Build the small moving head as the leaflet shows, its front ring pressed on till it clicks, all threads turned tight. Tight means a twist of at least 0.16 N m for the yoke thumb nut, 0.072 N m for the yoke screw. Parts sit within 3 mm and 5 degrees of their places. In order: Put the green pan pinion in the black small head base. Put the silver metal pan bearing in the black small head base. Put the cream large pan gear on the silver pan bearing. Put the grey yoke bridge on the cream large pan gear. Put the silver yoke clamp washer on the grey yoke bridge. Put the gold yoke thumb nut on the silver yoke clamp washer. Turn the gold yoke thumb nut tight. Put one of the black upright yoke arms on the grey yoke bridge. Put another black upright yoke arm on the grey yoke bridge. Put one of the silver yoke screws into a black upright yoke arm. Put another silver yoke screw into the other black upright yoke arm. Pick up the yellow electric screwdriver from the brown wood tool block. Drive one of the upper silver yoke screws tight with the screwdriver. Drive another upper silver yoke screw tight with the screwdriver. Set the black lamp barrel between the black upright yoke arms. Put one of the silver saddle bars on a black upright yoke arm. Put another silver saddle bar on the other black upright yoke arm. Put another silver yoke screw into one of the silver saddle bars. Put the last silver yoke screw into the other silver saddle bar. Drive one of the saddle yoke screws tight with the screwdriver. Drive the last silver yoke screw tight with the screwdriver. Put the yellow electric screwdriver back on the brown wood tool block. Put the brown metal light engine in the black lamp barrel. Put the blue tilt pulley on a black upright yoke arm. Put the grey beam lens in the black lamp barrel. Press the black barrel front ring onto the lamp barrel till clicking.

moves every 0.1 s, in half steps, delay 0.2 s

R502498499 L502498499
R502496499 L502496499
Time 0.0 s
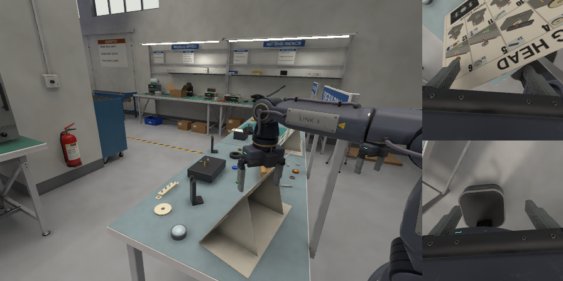C519 R678597440500600500595500530110e732521386 L540580376500600500595500530110e595521321

R500488498e500488500 L502486499e500488500
R500474498e500474502 L502474499e500474500
R502464499e500464502 L500464498e500464500
R502456499e500460500 L500456498e500460500
R500446498e500458498 L502446499e500458500
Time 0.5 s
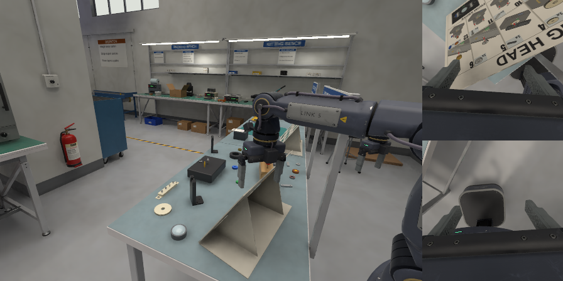C519 R678591440500600500595500530110e732516386 L540575376500600500595500530110e595516321

R500450498e500458498 L502448499e500458500
R502458499e500460500 L500456498e500460500
R502460499e500460500 L500458498e500460500
R502458499e500460500 L502458499e500460500
R502460499e500460500 L502462499e500460500
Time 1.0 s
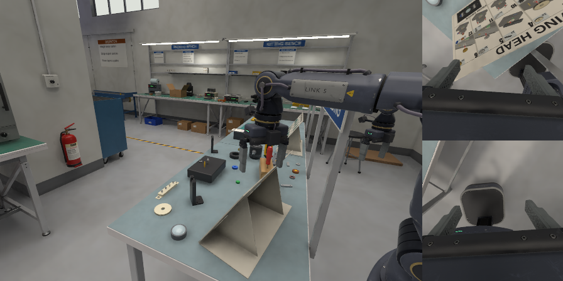C519 R678579440500600500595500530110e732505386 L540562376500600500595500530110e595505321

R502462499e500460502 L502462499e500460500
R500460498e500460502 L502458499e500460500
R500458498e500460500 L502458499e500460500
R502460499e498460500 L500460498e500460500
R502460499e500460500 L500460498e500460500
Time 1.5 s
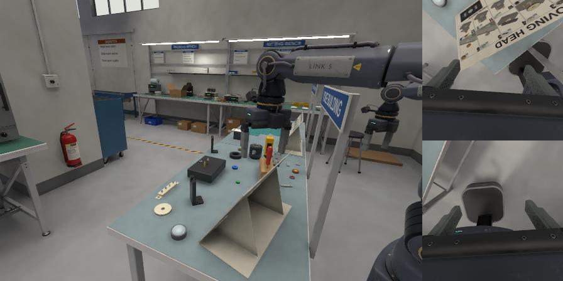C519 R678567440500600500595500530110e732494386 L540551376500600500595500530110e595493321

R502456499e500458500 L502456499e500458500
R502458499e500458500 L502458499e500458500
R500460498e500458502 L502458499e500458500
R502468499e500460502 L502466499e500460500
R502478499e498468501 L502476499e500468500
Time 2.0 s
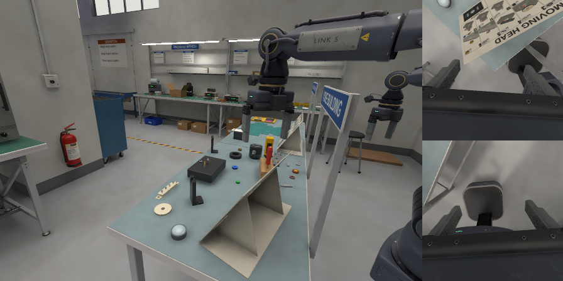C519 R678556440500600500595500530110e732482386 L540540376500600500595500530110e595482321

R500488498e500484502 Le500482500
hold
R502498499
hold
hold
hold
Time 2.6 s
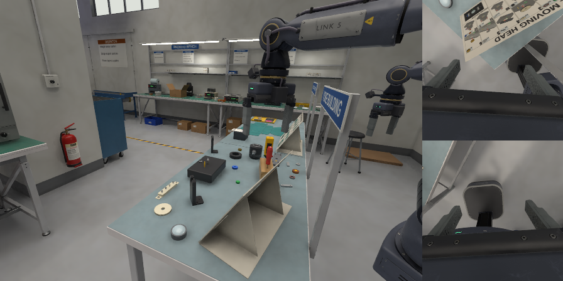C519 R678553441500600500596500530110e732478386 L540537376500600500595500530110e595478321

E511500
E533501
E563502
E594503
E621504
E641504
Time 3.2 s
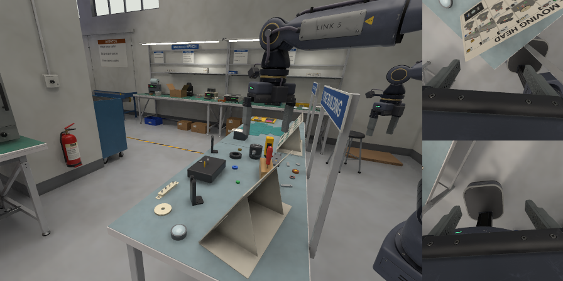C519 R678553441500600500595500530110e732478386 L540537376500600500595500530110e595478321

E654504
E657505
E650505
E633504
E608503
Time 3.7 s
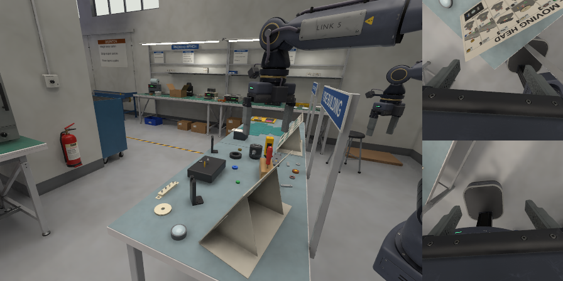C519 R678553441500600500595500530110e732478386 L540537376500600500595500530110e595478321

E578502
hold
hold
hold
hold
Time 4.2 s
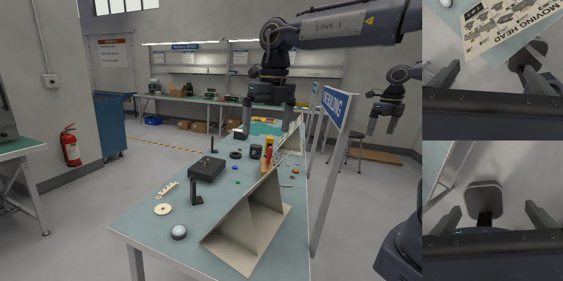C519 R678553441500600500595500530110e732478386 L540537376500600500595500530110e595478321

hold
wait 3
B497503500
B491508500
B485513500
B479518500
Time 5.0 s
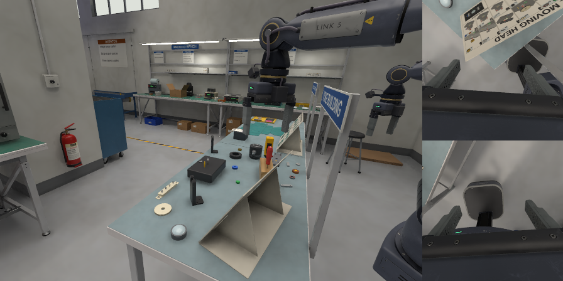C519 R677554440500600500596500530110e731478384 L540537376500600500595500530110e594478319

B474522500
B469527500
B465530500
B460535500
B456538501
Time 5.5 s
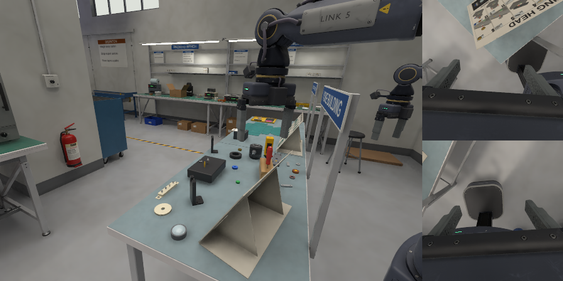C519 R670553423500600500595500530110e723478366 L533537359500600500595500530110e587478300

B453541501
B451543500
B448545500
B447546500
B446546500
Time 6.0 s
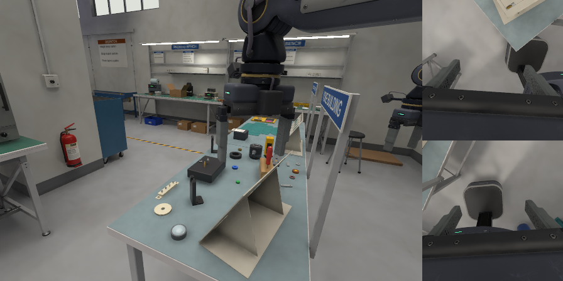C519 R656553392500600500595500530110e709478334 L519537328500600500595500530110e573478269

B448545500
B449545500
B448545500
B451542501
B455539501
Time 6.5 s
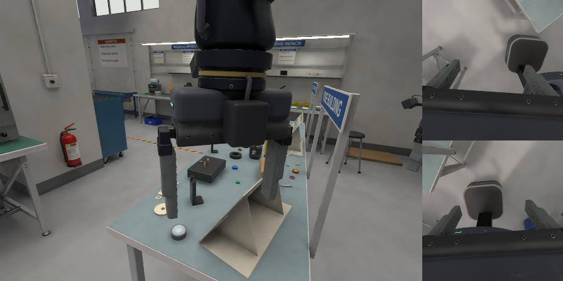C519 R641554357500600500595500530110e694478299 L503537293500600500595500530110e557478233

B457538500
B462533500
B465530500
B470526500
B475522500
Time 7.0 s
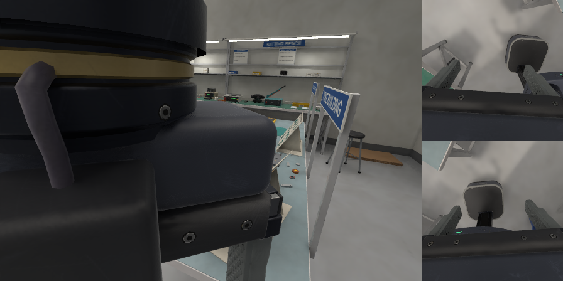C519 R627553326500600500595500530110e682478272 L490537261500600500595500530110e545478206

B481516500
B486512500
B492507500
B498504500
B503508500
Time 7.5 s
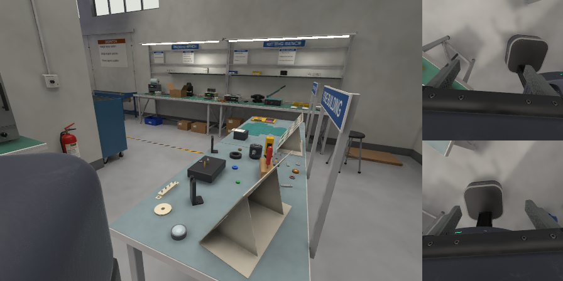C519 R622553314500600500595500530110e677478260 L485537249500600500595500530110e540478194

B508519500
B511530500
B514540500
B517549500
B519554500
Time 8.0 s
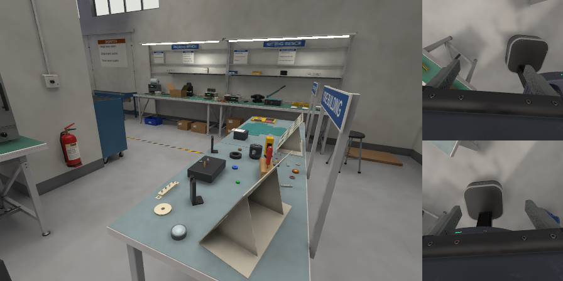C519 R612553315500600500595500530110e663478261 L475537250500600500595500530110e526478194

B521558500
B521559499
B520558499
B519555500
B517549500
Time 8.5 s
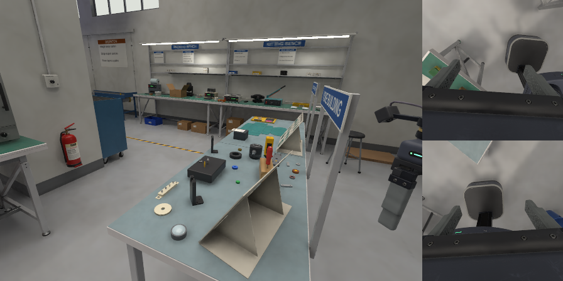C519 R578553316500600500595500530110e630478262 L441537251500600500595500530110e493478196

B515542500
L506496499 B512533500
B508523500
B503511500
B502505500
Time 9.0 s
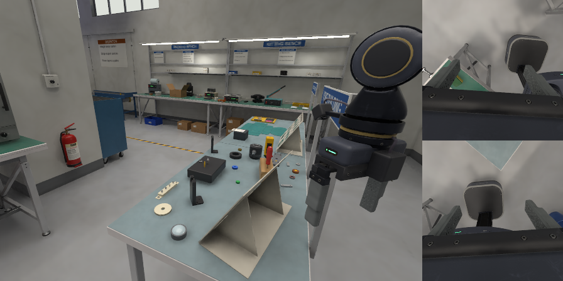C519 R554553316500600500595500530110e608478262 L416537252500600500595500530110e471478196

B505505500
B510509500
B514515500
B518520500
B523524500
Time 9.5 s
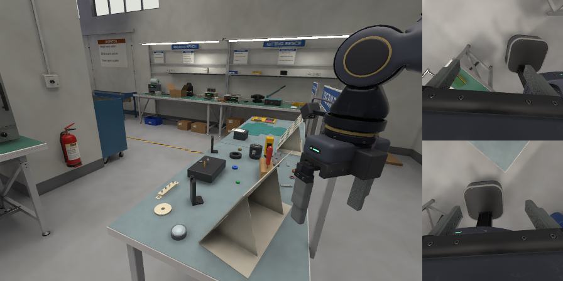C519 R549553318500600500595500530110e602478265 L412536254500600500595500530110e465478199

B527528500
B530532500
B534536500
B536539500
B540543500
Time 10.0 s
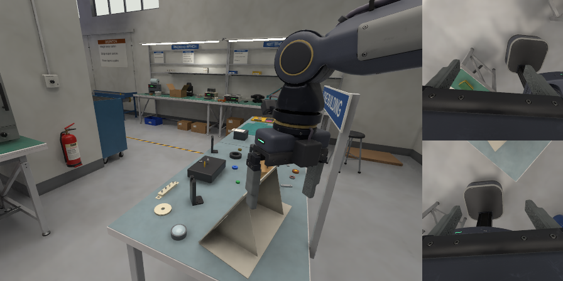C519 R527553329500600500595500530110e582478275 L390537264500600500595500530110e445478209

B543546500
B545547500
B546549500
B547550500
B548551500
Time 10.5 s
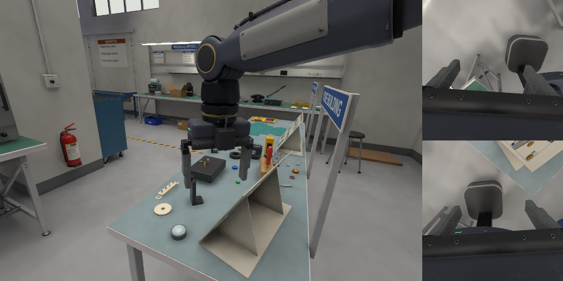C519 R499553342500600500595500530110e550478290 L362537278500600500595500530110e414478224

B548551500
B549553500
B548551500
B548551500
B547550500
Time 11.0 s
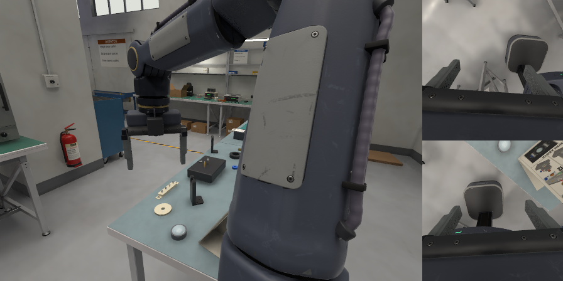C519 R464553359500600500595500530110e515478307 L326537295500600500595500530110e378478241

B545548500
B542545501
B540544500
B537540500
B534536500
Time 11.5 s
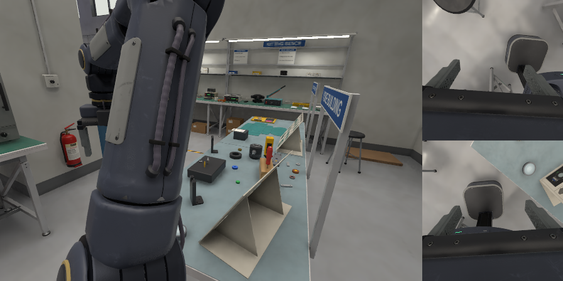C519 R431553375500600500595500530110e483478322 L293537311500600500595500530110e346478256

B532533500
B527529500
B523525500
B520521500
B516516500
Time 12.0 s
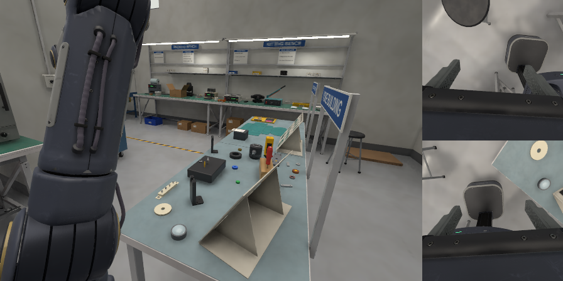C519 R408553386500600500595500530110e461478333 L270537322500600500595500530110e324478267

B511512500
B506507500
hold
hold
hold
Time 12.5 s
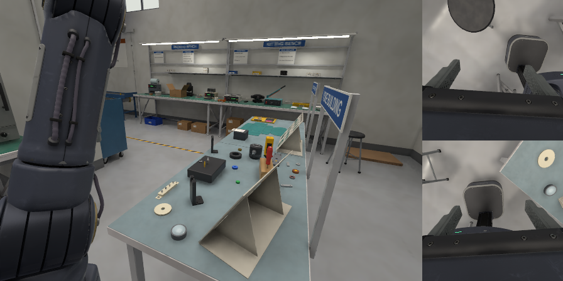C519 R399553390500600500595500530110e454478336 L262537326500600500595500530110e317478270

hold
hold
hold
hold
E498501
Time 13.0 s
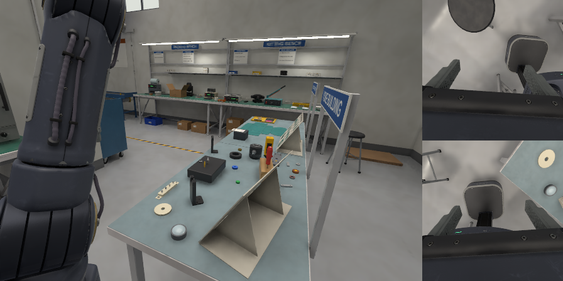C519 R399553390500600500595500530110e454478336 L262537326500600500595500530110e317478270

E482503
E456508
E423513
E394519
E368523
E352526
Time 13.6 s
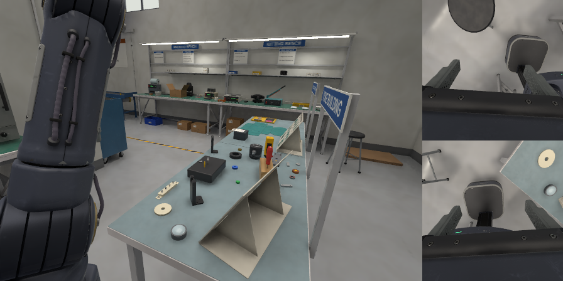C519 R400553390500600500595500530110e454478336 L262537326500600500595500530110e317478270

E346527
E350526
E362524
E384520
E414515
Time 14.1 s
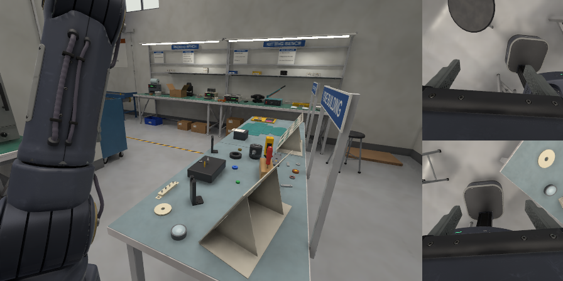C519 R400553390500600500595500530110e454478336 L262537326500600500595500530110e317478270

E449509
hold
hold
hold
hold
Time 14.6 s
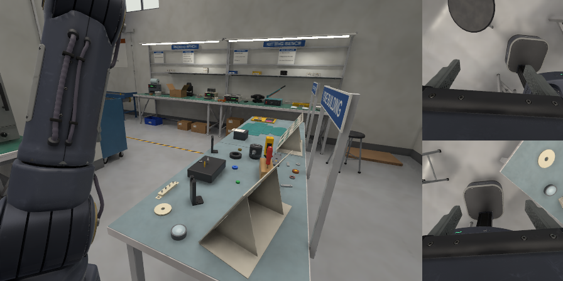C519 R400553390500600500595500530110e454478336 L262537326500600500595500530110e317478270

hold
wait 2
B505506500
B514516500
B523527500
B530535500
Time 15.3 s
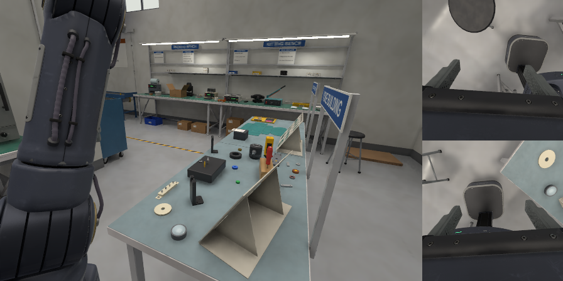C519 R397553391500600500595500530110e450478338 L260536327500600500595500530110e314478272

B536541500
B537543501
B535540501
B530535500
B522525500
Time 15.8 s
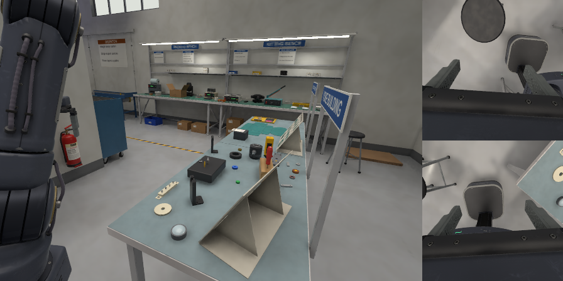C519 R369553403500600500595500530110e424478349 L232537339500600500595500530110e287478283

B513515500
B506505500
B506500500
B514500500
B523500500
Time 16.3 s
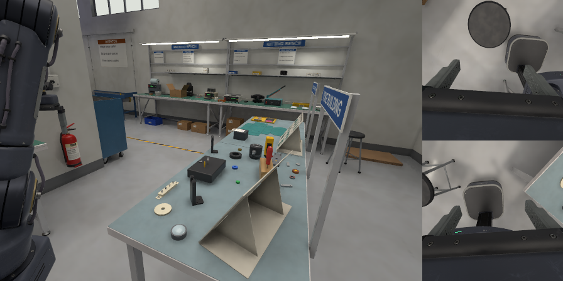C519 R361553407500600500595500530110e415478354 L224536343500600500595500530110e279478287

B531500500
B538500500
B543500500
B550500500
B555500499
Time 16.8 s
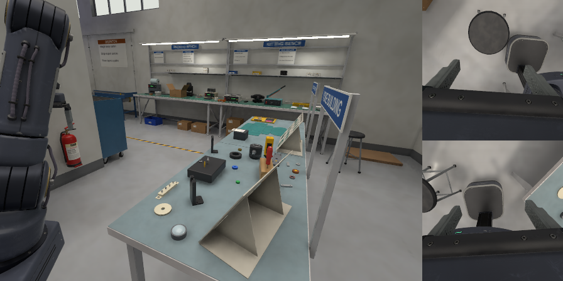C519 R355553425500600500595500530110e409478371 L218537360500600500595500530110e273478305

B561500499
B565500500
B566500500
B567500500
B570500500
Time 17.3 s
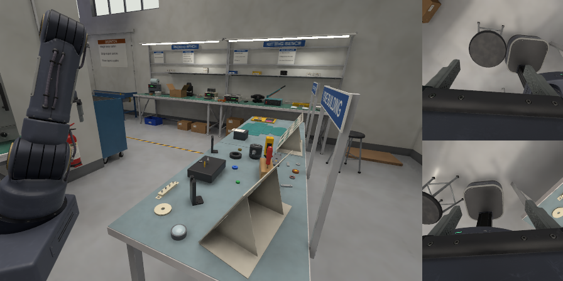C519 R345554458500600500595500530110e399478403 L208537393500600500595500530110e263478337

B571500499
B570500499
B568500500
B564500500
B560499500
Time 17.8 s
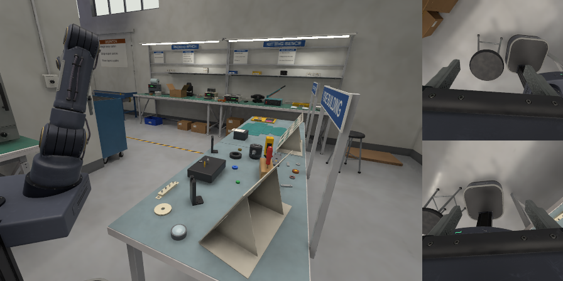C519 R334553494500600500595500530110e388478440 L196537430500600500595500530110e251478374

B555499500
B551500500
B545501499
B538500499
B532500500
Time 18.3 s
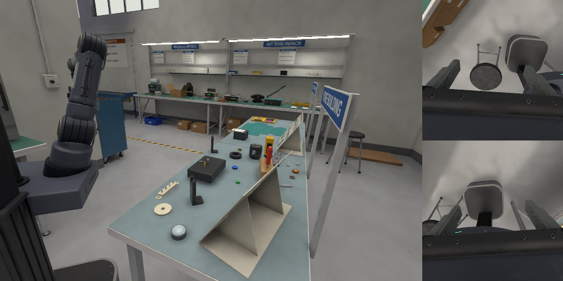C519 R325554522500600500596500530110e380478468 L187537458500600500595500530110e243478402

B523500500
B515500500
B507500500
B505499497
B510498490
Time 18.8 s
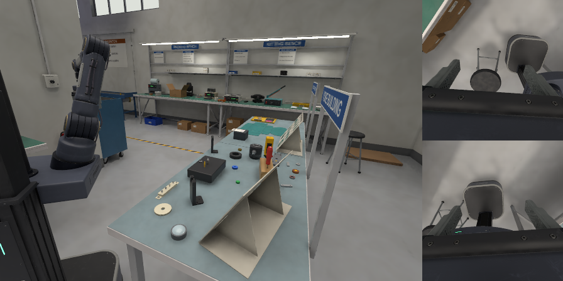C519 R322553533500600500596500530110e376478479 L184537469500600500596500530110e240478413

B519495481
B528493472
B535491464
B543488456
B549486450
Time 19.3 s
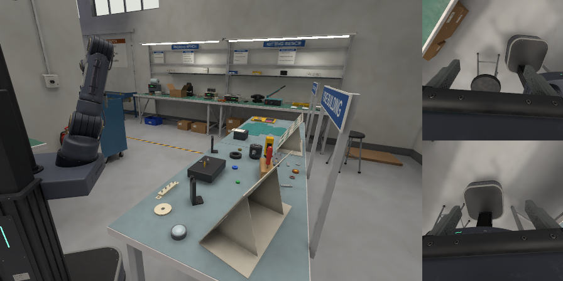C519 R331553545500600500598500521110e380478487 L188537493500600500598500521110e238478433

B554484444
B560482437
B562482435
B564481434
B565480433
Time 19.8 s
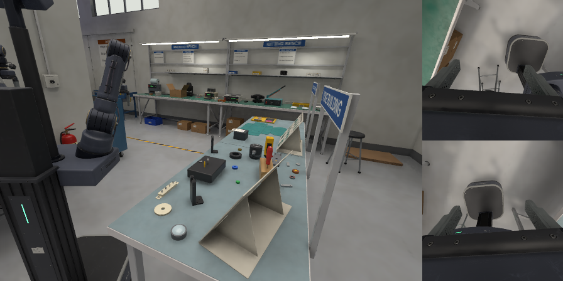C519 R359553572500600500600500499110e394478504 L209537553500600500600500499110e244478483

B565480433
B563482435
B562482436
B556483442
B551485447
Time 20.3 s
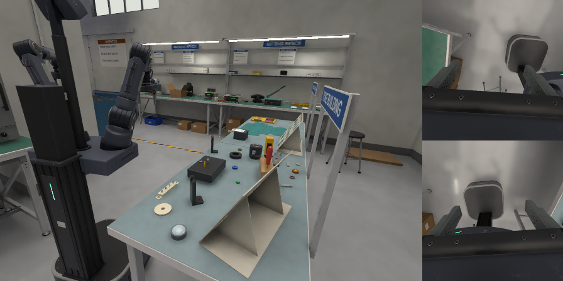C519 R398553594500600500597500474110e415478519 L247537613500600500597500474110e264478536

B545488454
B539490460
B530492469
B522494477
B513496486
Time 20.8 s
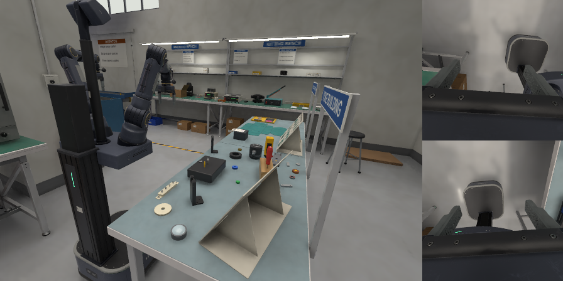C519 R426553603500600500591500458110e430478526 L281537647500600500591500458110e285478568

B505499494
B502500495
B503501490
B506501483
B508500477
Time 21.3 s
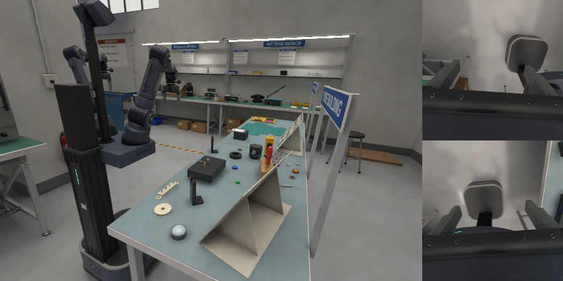C519 R431553602500600500589500455110e433478526 L288537652500600500589500455110e289478574

B509500470
B511501462
B514501456
B516501451
B517501445
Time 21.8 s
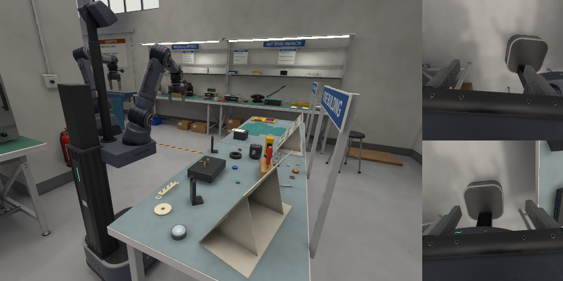C519 R445553597500600500582500442110e435478521 L310537667500600500582500442110e298478588

B519501440
B521501435
B522501432
B523501427
B524501425
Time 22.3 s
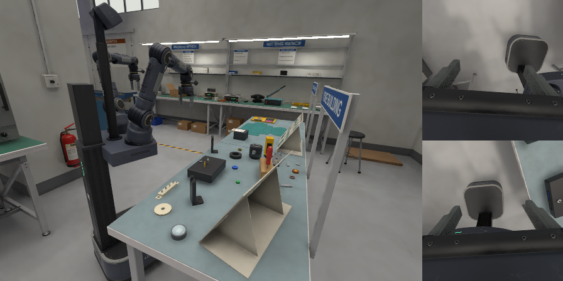C519 R463553584500600500567500426110e437478512 L347537682500600500567500426110e320478608

B524501423
B525500420
B526500419
B526501418
B526501417
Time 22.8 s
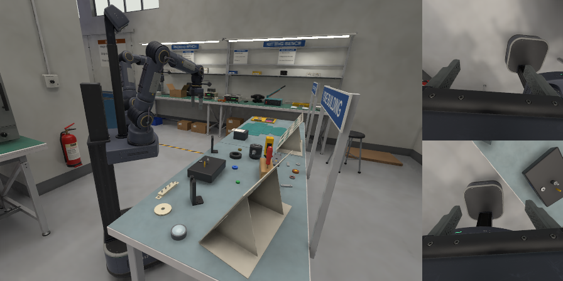C519 R483553560500600500542500409110e436478499 L401537688500600500542500409110e353478626

B526501418
B527501416
B526500419
B525500421
B524501423
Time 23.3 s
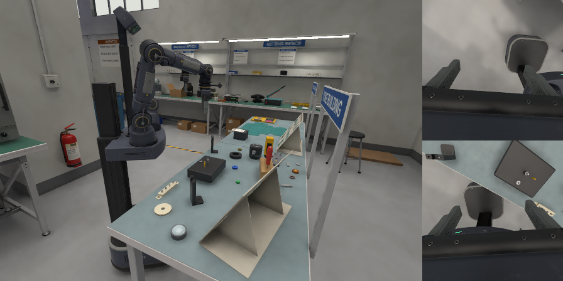C519 R495553530500600500512500401110e432478487 L457537678500600500512500401110e392478633

B523501427
B522501431
B520501436
B519501439
B518501444
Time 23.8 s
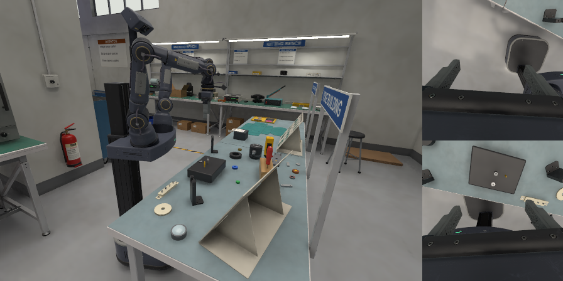C519 R497553502500600500484500401110e424478478 L501537654500600500484500401110e427478629

B516501448
B514501455
B512501461
B510500468
B509500473
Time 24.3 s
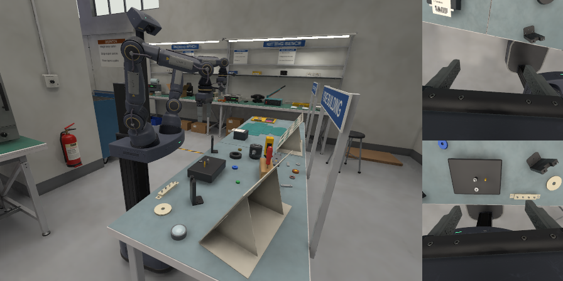C519 R494553483500600500466500406110e418478473 L527537632500600500466500406110e449478621

B507501480
B504501488
B501500495
hold
hold
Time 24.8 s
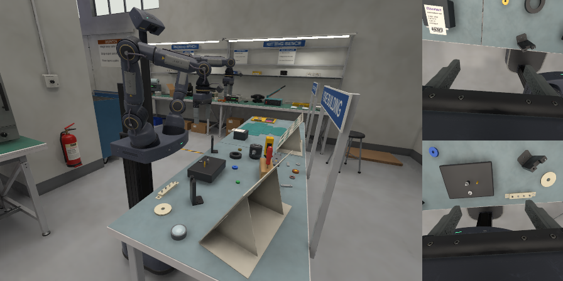C519 R492553477500600500460500409110e416478471 L535537623500600500460500409110e456478618

hold
hold
hold
hold
R509518500500500500495
R524538500500500500484
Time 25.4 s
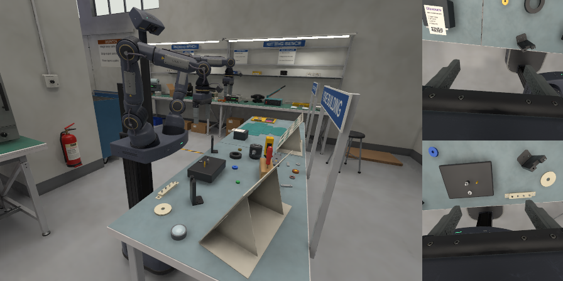C519 R492553477500600500460500409110e416478471 L534537623500600500460500409110e456478618

R539560500
R550574500500500500473
R555582500
R555586500499500498480
R555586500
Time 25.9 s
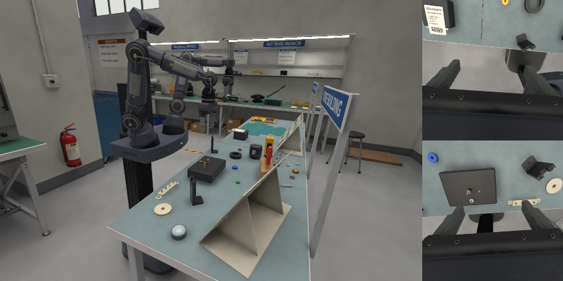C519 R503568477499600500460500408085e432483471 L534537623500600500460500409110e456478618

R557586501501500497492
R557586501
R556586500499500498494
R556586500
R556586500499500498494
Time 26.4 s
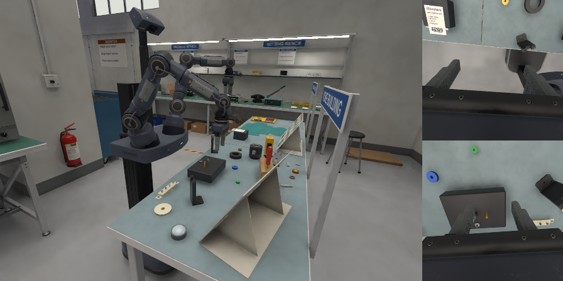C519 R519593477499600500460500409058e454496471 L534537623500600500460500409110e456478618

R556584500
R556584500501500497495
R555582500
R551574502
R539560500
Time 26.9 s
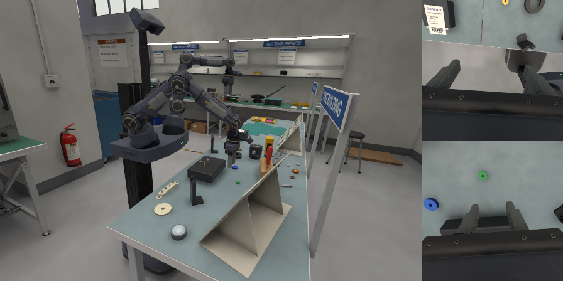C519 R536619477500600500460500409047e472516473 L534537623500600500460500409110e456478618

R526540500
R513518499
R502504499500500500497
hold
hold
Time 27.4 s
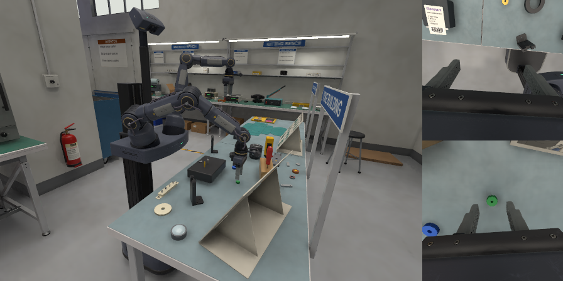C519 R543629478500600500460500409047e478527475 L534537623500600500460500409110e456478618

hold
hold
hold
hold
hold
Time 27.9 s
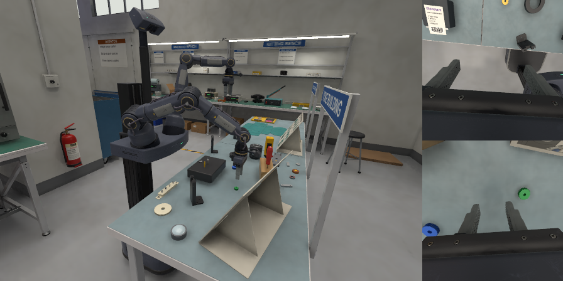C519 R543629478500600500460500409044e478527475 L534537623500600500460500409110e456478618

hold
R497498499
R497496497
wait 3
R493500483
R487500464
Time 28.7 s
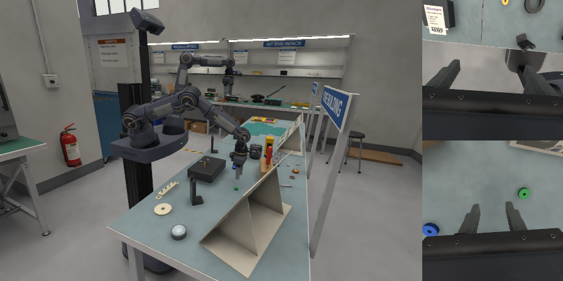C519 R543629477500600500460500409044e478526474 L534537623500600500460500409110e456478618

R481498447499500498500
R478498440
R480498450
R488498462
R494498481
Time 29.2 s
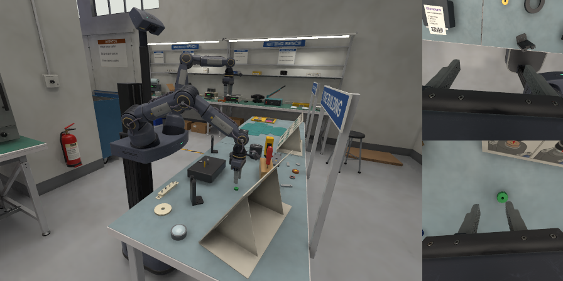C519 R539629465500600500460500409044e474525467 L534537623500600500460500409110e456478618

hold
R498498501
hold
R497502499
R497516499
R497528499
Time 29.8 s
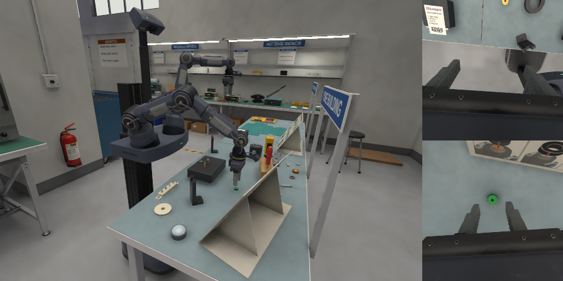C519 R538629462500600500460500409044e474525466 L534537623500600500460500409110e456478618

R498530501
R498526501
R497524499
R497520499
R497510499
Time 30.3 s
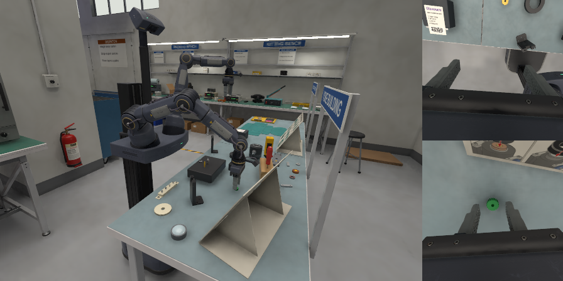C519 R538636462500600500460500408044e476530466 L534537623500600500460500409110e456478618

R497504499
hold
R497498499500500500460
R497498499500500500460
R498498501500500500460
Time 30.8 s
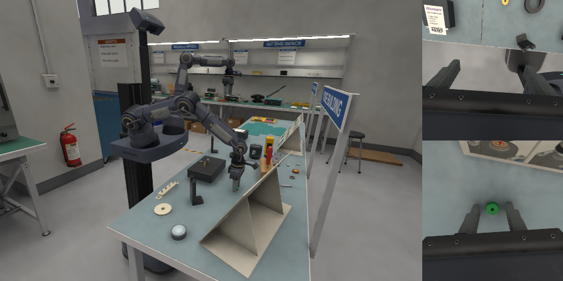C519 R538638462500600500460500409044e476531466 L534537623500600500460500409110e456478618

hold
R497498499500500500466
R497498499
hold
hold
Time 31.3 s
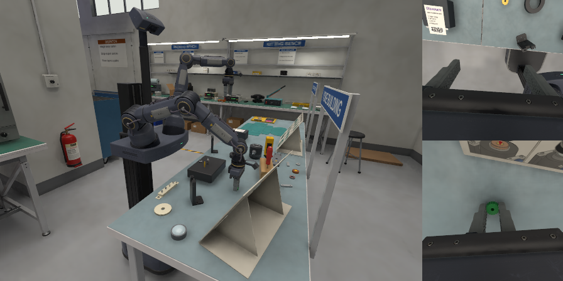C519 R538638462500600500460500409020e476531466 L534537623500600500460500409110e456478618

R498488501
R497468499
R497454499
R498454501
R498466501
hold
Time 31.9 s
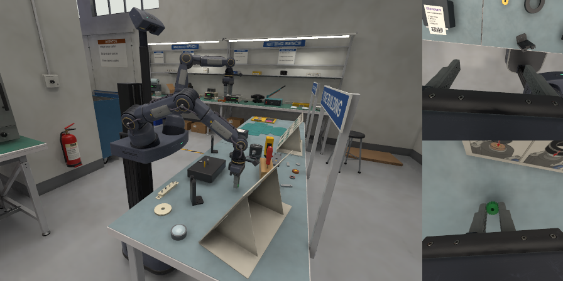C519 R538631462500600500460500409020e474526466 L534537623500600500460500409110e456478618

R499496498
hold
hold
R482488514
R463478531
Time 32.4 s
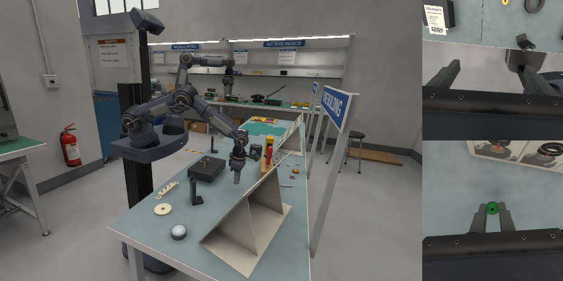C519 R538628462500600500460500409020e474525466 L534537623500600500460500409110e456478618

R446466547e473442507
R435460556
R429456563
R428454566
R427454564
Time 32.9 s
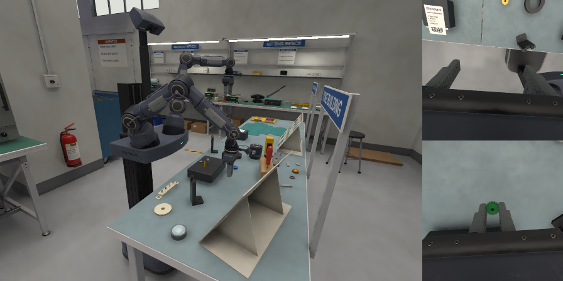C519 R526621474501600500460500408020e465508470 L534537623500600500460500409110e456477618

R427454564501502502500
R426454567
R426456567
R426462565
R427476564
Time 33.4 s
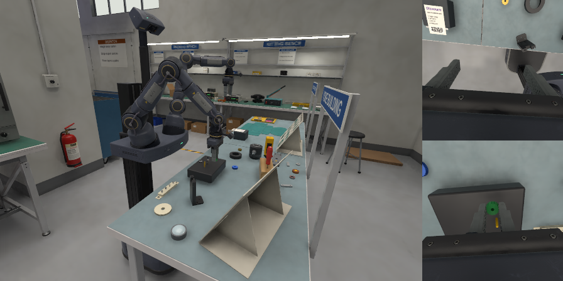C519 R506608492500600500459500409020e452491479 L534537623500600500460500409110e456478618

R438512557
R451546543
R473554523
R488546507
R496524502
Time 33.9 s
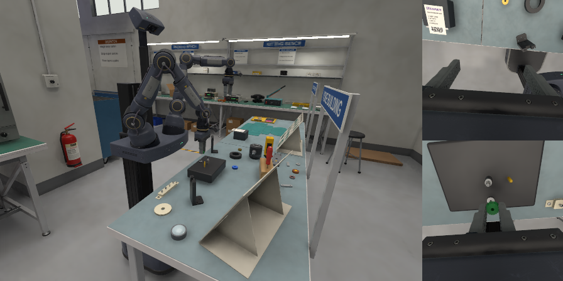C519 R490611507500600500459500409020e451489487 L534537623500600500460500408110e456478618

R497506499
hold
hold
hold
R498502501
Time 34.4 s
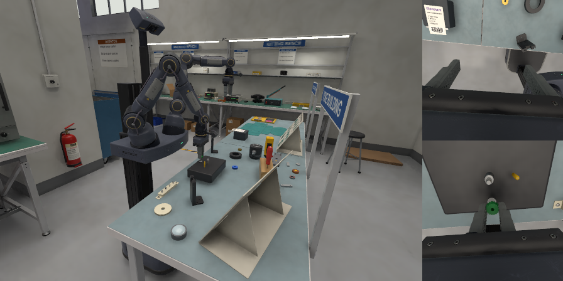C519 R490615507500600500459500409020e454490488 L534537623500600500460500409110e456478618

R496508502
R494510502
R496508502
R497508499
R497508499
R497508499
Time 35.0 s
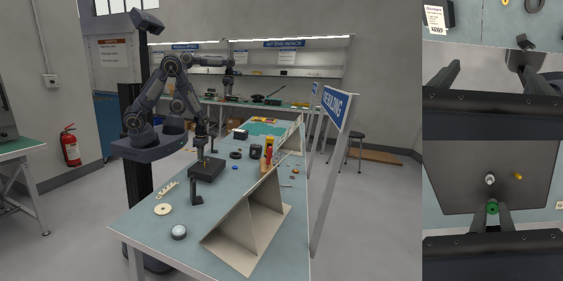C519 R490618508500600500459500409020e455491489 L534537623500600500460500409110e456478618

R497510499
R497510499
R497508499
R497506499
R497504499
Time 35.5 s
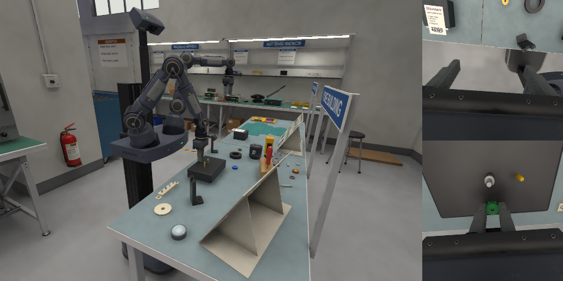C519 R490621508500600500459500409020e457493490 L534537623500600500460500409110e456478618

hold
hold
R497500499500500500510
hold
hold
hold
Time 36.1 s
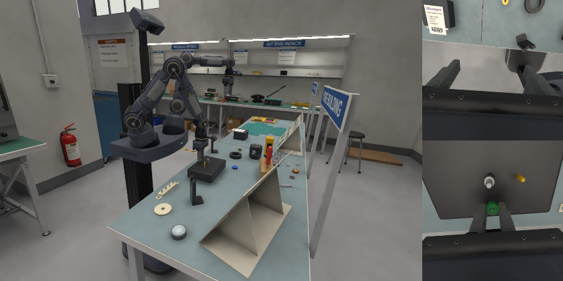C519 R490621508500600500459500409029e458493490 L534537623500600500460500409110e456478618

R497494499
R497474497
R494456487
R487448460
R478444433
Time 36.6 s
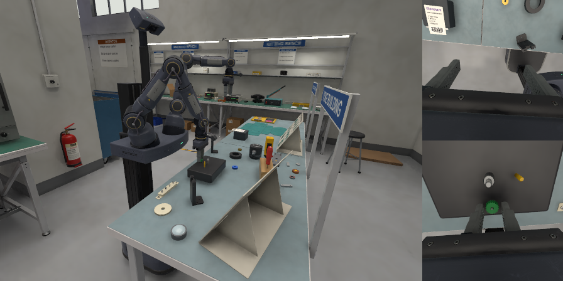C519 R489618507500600500459500409030e454490488 L535537623500600500460500409110e456478618

R473442418
R472442416
R472440414
R472442416
R472444416
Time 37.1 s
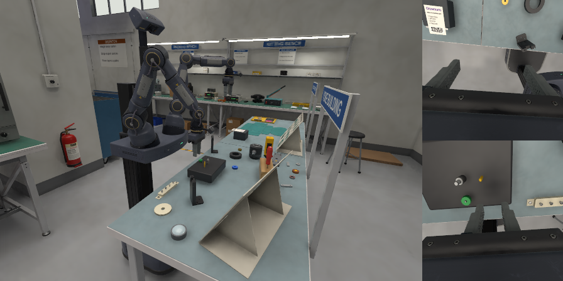C519 R484602488500600500459500409030e433482473 L534537623500600500460500409110e456478618

R472442416
R472442416
R474442415
R473442418
R473442418
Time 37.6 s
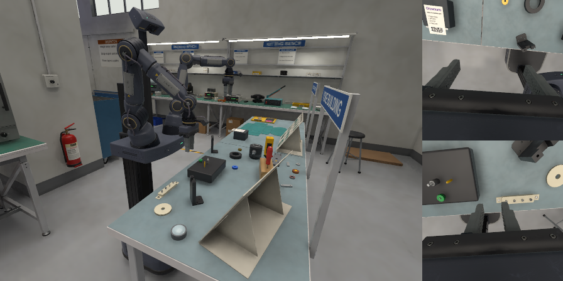C519 R476586465500600500459500409030e413479468 L534537623500600500460500409110e456478618

R474442415
R474442415500500500500
R474444420
R475448428
R480458443
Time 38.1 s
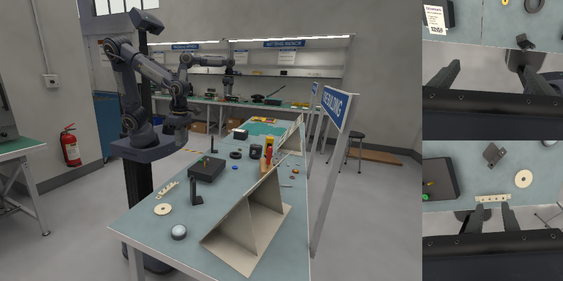C519 R469570442500600501459501409030e403478468 L534537622500600500460500409110e456478618

R486474462
R492488482
hold
hold
hold
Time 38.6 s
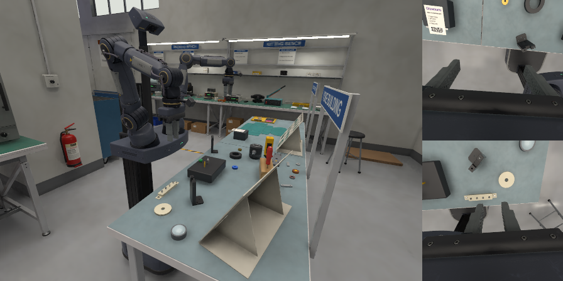C519 R466562430500600500459500409030e402478468 L534537622500600500460500409110e456478618

hold
hold
R499500503
hold
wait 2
B502501495
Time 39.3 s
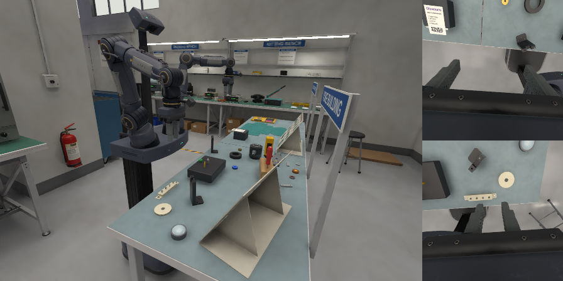C519 R466563431500600500459500409030e402478468 L534537622500600500460500409110e456478618

B506505483
B511510467
B516514453
B520517442
B523519434
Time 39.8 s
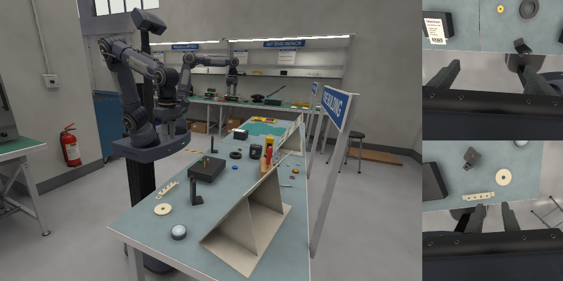C519 R460563428500600500451500413030e400478470 L546537612500600500451500413110e468478615

B523519433
B522518436
B521517441
B516513454
B511510467
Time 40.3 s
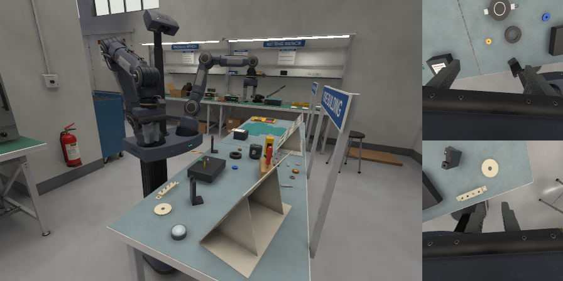C519 R445563422500600500431500427030e396478478 L573537581500600500432500427110e497478602

B506505483
hold
hold
hold
hold
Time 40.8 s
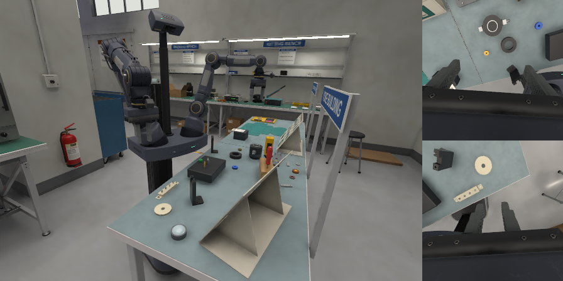C519 R440563422500600500427500432030e395478481 L577537572500600500427500431110e504478597

L513514493499502499497
L527530484496506496491
L542548474491508495500
L553558465490510493485
L560566461490510493500
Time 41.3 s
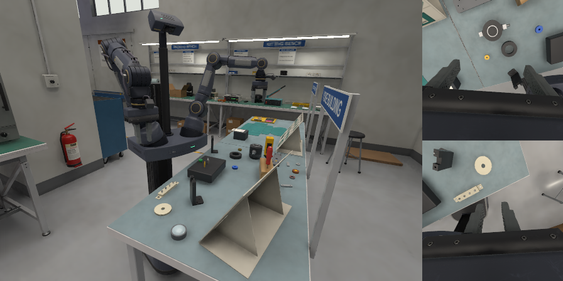C519 R440563421500600500427500432030e396478480 L583543568502600497425499434101e508479596

L563568460490510490494
L561568462490512490500
L559566462489512492494
L559566459489510492500
L557568455490510490493
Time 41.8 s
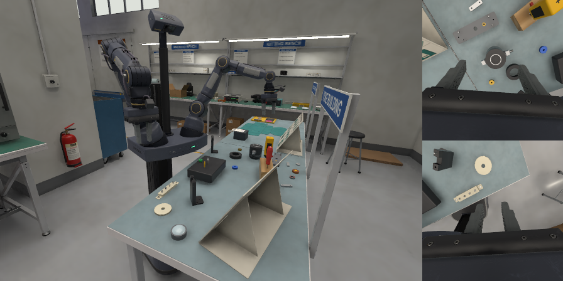C519 R440563421500600500427500432030e395478480 L600562556507599487418498443083e524485590

L556572451490512490500
L548570447489512492496
L543568444489512492500
L537570441487512490496
L531568436487512493500
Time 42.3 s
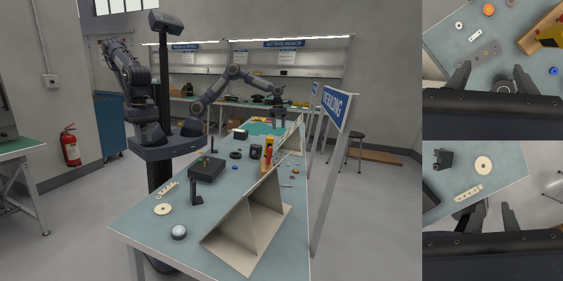C519 R440563421500600500427500432030e395478480 L616584540512596475412499453068e540497584

L528570433487512493497
L521570429487512493500
L516568429487512493497
L511566425487512493500
L511566425487510493496
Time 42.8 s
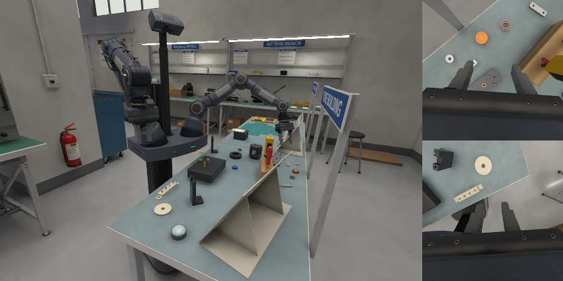C519 R440563421500600500427500432030e395478481 L622602523513592463407499463062e553512578

L510566423486510495500
L508566425487512496497
L510562429489512495500
L507556435489510495500
L505544449491506495500
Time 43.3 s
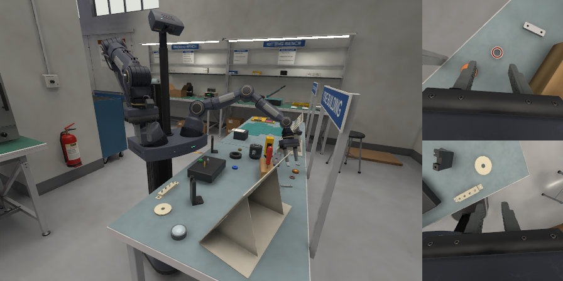C519 R440563421500600500427500432030e395478481 L625621503512587452404499473055e562531570

L504528465494504497500
L501512484
hold
L499496501499500499500
hold
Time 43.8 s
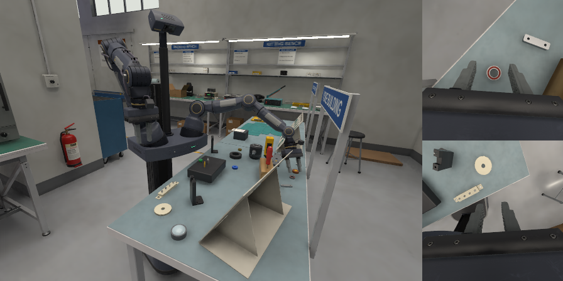C519 R440563421500600500427500432030e395478481 L626628494512584447403499477055e564541566

hold
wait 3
L496496502
hold
hold
hold
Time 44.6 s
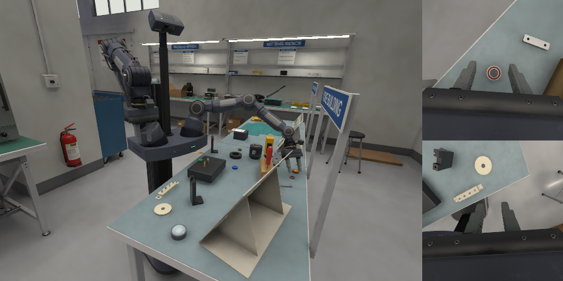C519 R440563421500600500427500432030e395478481 L626628494512584447403500477055e563540566

L494512503
L492528506
L492532506
L493526504
L494522503
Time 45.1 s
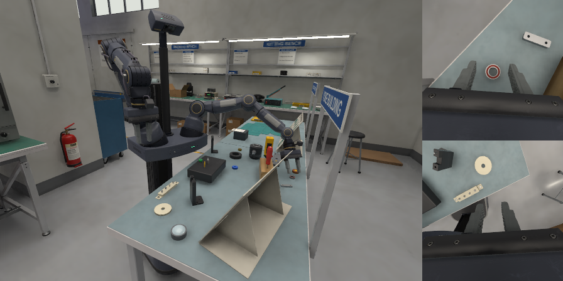C519 R440563421500600500427500432030e395478481 L625633495512584447403500477055e564543567

L496518502
hold
hold
hold
L499498501501500499460
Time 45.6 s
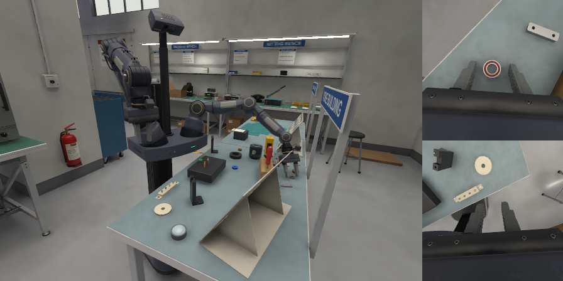C519 R440563421500600500427500432030e395478481 L624637495512584447403500477055e564545567

L499498501501500499460
L499498499500500500460
L499498499500500500460
L497498500500500500463
hold
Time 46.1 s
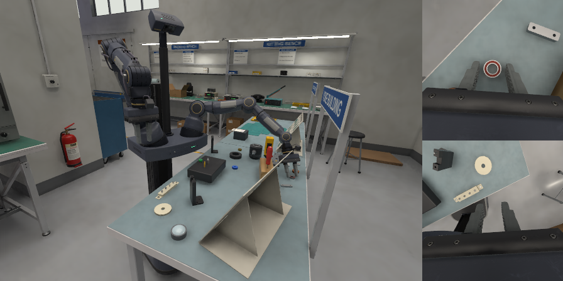C519 R440563421500600500427500432030e395478481 L624637495513584447403500477031e564545566

L499486501
L499466501
L499454501
L499454501
L497466500
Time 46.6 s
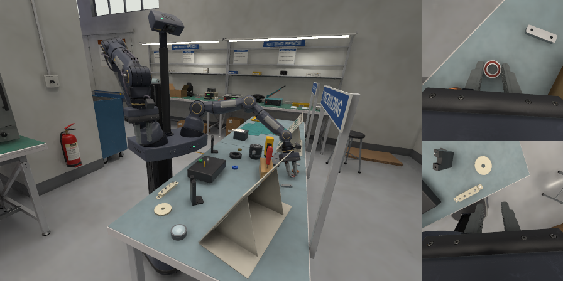C519 R440563421500600500427500432030e395478481 L624632495513584447403500477031e564541567

L499484501
hold
hold
hold
L495480514499504499500
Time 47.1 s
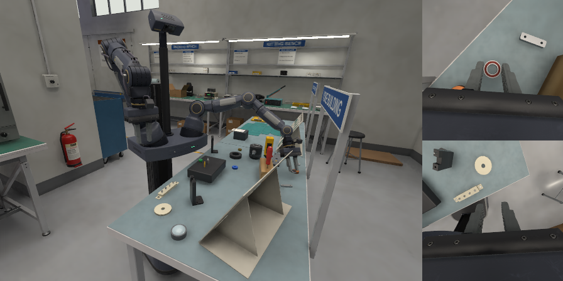C519 R440563421500600500427500432030e395478481 L624627495513584447403500477031e563538568

L491460530500510500500
L485440544500514500500
L480428556500518500500
L479420563500520500500
L479416566499520501500
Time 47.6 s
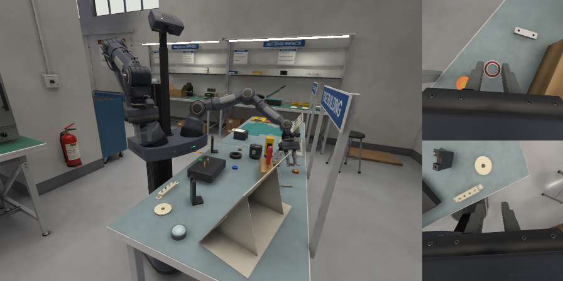C519 R440563421500600500427500432030e395478481 L622615504508584446401501486031e561529577

L470420563500520503500
L460420562501522501500
L445430555500526500500
L429438548500526500500
L413454539500526500500
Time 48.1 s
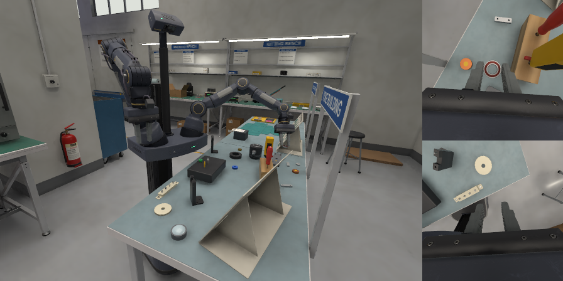C519 R440563421500600500427500432030e395478481 L613594521497584446400501507031e553513591

L400468526499526501500
L391482515500526503500
L390494508501522501500
L390504499500520500500
L390508497499520501500
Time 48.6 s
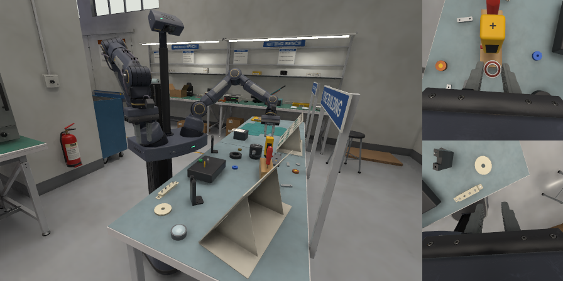C519 R440563421500600500427500432030e395478480 L586587528484584448404500530031e540500599

L391508495501522501500
L392508494501522501500
L394508487500520500500
L392510482500520500500
L396510478500520500500
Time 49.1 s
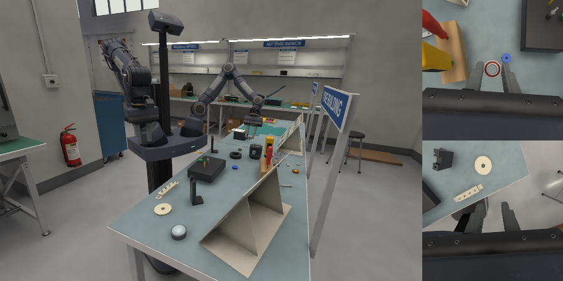C519 R440563421500600500427500432030e395478480 L556590526475584453412500548031e531492600

L398510474499520501500
L399510467499520501500
L403510462500520500500e515506481
L406510457500520500500
L406512451500520500500
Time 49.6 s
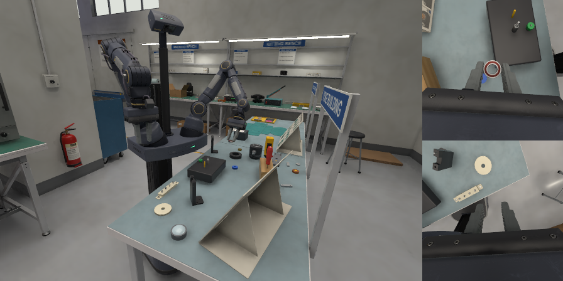C519 R440563421500600500427500432030e396478480 L528593518466584458423500564031e530490597

L410516450500520500500
L411520451500522500500
L414526451500520500500
L424530455500516500500
L447528469499512501500
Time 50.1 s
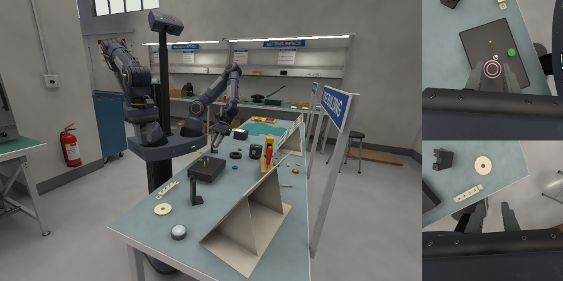C519 R440563421500600500427500432030e395478480 L503599504458584466437500578031e539495579

L466524481499508501500
L484514493499504499500
hold
hold
hold
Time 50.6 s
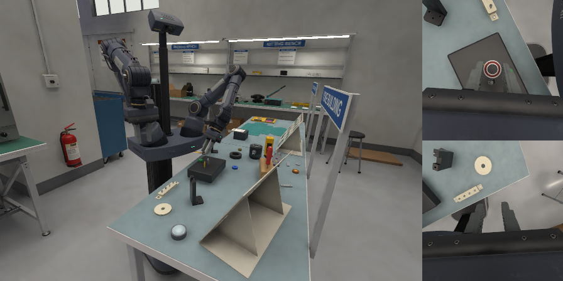C519 R440563421500600500427500432030e395478481 L495604499456584469442500582031e541498567

hold
hold
hold
L501500501
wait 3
L507508510
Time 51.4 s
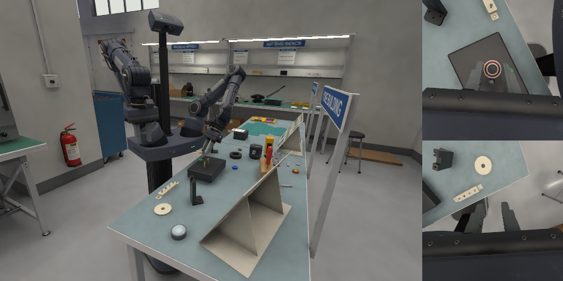C519 R440563421500600500427500432030e395478480 L495604499456584469442500582031e542498567

L517520519
L522528521
L519532518
L512532511
L503528506
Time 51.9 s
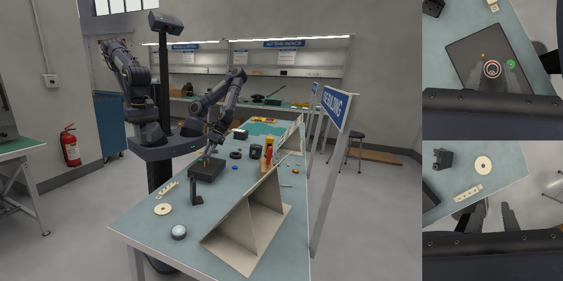C519 R440563421500600500427500432030e395478480 L499610502456584469442500582031e545502569

L499514501
L499504501
hold
hold
hold
L499502501
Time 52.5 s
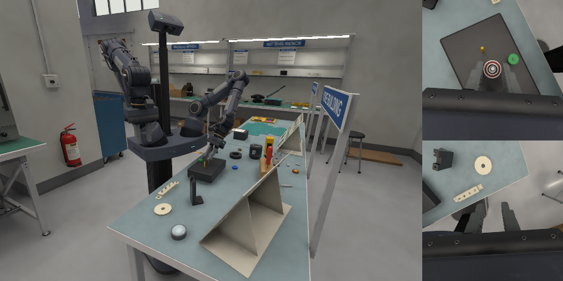C519 R440563421500600500427500432030e395478480 L500614503456584469442500582031e547505567

L499506501
L499510501
L499510501
L500510503
L500508503
L499508501
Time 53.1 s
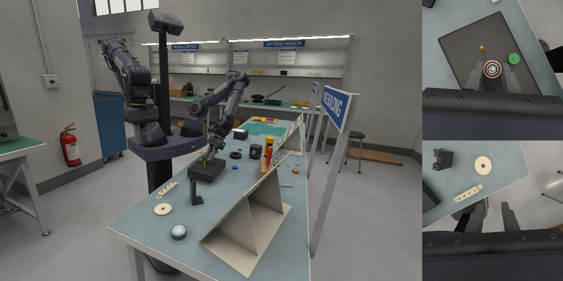C519 R440563421500600500427500432030e395478480 L500616503456584469442500582031e548507565

L500510500
L500510500
L499508501
L499508501
L500510503
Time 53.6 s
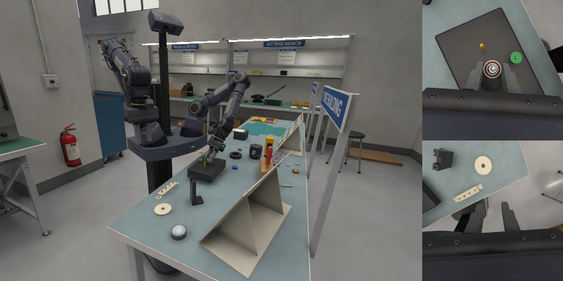C519 R440563421500600500427500432030e395478480 L500619502456584469442500582031e549509563

L500510503
L499508501
L499504501
hold
hold
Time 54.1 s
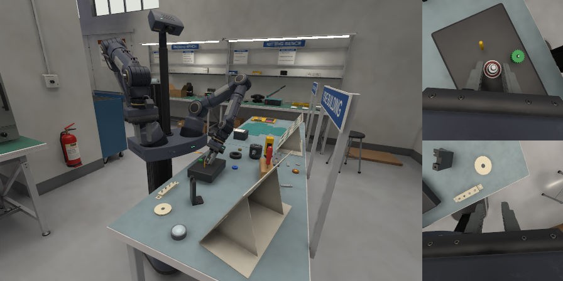C519 R440563421500600500427500432030e395478480 L500622502456584469442500582031e550510562

L499500501500500500510
hold
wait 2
R501510501500500500507 L500488503
R507532501 L500468503
R511556500500500500521 L500450503
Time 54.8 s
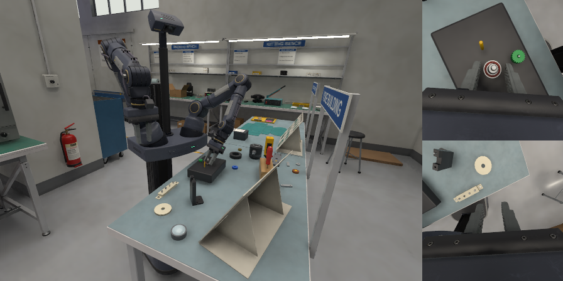C519 R440563421500600500427500432030e396478480 L500622503456584469442500582041e550510563

R516580498 L503438503
R518596498500500500535 L511440508503492500500
R521600498 L524456515506480497500
R523600500499500499518 L534466519507472496500
R521602498 L543468522510468496500
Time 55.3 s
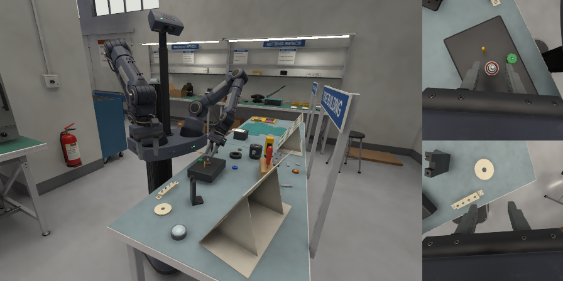C519 R445583420500600501427500432065e406482470 L502608504458585468439499579041e542499573

R521602498499500499507 L546468525511468494500
R523600497 L544468526511468494500
R523596497499500499507 L546468527510468496500
R521594498 L547468529508466494500
R517580500499498499504 L549470527508466494500
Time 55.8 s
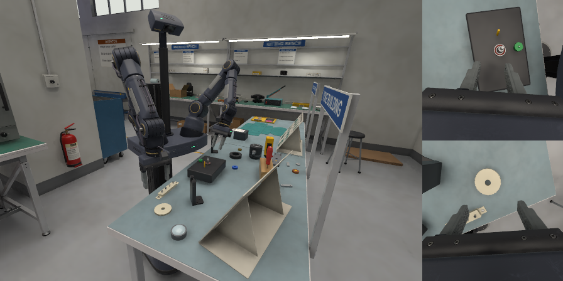C519 R452615419500600500427500432091e421493454 L516598511474590466416497554041e529487584

R513560498 L547468529511468494500
R507534498 L549466530511468494500
L552464530511466494500
R500500503 L552464530511466494500
L549464530510468496500
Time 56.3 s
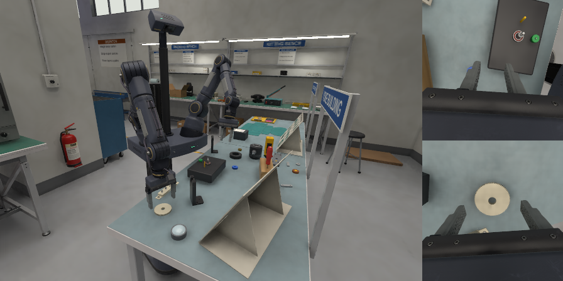C519 R455629419500600500427500431095e428502447 L528590517489594468404498527041e515480591

L546466530510468498500
L542470529511466500500
L540472527511466503500
L540470527510466504500
L540470527510468504500
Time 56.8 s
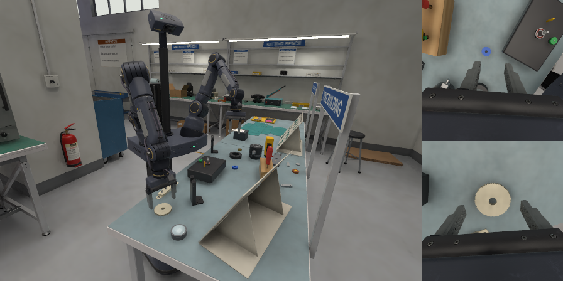C519 R455629419501600500427500431095e428502447 L541581525500597476400498495041e509478594

L540470527511468503500
L540470527513468504500
L542468529513466504500
L540468530511466503500
L539470529510468504500
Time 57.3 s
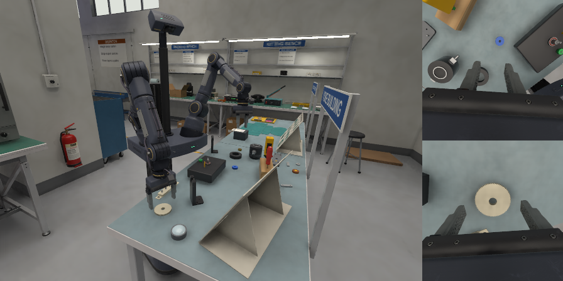C519 R455629419501600500427500431095e428502447 L553573532501599487407496464041e509478594

L540468530510468504500
L540468527511468503500
L533474523510474501500
L522482518507482501500
L513488512504488501500
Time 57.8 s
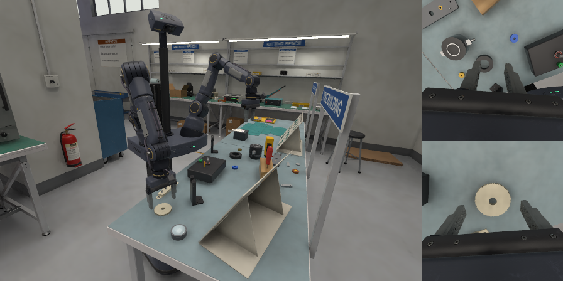C519 R455629419501600500427500431095e428502447 L565564540501600498424499435041e511479593

hold
hold
hold
hold
hold
L497498500
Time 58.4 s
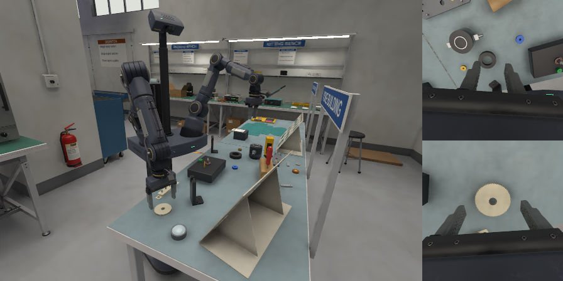C519 R455629419501600500427500431095e428502447 L567562542500600500427500432041e512479592

hold
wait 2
R499514501
R497528503
R494532503500502503500
R496526502
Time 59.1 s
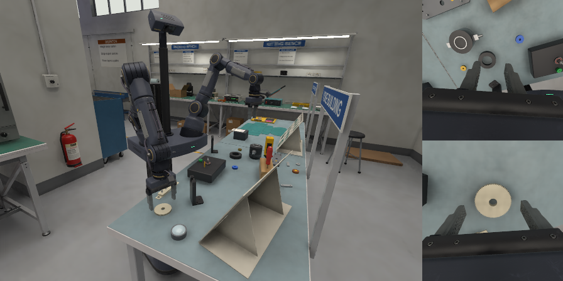C519 R455632419501600500427500431095e429504446 L567562541500600500427500432041e512479592

R499522501500500500500
R499518501
R499510501
hold
hold
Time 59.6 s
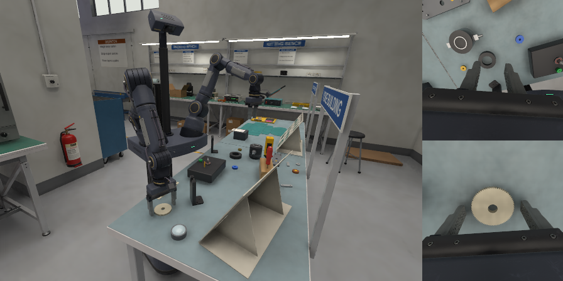C519 R455638419500600500427500432095e432509444 L567562541500600500427500432041e512479592

R499498501500500500460
R500498500500500500460
R500498500499500499460
R499500501500500500460
R499500501500500500460
R499500501500500500490
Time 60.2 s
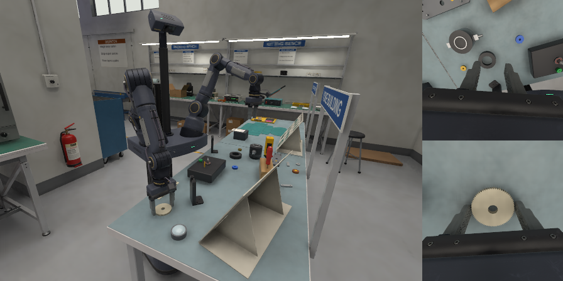C519 R455638419500600500427500432071e432508444 L567562541500600500427500432041e512479592

R499496501500500500490
R499478501500500500490
R499460501
R499452501
R499458501
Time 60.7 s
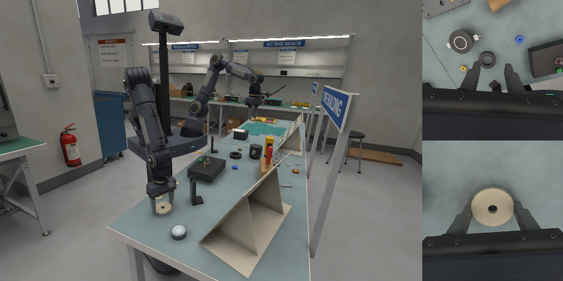C519 R455634419500600500427500432070e430505446 L567562541500600500427500432041e512479592

R500476500
R499492501
hold
hold
R505490518500502500500
R514480541500504500500
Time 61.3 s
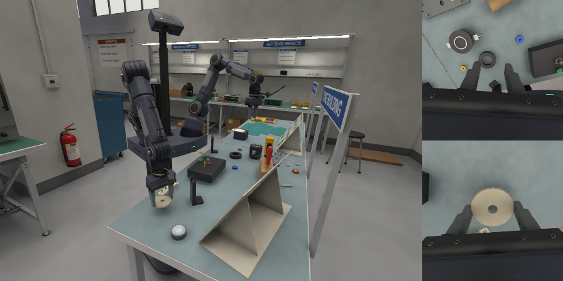C519 R455628419500600500427500432070e428502448 L567562541500600500427500432041e512479592

R523470563500508500500
R530466579500510500500
R534464586500510500500
R537462591500510500500
R539462590500512500500
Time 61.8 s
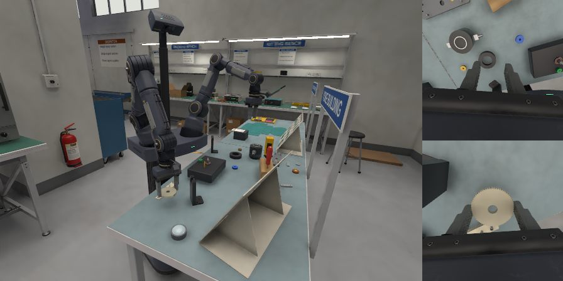C519 R461622434500600500423500436070e433493459 L567562541500600500427500432041e512479592

R541464587501512501500
R544466584501510501500
R548466585501510499500
R548466582501510499500
R553466581500510500500
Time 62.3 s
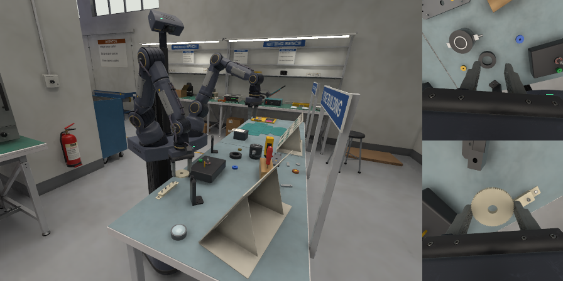C519 R474611461500600500416500446070e438485476 L567562542500600500427500432041e512479592

R557468579500512500500
R558470578501512499500
R560472579501512499500
R560476579500512500500
R560488577500512500500
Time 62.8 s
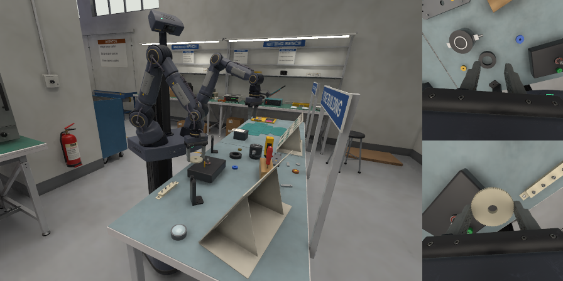C519 R490603482500600500410500456070e443482491 L567562542500600500427500432041e512479592

R555500570501512499500
R535516545501510499500
R516526521501506499500
R504518507
R499506501500500500500
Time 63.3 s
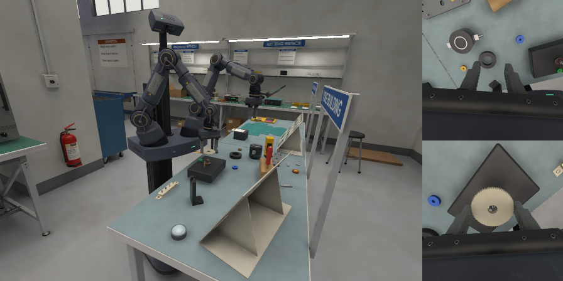C519 R502604497499600500407499464070e453485501 L567563542500600500427500432041e512479592

hold
R496498499500500500500
R496500502
R492508511
R488518521
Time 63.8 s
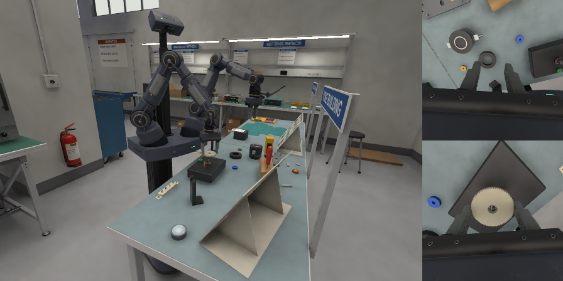C519 R503606498499600500406500465070e454486501 L567562542500600500427500432041e512479592

R488526524
R489530523
R492532514
R496528504
R497516500
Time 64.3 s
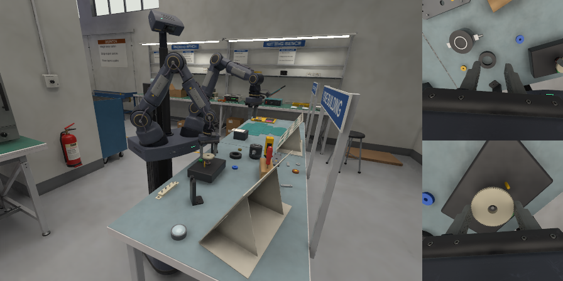C519 R501614503499600500406499465070e458489504 L567562542500600500427500432041e512479592

hold
hold
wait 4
R497498497
hold
hold
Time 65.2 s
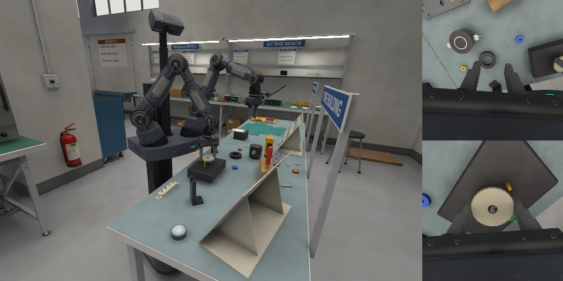C519 R501615503499600500406500465070e460490504 L567562542500600500427500432041e512479592

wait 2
R497504500
R497508500
R499510501
R499510501
R497510500
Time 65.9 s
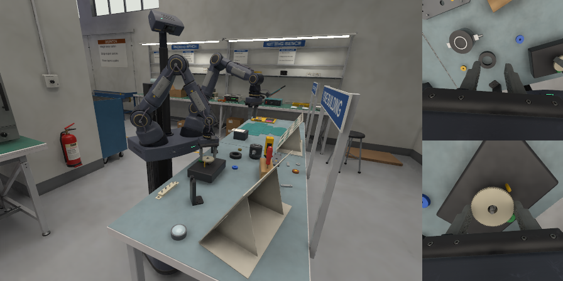C519 R501617503499600500406500465070e461491504 L567562542500600500427500432041e512479592

R497510500
R497510500
R497510500
R497508500
R497508500
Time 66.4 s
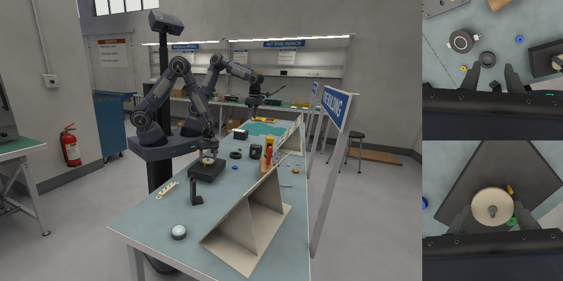C519 R501620503499600500406500465070e463493504 L567562542500600500427500432041e512479592

hold
hold
hold
R497500500500500500510
hold
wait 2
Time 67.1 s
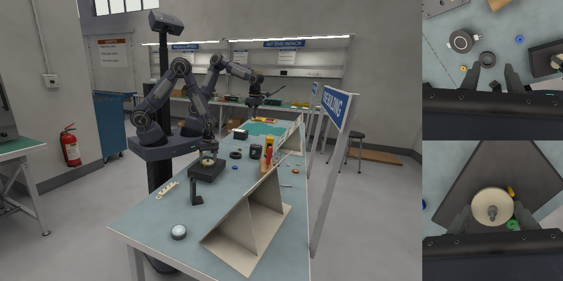C519 R501621503499600500406500465070e464493504 L567562542500600500427500432041e512479592

hold
hold
R497486500 L503506503500504500503
R497466500 L514518505500510500500
R494448494 L530534509500518500507
R488440486500498500500 L541548512499528499500
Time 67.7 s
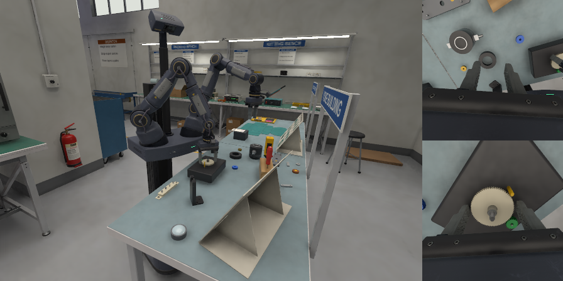C519 R500619503499600500406499465080e462491504 L568564542500600500426500433041e514480592

R474442469500496500500 L548558516499532499506
R455450446500492500500 L551560516500534500500
R445454428500490500500 L553562514500534500506
R442456425500490500500 L554562516500534497500
R440456423500490500500 L556562517500534497505
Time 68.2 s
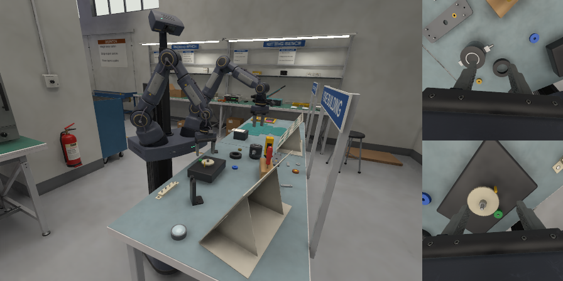C519 R494604494500600501408500461080e445482496 L581579546499600500410499457059e527486587

R440456423500490500500 L554562516500534500500
R440454423499488501500 L554564516500536500503
R440454423499488501500 L554562516500536497500
R440454423500490500500 L556562517500534497503
R440456423500490500500 L554562516500534497500
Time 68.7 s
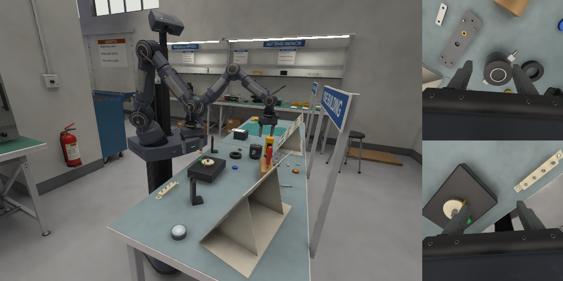C519 R478592472500600501413500451080e423477486 L597597550499600500401499489068e542498585

R443456423497490500500 L554562516499534499503
R440454421499490501500 L556564517500536500500
R440454423499490501500 L553560517501534499503
R440456423500490500500 L550558515500532497500
R442456425500488500500 L541546512499526499500
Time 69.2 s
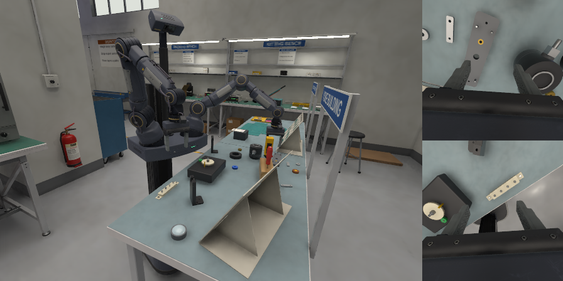C519 R460578449500600500419500442080e405476484 L615617555499600500403499526077e555516584

R442456425499488501500 L531532508499520499500
R442456425499490501500 L517520505500512497500
R445458428500492500500 L506506503
R452464437500492500500
R464474454500494500500 L497496500500500500500
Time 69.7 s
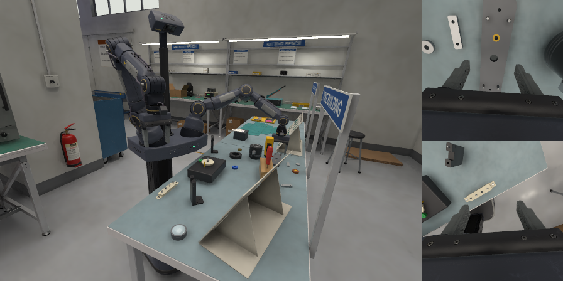C519 R446567430500600500424500435080e398477484 L622626557500600500409500541077e560527584

R478484474499496501500 L497498500
hold
R496498499
hold
hold
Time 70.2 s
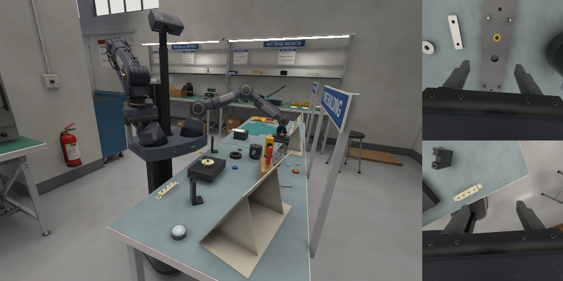C519 R439562421500600500427500431080e398477483 L622626557500600500409500541077e560527584

hold
hold
R497500503
L499496499
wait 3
L494516503
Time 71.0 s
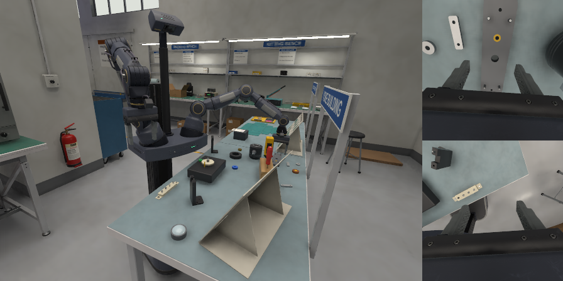C519 R439562422500600500427500432080e398477483 L622625557500600500409500541077e560527584

L492532506
L492534506
L494526503
L496524502
L499522501
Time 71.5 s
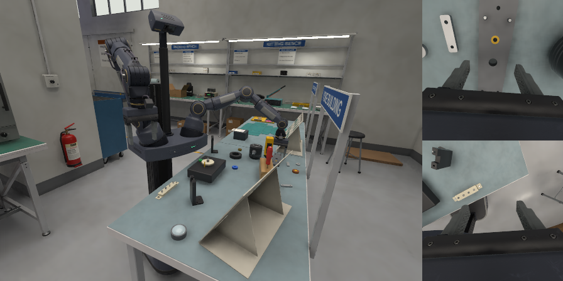C519 R439562422500600500427500432080e398477483 L621632557500600500409500541077e561530584

L499520501
L499518501
L497512500
hold
hold
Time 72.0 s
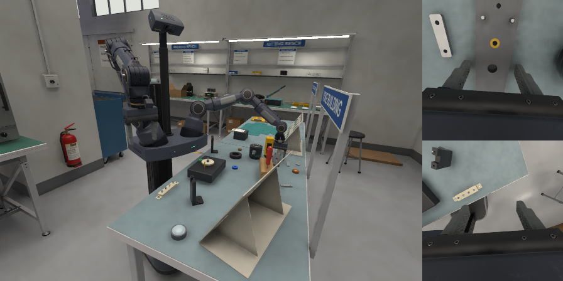C519 R439563422500600500427500432080e398477483 L621638557500600500409500541077e563534583

L500496500500500500460
L500496500500500500460
L497498500500500500460
hold
L499498501500500500460
L499498501500500500490
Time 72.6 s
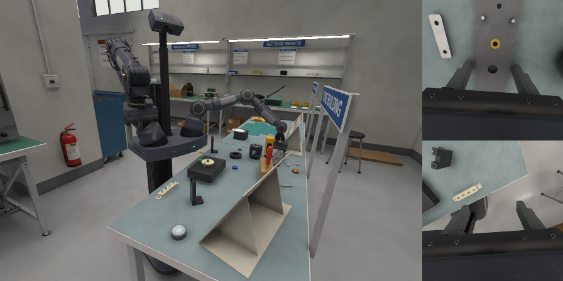C519 R439563422500600500427500432080e398477483 L621638557499600500409500541056e563534583

L499494501500500500490
L499476501500500500490
L499456499
L499450499
L497456500
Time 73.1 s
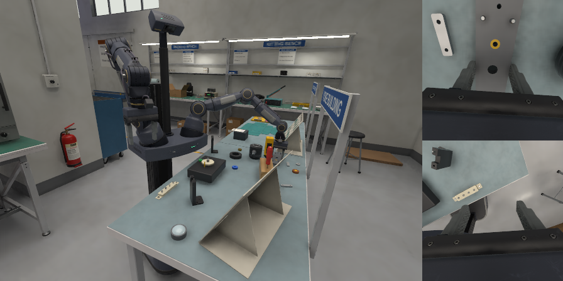C519 R439562422500600500427500432080e398477483 L621633557499600500409499541055e562531584

L497474500
L497488500
hold
hold
L497476500
L492454500
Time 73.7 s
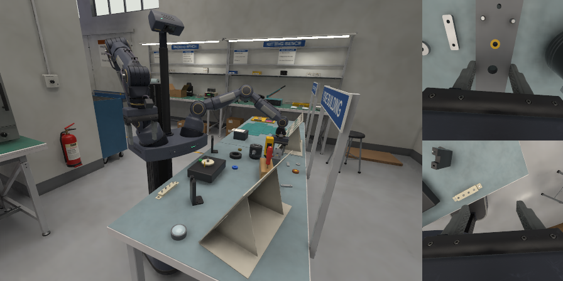C519 R439562422500600500427500432080e398477483 L621628557499600500409499541055e560527584

L473434493
L449430490
L428434486
L415452485500500500500e454430517
L405466481e454438514
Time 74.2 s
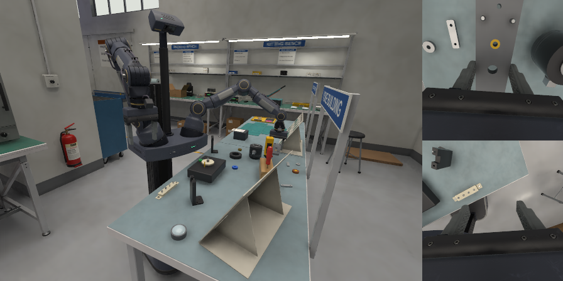C519 R439562422500600500427500432080e398477483 L614614556500600500409500541055e552512586

L401474479
L401480479
L399486481
L400488477
L405486472
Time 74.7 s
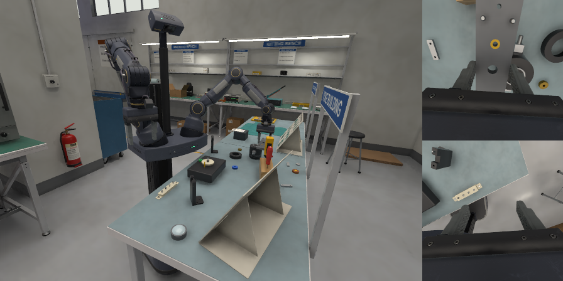C519 R439563422500600500427500432080e398477483 L585606550500600500409500541055e539496588

L403486465
L404488461
L410488455
L414486451500502500500
L415486444
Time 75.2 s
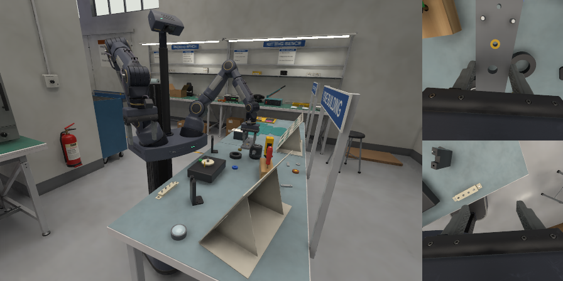C519 R439563422500600500427500432080e398477483 L561604541500600500409500541055e530488586

L418486441
L421488435
L426488429
L429488426
L431488428
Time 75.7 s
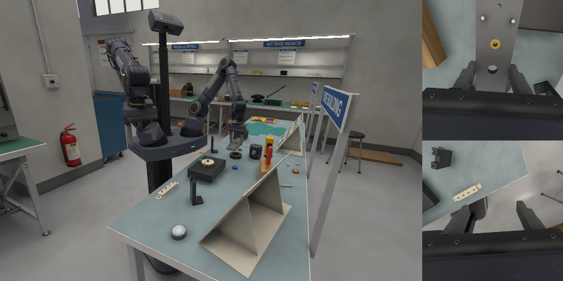C519 R439563421500600500427500432080e398477483 L539601525501600501409500542055e527486577

L431492428
L429496426
L435506432e506518431
L442516439
L461526460
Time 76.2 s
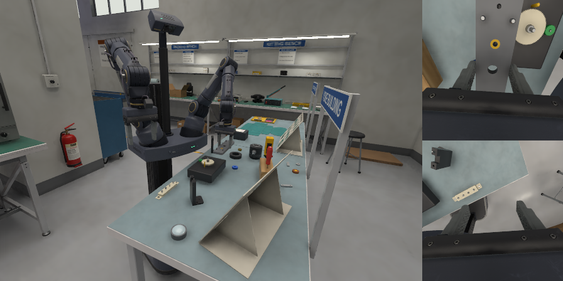C519 R439563421500600500427500432080e398477483 L520599505500600501409500542055e528488560

L480530481
L494518497
L499504501
hold
hold
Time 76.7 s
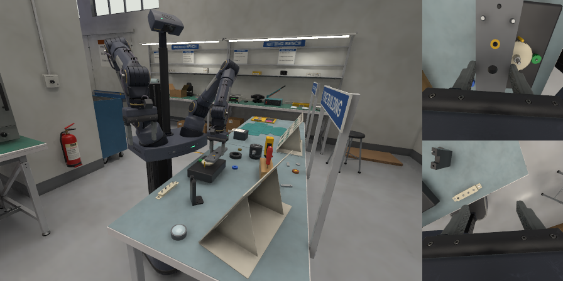C519 R439563421500600500427500432080e398477483 L513605497500600500409500542055e528492551

hold
hold
L502498504
hold
hold
L500498503
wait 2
L486502509
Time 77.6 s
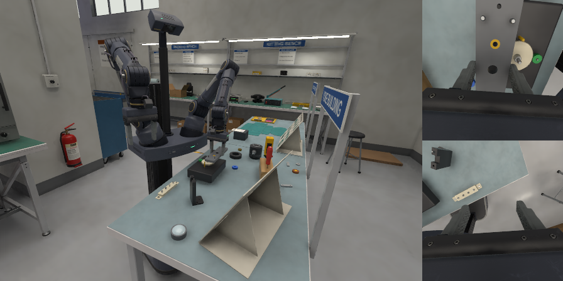C519 R439563421500600500427500432080e398477483 L513605497500600500409500542055e528492551

L472508515
L462512519
L458514521
L458514521
L461516518
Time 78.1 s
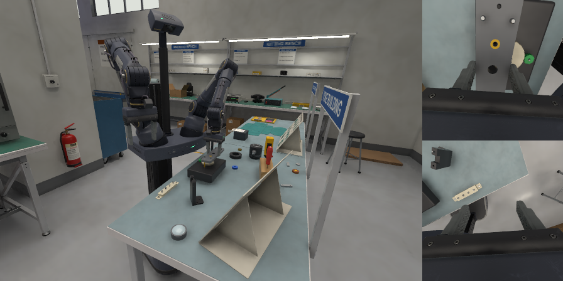C519 R439563421500600500427500432080e398477483 L506608501500600500409500542055e525491549

L475522512
L490524507
L500514503
hold
hold
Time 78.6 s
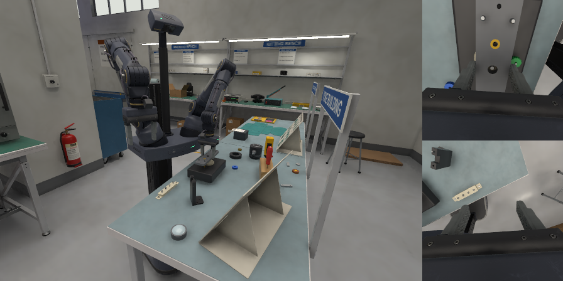C519 R439563421500600500427500432080e398477483 L500614503500600500409500542055e523492543

hold
L499500501
L499504501
L500506503
L500508503
L499508501
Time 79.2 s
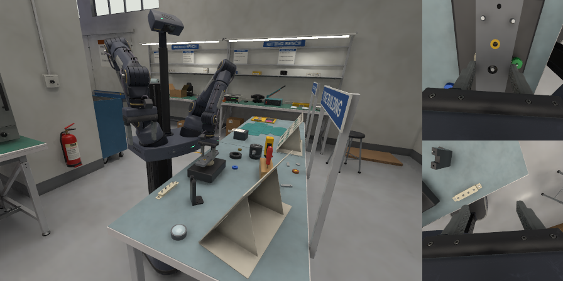C519 R439563421500600500427500432080e398477483 L501615503500600500409500542055e523492542

L499508501
L500506503
L500508503
L499508501
L499508501
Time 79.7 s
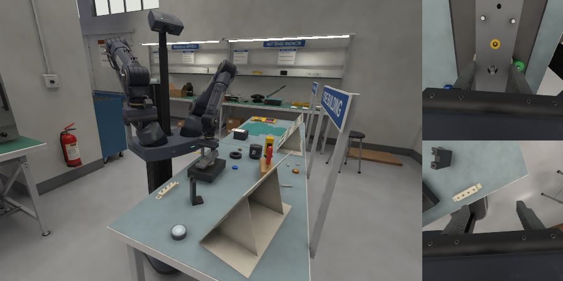C519 R439563421500600500427500432080e398477483 L501618503500600500409500542055e523494540

hold
L500500503
L500498503
hold
hold
hold
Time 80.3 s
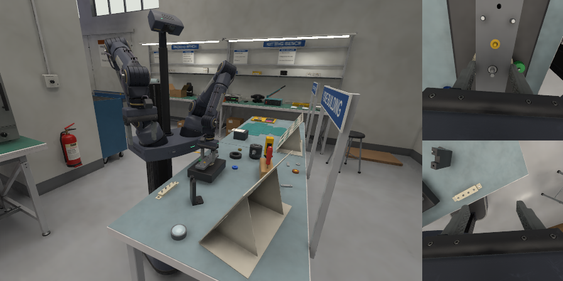C519 R439563421500600500427500432080e398477483 L500619503500600500409500542055e523494539

hold
hold
L499500501500500500510
L499500501500500500509
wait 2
L501488501
L500468503
L499450501500498500500
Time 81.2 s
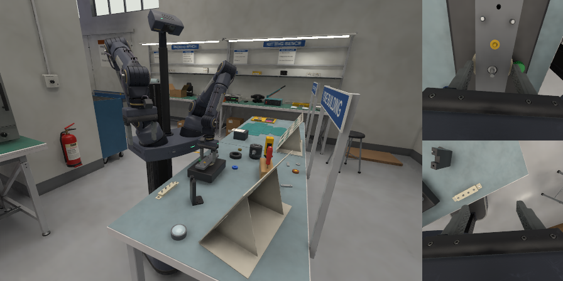C519 R439563421500600500427500432080e398477483 L500619503500600500409500542064e523494539

L499434501497494500500
L516438510496490502497
L549462530494486503500
L576486542492482503500
L584502548487478502500
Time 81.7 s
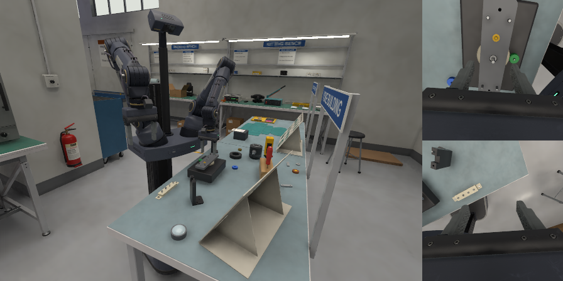C519 R439563421500600500427500432080e398477483 L503605504500600498407500537061e524487556

L586512549486474500500
L587514548489476500500
L589514549492478500497
L587516548490480499500
L589516549489480500496
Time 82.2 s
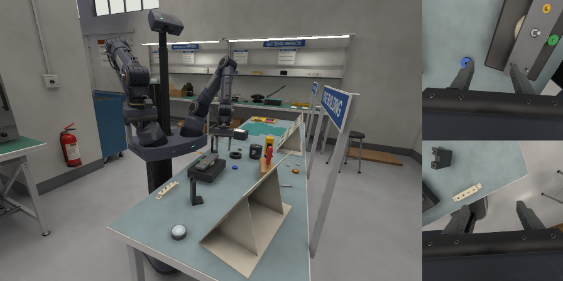C519 R439563421500600500427500432080e398477483 L527606517499599487401501516061e528486573

L586516549490480502500
L589516546490480499500
L590516542490480499500
L591516541492480500497
L594516538490478502500
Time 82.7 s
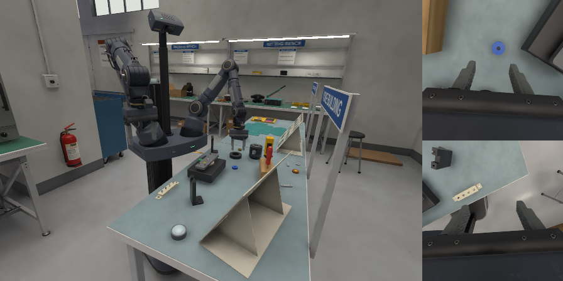C519 R439563421500600500427500432080e398477483 L555612530503597477400501494057e534491585

L594514529490478499500
L595516525490480496500
L597516521490480496500
L599514518491480495500
L601514511490480493500
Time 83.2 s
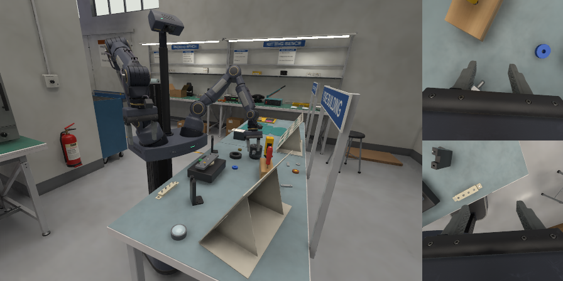C519 R439563422500600500427500432080e398477483 L579616538508595469403500476054e543501594

L602516506490478493500
L602516504491478495497
L605514501491480495500
L602514501491480495500
L599514501491480495500
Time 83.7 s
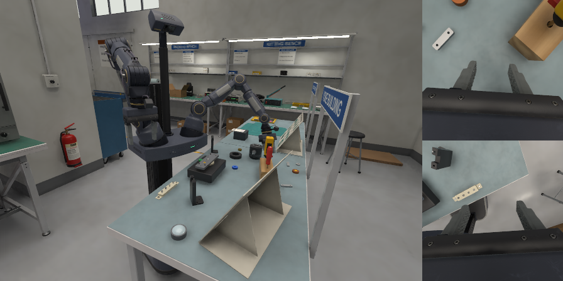C519 R439563422500600500427500432080e398477483 L608621540519591464410501457053e553515596

L600514499490480493500
L600514499490480493500
L599514501493480493500
L595512499493480493500
L583510500493482496500
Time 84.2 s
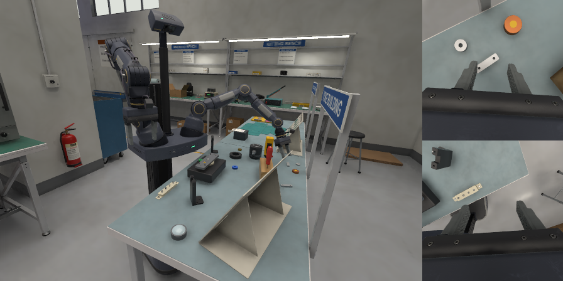C519 R439562422500600500427500432080e398477483 L636626540530587461419501441051e561533592

L562506499494486497500
L535502498496492496500
L513498498
hold
hold
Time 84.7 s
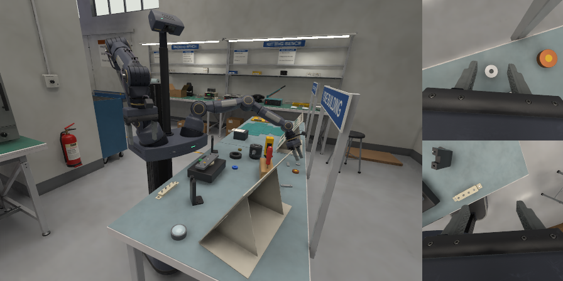C519 R439562422500600500427500432080e398477483 L654628540537584460427500431051e565545586

hold
hold
hold
L499496499
hold
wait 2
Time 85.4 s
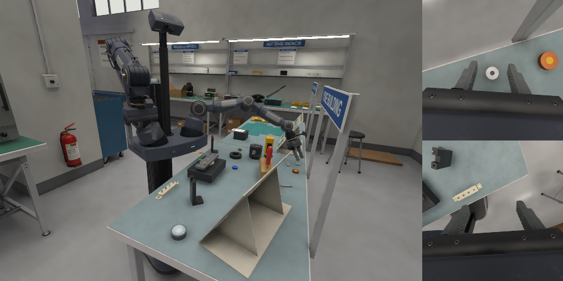C519 R439562422500600500427500432080e398477483 L654628539537584460427500431051e565545586

L493512502
L490526504
L490530504
L493526504
L496522502
L497516500
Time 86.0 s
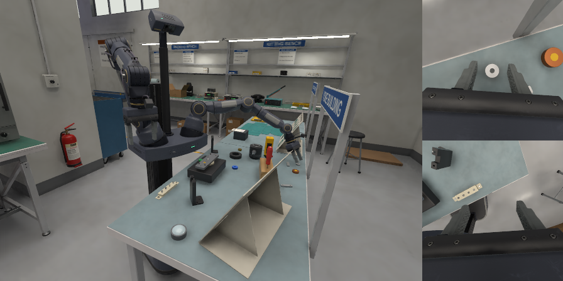C519 R439562422500600500427500432080e398477483 L653633540537584460427500431051e565548587

L497508500
hold
hold
L497496500500500500460
L497496500500500500460
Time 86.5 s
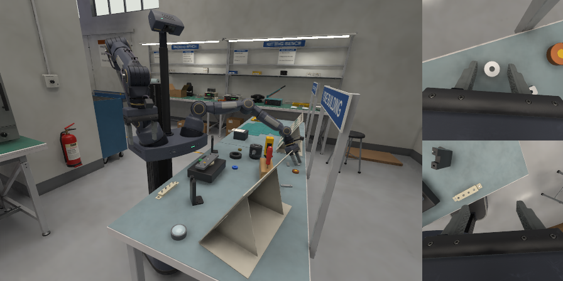C519 R439562422500600500427500432080e398477483 L652637540537584460427500431051e565550586

L497498500500500500460
hold
hold
L499496501500500500464
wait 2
L499494499
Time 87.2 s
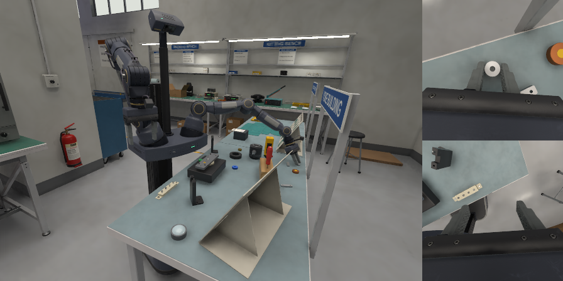C519 R439562422500600500427500432080e398477483 L653637540537584460427500431027e565550586

L499478499
L499458501
L497452500
L497456500
L497474500
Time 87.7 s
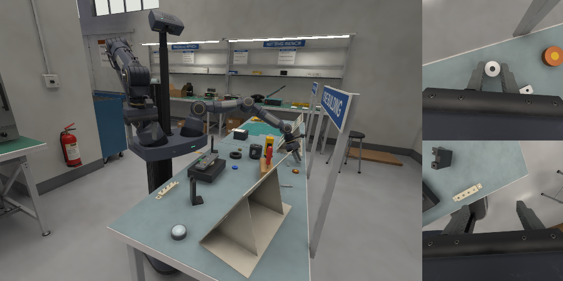C519 R439562422500600500427500432080e398477483 L653630540537584460427500431027e565545587

hold
hold
hold
L476492499500508500500e495488520
L450488500500516500500
L426484502500524500500
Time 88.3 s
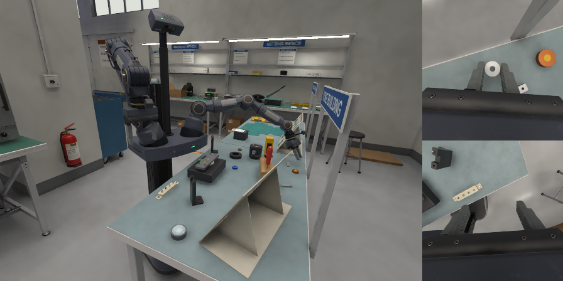C519 R439562422500600500427500432080e398477483 L651627540536584459426500433027e564542589

L408484498500530500500
L398482496500534500500
L392480497500536500500
L391480498499538501500
L392482499499538501500
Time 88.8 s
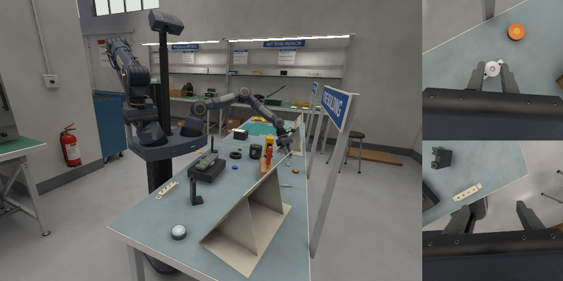C519 R439563422500600500427500432080e398477483 L629623540526584452412501453027e557529603

L394482498500536500500
L391480498500536500500
L395480497500536503500
L395482494500536503500
L394482489500538500500
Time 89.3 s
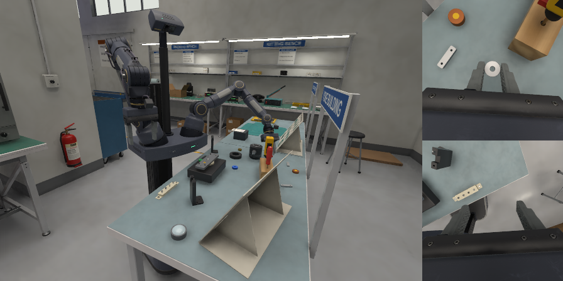C519 R439563422500600500427500432080e398477483 L600618539509584446401501485027e549520613

L395482485500538500500
L401482479499536501500
L402482475499536501500
L402482472501536501500
L402480467501536501500
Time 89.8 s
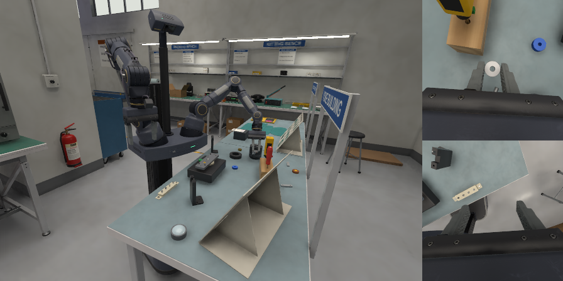C519 R439563422500600500427500432080e398477483 L570613535488584447403500523027e544513616

L406480462500534500500
L404480458500536500500e505492477
L404482455499536501500e512498470
L409482454499536501500e516496460
L409482454500536500500e519496454
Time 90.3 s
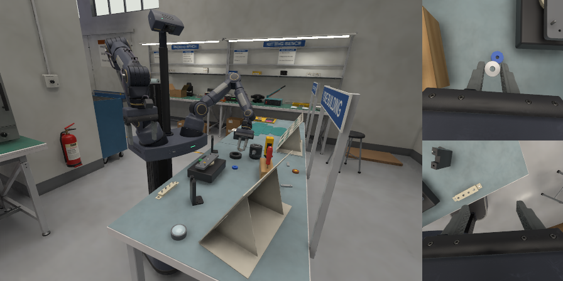C519 R439563422500600500427500432080e398477483 L543608524470584455416500555027e544509609

L410484455500534500500
L416484458500534500500
L423486462500536500500
L429492468499536501500
L433496469499534501500
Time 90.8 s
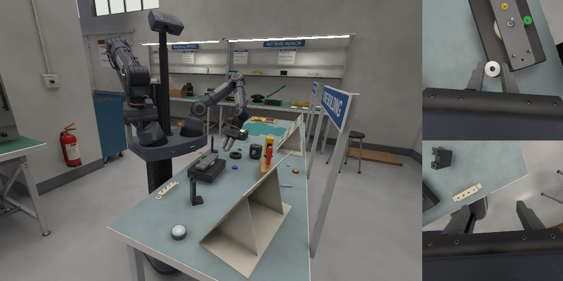C519 R439563421500600500427500432080e398477483 L522604513458584466437500577027e549509594

L430502466500530500500
L431508467500522500500
L441516474500518500500
L463518487500514500500
L480512495
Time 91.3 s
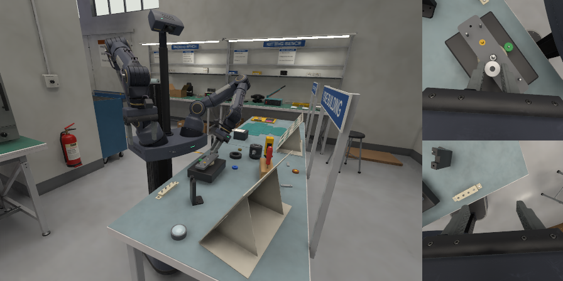C519 R439563421500600500427500432080e398477483 L503605504450584479461500592027e554513576

hold
hold
hold
hold
hold
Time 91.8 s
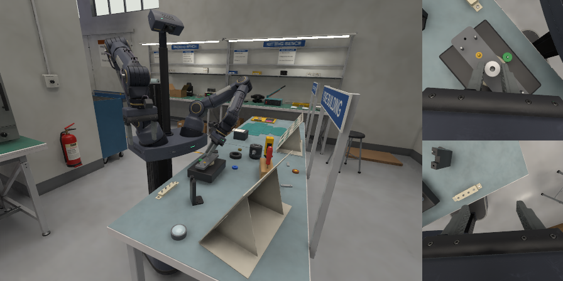C519 R439563421500600500427500432080e398477483 L500608503449584481465499594027e555514573

L500500503
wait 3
L499502501
L500506503
L500508503
L500510503
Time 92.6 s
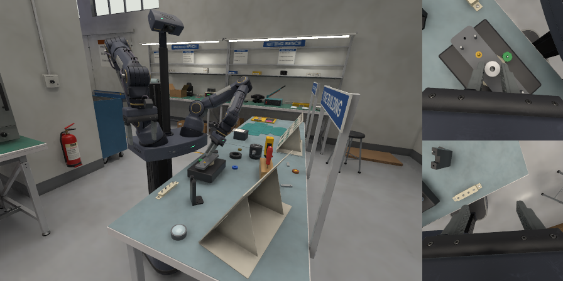C519 R439563421500600500427500432080e398477483 L500609503449584481465499594027e555515573

L499510501
L499508501
L499508501
L499508501
L499508501
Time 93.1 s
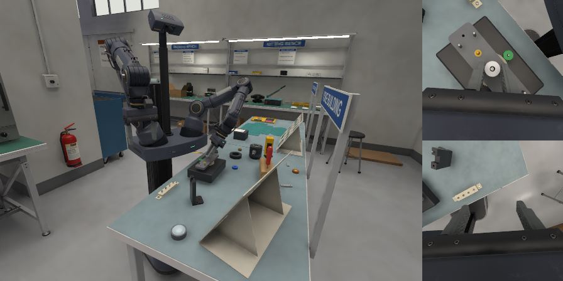C519 R439563421500600500427500432080e398477483 L500611503449584481465499594027e556517572

L499508501
L499508501
L501510501
L501508501
L499506501
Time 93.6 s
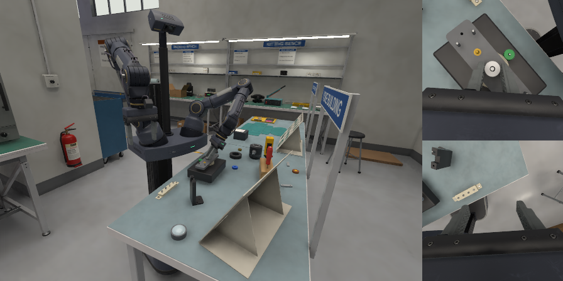C519 R439563421500600500427500432080e398477483 L500614503449584481465499594027e556518571

hold
hold
L499500501500500500510
hold
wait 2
L499492501
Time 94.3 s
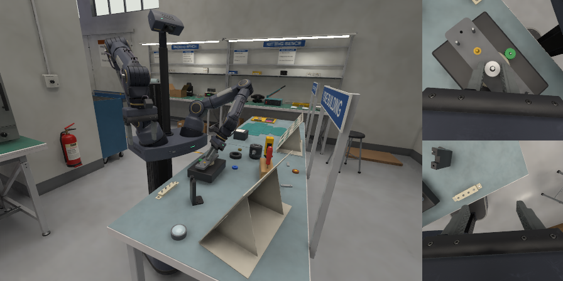C519 R439563421500600500427500432080e398477483 L500615503449584481465499594037e557519571

L499472501
L506454508500498497500
L527452523501490496500
L546460539504482493503
L552480556505476491500
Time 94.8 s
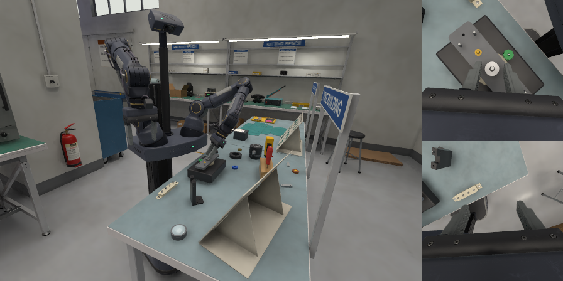C519 R439563421500600500427500432080e398477483 L501608504450585480463500593037e553512577

L548502565507474490505
L550514573510470490500
L551518577511468488500
L553522584511470488500
L554524588511470488505
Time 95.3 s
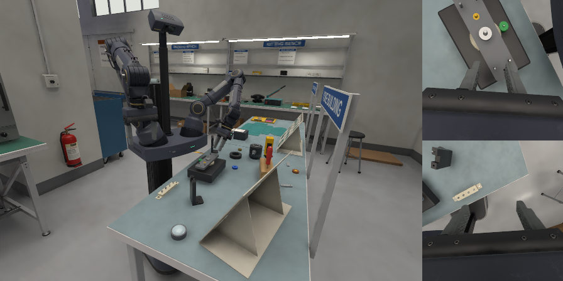C519 R439563422500600500427500432080e398477483 L516607520464590476441498581042e542500594

L557526591510470487500
L556524592511470488500
L554524591511470488500
L554524591513470490503
L554522591515470493500
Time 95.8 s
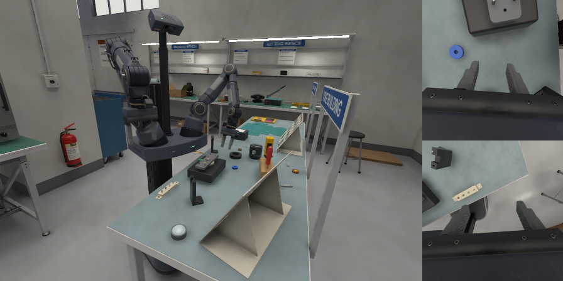C519 R439563422500600500427500432080e398477483 L531614545481595477420499560047e532494603

L554524594515470493500
L554524596515470493500e495504520
L553522595515468495500e499508518
L556524595515468495500
L553524592515470495503
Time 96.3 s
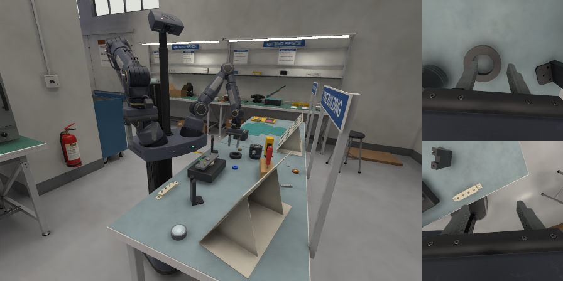C519 R439563421500600500427500432080e398477483 L547621570493599486406498534050e529494609

L550522589515472495500
L544518578513476495500
L534514563510480496500
L522508543508486497500
L507502518
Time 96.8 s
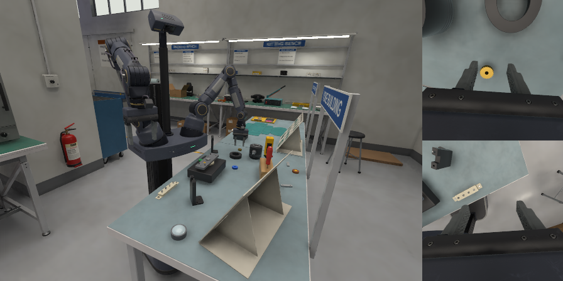C519 R439563422500600500427500432080e398477483 L561627594499600497400499508053e532498611

L500500503
hold
hold
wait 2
L496516502
L493532504
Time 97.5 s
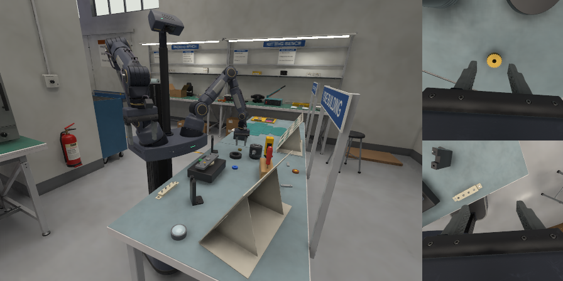C519 R439563422500600500427500432080e398477483 L563628597500600500400500504053e533498611

L494534503
L497528503
L496524502
L497520500
L499512501
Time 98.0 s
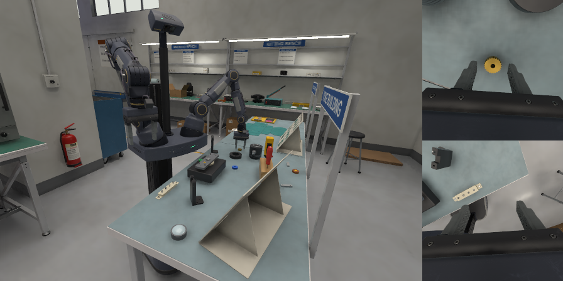C519 R439563422500600500427500432080e398477483 L562636598500600500400500504053e539504611

hold
hold
L497498500500498500460
L497498500500498500460
L499498501500500500460
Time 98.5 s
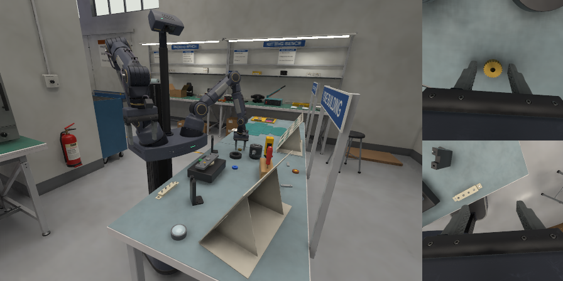C519 R439563422500600500427500432080e398477483 L562638598500600500400500503053e540505610

hold
L499500501499500499460
hold
L497496500
L497478500
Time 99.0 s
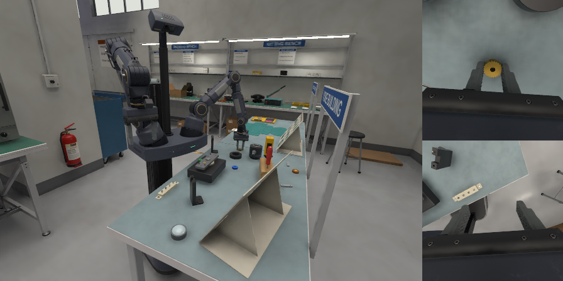C519 R439563422500600500427500432080e398477483 L562638598500600500400500503029e540505611

L500460500
L499452501
L497458500
L497474500
hold
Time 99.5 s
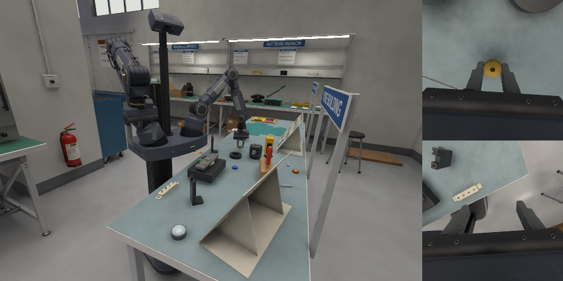C519 R439563422500600500427500432080e398477483 L562630598500600500400500503028e533498611

hold
hold
L488494483500498500500
L475488465500494500500
L462482444500490500500
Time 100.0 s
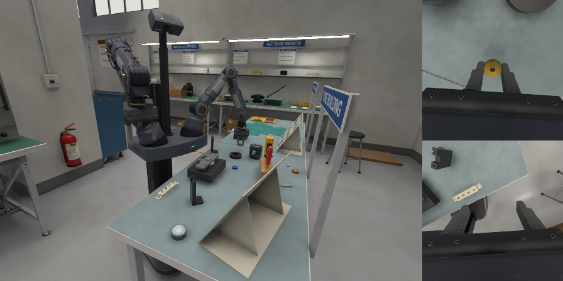C519 R439562422500600500427500432080e398477483 L561627596500600500400500502028e532497610

L453478430500486500500
L449476423500486500500
L447474422501486501500e488476461
L445474419501484501500
L445476419499484501500
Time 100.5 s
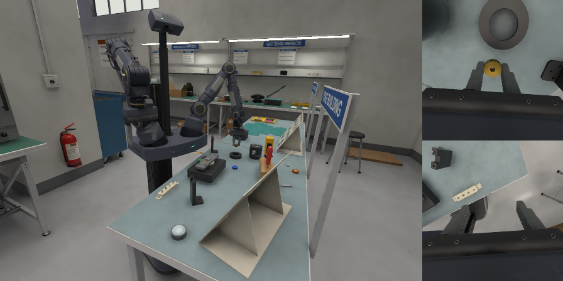C519 R439563421500600500427500432080e398477483 L548621575500600501401500489028e529490599

L446476418497486500500
L446476418500486500500
L445476419500484500500
L446476420499484501500
L445476419499484501500
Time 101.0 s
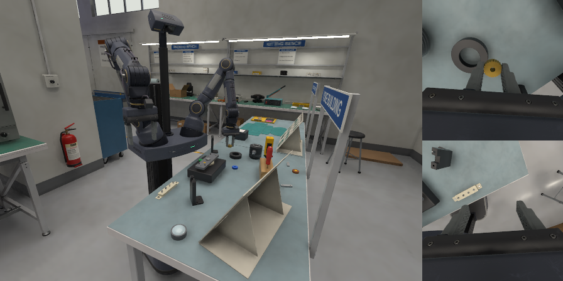C519 R439563421500600500427500432080e398477483 L534615555500600501403501477028e527486588

L445476419499484501500
L446476418499484501500
L447476419499486501500
L446476418500486500500
L445476419500484500500e502506446
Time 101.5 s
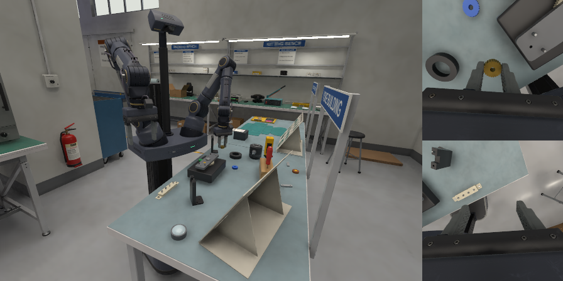C519 R439563421500600500427500432080e398477483 L520609532500600500407500463028e526485575

L446478418499482501500
L447484419499482501500
L449494423499482501500
L455506432499484501500
L469520457500488500500
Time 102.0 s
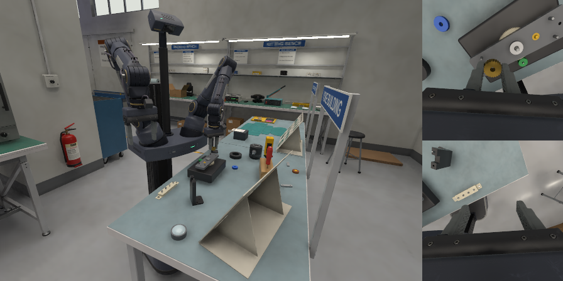C519 R439563421500600500427500432080e398477483 L505604510499600501415500448028e525487558

L484526479500492500500
L496518493
hold
hold
hold
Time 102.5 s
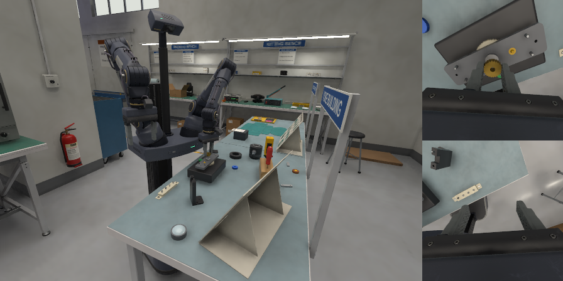C519 R439563421500600500427500432080e398477483 L500609503499600501418500442028e524490547

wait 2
L500500503
L499506504
L497510503
L499510501
L500508503
L500508503
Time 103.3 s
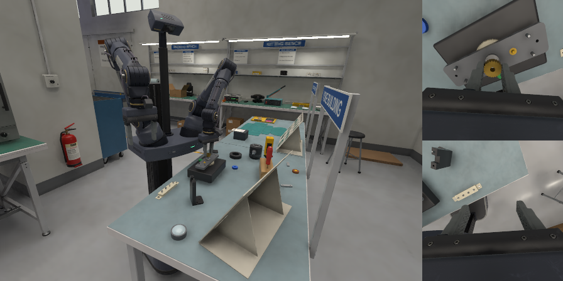C519 R439563421500600500427500432080e398477483 L500611503499600501418500443028e524491546

L499508501
L499506501
L499498501
hold
hold
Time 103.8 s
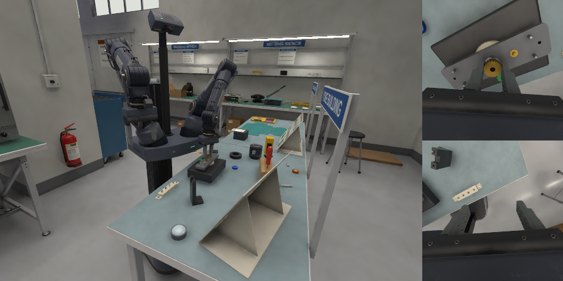C519 R439563421500600500427500432080e398477483 L500612503499600501418500442028e524492545

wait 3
L499498501497544500500
L499498501499588501500
L499498501499602501500
L499498501499602501500
L499498501499602501500
L497498503497602503500e537526511
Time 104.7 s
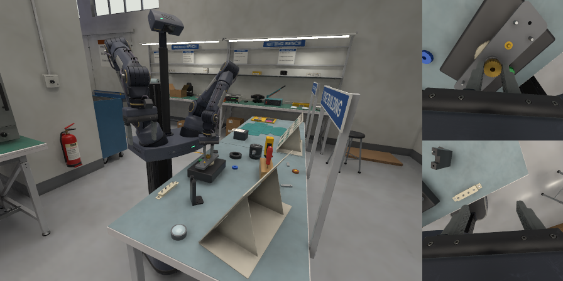C519 R439563421500600500427500432080e398477483 L501612503499600501400499501028e530495546

L497498503499602504500
L497498503500606503500
L497498503500604503500
L497498503500604503500
L496500504500602503500
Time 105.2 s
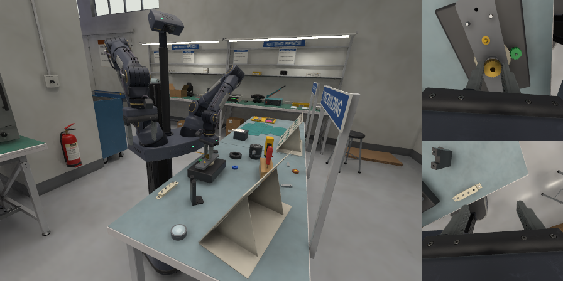C519 R439563421500600500427500432080e398477483 L501612503499600501455499589028e538501548

L496500504499604501500e528532505
L496500504499604501500
L496500504500602503500
L496500504500604503500
L496498504500604503500
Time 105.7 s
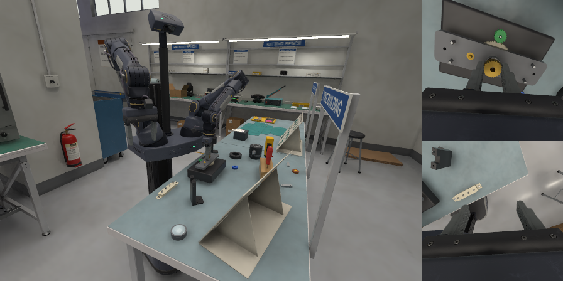C519 R439563421500600500427500432080e398477483 L501612503499600501540499592028e544508549

L497498506500604503500e523530505
L497500506500596503511
L497500506500558503500
hold
hold
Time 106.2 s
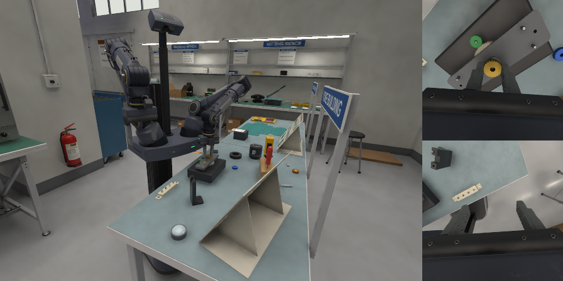C519 R439563421500600500427500432080e398477483 L501612503500600501597500524028e549514549

L497500506500500500500
L499500504500500500500
L500498503500492500500
L499498501500456500500
L499500501500416500500
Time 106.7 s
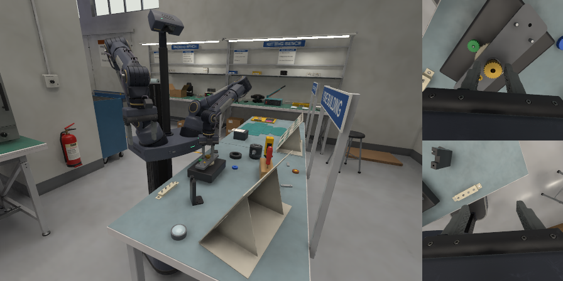C519 R439563421500600500427500432080e398477483 L500613503500600502598500521039e548514550

L499500501500400500500e487482499
L500498503501396499500
L500498503501396499500
L499498501500396500500
L499500501500398500500e483480498
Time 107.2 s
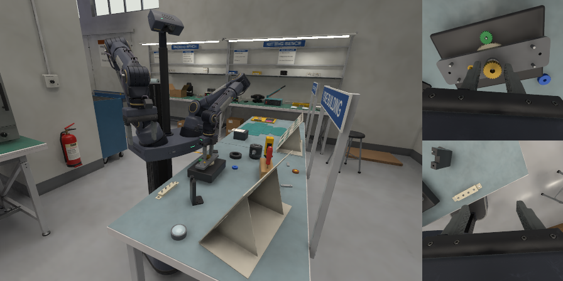C519 R439563421500600500427500432080e398477483 L500613504499600502551499586039e544508549

L499498501501396499500
L499498501501396499500
L500498503501398499500
L500498503500398500500e477480498
L499500501500396500500
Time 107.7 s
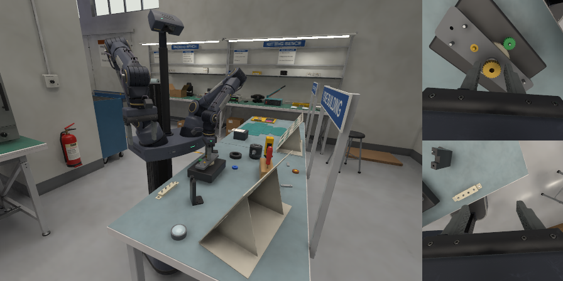C519 R439563421500600500427500432080e398477483 L500613503499600501457498590039e537501548

L500500500501394499500
L499498501501396499500
L499498501501396499500e474482495
L500498503500398500500
L501500501500396500500
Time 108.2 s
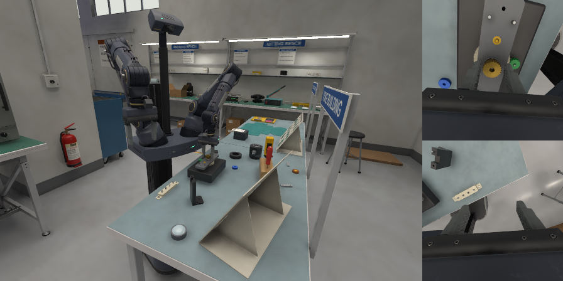C519 R439563421500600500427500432080e398477483 L500612503499600500401499513039e530495546

L500498503501396499500
L499498501501396499500
L499500501501396499500
L500500503501398499500e470486491
L500498503500406500500
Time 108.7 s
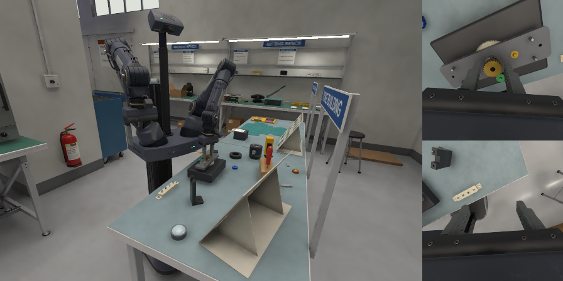C519 R439563421500600500427500432080e398477483 L500613503499600501436500423039e520490544

L500498503499440499500
hold
L499498501500498500500
L499500501500500500460
hold
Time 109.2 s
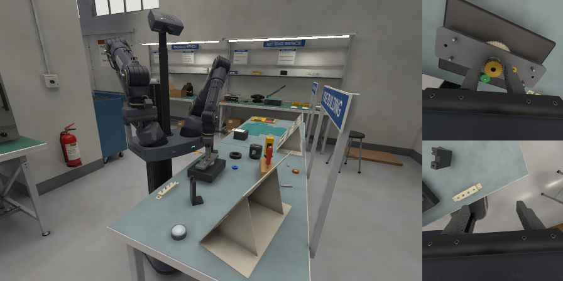C519 R439563421500600500427500432080e398477483 L500612503500600500486500401039e516488543

L500498503
hold
hold
hold
L500498503500544500500
L500498503499590501500
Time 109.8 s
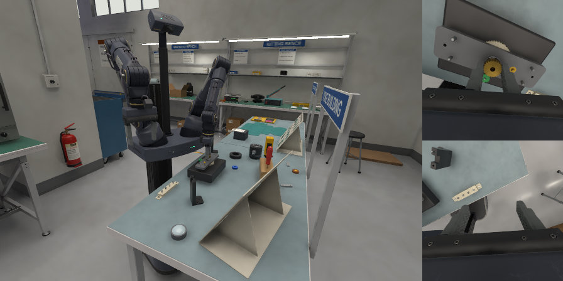C519 R439563421500600500427500432080e398477483 L500613503500600500486500401029e515488543

L500498503499604501500
L500498503499602501500e543520510
L500498503499606501500
L499498501499604501500
L499498501499604501500
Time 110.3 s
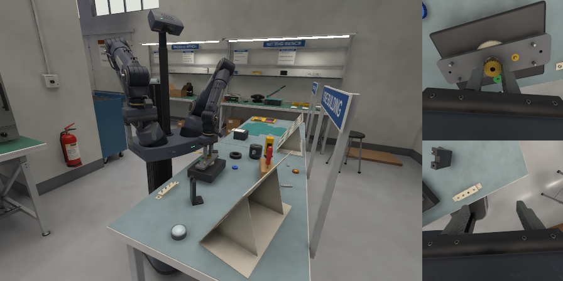C519 R439563421500600500427500432080e398477483 L500613503500600500418500443029e525492545

L499498501499602501500
L499498501500606503500e538526509
L497498500500606503500
L496498502499604504500
L496498502499604504500
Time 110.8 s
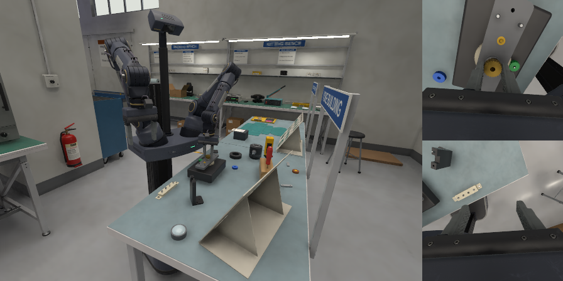C519 R439563421500600500427500432080e398477483 L501613503500600501407499538029e533498547

L496498502500602503500
L496498502500604503500e533530506
L494498503500606503500
L494498503500604503500
L494498503500606503500
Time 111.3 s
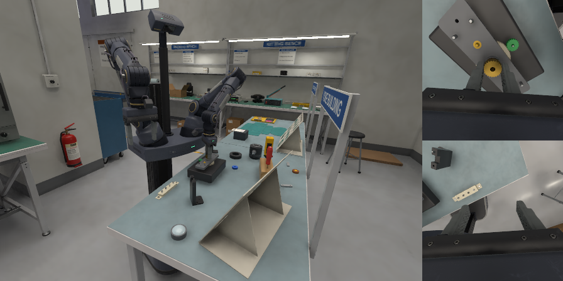C519 R439563421500600500427500432080e398477483 L501613503499600501480499598029e541504548

L496498504500604503500
L494498506500602503500e524530507
L494498506500606503500
L494500506500606503500
L496500507500598503510
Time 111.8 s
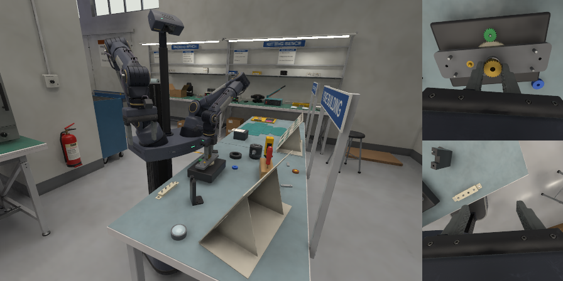C519 R439563421500600500427500432080e398477483 L501613503500600501571499570029e547511549

L496500507500562503500
hold
hold
hold
hold
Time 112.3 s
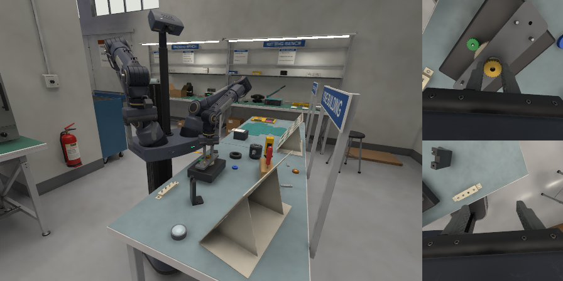C519 R439563421500600500427500432080e398477483 L500613503500600501598500520037e549514550

L500498500500492500500
L499498501500456500500e496494499
L500500503501418499500
L500500503501400499500
L499498501500396500500e484480499
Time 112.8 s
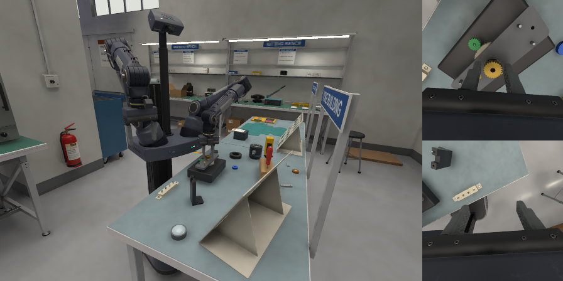C519 R439563421500600500427500432080e398477483 L500613503499600501591500542039e547512549

L499498501500394500500
L499498501501398499500
L499498501501398499500
L499500501500396500500
L500500503501394499500e482480496
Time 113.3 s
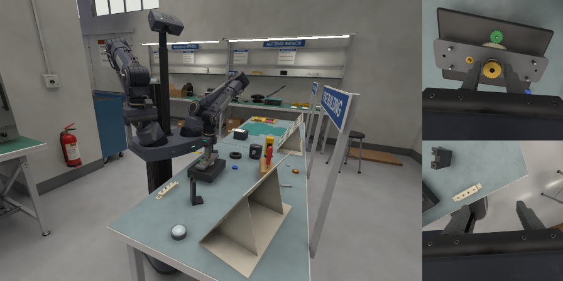C519 R439563421500600500427500432080e398477483 L500613503499600501505499600039e542505548

L500498503501396499500
L499498501500398500500
L499498501500398500500
L500498503501398499500
L500500503501398499500
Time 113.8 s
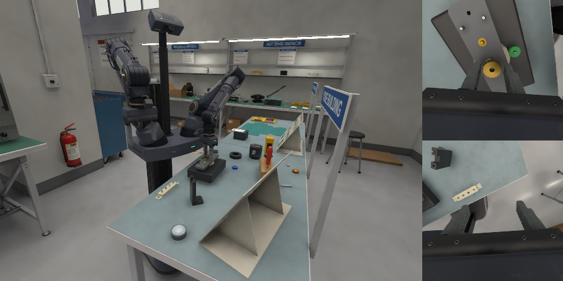C519 R439563421500600500427500432080e398477483 L500613503498600500419498558039e535499547

L499500501501396499500e476482493
L499498501501396499500
L501498501500396500500
L501498501500398500500
L500498503501396499500
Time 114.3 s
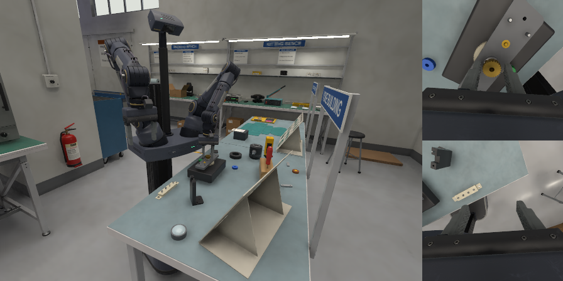C519 R439563421500600500427500432080e398477483 L500613503499600501404499473039e527493545

L499500501501396499500
L499500501500396500500e470486491
L500498503500404500500
L500498503501442499500
L499498501500482500500
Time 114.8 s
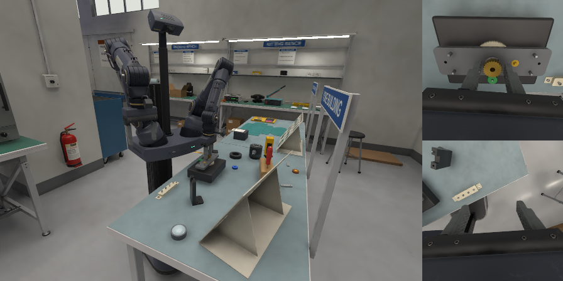C519 R439563421500600500427500432080e398477483 L500613503499600500470500405039e517489543

L500500503
L500500503500500500461
hold
hold
hold
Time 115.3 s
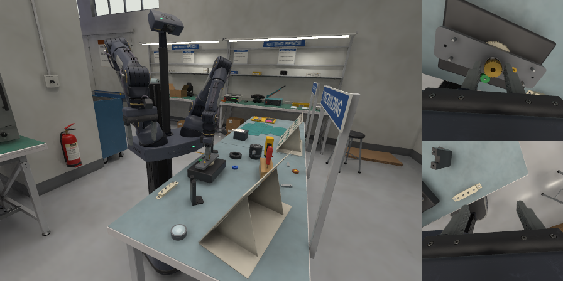C519 R439563421500600500427500432080e398477483 L500613503499600501486501401039e516488542

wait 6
L499500504
hold
hold
L499500504500544500500
L499500504499590501500
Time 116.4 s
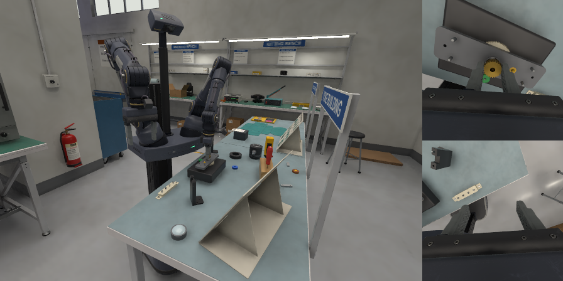C519 R439563421500600500427500432080e398477483 L500613503499600501486501401028e516488542

L499500504499604501500e541518512
L499500504499606501500
L499500504499604501500
L499500504499604501500
L499500504500606503500
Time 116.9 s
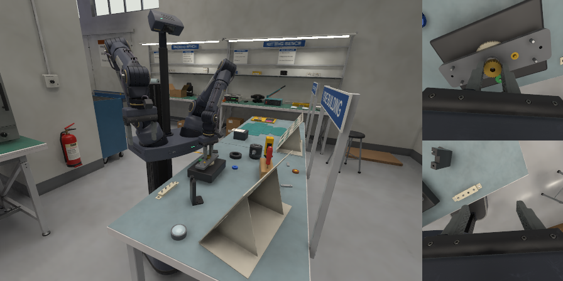C519 R439563421500600500427500432080e398477483 L500613503500600501413500451028e525492545

L497500506500606503500e541526509
L497500506500602503500
L497500506500604503500
L496500504500606503500
L496500504500604503500
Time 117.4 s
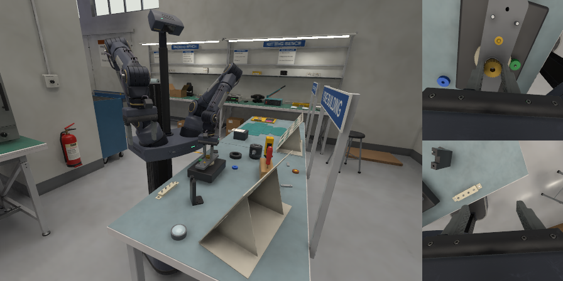C519 R439563421500600500427500432080e398477483 L501613503500600500411500546028e534498547

L496500504500606503500e534530508
L497500506500604503500
L497500506500604503500
L497500506501606501500
L497500506501604501500
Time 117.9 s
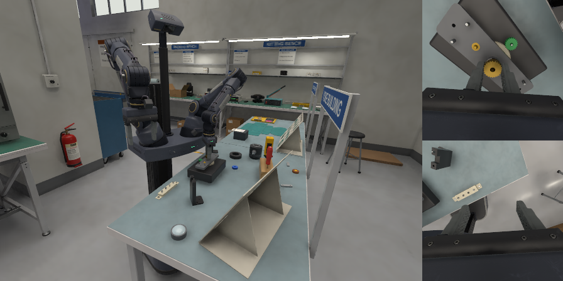C519 R439563421500600500427500432080e398477483 L501613503499600500491500600028e541504549

L496500507501606501500e527532504
L496500507501606501500
L496500507500602503500
L496500507501606501500
L496500507501598501511e520528502
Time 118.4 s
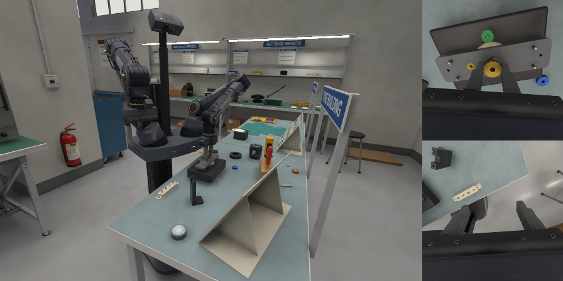C519 R439563421500600500427500432080e398477483 L501613503500600501578500562028e547511549

L496500507501562501500
L497500506501520501500
hold
L499500504501500501500
hold
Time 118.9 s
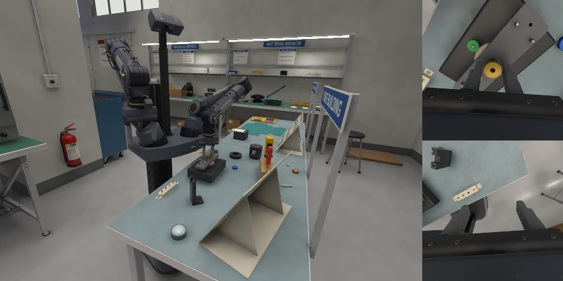C519 R439563422500600500427500432080e398477483 L500613504500600501598500520039e549515550

L500498503500492500500
L500498503500456500500
L499498501500418500500
L499500501501400499500
L499500501501394499500e486482495
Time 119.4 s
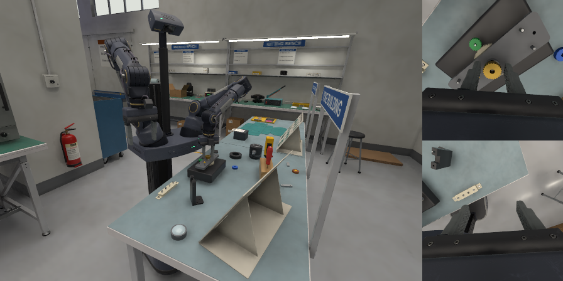C519 R439563421500600500427500432080e398477483 L500613504499600501587500550039e548512550

L500498500501394499500
L500498503501396499500
L499498501501398499500
L499498501500398500500
L500498503499396499500e480478498
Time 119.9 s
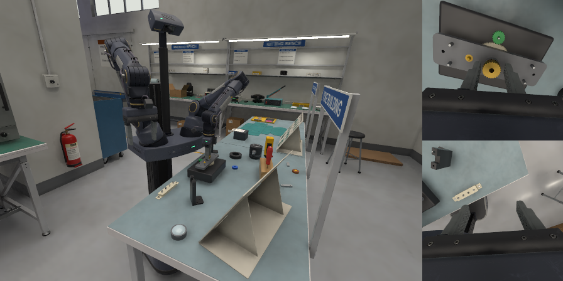C519 R439563421500600500427500432080e398477483 L500613504498600502505498600039e542506548

L500500503501396499500
L500500500501396499500
L499498501501398499500
L497498503501398499500
L500498503500394500500
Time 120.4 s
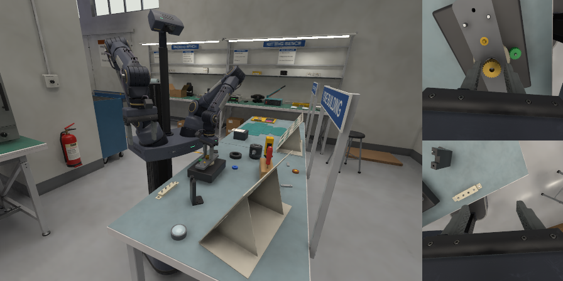C519 R439563421500600500427500432080e398477483 L500613504499600501413499550039e535499547

L500500503500398500500e476484496
L499500501501398499500
L499498501501398499500
L500498500500396500500
L500498503500396500500
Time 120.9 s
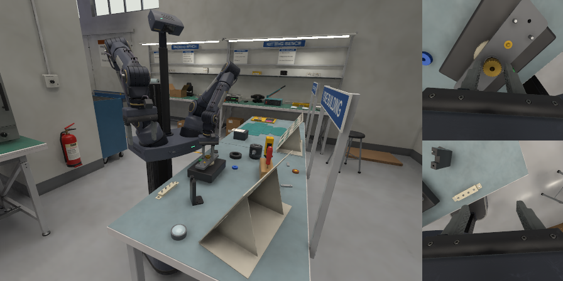C519 R439563421500600500427500432080e398477483 L500613503499600501407499464039e527493545

L500498503501394499500e470484491
L500500503501396499500
L500500503501404499500
L499498501500440500500
hold
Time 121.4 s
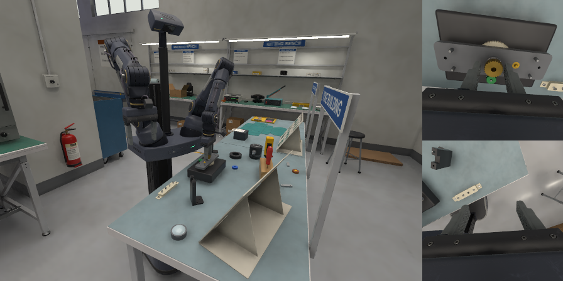C519 R439563421500600500427500432080e398477483 L500613504500600501476501403039e518489543

hold
L500500503499500499461
hold
hold
hold
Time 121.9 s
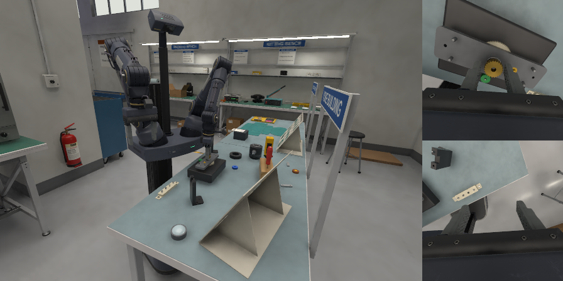C519 R439563421500600500427500432080e398477483 L500613503500600500487500401039e517488542

hold
hold
hold
hold
L500500506501544501500
L500500506501590501500
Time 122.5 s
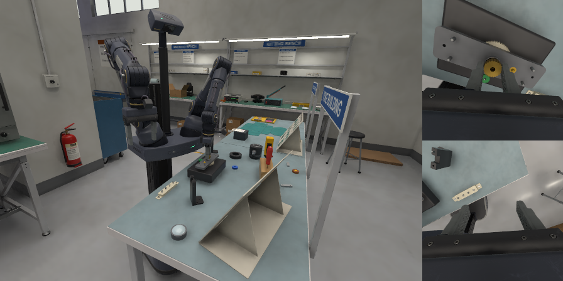C519 R439563421500600500427500432080e398477483 L500613503500600500482500402029e517488542

L500500506500606500500e543520510
L499500504500606500500
L500500503500604500500
L499500504499604501500
L499500504499602501500
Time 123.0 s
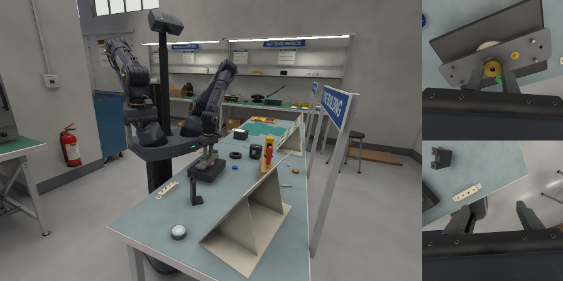C519 R439563421500600500427500432080e398477483 L500613503500600500412500452029e526493545

L497500503500604503500
L497500503500604503500e538528509
L497500503499604501500
L497500503500602503500
L496500504500606503500
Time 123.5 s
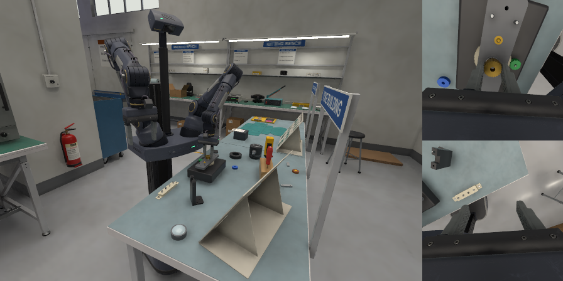C519 R439563421500600500427500432080e398477483 L501613503499600500411499546029e534499547

L496500504500606503500
L496500504500604503500e531530505
L496500504500604503500
L494500506500604503500
L494500506500604503500
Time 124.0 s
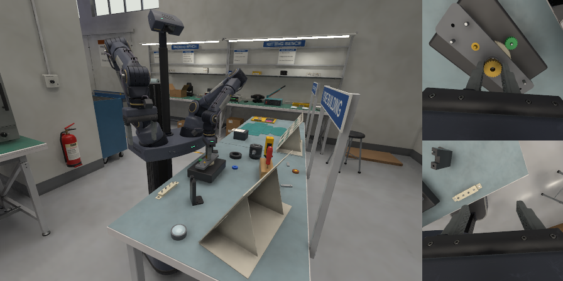C519 R439563421500600500427500432080e398477483 L501613503499600501491499600029e542505548

L494500506500606503500e526532505
L496500507500602503500e524532504
L496500507500604503500e521528504
L496500507500604503500e520528502
L496500507500598503510e518526504
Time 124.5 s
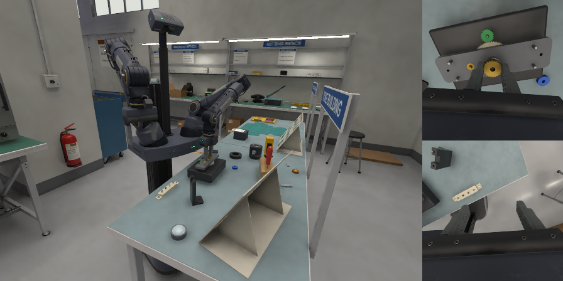C519 R439563421500600500427500432080e398477483 L501613503500600501578500563029e547512549

L496500507500560503500e510514504
L497500509501520501500e506508503
hold
hold
hold
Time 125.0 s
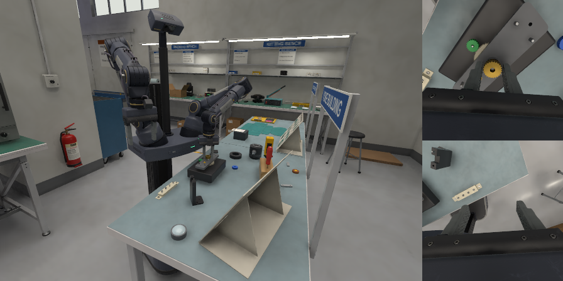C519 R439563421500600500427500432080e398477483 L500613504500600502598500520039e549515549

L499498501500492500500
L499498501500456500500
L499500501500416500500
L499500501501398499500
L499498501501396499500e484480496
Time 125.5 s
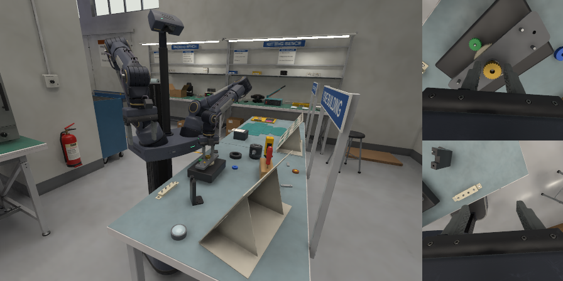C519 R439563421500600500427500432080e398477483 L500613504499600502586500550039e548513549

L499498501500396500500
L500498503500396500500
L499498501501396499500
L499498501501394499500e479478493
L499500501501396499500
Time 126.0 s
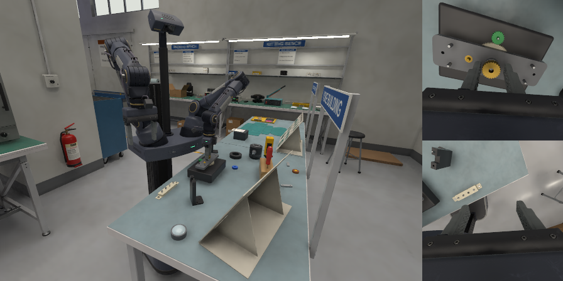C519 R439563421500600500427500432080e398477483 L500613504498600501505499600039e542506548

L500500503501396499500
L499498501501398499500
L499498501501398499500e479480496
L501498501501396499500
L501498501500394500500
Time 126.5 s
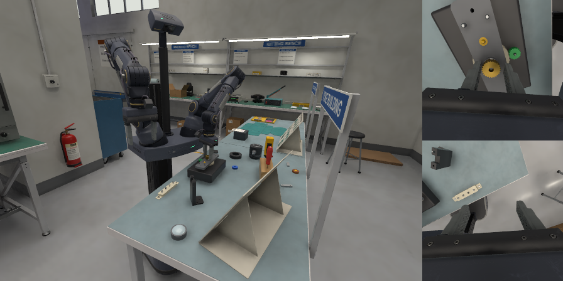C519 R439563421500600500427500432080e398477483 L500613504499600501419498559039e536500547

L499498501499396499500
L499500501501396499500
L499500501501396499500e474484492
L500500503501398499500
L500498503501398499500
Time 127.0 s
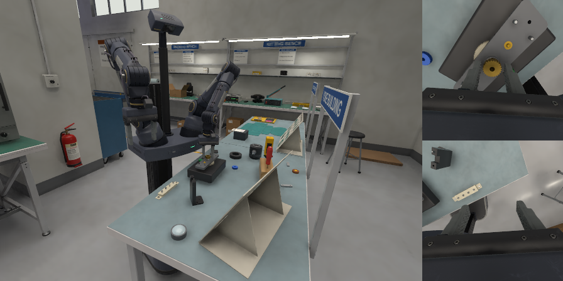C519 R439563421500600500427500432080e398477483 L500613503499600500407499464039e528494545

L499498501500394500500
L500498503500396500500
L500498503501406499500
L499500501501440499500
hold
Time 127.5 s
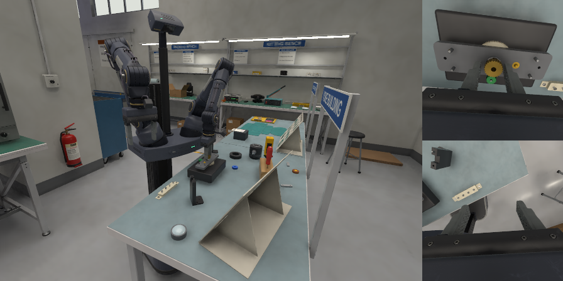C519 R439563421500600500427500432080e398477483 L500613503500600501482501402039e518489543

hold
L500498503497500500461
L500498503
hold
hold
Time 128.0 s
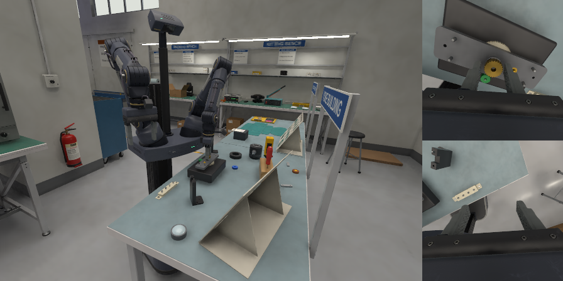C519 R439563421500600500427500432080e398477483 L500613503500600500486500401039e517489543

hold
hold
hold
hold
L500500506503544500500e524510504
L500500506500588500500
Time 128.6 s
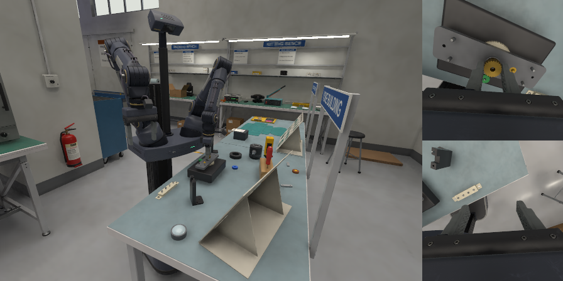C519 R439563421500600500427500432080e398477483 L500613503500600500486500401028e517489543

L500500506500604500500
L499500504500606500500
L499500504500604500500
L499500504500604500500e540524508
L499500504500606503500
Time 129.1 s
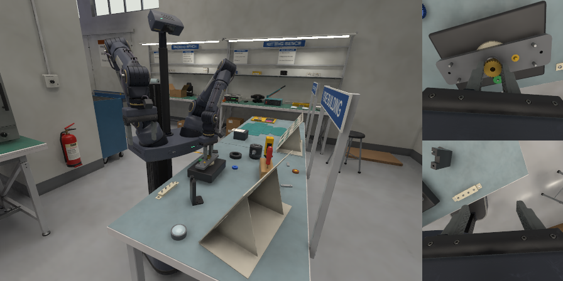C519 R439563421500600500427500432080e398477483 L500613503500600500418500443028e526493545

L497500503500606503500
L497500503499604501500
L497500503499606501500
L497500503500604503500
L496500504500604503500e533530506
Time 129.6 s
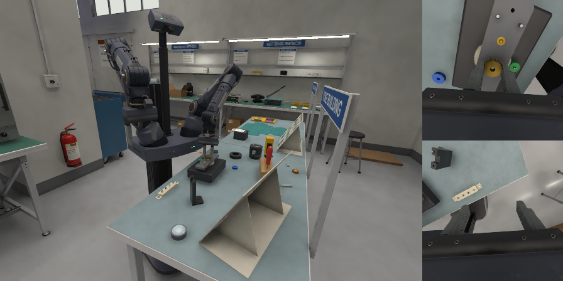C519 R439563421500600500427500432080e398477483 L501613503499600500407499538028e535499547

L496500504500604503500
L496500504500604503500
L496500504500606503500
L494500506500604503500e527530504
L494500506500606503500e527532504
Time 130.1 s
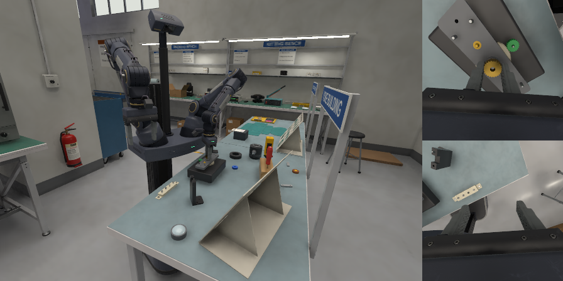C519 R439563421500600500427500432080e398477483 L501613503499600501481499598028e542505548

L494500506500604503500e524530504
L496500507500604503500e521528504
L496500507500606503500e520526502
L496500507500604503500e518526504
L496500507500598503511e517524505
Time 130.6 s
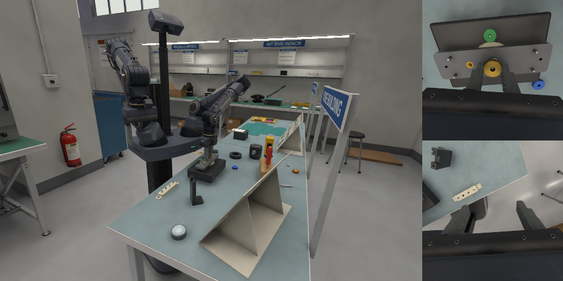C519 R439563421500600500427500432080e398477483 L501613503500600501572500570028e547512549

L496500507500562503500e513518504
Le507510501
hold
L499500501500494500500
L499498501500456500500
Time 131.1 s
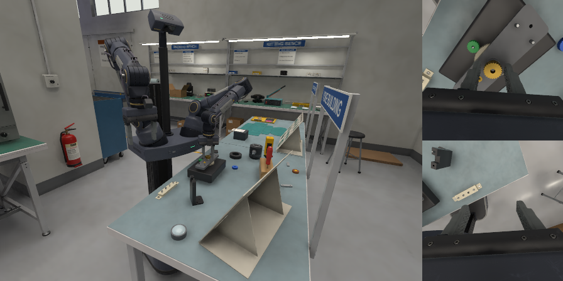C519 R439562422500600500427500432080e398477483 L500613504499600501598500520039e550516550

L499498501501416499500
L500498503501398499500
L500498500500396500500e486480500
L499500501500396500500
L500500503501398499500
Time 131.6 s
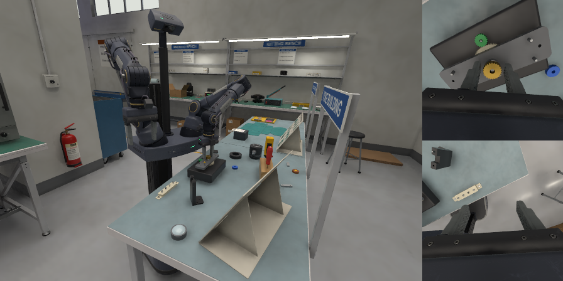C519 R439563421500600500427500432080e398477483 L500613504499600502567500574039e546511549

L499498501501396499500e482478496
L499498501501394499500
L499498501501396499500
L500498503501396499500
L500500503500398500500e479480496
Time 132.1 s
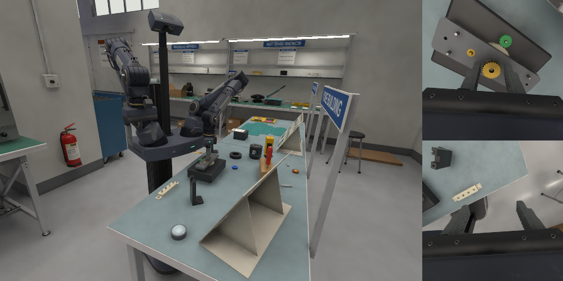C519 R439563421500600500427500432080e398477483 L500614504498600501475498597039e540504548

L499500501501394499500
L499498501501396499500
L500498500501396499500e474480495
L500498503500398500500
L500498503500396500500
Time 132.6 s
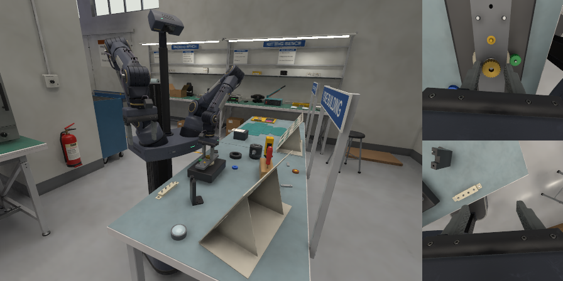C519 R439563421500600500427500432080e398477483 L500613503499600501405499532039e533498546

L499498501501398499500
L499500501501394499500e471482489
L500500503501394499500
L500498503501396499500
L500498500500398497500
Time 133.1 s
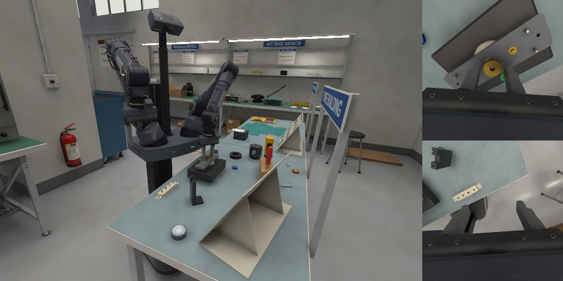C519 R439563421500600500427500432080e398477483 L500614504499600501428500430039e525492544

L499498501499406499500
L500500503500440500500
L500500503500480500500
hold
L499498501500502500461
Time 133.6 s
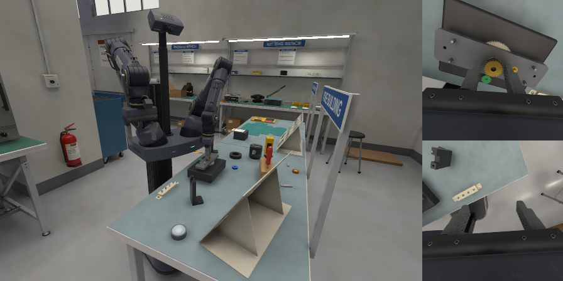C519 R439563421500600500427500432080e398477483 L500614504500600501486501401039e517489542

hold
hold
L500500503
hold
hold
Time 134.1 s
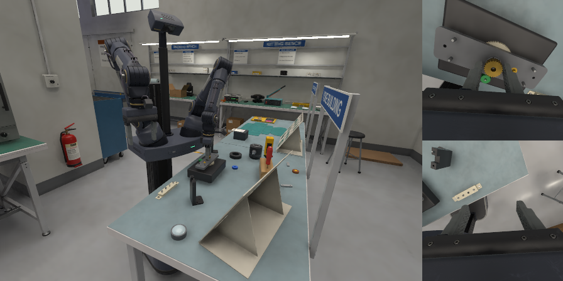C519 R439563421500600500427500432080e398477483 L500613503500600501486501401029e518489542

hold
hold
L500500506500544500500e523510505
L500500506500588500500
L500500506499602501500
L499500504499606501500
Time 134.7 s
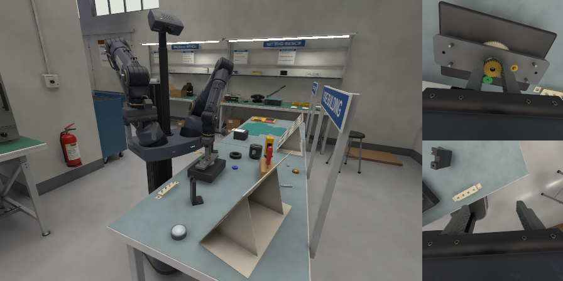C519 R439563421500600500427500432080e398477483 L500613503500600500447500415029e521491543

L499500504499608501500
L499500504500606503500e541524509
L499500504500606503500
L497500503500606503500
L497500503499606501500
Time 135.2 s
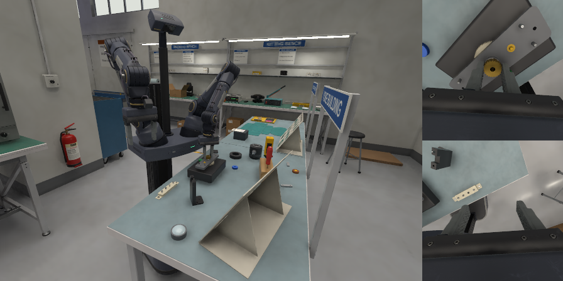C519 R439563421500600500427500432080e398477483 L501613503500600501401500489029e530496545

L497500503500600503500e536528509
L497500503500576503500
L496500504500552503500
L496500504500538503500
L496500504500534503500
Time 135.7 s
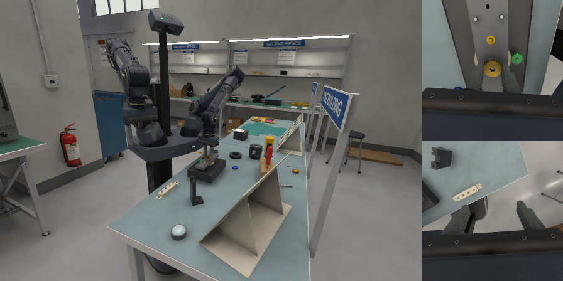C519 R439563421500600500427500432080e398477483 L501613503499600500422499563029e537501547

L496500504500534503500
L496500504501540501500
L496500504501566501500
L496500504500584503500
L496500504500570503500e523524505
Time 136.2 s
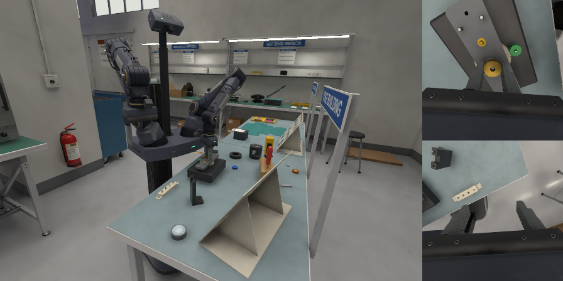C519 R439563421500600500427500432080e398477483 L501613503499600501456499590029e540503548

L494500506501546501500
L494500506501532501500
L494500506500530503500
L494500506501530501500
L494500506501528501500
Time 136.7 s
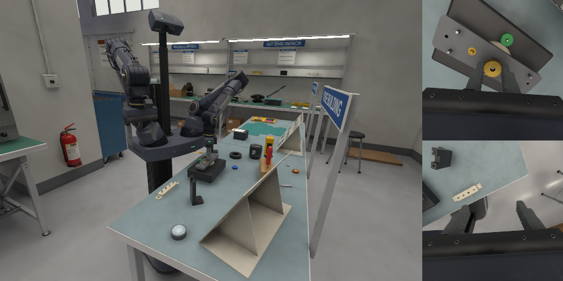C519 R439563421500600500427500432080e398477483 L501614503499600501501499600029e543507548

L494500506501530501500
L494500506501530501500
L494500506500530503500
L494500506501530501500
L496500507501530501500
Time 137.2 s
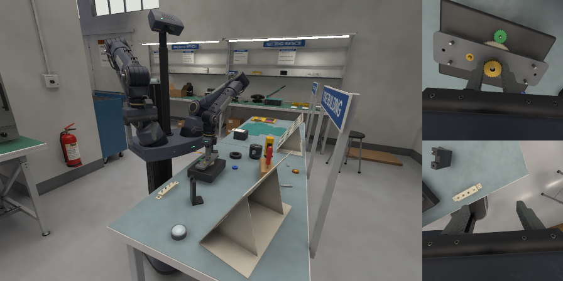C519 R439563421500600500427500432080e398477483 L501614503499600501528500596029e544508549

L496500507500528503500
L496500507501528501500e513514501
L496500507501528501500
L496500507501530501500
L496500507501530501500
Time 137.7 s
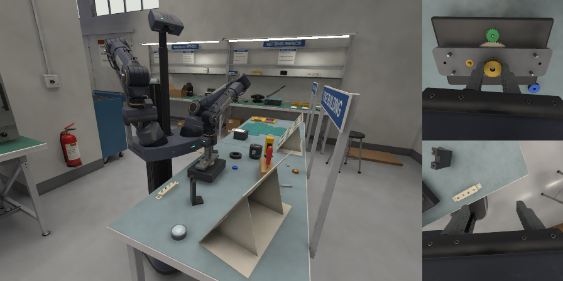C519 R439563421500600500427500432080e398477483 L501614503500600501553500585029e546511549

L496500507501530501500
L496500507501528501500
L496500507501528501500
L496500507501530501500
L496500507501530501500
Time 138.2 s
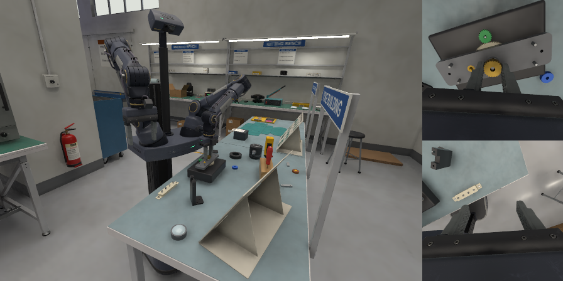C519 R439563421500600500427500432080e398477483 L501614503500600501574500567029e547512549

L500498503500496500500
hold
hold
hold
hold
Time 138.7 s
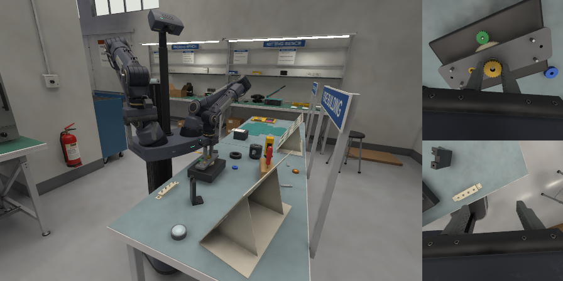C519 R439563421500600500427500432080e398477483 L501614503500600501577500563029e547512549

L500498503500504500500
L500498503500512500500
L500498503500516500500
L500498503500514500500
L500498503500510500500
hold
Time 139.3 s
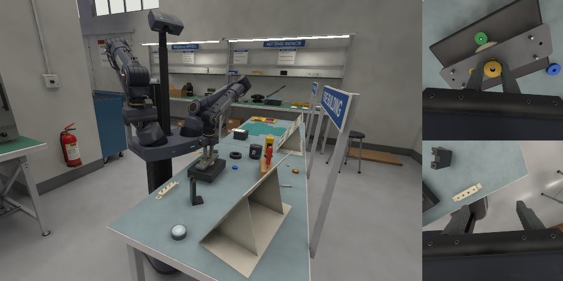C519 R439563421500600500427500432080e398477483 L501614503500600501582500557029e548513549

hold
L500498503500502500511
hold
hold
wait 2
L499500501
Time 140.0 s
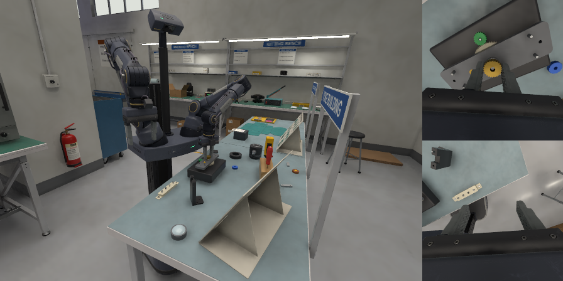C519 R439563421500600500427500432080e398477483 L501613503500600501583499555040e548513549

L499500501500494500500
L499500501500460500500
L499498501499426499500e490486499
L499498501499412499500
L500498503500410500500
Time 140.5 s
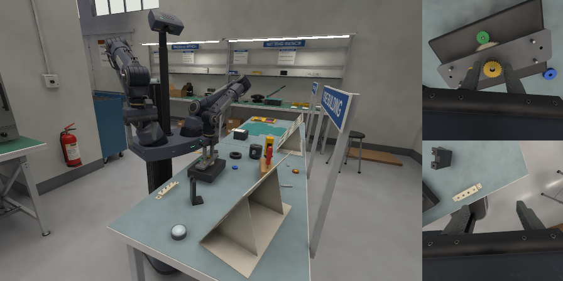C519 R439563421500600500427500432080e398477483 L501614503500600501557499582040e546511549

L500498503501408499500
L500500500501408499500
L499500501500408500500e486484495
L499498501500416500500
L500498503500448500500
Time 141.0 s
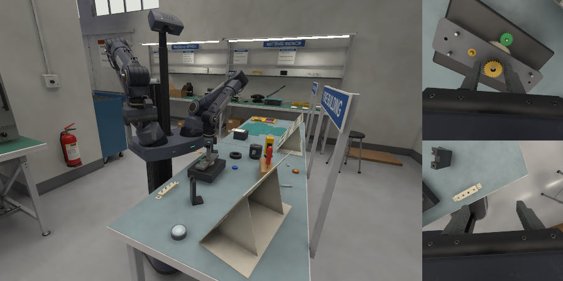C519 R439563421500600500427500432080e398477483 L501614503500600501481499598040e541505547

hold
L499500501500498500500
L499500501
L499496501
L497478500
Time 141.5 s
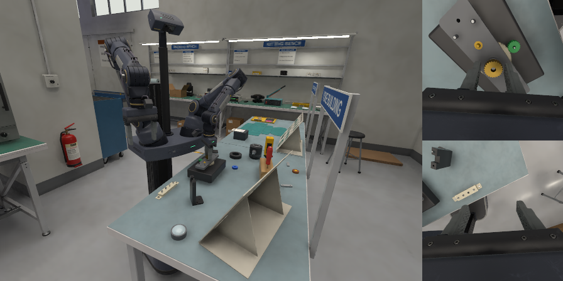C519 R439563421500600500427500432080e398476483 L501614503500600501459499591040e540504547

L496460490500500500508
L491460458499502499500
L483468423499504499516
L478472401500504500500e489528439
L477472400500504500520
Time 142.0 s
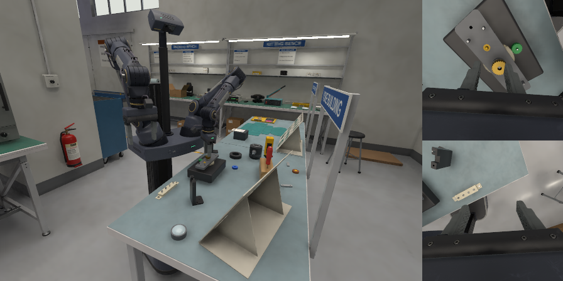C519 R439563422500600500427500432080e398476483 L499606493500600501461499592044e538503544

L477472403500504500500
L478470401499506499506
L478472401
L478472401497504500506
L478472401497506500500
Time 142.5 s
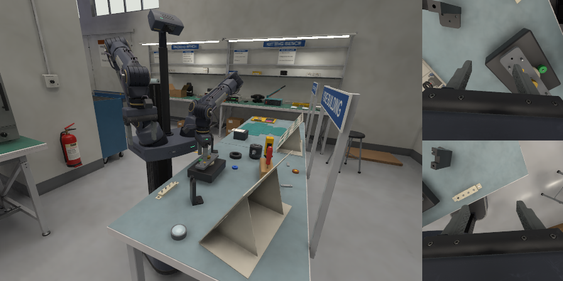C519 R439563421500600500427500432080e398477483 L492598465500600501464499593070e530510527

L477474400499506499506
L480488406499504499500e448548436
L481504413497504500500
L489520445497504500500
L494530475
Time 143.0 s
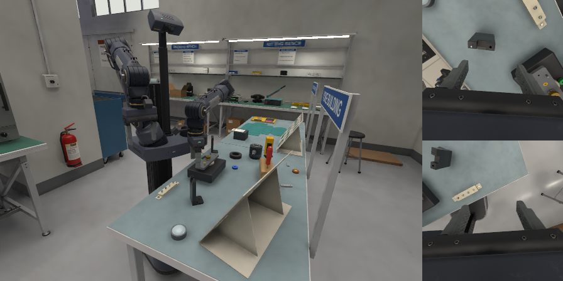C519 R439563421500600500427500432080e398477483 L486594438500600501469499595082e516522509

L498522493
hold
hold
hold
hold
L503498503
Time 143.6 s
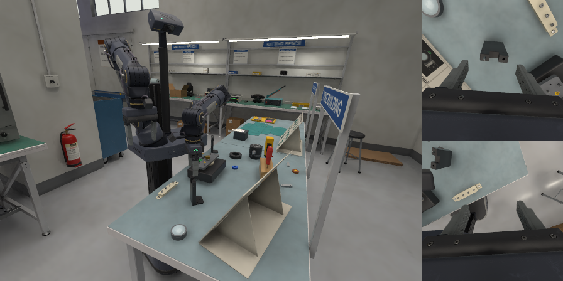C519 R439563421500600500427500432080e398477483 L485598434500600500470500595082e514525506

L503496503
hold
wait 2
L499516504500502500500
L496534507
L497546509
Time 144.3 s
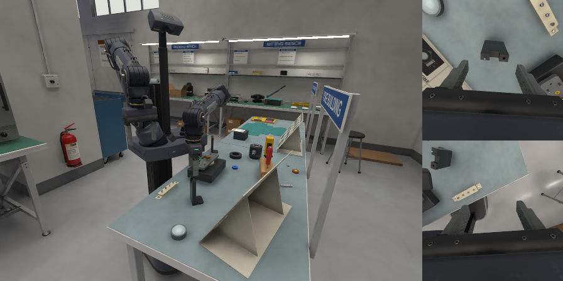C519 R439563421500600500427500432080e398477483 L485598434500600500470500595082e514526506

L499550507
L499554504
L500552503
L500544503
L500532503
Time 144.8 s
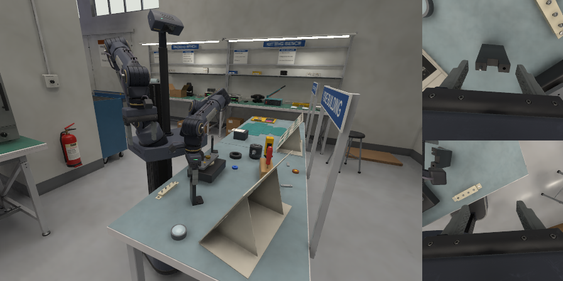C519 R439563421500600500427500432080e398477483 L485614435500600500471500596082e514532504

L500526503
L500522503e504520496
hold
hold
L500498503
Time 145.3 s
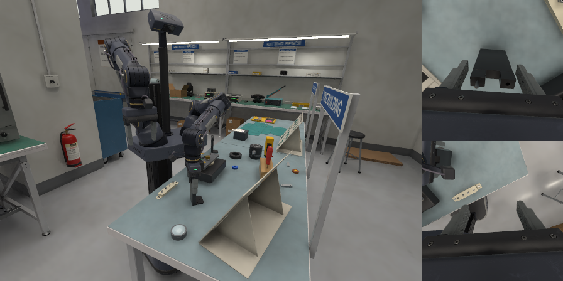C519 R439563421500600500427500432080e398477483 L485621435500600500471500596082e515536503

L500498503500500500460
L501498501500500500460
L499498501500500500460
hold
L500498503500500500460
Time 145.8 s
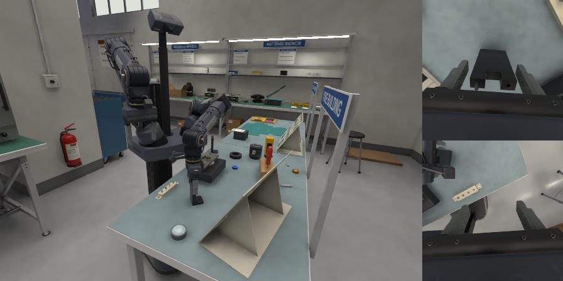C519 R439563421500600500427500432080e398477483 L485621435500600500471500596072e515536503

L500498503500500500460
L500498503500500500490
L500498503499500499490
L500488503499500499490
L501468501
L500452503
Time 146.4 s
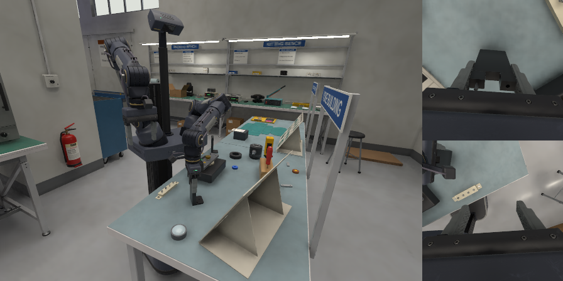C519 R439563421500600500427500432080e398477483 L485621435501600500471500596060e515535503

L500452503
L500464503
hold
hold
L500498503
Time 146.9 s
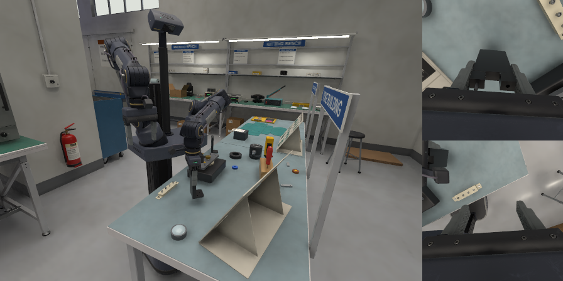C519 R439563421500600500427500432080e398477483 L485611435501600500471500596060e514530505

hold
L500486503499498501500
L502468504499492501500
L503446514500486500500
L505428530500480500500
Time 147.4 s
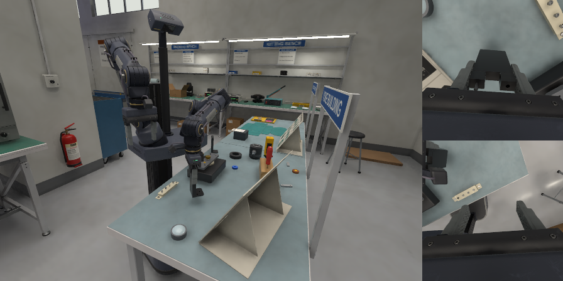C519 R439563421500600500427500432080e398477483 L485608435500600500468500595060e515528505

L511426549500476500500
L518438570501472501500e538444553
L522454584501472501500e544448561
L522470593500476500500e541448567
L520478597501476499500
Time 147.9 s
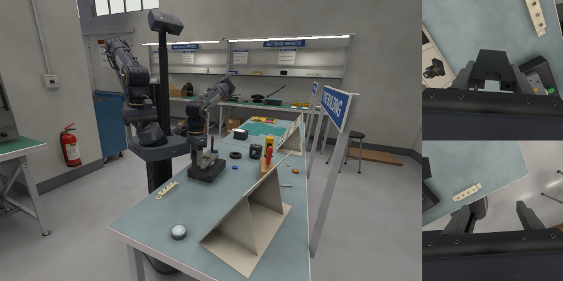C519 R439563421500600500427500432080e398477483 L489591450500600500447500585060e523513518

L522482596503476500500
L523482597501478501500
L523482597501478501500
L523482600501476501500
L525484599500478500500
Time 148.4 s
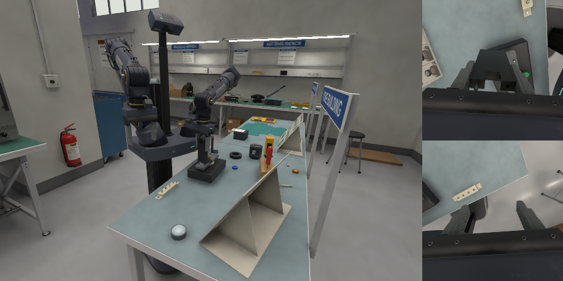C519 R439563421500600500427500432080e398477483 L496586479500600500428500569060e530499540

L523486597500478500500e503464589
L522486599503474500500
L522494593503474500500
L519510584500474500500
L514522563500478500500
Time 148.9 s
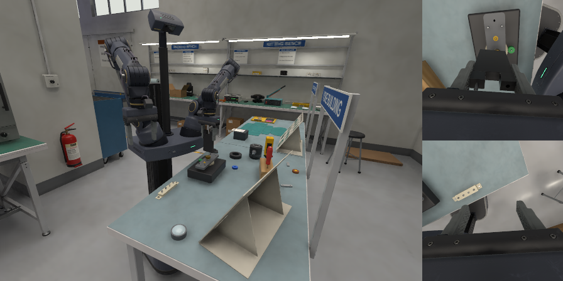C519 R439563421500600500427500432080e398477483 L502583502500600500415500553060e529488565

L508528532500486500500
L503526514501492501500
hold
hold
hold
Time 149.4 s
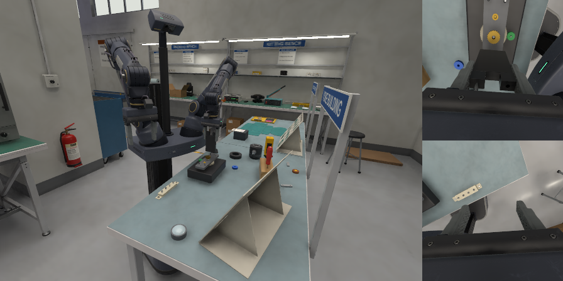C519 R439563421500600500427500432080e398477483 L504589511499600501409499542060e528486570

hold
hold
L497500500
hold
hold
hold
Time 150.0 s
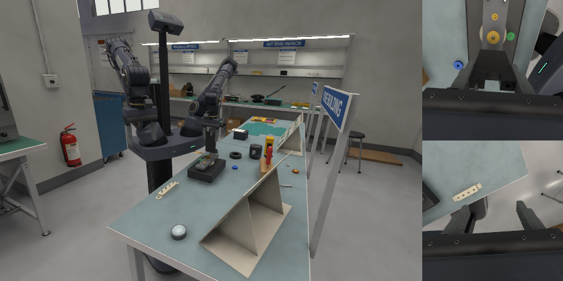C519 R439563421500600500427500432080e398477483 L504589510500600501409499542060e528486570

L506508514
L510520527499498499500
L512524528
L510518524
L506510517
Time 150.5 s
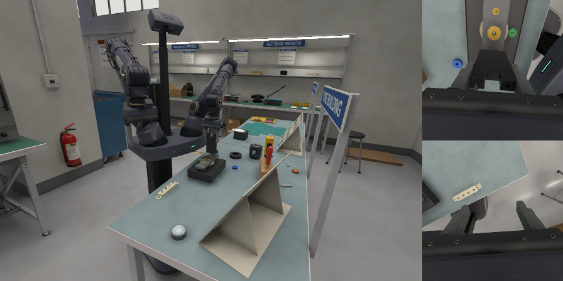C519 R439563421500600500427500432080e398477483 L506593514500600500409500541060e528486572

hold
L499498501
hold
hold
L499502501
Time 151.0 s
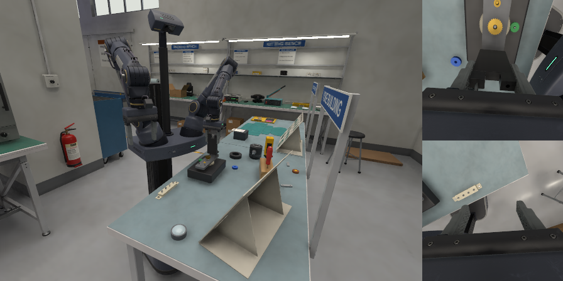C519 R439563421500600500427500432080e398477483 L507595516500600500409500541060e528486573

L499506501
L499508501
L500508503
L500508503
L499508501
L499506501
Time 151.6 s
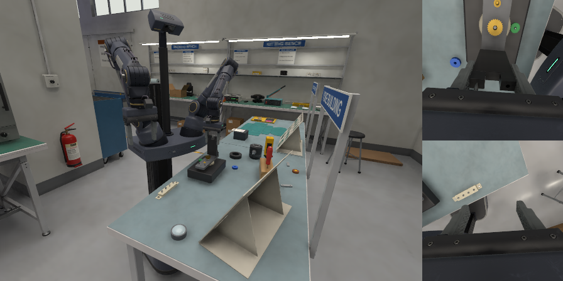C519 R439563421500600500427500432080e398477483 L507597516500600500409500541060e530487571

L499506501
hold
hold
hold
L499500501500502500510
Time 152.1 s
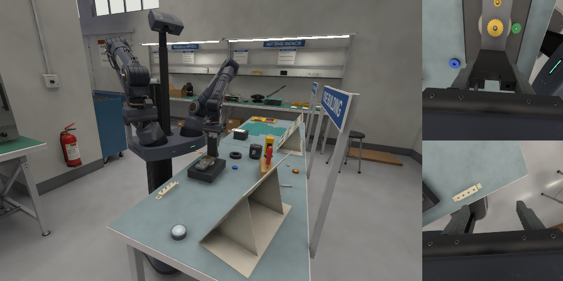C519 R439563421500600500427500432080e398477483 L506599516500600500409500541060e530488569

L499500501500502500508
hold
hold
hold
L500498503
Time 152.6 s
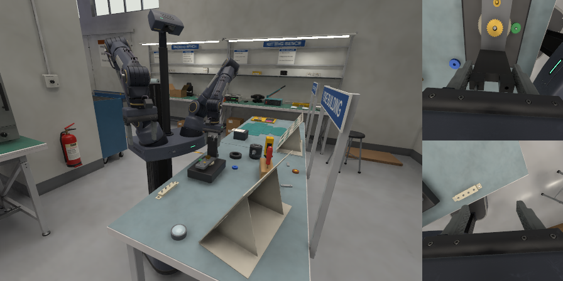C519 R439563421500600500427500432080e398477483 L506599516500600500409500542068e530488569

L500488503
L499468501
L499448501
L500436503
L506436506500496500500
L517442508500490500500
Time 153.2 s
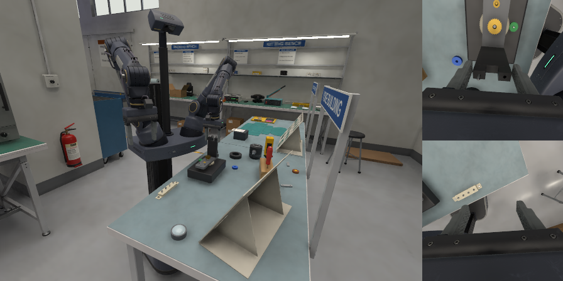C519 R439563421500600500427500432080e398477483 L506589516500600500409500542068e525484577

L534450516500482500500
L554460527500472500500
L567466531500466500500
L570468531500466500500
L567468531503466500500
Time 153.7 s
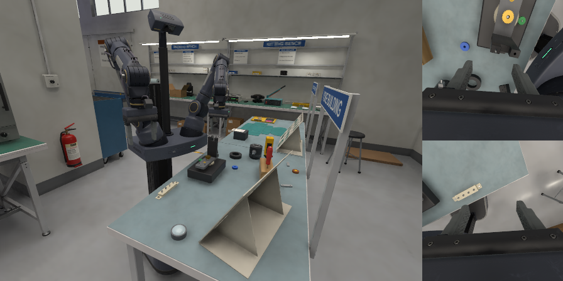C519 R439563421500600500427500432080e398477483 L518576521500600500403500522068e515480590

L569468533501464499500
L569468533500464500500
L569468533500466500500
L571466532501464499500
L570466531501464499500
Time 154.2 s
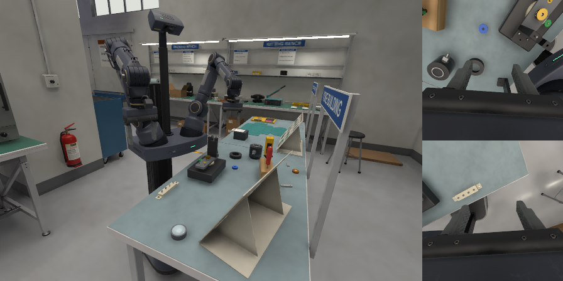C519 R439563421500600500427500432080e398477483 L537567529499600500401499489068e508478595

L569468533499464499500
L567470531499466499500
L560474527501466499500
L554482524501464499500
L549494524500466500500
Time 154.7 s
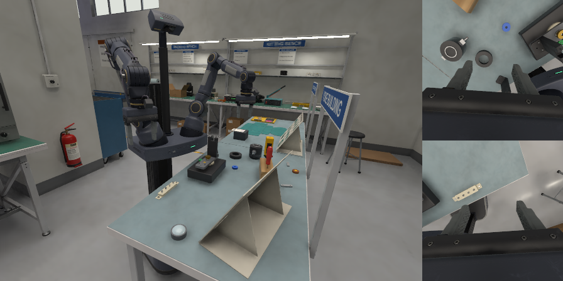C519 R439563422500600500427500432080e398477483 L556559537500600500410500457068e509478595

L543506522500468500500
L531516516500472500500
L516524507500480500500
L504520504500488497500
hold
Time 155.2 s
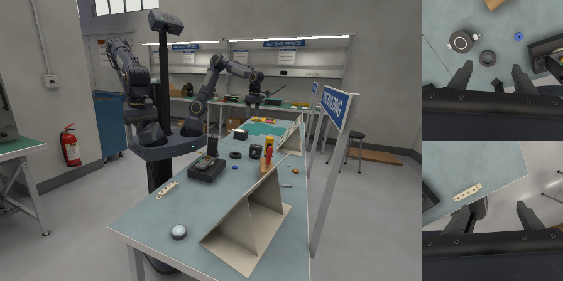C519 R439563422500600500427500432080e398477483 L567561541499600500426499433068e514480594

hold
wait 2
B500500501
B500501503
B499501507
B498502510
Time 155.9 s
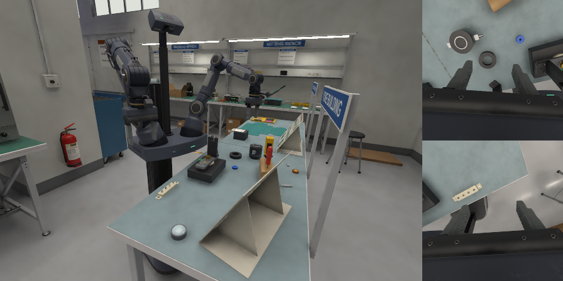C519 R439563422500600500427500431080e399477483 L567562542500600500427500431068e514480595

B498503513
B498503515
B498502515
B498503515
B498503514
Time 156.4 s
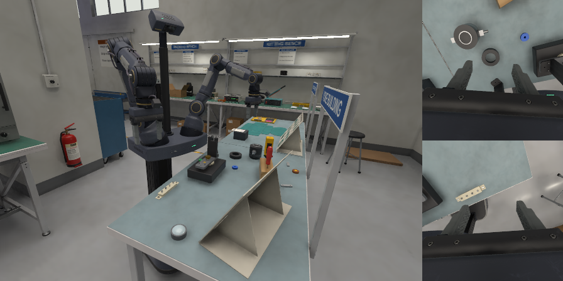C519 R446563424500600500430500428080e403477483 L568563550500600500430500428068e512480600

B498502512
B499502510
B499501507
hold
hold
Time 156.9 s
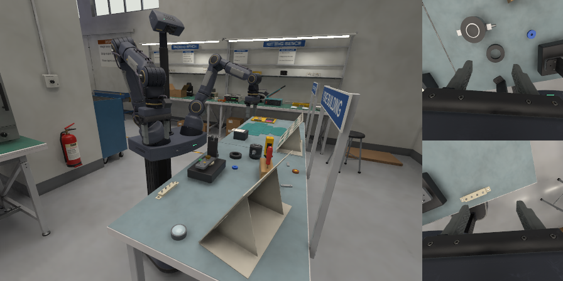C519 R452563426500600500434500425080e406477483 L568562557500600500434500425068e510480605

hold
B500501501
B500501502
B500500503
B500500503
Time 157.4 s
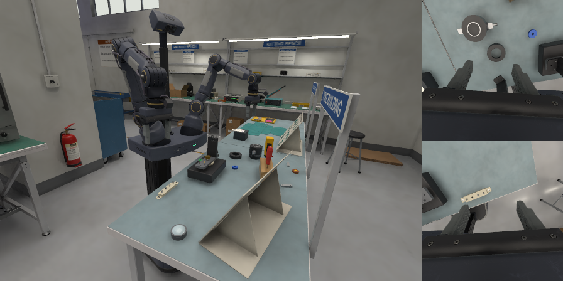C519 R453563426500600500434500425080e406477483 L568562558500600500434500425068e510480605

B499501504
B499501504
B499501505
B499501505
B499501506
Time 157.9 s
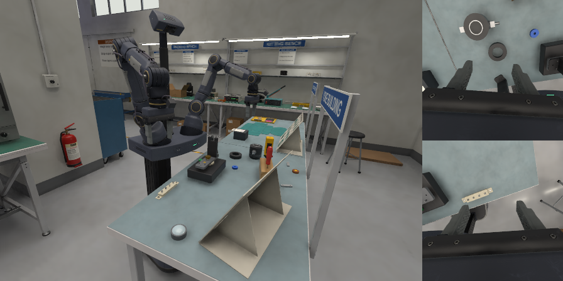C519 R454562427500600500435500424080e407477483 L568562560500600500435500424068e509480607

B500501506
B499501507
B499502507
B499502507
B499501507
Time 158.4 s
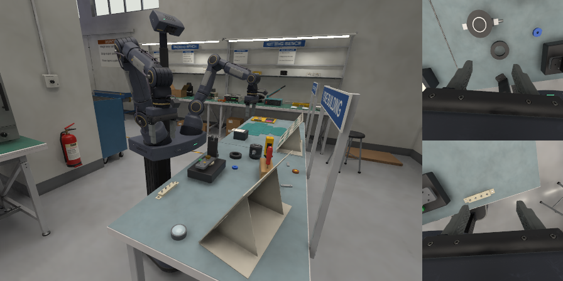C519 R458563428500600500437500422080e409477483 L568563564500600500437500422068e508480609

B499501508
B499502508
B499502508
B499502509
B500500498
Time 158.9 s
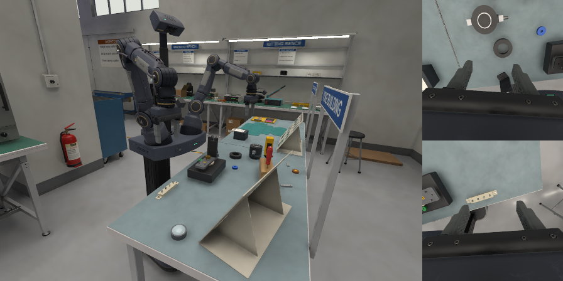C519 R462563430500600500439500420080e412477483 L568562569500600500439500421068e506480613

hold
hold
hold
hold
hold
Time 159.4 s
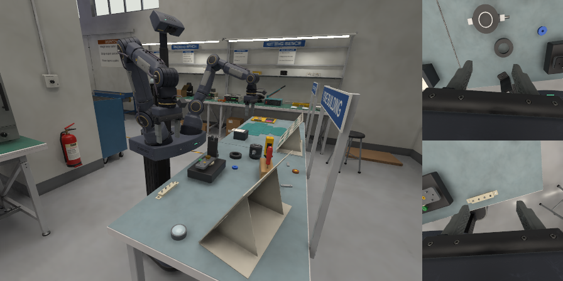C519 R462563430500600500439500420080e411477483 L568562569500600500439500421068e507480612

hold
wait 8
B498500502
B490499510
B479498521
B473498527
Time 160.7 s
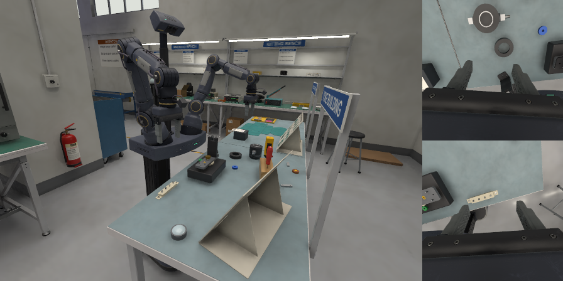C519 R462563431499600500440500420080e411477484 L567563572500600500440500420068e504480614

B479498521
B491500511
B499502512
B502505524
B501507539
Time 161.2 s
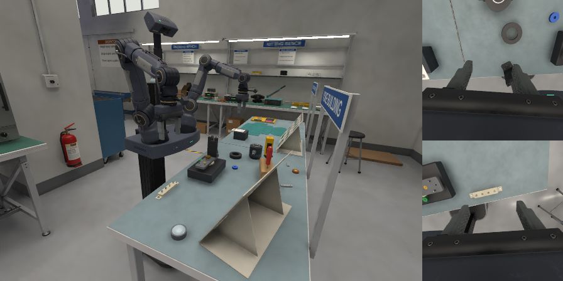C519 R464563438500600500446500416080e409477487 L558562586500600500446500416068e494480624

B500510550
B500512560
B500513566
B500513570
B500513571
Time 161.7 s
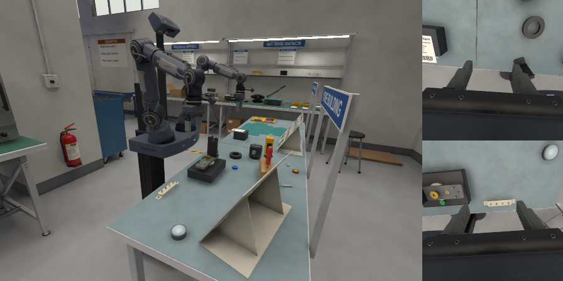C519 R492563453500600500464500407080e429477490 L554562617500600500464500407068e483480641

B501513570
B501512565
B500510554
B500508544
B500506531
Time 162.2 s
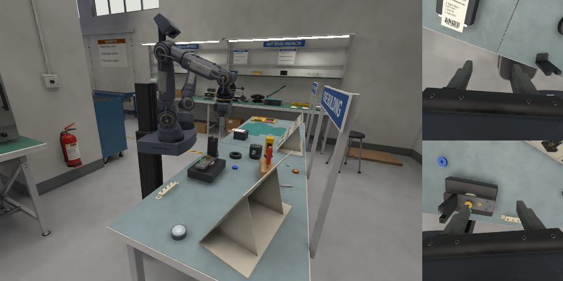C519 R521563479499600500489500401080e451477499 L541563653500600500489500401068e466480658

B500503517
hold
hold
hold
hold
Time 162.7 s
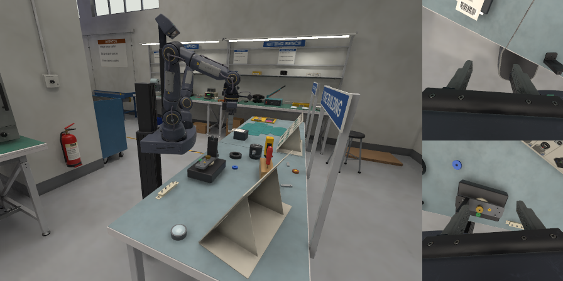C519 R527563485500600500495500400080e456477501 L536562660500600500495500400068e461480662

hold
R495504516500492500497
R491512534500484500500
R486518555500476500500
R485522567500468500491
R483524575500464500500
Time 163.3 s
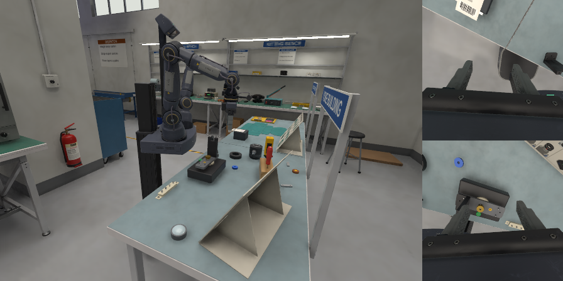C519 R526564490500600500503500400077e454476501 L536562661500600500494500400068e462480662

R481526577500464500495
R481526577500464500500
R483526577502464500495
R483526577502464500500
R481526577502464500496
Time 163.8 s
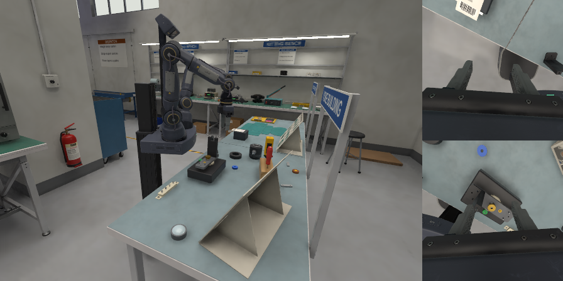C519 R522572511500600499536499407059e454476503 L536562661500600500494500400068e462480662

R481526577500464500500
R483526575500464500496
R483526577502464500500
R483524575502466500500
R483524575502464498500
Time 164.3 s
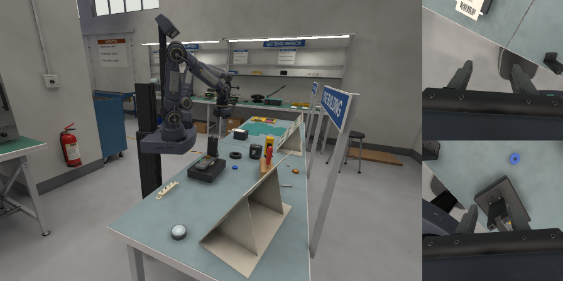C519 R518580533500600499566500425051e461476508 L536563661500600500494500400068e462480662

R481526575502464500495
R481526577500464500500
R483526577500464500500
R483526577502464500500
R483526575502464500495
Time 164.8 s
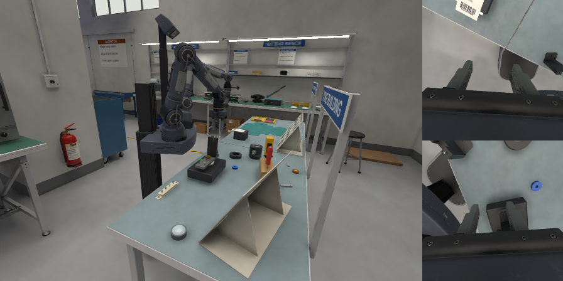C519 R514587554500600499588500452046e470476518 L536563661500600500494500400068e462480662

R483526575502464500500e530510557
R483526575502464500500e529512559
R483524573502466500500e530514555
R483522569500468500497e528516551
R488516551500476498500
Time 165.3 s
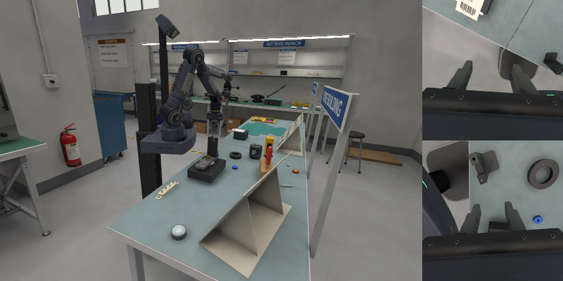C519 R510595576500600500599500485041e479480533 L536563661500600500494500400068e462480662

R491512534502482500500
R495506516502492500500
hold
R498498498
hold
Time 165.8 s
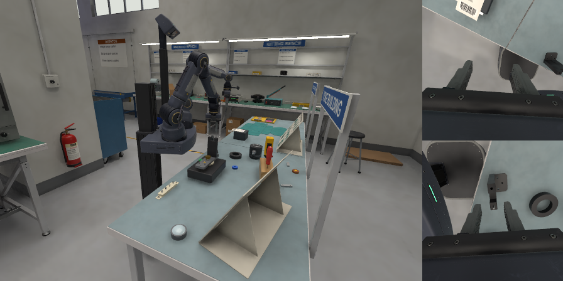C519 R508598587500600500600500502038e483482540 L536563661500600500494500400068e462480662

R498500498
R498516498500498500500
R498534500500496500500
R498546500
R498550500
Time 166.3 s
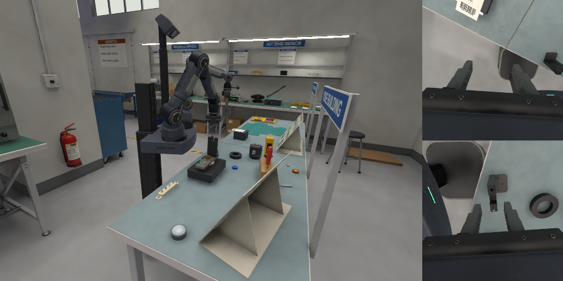C519 R507602587500600500600500503038e485483542 L536563661500600500494500400068e462480662

R498554498
R498552498
R498544498
R498532498
R498526498
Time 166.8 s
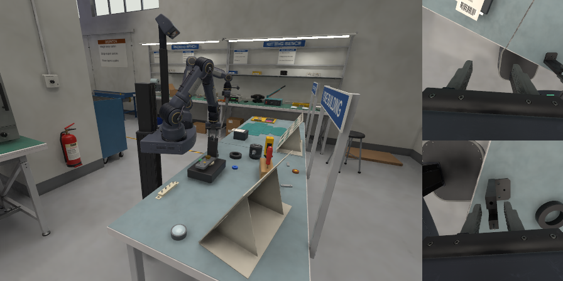C519 R508616587500600500600500503038e491490551 L536563661500600500494500400068e462480662

R498520498
R498510498
hold
hold
R498498498500498500462
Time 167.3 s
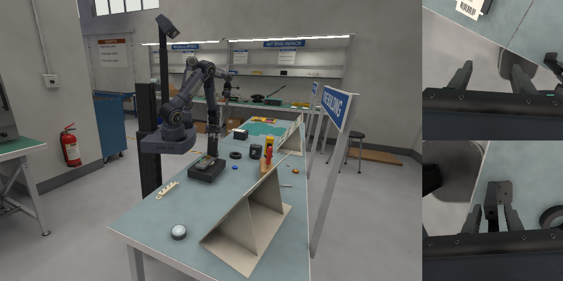C519 R507621587500600500600500503038e493492554 L536563661500600500494500400068e462480662

hold
hold
hold
hold
hold
hold
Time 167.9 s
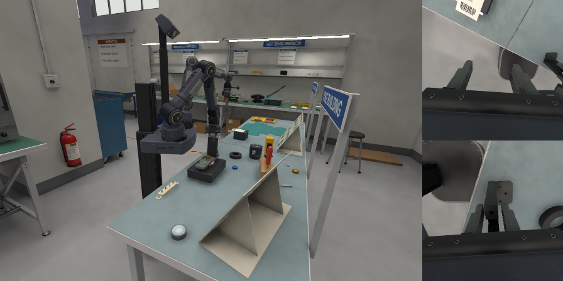C519 R507621587500600500600500504016e493492554 L536563661500600500494500400068e462480662

hold
R498496498
R498480498
R498460500
R498454498
R500458498
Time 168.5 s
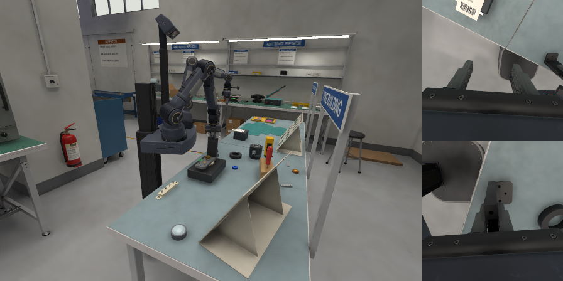C519 R507616587500600500600500504016e491490551 L536563661500600500494500400068e462480662

R498474498
hold
R498498498
hold
R498494498500502500500
R498476498500508500500
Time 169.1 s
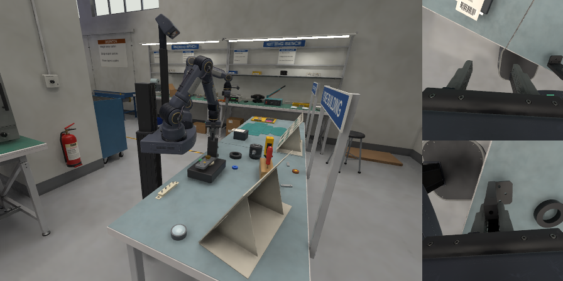C519 R507611587500600500600500504016e489487547 L536563661500600500494500400068e462480662

R498452498502514500500
R498424496500524500500
R498404494500532500500
R497402488500534500500
R497406480500536500500
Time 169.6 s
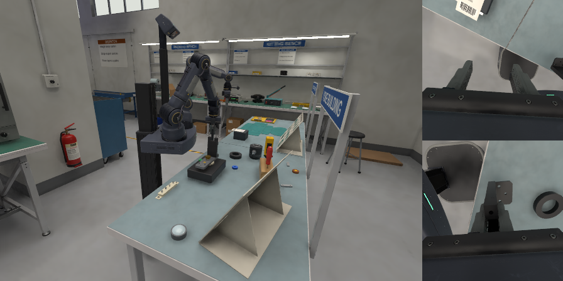C519 R507598586500600500599500489016e480481538 L536563661500600500494500400068e462480662

R497414468500538500500
R496422456500538500500
R495432440500536500500
R493438424500536500500
R490452412498536500500
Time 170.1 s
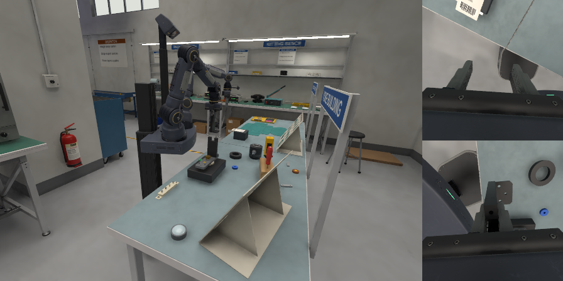C519 R507574578500600501590500456016e465475522 L536563661500600500494500400068e462480662

R492462402498536500500
R492470396500536500500
R491476394500534500500
R491478394498534500500
R491478394498534500500
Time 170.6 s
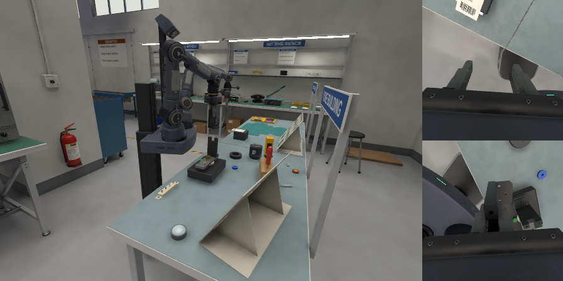C519 R505563553500600501569501428016e448476503 L536563661500600500494500400068e462480662

R491478392498534500500
R489476392498534500500
R491476394498534500500
R492478396498534500500e453518476
R492482396498534500500e459516484
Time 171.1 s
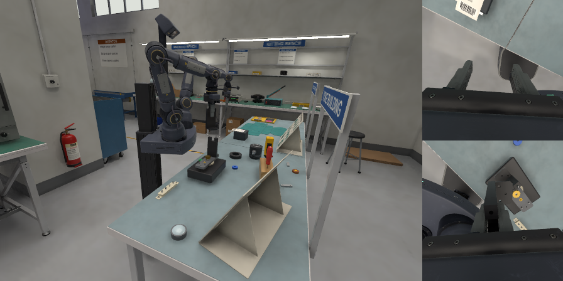C519 R503557524500600501543501410016e432481492 L536562661500600500494500400068e462480662

R492490398500536500500e468512493
R492508412498536500500
R495524424498536500500
R495542440498536500500
R496556454498538500500
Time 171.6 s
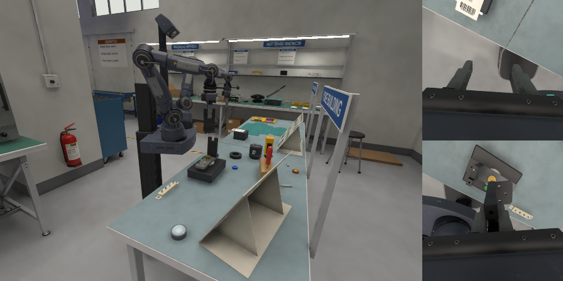C519 R500556498500600501510501401016e424483490 L536562660500600500494500400068e462480662

R497568468498536500500
R497578478500536500500
R497588488500534500500
R500588494500532498500
R498572498500526498500
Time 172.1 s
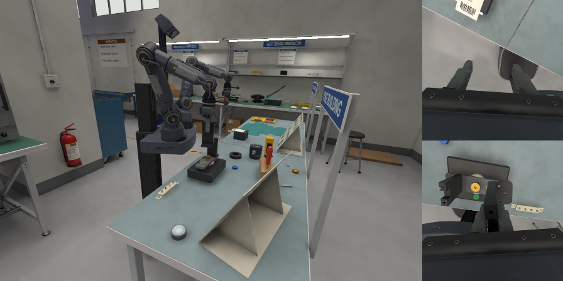C519 R500574488499600501475501403016e433479495 L536562660500600500494500400068e462480662

R498550500498516500500
R498524502500508500500
hold
hold
hold
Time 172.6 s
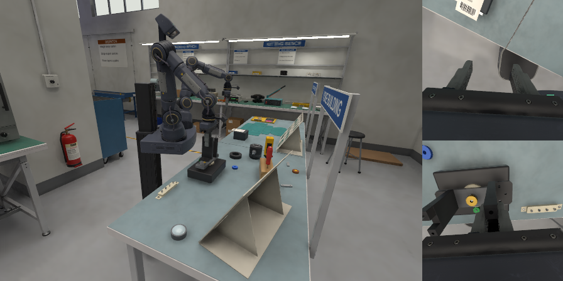C519 R500589487500600501458500409016e444477498 L536563661500600500494500400068e462480662

hold
R500498500
R500498502
hold
hold
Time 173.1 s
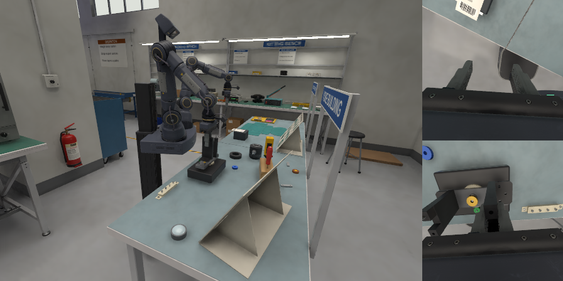C519 R500589487500600501459501409016e444477498 L536562660500600500494500400068e462480662

hold
R488510505
R476522511
R472526511
R476522509
R484512507
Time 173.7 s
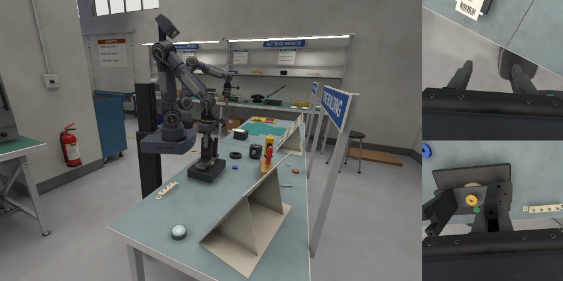C519 R497592489500600501459501409016e445477499 L536562660500600500494500400068e462480662

hold
hold
hold
R500500500
R498504500
R498506498
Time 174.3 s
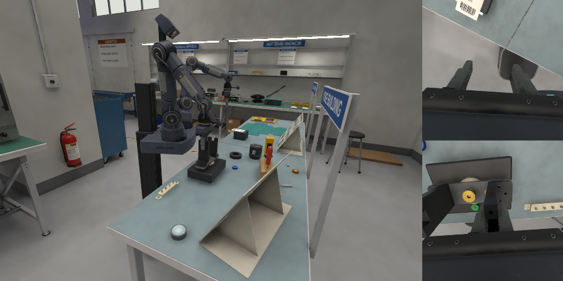C519 R495595490500600501459501409016e445477499 L536562661500600500494500400068e462480662

R498506498498502498500
R498508500
R498508500500500500500
R498508500
R498506500
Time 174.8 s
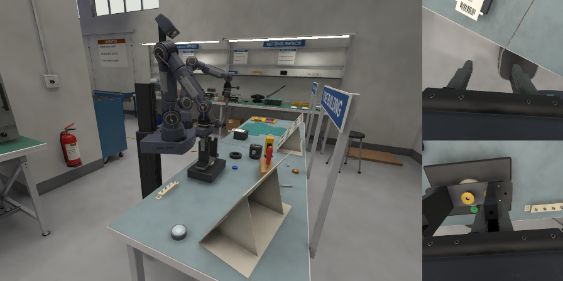C519 R495597490500600500458500409016e448477499 L536562660500600500494500400068e462480662

R498504500
R498502500
hold
hold
R498500500500500500510
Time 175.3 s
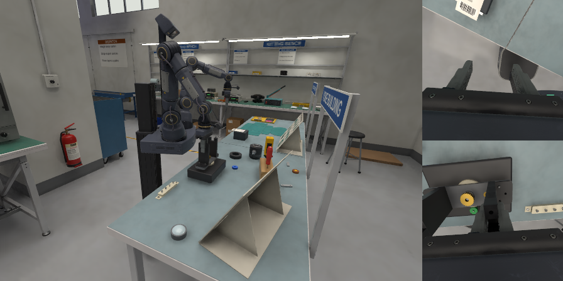C519 R495599490500600500458500409016e450477500 L536562661500600500494500400068e462480662

R498500500500500500508
hold
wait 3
R498488500
R498470500
R498452500
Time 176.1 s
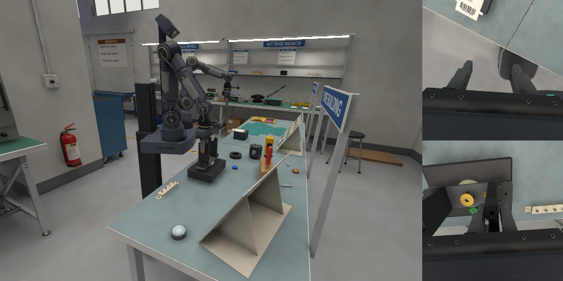C519 R495598490500600500458500409024e449477499 L536563661500600500494500400068e462480662

R498442500
R504438500500498500500
R514438499500496500500
R534442495500488500500
R560448491500480500500
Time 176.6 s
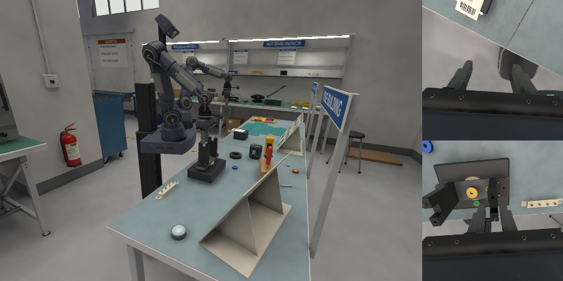C519 R498581489500600500461500408024e433479496 L536562661500600500494500400068e462480662

R578452491500476500500
R582452491500474500500
R580454491500474500500
R574456489500472500500
R564462491500476500500
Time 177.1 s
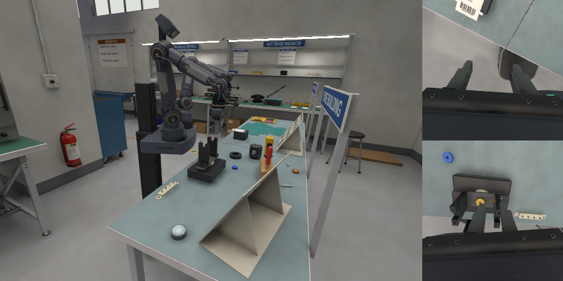C519 R517569487500600500481500402024e447476499 L536563660500600500494500400068e462480662

R546472494500484500500
R524484495500490498500
R508494498500496498500
hold
hold
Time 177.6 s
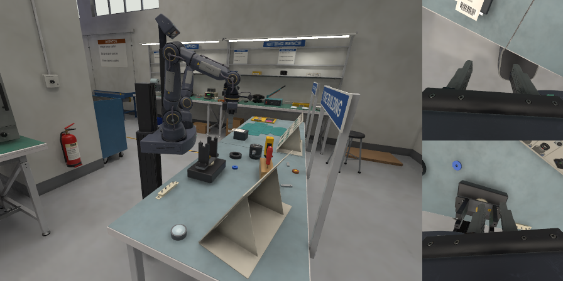C519 R528563485500600500495500400024e456476502 L536562661500600500494500400068e462480662

R498498500
B500500498
B501500493
B501500484
B502500475
B503501467
B503501459
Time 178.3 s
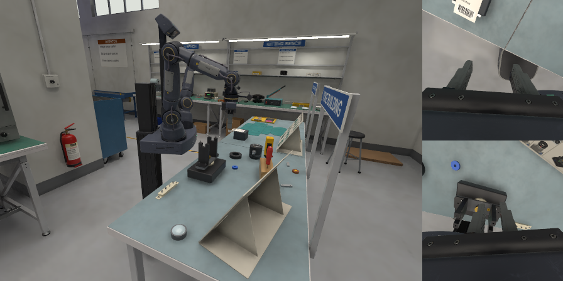C519 R525563482500600500491500400024e453476501 L539563657500600500491500400068e466480660

B503501452
B504501444
B505501440
B506500433
B506500428
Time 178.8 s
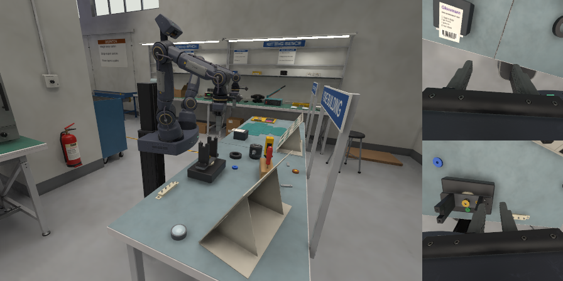C519 R508562467500600500474500404024e440476499 L554562637500600500473500404068e483480653

B506501425
B506501423
B506501421
B506501418
B506501419
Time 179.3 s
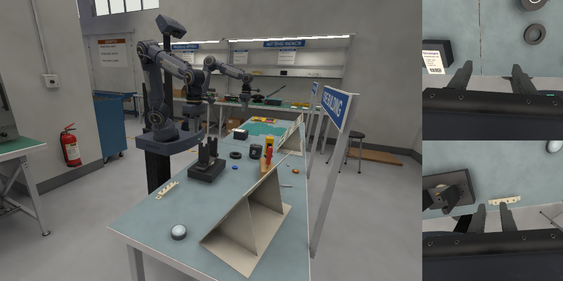C519 R477562450500600500448500415024e420476500 L569562600500600500447500415068e506480635

B506501420
B506501423
B506501425
B506501428
B505501433
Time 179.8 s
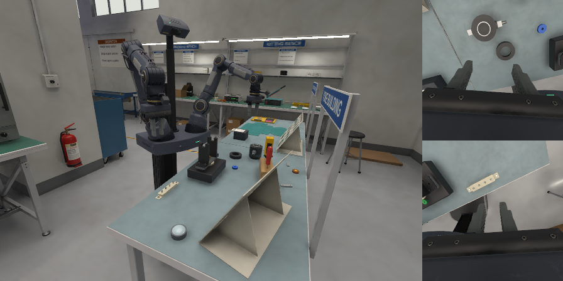C519 R440562443500600500424500435024e401476507 L572562558500600500424500435068e523480610

B505501437
B505500443
B504500449
B503501458
B503501464
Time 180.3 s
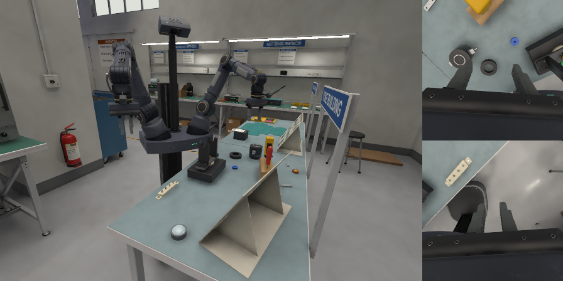C519 R410562445500600500411500455024e388476516 L566563524500600500411500455068e530480588

B502500472
B501500481
B501500490
hold
hold
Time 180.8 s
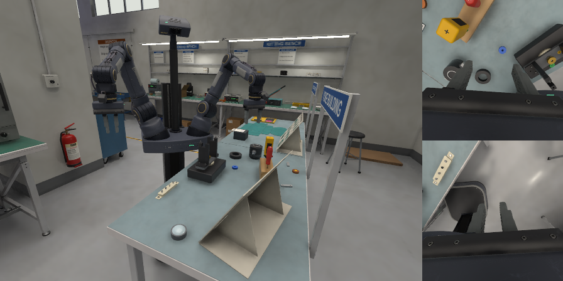C519 R396563448500600500406500465024e383476521 L560562510500600500406500465068e532480579

hold
hold
R513514501498492499500
R526532499495484496500
R541550499491476495500
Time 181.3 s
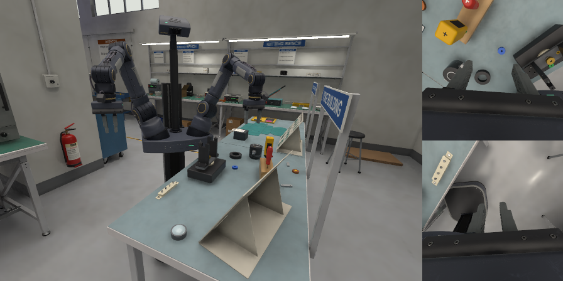C519 R397564448500600499407500463024e384476520 L560562510500600500406500465068e532480579

R552562498490470492500
R557566496490466492500
R559570497490466492500
R559570497488466491500
R561570498488464491500
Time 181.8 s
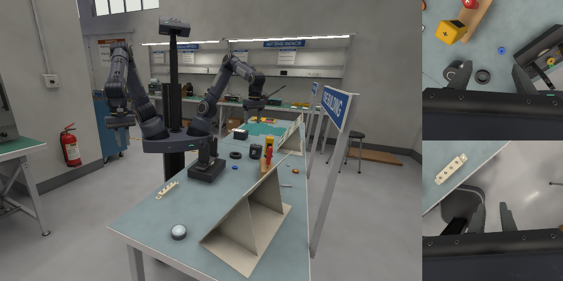C519 R412581447508599492421501438024e389478513 L560562510500600500406500465068e532480579

R561570498488464491500
R558570499491466490500
R560570499494466489500
R560570499494466487497
R560568499494466487500
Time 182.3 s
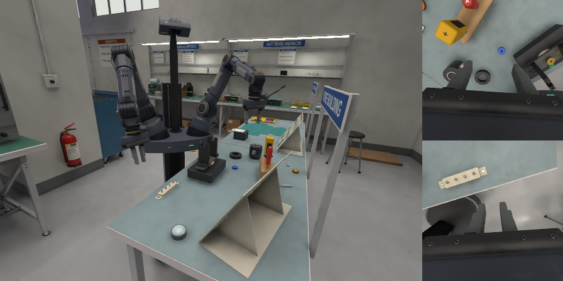C519 R429601446520597488446501416024e395484498 L560562510500600500406500465068e532480579

R560568499494464487500
R560566499494466487500
R556562500494468487500
R542548501495474490500
R528532500497484492500
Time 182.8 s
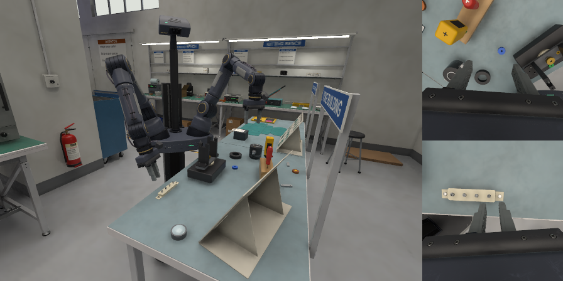C519 R445620445534594493476501403021e396499480 L560563510500600500406500465068e532480579

R513514501
R504502501498498499500
hold
R497500501500500500500
R497502501
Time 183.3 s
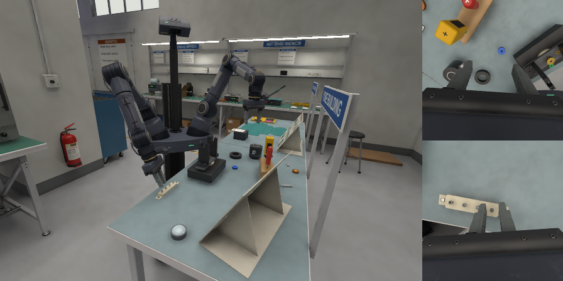C519 R449624445537593494484500401021e395503476 L560562510500600500406500465068e532480579

R497514503
R495528507
R495532509
R496526505
R497524503
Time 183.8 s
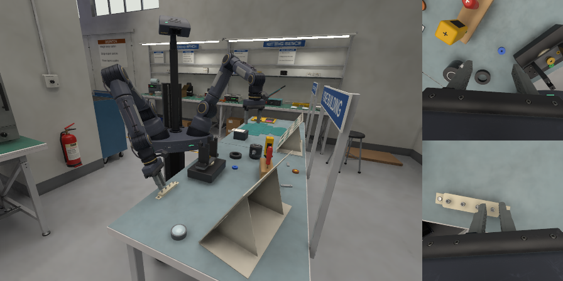C519 R449629446537593494484500401021e395507473 L560562510500600500406500465068e532480579

R499518502
R499510502
R499502502
hold
R499498502500500500479
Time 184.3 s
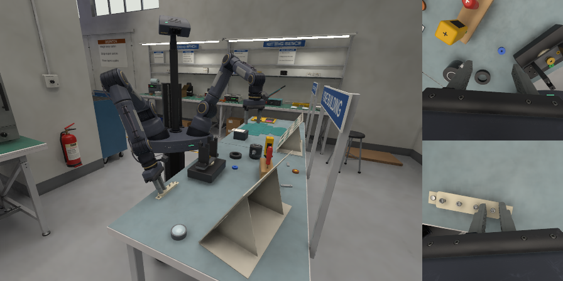C519 R448634446537593494484500401021e395510471 L560562510500600500406500465068e532480579

hold
hold
hold
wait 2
R499496502
R499478502
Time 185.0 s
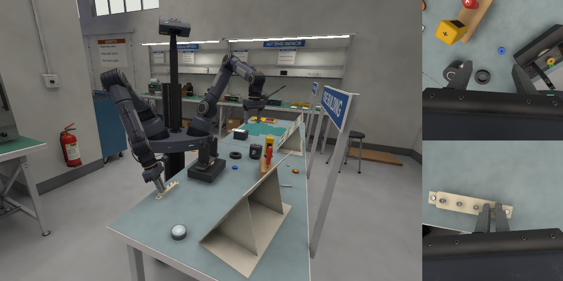C519 R448634446537593494484500401008e396510471 L560562510500600500406500465068e532480579

R499460502
R499452502
R499458502
R499476502
hold
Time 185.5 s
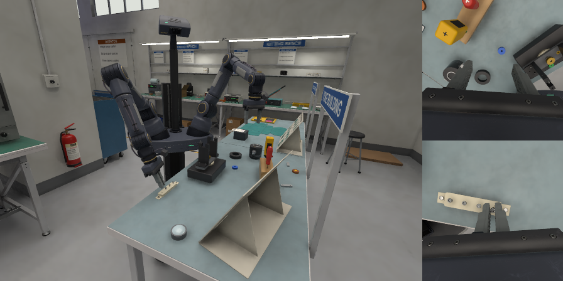C519 R448625446537593494484500401008e395503476 L560562510500600500406500465068e532480579

hold
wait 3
R495498502
hold
hold
hold
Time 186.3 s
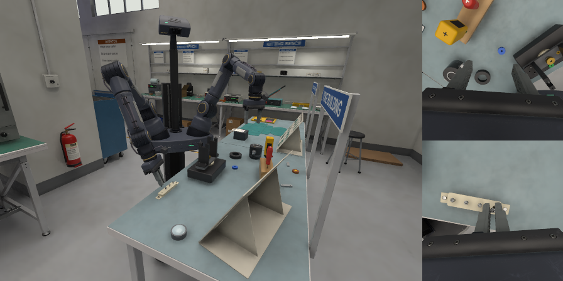C519 R448624446537593494484500401008e394503476 L560562510500600500406500465068e532480579

R511492511500492500500
R524486522500484500500
R537478531500476500500
R547470539500470500500
R552468543500466500500
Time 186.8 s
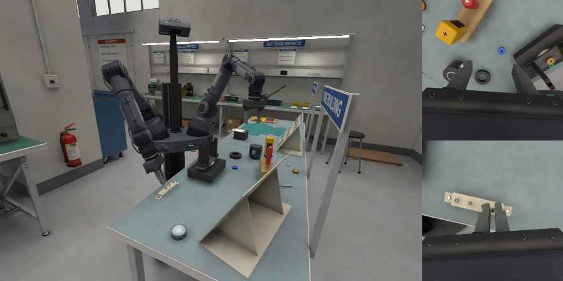C519 R451622449537593497492500400008e396501477 L560562510500600500406500465068e532480579

R550470543500466500500
R548470542501466498500e524490509
R548468542501464498500e527490508
R558464550500464500500e529490509
R565462555500466500500e534492511
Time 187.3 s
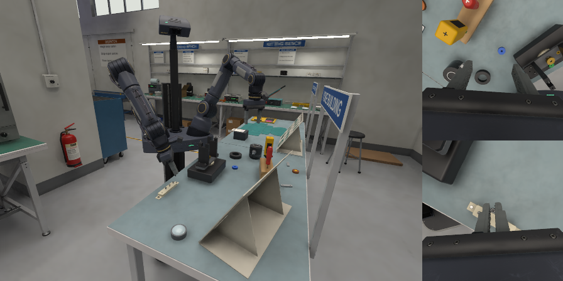C519 R465614460537593509524500403008e403498480 L560563510500600500406500465068e532480579

R564462552500466500500
R556464549500464500500
R549474545500464500500
R543484540501466498500
R541498539501468498500
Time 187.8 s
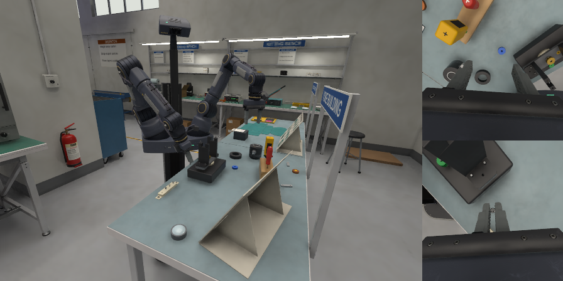C519 R482604474531593520555500416008e412496483 L561563510500600500406500465068e532480579

R535510537500470500500
R523518528500476500500
R513520518500484500500
R503512508
hold
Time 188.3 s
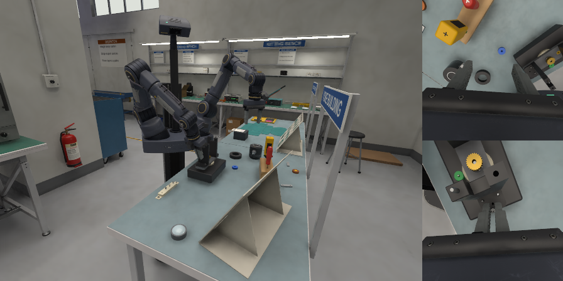C519 R492606483524593529576500435008e420501480 L561563510500600500406500465068e532480579

hold
hold
R497500501
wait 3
R497502501
R497506501
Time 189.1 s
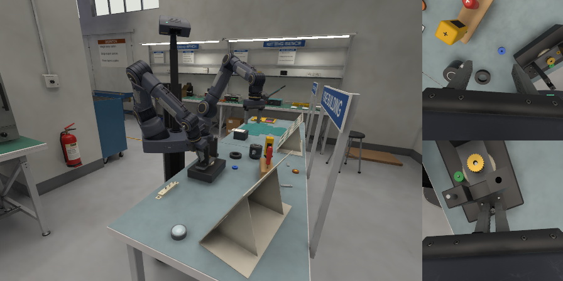C519 R492607483524593529577500436008e420501480 L561563510500600500406500465068e532480579

R497510503
R497510503
R497510501
R499510502
R499508502
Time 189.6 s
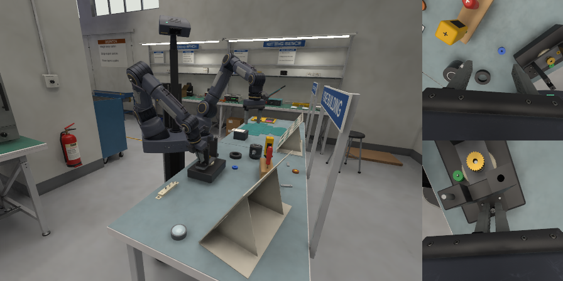C519 R492610484524593529577500436008e421503479 L561563510500600500406500465068e532480579

R497508501
R497508501
R497508501
R497508501
R497508501
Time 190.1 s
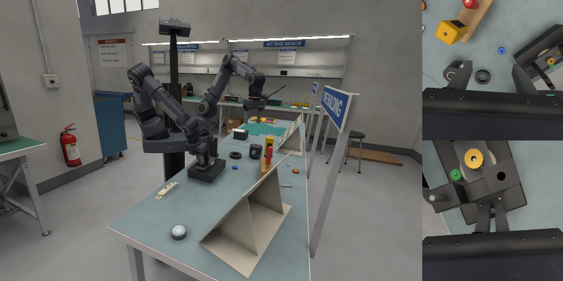C519 R492613484524593529577501436008e422504478 L561563510500600500406500465068e532480579

hold
hold
hold
hold
hold
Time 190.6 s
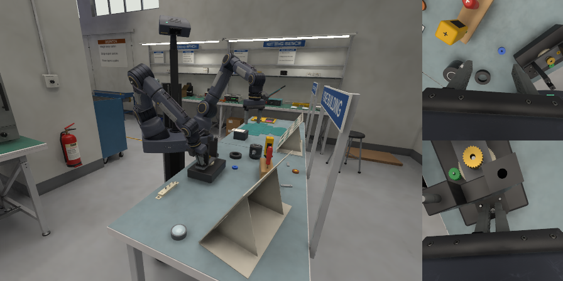C519 R492614484524593529577500436008e423505478 L561563510500600500406500465068e532480579

hold
R500498500
hold
hold
R497498501
R497498501500500500510
R497498501500500500509
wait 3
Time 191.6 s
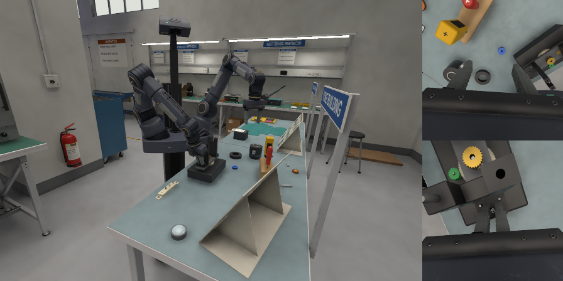C519 R492614484524593529577501436018e423505478 L561563510500600500406500465068e532480579

R493488497
R486474492500504500500
R462486475501514498500
R435512456501524498503
R419526443500526500500
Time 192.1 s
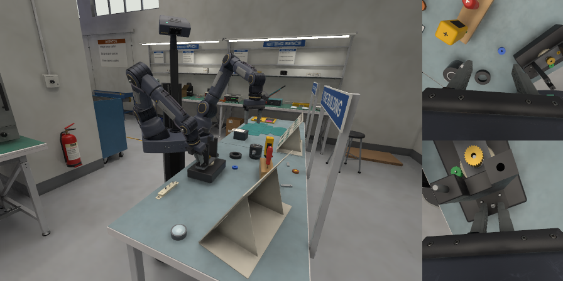C519 R488611481525593528574500432017e418503478 L561563510500600500406500465068e532480579

R415528442500526500500
R415530442500528500500
R413530441500530500500
R418528441498530499500
R423528445500530500500
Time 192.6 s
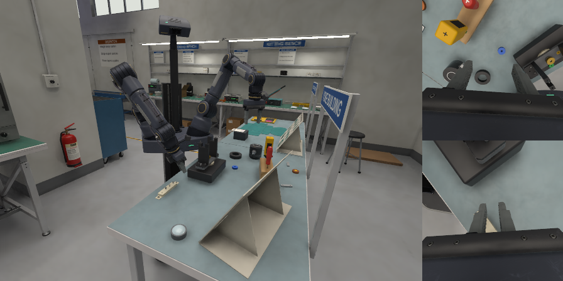C519 R466619465532593520553500415020e401505475 L561563510500600500406500465068e532480579

R435522456500524500500
R458514471499516502500
R476508484499508502500
R493502497
hold
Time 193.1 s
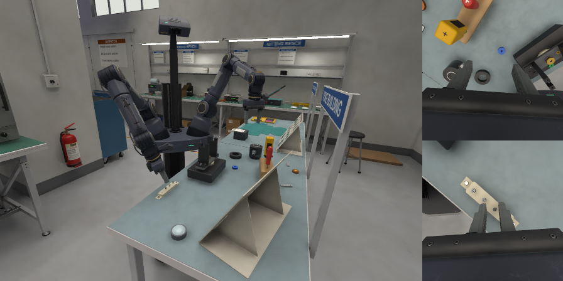C519 R451624454535593514536500407020e392507473 L560562510500600500406500465068e532480579

R499498502
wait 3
R501498503
hold
hold
R500516500
R499530497500502500500
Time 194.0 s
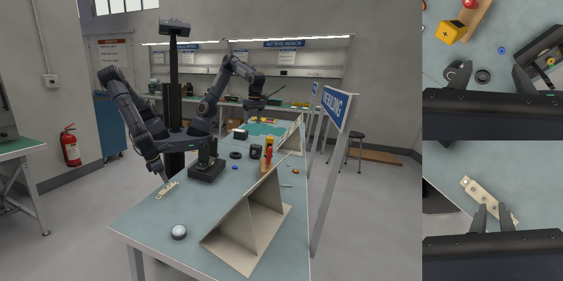C519 R451624454535593514536500407020e392507473 L560562510500600500406500465068e532480579

R499532497
R497526501
R497522501498500499500
R499520502
R499510502
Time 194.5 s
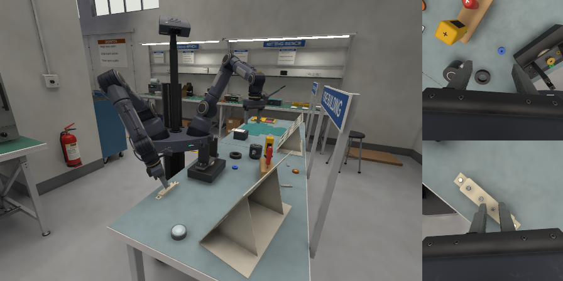C519 R451632453535593513535500406020e393513469 L560562510500600500406500465068e532480579

hold
hold
R499500502500500500480
hold
hold
hold
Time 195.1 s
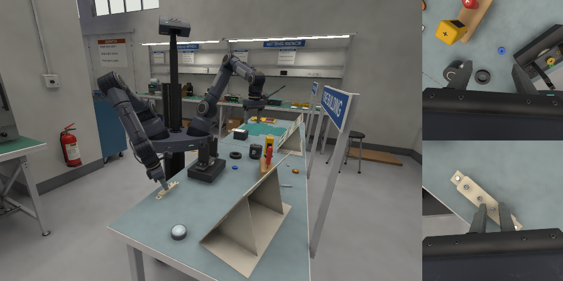C519 R451634454535593513535500406013e393514469 L560562510500600500406500465068e532480579

R499498502
hold
R499486502e504490506
R499466502e501476515
R499454502e497468520
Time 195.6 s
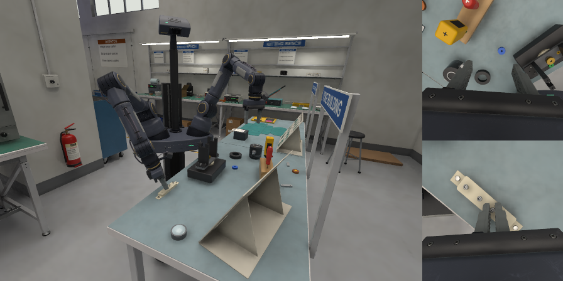C519 R451633454535593513535500406008e393513469 L560563510500600500406500465068e532480579

R499456502e495470519
R500466500e494480515
R499484502e497492507
hold
hold
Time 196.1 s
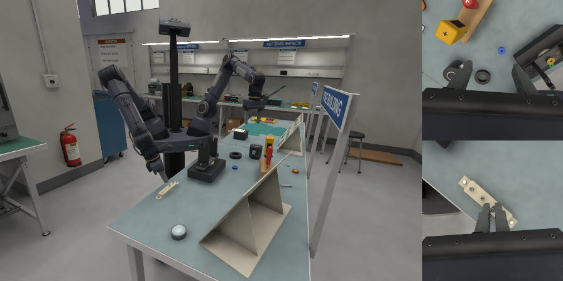C519 R451624454535593513535500406008e392507474 L560563510500600500406500465068e532480579

hold
Re493506497
Re483510494
R498496499 L500498506
R498482499500508500500e486494508 L506496524
R501464503500516500500e490476522 L513492545
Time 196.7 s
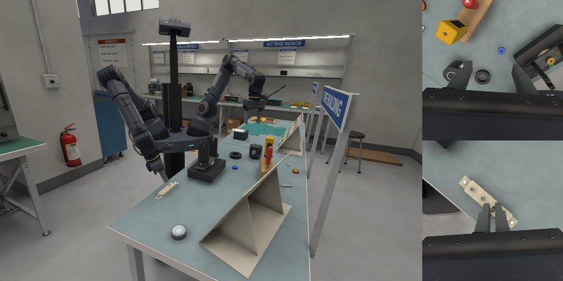C519 R451624454535593513535500406008e390508473 L560562510500600500406500466068e532479579

R500442504500524500500e495456536 L519488574
R503430510500530500500e499444549 L524486593
R504430517500534500500e503442555 L530484601
R507434522500536500500e508444559 L532484602
R511440528501536498500 L530484601
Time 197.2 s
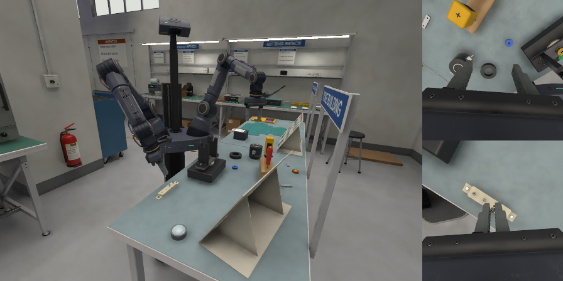C519 R452610455537593505515500401008e389495484 L566560528500600500406500465068e520476589

R512446535503536499500 L529484603
R513450544502538501500 L528486605
R516456549500536500500 L530488601500498500500
R517462556500536500500 L529500597
R518468560500536500500 L525516587
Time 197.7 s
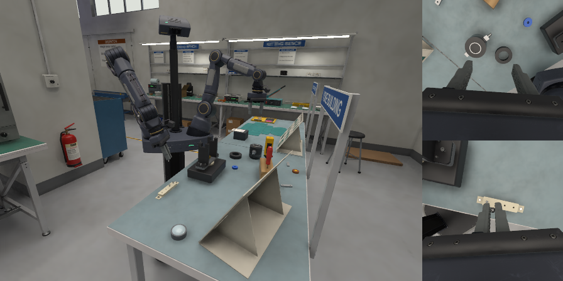C519 R455595464537593493480501402008e392482502 L574556555500600500406500465068e509474593

R519472567500536500500 L516530560
R522474571502536501500 L505534526
R529476571502536501500 L501522509
R531476570500536500500
R533478564501536498500
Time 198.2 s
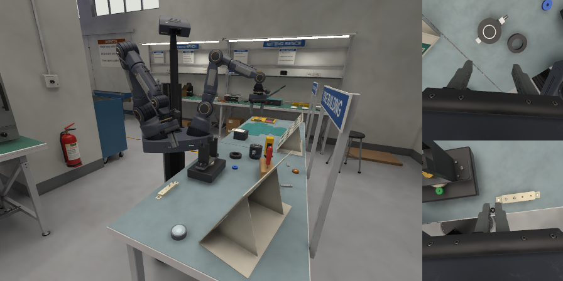C519 R461587481532593481448501415008e397474521 L580562571500600499406500465068e510474591

R538476562501536498500
R544476560500538500500
R547476556500538500500
R549478551501536498500
R555476547501536498500
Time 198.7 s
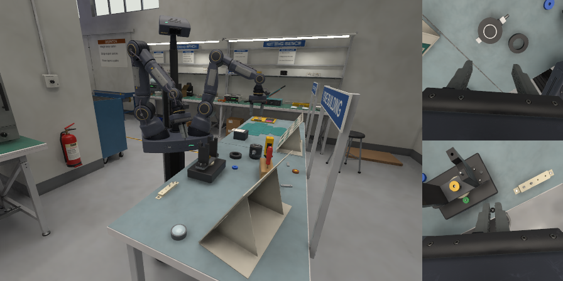C519 R472581498524593471422500438008e406472536 L580562571500600500406500465068e510474591

R557476541503536499500
R562478541503536499500
R562482539500536500500e562516550
R561484536500536500500e564520550
R558492533501536498500e563524541
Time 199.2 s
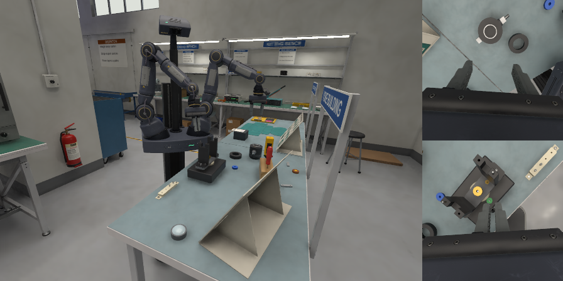C519 R490574511511593464404501472008e422474548 L580562571500600500406500465068e510474591

R550502526501536498500
R543512523500536500500
R539520521500536500500e562530517
R531532518499536497500e558530505
R523538513499536497500e554532505
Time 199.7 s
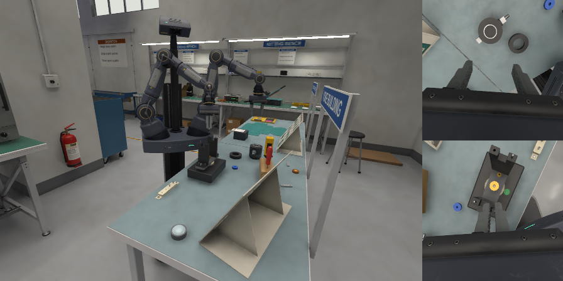C519 R503575518500593462400501503008e439482557 L580562571500600500406500465068e510474591

R517546511500536500500e554536505
R513552511500534500500e554538505
R507560509501534498500
R502568505501536498500
R499572502501534498500
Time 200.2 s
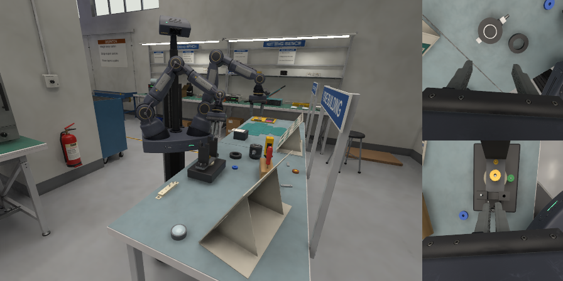C519 R509588522487592464407502537008e454492559 L580562571500600500406500465068e510474591

R497572503501532498500
R497558503500524500500
R496538500500516500500
R496518500
R497504501501504498500
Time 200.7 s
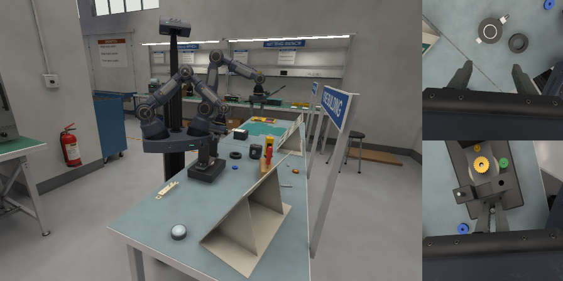C519 R509606522478593469422502563008e464503560 L580562571500600500406500465068e510474591

hold
hold
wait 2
L496498499
hold
L496498499
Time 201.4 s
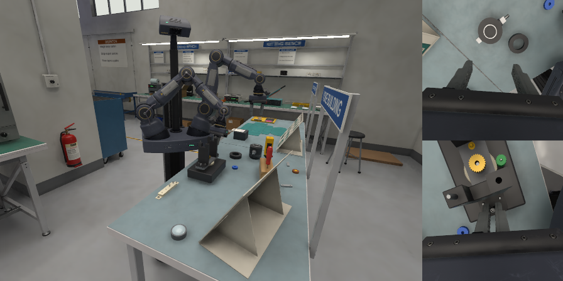C519 R509607522478593470423502564008e465503559 L580562571500600500406500465068e509474592

hold
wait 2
R498502499
R498506499
R497510501
R497510501
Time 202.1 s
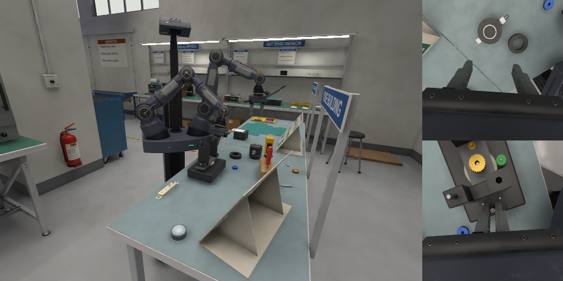C519 R509607522478593470423502564008e465504559 L579562571500600500406500465068e509474592

R496510500
R496510500
R497510501
R498508499
R498508499
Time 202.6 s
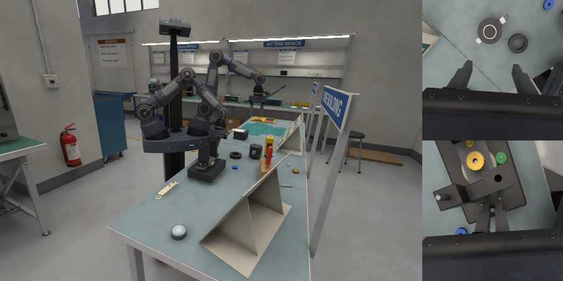C519 R509611522478593470423502564008e466505560 L579562571500600500406500465068e509474592

R498508499
R497508501
R497508501
hold
hold
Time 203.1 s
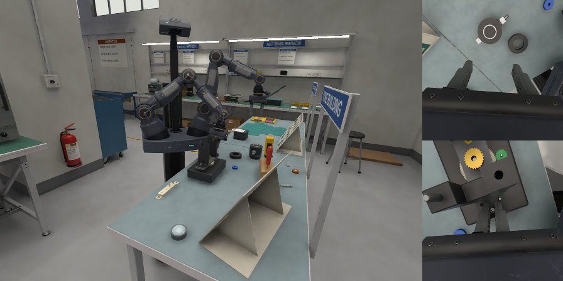C519 R509613522478593470423502564008e467506560 L580562571500600500406500465068e509474592

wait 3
R498500499
hold
hold
R496498499500500500510
R496498499500500500509
hold
hold
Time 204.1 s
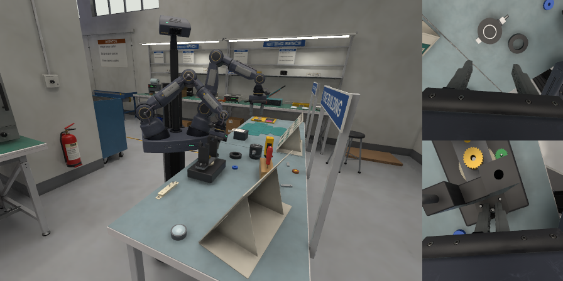C519 R509614522478593470423502564008e467507559 L580562571500600500406500465068e509474592

R497498501
R497482501
R499460502500498500500 L498498499
R499436502501494498500 L500500483500504500500
R500416500503488497500 L504502461500510500500
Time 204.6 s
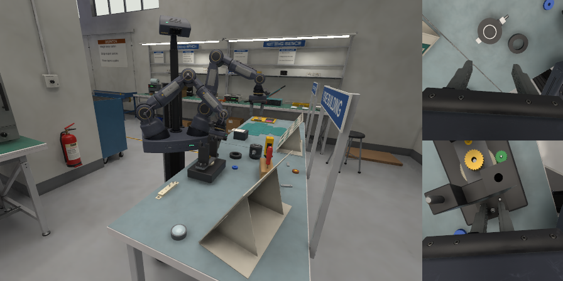C519 R509609522478593470423502564017e466504559 L580562571500600500406500465068e509474592

R498402499505484498500 L508502435500516500500
R498398499505482498500 L512502413501522498497
R488400493505482498500 L516504401501526498500
R474406484505482498500 L516506397500528500500
R456420470505482498500 L515504394498526499500
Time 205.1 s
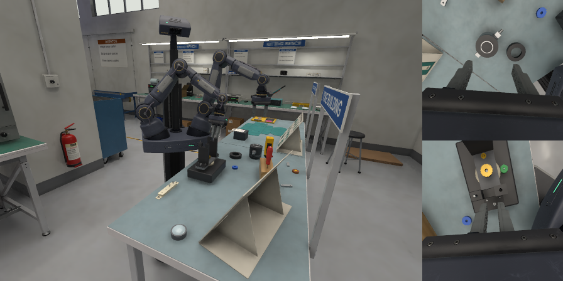C519 R508581521486595471413502550017e451490556 L583564549500600501401500484065e519476589

R438436459507480498500 L515504399498520499500
R426450452507478498500 L515504399498520499500
R421466448507480498500 L514508401500524500500
R419476448506482500500 L514518407500526500500
R417484447506484500500 L514532420498526499500
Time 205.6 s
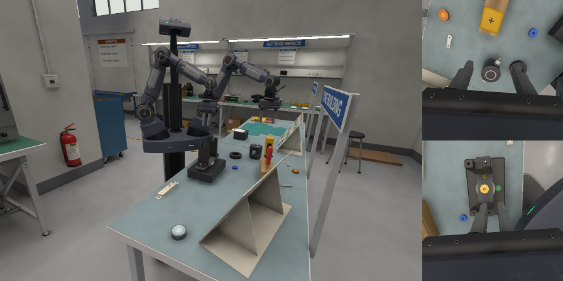C519 R492568510493597475406502534017e429476546 L588565523500600500400500504065e536482577

R416486446506484500500 L507538447498520499500
R414486446504484500500 L502538477499514497500
R413486447504484500500 L498524493499508497500
R413488447507484498500
R414488446507484498500
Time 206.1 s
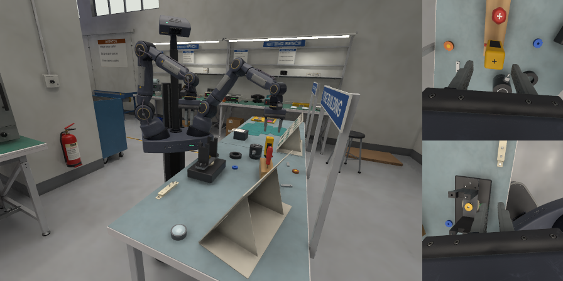C519 R467563494498598481401501517017e406472535 L590575510500600500402500520065e544488568

R414488446504482500500
R414488446504482501500
R416488446506484502500
R412486445506484502500
R416486446506484502500
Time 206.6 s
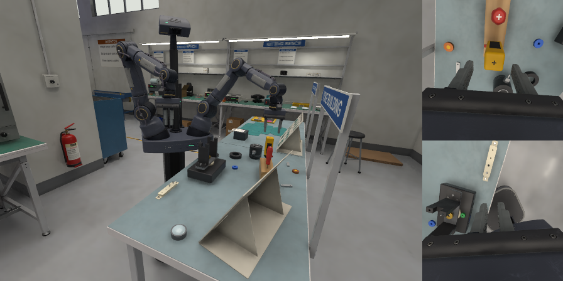C519 R446561480500599486400501502017e386474530 L590575510500600500402500520065e544488568

R414486446506484502500
R414488446506484502500
R414488446506484502500
R416488446506484502500
R417492447506480502500
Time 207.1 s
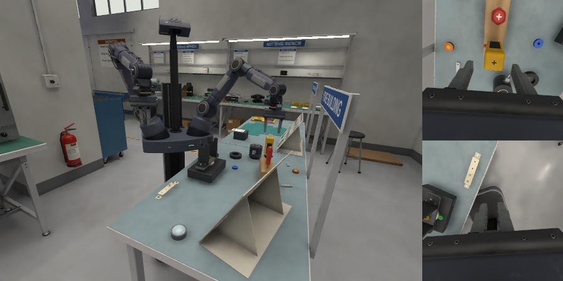C519 R422557465501600492401500487017e377476530 L590575510500600500402500520065e544488568

R414496446506478502500
R419504450506480502500e543494476
R422514453506482502500
R448524467504486501500
R472530483502490501500
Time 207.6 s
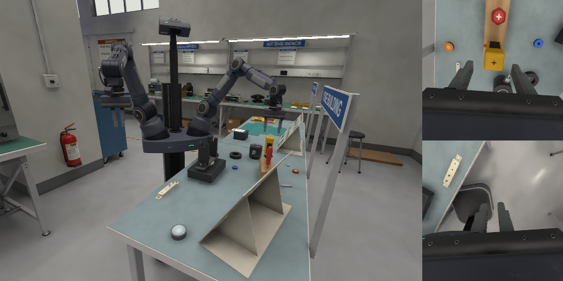C519 R400558450501600499405500469017e386475525 L590575510500600500402500520065e544488568

R489522496
R496508500499498502500
R499500502
hold
hold
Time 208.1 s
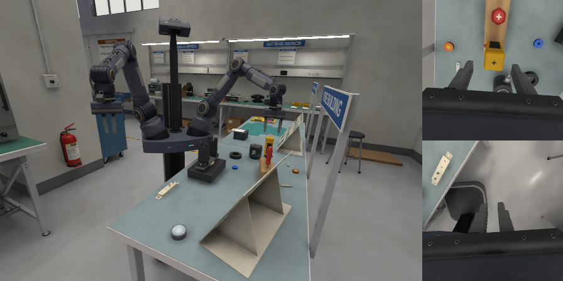C519 R396563448500600500407500464017e390475521 L590575510500600500402500520065e544488568

hold
R499498504
hold
hold
L498516506
L495534509
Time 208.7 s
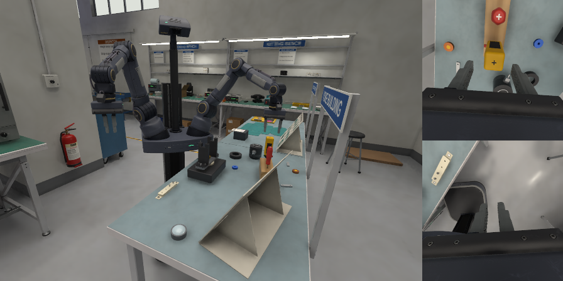C519 R396562448500600500407500464017e389475521 L590575510500600500402500520065e544488568

L495546509499500502500e515512499
L495550507e520514497
L499552504
R499500504 L499550502
L497540501
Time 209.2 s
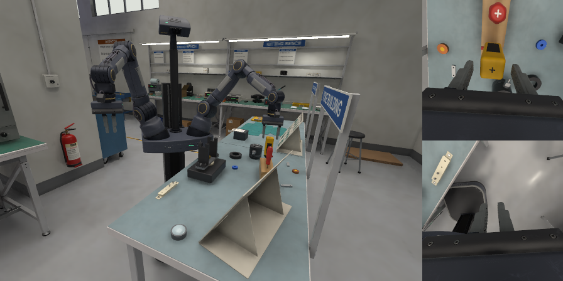C519 R396562448500600500407500464017e389475521 L589587512499600500402499520065e548491567

L497532503
L499524502
L499520502
L499510502
hold
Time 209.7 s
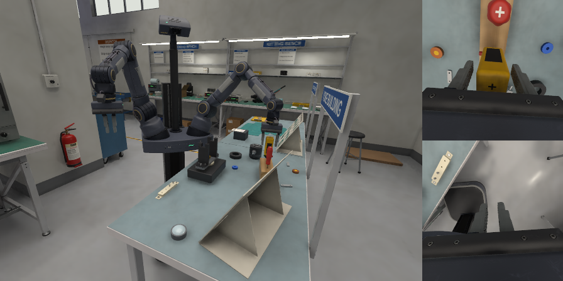C519 R396563448500600500407500464017e389475521 L589596512499600500402499520065e551493564

L497498501
L497498501500500500460
L499498502500500500460
L499498502500500500460
hold
L497498501500500500460
L497498501500500500490
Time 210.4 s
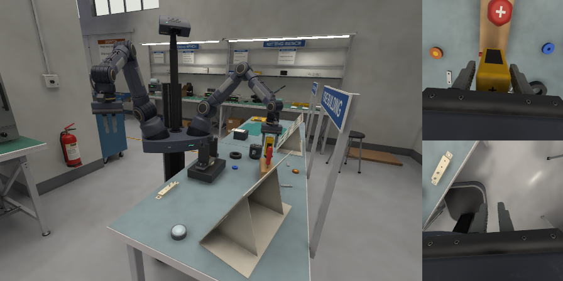C519 R396563448500600500407500464017e389475521 L589597512499600500402499520043e551494564

L497490501500500500490
L499472502500500500490
L499452502
L499440502
L498438499
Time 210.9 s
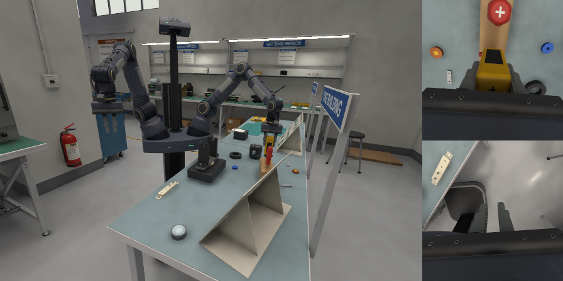C519 R396563448500600500407500464017e389475521 L589593512499600500402499520042e550492566

L498438499
L499446502
L499454502
L499468502
hold
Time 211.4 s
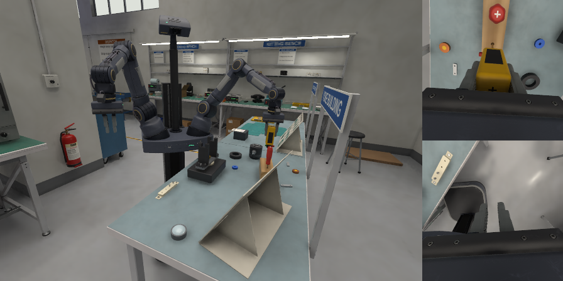C519 R396563448500600500407500464017e389475521 L589578512499600500402499520042e545488569

L497496501
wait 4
L499496504
hold
hold
hold
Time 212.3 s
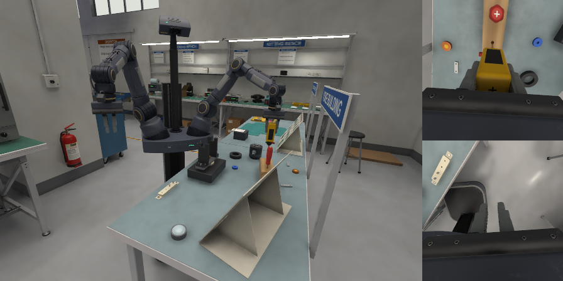C519 R396563448500600500407500464017e389475521 L589576512499600500402499520042e544487569

L479492505498502499500
L456488509498504499500
L433480513498504499500
L417478515497506501500
L408476516497508501500
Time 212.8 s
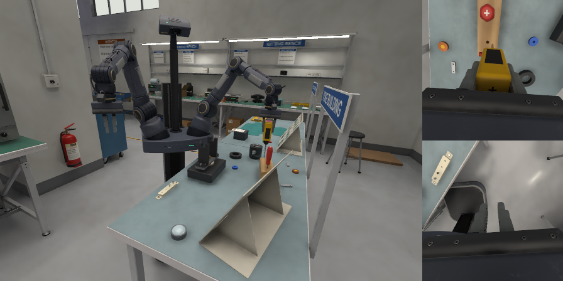C519 R396562448500600500407500464017e389475521 L580574513500600499403500522042e539484573

L406476517497508501500
L405476519499508502500
L403476519499508502500
L406476517497506501500
L403476519497506501500
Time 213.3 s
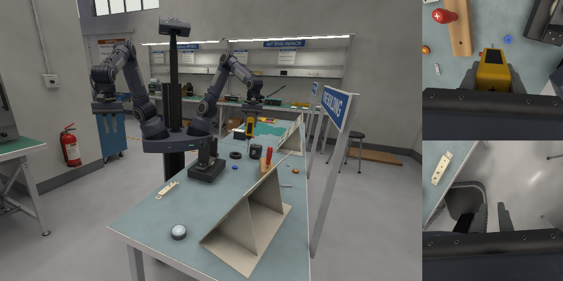C519 R396563448500600500407500464017e389475521 L555568518499600497404500530042e525477585

L400476520497506501500
L403476519499508502500
L406478517499508502500
L406484517497508503500
L407496518497508503500
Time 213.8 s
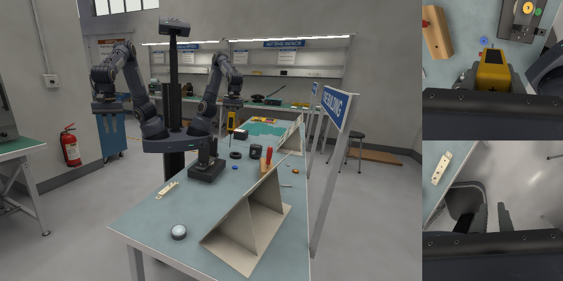C519 R396563448500600500407500464017e389475521 L528562523498600495407500536042e514476597

L420510514497508501500e483506521
L449522510497506501500
L476526506499504502500
L493516502499502502500
hold
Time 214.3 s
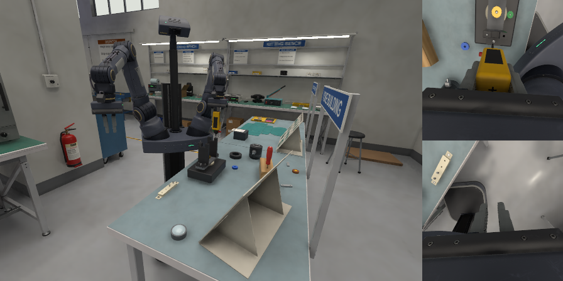C519 R396563448500600500407500464017e389475521 L511567526497600493409500542042e510477602

hold
L499498502
L499500502
L499508502
L500518500
L500522500
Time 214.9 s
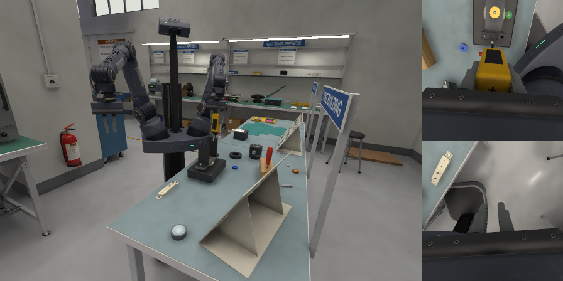C519 R396563448500600500407500464017e389475521 L511568526497600493409500542042e511477601

L500518500
L499510502
hold
hold
hold
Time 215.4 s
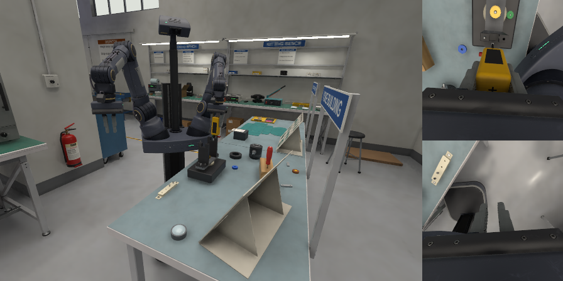C519 R396563448500600500407500464017e389475521 L511573526497600493409500542042e513477599

hold
hold
L502498501
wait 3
L499498502
L499502502
L499506502
L499506502
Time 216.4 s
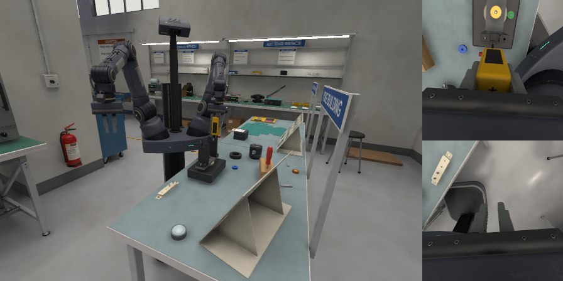C519 R396563448500600500407500464017e389475521 L511573525497600493409500542042e514477598

L499504502
L499504502
hold
L499504502
hold
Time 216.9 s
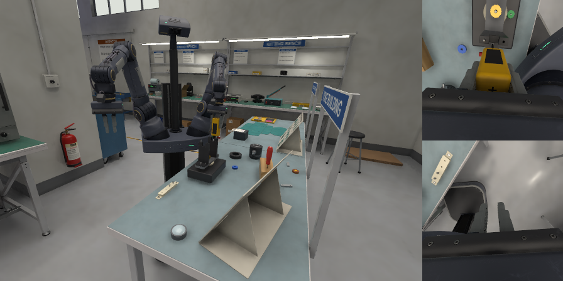C519 R396563448500600500407500464017e389475521 L511574526497600493409500542042e514477597

hold
L499504502
hold
L501506503498502499500
hold
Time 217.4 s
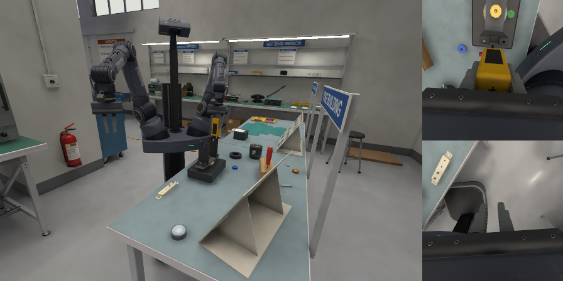C519 R396563448500600500407500464017e389475521 L511574526497600493409500542042e514477597

L499504502
hold
hold
hold
hold
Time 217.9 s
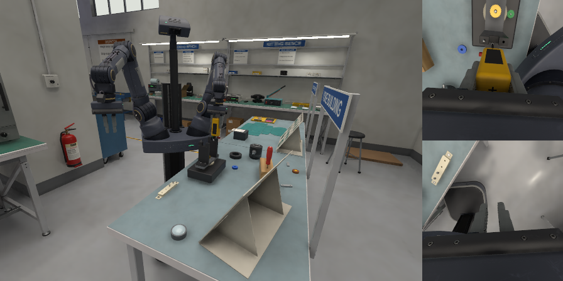C519 R396563448500600500407500464017e389475521 L511574526497600493409500542042e514477597

hold
hold
hold
L501506503
L501506503500502500500
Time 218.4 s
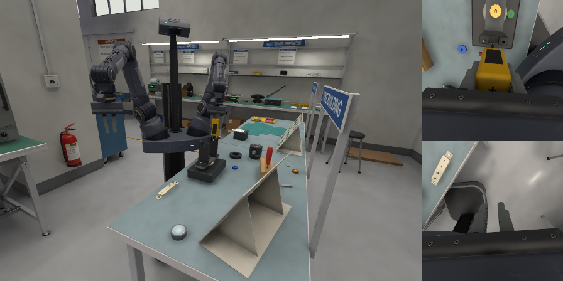C519 R396563448500600500407500464017e389475521 L511574526497600493409500542042e514477597

L499504502
L499504502
hold
hold
hold
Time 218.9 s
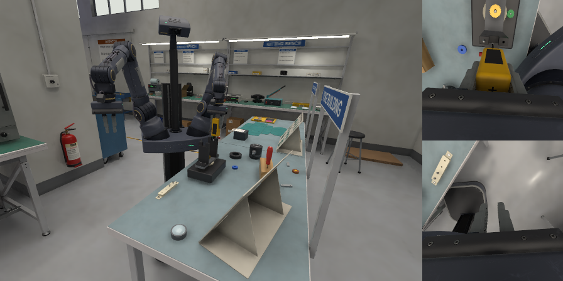C519 R396563448500600500407500464017e389475521 L511575526497600493410500543042e514477597

L499506502
hold
hold
L501504503
hold
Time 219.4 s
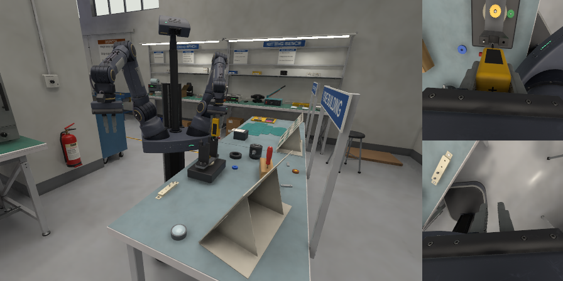C519 R396563448500600500407500464017e389475521 L511575526497600494410500543042e515477597

hold
hold
L499506502
hold
hold
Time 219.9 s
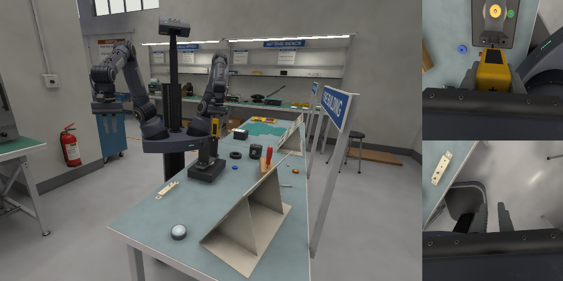C519 R396563448500600500407500464017e389475521 L511575526497600494410500543042e515477597

hold
hold
L499504502498502499500
hold
hold
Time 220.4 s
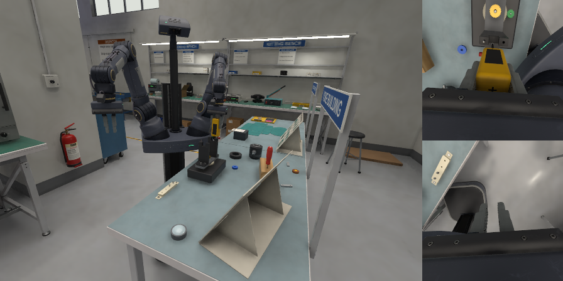C519 R396563448500600500407500464017e389475521 L511575526497600494410500544042e515477597

hold
hold
L501506503
hold
L499504502
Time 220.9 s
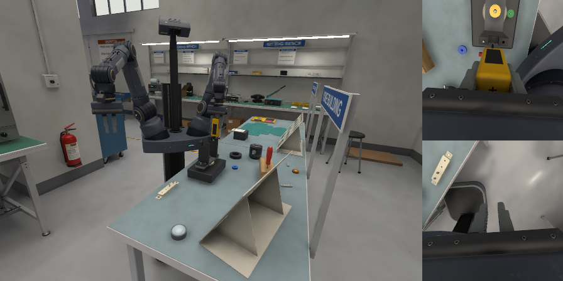C519 R396563448500600500407500464017e389475521 L511575526497600493410500544042e515477597

hold
hold
hold
hold
hold
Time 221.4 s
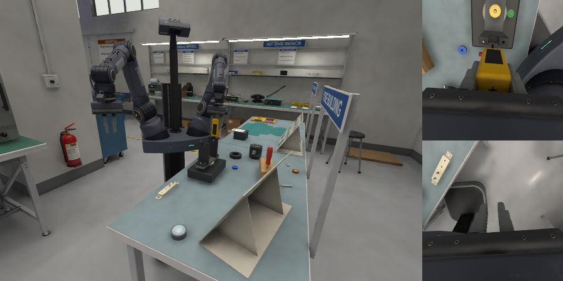C519 R396563448500600500407500464017e389475521 L511575526497600493410500544042e515477597

hold
hold
hold
hold
L499504502
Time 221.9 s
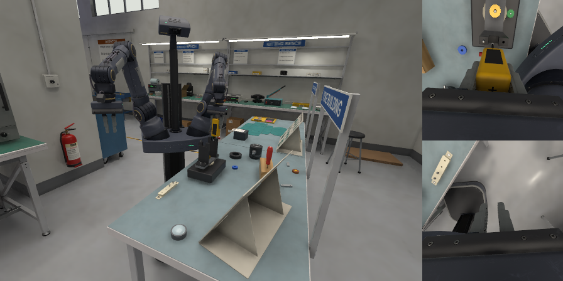C519 R396563448500600500407500464017e389475521 L511575526497600493410500544042e515477597

hold
hold
L501506503
hold
L499504502
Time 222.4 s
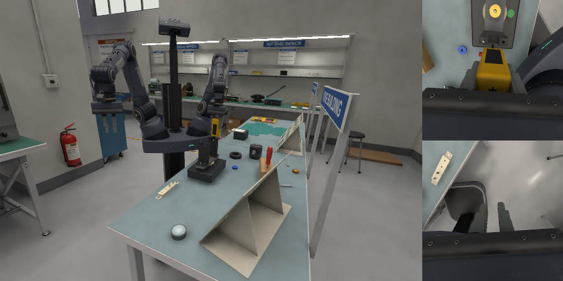C519 R396563448500600500407500464017e389475521 L511575526497600493410500544042e515477597

L499504502500502500500
hold
hold
hold
hold
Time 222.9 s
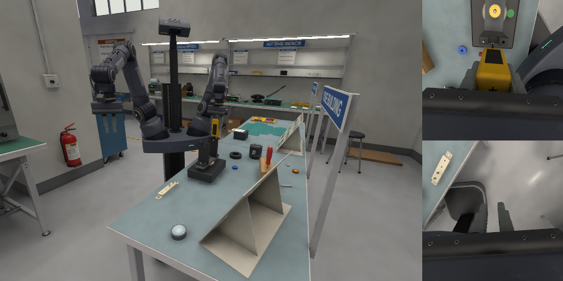C519 R396563448500600500407500464017e389475521 L511575526497600493410500545042e515477597

L499504502
hold
hold
hold
hold
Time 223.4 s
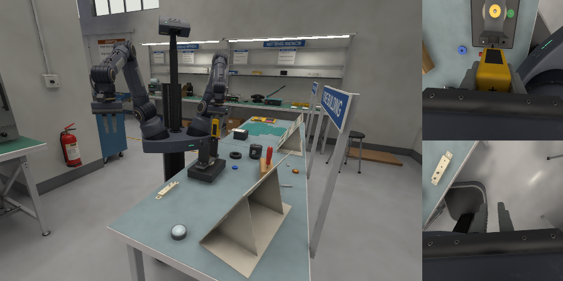C519 R396563448500600500407500464017e389475521 L511575525497600493410500544042e515477596

L499506502
hold
L499504504
hold
hold
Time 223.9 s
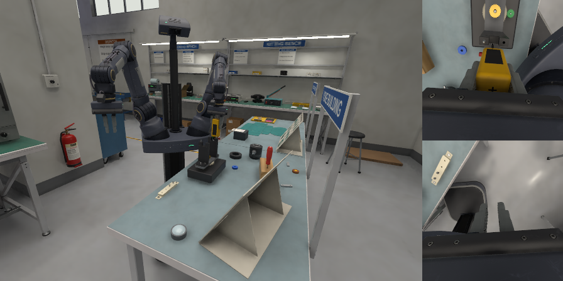C519 R396563448500600500407500464017e389475521 L511575525497600494410500544042e515477596

L499498502500500500500
hold
hold
hold
hold
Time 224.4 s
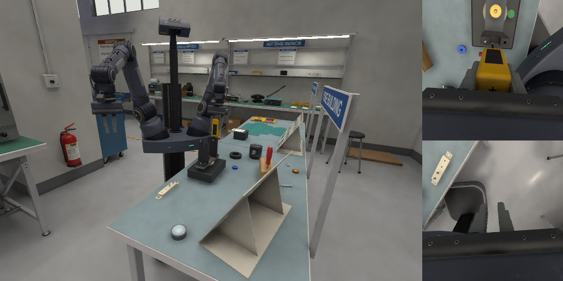C519 R396563448500600500407500464017e389475521 L511575525496600494409499542042e515477596

L499498502498498499500
L499498504500488500500
L497496501500486500500
L496496499503492499500
L498494495505496498500
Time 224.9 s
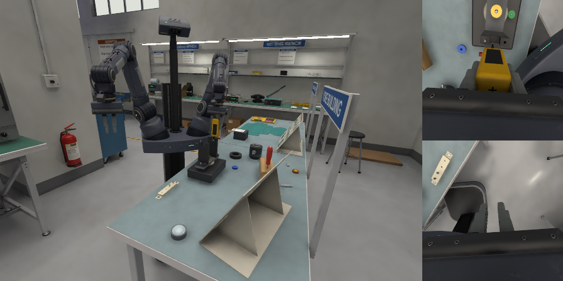C519 R396563448500600500407500464017e389475521 L511575525497600493407500538042e515477597

L497494492507496498500
L497494492507498498500
L499492497
L499488502
L499488504
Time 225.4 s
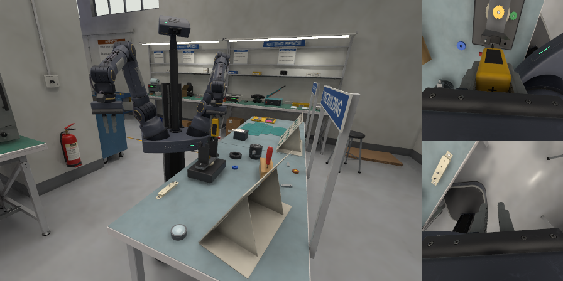C519 R396563448500600500407500464017e389475521 L510574523499600498406500534042e519477592

L499490502
hold
L499496502
hold
hold
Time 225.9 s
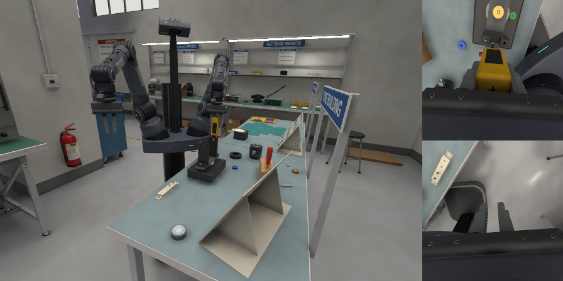C519 R396563448500600500407500464017e389475521 L510572523499600498406499534042e518477593

hold
L499476502
L499452502
L499428502
L499410502503502499500
L496402494
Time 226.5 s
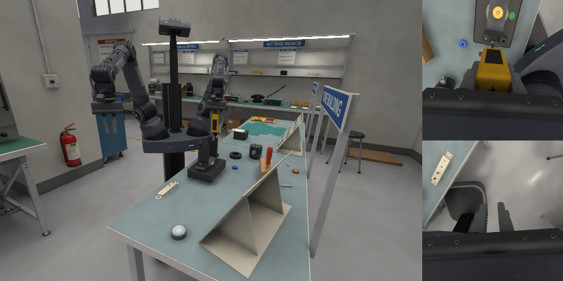C519 R396563448500600500407500464017e389475521 L510563524499600498406500534042e514477598

L492402482503502499500
L481418461503502499500
L470432439503502499500
L465452424503502499500
L461466417
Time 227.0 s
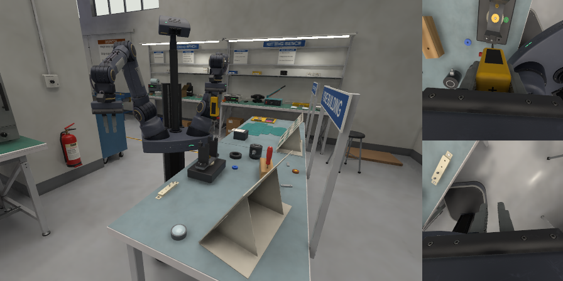C519 R396563448500600500407500464017e389475521 L506540515500600501407500536042e520477591

L459470411500502500500
L458472413503502499500
L457480415503502499500
L459496418500502500500
L469534437501504498500
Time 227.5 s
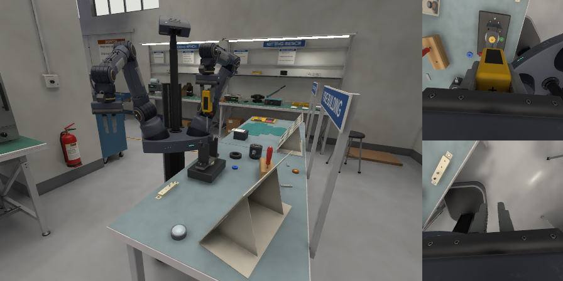C519 R396563448500600500407500464017e389475521 L495532491501600504407500538042e531482557

L479570455e503528437
L490590477503502499500
L497596490503502499500
L500596500
L500586504500502500500
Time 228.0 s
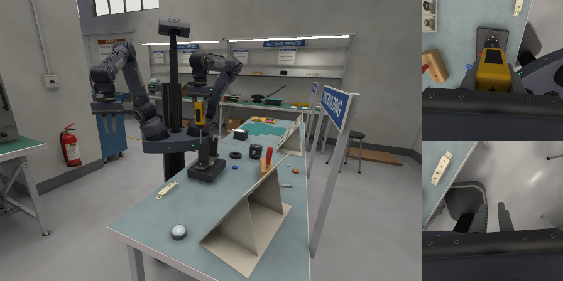C519 R396563448500600500407500464017e389475521 L489551479503600506408500540042e531489541

L500568504502502501500
L501544503
L501520503500502500500
hold
hold
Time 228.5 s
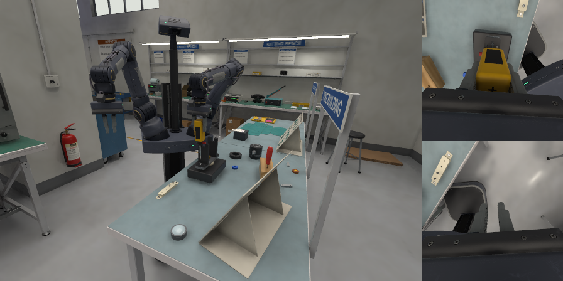C519 R396563448500600500407500464017e389475521 L490568479503600507409500542042e533492537

hold
L500506504
L500516506
L500520506
L500518506
hold
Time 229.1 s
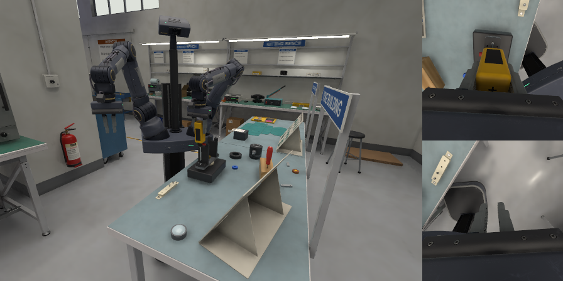C519 R396563448500600500407500464017e389475521 L490570480503600507409500542042e533492537

hold
hold
L501500503
L501504503
L501506503
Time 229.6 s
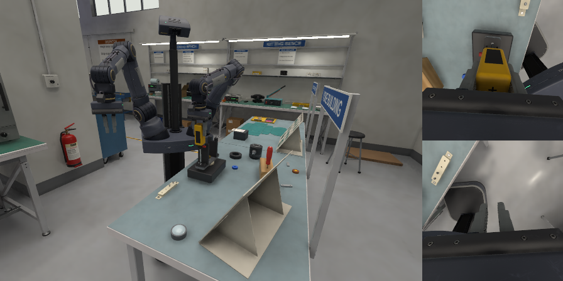C519 R396563448500600500407500464017e389475521 L490573480503600507409500542042e533492536

L500506504
L500506504
L500506504
L501506503
hold
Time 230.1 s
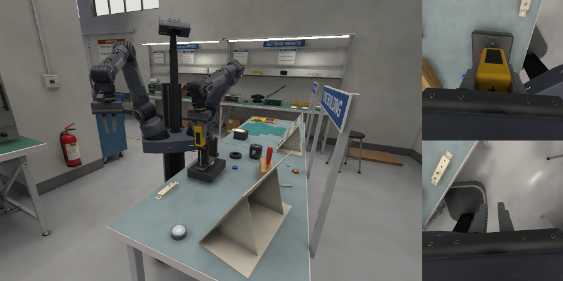C519 R396563448500600500407500464017e389475521 L490574480503600506409500542042e533493536

hold
hold
L499506502
hold
hold
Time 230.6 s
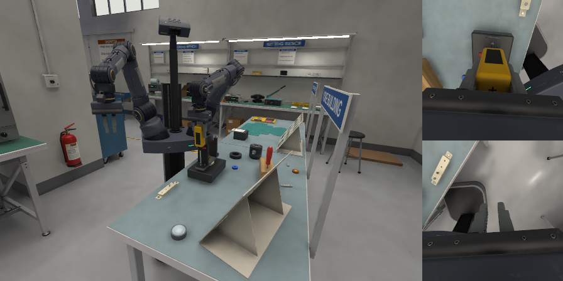C519 R396563448500600500407500464017e389475521 L490574480503600507409500542042e533493536

hold
hold
L501504503500502500500
hold
hold
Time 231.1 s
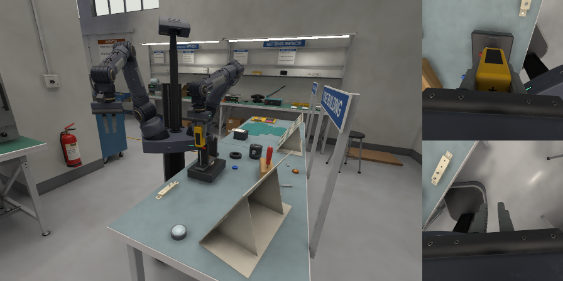C519 R396563448500600500407500464017e389475521 L490575480504600507409500542042e533493535

hold
L501506503
hold
hold
hold
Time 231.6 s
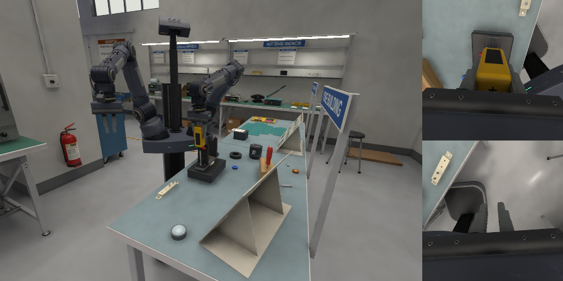C519 R396563448500600500407500464017e389475521 L489575480504600507409500542042e533493535

hold
hold
hold
hold
hold
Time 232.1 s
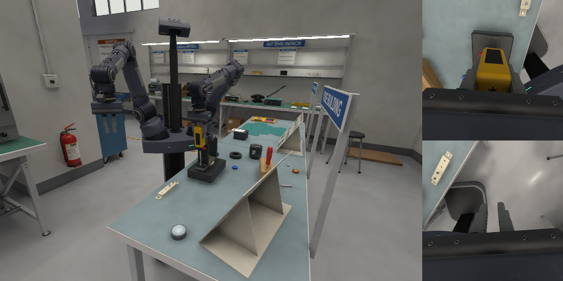C519 R396563448500600500407500464017e389475521 L490575480504600507409500542042e533493535

hold
hold
hold
L500504504500502500500
hold
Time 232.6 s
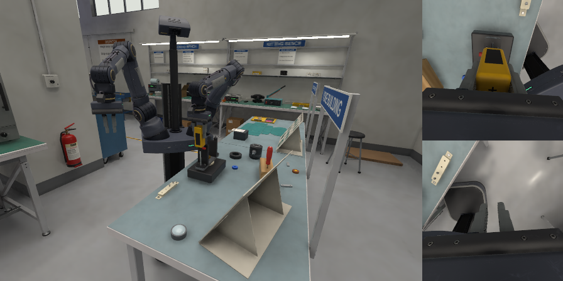C519 R396563448500600500407500464017e389475521 L490575480504600507409500542042e533493535

L501506503
hold
hold
hold
hold
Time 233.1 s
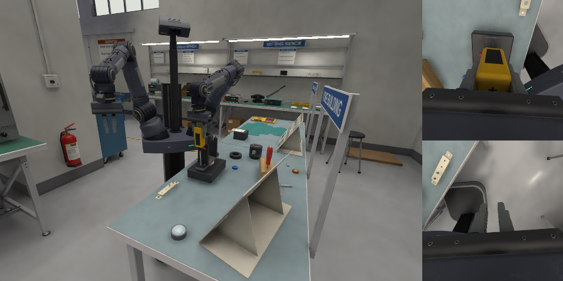C519 R396563448500600500407500464017e389475521 L489575480504600507410500543042e533493535

hold
hold
hold
hold
hold
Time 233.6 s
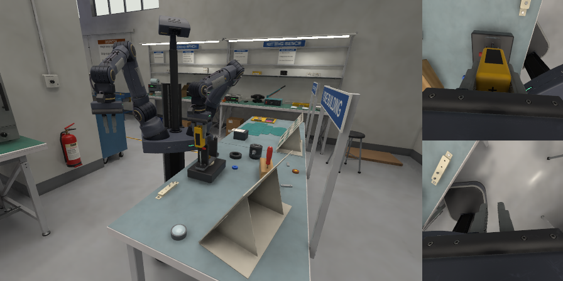C519 R396563448500600500407500464017e389475521 L489575480504600507410500543042e533493535

L502506505
hold
hold
L501504503500502500500
hold
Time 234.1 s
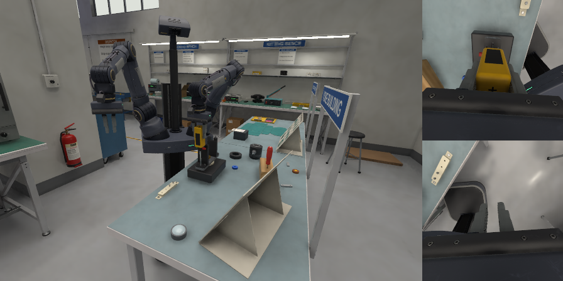C519 R396563448500600500407500464017e389475521 L490575480504600507410500543042e533493535

hold
hold
hold
hold
hold
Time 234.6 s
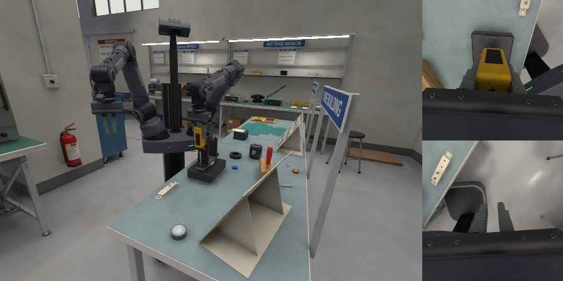C519 R396563448500600500407500464017e389475521 L490575480504600507410500544042e533493535

hold
L501504503
hold
hold
hold
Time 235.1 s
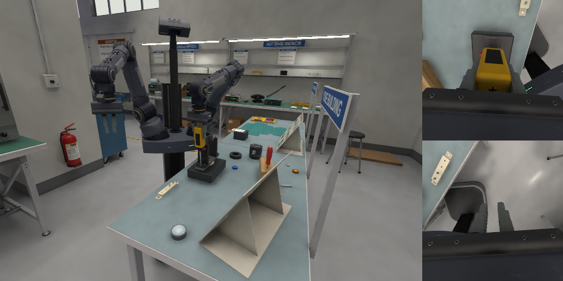C519 R396563448500600500407500464017e389475521 L489575480504600507410500544042e533493535

L501506503
hold
hold
hold
hold
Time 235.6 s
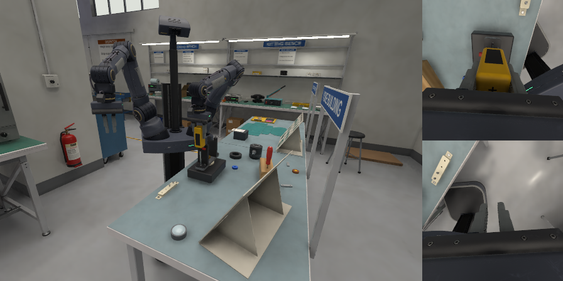C519 R396563448500600500407500464017e389475521 L489576480504600507410500544042e533493535

hold
hold
hold
hold
L501498503500500500500
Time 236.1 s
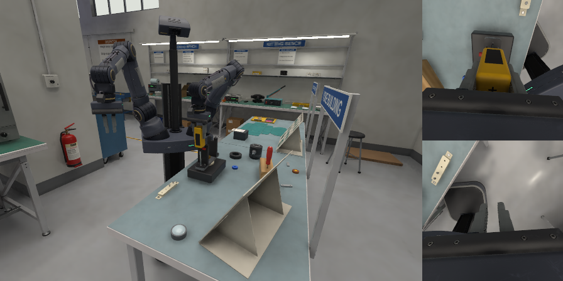C519 R396563448500600500407500464017e389475521 L489576480504600507410501543042e533493535

hold
hold
hold
hold
L501498503500498500500
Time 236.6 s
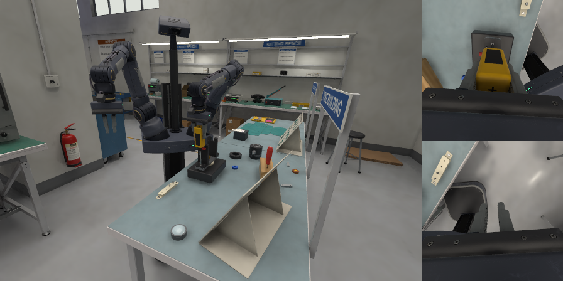C519 R396563448500600500407500464017e389475521 L489575480504600507409501542042e533493535

L502498501500490500500
L501496503500486500500
L502494505497490501500
L503494510495494502500
L505494510493498502500
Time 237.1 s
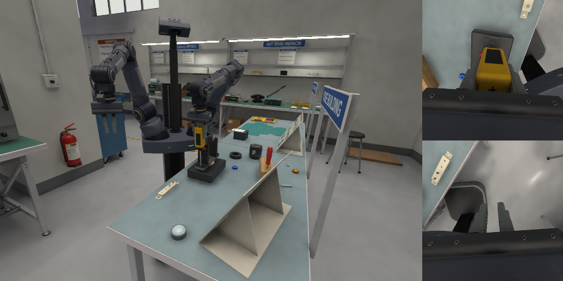C519 R396563448500600500407500464017e389475521 L490575480503600507406500535042e533492536

L502492511493498502500
L502490507
L500490504
L501488503
L499488502
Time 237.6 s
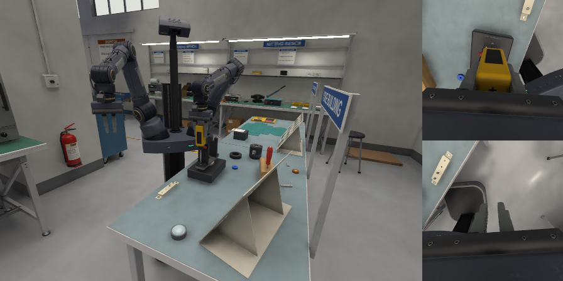C519 R396563448500600500407500464017e389475521 L491574482501600503406501533042e534490541

hold
L499496502
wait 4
L500498504
hold
hold
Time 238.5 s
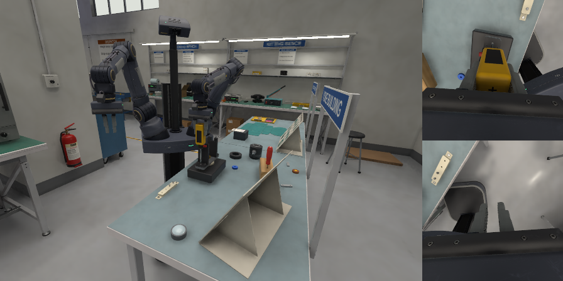C519 R396563448500600500407500464017e389475521 L491572482502600503406501533042e534490541

hold
L501474503500498500500
L501446503500496500500
L499420502498492499500
L499402502498486499500
L501392503499482502500
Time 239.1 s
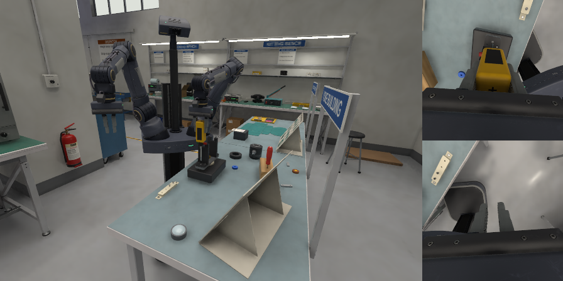C519 R396563448500600500407500464017e389475521 L491565482502600503405501531042e532488545

L507394505499482502500e493488519
L522394509500480500500
L543406512498478499500
L564424518498478499500
L582442525500480500500
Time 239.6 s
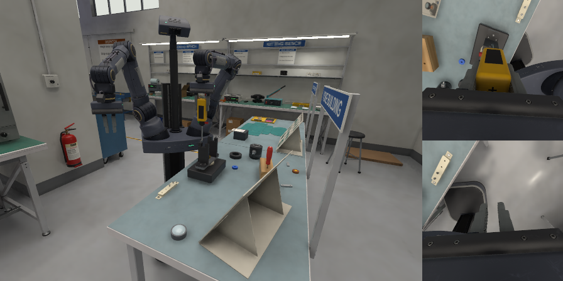C519 R396563448500600500407500464017e389475521 L494537483501600502401500514042e530483552

L594462528500482500500
L603474529498482499500
L603480529498482499500
L600480530500482500500
L602480530500482500500
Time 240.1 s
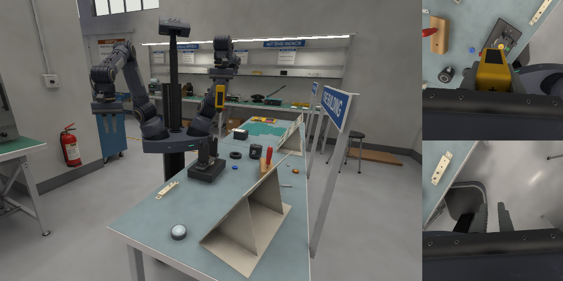C519 R396563448500600500407500464017e389475521 L519525489500600501400500495042e532481566

L604480529499482497500
L601482528499482497500
L600486530500482500500
L596498528500482500500
L589510525498480499500
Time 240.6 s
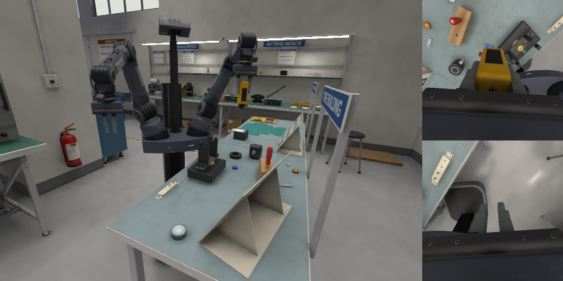C519 R396563448500600500407500464017e389475521 L547520496500600500402500478042e533481571

L556524517498484499500
L524532509501490498500
L505520504
hold
hold
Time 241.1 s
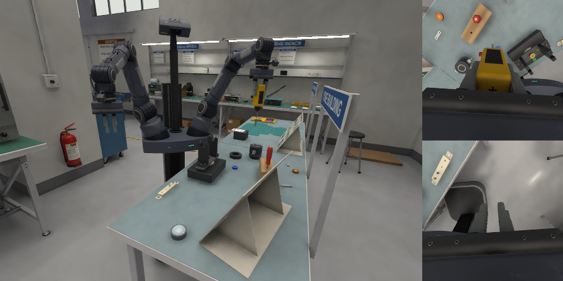C519 R396563448500600500407500464017e389475521 L564526501500600500406500465042e535482572

hold
hold
hold
L497496501
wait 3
B500500502
B499500506
B499500513
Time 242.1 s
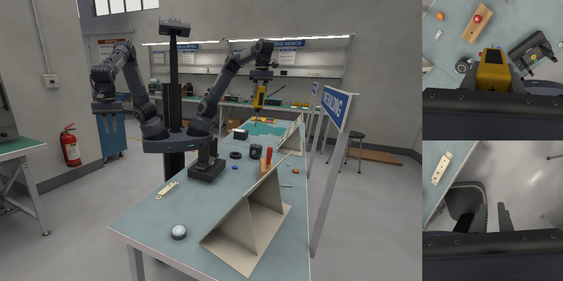C519 R396563448500600500407500464017e389475521 L564526501500600500406500465042e535482572

B499500520
B498500526
B497500533
B496500540
B496500544
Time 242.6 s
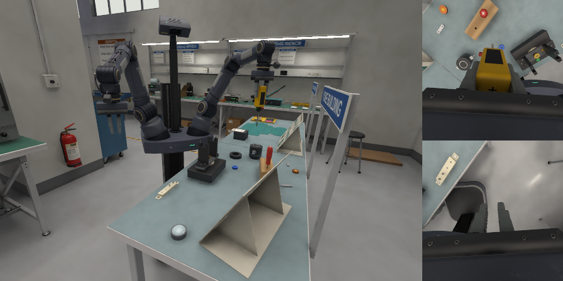C519 R405563446500600500409500458017e393475518 L568526510500600500409500459042e534482581

B496500551
B496500557
B495499562
B494499564
B494500569
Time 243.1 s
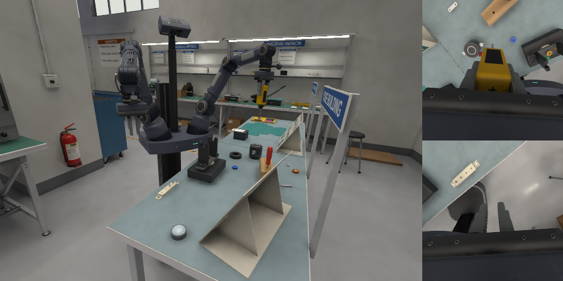C519 R429563443500600500419500441017e405475511 L577526538500600500419500442042e529482601

B494500573
B494500576
B494500579
B493499580
B493499583
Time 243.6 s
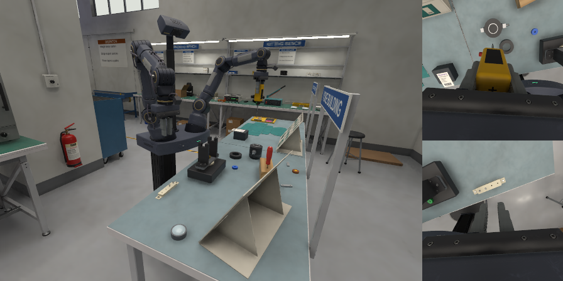C519 R464563447500600500438500421017e422475506 L580526578500600500438500422042e517482627

B493499584
B493500585
B493500584
B494500581
B493499581
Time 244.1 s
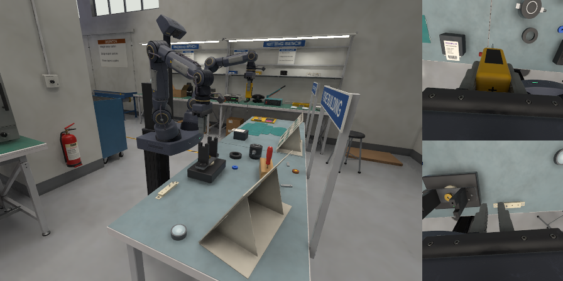C519 R501563463500600500466500406017e442475505 L570526624500600500466500406042e494482651

B493499579
B494500575
B494500575
B494500569
B495499566
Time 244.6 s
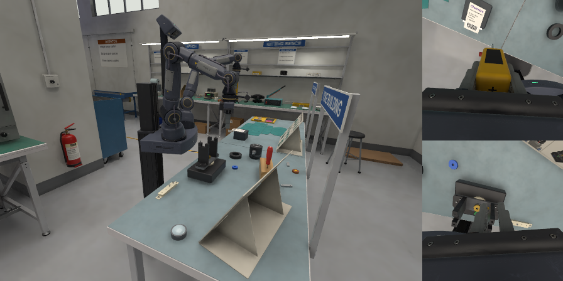C519 R529563488500600500496500400017e461475511 L547526663500600500495500400042e467482665

B495499560
B495500555
B496500550
B496500546
B497500539
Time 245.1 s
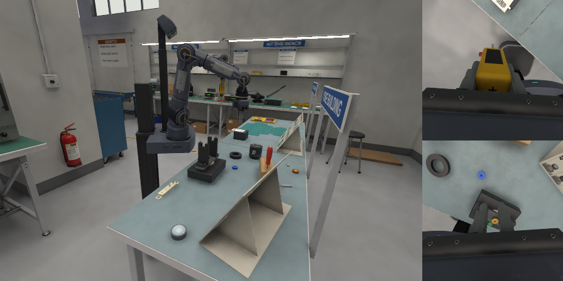C519 R545563513500600500520500402017e473475519 L521526687500600500519500402042e444482671

B498500532
B498500526
B498500520
B499500512
B500500507
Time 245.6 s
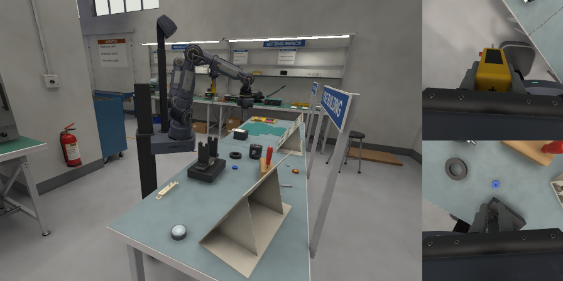C519 R552563529500600500532500405017e479475524 L505526698500600500532500405042e432482671

B506501502
B519504499
B533508499
B542510500
B543510500
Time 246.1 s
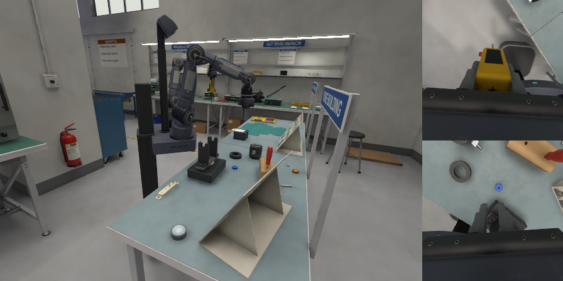C519 R559562534501600500534500406017e486475529 L509525703500600501533500406042e438482676

B536508499
B521505499
hold
hold
hold
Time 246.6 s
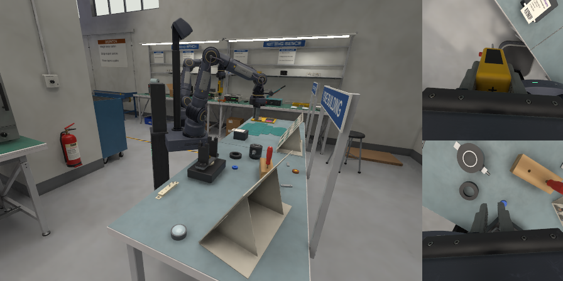C519 R573563544500600500534500406017e499475537 L524526712499600500533500406042e451481684

hold
hold
hold
hold
R502516507500500500512
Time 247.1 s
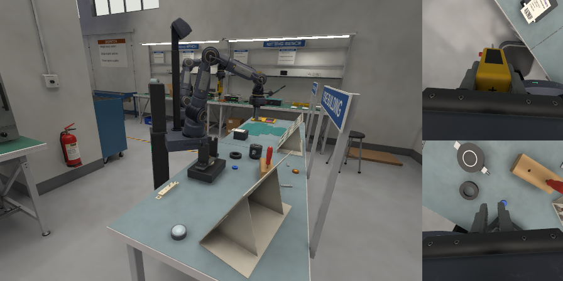C519 R573563543500600500534500406017e499475538 L524526712500600500533500406042e451482684

R508538518500498500537
R515558529 L500498500
R518572534500496500540
R519580536500496500540
R520584539501496498540
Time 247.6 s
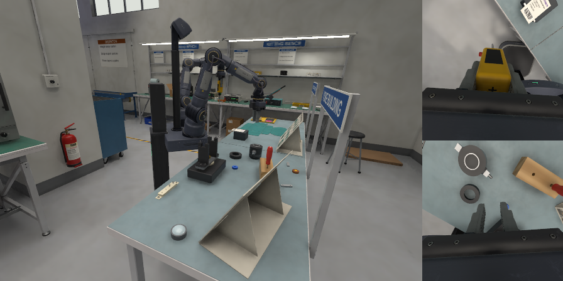C519 R575572548500600500535500406040e508477546 L523526712500600500533500406042e451482684

R521584542501496498531
R521584542503496499529
R520578539
R518572534501498498506
R513556528
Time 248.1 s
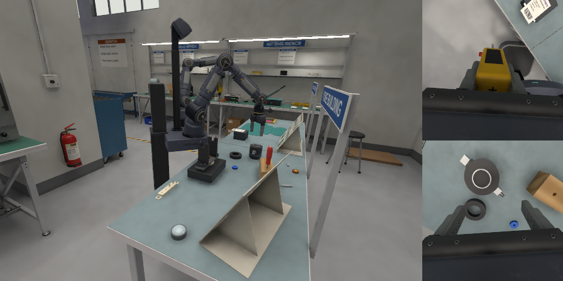C519 R581596559500600500538500408105e525486559 L523526712500600500533500406042e451482684

R510536519500498500500
R505518508
hold
R498498499
hold
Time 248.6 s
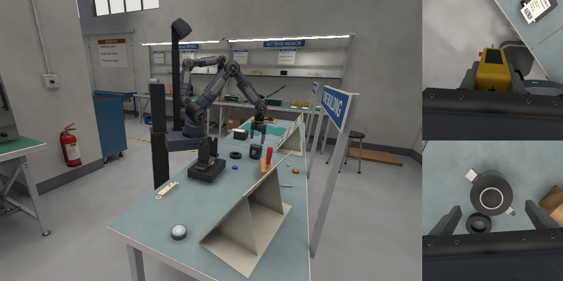C519 R585608565500600500540500408110e531491563 L523526712500600500533500406042e451482684

hold
hold
R500518500
R499538502e522522514
R499550502e528530516
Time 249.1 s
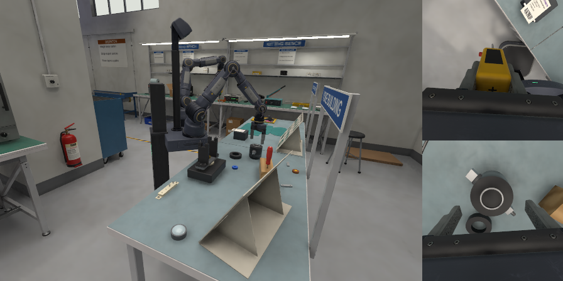C519 R585610565500600500540500408110e532492563 L523526712500600500533500406042e451482684

R500554500e532532512
R499548497e530530506
R499538497e524524504
R498530499e518520504
R498524499e514516503
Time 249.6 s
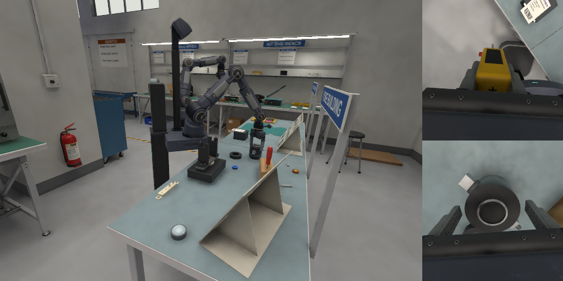C519 R585622565500600500540500408110e540499566 L523526712500600500533500406042e451482684

R498512499e508510501
Re502502501
hold
R499498497501500498460
R499500497500500500460
R498500499500500500460
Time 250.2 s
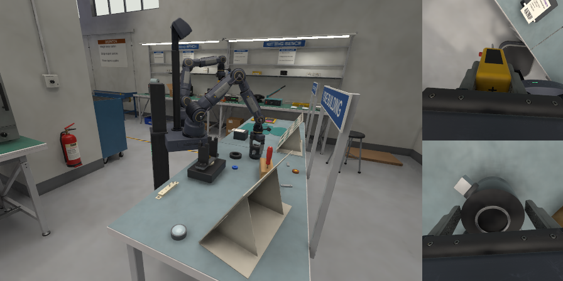C519 R585626566500600500540500408110e541501566 L523526712500600500533500406042e451482684

hold
R498498499500500500460
R498498499500500500460
R498494499500500500490
R498476499500500500490
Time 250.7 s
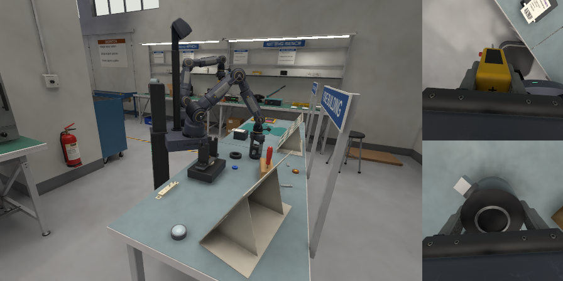C519 R585626565500600500540500408088e541502566 L523526712500600500533500406042e451482684

R501458498500500500490
R499450497
R499454497
R498472499
R498488499
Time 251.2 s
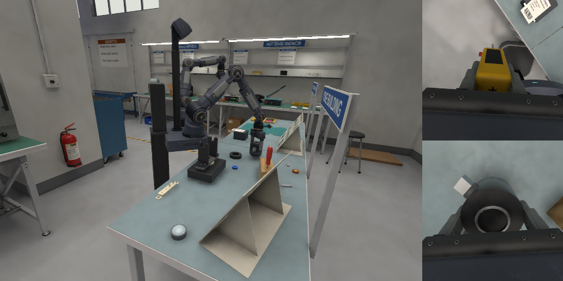C519 R585617565500600500540500408087e536496565 L523526712500600500533500406042e451482684

hold
hold
R499474497
R495450496
R481430487
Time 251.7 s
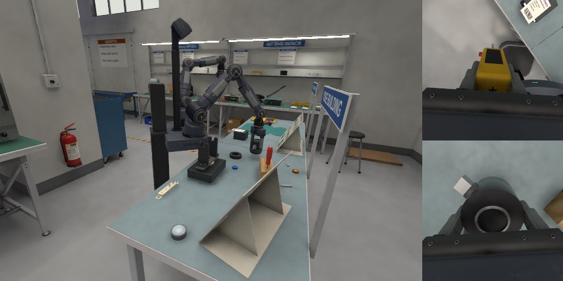C519 R585612565500600500540500408087e535494565 L523526712500600500533500406042e451482684

R466418475
R452420463500498500500
R440430455
R430440447e423458447
R427446444
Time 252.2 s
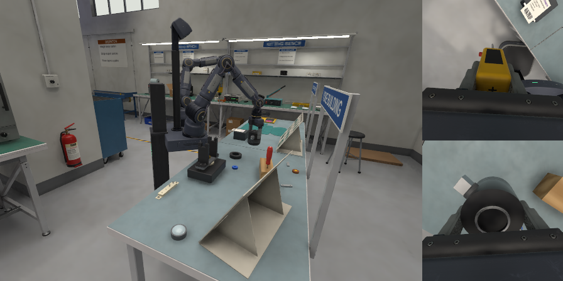C519 R575594558500600500541500409087e517481555 L523526712500600500533500406042e451482684

R423450443
R423456443
R423458443
R421458442
R424460441e402554348
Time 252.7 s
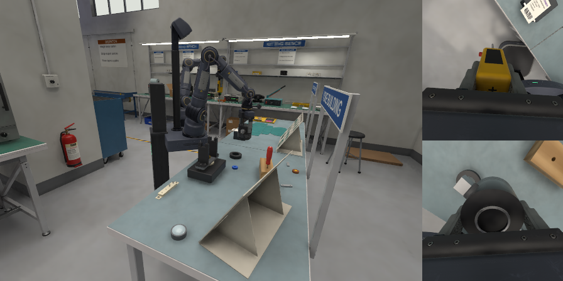C519 R554581543500600500541500409087e492476529 L523526712500600500533500406042e451482684

R422458438
R420454437500500500500
R423456443
R421456442
R419456441
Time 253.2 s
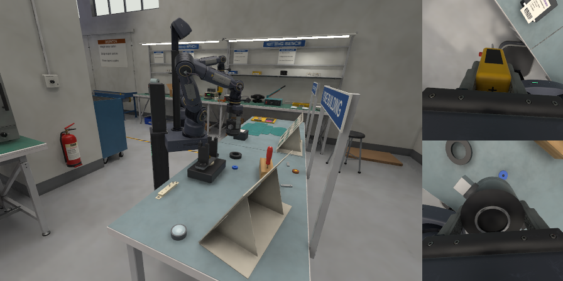C519 R533571527500600501541500409087e463494496 L523526711500600500533500406042e451482684

R419458441e405570481
R423462443e414568490
R425472443499498502500e417560506
R426486446e418538532
R450504463e441518534
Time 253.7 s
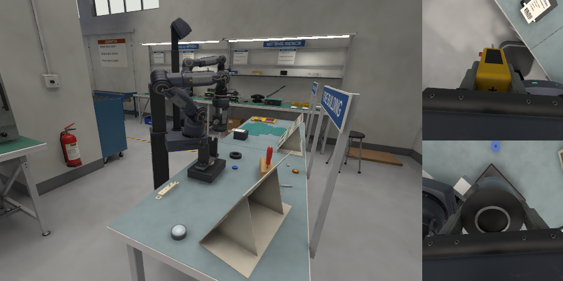C519 R512561511500600501542501409087e436514491 L523526711500600500533500406042e451482684

R474518482
R492514493
R499502497
hold
hold
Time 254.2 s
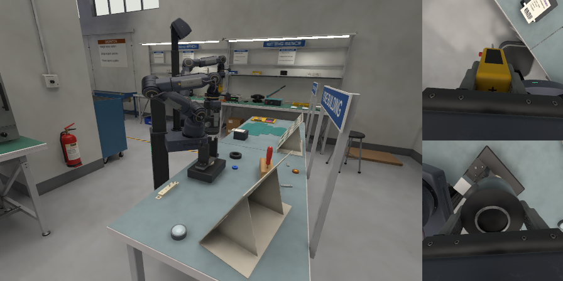C519 R505564506500600500542500409087e428517496 L523526711500600500533500406042e451482684

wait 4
R488512493
R476528485
R478538486
R486544491
R495550496
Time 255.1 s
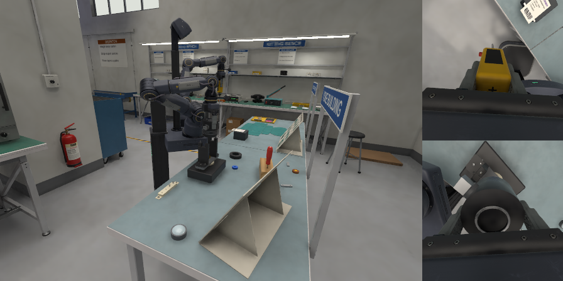C519 R501570503500600500542501409087e424522497 L523526711500600500533500406042e451482684

R498548499e495522490
R497544501
R500536500
R500518500
hold
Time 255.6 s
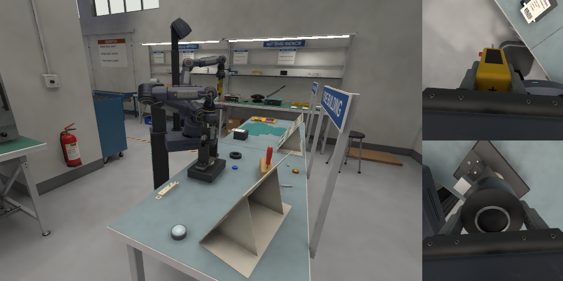C519 R501583503500600500542501409087e423527495 L523526711500600500533500406042e451482684

hold
R498498499
R498502499
R498506499
R500508500
R500508500
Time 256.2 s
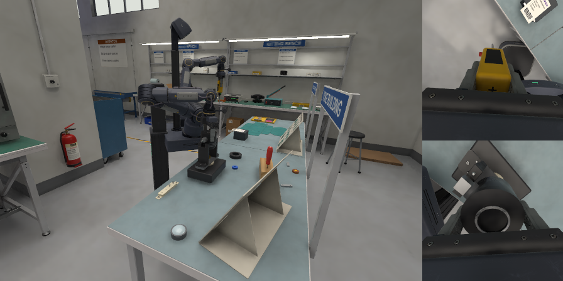C519 R500585503500600500542500409087e423527495 L523526711500600500533500406042e451482684

R498508499
R497508501
R500508500
R500508500
R500508500
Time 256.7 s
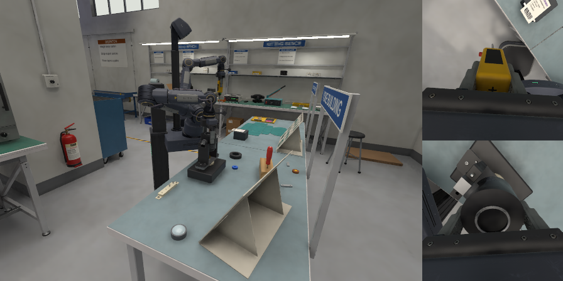C519 R500588503500600500542500409087e423528494 L523526711500600500533500406042e451482684

R500508500
R498508499
R498506499e499510496
R500504500
hold
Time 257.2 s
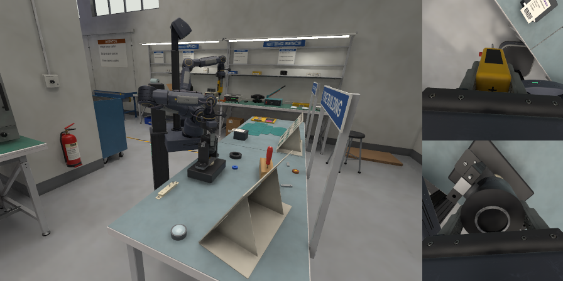C519 R500591503500600500542500409087e423529493 L523526711500600500533500406042e451482684

hold
R500496500
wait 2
R498498499
R498500499500500500510
R500500500500500500509
hold
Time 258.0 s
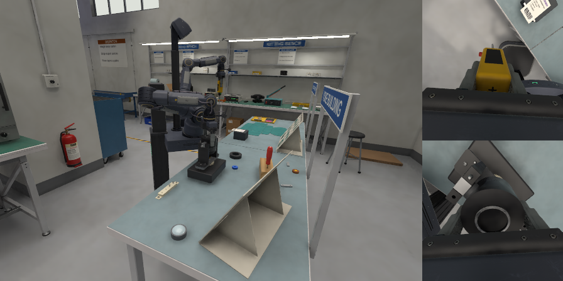C519 R501591503500600500542500409090e423529493 L523526711500600500533500406042e451482684

hold
R498498499
R498482499
R497462501
R497446501
R501436498e499482508
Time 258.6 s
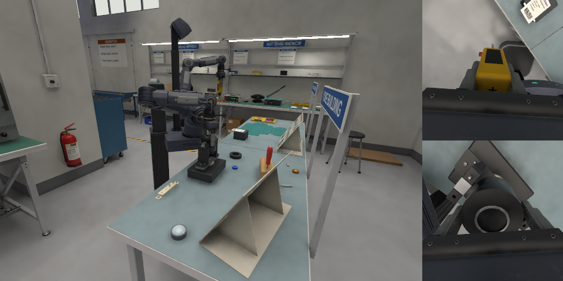C519 R501588503499600500542500409096e423527494 L523526711500600500533500406042e451482684

R514436490500494500500e517482493
R532444477500488500497
R555466460500482500500
R575492446500476500500
R584508439498476499500e580492448
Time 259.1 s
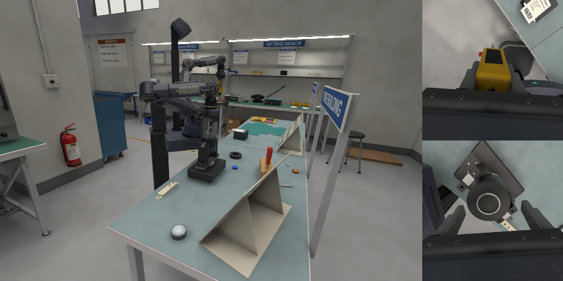C519 R505573500500600500547500412096e430521491 L523526712500600500533500406042e451482684

R586514437499478497495e582500451
R587516440499478497500e584504456
R587516442498478499500e584506460
R589518447498478499500e589510464
R591518454499480497500e589514470
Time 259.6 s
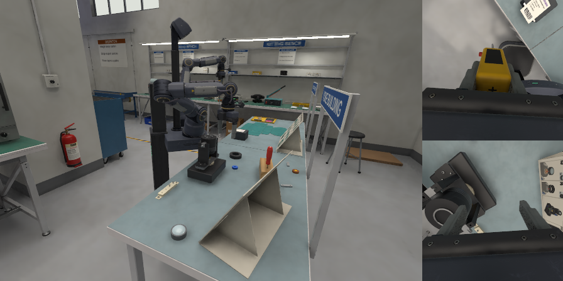C519 R528575483499600501565501424091e453521478 L523526711500600500533500406042e451482684

R597518461499480497500e597520473
R597518467498480499496e597524478
R601518475498480499500e602528483
R602518482499478497495
R600518489499480497500
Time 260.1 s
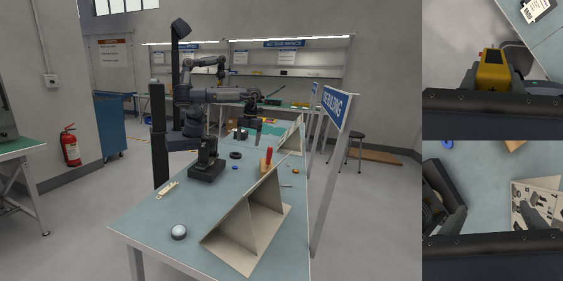C519 R555580472499600501579501439089e480526471 L523526711500600500533500406042e451482684

R601518496499480497500
R601520502499480497500
R598526505498480499497
R597536507498478499500
R589548507499476497500
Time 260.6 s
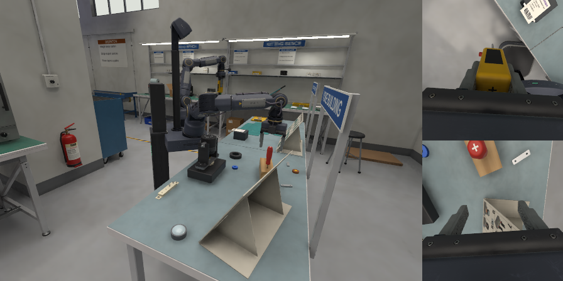C519 R583585470500600501589501455083e508534474 L523526711500600500533500406042e451482684

R576566506499474497500
R566580507498474499500
R549592505498476499500
R533600503499476497500
R516600502499478497500
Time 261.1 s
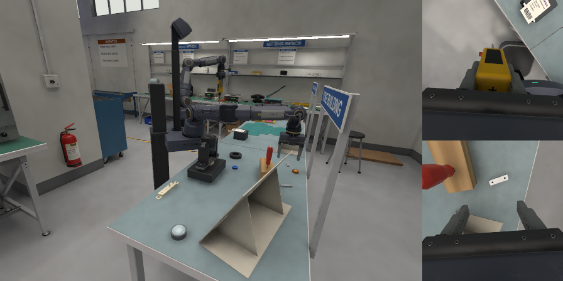C519 R605602471500600500597501477083e529548482 L523526711500600500533500406042e451482684

R506598502500480500500
R499578502500484500500
R497554501499490497500
R498526499
R497508501500498500500
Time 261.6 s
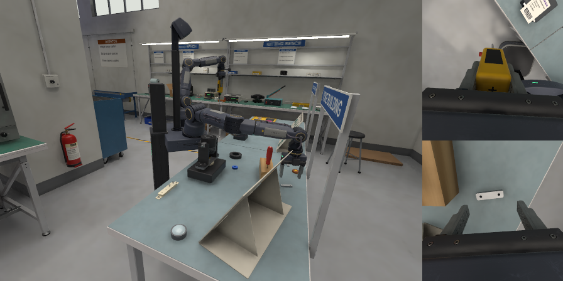C519 R609627472500600500600500495083e532560484 L523526711500600500533500406042e451482684

hold
hold
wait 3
R497496501
hold
hold
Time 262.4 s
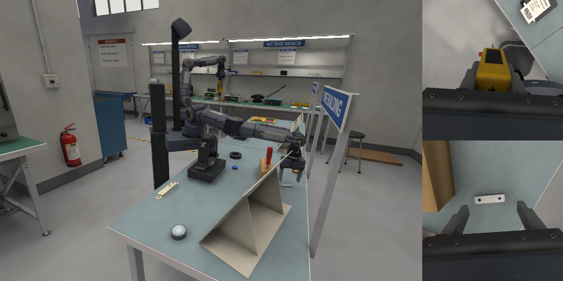C519 R609630472500600500600500496083e532561484 L523526711500600500533500406042e451482684

hold
R495512502500500500493
R492526505500500500490
R490528505
R492524504
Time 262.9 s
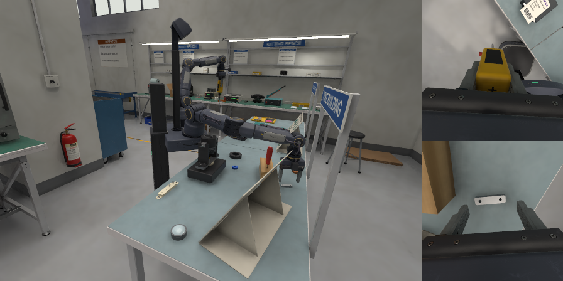C519 R608633472500600500600500496083e531562484 L523526711500600500533500406042e451482684

R495522502
R497518501
R497508501
hold
hold
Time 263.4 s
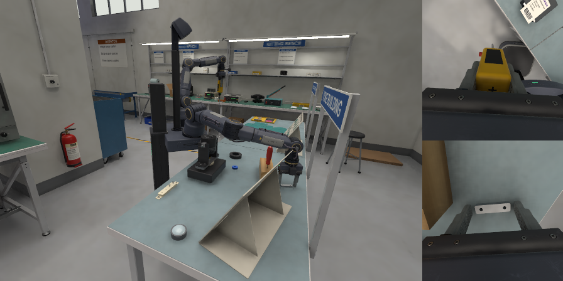C519 R607638473500600500600500496073e531565484 L523526711500600500533500406042e451482684

R498498499500500500460
R498498499500500500460
R497498501501500498460
hold
R497496501500500500460
R497498501500500500490
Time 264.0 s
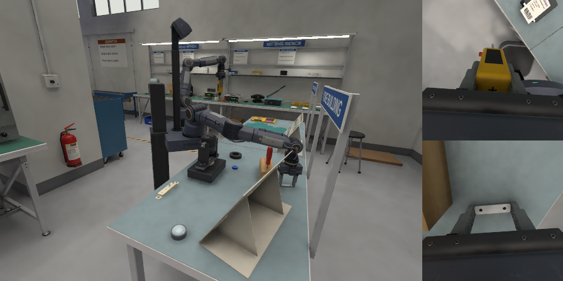C519 R607638473500600501600500496060e530565484 L523526711500600500533500406042e451482684

R498494499498500499490
R498476499498500499490
R498458499500500500500
R497452501
R497458501
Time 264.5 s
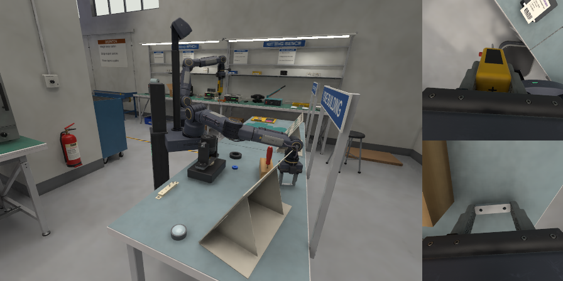C519 R607632473500600500600500496059e530563483 L523526711500600500533500406042e451482684

R499474502
hold
hold
hold
hold
hold
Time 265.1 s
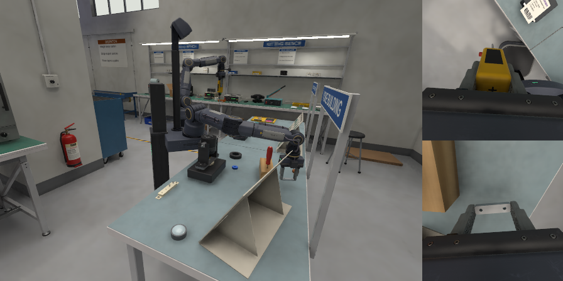C519 R607628473500600500600500496059e530560483 L523526711500600500533500406042e451482684

R497476501500502500500e498496499
R497450501
R498424499500504500500
R497408501500506500500
R497398501500508500500
R495396502500508500500
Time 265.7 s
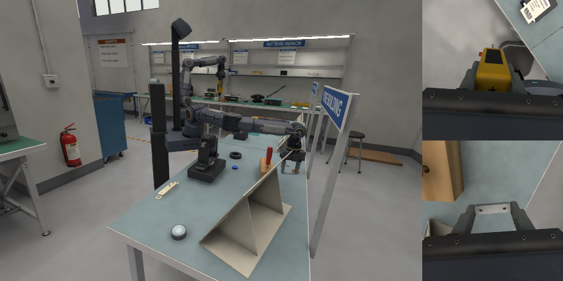C519 R607613473500600500600500493059e529553482 L523526711500600500533500406042e451482684

R490396505500508500500 L497498501
R483396507500508500500
R467404514500508500500
R451412518500508500500
R433426527500510500500
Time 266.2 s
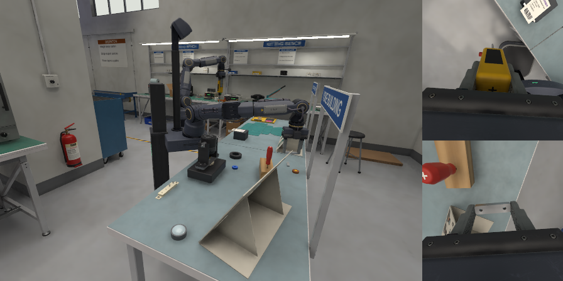C519 R602583475501600499599499485059e526538482 L524526711500600500533500406042e451482684

R419446535501510503500
R410468538501508503500e421472472
R405484540502506501500
R400492541502506501500
R402496541502508501500
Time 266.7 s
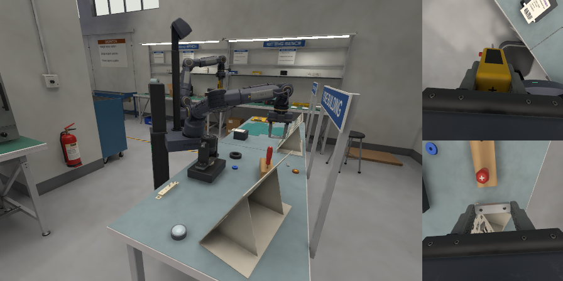C519 R582573484500600499597499478059e505527475 L523526711500600500533500406042e451482684

R405498540502508501500e417484489
R402498541502506501500e417488494
R400500543502506501500e415488499
R400500541502508501500e416492502
R400498541502508501500e418498504
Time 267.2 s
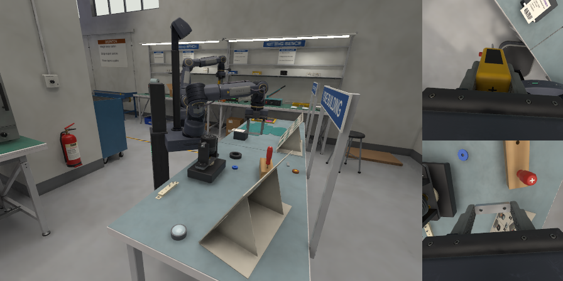C519 R556572495501600499596499471059e481521474 L523526711500600500533500406042e451482684

R402498541502506501500e419504507
R402500541501506503500e418508509
R402500541501508503500e420516510
R403502539502508501500e419522513
R405508540502508501500e420526516
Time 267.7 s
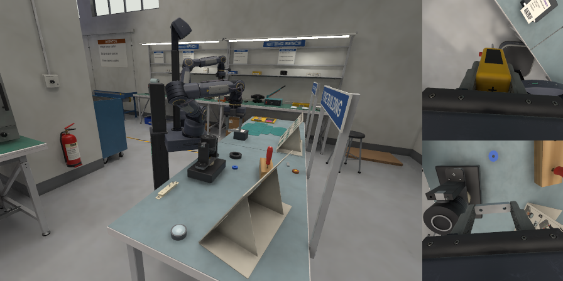C519 R529572507500600499593500464059e458523476 L523526711500600500533500406042e451482684

R410518538502508501500e426532518
R420526533502508501500e430538517
R448532522502506501500
R475534510
R490522505
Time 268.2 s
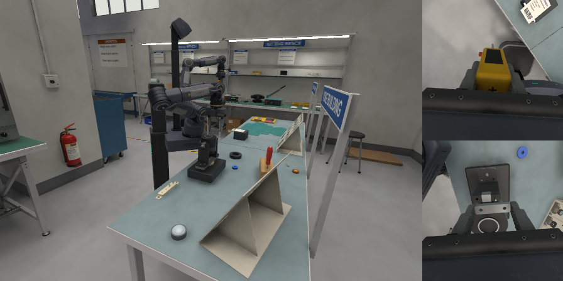C519 R507579516500600500591500458059e439531481 L523526712500600500533500406042e451482684

R497506501
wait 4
R500500500
R501502498
hold
hold
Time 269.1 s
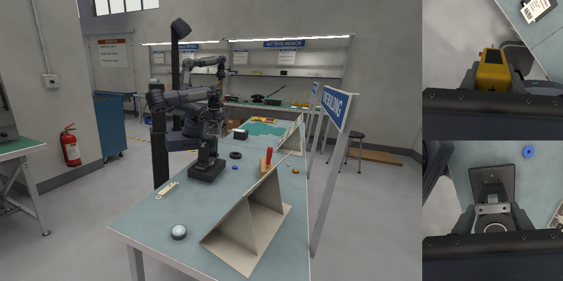C519 R507581516500600500591500458059e438532481 L523526711500600500533500406042e451482684

hold
R498502499500502500500
R498506499
R498510499
R498510499498500499500
R498510499
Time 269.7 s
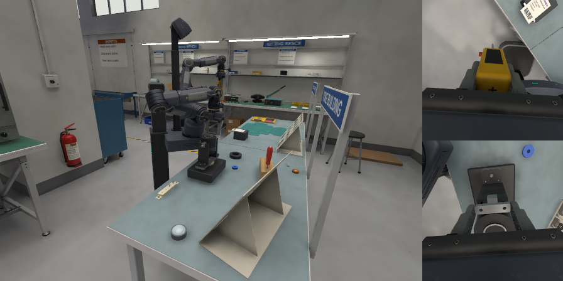C519 R507582516500600500590500457059e438532481 L523526711500600500533500406042e451482684

R497510501
R500510500
R500510500
R498510499
R498508499
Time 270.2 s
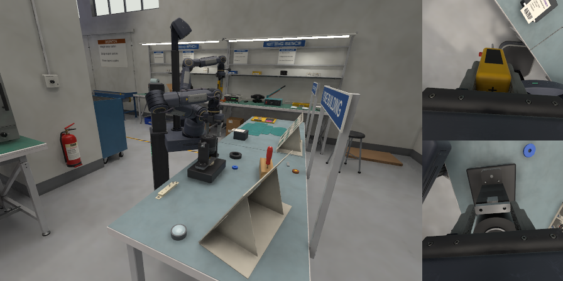C519 R507585516500600499590500457059e438533480 L523526711500600500533500406042e451482684

R498504499
hold
hold
R498500499
hold
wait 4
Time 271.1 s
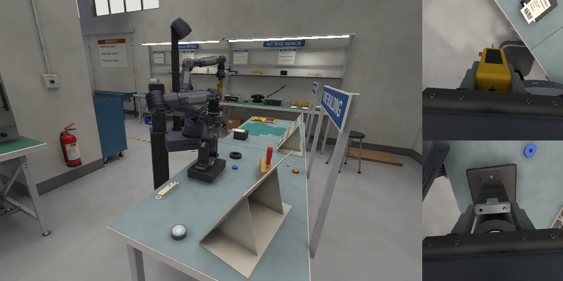C519 R507586516500600499590500457059e438533480 L523526712500600500533500406042e451482684

hold
hold
R498500499500500500510
R498500499500500500509
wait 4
R500496500
R502480501
R509464503500502500500
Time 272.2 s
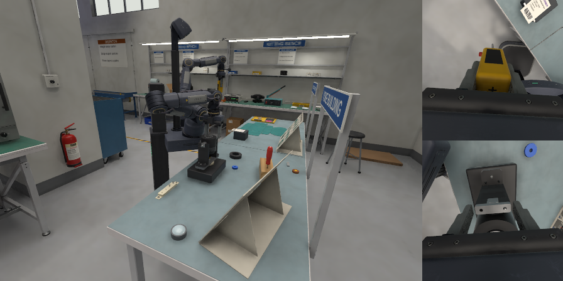C519 R507586516500600499590500457068e438533481 L523526711500600500533500406042e451482684

R537462515500512500500
R565464527500522500500e580420495
R579464535500526500500e595414502
R585462537503526499500e594412517
R584462539503526499500e591414531
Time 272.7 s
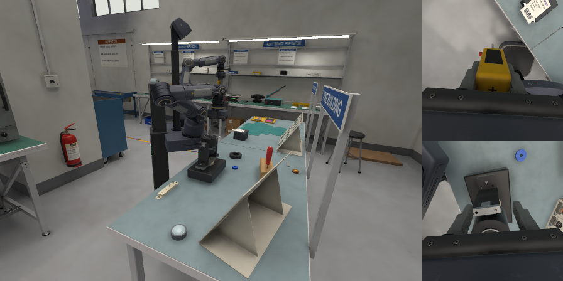C519 R517577520500600499585500447068e453517481 L523526711500600500533500406042e451482684

R584462539501528498500e584418543
R585464537501528498500e578424554
R585462537501528498500e574426565
R583462536501526498500e566428577
R583462536501526498500e561430596
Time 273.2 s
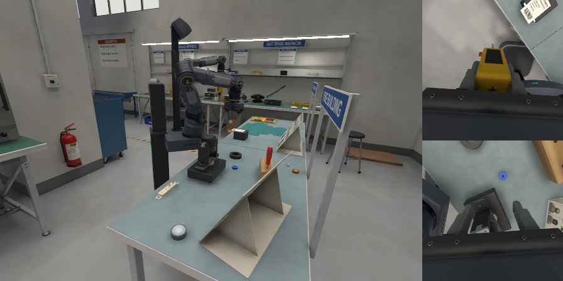C519 R540567531499600499569500427068e476494494 L523526712500600500533500406042e451482684

R577468534500526500500e552432616
R575470533501528498500
R568480529501528496500e542446662
R565494527501528498500e553470649
R546516519500522500500e550492597
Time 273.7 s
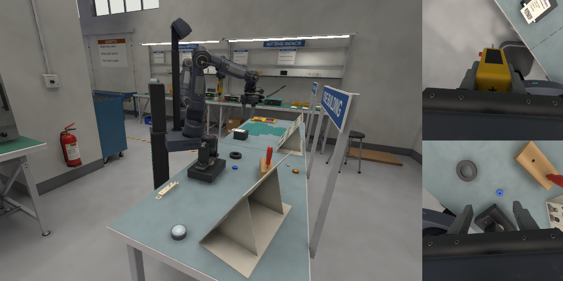C519 R563558540500600499547500412068e491475530 L523526712500600500533500406042e451482684

R523530506501516498500e533502550
R505522498503510499500
R499508497
R498500499
hold
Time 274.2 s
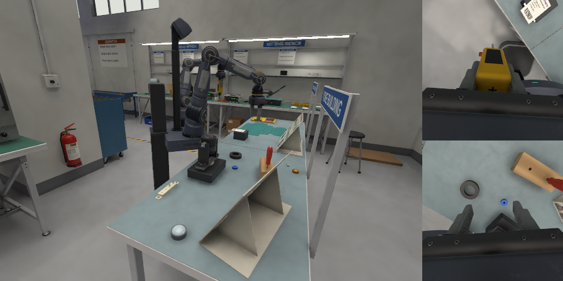C519 R572562544500600500532500405068e499475545 L523526712500600500533500406042e451482684

hold
hold
hold
R494498498
hold
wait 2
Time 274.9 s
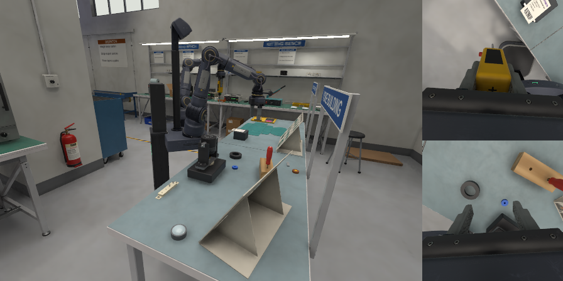C519 R571562544500600500532500405068e499474544 L523526712500600500533500406042e451482684

B499500502
B497498511
B493495526
B488491541
B484488554
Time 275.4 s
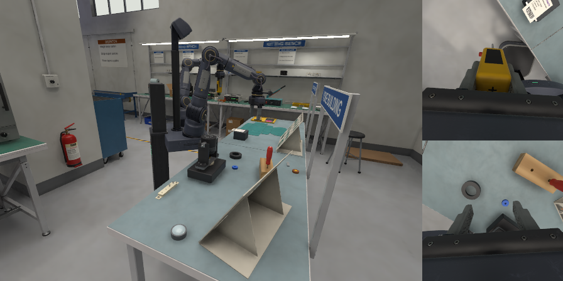C519 R572563547500600500536500407068e499474545 L518526713500600500536500407042e447482683

B482487562
B481486567
B480486568
B482487563
B484488556
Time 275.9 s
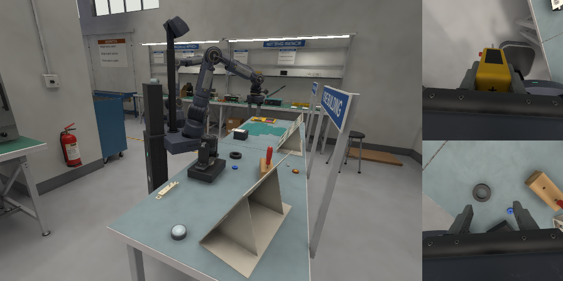C519 R573562567500600500557500418068e503474548 L481526715500600500557500418042e419482669

R501500498 B487490545
B491494530
B496498514
hold
hold
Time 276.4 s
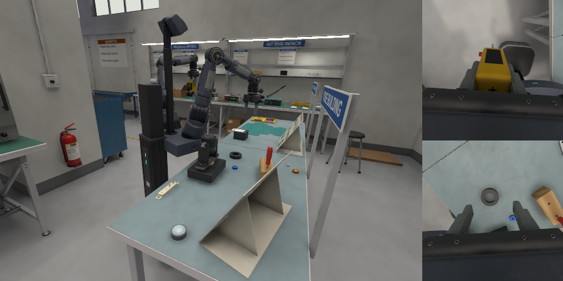C519 R571562579500600500568500427068e505475550 L459526712500600500569500427042e404482658

hold
hold
hold
hold
hold
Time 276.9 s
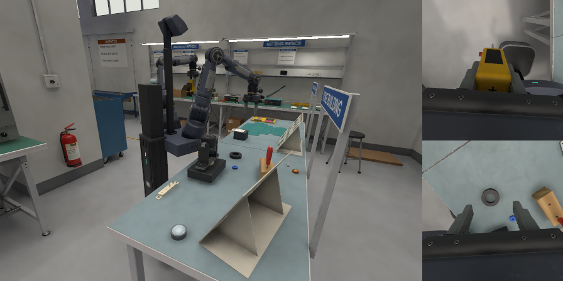C519 R571562579500600500568500427068e505475550 L459526713500600500569500427042e404482658

R507508493500492500500
R515518487500484500500
R526526481500476500500
R533534477500468500503
R536538474500464500500
R538540472501462499504
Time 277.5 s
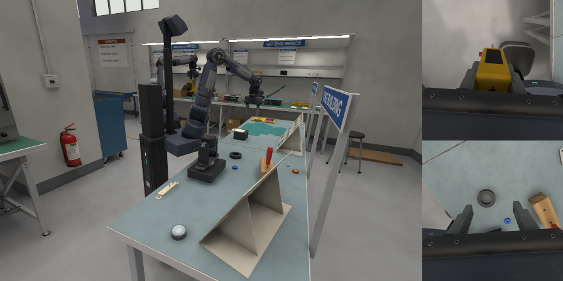C519 R576567576499600500578500437068e510476554 L459526713500600500569500427042e404482658

R536540474501464499500
R536540474501464499505
R538538475501464499500
R539538474500462500500
R539538474500462500500
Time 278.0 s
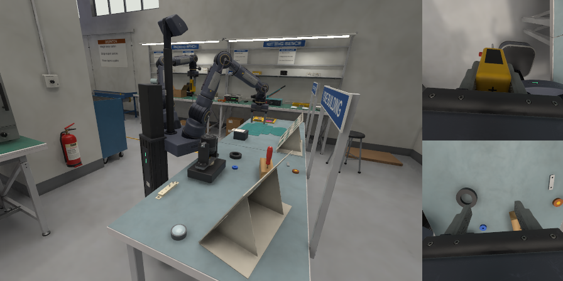C519 R586579569499600500595501468073e521481558 L459526713500600500569500427042e404482658

R536540474501464499503
R536538474500464497500
R536538474500464497500
R538540475500464500500
R538538475500464500500
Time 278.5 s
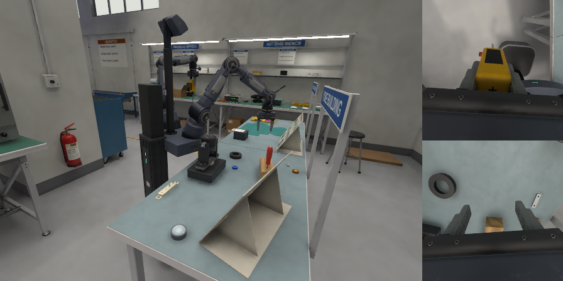C519 R597590563500600500600500504076e533488558 L459526713500600500569500427042e404482658

R536540474501464499500
R536540474501464499503e541536498
R538538472500464500500
R538538475500462500500
R536540474500462497500
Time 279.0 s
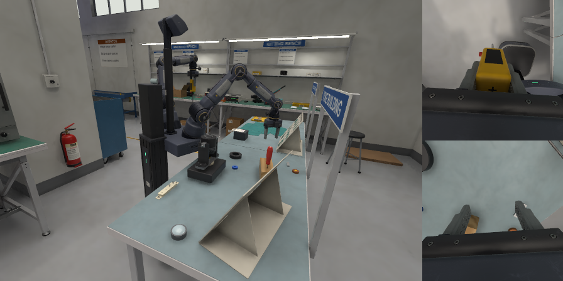C519 R608601556499600500593501537076e545498557 L459526713500600500569500427042e404482658

R536538474500464497500
R536538477500464500500
R538540475500464500500
R536540474501464499500
R536538474501464499500
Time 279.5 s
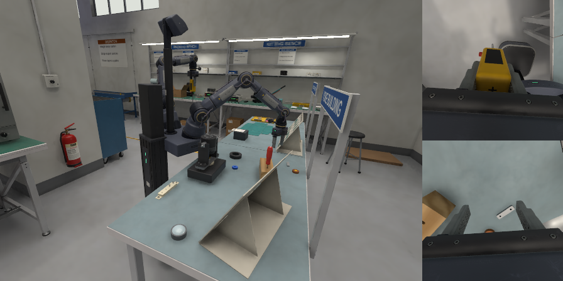C519 R618612549499600500574501567079e555511552 L459526713500600500569500427042e404482658

R538538475501464499500
R538538475501464499503
R535538475499464499500
R532534478499468499500
R525526483501476499500
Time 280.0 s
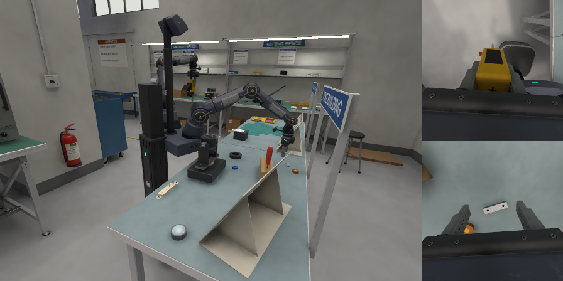C519 R629624542499600500546500589079e563525546 L459526713500600500569500427042e404482658

R517516488501484499500
R507508493
R500502497500498500500
hold
hold
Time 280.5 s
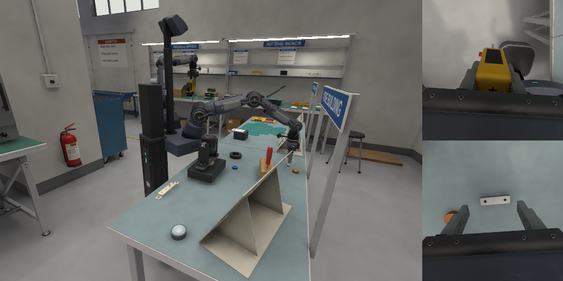C519 R634629538499600500531500595082e566533544 L459526713500600500569500427042e404482658

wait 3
R499496501
R500496503
hold
hold
R497498500
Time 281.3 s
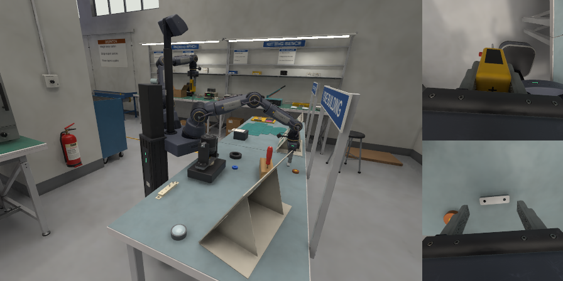C519 R635629539499600500531500595082e566534544 L459526713500600500569500427042e404482658

hold
R497500500
R499512501
R499526504
R500530503
R499526501500498497500
R499520501
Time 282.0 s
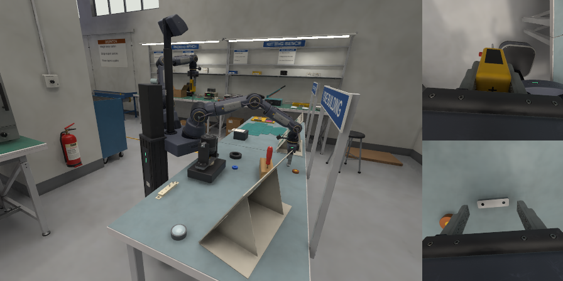C519 R635634540499600500531500595082e567537545 L459526713500600500569500427042e404482658

R497516500500500500500
R499510499
R499502499
hold
R497498500500500500460
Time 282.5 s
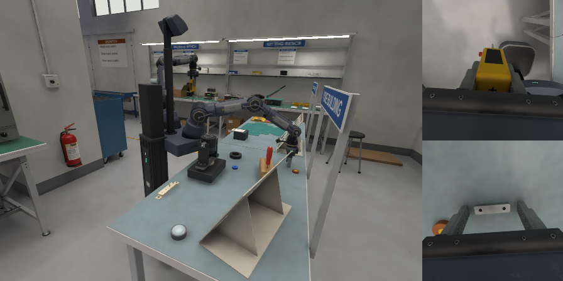C519 R635638540500600500530500595082e567540545 L459526713500600500569500427042e404482658

R499498499500500500460
R499498499500500500460
hold
R497498500499500499460
R497498500499500499460
R497498500500500500490
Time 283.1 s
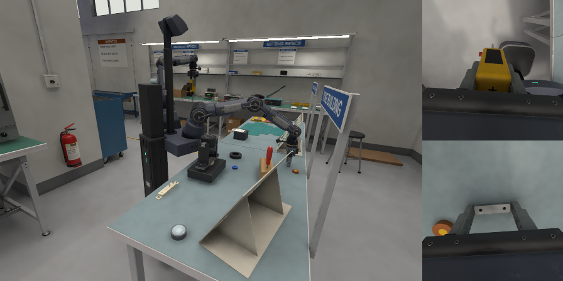C519 R635638540500600500530500595060e567540545 L459526713500600500569500427042e404482658

R499498499500500500490
R499494499501500499490
R499476499
R497458500500500500500
R497452500e493474510
R497458500
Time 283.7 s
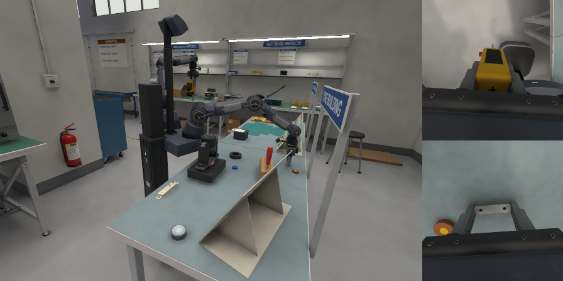C519 R635635540501600500530500595059e567536544 L459526713500600500569500427042e404482658

R499474501
hold
R499498499
hold
hold
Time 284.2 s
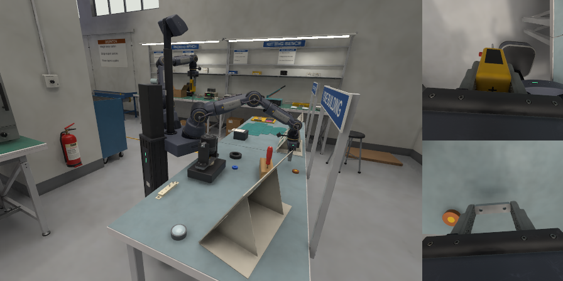C519 R635628540500600500530500595059e566533546 L459526713500600500569500427042e404482658

hold
R479488493500506500500
R457476487500512500500
R437464479500518500500
R420456471500524500500
R410452467500526500500
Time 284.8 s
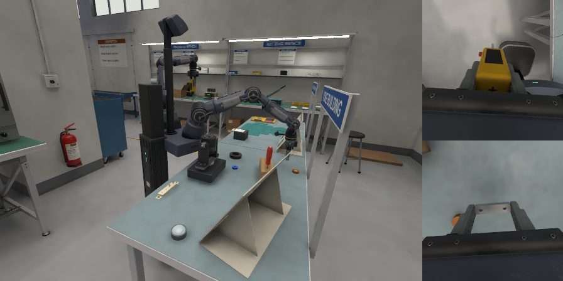C519 R627624537500600500538500593059e562522544 L459526713500600500569500427042e404482658

R409452468501526501500
R407450467500526503500
R409450468499526501500
R410452469500526500500e439434491
R409452468501526501500
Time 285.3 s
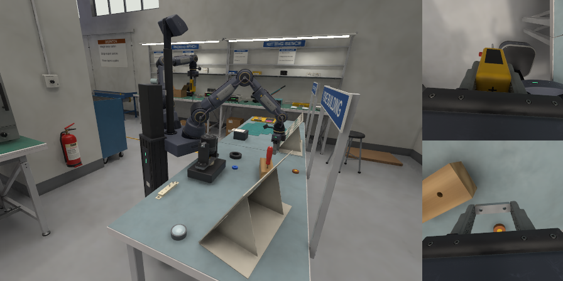C519 R603611529501600500560500580059e546499540 L459526713500600500569500427042e404482658

R409452468500526503500
R410452467499526501500
R410450467500528500500
R410452467501526501500
R410452467500526503500
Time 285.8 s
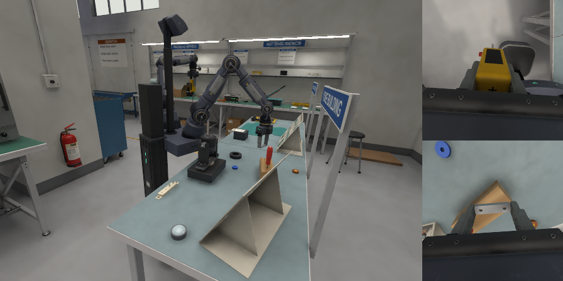C519 R578598520501600500578499562059e524483534 L459526713500600500569500427042e404481658

R410452467499526501500
R410452467499526501500
R412452465499526501500
R412452465499526501500
R409450465501526501500
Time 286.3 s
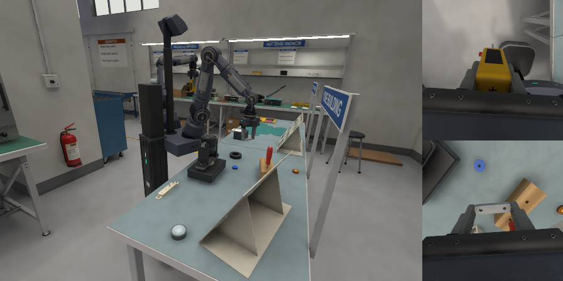C519 R553585512501600500591499541059e494476522 L459526713500600500569500427042e405482658

R409450465501526501500
R412452465499528501500
R412452465499528501500
R409450465499526501500
R410452464500526503500
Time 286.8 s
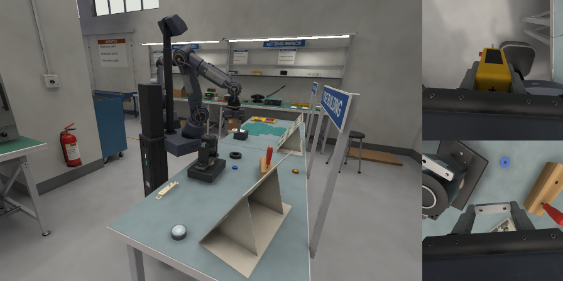C519 R528572503501600500599499517059e459480520 L459526713500600500569500427042e405482659

R410456464500528503500
R410464464500532503500
R413478466499534501500
R422502469499536501500e470510554
R434530473500536503500
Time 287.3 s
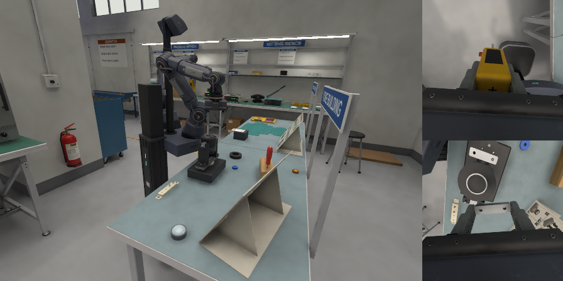C519 R504563494501600500599499488059e437488533 L459526713500600500569500427042e405482658

R451558478500536503500
R471574486499532501500
R487564493499522501500
R496546496500512500500
R500524497499506499500
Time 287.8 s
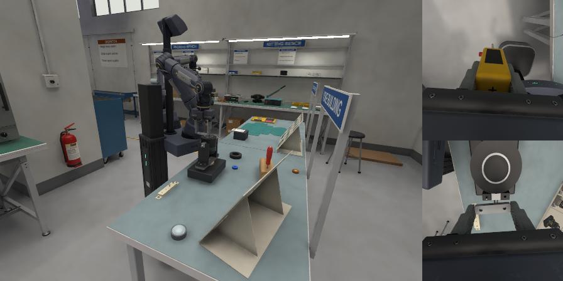C519 R492578490500600500592500460059e439486537 L459526713500600500569500427042e405482659

hold
hold
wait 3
R500500497
R501502496
hold
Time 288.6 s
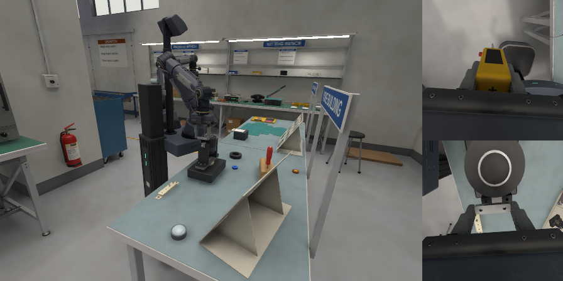C519 R492581490500600499590500457059e440486536 L459526713500600500569500427042e405482659

hold
R501500499
hold
R501502499
R504504498
R507506498
R510508498
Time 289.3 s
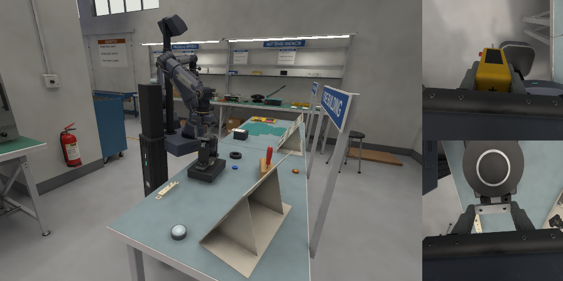C519 R493581490500600499590500457059e441485535 L459526713500600500569500427042e405482659

R507508498
R504510498
R501510499
R500510500
R500508500
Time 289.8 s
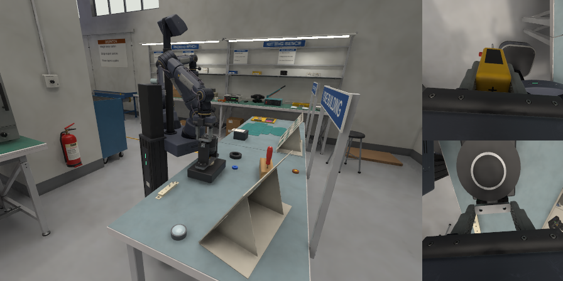C519 R495584490500600499590500457059e443485532 L459526713500600500569500427042e405482659

R501508499
R500510497
R500510497
hold
R500504500
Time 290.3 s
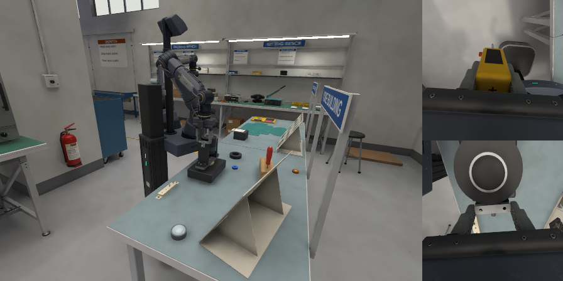C519 R495586490500600499590500457059e444484531 L459526713500600500569500427042e405482659

hold
R500504500500500500500
R501500499
hold
hold
hold
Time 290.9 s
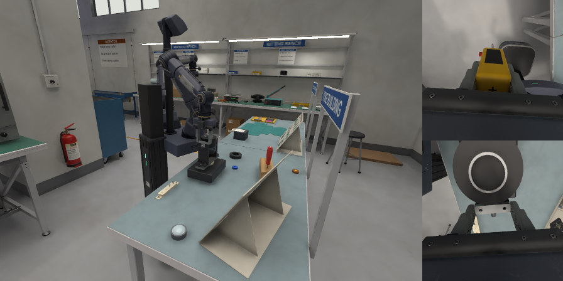C519 R495586490500600499590500457059e444484531 L459526713500600500569500427042e405482658

R499500499500500500510
R499500499500500500509
hold
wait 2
R501486499
R503468500
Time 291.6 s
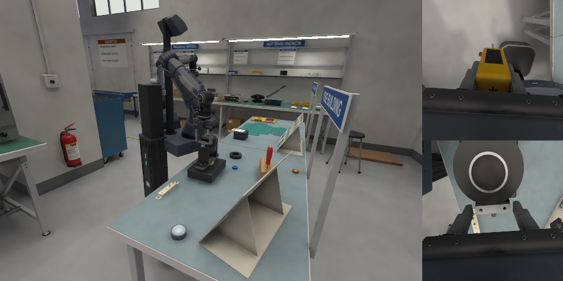C519 R494586490500600499590500457068e444484531 L459526713500600500569500427042e405482659

R510450510
R522438526500504500500
R539444546500508500500
R556462562501510499500
R567474572503510500500
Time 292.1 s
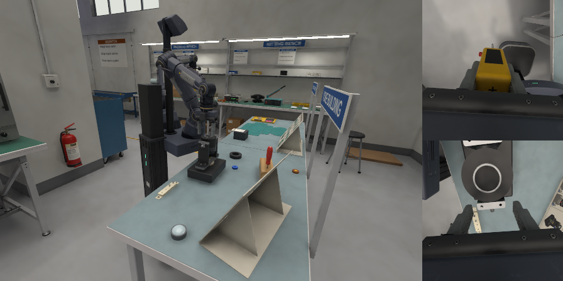C519 R499573495500600499589500455068e441485538 L459526713500600500569500427042e405482658

R565480574501510501500
R567484575503510500500
R568484576501508499500
R568484576501508499500e541482492
R567486578503508500500e548480491
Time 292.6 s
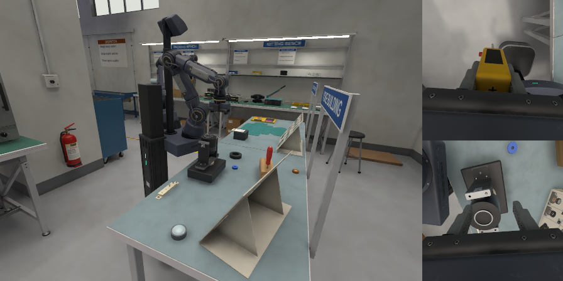C519 R518567516499600498585500447068e449481538 L459526713500600500569500427042e405482658

R568484576503508500500e553482485
R568484576503510497500e558482483
R567484575503510497500e562482485
R567484575501508499500e570486484
R568484576503508500500
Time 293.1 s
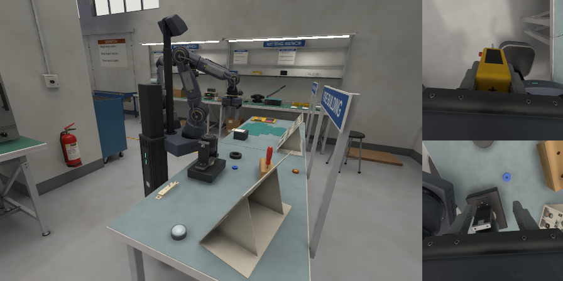C519 R536563537499600499580500440068e464475535 L459526713500600500568500427042e405482658

R568484576503508500500
R568484576501508499500
R568484576501508499500
R567486575501510499500
R567490575501512499500
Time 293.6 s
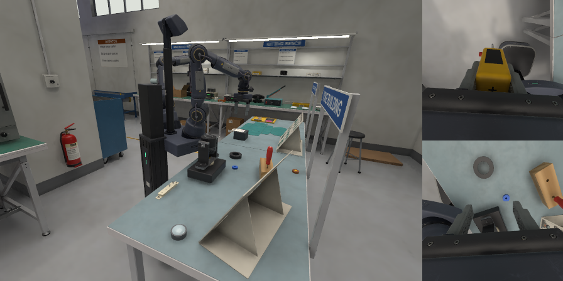C519 R555558558499600499575500434068e487474529 L459526713500600500569500427042e405482658

R564500572501510499500
R559510568501508499500
R543520550501506499500
R522528526501506499500
R506522508
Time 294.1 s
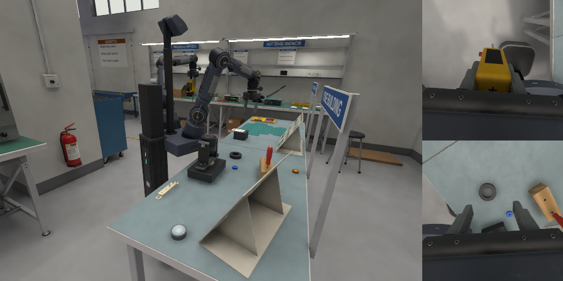C519 R572560576499600499569500428068e515481526 L459526713500600500569500427042e404482658

R500510500
hold
hold
hold
hold
R497498497
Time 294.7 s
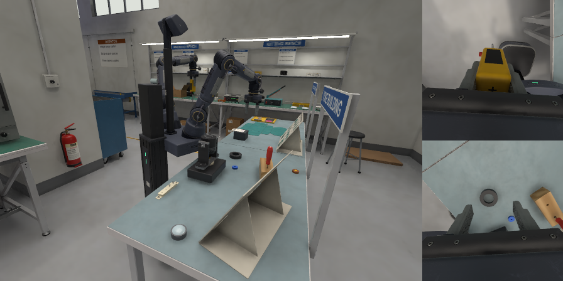C519 R573563578500600500568500427068e518482527 L459526713500600500569500427042e404482658

R497496497
hold
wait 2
B495503500
B484510500
B471518500
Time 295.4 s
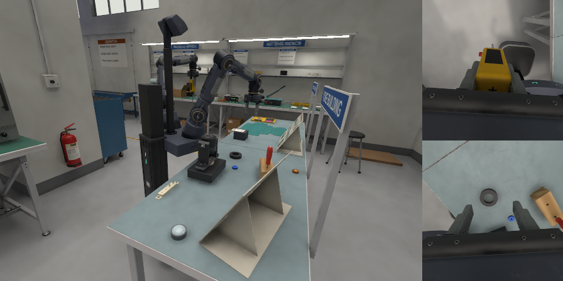C519 R573562578500600500568500427068e517482526 L459526713500600500569500427042e404482658

B461524500
B456527500
B457527500
B464523500
B476515500
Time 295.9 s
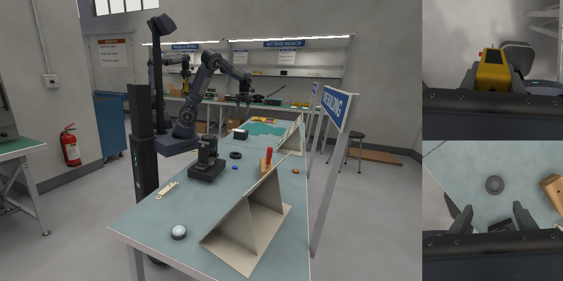C519 R551562573500600500568500427068e493481522 L437526708500600500569500427042e380482653

R506504500 B489507500
B498501497
B500499489
B500500480
B500500473
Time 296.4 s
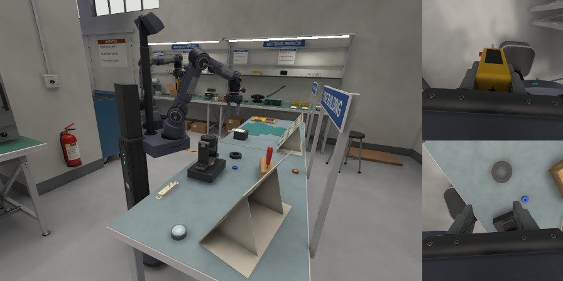C519 R541563569500600500567500426068e485482519 L430526706500600500567500426042e374482652

B500500464
B500500456
B500500450
B500500444
B500500438
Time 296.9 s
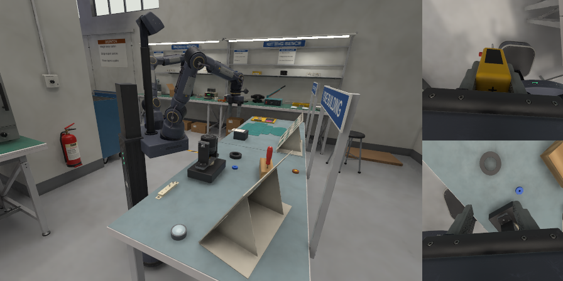C519 R540562552500600500557500418068e477482508 L447526702500600500558500418042e387482656

B500500432
B500500427
B500500424
B500500421
B500500419
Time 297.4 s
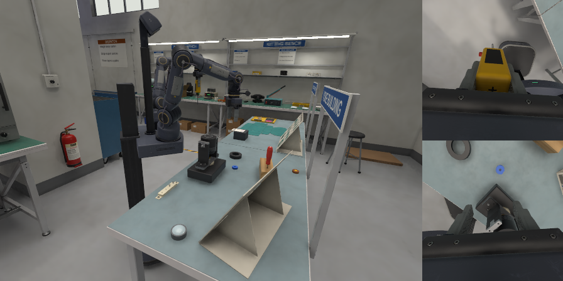C519 R532562519500600500535500406068e459482492 L480526688500600500535500406042e411482659

B500500419
B500500419
B500500420
B500500422
B500500423
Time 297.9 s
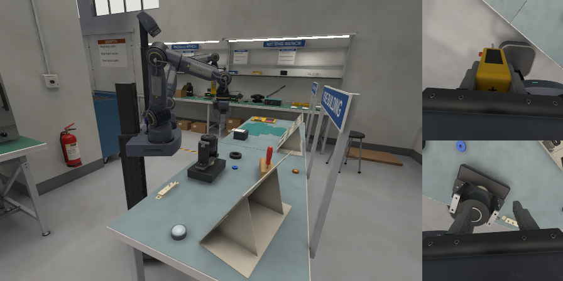C519 R511562483500600500504500400068e434482480 L513526660500600500505500400042e439482653

B500500427
B500500432
B500500438
B500500441
B500500450
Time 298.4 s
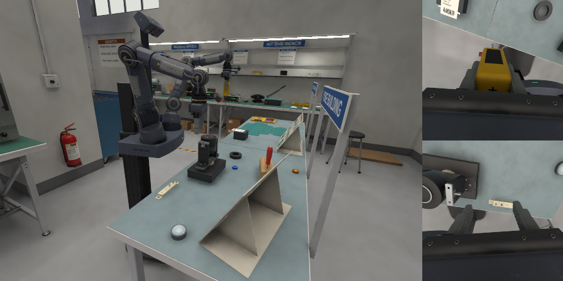C519 R484562458500600500476500403068e409482476 L535526627500600500477500403042e461482641

B500500456
B500500464
B500500472
B500500479
B500500488
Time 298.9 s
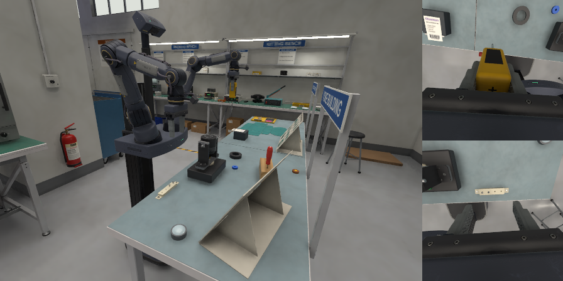C519 R464562446500600500460500408068e394482477 L543526604500600500460500408042e472482632

hold
hold
R496518506500502500495
R492542512500506500485
R490568516500508500500
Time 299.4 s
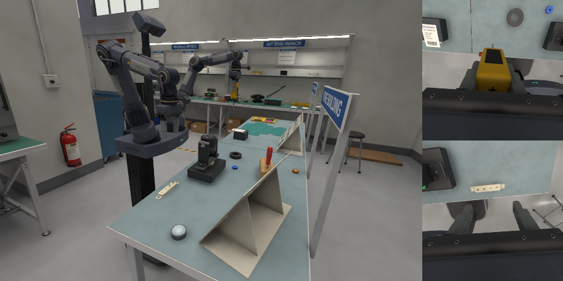C519 R460563445500600500457500410068e393482477 L544526600500600500458500409042e473482631

R489586520500510500474
R488592523499510498500
R487596524499512498484
R485596525500512500500
R487596526500512500495
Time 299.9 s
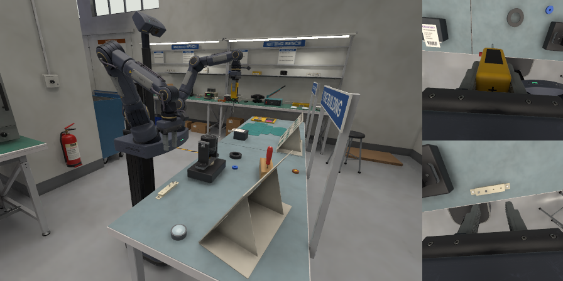C519 R458585450500600500449500414036e396485471 L544526600500600500458500409042e473482631

R487598526499512498500e530536451
R487596524499510498494
R487592524500510500500
R489582520500510500500
R492564517500508500500
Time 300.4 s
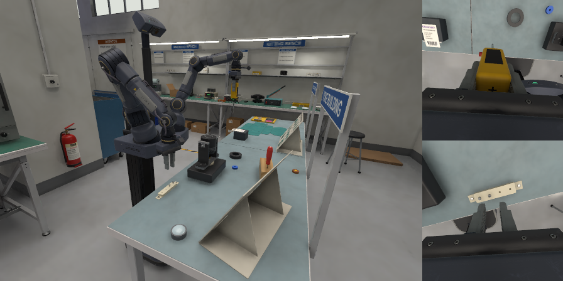C519 R455612456500600500440500420023e406495458 L544526600500600500458500409042e473482631

R494542511499506498500
R494520507
R496504502500500500497
R498498501500500500497
hold
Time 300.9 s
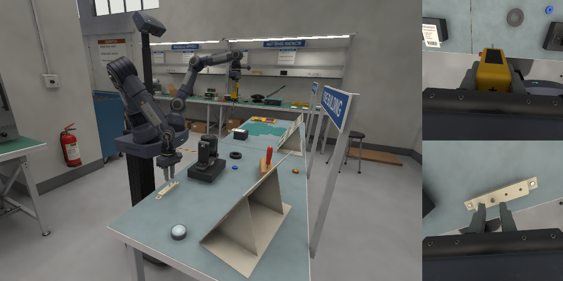C519 R454625460500600500436500423023e413500454 L544526600500600500458500409042e473482631

hold
hold
R498516501
R498532501
R499532503
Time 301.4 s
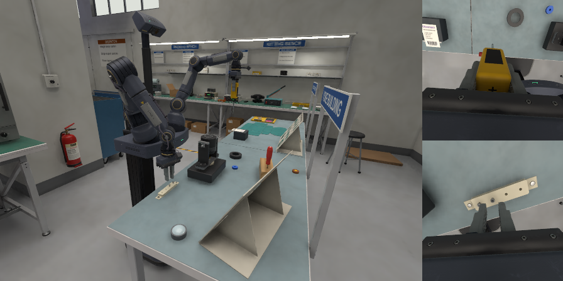C519 R454627460500600500436500423020e414501453 L544526600500600500458500409042e473482631

R497526503
R496524502e514520487
R498520501
hold
R500502500
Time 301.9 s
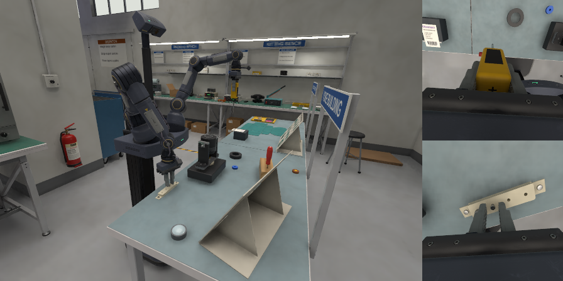C519 R453634460500600500436500423020e419506450 L544526600500600500458500409042e473482631

hold
R498498501500500500480
hold
hold
hold
hold
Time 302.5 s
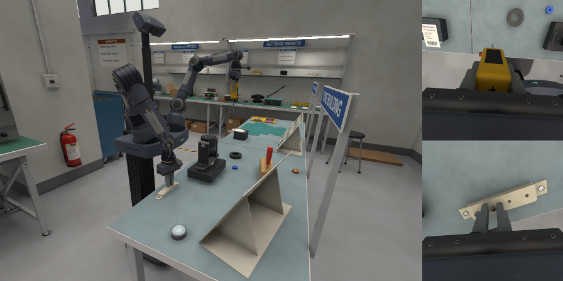C519 R454635460500600500436500423008e419506450 L544526600500600500458500409042e473482631

hold
R498488501
R498468501
R498456501
R498454501
R498468501
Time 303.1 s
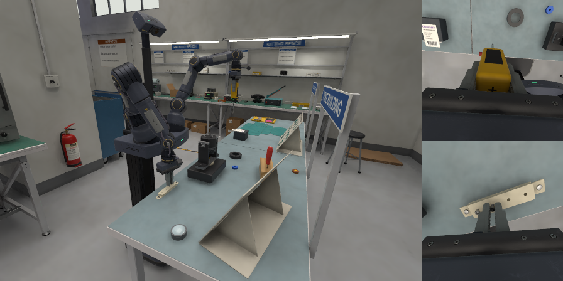C519 R454630460500600500436500423008e415502452 L544526600500600500458500409042e473482631

R498484501
hold
hold
hold
R502478504500506500500
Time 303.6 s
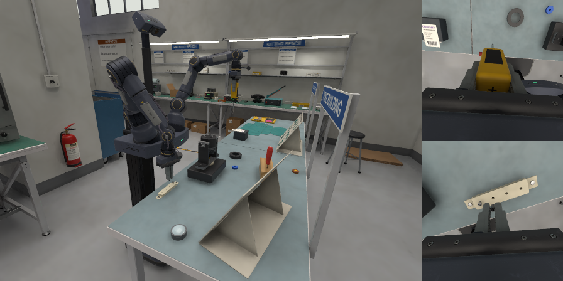C519 R454625460500600500436500423008e412499454 L544526600500600500458500409042e473482631

R510452507500512500500
R525430517500520500500
R541422527500526500500
R556422536502528499500
R566422543501528497500e504482524
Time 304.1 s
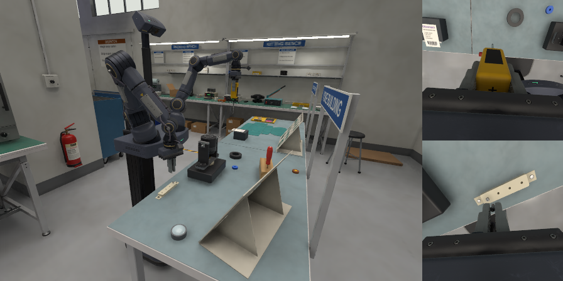C519 R459611463500600500425500433008e409492461 L544526600500600500458500409042e473482631

R566426543501528497500
R567428542502528499500
R568428544502528499500
R566430543501526497500
R568428544501526497500
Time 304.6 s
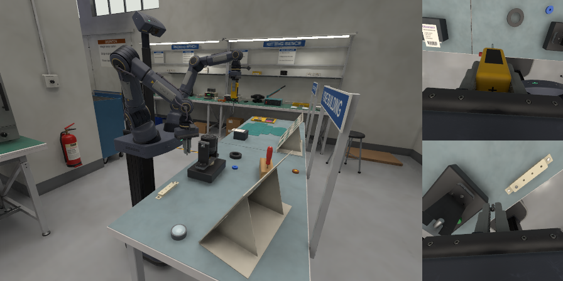C519 R478591475501600501410501456008e413488468 L544526600500600500458500409042e473482631

R568430544501528497500
R562446540501530497500
R559462537499532498500
R537496523500526500500
R518520511501518497500
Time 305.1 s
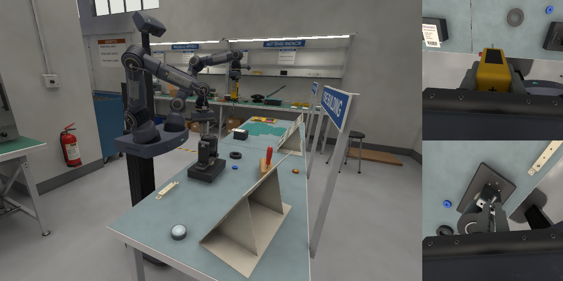C519 R496575486503600500402503483008e423488472 L544526600500600500458500409042e473482631

R505520502501508497500
hold
hold
hold
hold
hold
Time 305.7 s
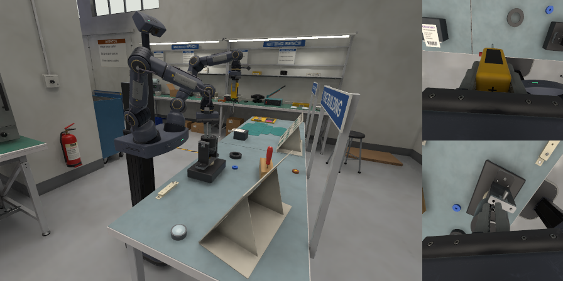C519 R499578488504600501401504491008e426489472 L544526600500600500458500409042e473482631

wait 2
R497502499
R497506499
R497510499
R496510500
R496510502
R498510501
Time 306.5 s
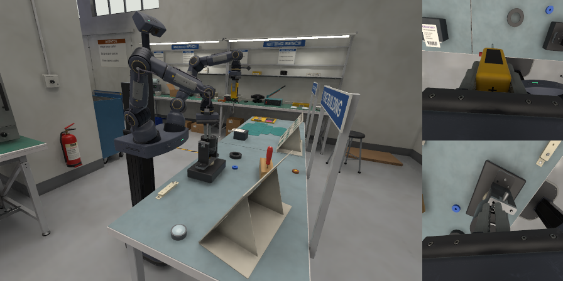C519 R499580488504600501401504491008e427489472 L544526600500600500458500409042e473482631

R498510501
R497508499
R497508499
R497510499e507508492
R498510501e506508493
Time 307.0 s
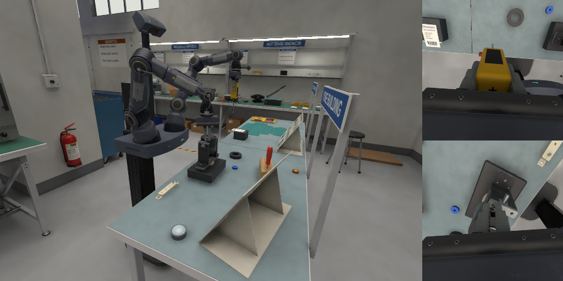C519 R499583487504600501401504491008e428490471 L544526600500600500458500409042e473482631

Re503504497
hold
hold
R497498499500500500510
R497498499500500500509
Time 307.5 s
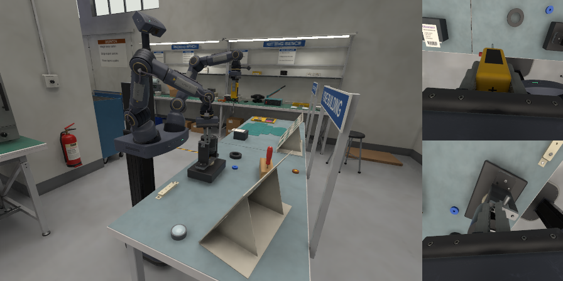C519 R499584488504600501401504491008e428491470 L544526600500600500458500409042e473482631

hold
hold
R498498501
R498482501
R496462500
R479454492
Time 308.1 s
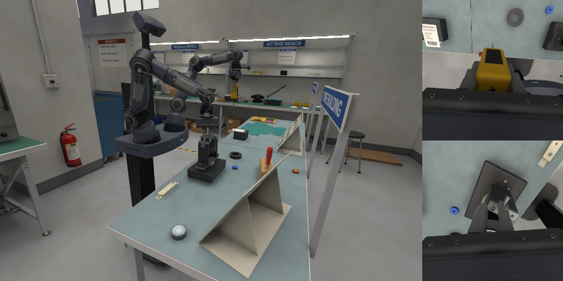C519 R499583488504600501401504491017e428490471 L544526600500600500458500409042e473482631

R461462482
R438492471499500503500
R423528462499500503503
R417546459
R417550459501500502500
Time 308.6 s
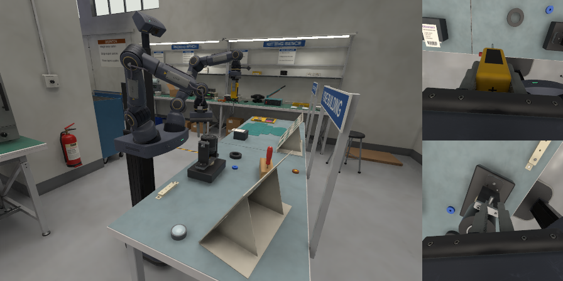C519 R487578482503600500400503491017e415485472 L544526600500600500458500409042e473482631

R418550460
R421550461
R424558464499502503500
R433570469
R450582477e515524465
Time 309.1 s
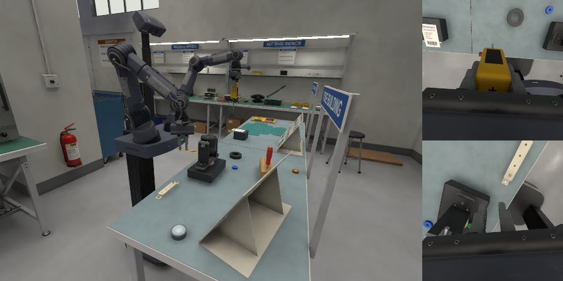C519 R466593471502600500400502491020e405484473 L544526600500600500458500409042e473482631

R464592483
R480590489498500501500
R487590495499500503500
R493574499
R497548499
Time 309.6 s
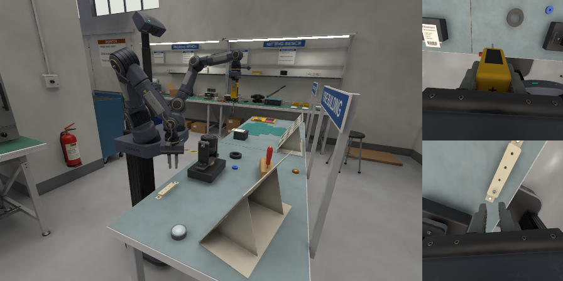C519 R457618467500600500400500491020e416493461 L544526600500600500458500409042e473482631

R498526501
hold
hold
hold
hold
hold
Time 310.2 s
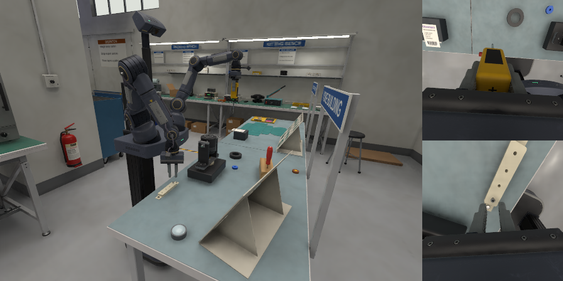C519 R457625467500600500400500491020e421497459 L544526600500600500458500409042e473482631

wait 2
R498516501
R498532501
R497532499
R497528499
R497524499e517520490
R498518501
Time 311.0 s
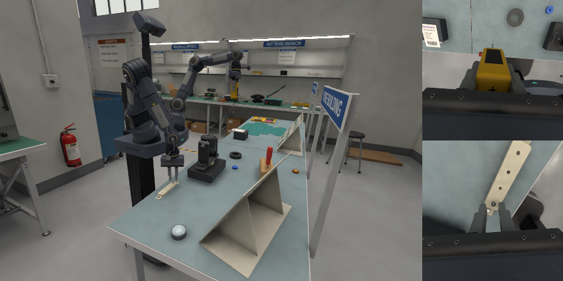C519 R457631467500600500400500491020e427501457 L544526600500600500458500409042e473482631

R498510501
hold
hold
R498498501500500500480
hold
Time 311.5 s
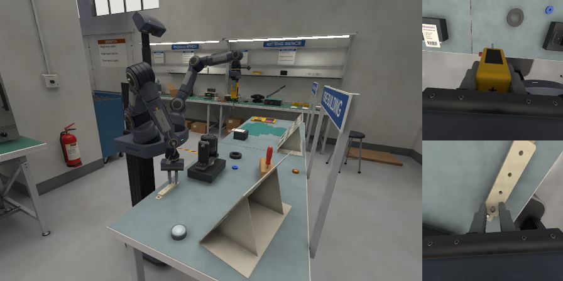C519 R457635467500600500400500491020e429504456 L544526600500600500458500409042e473482631

hold
hold
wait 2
R498496501
R498478501
R498460501
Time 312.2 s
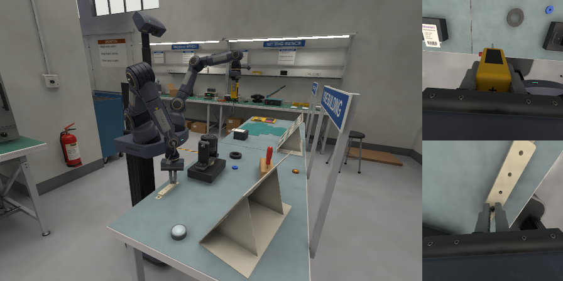C519 R457635467500600500400500491008e429503456 L544526600500600500458500409042e473482631

R497454499
R498458501
R498476501
hold
hold
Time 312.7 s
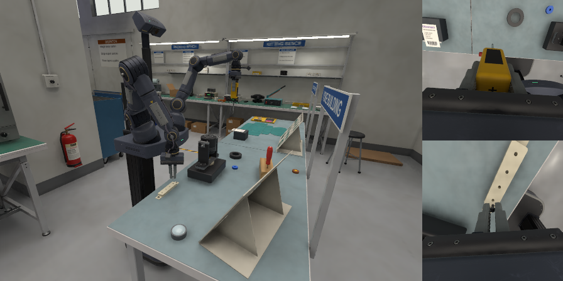C519 R457625467500600500400500491008e421497459 L544526600500600500458500409042e473482631

hold
R498498501
hold
R498488501
R498468501
R499444503
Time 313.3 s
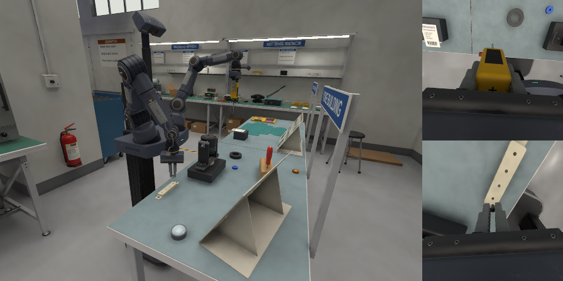C519 R457624467500600500400500491008e420496459 L544526600500600500458500409042e473482631

R503422507
R511410515
R519406522499500498500
R528410533
R536418545502500499500
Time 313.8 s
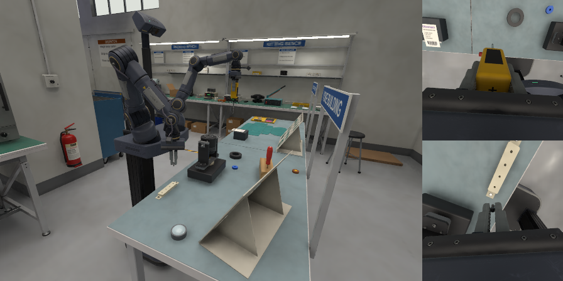C519 R459603469501600499400500491008e407486470 L544526600500600500458500409042e473482631

R545428554
R552442560e513498505
R556448565e527504497
R556452565
R557452566
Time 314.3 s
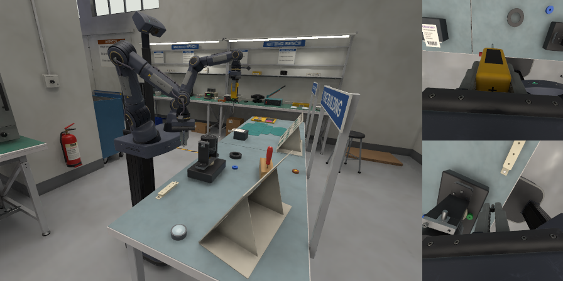C519 R473584485501600500400501492008e407483475 L544526600500600500458500409042e473482631

R557452566501500497500
R557452566
R555452567
R558456570
R558464570499500498500
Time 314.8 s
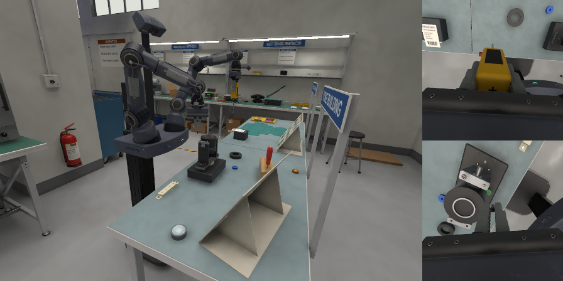C519 R489571503501600500400501492008e420484477 L544526600500600500458500409042e473482631

R552492562e566520514
R540532550e566526510
R525552530e551522505
R511548515501500497500
R501530502
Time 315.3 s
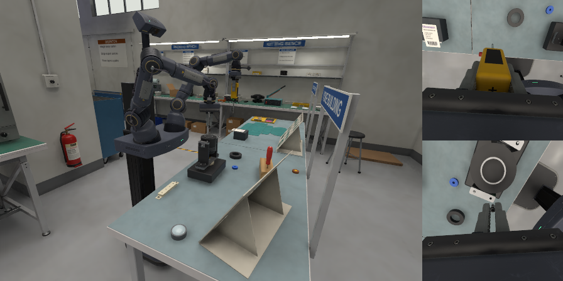C519 R502573518502600500400501492008e437489481 L544526600500600500458500409042e473482631

R497512497
hold
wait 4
R496500500
hold
hold
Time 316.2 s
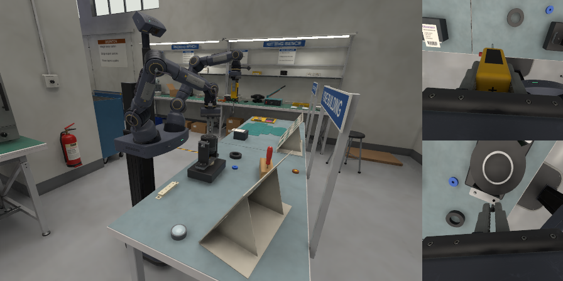C519 R503577518502600500400502492008e438490480 L544526600500600500458500409042e473482631

hold
R497500499
R497506499
R497510497
R496510500
R496510500
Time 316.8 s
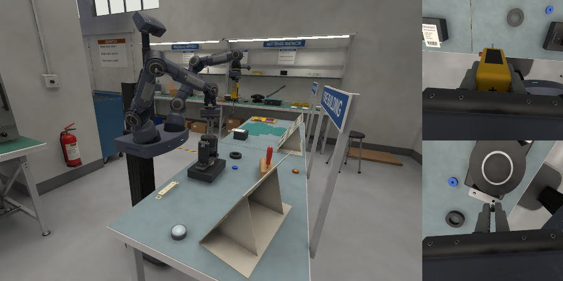C519 R502579518502600500400502492008e439490480 L544526600500600500458500409042e473482631

R497510499
R497510499
R497510499
R497510499
R497510499
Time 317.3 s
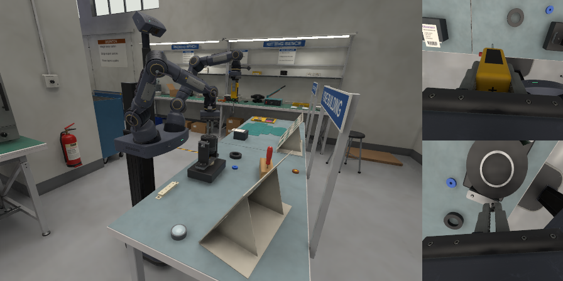C519 R502582518502600500400502492008e440491480 L544526600500600500458500409042e473482631

R497508499
R497504499
hold
hold
R498498501500500500510
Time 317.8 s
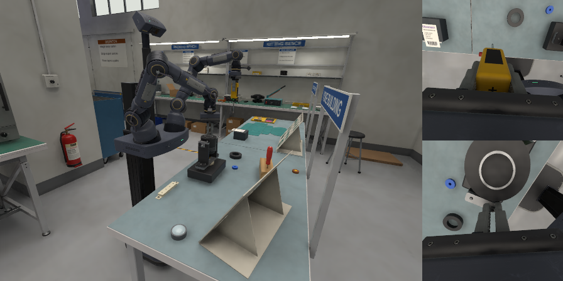C519 R502584518502600500400502492008e441491480 L544526600500600500458500409042e473482631

R498498501500500500509
hold
hold
hold
R496486500 L490496487
R496462500500498500500 L480498465500502500500
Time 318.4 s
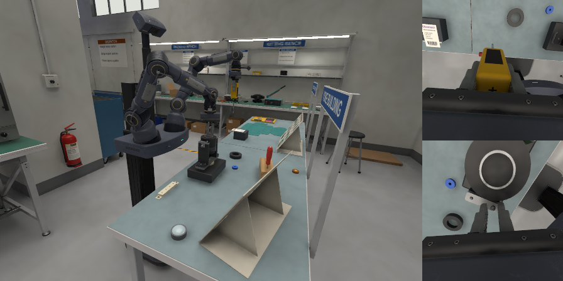C519 R502584518502600500400502492017e441492480 L544526600500600500458500409042e473482631

R490444487500490500500 L466498441500504500500
R480434465500482500500 L455498420498504501500
R470442443500474500500 L449496407497504499500
R460460432500468500500e438488469 L448498401497506499500
R454474422501466502500 L450498404498506501500
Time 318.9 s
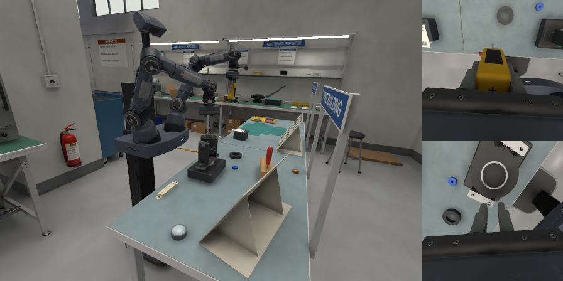C519 R498569510502600500403502476017e430487478 L534526580500600499454500411042e472481629

R450476410501466502500 L448500401498506501500
R448478410498468501500 L447500403497506499500
R448478410498468501500 L448498405
R448478410499468503500 L449498407498504501500
R450478409499468503500 L450500404498506501500
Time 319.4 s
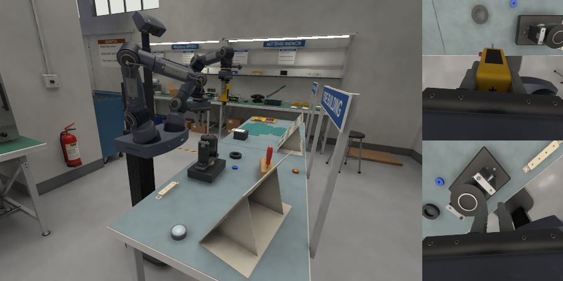C519 R485564488502600501414502449017e410483474 L521527556500600498451499413042e477481621

R450478409498468501500 L450502404498506501500e532512446
R448478410500468500500 L449502407498506501500e530514440
R446480410500466500500 L450510410497506499500e525512438
R448482410498466501500 L452522414496506500500
R455492420498466501500 L466532439
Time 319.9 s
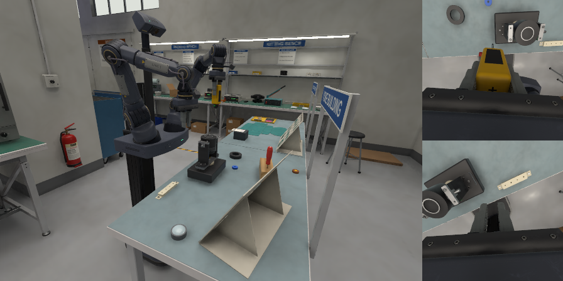C519 R471558462501600501433502425017e396481478 L507529529500600497446498416042e485484605

R460504431498468501500 L483536468498504501500
R469518451498472501500 L493526490
R483530473498480501500 L498510501
R491526491498488501500
R497510499
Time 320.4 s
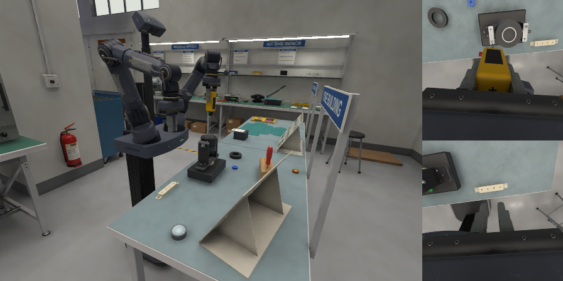C519 R462562445500600501457501410017e394481478 L502537520499600496443496418042e487485599

hold
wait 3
R500498504 L500498504
R499498507
hold
L497496503
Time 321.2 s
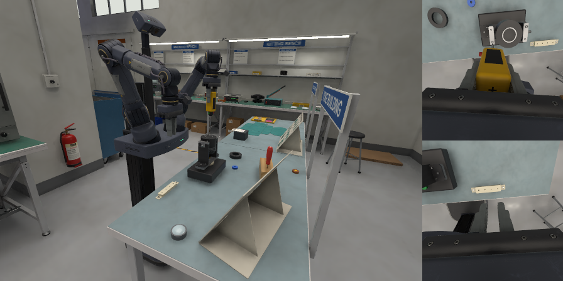C519 R462563445500600500458500409017e394481478 L503537520499600496443496418042e487485599

hold
hold
L499504503
L499514503
L499520503
L496520502
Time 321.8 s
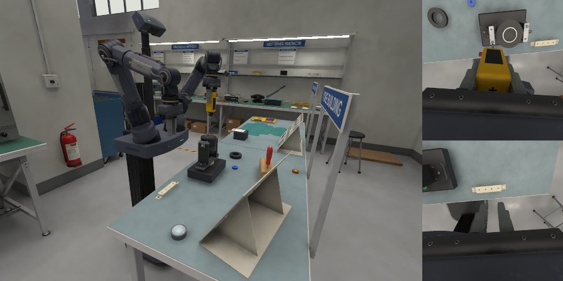C519 R462562445500600500458500409017e394481478 L503538520499600496443496418042e487485599

L496514502
hold
hold
hold
L499500503
L499504503
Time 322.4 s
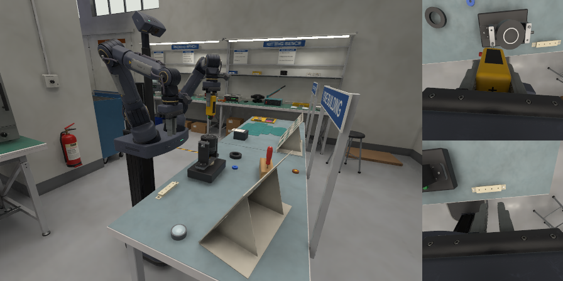C519 R462562445500600500458500409017e394481478 L502542520499600496443496418042e488485600

L499506503
L499506503
L499506503
L499506503
L500506504
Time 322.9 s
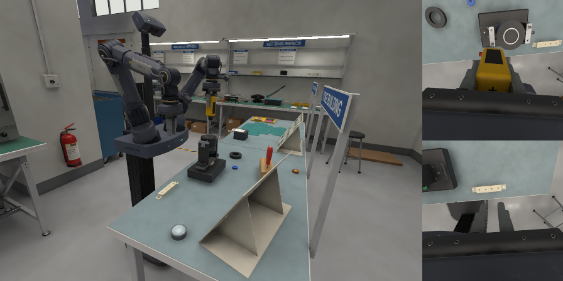C519 R462562445500600500458500409017e394481478 L502543520499600496443497418042e488486600

hold
L498504505
L498504505
L498504505
L499506507
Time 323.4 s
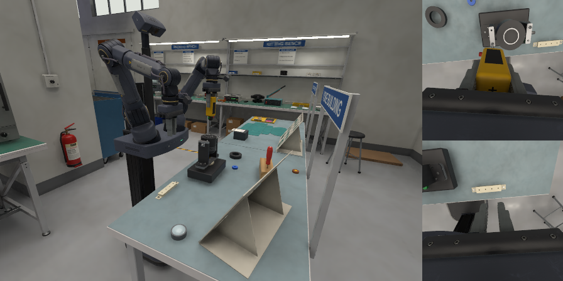C519 R462563445500600500458500409017e394481478 L502543521500600496443496418042e487485600

hold
hold
L499506503502502499500
hold
hold
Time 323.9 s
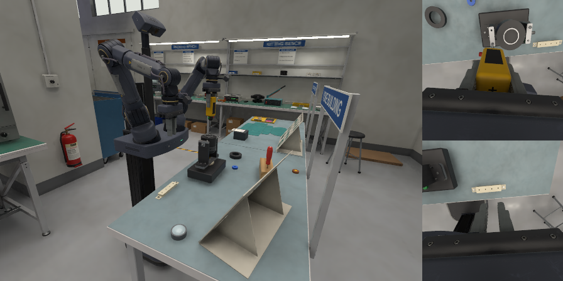C519 R462562445500600500458500409017e394481478 L502543521500600495443496418042e487485601

hold
hold
L500506504
hold
hold
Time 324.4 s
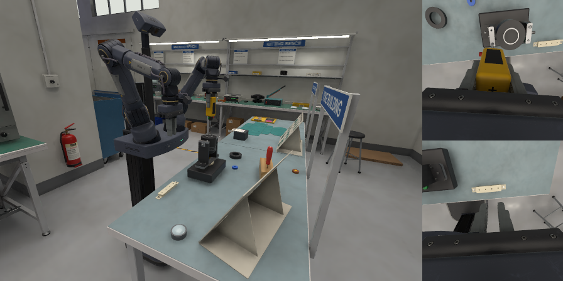C519 R462562445500600500458500409017e394481478 L502544521500600496443496418042e487485601

hold
hold
L499508503
hold
L500506504
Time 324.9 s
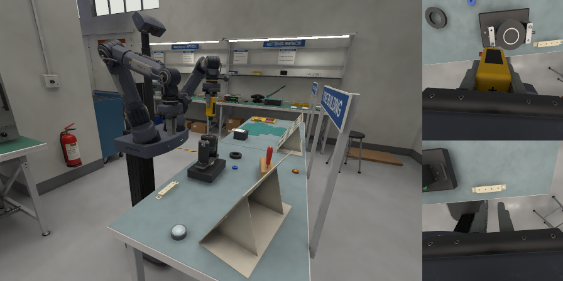C519 R462562445500600500458500409017e394481478 L503544521500600496443496418042e487485601

L500506504
hold
hold
L499506503500502500500
hold
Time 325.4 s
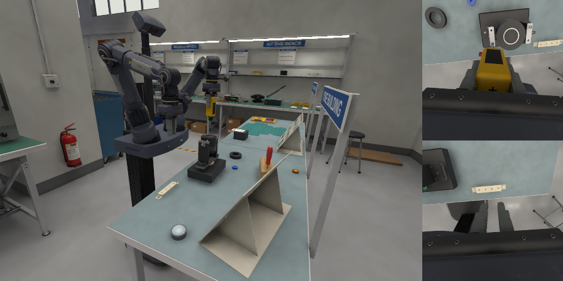C519 R462562445500600500458500409017e394481478 L503544521500600495443496418042e487485601

hold
hold
L499508503
hold
L499506503
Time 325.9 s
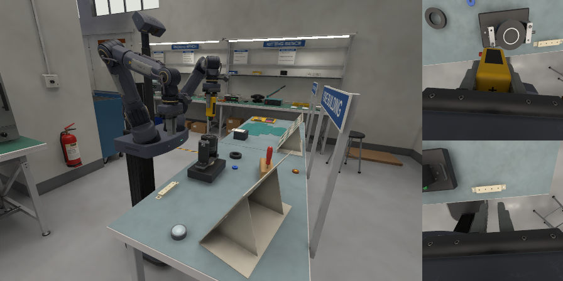C519 R462562445500600500458500409017e394481478 L503544522500600495442496419042e487485601

hold
hold
hold
hold
L499506503
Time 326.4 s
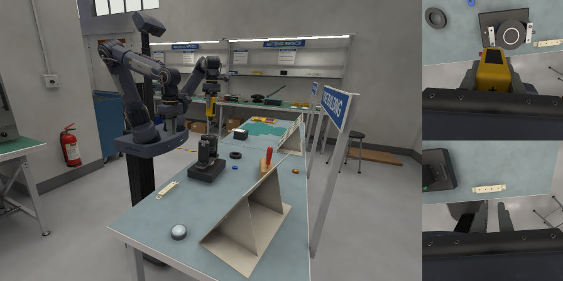C519 R462562445500600500458500409017e394481478 L503544522500600495442496419042e487485601

hold
hold
hold
L499508503
L499506503500502500500
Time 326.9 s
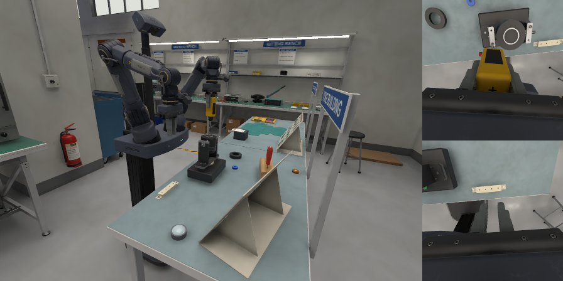C519 R462562445500600500458500409017e394481478 L503544521500600495442496419042e487485601

hold
L499506503
hold
hold
hold
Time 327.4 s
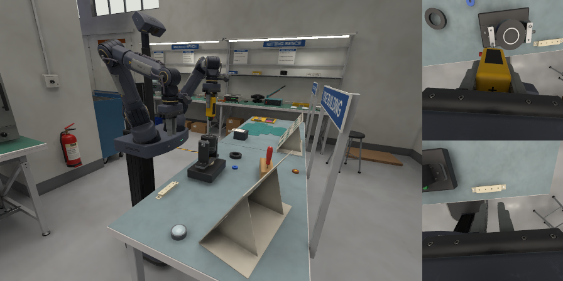C519 R462562445500600500458500409017e394481478 L503544522500600495441496419042e487485601

hold
hold
hold
hold
hold
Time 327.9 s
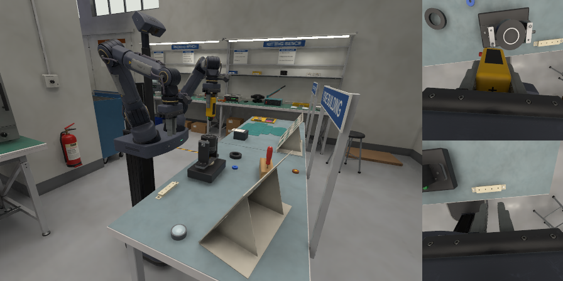C519 R462562445500600500458500409017e394481478 L503544522500600495441496419042e487485601

L499506503
hold
hold
L499506503
hold
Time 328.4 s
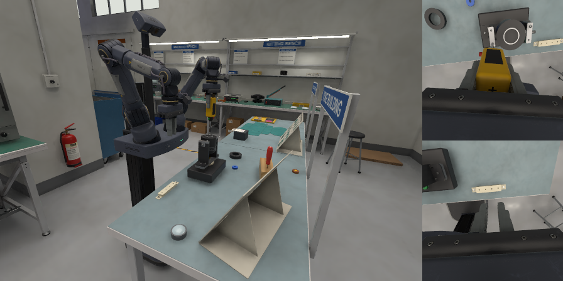C519 R462562445500600500458500409017e394481478 L503544521500600495442496419042e488485601

hold
hold
L499506503502502499500
hold
hold
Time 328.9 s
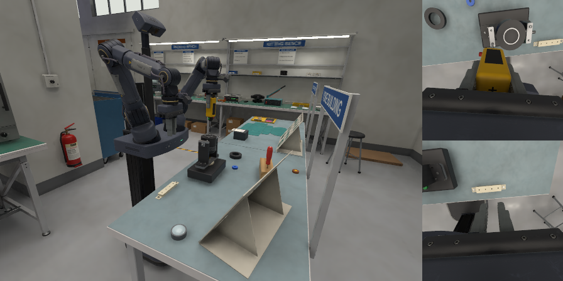C519 R462562445500600500458500409017e394481478 L503545521499600495442496419042e488485601

hold
L499496503500500500500
hold
hold
hold
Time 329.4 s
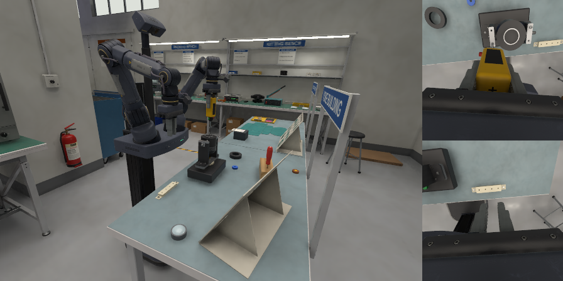C519 R462563445500600500458500409017e394481478 L503544521499600496443496418042e488485601

hold
hold
hold
L497496503500492500500
L497496503500484500500
L498496501503486501500
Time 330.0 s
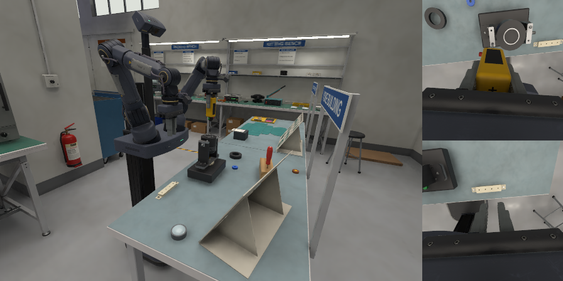C519 R462562445500600500458500409017e394481478 L503544521500600495443496418042e487485601

L498494496504494500500
L497494493504498500500
L497494493504498500500
L498492495
L499492498
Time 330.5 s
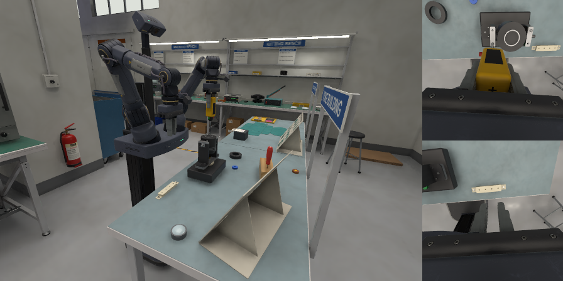C519 R462562445500600500458500409017e394481478 L502544519500600498450498413042e487486598

L498490501
L499488503
L499488503
L499492503
hold
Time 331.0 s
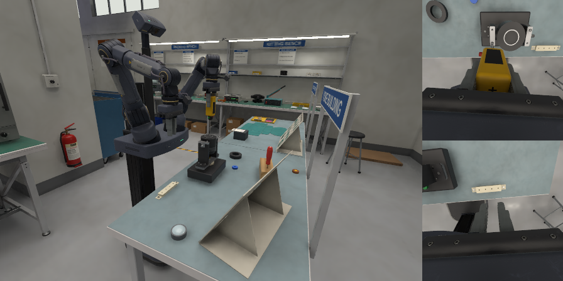C519 R462562445500600500458500409017e394481478 L502542519500600498450498413042e487486597

hold
L497478503
L498456501
L497444484502502499500
L493442461504504498500
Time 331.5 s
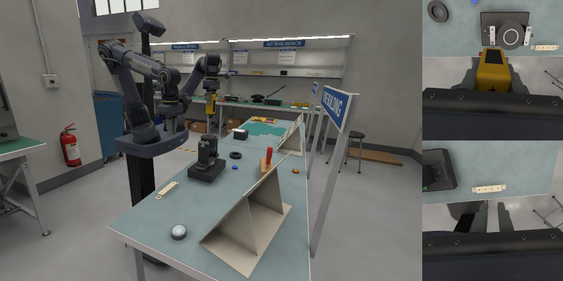C519 R462562445500600500458500409017e394481478 L502537519500600498450498413042e487485596

L492462435504506498500
L490482416502506499500
L489492408503506501500
L490496410502504499500
L490514421504504498500
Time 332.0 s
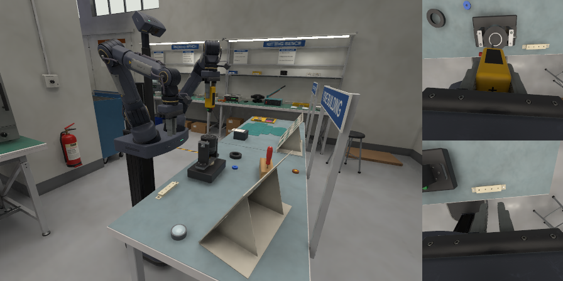C519 R462563445500600500458500409017e394481478 L500528500499600502446501416042e485492572

L492530438504506498500
L495536465
L500530491
L502516504
L500502504500502500500
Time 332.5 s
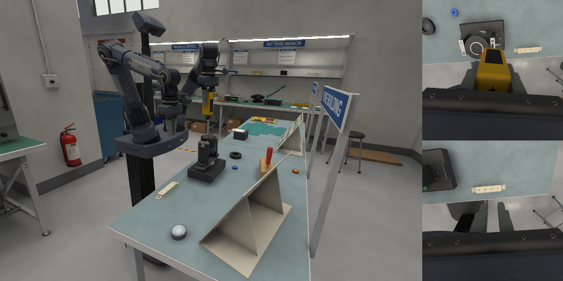C519 R462563445500600500458500409017e394481478 L499536485501600505443504418042e481501556

L497496503500502500500
hold
hold
hold
hold
hold
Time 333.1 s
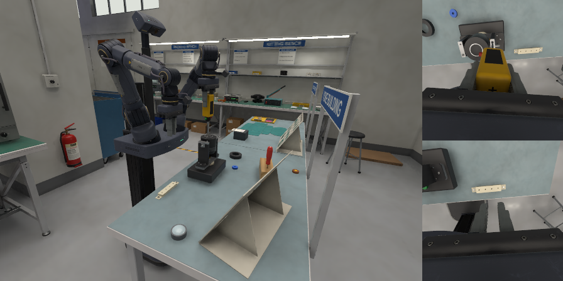C519 R462562445500600500458500409017e394481478 L499537485501600504443504418042e481501556

L498496505
hold
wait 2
L498508505
L498518505
L498520505
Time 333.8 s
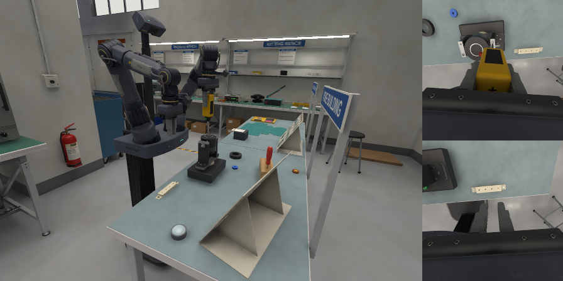C519 R462563445500600500458500409017e394481478 L499538486501600504443504418042e482501557

L498518505e514504507
L498508505
hold
hold
L499498503
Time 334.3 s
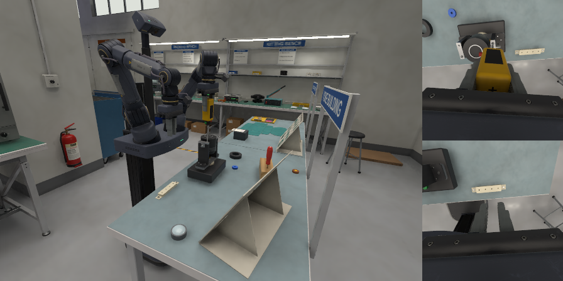C519 R462562445500600500458500409017e394481478 L499542486501600504443504418042e484501559

L499502503
L499506503
L500506504
L498508505
L499508503
hold
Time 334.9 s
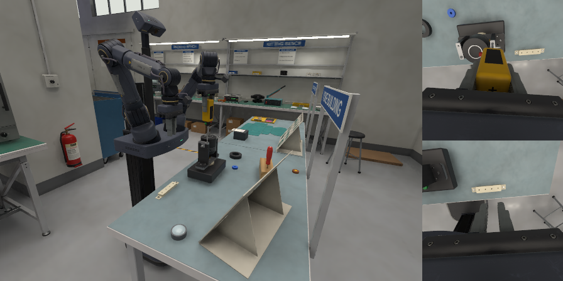C519 R461562445500600500458500409017e394481478 L499543486500600504443503418042e485501560

L498506501
L498506501
L498506501
L498506501
L498506501
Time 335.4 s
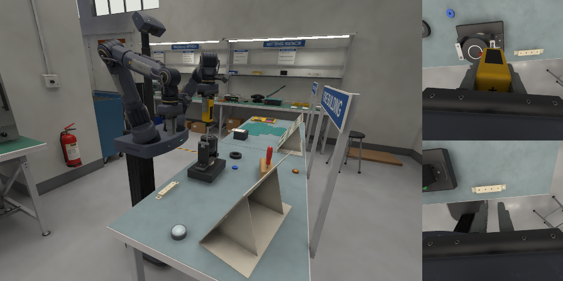C519 R462563445500600500458500409017e394481478 L499543485501600504443503418042e485501558

L498506501
L498506501
hold
L499506503500502500500
L499508503
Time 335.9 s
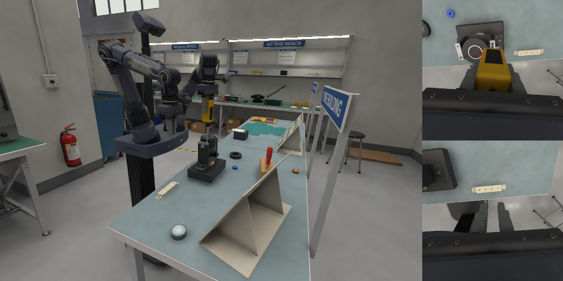C519 R462562445500600500458500409017e394481478 L499543485501600504443504418042e484502557

hold
L499506503
hold
hold
L499506503
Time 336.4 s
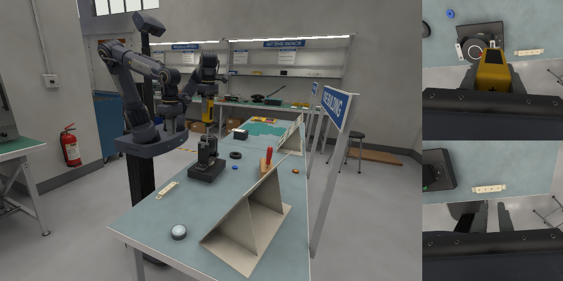C519 R462563445500600500458500409017e394481478 L499544485501600504442504419042e484502557

hold
L499508503
hold
L499506503
hold
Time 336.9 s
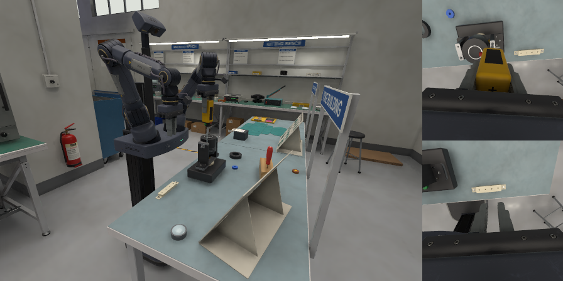C519 R462562445500600500458500409017e394481478 L499544484501600504442504419042e484502558

L499506503500502500500
hold
hold
L499508503
hold
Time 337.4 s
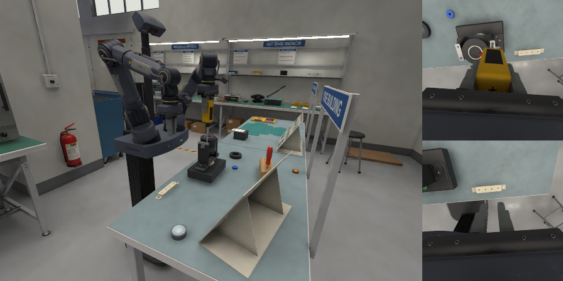C519 R462562445500600500458500409017e394481478 L499544485501600504442504419042e484502558

hold
L499506503
hold
hold
L499508503
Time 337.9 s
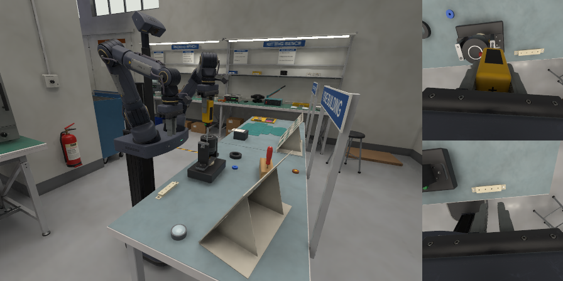C519 R462563445500600500458500409017e394481478 L499544485501600504442504419042e484502558

hold
hold
L499506503
L499506503500502500500
hold
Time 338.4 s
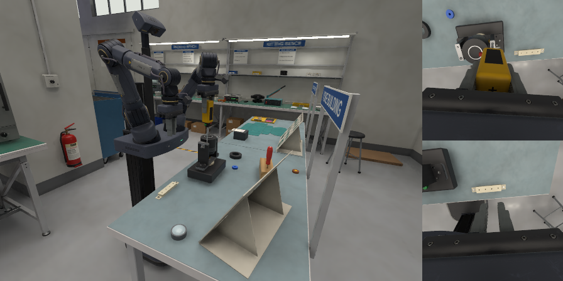C519 R462562445500600500458500409017e394481478 L499544485501600504442504419042e484502558

hold
L499508503
hold
L499506503
hold
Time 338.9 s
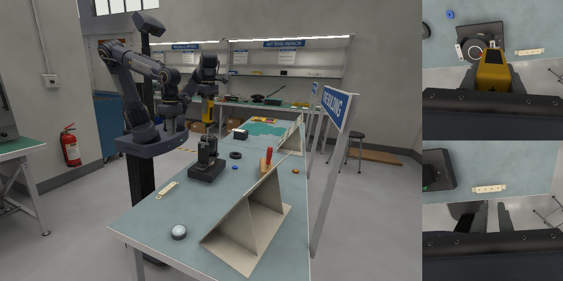C519 R462562445500600500458500409017e394481478 L499544485501600504441504419042e484502558

hold
hold
L499506503
hold
hold
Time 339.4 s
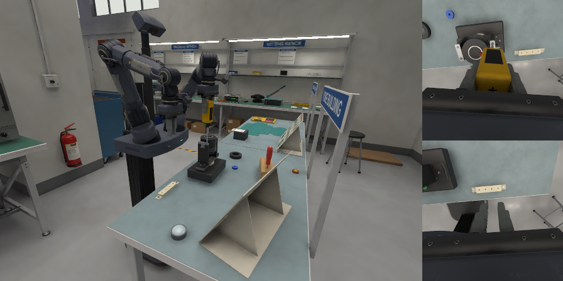C519 R462562445500600500458500409017e394481478 L499544485501600504441504419042e484502558

hold
L499506503
hold
hold
hold
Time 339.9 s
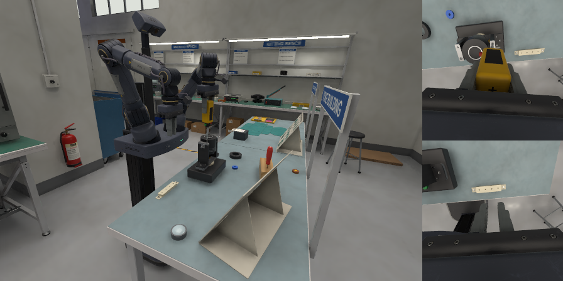C519 R462562445500600500458500409017e394481478 L499544485501600504441504419042e484502558

hold
L499506503
L499506503500502500500
hold
L499508503
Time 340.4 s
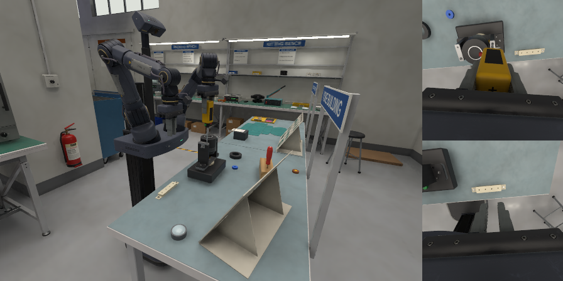C519 R462562445500600500458500409017e394481478 L499544485501600504441504419042e484502558

hold
L499506503
hold
hold
hold
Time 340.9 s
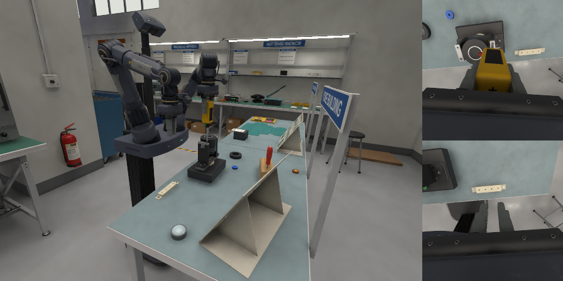C519 R462562445500600500458500409017e394481478 L499545484501600504440504420042e485502558

hold
hold
L499508503
hold
hold
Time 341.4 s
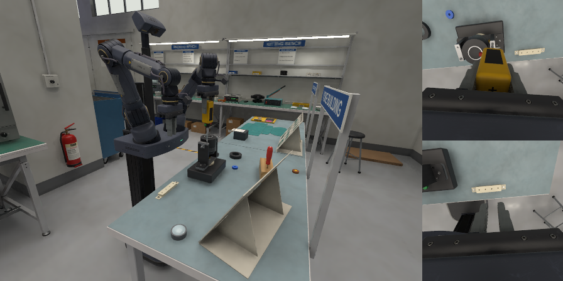C519 R462562445500600500458500409017e394481478 L499545484500600504441504419042e484502558

L499506503
L499496503500500500500
hold
hold
hold
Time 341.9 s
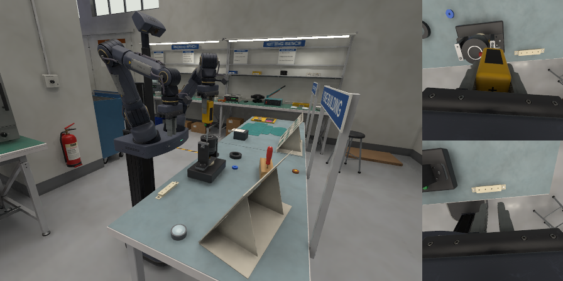C519 R462563445500600500458500409017e394481478 L499545484500600504443504418042e484502557

hold
hold
L499496503500494500500
L499496503498484501500
L501494506496486500500
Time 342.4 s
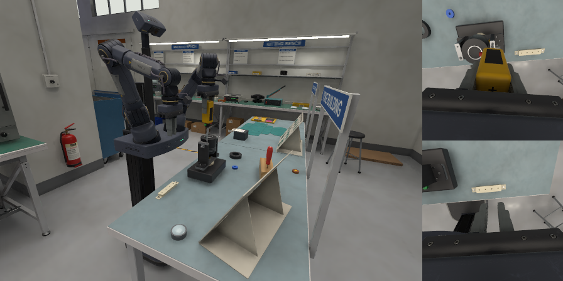C519 R462562445500600500458500409017e394481478 L499544485500600505442504418042e484502557

L501494511496494500500
L500492513496496500500
L500492513496498500500
L499492512496498500500
L499490507
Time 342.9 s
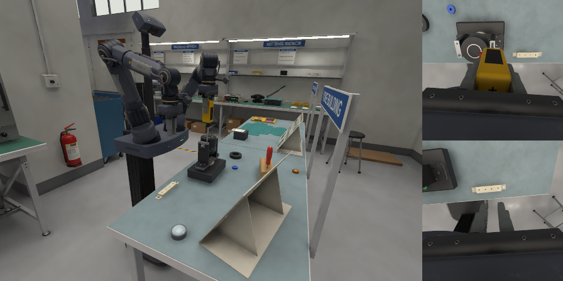C519 R462562445500600500458500409017e394481478 L499544486500600503450503414042e485500561

L498488505
L497488503
L499490503
L500492504
hold
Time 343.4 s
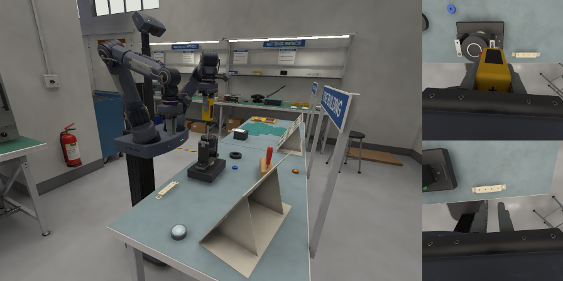C519 R462562445500600500458500409017e394481478 L499542487500600501450501413042e485499562

hold
L499494503
L499476503500502500500
L501458506500506500500
L517456527500510500500
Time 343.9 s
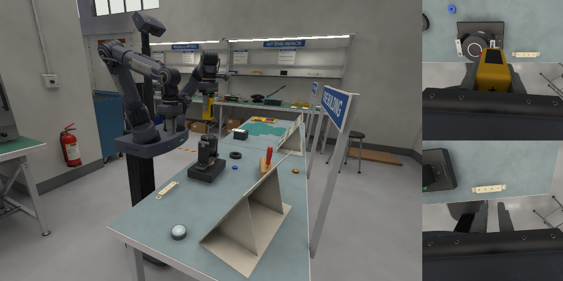C519 R462562445500600500458500409017e394481478 L499539487500600502450501414042e484499561

L538466551500516500500
L557486568498522501500
L563506577500524500500
L565516580500524500500
L565518580500522500500e538496573
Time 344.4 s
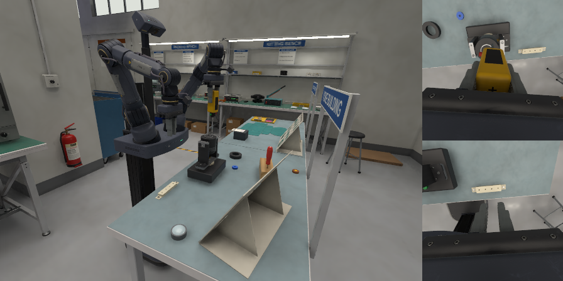C519 R462562445500600500458500409017e394481478 L509534498500600501438501422042e489495573

L564520578500520500500
L563520577500520500500
L564520578500520500500
L562520577500520500500
L564520578500520500500
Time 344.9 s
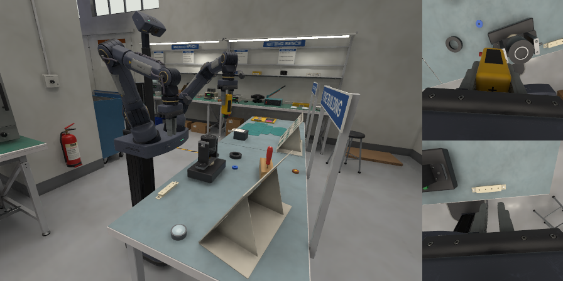C519 R462562445500600500458500409017e394481478 L528540519500600501423501436042e497494591

L565520580500520500500
L563520577500520500500
L563522577500520500500e519518542
L563524577500520500500
L563528577500522500500
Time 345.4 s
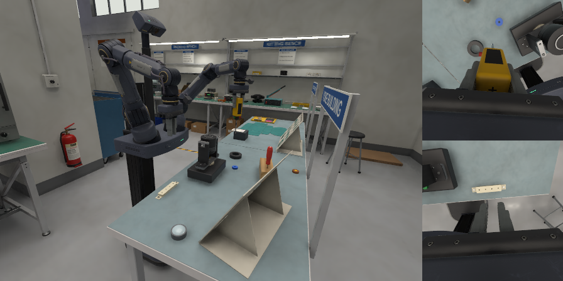C519 R462562445500600500458500409017e394481478 L546547540500600501412500453042e502496605

L559538572500524500500
L554550565500524500500
L543564551499522498500
L528570538499520498500
L514560520500514500500
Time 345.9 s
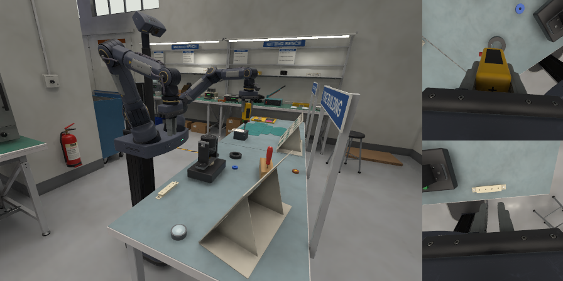C519 R462562445500600500458500409017e394481478 L563559559499600500404499473042e507502614

L503542507500510500500
L498520501
hold
hold
hold
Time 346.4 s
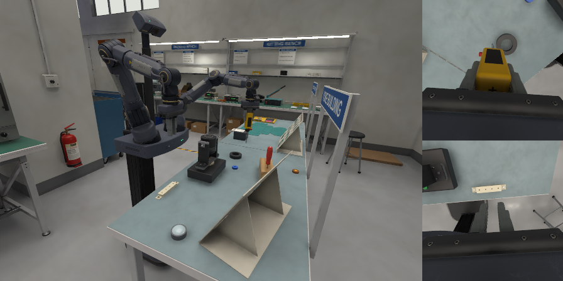C519 R462562445500600500458500409017e394481478 L566571563500600500401500483042e509505616

hold
L497496499
L497496497
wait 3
B502502496
B508507484
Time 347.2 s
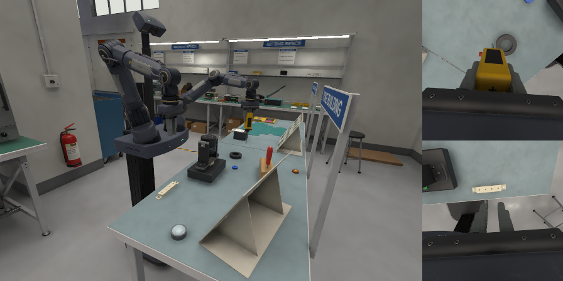C519 R462562445500600500458500409017e394481478 L566571562500600500401500483042e509505616

B515515468
B522522453
B528526442
B532529436
B532529436
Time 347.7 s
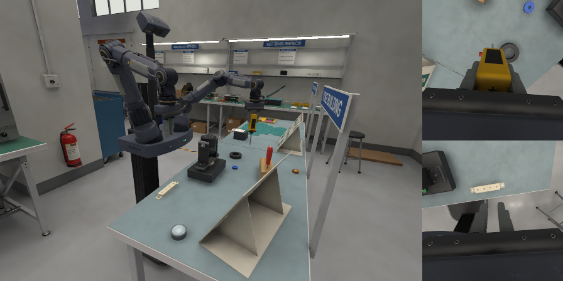C519 R457562443500600500448500415017e394481484 L574571547500600500400500494042e527506605

B530527439
B526523447
B520519458
B512512474
hold
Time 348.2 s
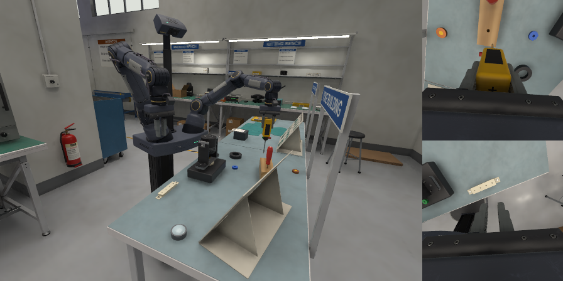C519 R450562440500600500430500429017e397481495 L587571516500600500401500517042e552505584

hold
hold
hold
hold
hold
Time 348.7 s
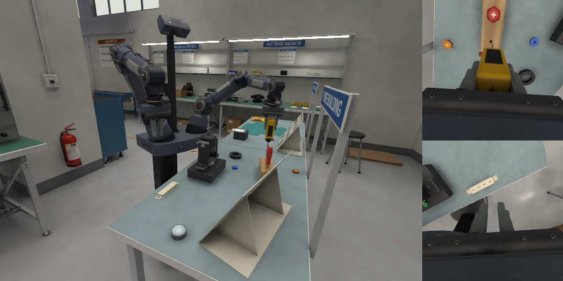C519 R448562440500600500428500431017e397481495 L587571512500600500402500520042e554505582

hold
L500512503
L503530503
L503536503
L504532501500502500500
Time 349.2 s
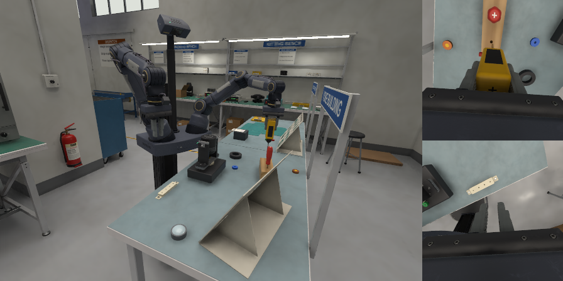C519 R448562440500600500428500431017e397481495 L588573512500600500402500520042e554506582

L501526501
L499520501
L497516503
L499514504
L499506501
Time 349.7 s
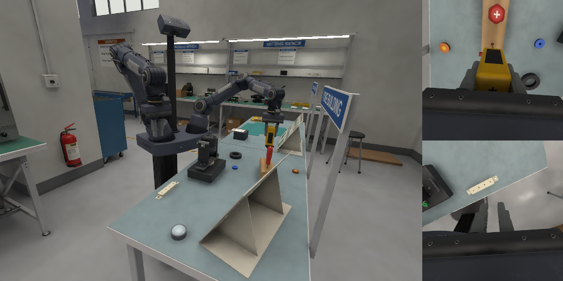C519 R448562440500600500428500431017e397481495 L589582512500600500402499521042e556509581

hold
L499496501
hold
hold
hold
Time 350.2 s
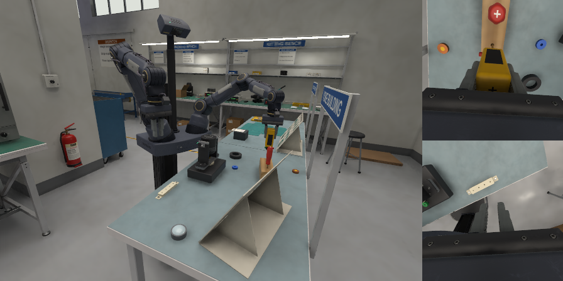C519 R448562440500600500428500431017e397481495 L589584512500600500402500520042e556509581

L499510501
L499526501
L499534501
L499536501
L499532501
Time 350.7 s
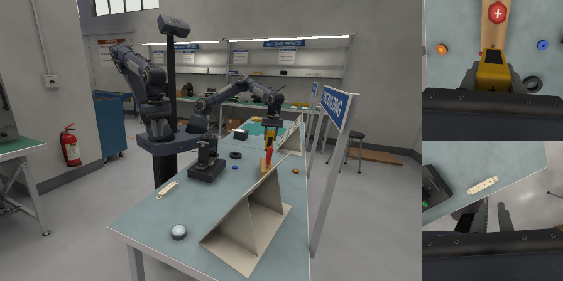C519 R448562440500600500428500431017e397481495 L589589512499600500402499520042e557511581

L497526500
L499512501
L499500501499500499500
hold
hold
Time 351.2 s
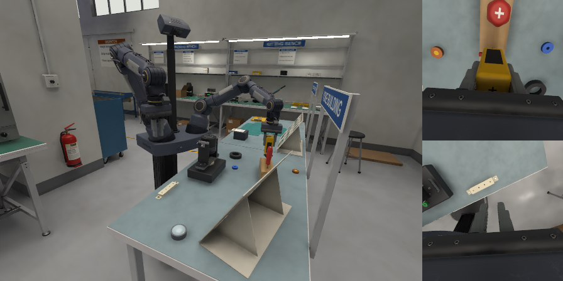C519 R449562440500600500428500431017e397481495 L589595512500600500402500520042e559513580

L499498501
L499502501
L499506501
L497508500
L497506500
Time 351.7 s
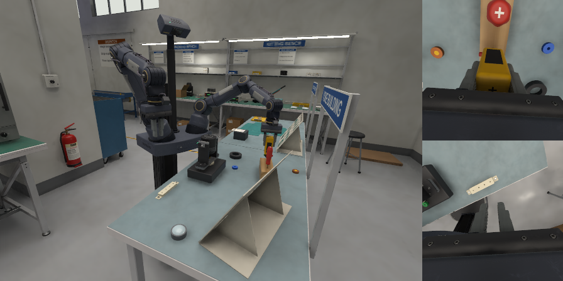C519 R448562440500600500428500431017e397481495 L589596512500600500402500520042e559513580

L499496501
hold
hold
hold
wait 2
L499498501500500500518
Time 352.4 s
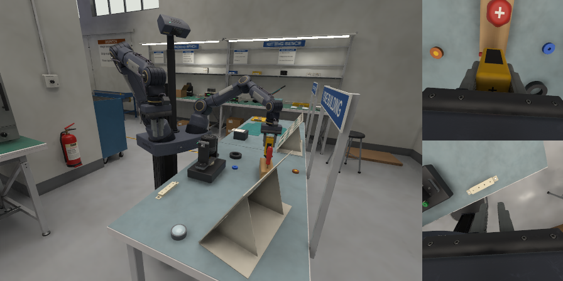C519 R448562440500600500428500431017e397481495 L589597512500600500402500520042e559513580

hold
hold
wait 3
L499498501
L499482501
L499460501
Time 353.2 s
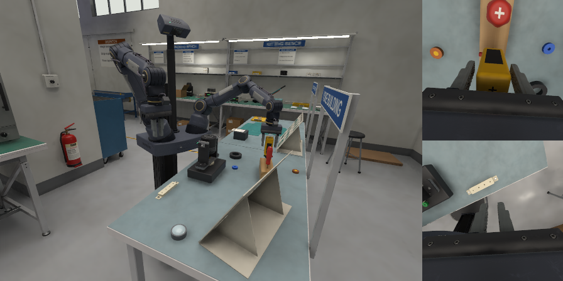C519 R448562440500600500428500431017e397481495 L589597512500600500402500520060e559513580

L499442501
L499434501
L497432500499496501500
L500428500497490500500
L514438508496482499500
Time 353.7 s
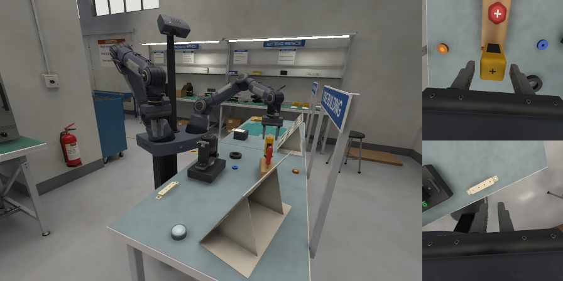C519 R448562440500600500428500431017e397481495 L589582511500600500402500519060e555508581

L531452514493472501500
L554478522493468501500
L572502529492466500500
L582516536490464499500
L585518536490466499500e526534511
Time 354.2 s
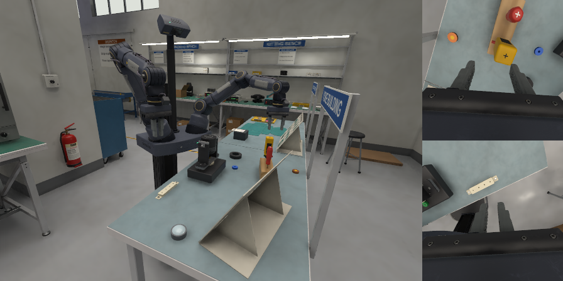C519 R448562440500600500428500431017e397481495 L600572515500600494400500494060e555507584

L579532527491470497500
L575554518494472497500
L559562505493470496500
L540558497491468494500
L530556493493466493500
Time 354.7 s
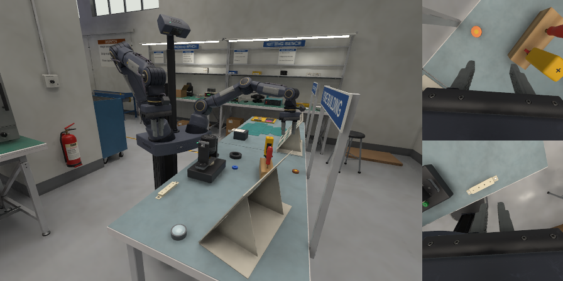C519 R449562440500600500428500431017e397481495 L621584521505599487407500464060e562518583

L530562490493466493500
L532570487493466493500
L531574486493466493503
L530580484493466493500
L531584483493466493500
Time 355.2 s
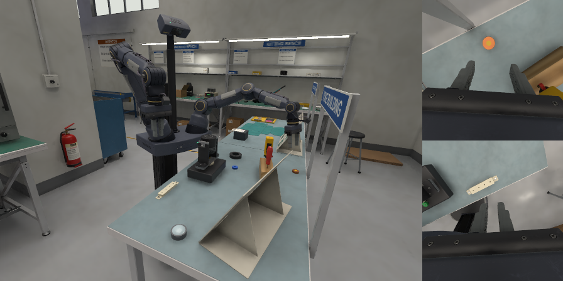C519 R449562440500600500428500431017e397481495 L630602518515597484423501436060e565527579

L531582483493468493500
L530576484494470494503
L523562488494476494500
L515542493496482496500
L508522497497490497500
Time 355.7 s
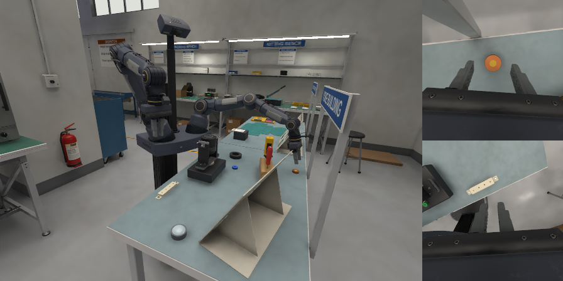C519 R449562440500600500428500431017e397481495 L639624513525596484445500417063e567542571

hold
hold
hold
hold
L492512503
L486528506e504510507
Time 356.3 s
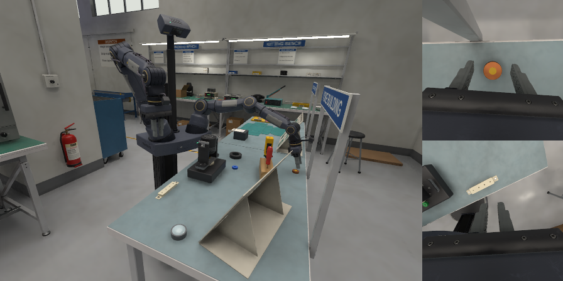C519 R448562440500600500428500431017e397481495 L640627513526595484449500414063e567545569

L487530504e504516507
L490526504
L493522501
L496520501
L499512501
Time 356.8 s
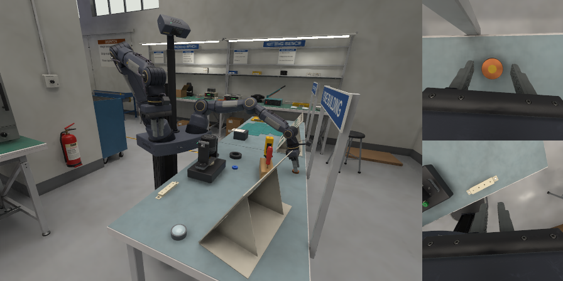C519 R448562440500600500428500431017e397481495 L637635513526595484449500414063e568547571

hold
hold
L499496501500500500460
L499496501500500500460
L497498500500500500460
L497498500500500500460
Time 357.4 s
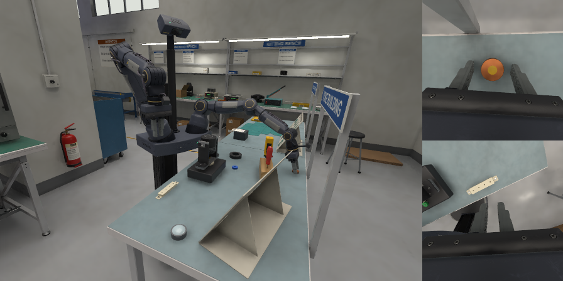C519 R448562440500600500428500431017e397481495 L638636513526595484449500414060e568549570

L499498501500500500460
hold
L499496501
L497478503
L499458501
L499450501
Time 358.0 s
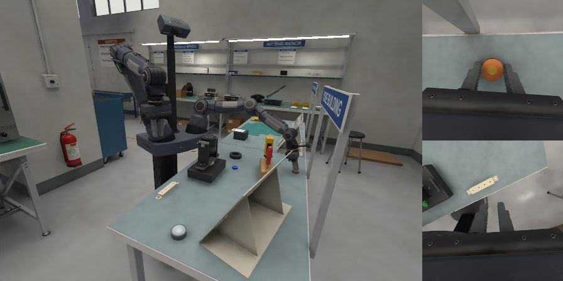C519 R449562440500600500428500431017e397481495 L637635513526595484449500414038e568547571

L497456500
L497474500
hold
hold
hold
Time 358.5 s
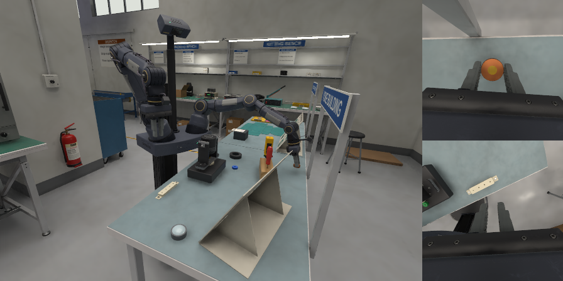C519 R448562440500600500428500431017e397481495 L637626513526595484449500414038e567542572

hold
L490476507
L482452513
L475424517500502500500
L468412519
L463402520500502500500
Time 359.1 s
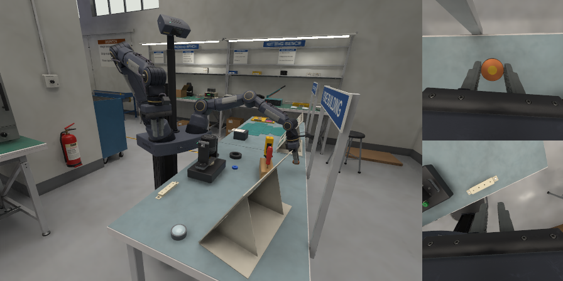C519 R448562440500600500428500431017e397481495 L634617515527595484448500415038e566532576

L459396522500502500500
L454398519501504501500e471428538
L446404515
L436412511500502500500
L425420505500504500500
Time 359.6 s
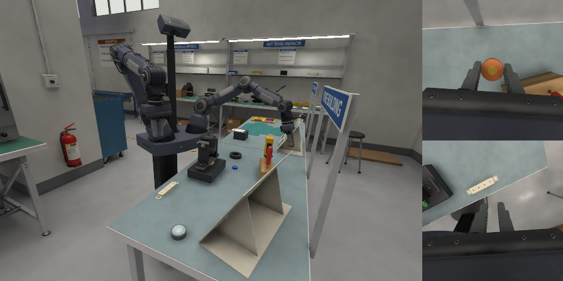C519 R449562440500600500428500431017e397481495 L621588521526595483446500416038e558510586

L414428499
L407442495500502503500
L402456491500504503500
L397466485
L395476481500502500500
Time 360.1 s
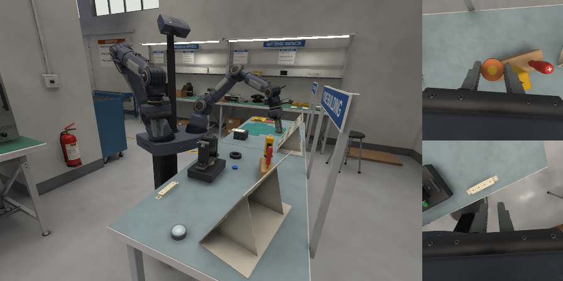C519 R448562440500600500428500431017e397481495 L599573520525595482444500417038e544493593

L392480481500504500500
L394482483
L395484481e473484505
L395484481500502500500
L395484481500504500500
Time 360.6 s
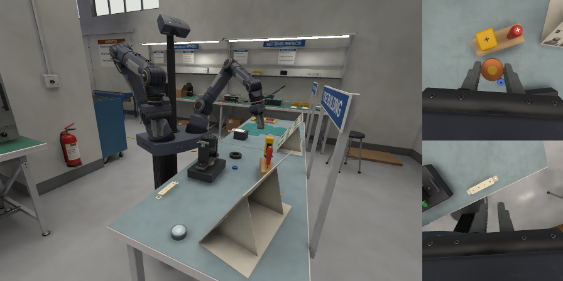C519 R448563440500600500428500431017e397481495 L567568514526595482442500419038e533485596

L395482481
L392482481500502503500
L395484481500502503500
L395484481500504500500
L394486483500504500500
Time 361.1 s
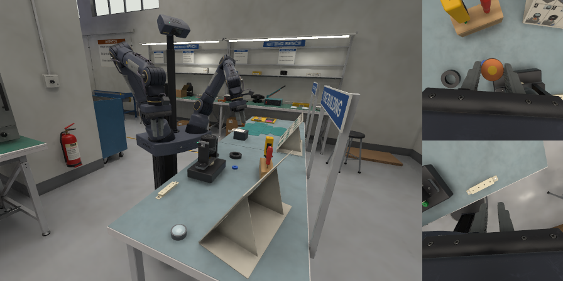C519 R448562440500600500428500431017e397481495 L541564509525595481440500420038e526481594

L394488483
L395498481500504500500
L398512481
L411536485499504501500
L432556489e499512443
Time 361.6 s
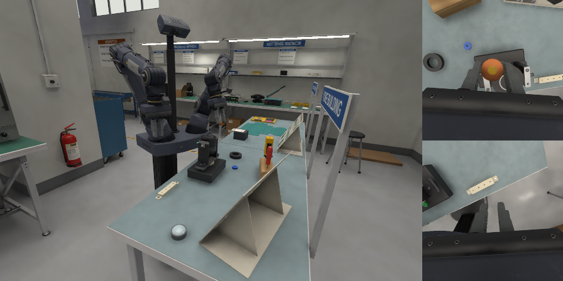C519 R448562440500600500428500431017e397481495 L512563504525595481438501422038e521480585

L462556496
L487544502501502501500
L497524503
L500506503
hold
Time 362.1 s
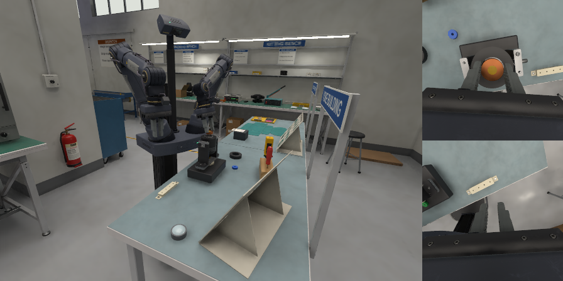C519 R448563440500600500428500431017e397481495 L502575502524595481436500423038e521482574

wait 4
L501500504
hold
hold
hold
L499500501
L497504503
L493506504
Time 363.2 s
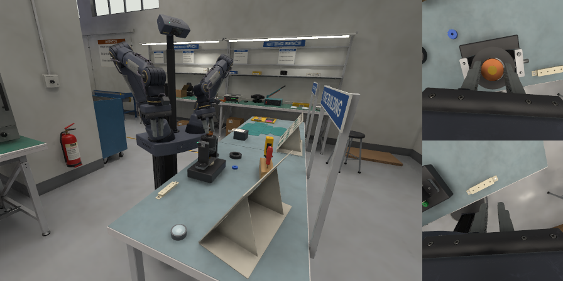C519 R448562440500600500428500431017e397481495 L502576502524595481436500423038e521482574

L493508504497500500500
L496510504
L499508504500500500500
L500508503
L500508503
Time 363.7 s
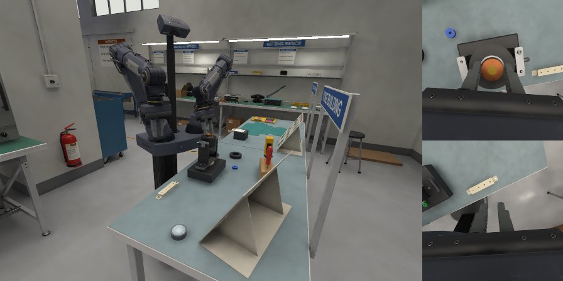C519 R448562440500600500428500431017e397481495 L501578503524595480436500423038e521483573

L500504503
L500500503
hold
hold
L500500503500500500510
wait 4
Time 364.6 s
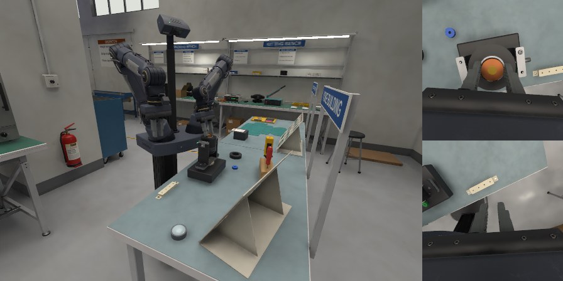C519 R448562440500600500428500431017e397481495 L501579503524595480436500423038e521483572

hold
R504500504500500500503 L501496504
R520504511500498500500 L506480508
R541510521500496500505 L519466518501500501500
R563518530500492500500 L544466538503502506500
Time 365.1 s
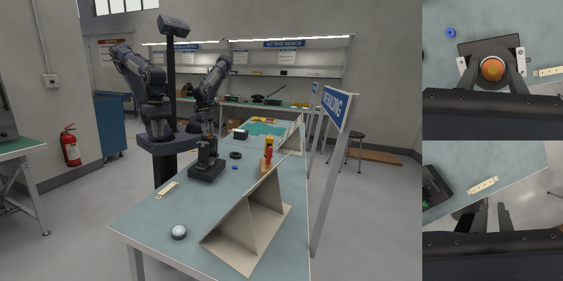C519 R450563441500600500428500430019e397481494 L502578503524595480436500423048e521482574

R580524536500492500504 L566472556504504507500
R589526540499492499500 L577476567506504506500
R591526542499490499504 L578476569506502506500
R588526542500490500500 L578476569506502506500
R587526540500490500504 L577476567507502507500
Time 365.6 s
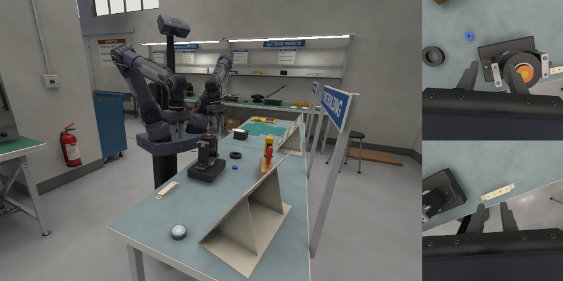C519 R472570450500600500434500425030e406486483 L520570517518597483434499425048e522479597

R587526540499490499500 L577476567507504507500
R585528544499490499503e565530463 L577476567506504506500
R585528550500492500500 L580476570507502504500
R581528554500492500504 L578476569509504506500
R578528560500490497500 L578474568507504507500
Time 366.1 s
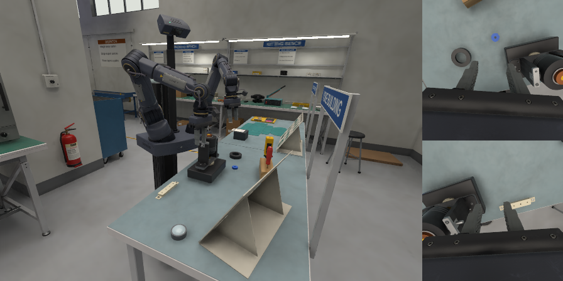C519 R496578461499600500441500419037e424493472 L542564536512599489432500426048e515478613

R573528563500490497503 L578476569507502507500
R567528569500490500500 L577478567509504506500
R562528572500490500503 L576484566509504506500
R562528577500490500500e569526509 L577494567507504507500
R557526579499490499503e568526513 L566506559507504507500
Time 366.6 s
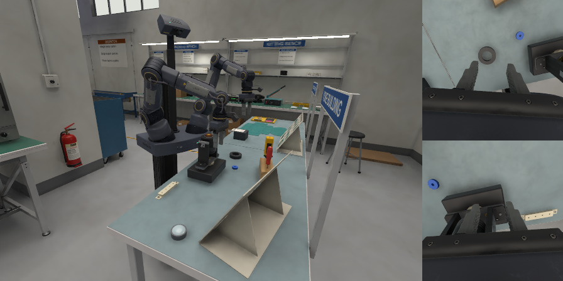C519 R517586479499600500449500414047e444499472 L564558554504600495430500429048e513478615

R552526582500490497500 L540522536507502504500
R548528583501490499504 L519528518504502501500
R547532580500490500500 L503518508
R546538579500490500504 L497504503
R543548576501488499500
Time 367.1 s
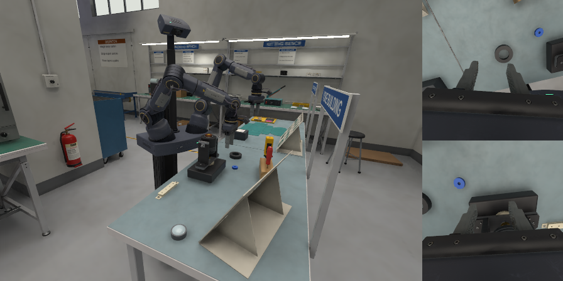C519 R534596504499600500458499409058e463506479 L575563563500600500428500431048e519479613

R539560569500488497500e563546530
R533572558499490499500e557554528
R526580545500490500500
R517586531501490499500
R509582517500490497500
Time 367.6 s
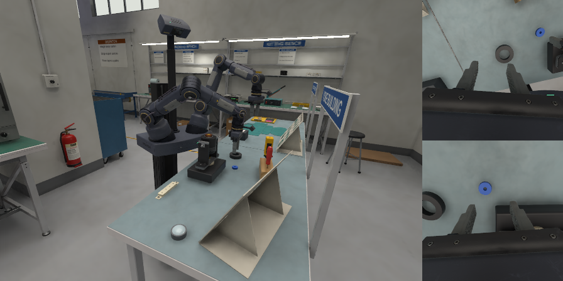C519 R543613519499600500467499406058e480519488 L575563563500600500428500431048e519479613

R501566507500492497500
R499540501
R497518500500498500500
hold
hold
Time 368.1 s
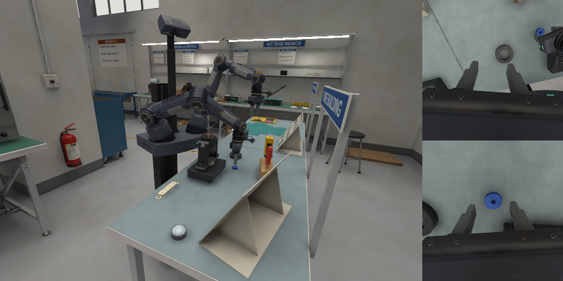C519 R545628521500600500473500404058e486528490 L575563563500600500428500431048e519479613

hold
hold
L496498499
R497498497 L494498497
hold
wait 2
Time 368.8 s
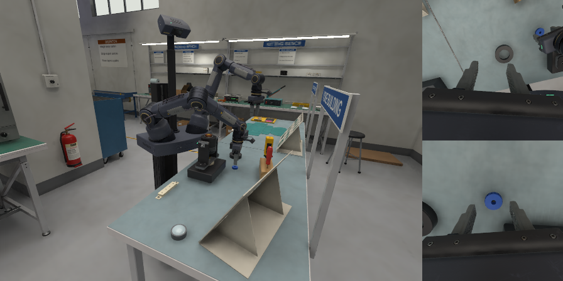C519 R545628521500600500473500404058e486528490 L574563563500600500428500431048e519479613

R494516500
R492532500
R492532500
R493526501
R496524501
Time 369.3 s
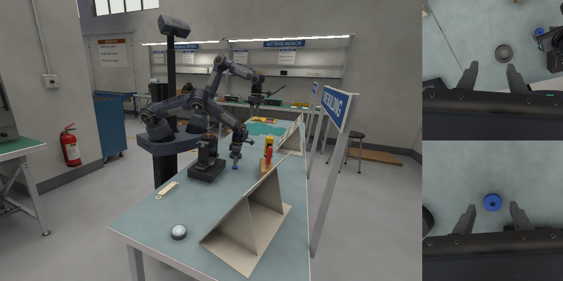C519 R544633521500600500473500404058e487530490 L574563563500600500428500431048e519479613

R497520500e504518496
R499512501
hold
R497498500
R497498500501500499460
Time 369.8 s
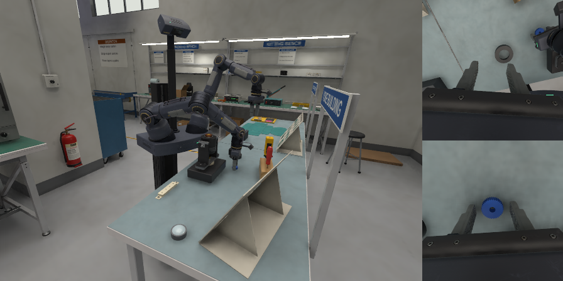C519 R544638521500600500473500404058e488534490 L574563563500600500428500431048e519479613

R499498499501502499460
R499498499500500500460
R497498500500500500460
R497498500500500500462
R497498500
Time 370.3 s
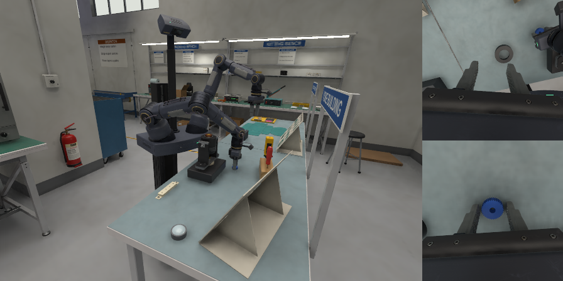C519 R544638521500600500473500404035e488534490 L574563563500600500428500431048e519479613

R497494500
R497478500
R497460500
R497454500
R497458500
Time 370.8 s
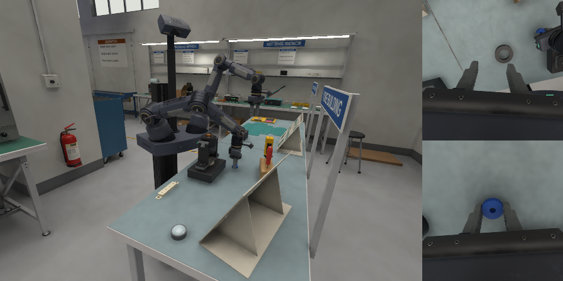C519 R544633521500600500473500404034e487530489 L574563563500600500428500431048e519479613

R499474501
hold
hold
hold
R496474501506502500500
R497448503513506501500
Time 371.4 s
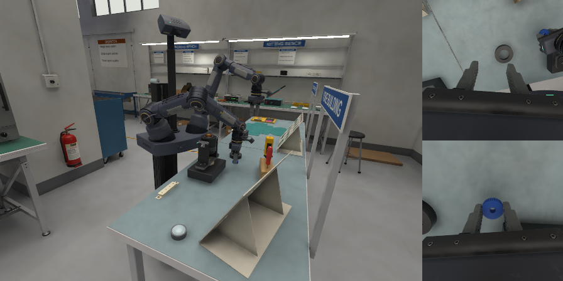C519 R544628521500600500473500404034e485527489 L574563563500600500428500431048e519479613

R497422503521510504500e471484466
R494404503526512505500e464482459
R493394496531514505500
R491394489534514505500
R487402476534514505500
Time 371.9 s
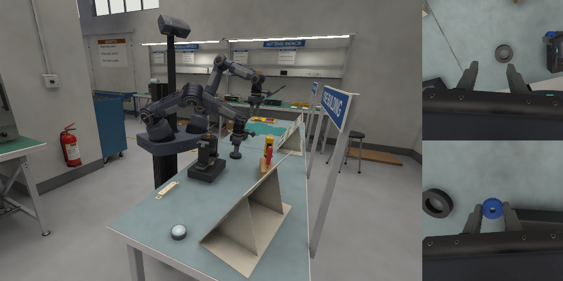C519 R543609522498599517465515408034e476521480 L574563563500600500428500431048e519479613

R484408462533514504500
R481418445534514502500e449506447
R475428431533512501500e444514443
R469444420530512501500
R464452414531514500500
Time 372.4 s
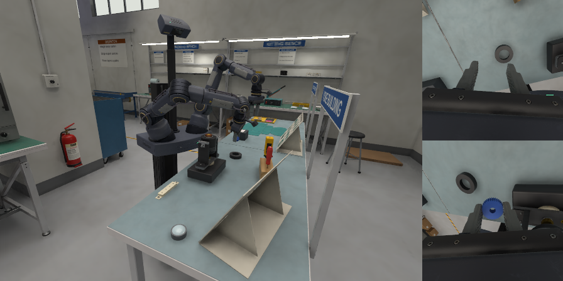C519 R540584511500588547452541422034e462520467 L574563563500600500428500431048e519479613

R454458418533514501500
R444458423531512500500
R431456433533512498500
R422456443532514495500e408516460
R413458457531514494500e398512467
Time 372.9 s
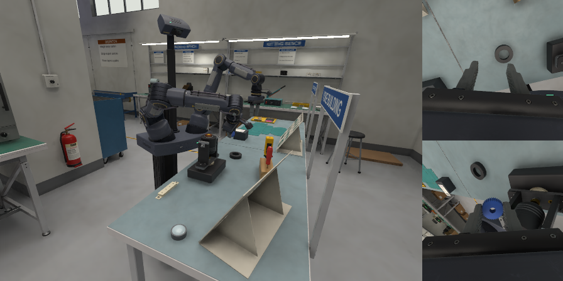C519 R527571489508570571445562444034e442523455 L574563563500600500428500431048e519479613

R408462466531512494500e394508477
R409476473532512495500e399516483
R415496478532512495500e405528485
R431520482534514494500
R450542488534514491500
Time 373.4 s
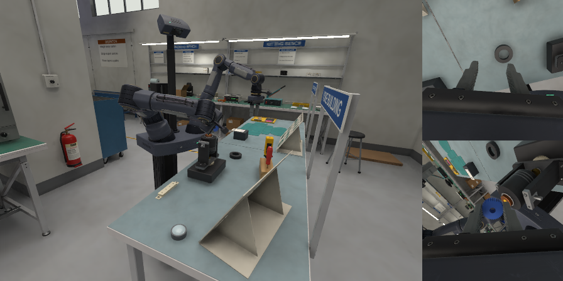C519 R504563478521546586443577473034e413527448 L574562563500600500428500431048e519479613

R470562493532512490500
R482576496531514488500
R490586499530514490500
R497586500525512491500e487604493
R499572501518508493500
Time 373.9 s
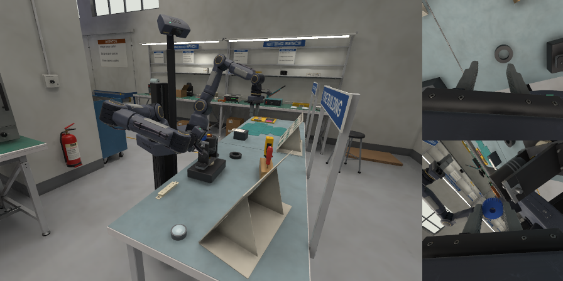C519 R493578475537514592449586507034e401549445 L574562562500600500428500431048e519479613

R501548501513506496500
R500524503
hold
hold
hold
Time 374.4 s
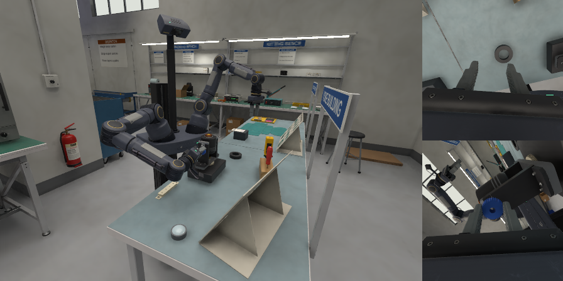C519 R493592475542500591454586521034e400562445 L574562562500600500428500431048e519479613

hold
hold
R500498503
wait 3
R493492516501502499500
R488486527
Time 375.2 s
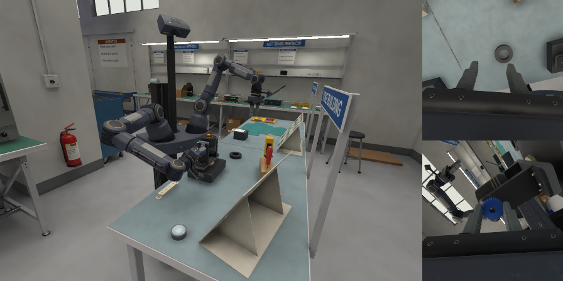C519 R494592476542501591454586521034e400562445 L574562562500600500428500431048e519479613

R483484531500500500500
R486486528
R492492517
hold
R499498501
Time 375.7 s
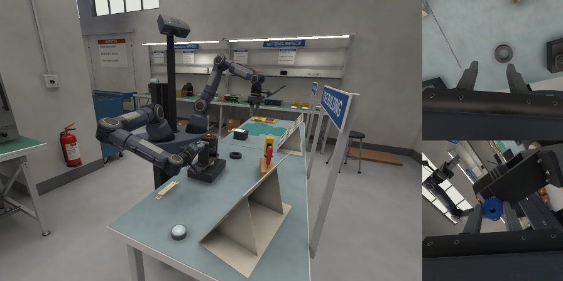C519 R491589482543500590454586521034e395559446 L574562563500600500428500431048e519479613

hold
hold
R500500506
R502500510
R504498513
R504498513
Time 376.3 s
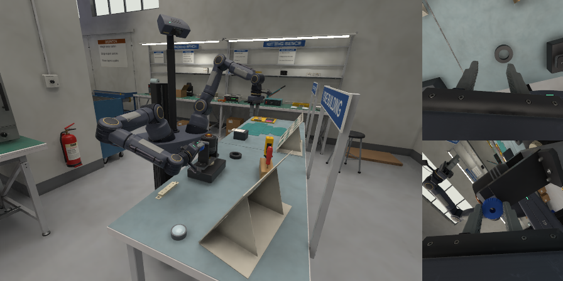C519 R491589483543500590454586521034e395559446 L574562562500600500428500431048e519479613

R503498511
R503498511
R503498511
R503498511
R503498511
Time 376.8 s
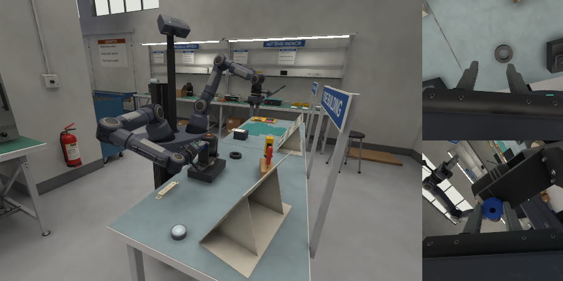C519 R492589486543500590454586521034e396559446 L574562562500600500428500431048e519479613

R503498511
hold
hold
hold
R500500503500500500510
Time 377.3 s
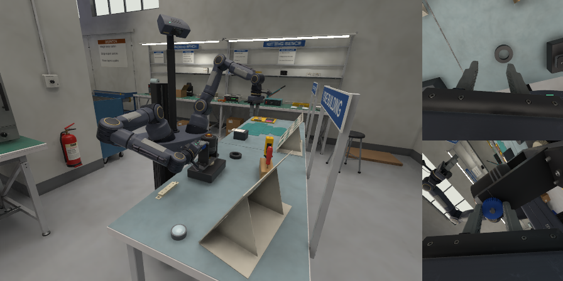C519 R493589487543500590454586521034e396559445 L574562562500600500428500431048e519479613

hold
hold
R499498501
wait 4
R490500482
R483502461497500500504
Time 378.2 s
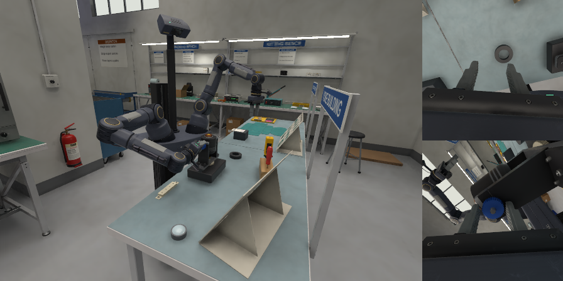C519 R493589487543500590454586522044e396560445 L574562563500600500428500431048e519479613

R482512446486498506500
R487522439476496510508e511474497
R489526434469496512500
R491528432466496514504
R489528428466496514500
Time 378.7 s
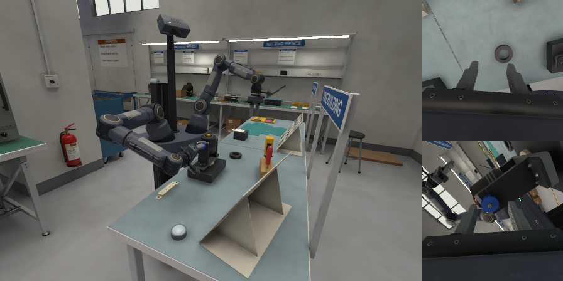C519 R490593474541513590450586510052e398554445 L574562562500600500428500431048e519479613

R488530429466496514504
R488530429466498514500
R489530425465498513504
R486530422465496513500
R486528422466496514504
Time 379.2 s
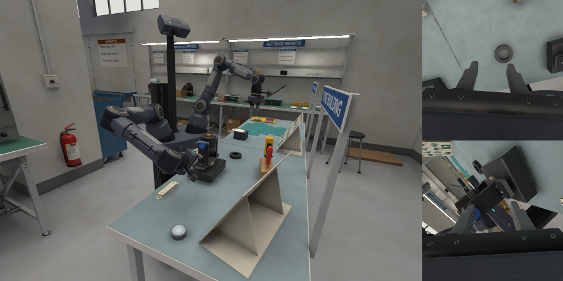C519 R487601454534547582438577482064e406545445 L574562562500600500428500431048e519479613

R488528424466496514500
R488528424465496513500e533496498
R488528427465496510500
R488526427465496510504
R489524428463496512500
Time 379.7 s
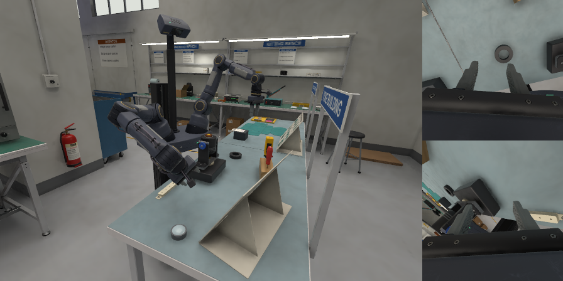C519 R483610430522576561430556455068e414542444 L574562562500600500428500431048e519479613

R489524428463496512500
R488524427465496510500
R488524427465498510505
R489524425465498510500
R486524422463496512500
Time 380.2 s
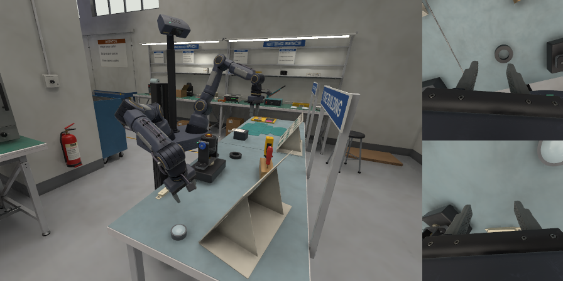C519 R480617411512592536428533439077e422540445 L574562562500600500428500431048e519479613

R489522425466496512500
R489518431468498510503
R491514446473498507500
R494508463482498504500
R497504483
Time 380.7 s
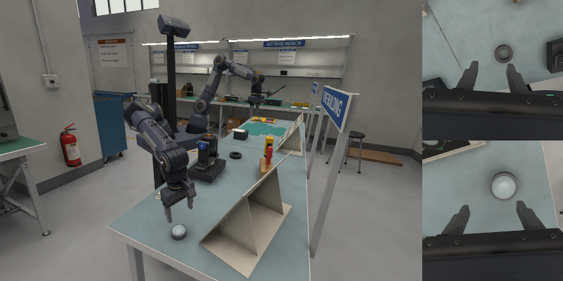C519 R477623390502600506428505431080e428542445 L574562562500600500428500431048e519479613

hold
hold
hold
R501518504
R501536507e503524497
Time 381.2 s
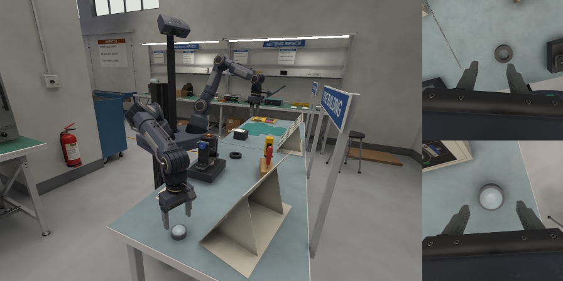C519 R476624387500600500428500430080e429542445 L574562563500600500428500431048e519479613

R500538506499500501500e501528496
R500528503
R501524504
R500524503
R499524501
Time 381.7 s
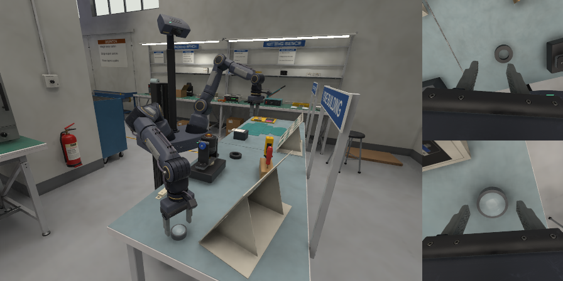C519 R477633388500600500428500430080e430548445 L574562562500600500428500431048e519479613

R499520501
R499512501
hold
hold
R499496501500500500460
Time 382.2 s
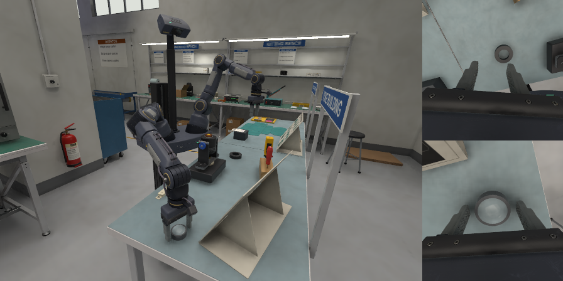C519 R477637388500600500428500431080e430551445 L574562562500600500428500431048e519479613

R499498501500500500460
R500498503500500500460
hold
R499498501500500500460
R499498501499500499490
R499494501499500499490
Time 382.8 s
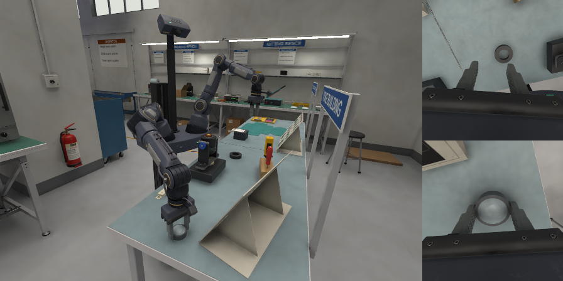C519 R477637388500600500428500431057e431551445 L574562563500600500428500431048e519479613

R499478501500500500490
R500460503
R500452503
R499456501
R500474503
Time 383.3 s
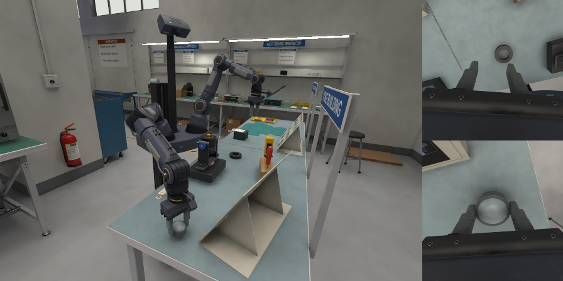C519 R477630388500600500428500431057e429546445 L574562562500600500428500431048e519479613

R500490503
hold
hold
R499476504
R500450508500498500500
R503428525
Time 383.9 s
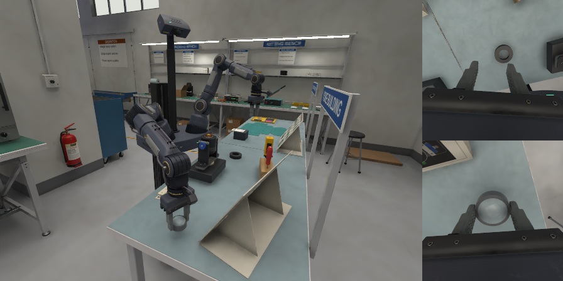C519 R477627388500600500428500430057e429543445 L574562562500600500428500431048e519479613

R508420547
R511424566500498500500e472430517
R515432582
R515444590503498500500
R518450596503498500500
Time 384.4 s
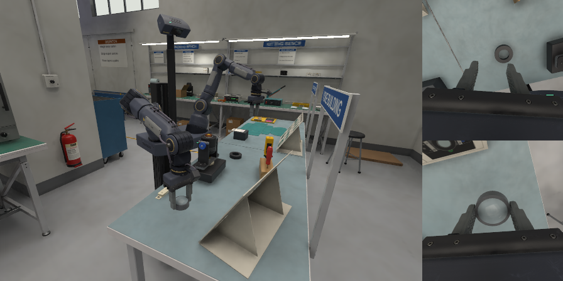C519 R479608399500600499429499429057e422524450 L574563563500600500428500431048e519479613

R518458599501498501500
R519460600501498501500
R521460602e492456528
R518462599501498499500
R518460602501496499500
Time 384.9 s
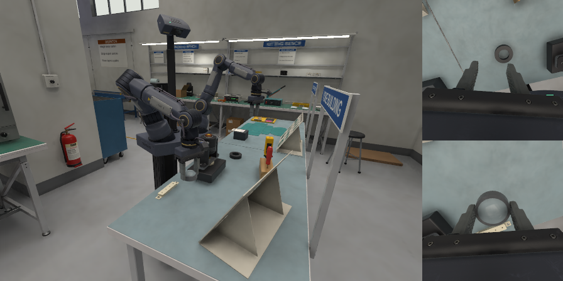C519 R484595425499600500431499428057e418508458 L574562563500600500428500431048e519479613

R518460602
R518462599501498501500
R518462599
R519460600e509476525
R518462599500498500500
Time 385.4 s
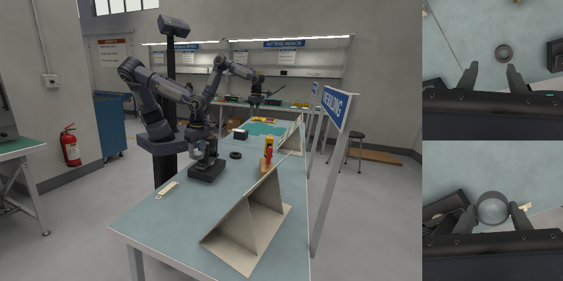C519 R490585453499600500432500426057e419497468 L574562563500600500428500431048e519479613

R518462599
R518462599503498500500
R518464602503496500500
R518468602
R517478600500498500500
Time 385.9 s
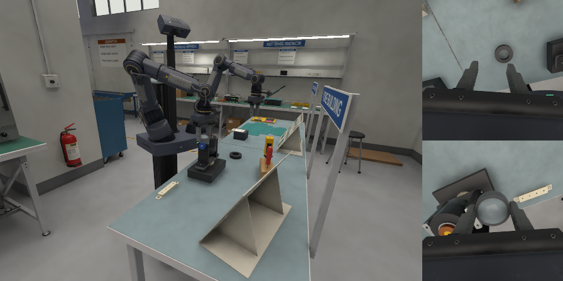C519 R496575480499600500433500425057e423490475 L574562563500600500428500431048e519479613

R516490589500498500500e535500510
R511510564
R505524535
R500518511
R497506503500498500500
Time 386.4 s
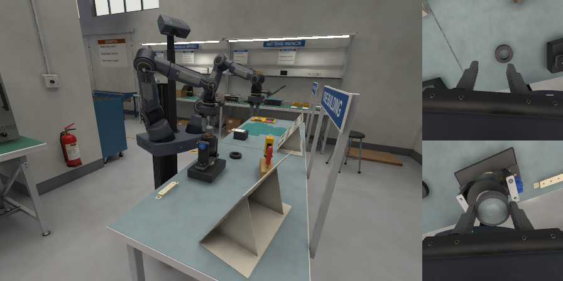C519 R500573502499600500435499424057e431490478 L574563563500600500428500431048e519479613

hold
hold
hold
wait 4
R499512501
R500524503
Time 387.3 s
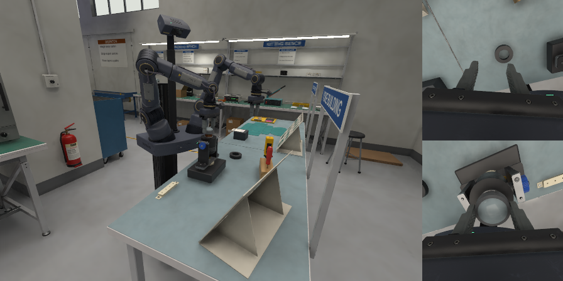C519 R500575503499600500435500424057e431490478 L574563563500600500428500431048e519479613

R500518503
hold
hold
R497500500
R497504500501500499500
R497508500
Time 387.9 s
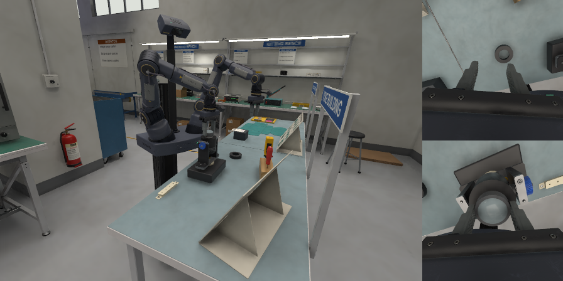C519 R501578503499600500435500424057e433491477 L574563563500600500428500431048e519479613

R497510500
R497510500
hold
hold
R499502501500500500510
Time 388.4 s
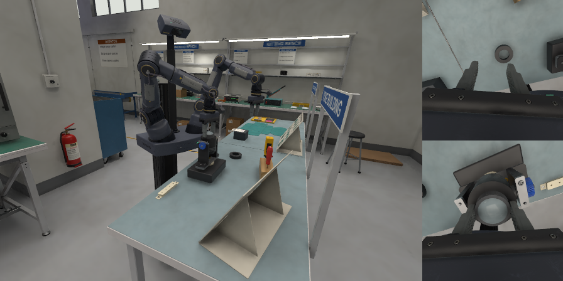C519 R501580503499600501435500424057e433491477 L574563563500600500428500431048e519479613

R499502501500500500509
hold
hold
R497496500 L496502501500500500506
R496476501 L490518502
R497454500 L482540502500500500520
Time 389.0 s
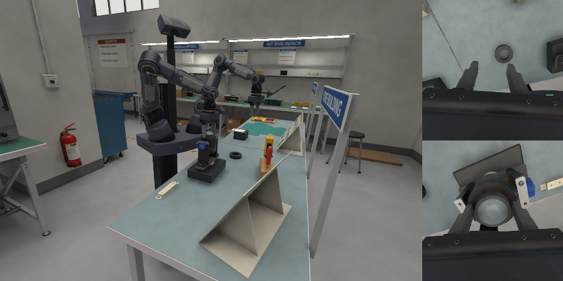C519 R501581503499600501435500424066e434492477 L574563563500600500428500431048e519479613

R496436499 L470566505
R491428492500502500500 L465584505500500500530
R469438466e446484509 L462592505
R446458438500502500500 L460594506500500500511
R431472422500504500500 L459596505
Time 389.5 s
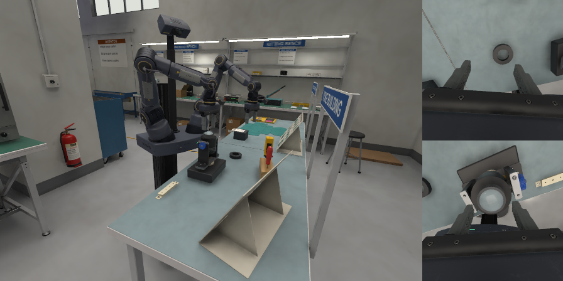C519 R499566501500600501435500424066e424487481 L568579563500600500428500431082e522480611

R431482422500504500500 L460594503499500499508e545520483
R431486419500504500500 L460598506e554526477
R433486420 L460594506500500500507e555530467
R433486423499502501500 L462590505e555534456
R431488421499504501500 L465584505500500500503e552534447
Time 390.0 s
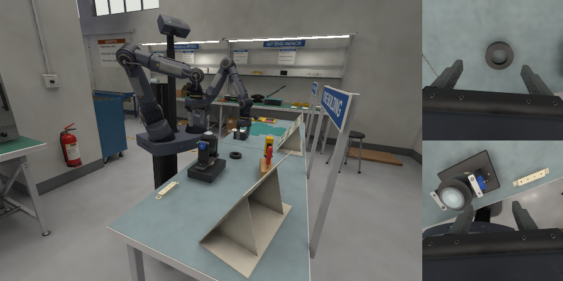C519 R479559478500600501433501426066e404482489 L556609565500600500428500430107e535487605

R431486419 L472566503e541530450
R431486419500504500500 L480544503e525522460
R431488421 L489520503e511510477
R430492420499504501500 Le504502493
R437506427497504500500
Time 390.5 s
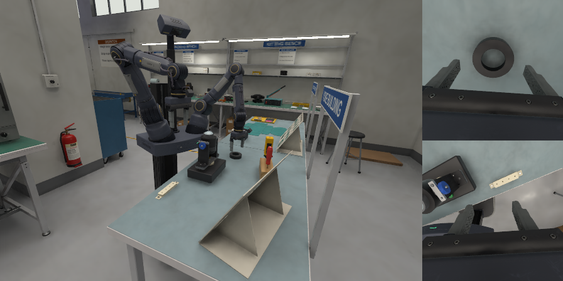C519 R461556455500600501430501428066e397480497 L550625566499600500428500430110e544493593

R443518436
R460528455500502500500
R483532480
R493522496499502501500
hold
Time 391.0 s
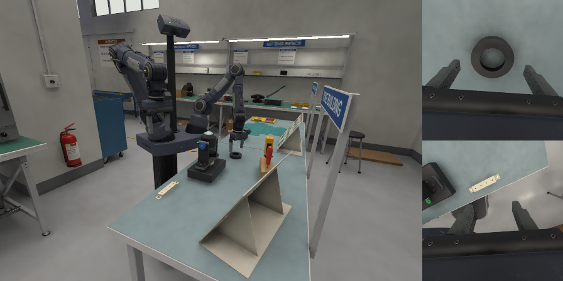C519 R448561441501600501429501430066e396481495 L550625566500600500428500430110e544493593

R500500503
hold
hold
hold
R499498504 L500500503
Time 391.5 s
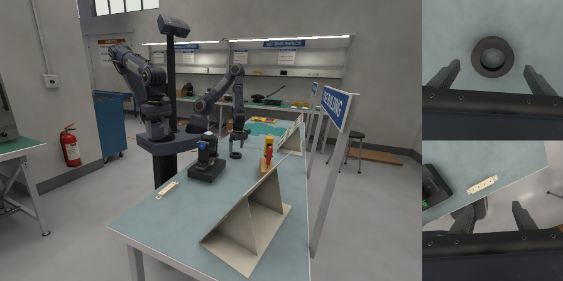C519 R448563441500600500428500430066e396481494 L550625566500600500428500430110e544493593

L503502503
R500498503
hold
hold
hold
L496514501
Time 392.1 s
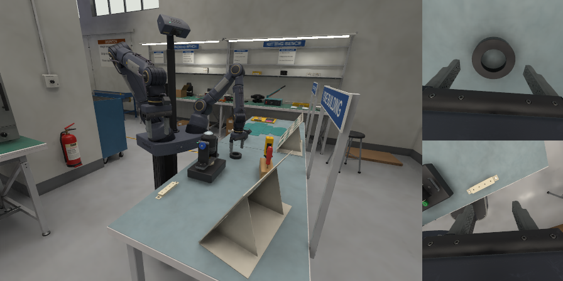C519 R449563441500600500428500430066e396481494 L551625566500600500428500430110e545494594

R499498501 L494528503
L496532501
L497526500
L497522503
L497520503
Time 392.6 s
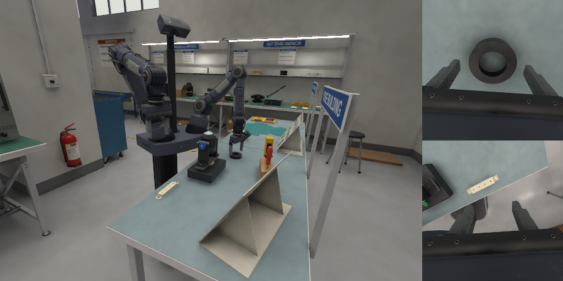C519 R449562441500600500428500430066e396481494 L550632566500600500428500430110e548498586

L499520501
L499518501
L499510501
L500502500
hold
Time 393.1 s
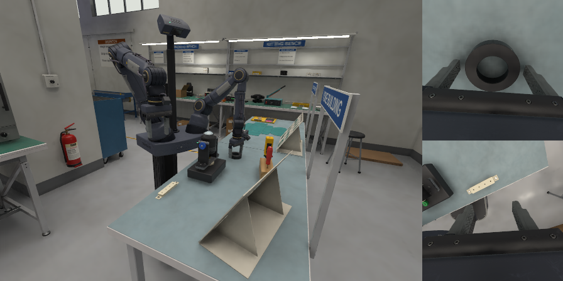C519 R449562441500600500428500430066e396481495 L550637566500600500428500430110e550501580

L500500503500500500460
L499500501500500500460
L499500501500500500460
L499498501499500499460
L499498501499500499460
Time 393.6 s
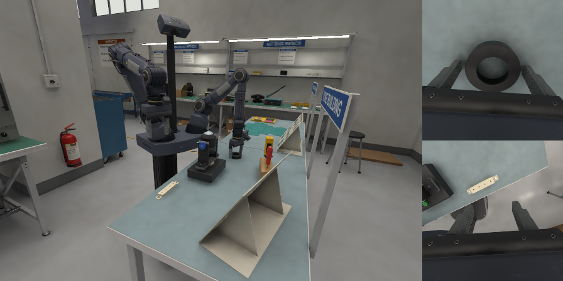C519 R449562441500600500428500430066e396481495 L550637566500600500428500430092e550501580

L499498501500500500490
L499496501500500500490
L499478501500500500490
L499460501
L499454501
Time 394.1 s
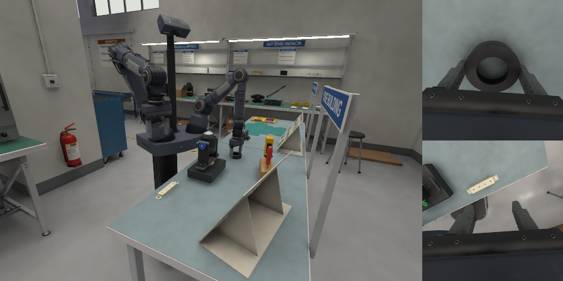C519 R449562441500600500428500430066e396481495 L550635566500600500428500430087e549500582

L499460501
L499476501
L499492501
hold
hold
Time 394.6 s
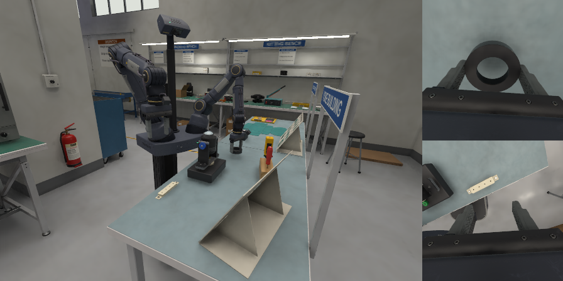C519 R449562441500600500428500430066e396481494 L550627566500600500428500430087e545494591

L499476501
L497450500
L494426494500498500500
L490408487500496500500
L481404476
L474408463500498500500
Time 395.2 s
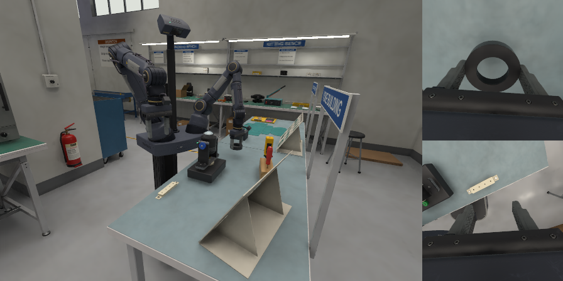C519 R449562441500600500428500430066e396481494 L549614565500600500429500430087e534486602

L467416451501498501500
L460424441501498501500
L454436430500498500500
L450444426499498501500
L447448423499498501500
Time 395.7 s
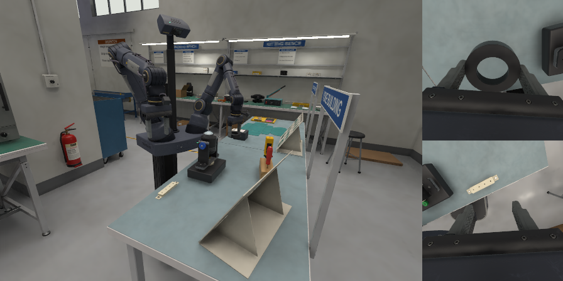C519 R449562441500600500428500430066e396481494 L541591552501600501431501428087e522480606

L447450423499496501500
L448452424
L447452423500498500500e515506456
L448452424500498500500
L448450424
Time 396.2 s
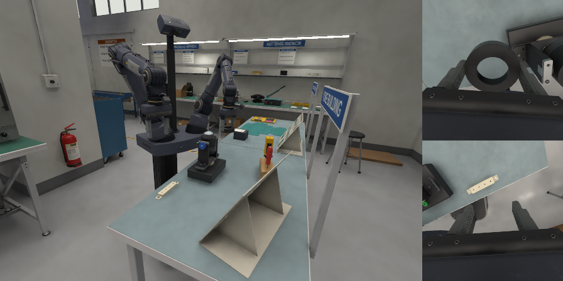C519 R449562441500600500428500430066e396481494 L526577530500600500432500426087e524480597

L447450420499498501500
L448456424
L447466423499498499500
L451480430499496499500
L466502449
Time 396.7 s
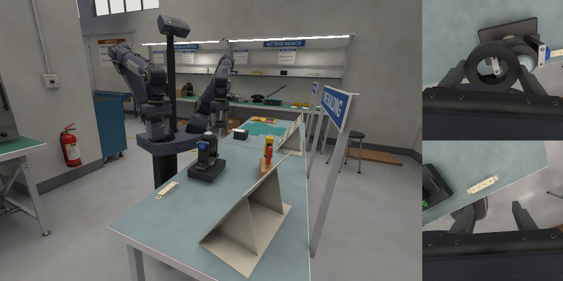C519 R448562441500600500428500430066e396481495 L512564509500600501434500425087e524482580

L484522476
L494520494
hold
hold
hold
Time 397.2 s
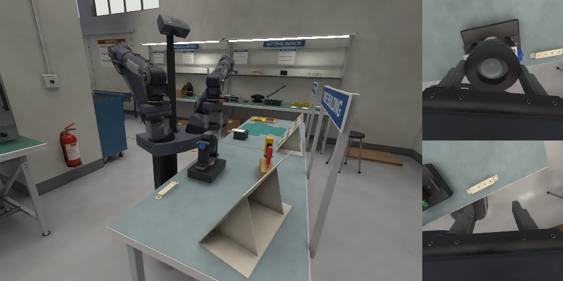C519 R448562441500600500428500430066e396481495 L505566499500600500435500424087e524484571

hold
hold
L501498504
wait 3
L493506510
L483514517
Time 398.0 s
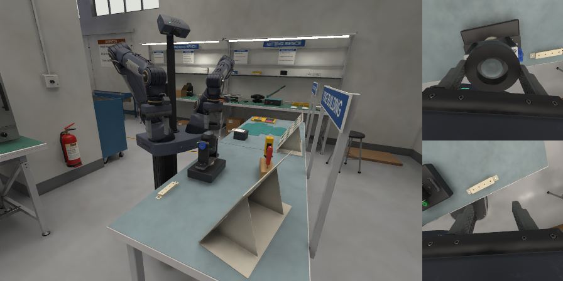C519 R448562441500600500428500430066e396481495 L505566499500600500435500424087e524484572

L478520520
L476524521
L486524514
L496520507
L500512503
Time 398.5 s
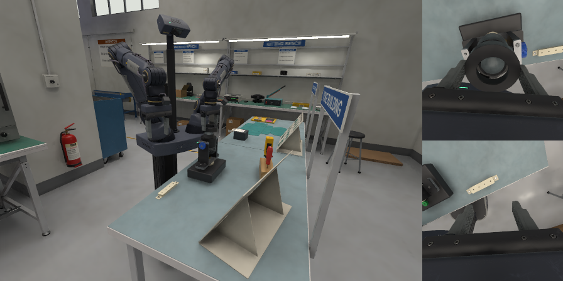C519 R448562441500600500428500430066e396481495 L501572503500600500435500424087e523484572

hold
hold
hold
L500500503
L500506503
L500510503
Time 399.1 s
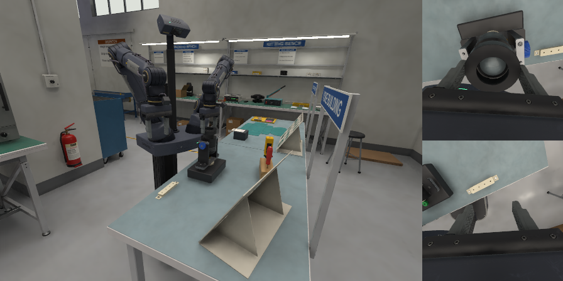C519 R448562441500600500428500430066e396481495 L501574503500600500435500424087e523484571

L499510501
L499508501
L500508503e510506496
L499510504
L500510503
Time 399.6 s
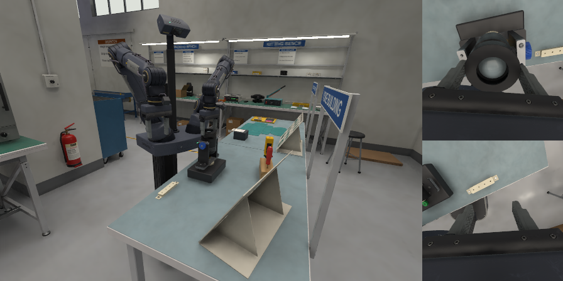C519 R448562441500600500428500430066e396481495 L501577503500600500435500424087e524485570

L500510503
L500510503
L500506503
hold
hold
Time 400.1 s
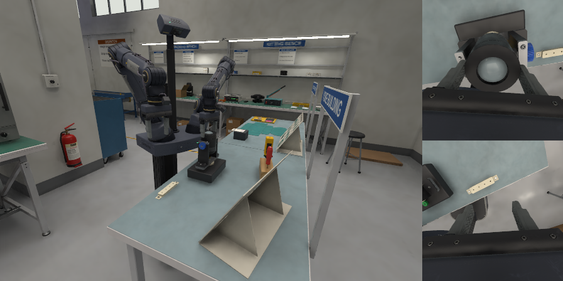C519 R448563441500600500428500430066e396481494 L500580503500600500435500424087e525486569

L500508503
L500514503
L501518504
L501522504
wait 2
L501516504
L501512504
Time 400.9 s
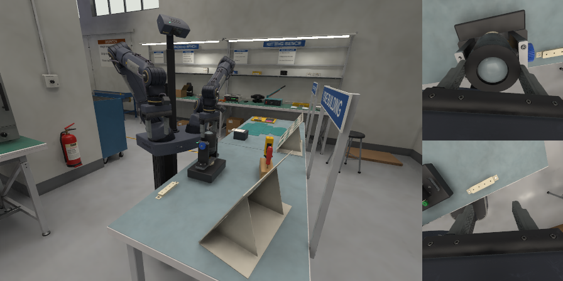C519 R448563441500600500428500430066e396481494 L500580503500600500435500424087e525486568

L500508503
L500504503
L500498503
L500494503
hold
hold
L500498503
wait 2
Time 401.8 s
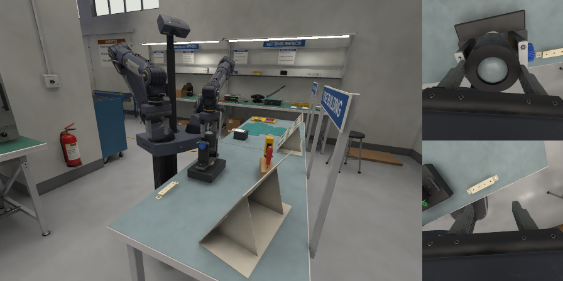C519 R448562441500600500428500430066e396481495 L501580503500600500435500424087e524486569

hold
L500498503500500500510
L500498503500500500509
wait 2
L499498504
L499480504
L500456503
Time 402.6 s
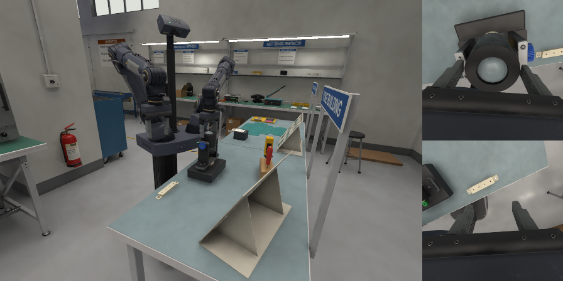C519 R448562441500600500428500430066e396481495 L501580503500600500435500424096e524486569

L503436506
L507426510
L533440529500502500500
L561460552
L578474566500502500500
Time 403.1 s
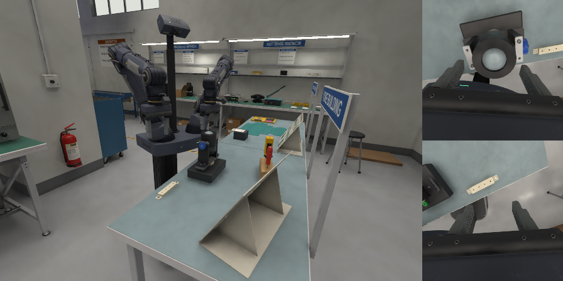C519 R448562441500600500428500430066e396481494 L502565505500600500435500424096e523482578

L580484570500504500500
L581488571
L583488570500502500500
L583490570
L583490570501502499500
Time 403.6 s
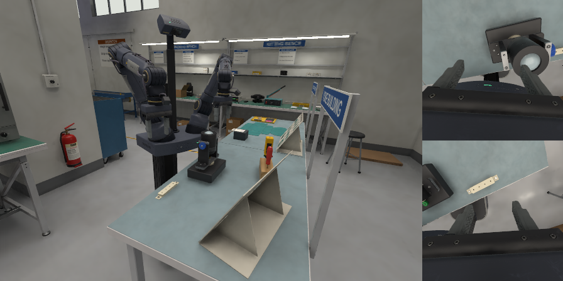C519 R448562441500600500428500430066e396481494 L524560522499600500433499426096e522479599

L580490570501504499500
L578490568
L583488570501502499500
L580490567501502499500
L580492567500502500500
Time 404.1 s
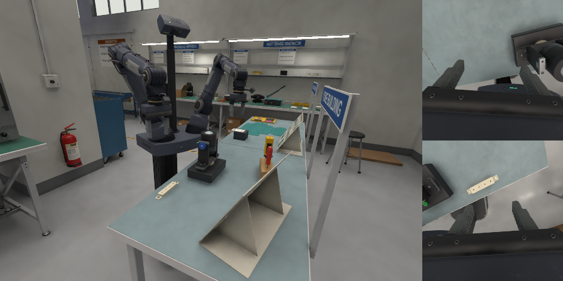C519 R449562441500600500428500430066e396481494 L547557541500600500431499428096e516478611

L581494568500504500500
L576504566
L571516562501502499500
L550528543501502499500
L526534522
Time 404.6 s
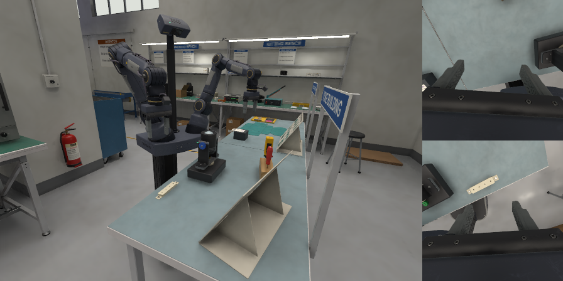C519 R449562441500600500428500430066e396481494 L569557559499600500429499429096e517478613

L507524507
L500508503
L497500503
hold
hold
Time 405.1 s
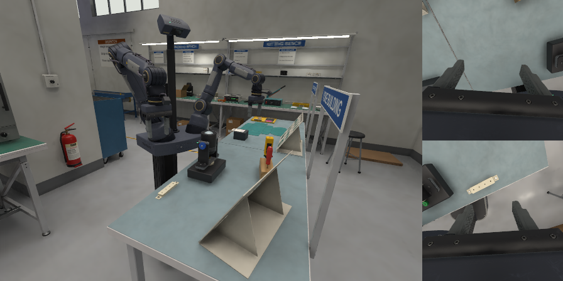C519 R449562441500600500428500430066e396481494 L574562563500600500429500430096e519479612

hold
L497498500
hold
L497498500
hold
hold
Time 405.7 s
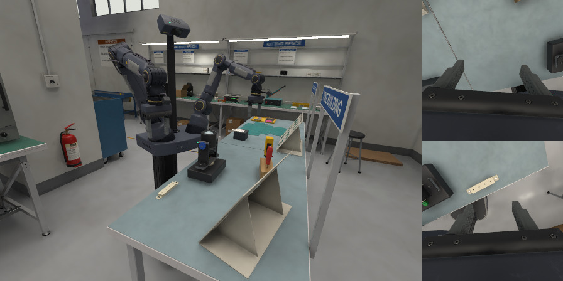C519 R449562441500600500428500430066e396481494 L574562563500600500429500430096e519479612

hold
hold
hold
hold
hold
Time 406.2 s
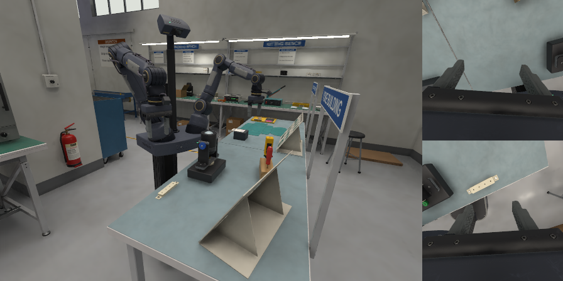C519 R449562441500600500428500430066e396481494 L574562563500600500429500430096e519479612

hold
hold
hold
hold
hold
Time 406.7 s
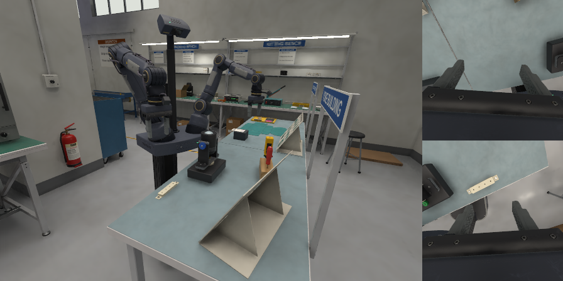C519 R449562441500600500428500430066e396481494 L574562563500600500429500430096e519479612

done
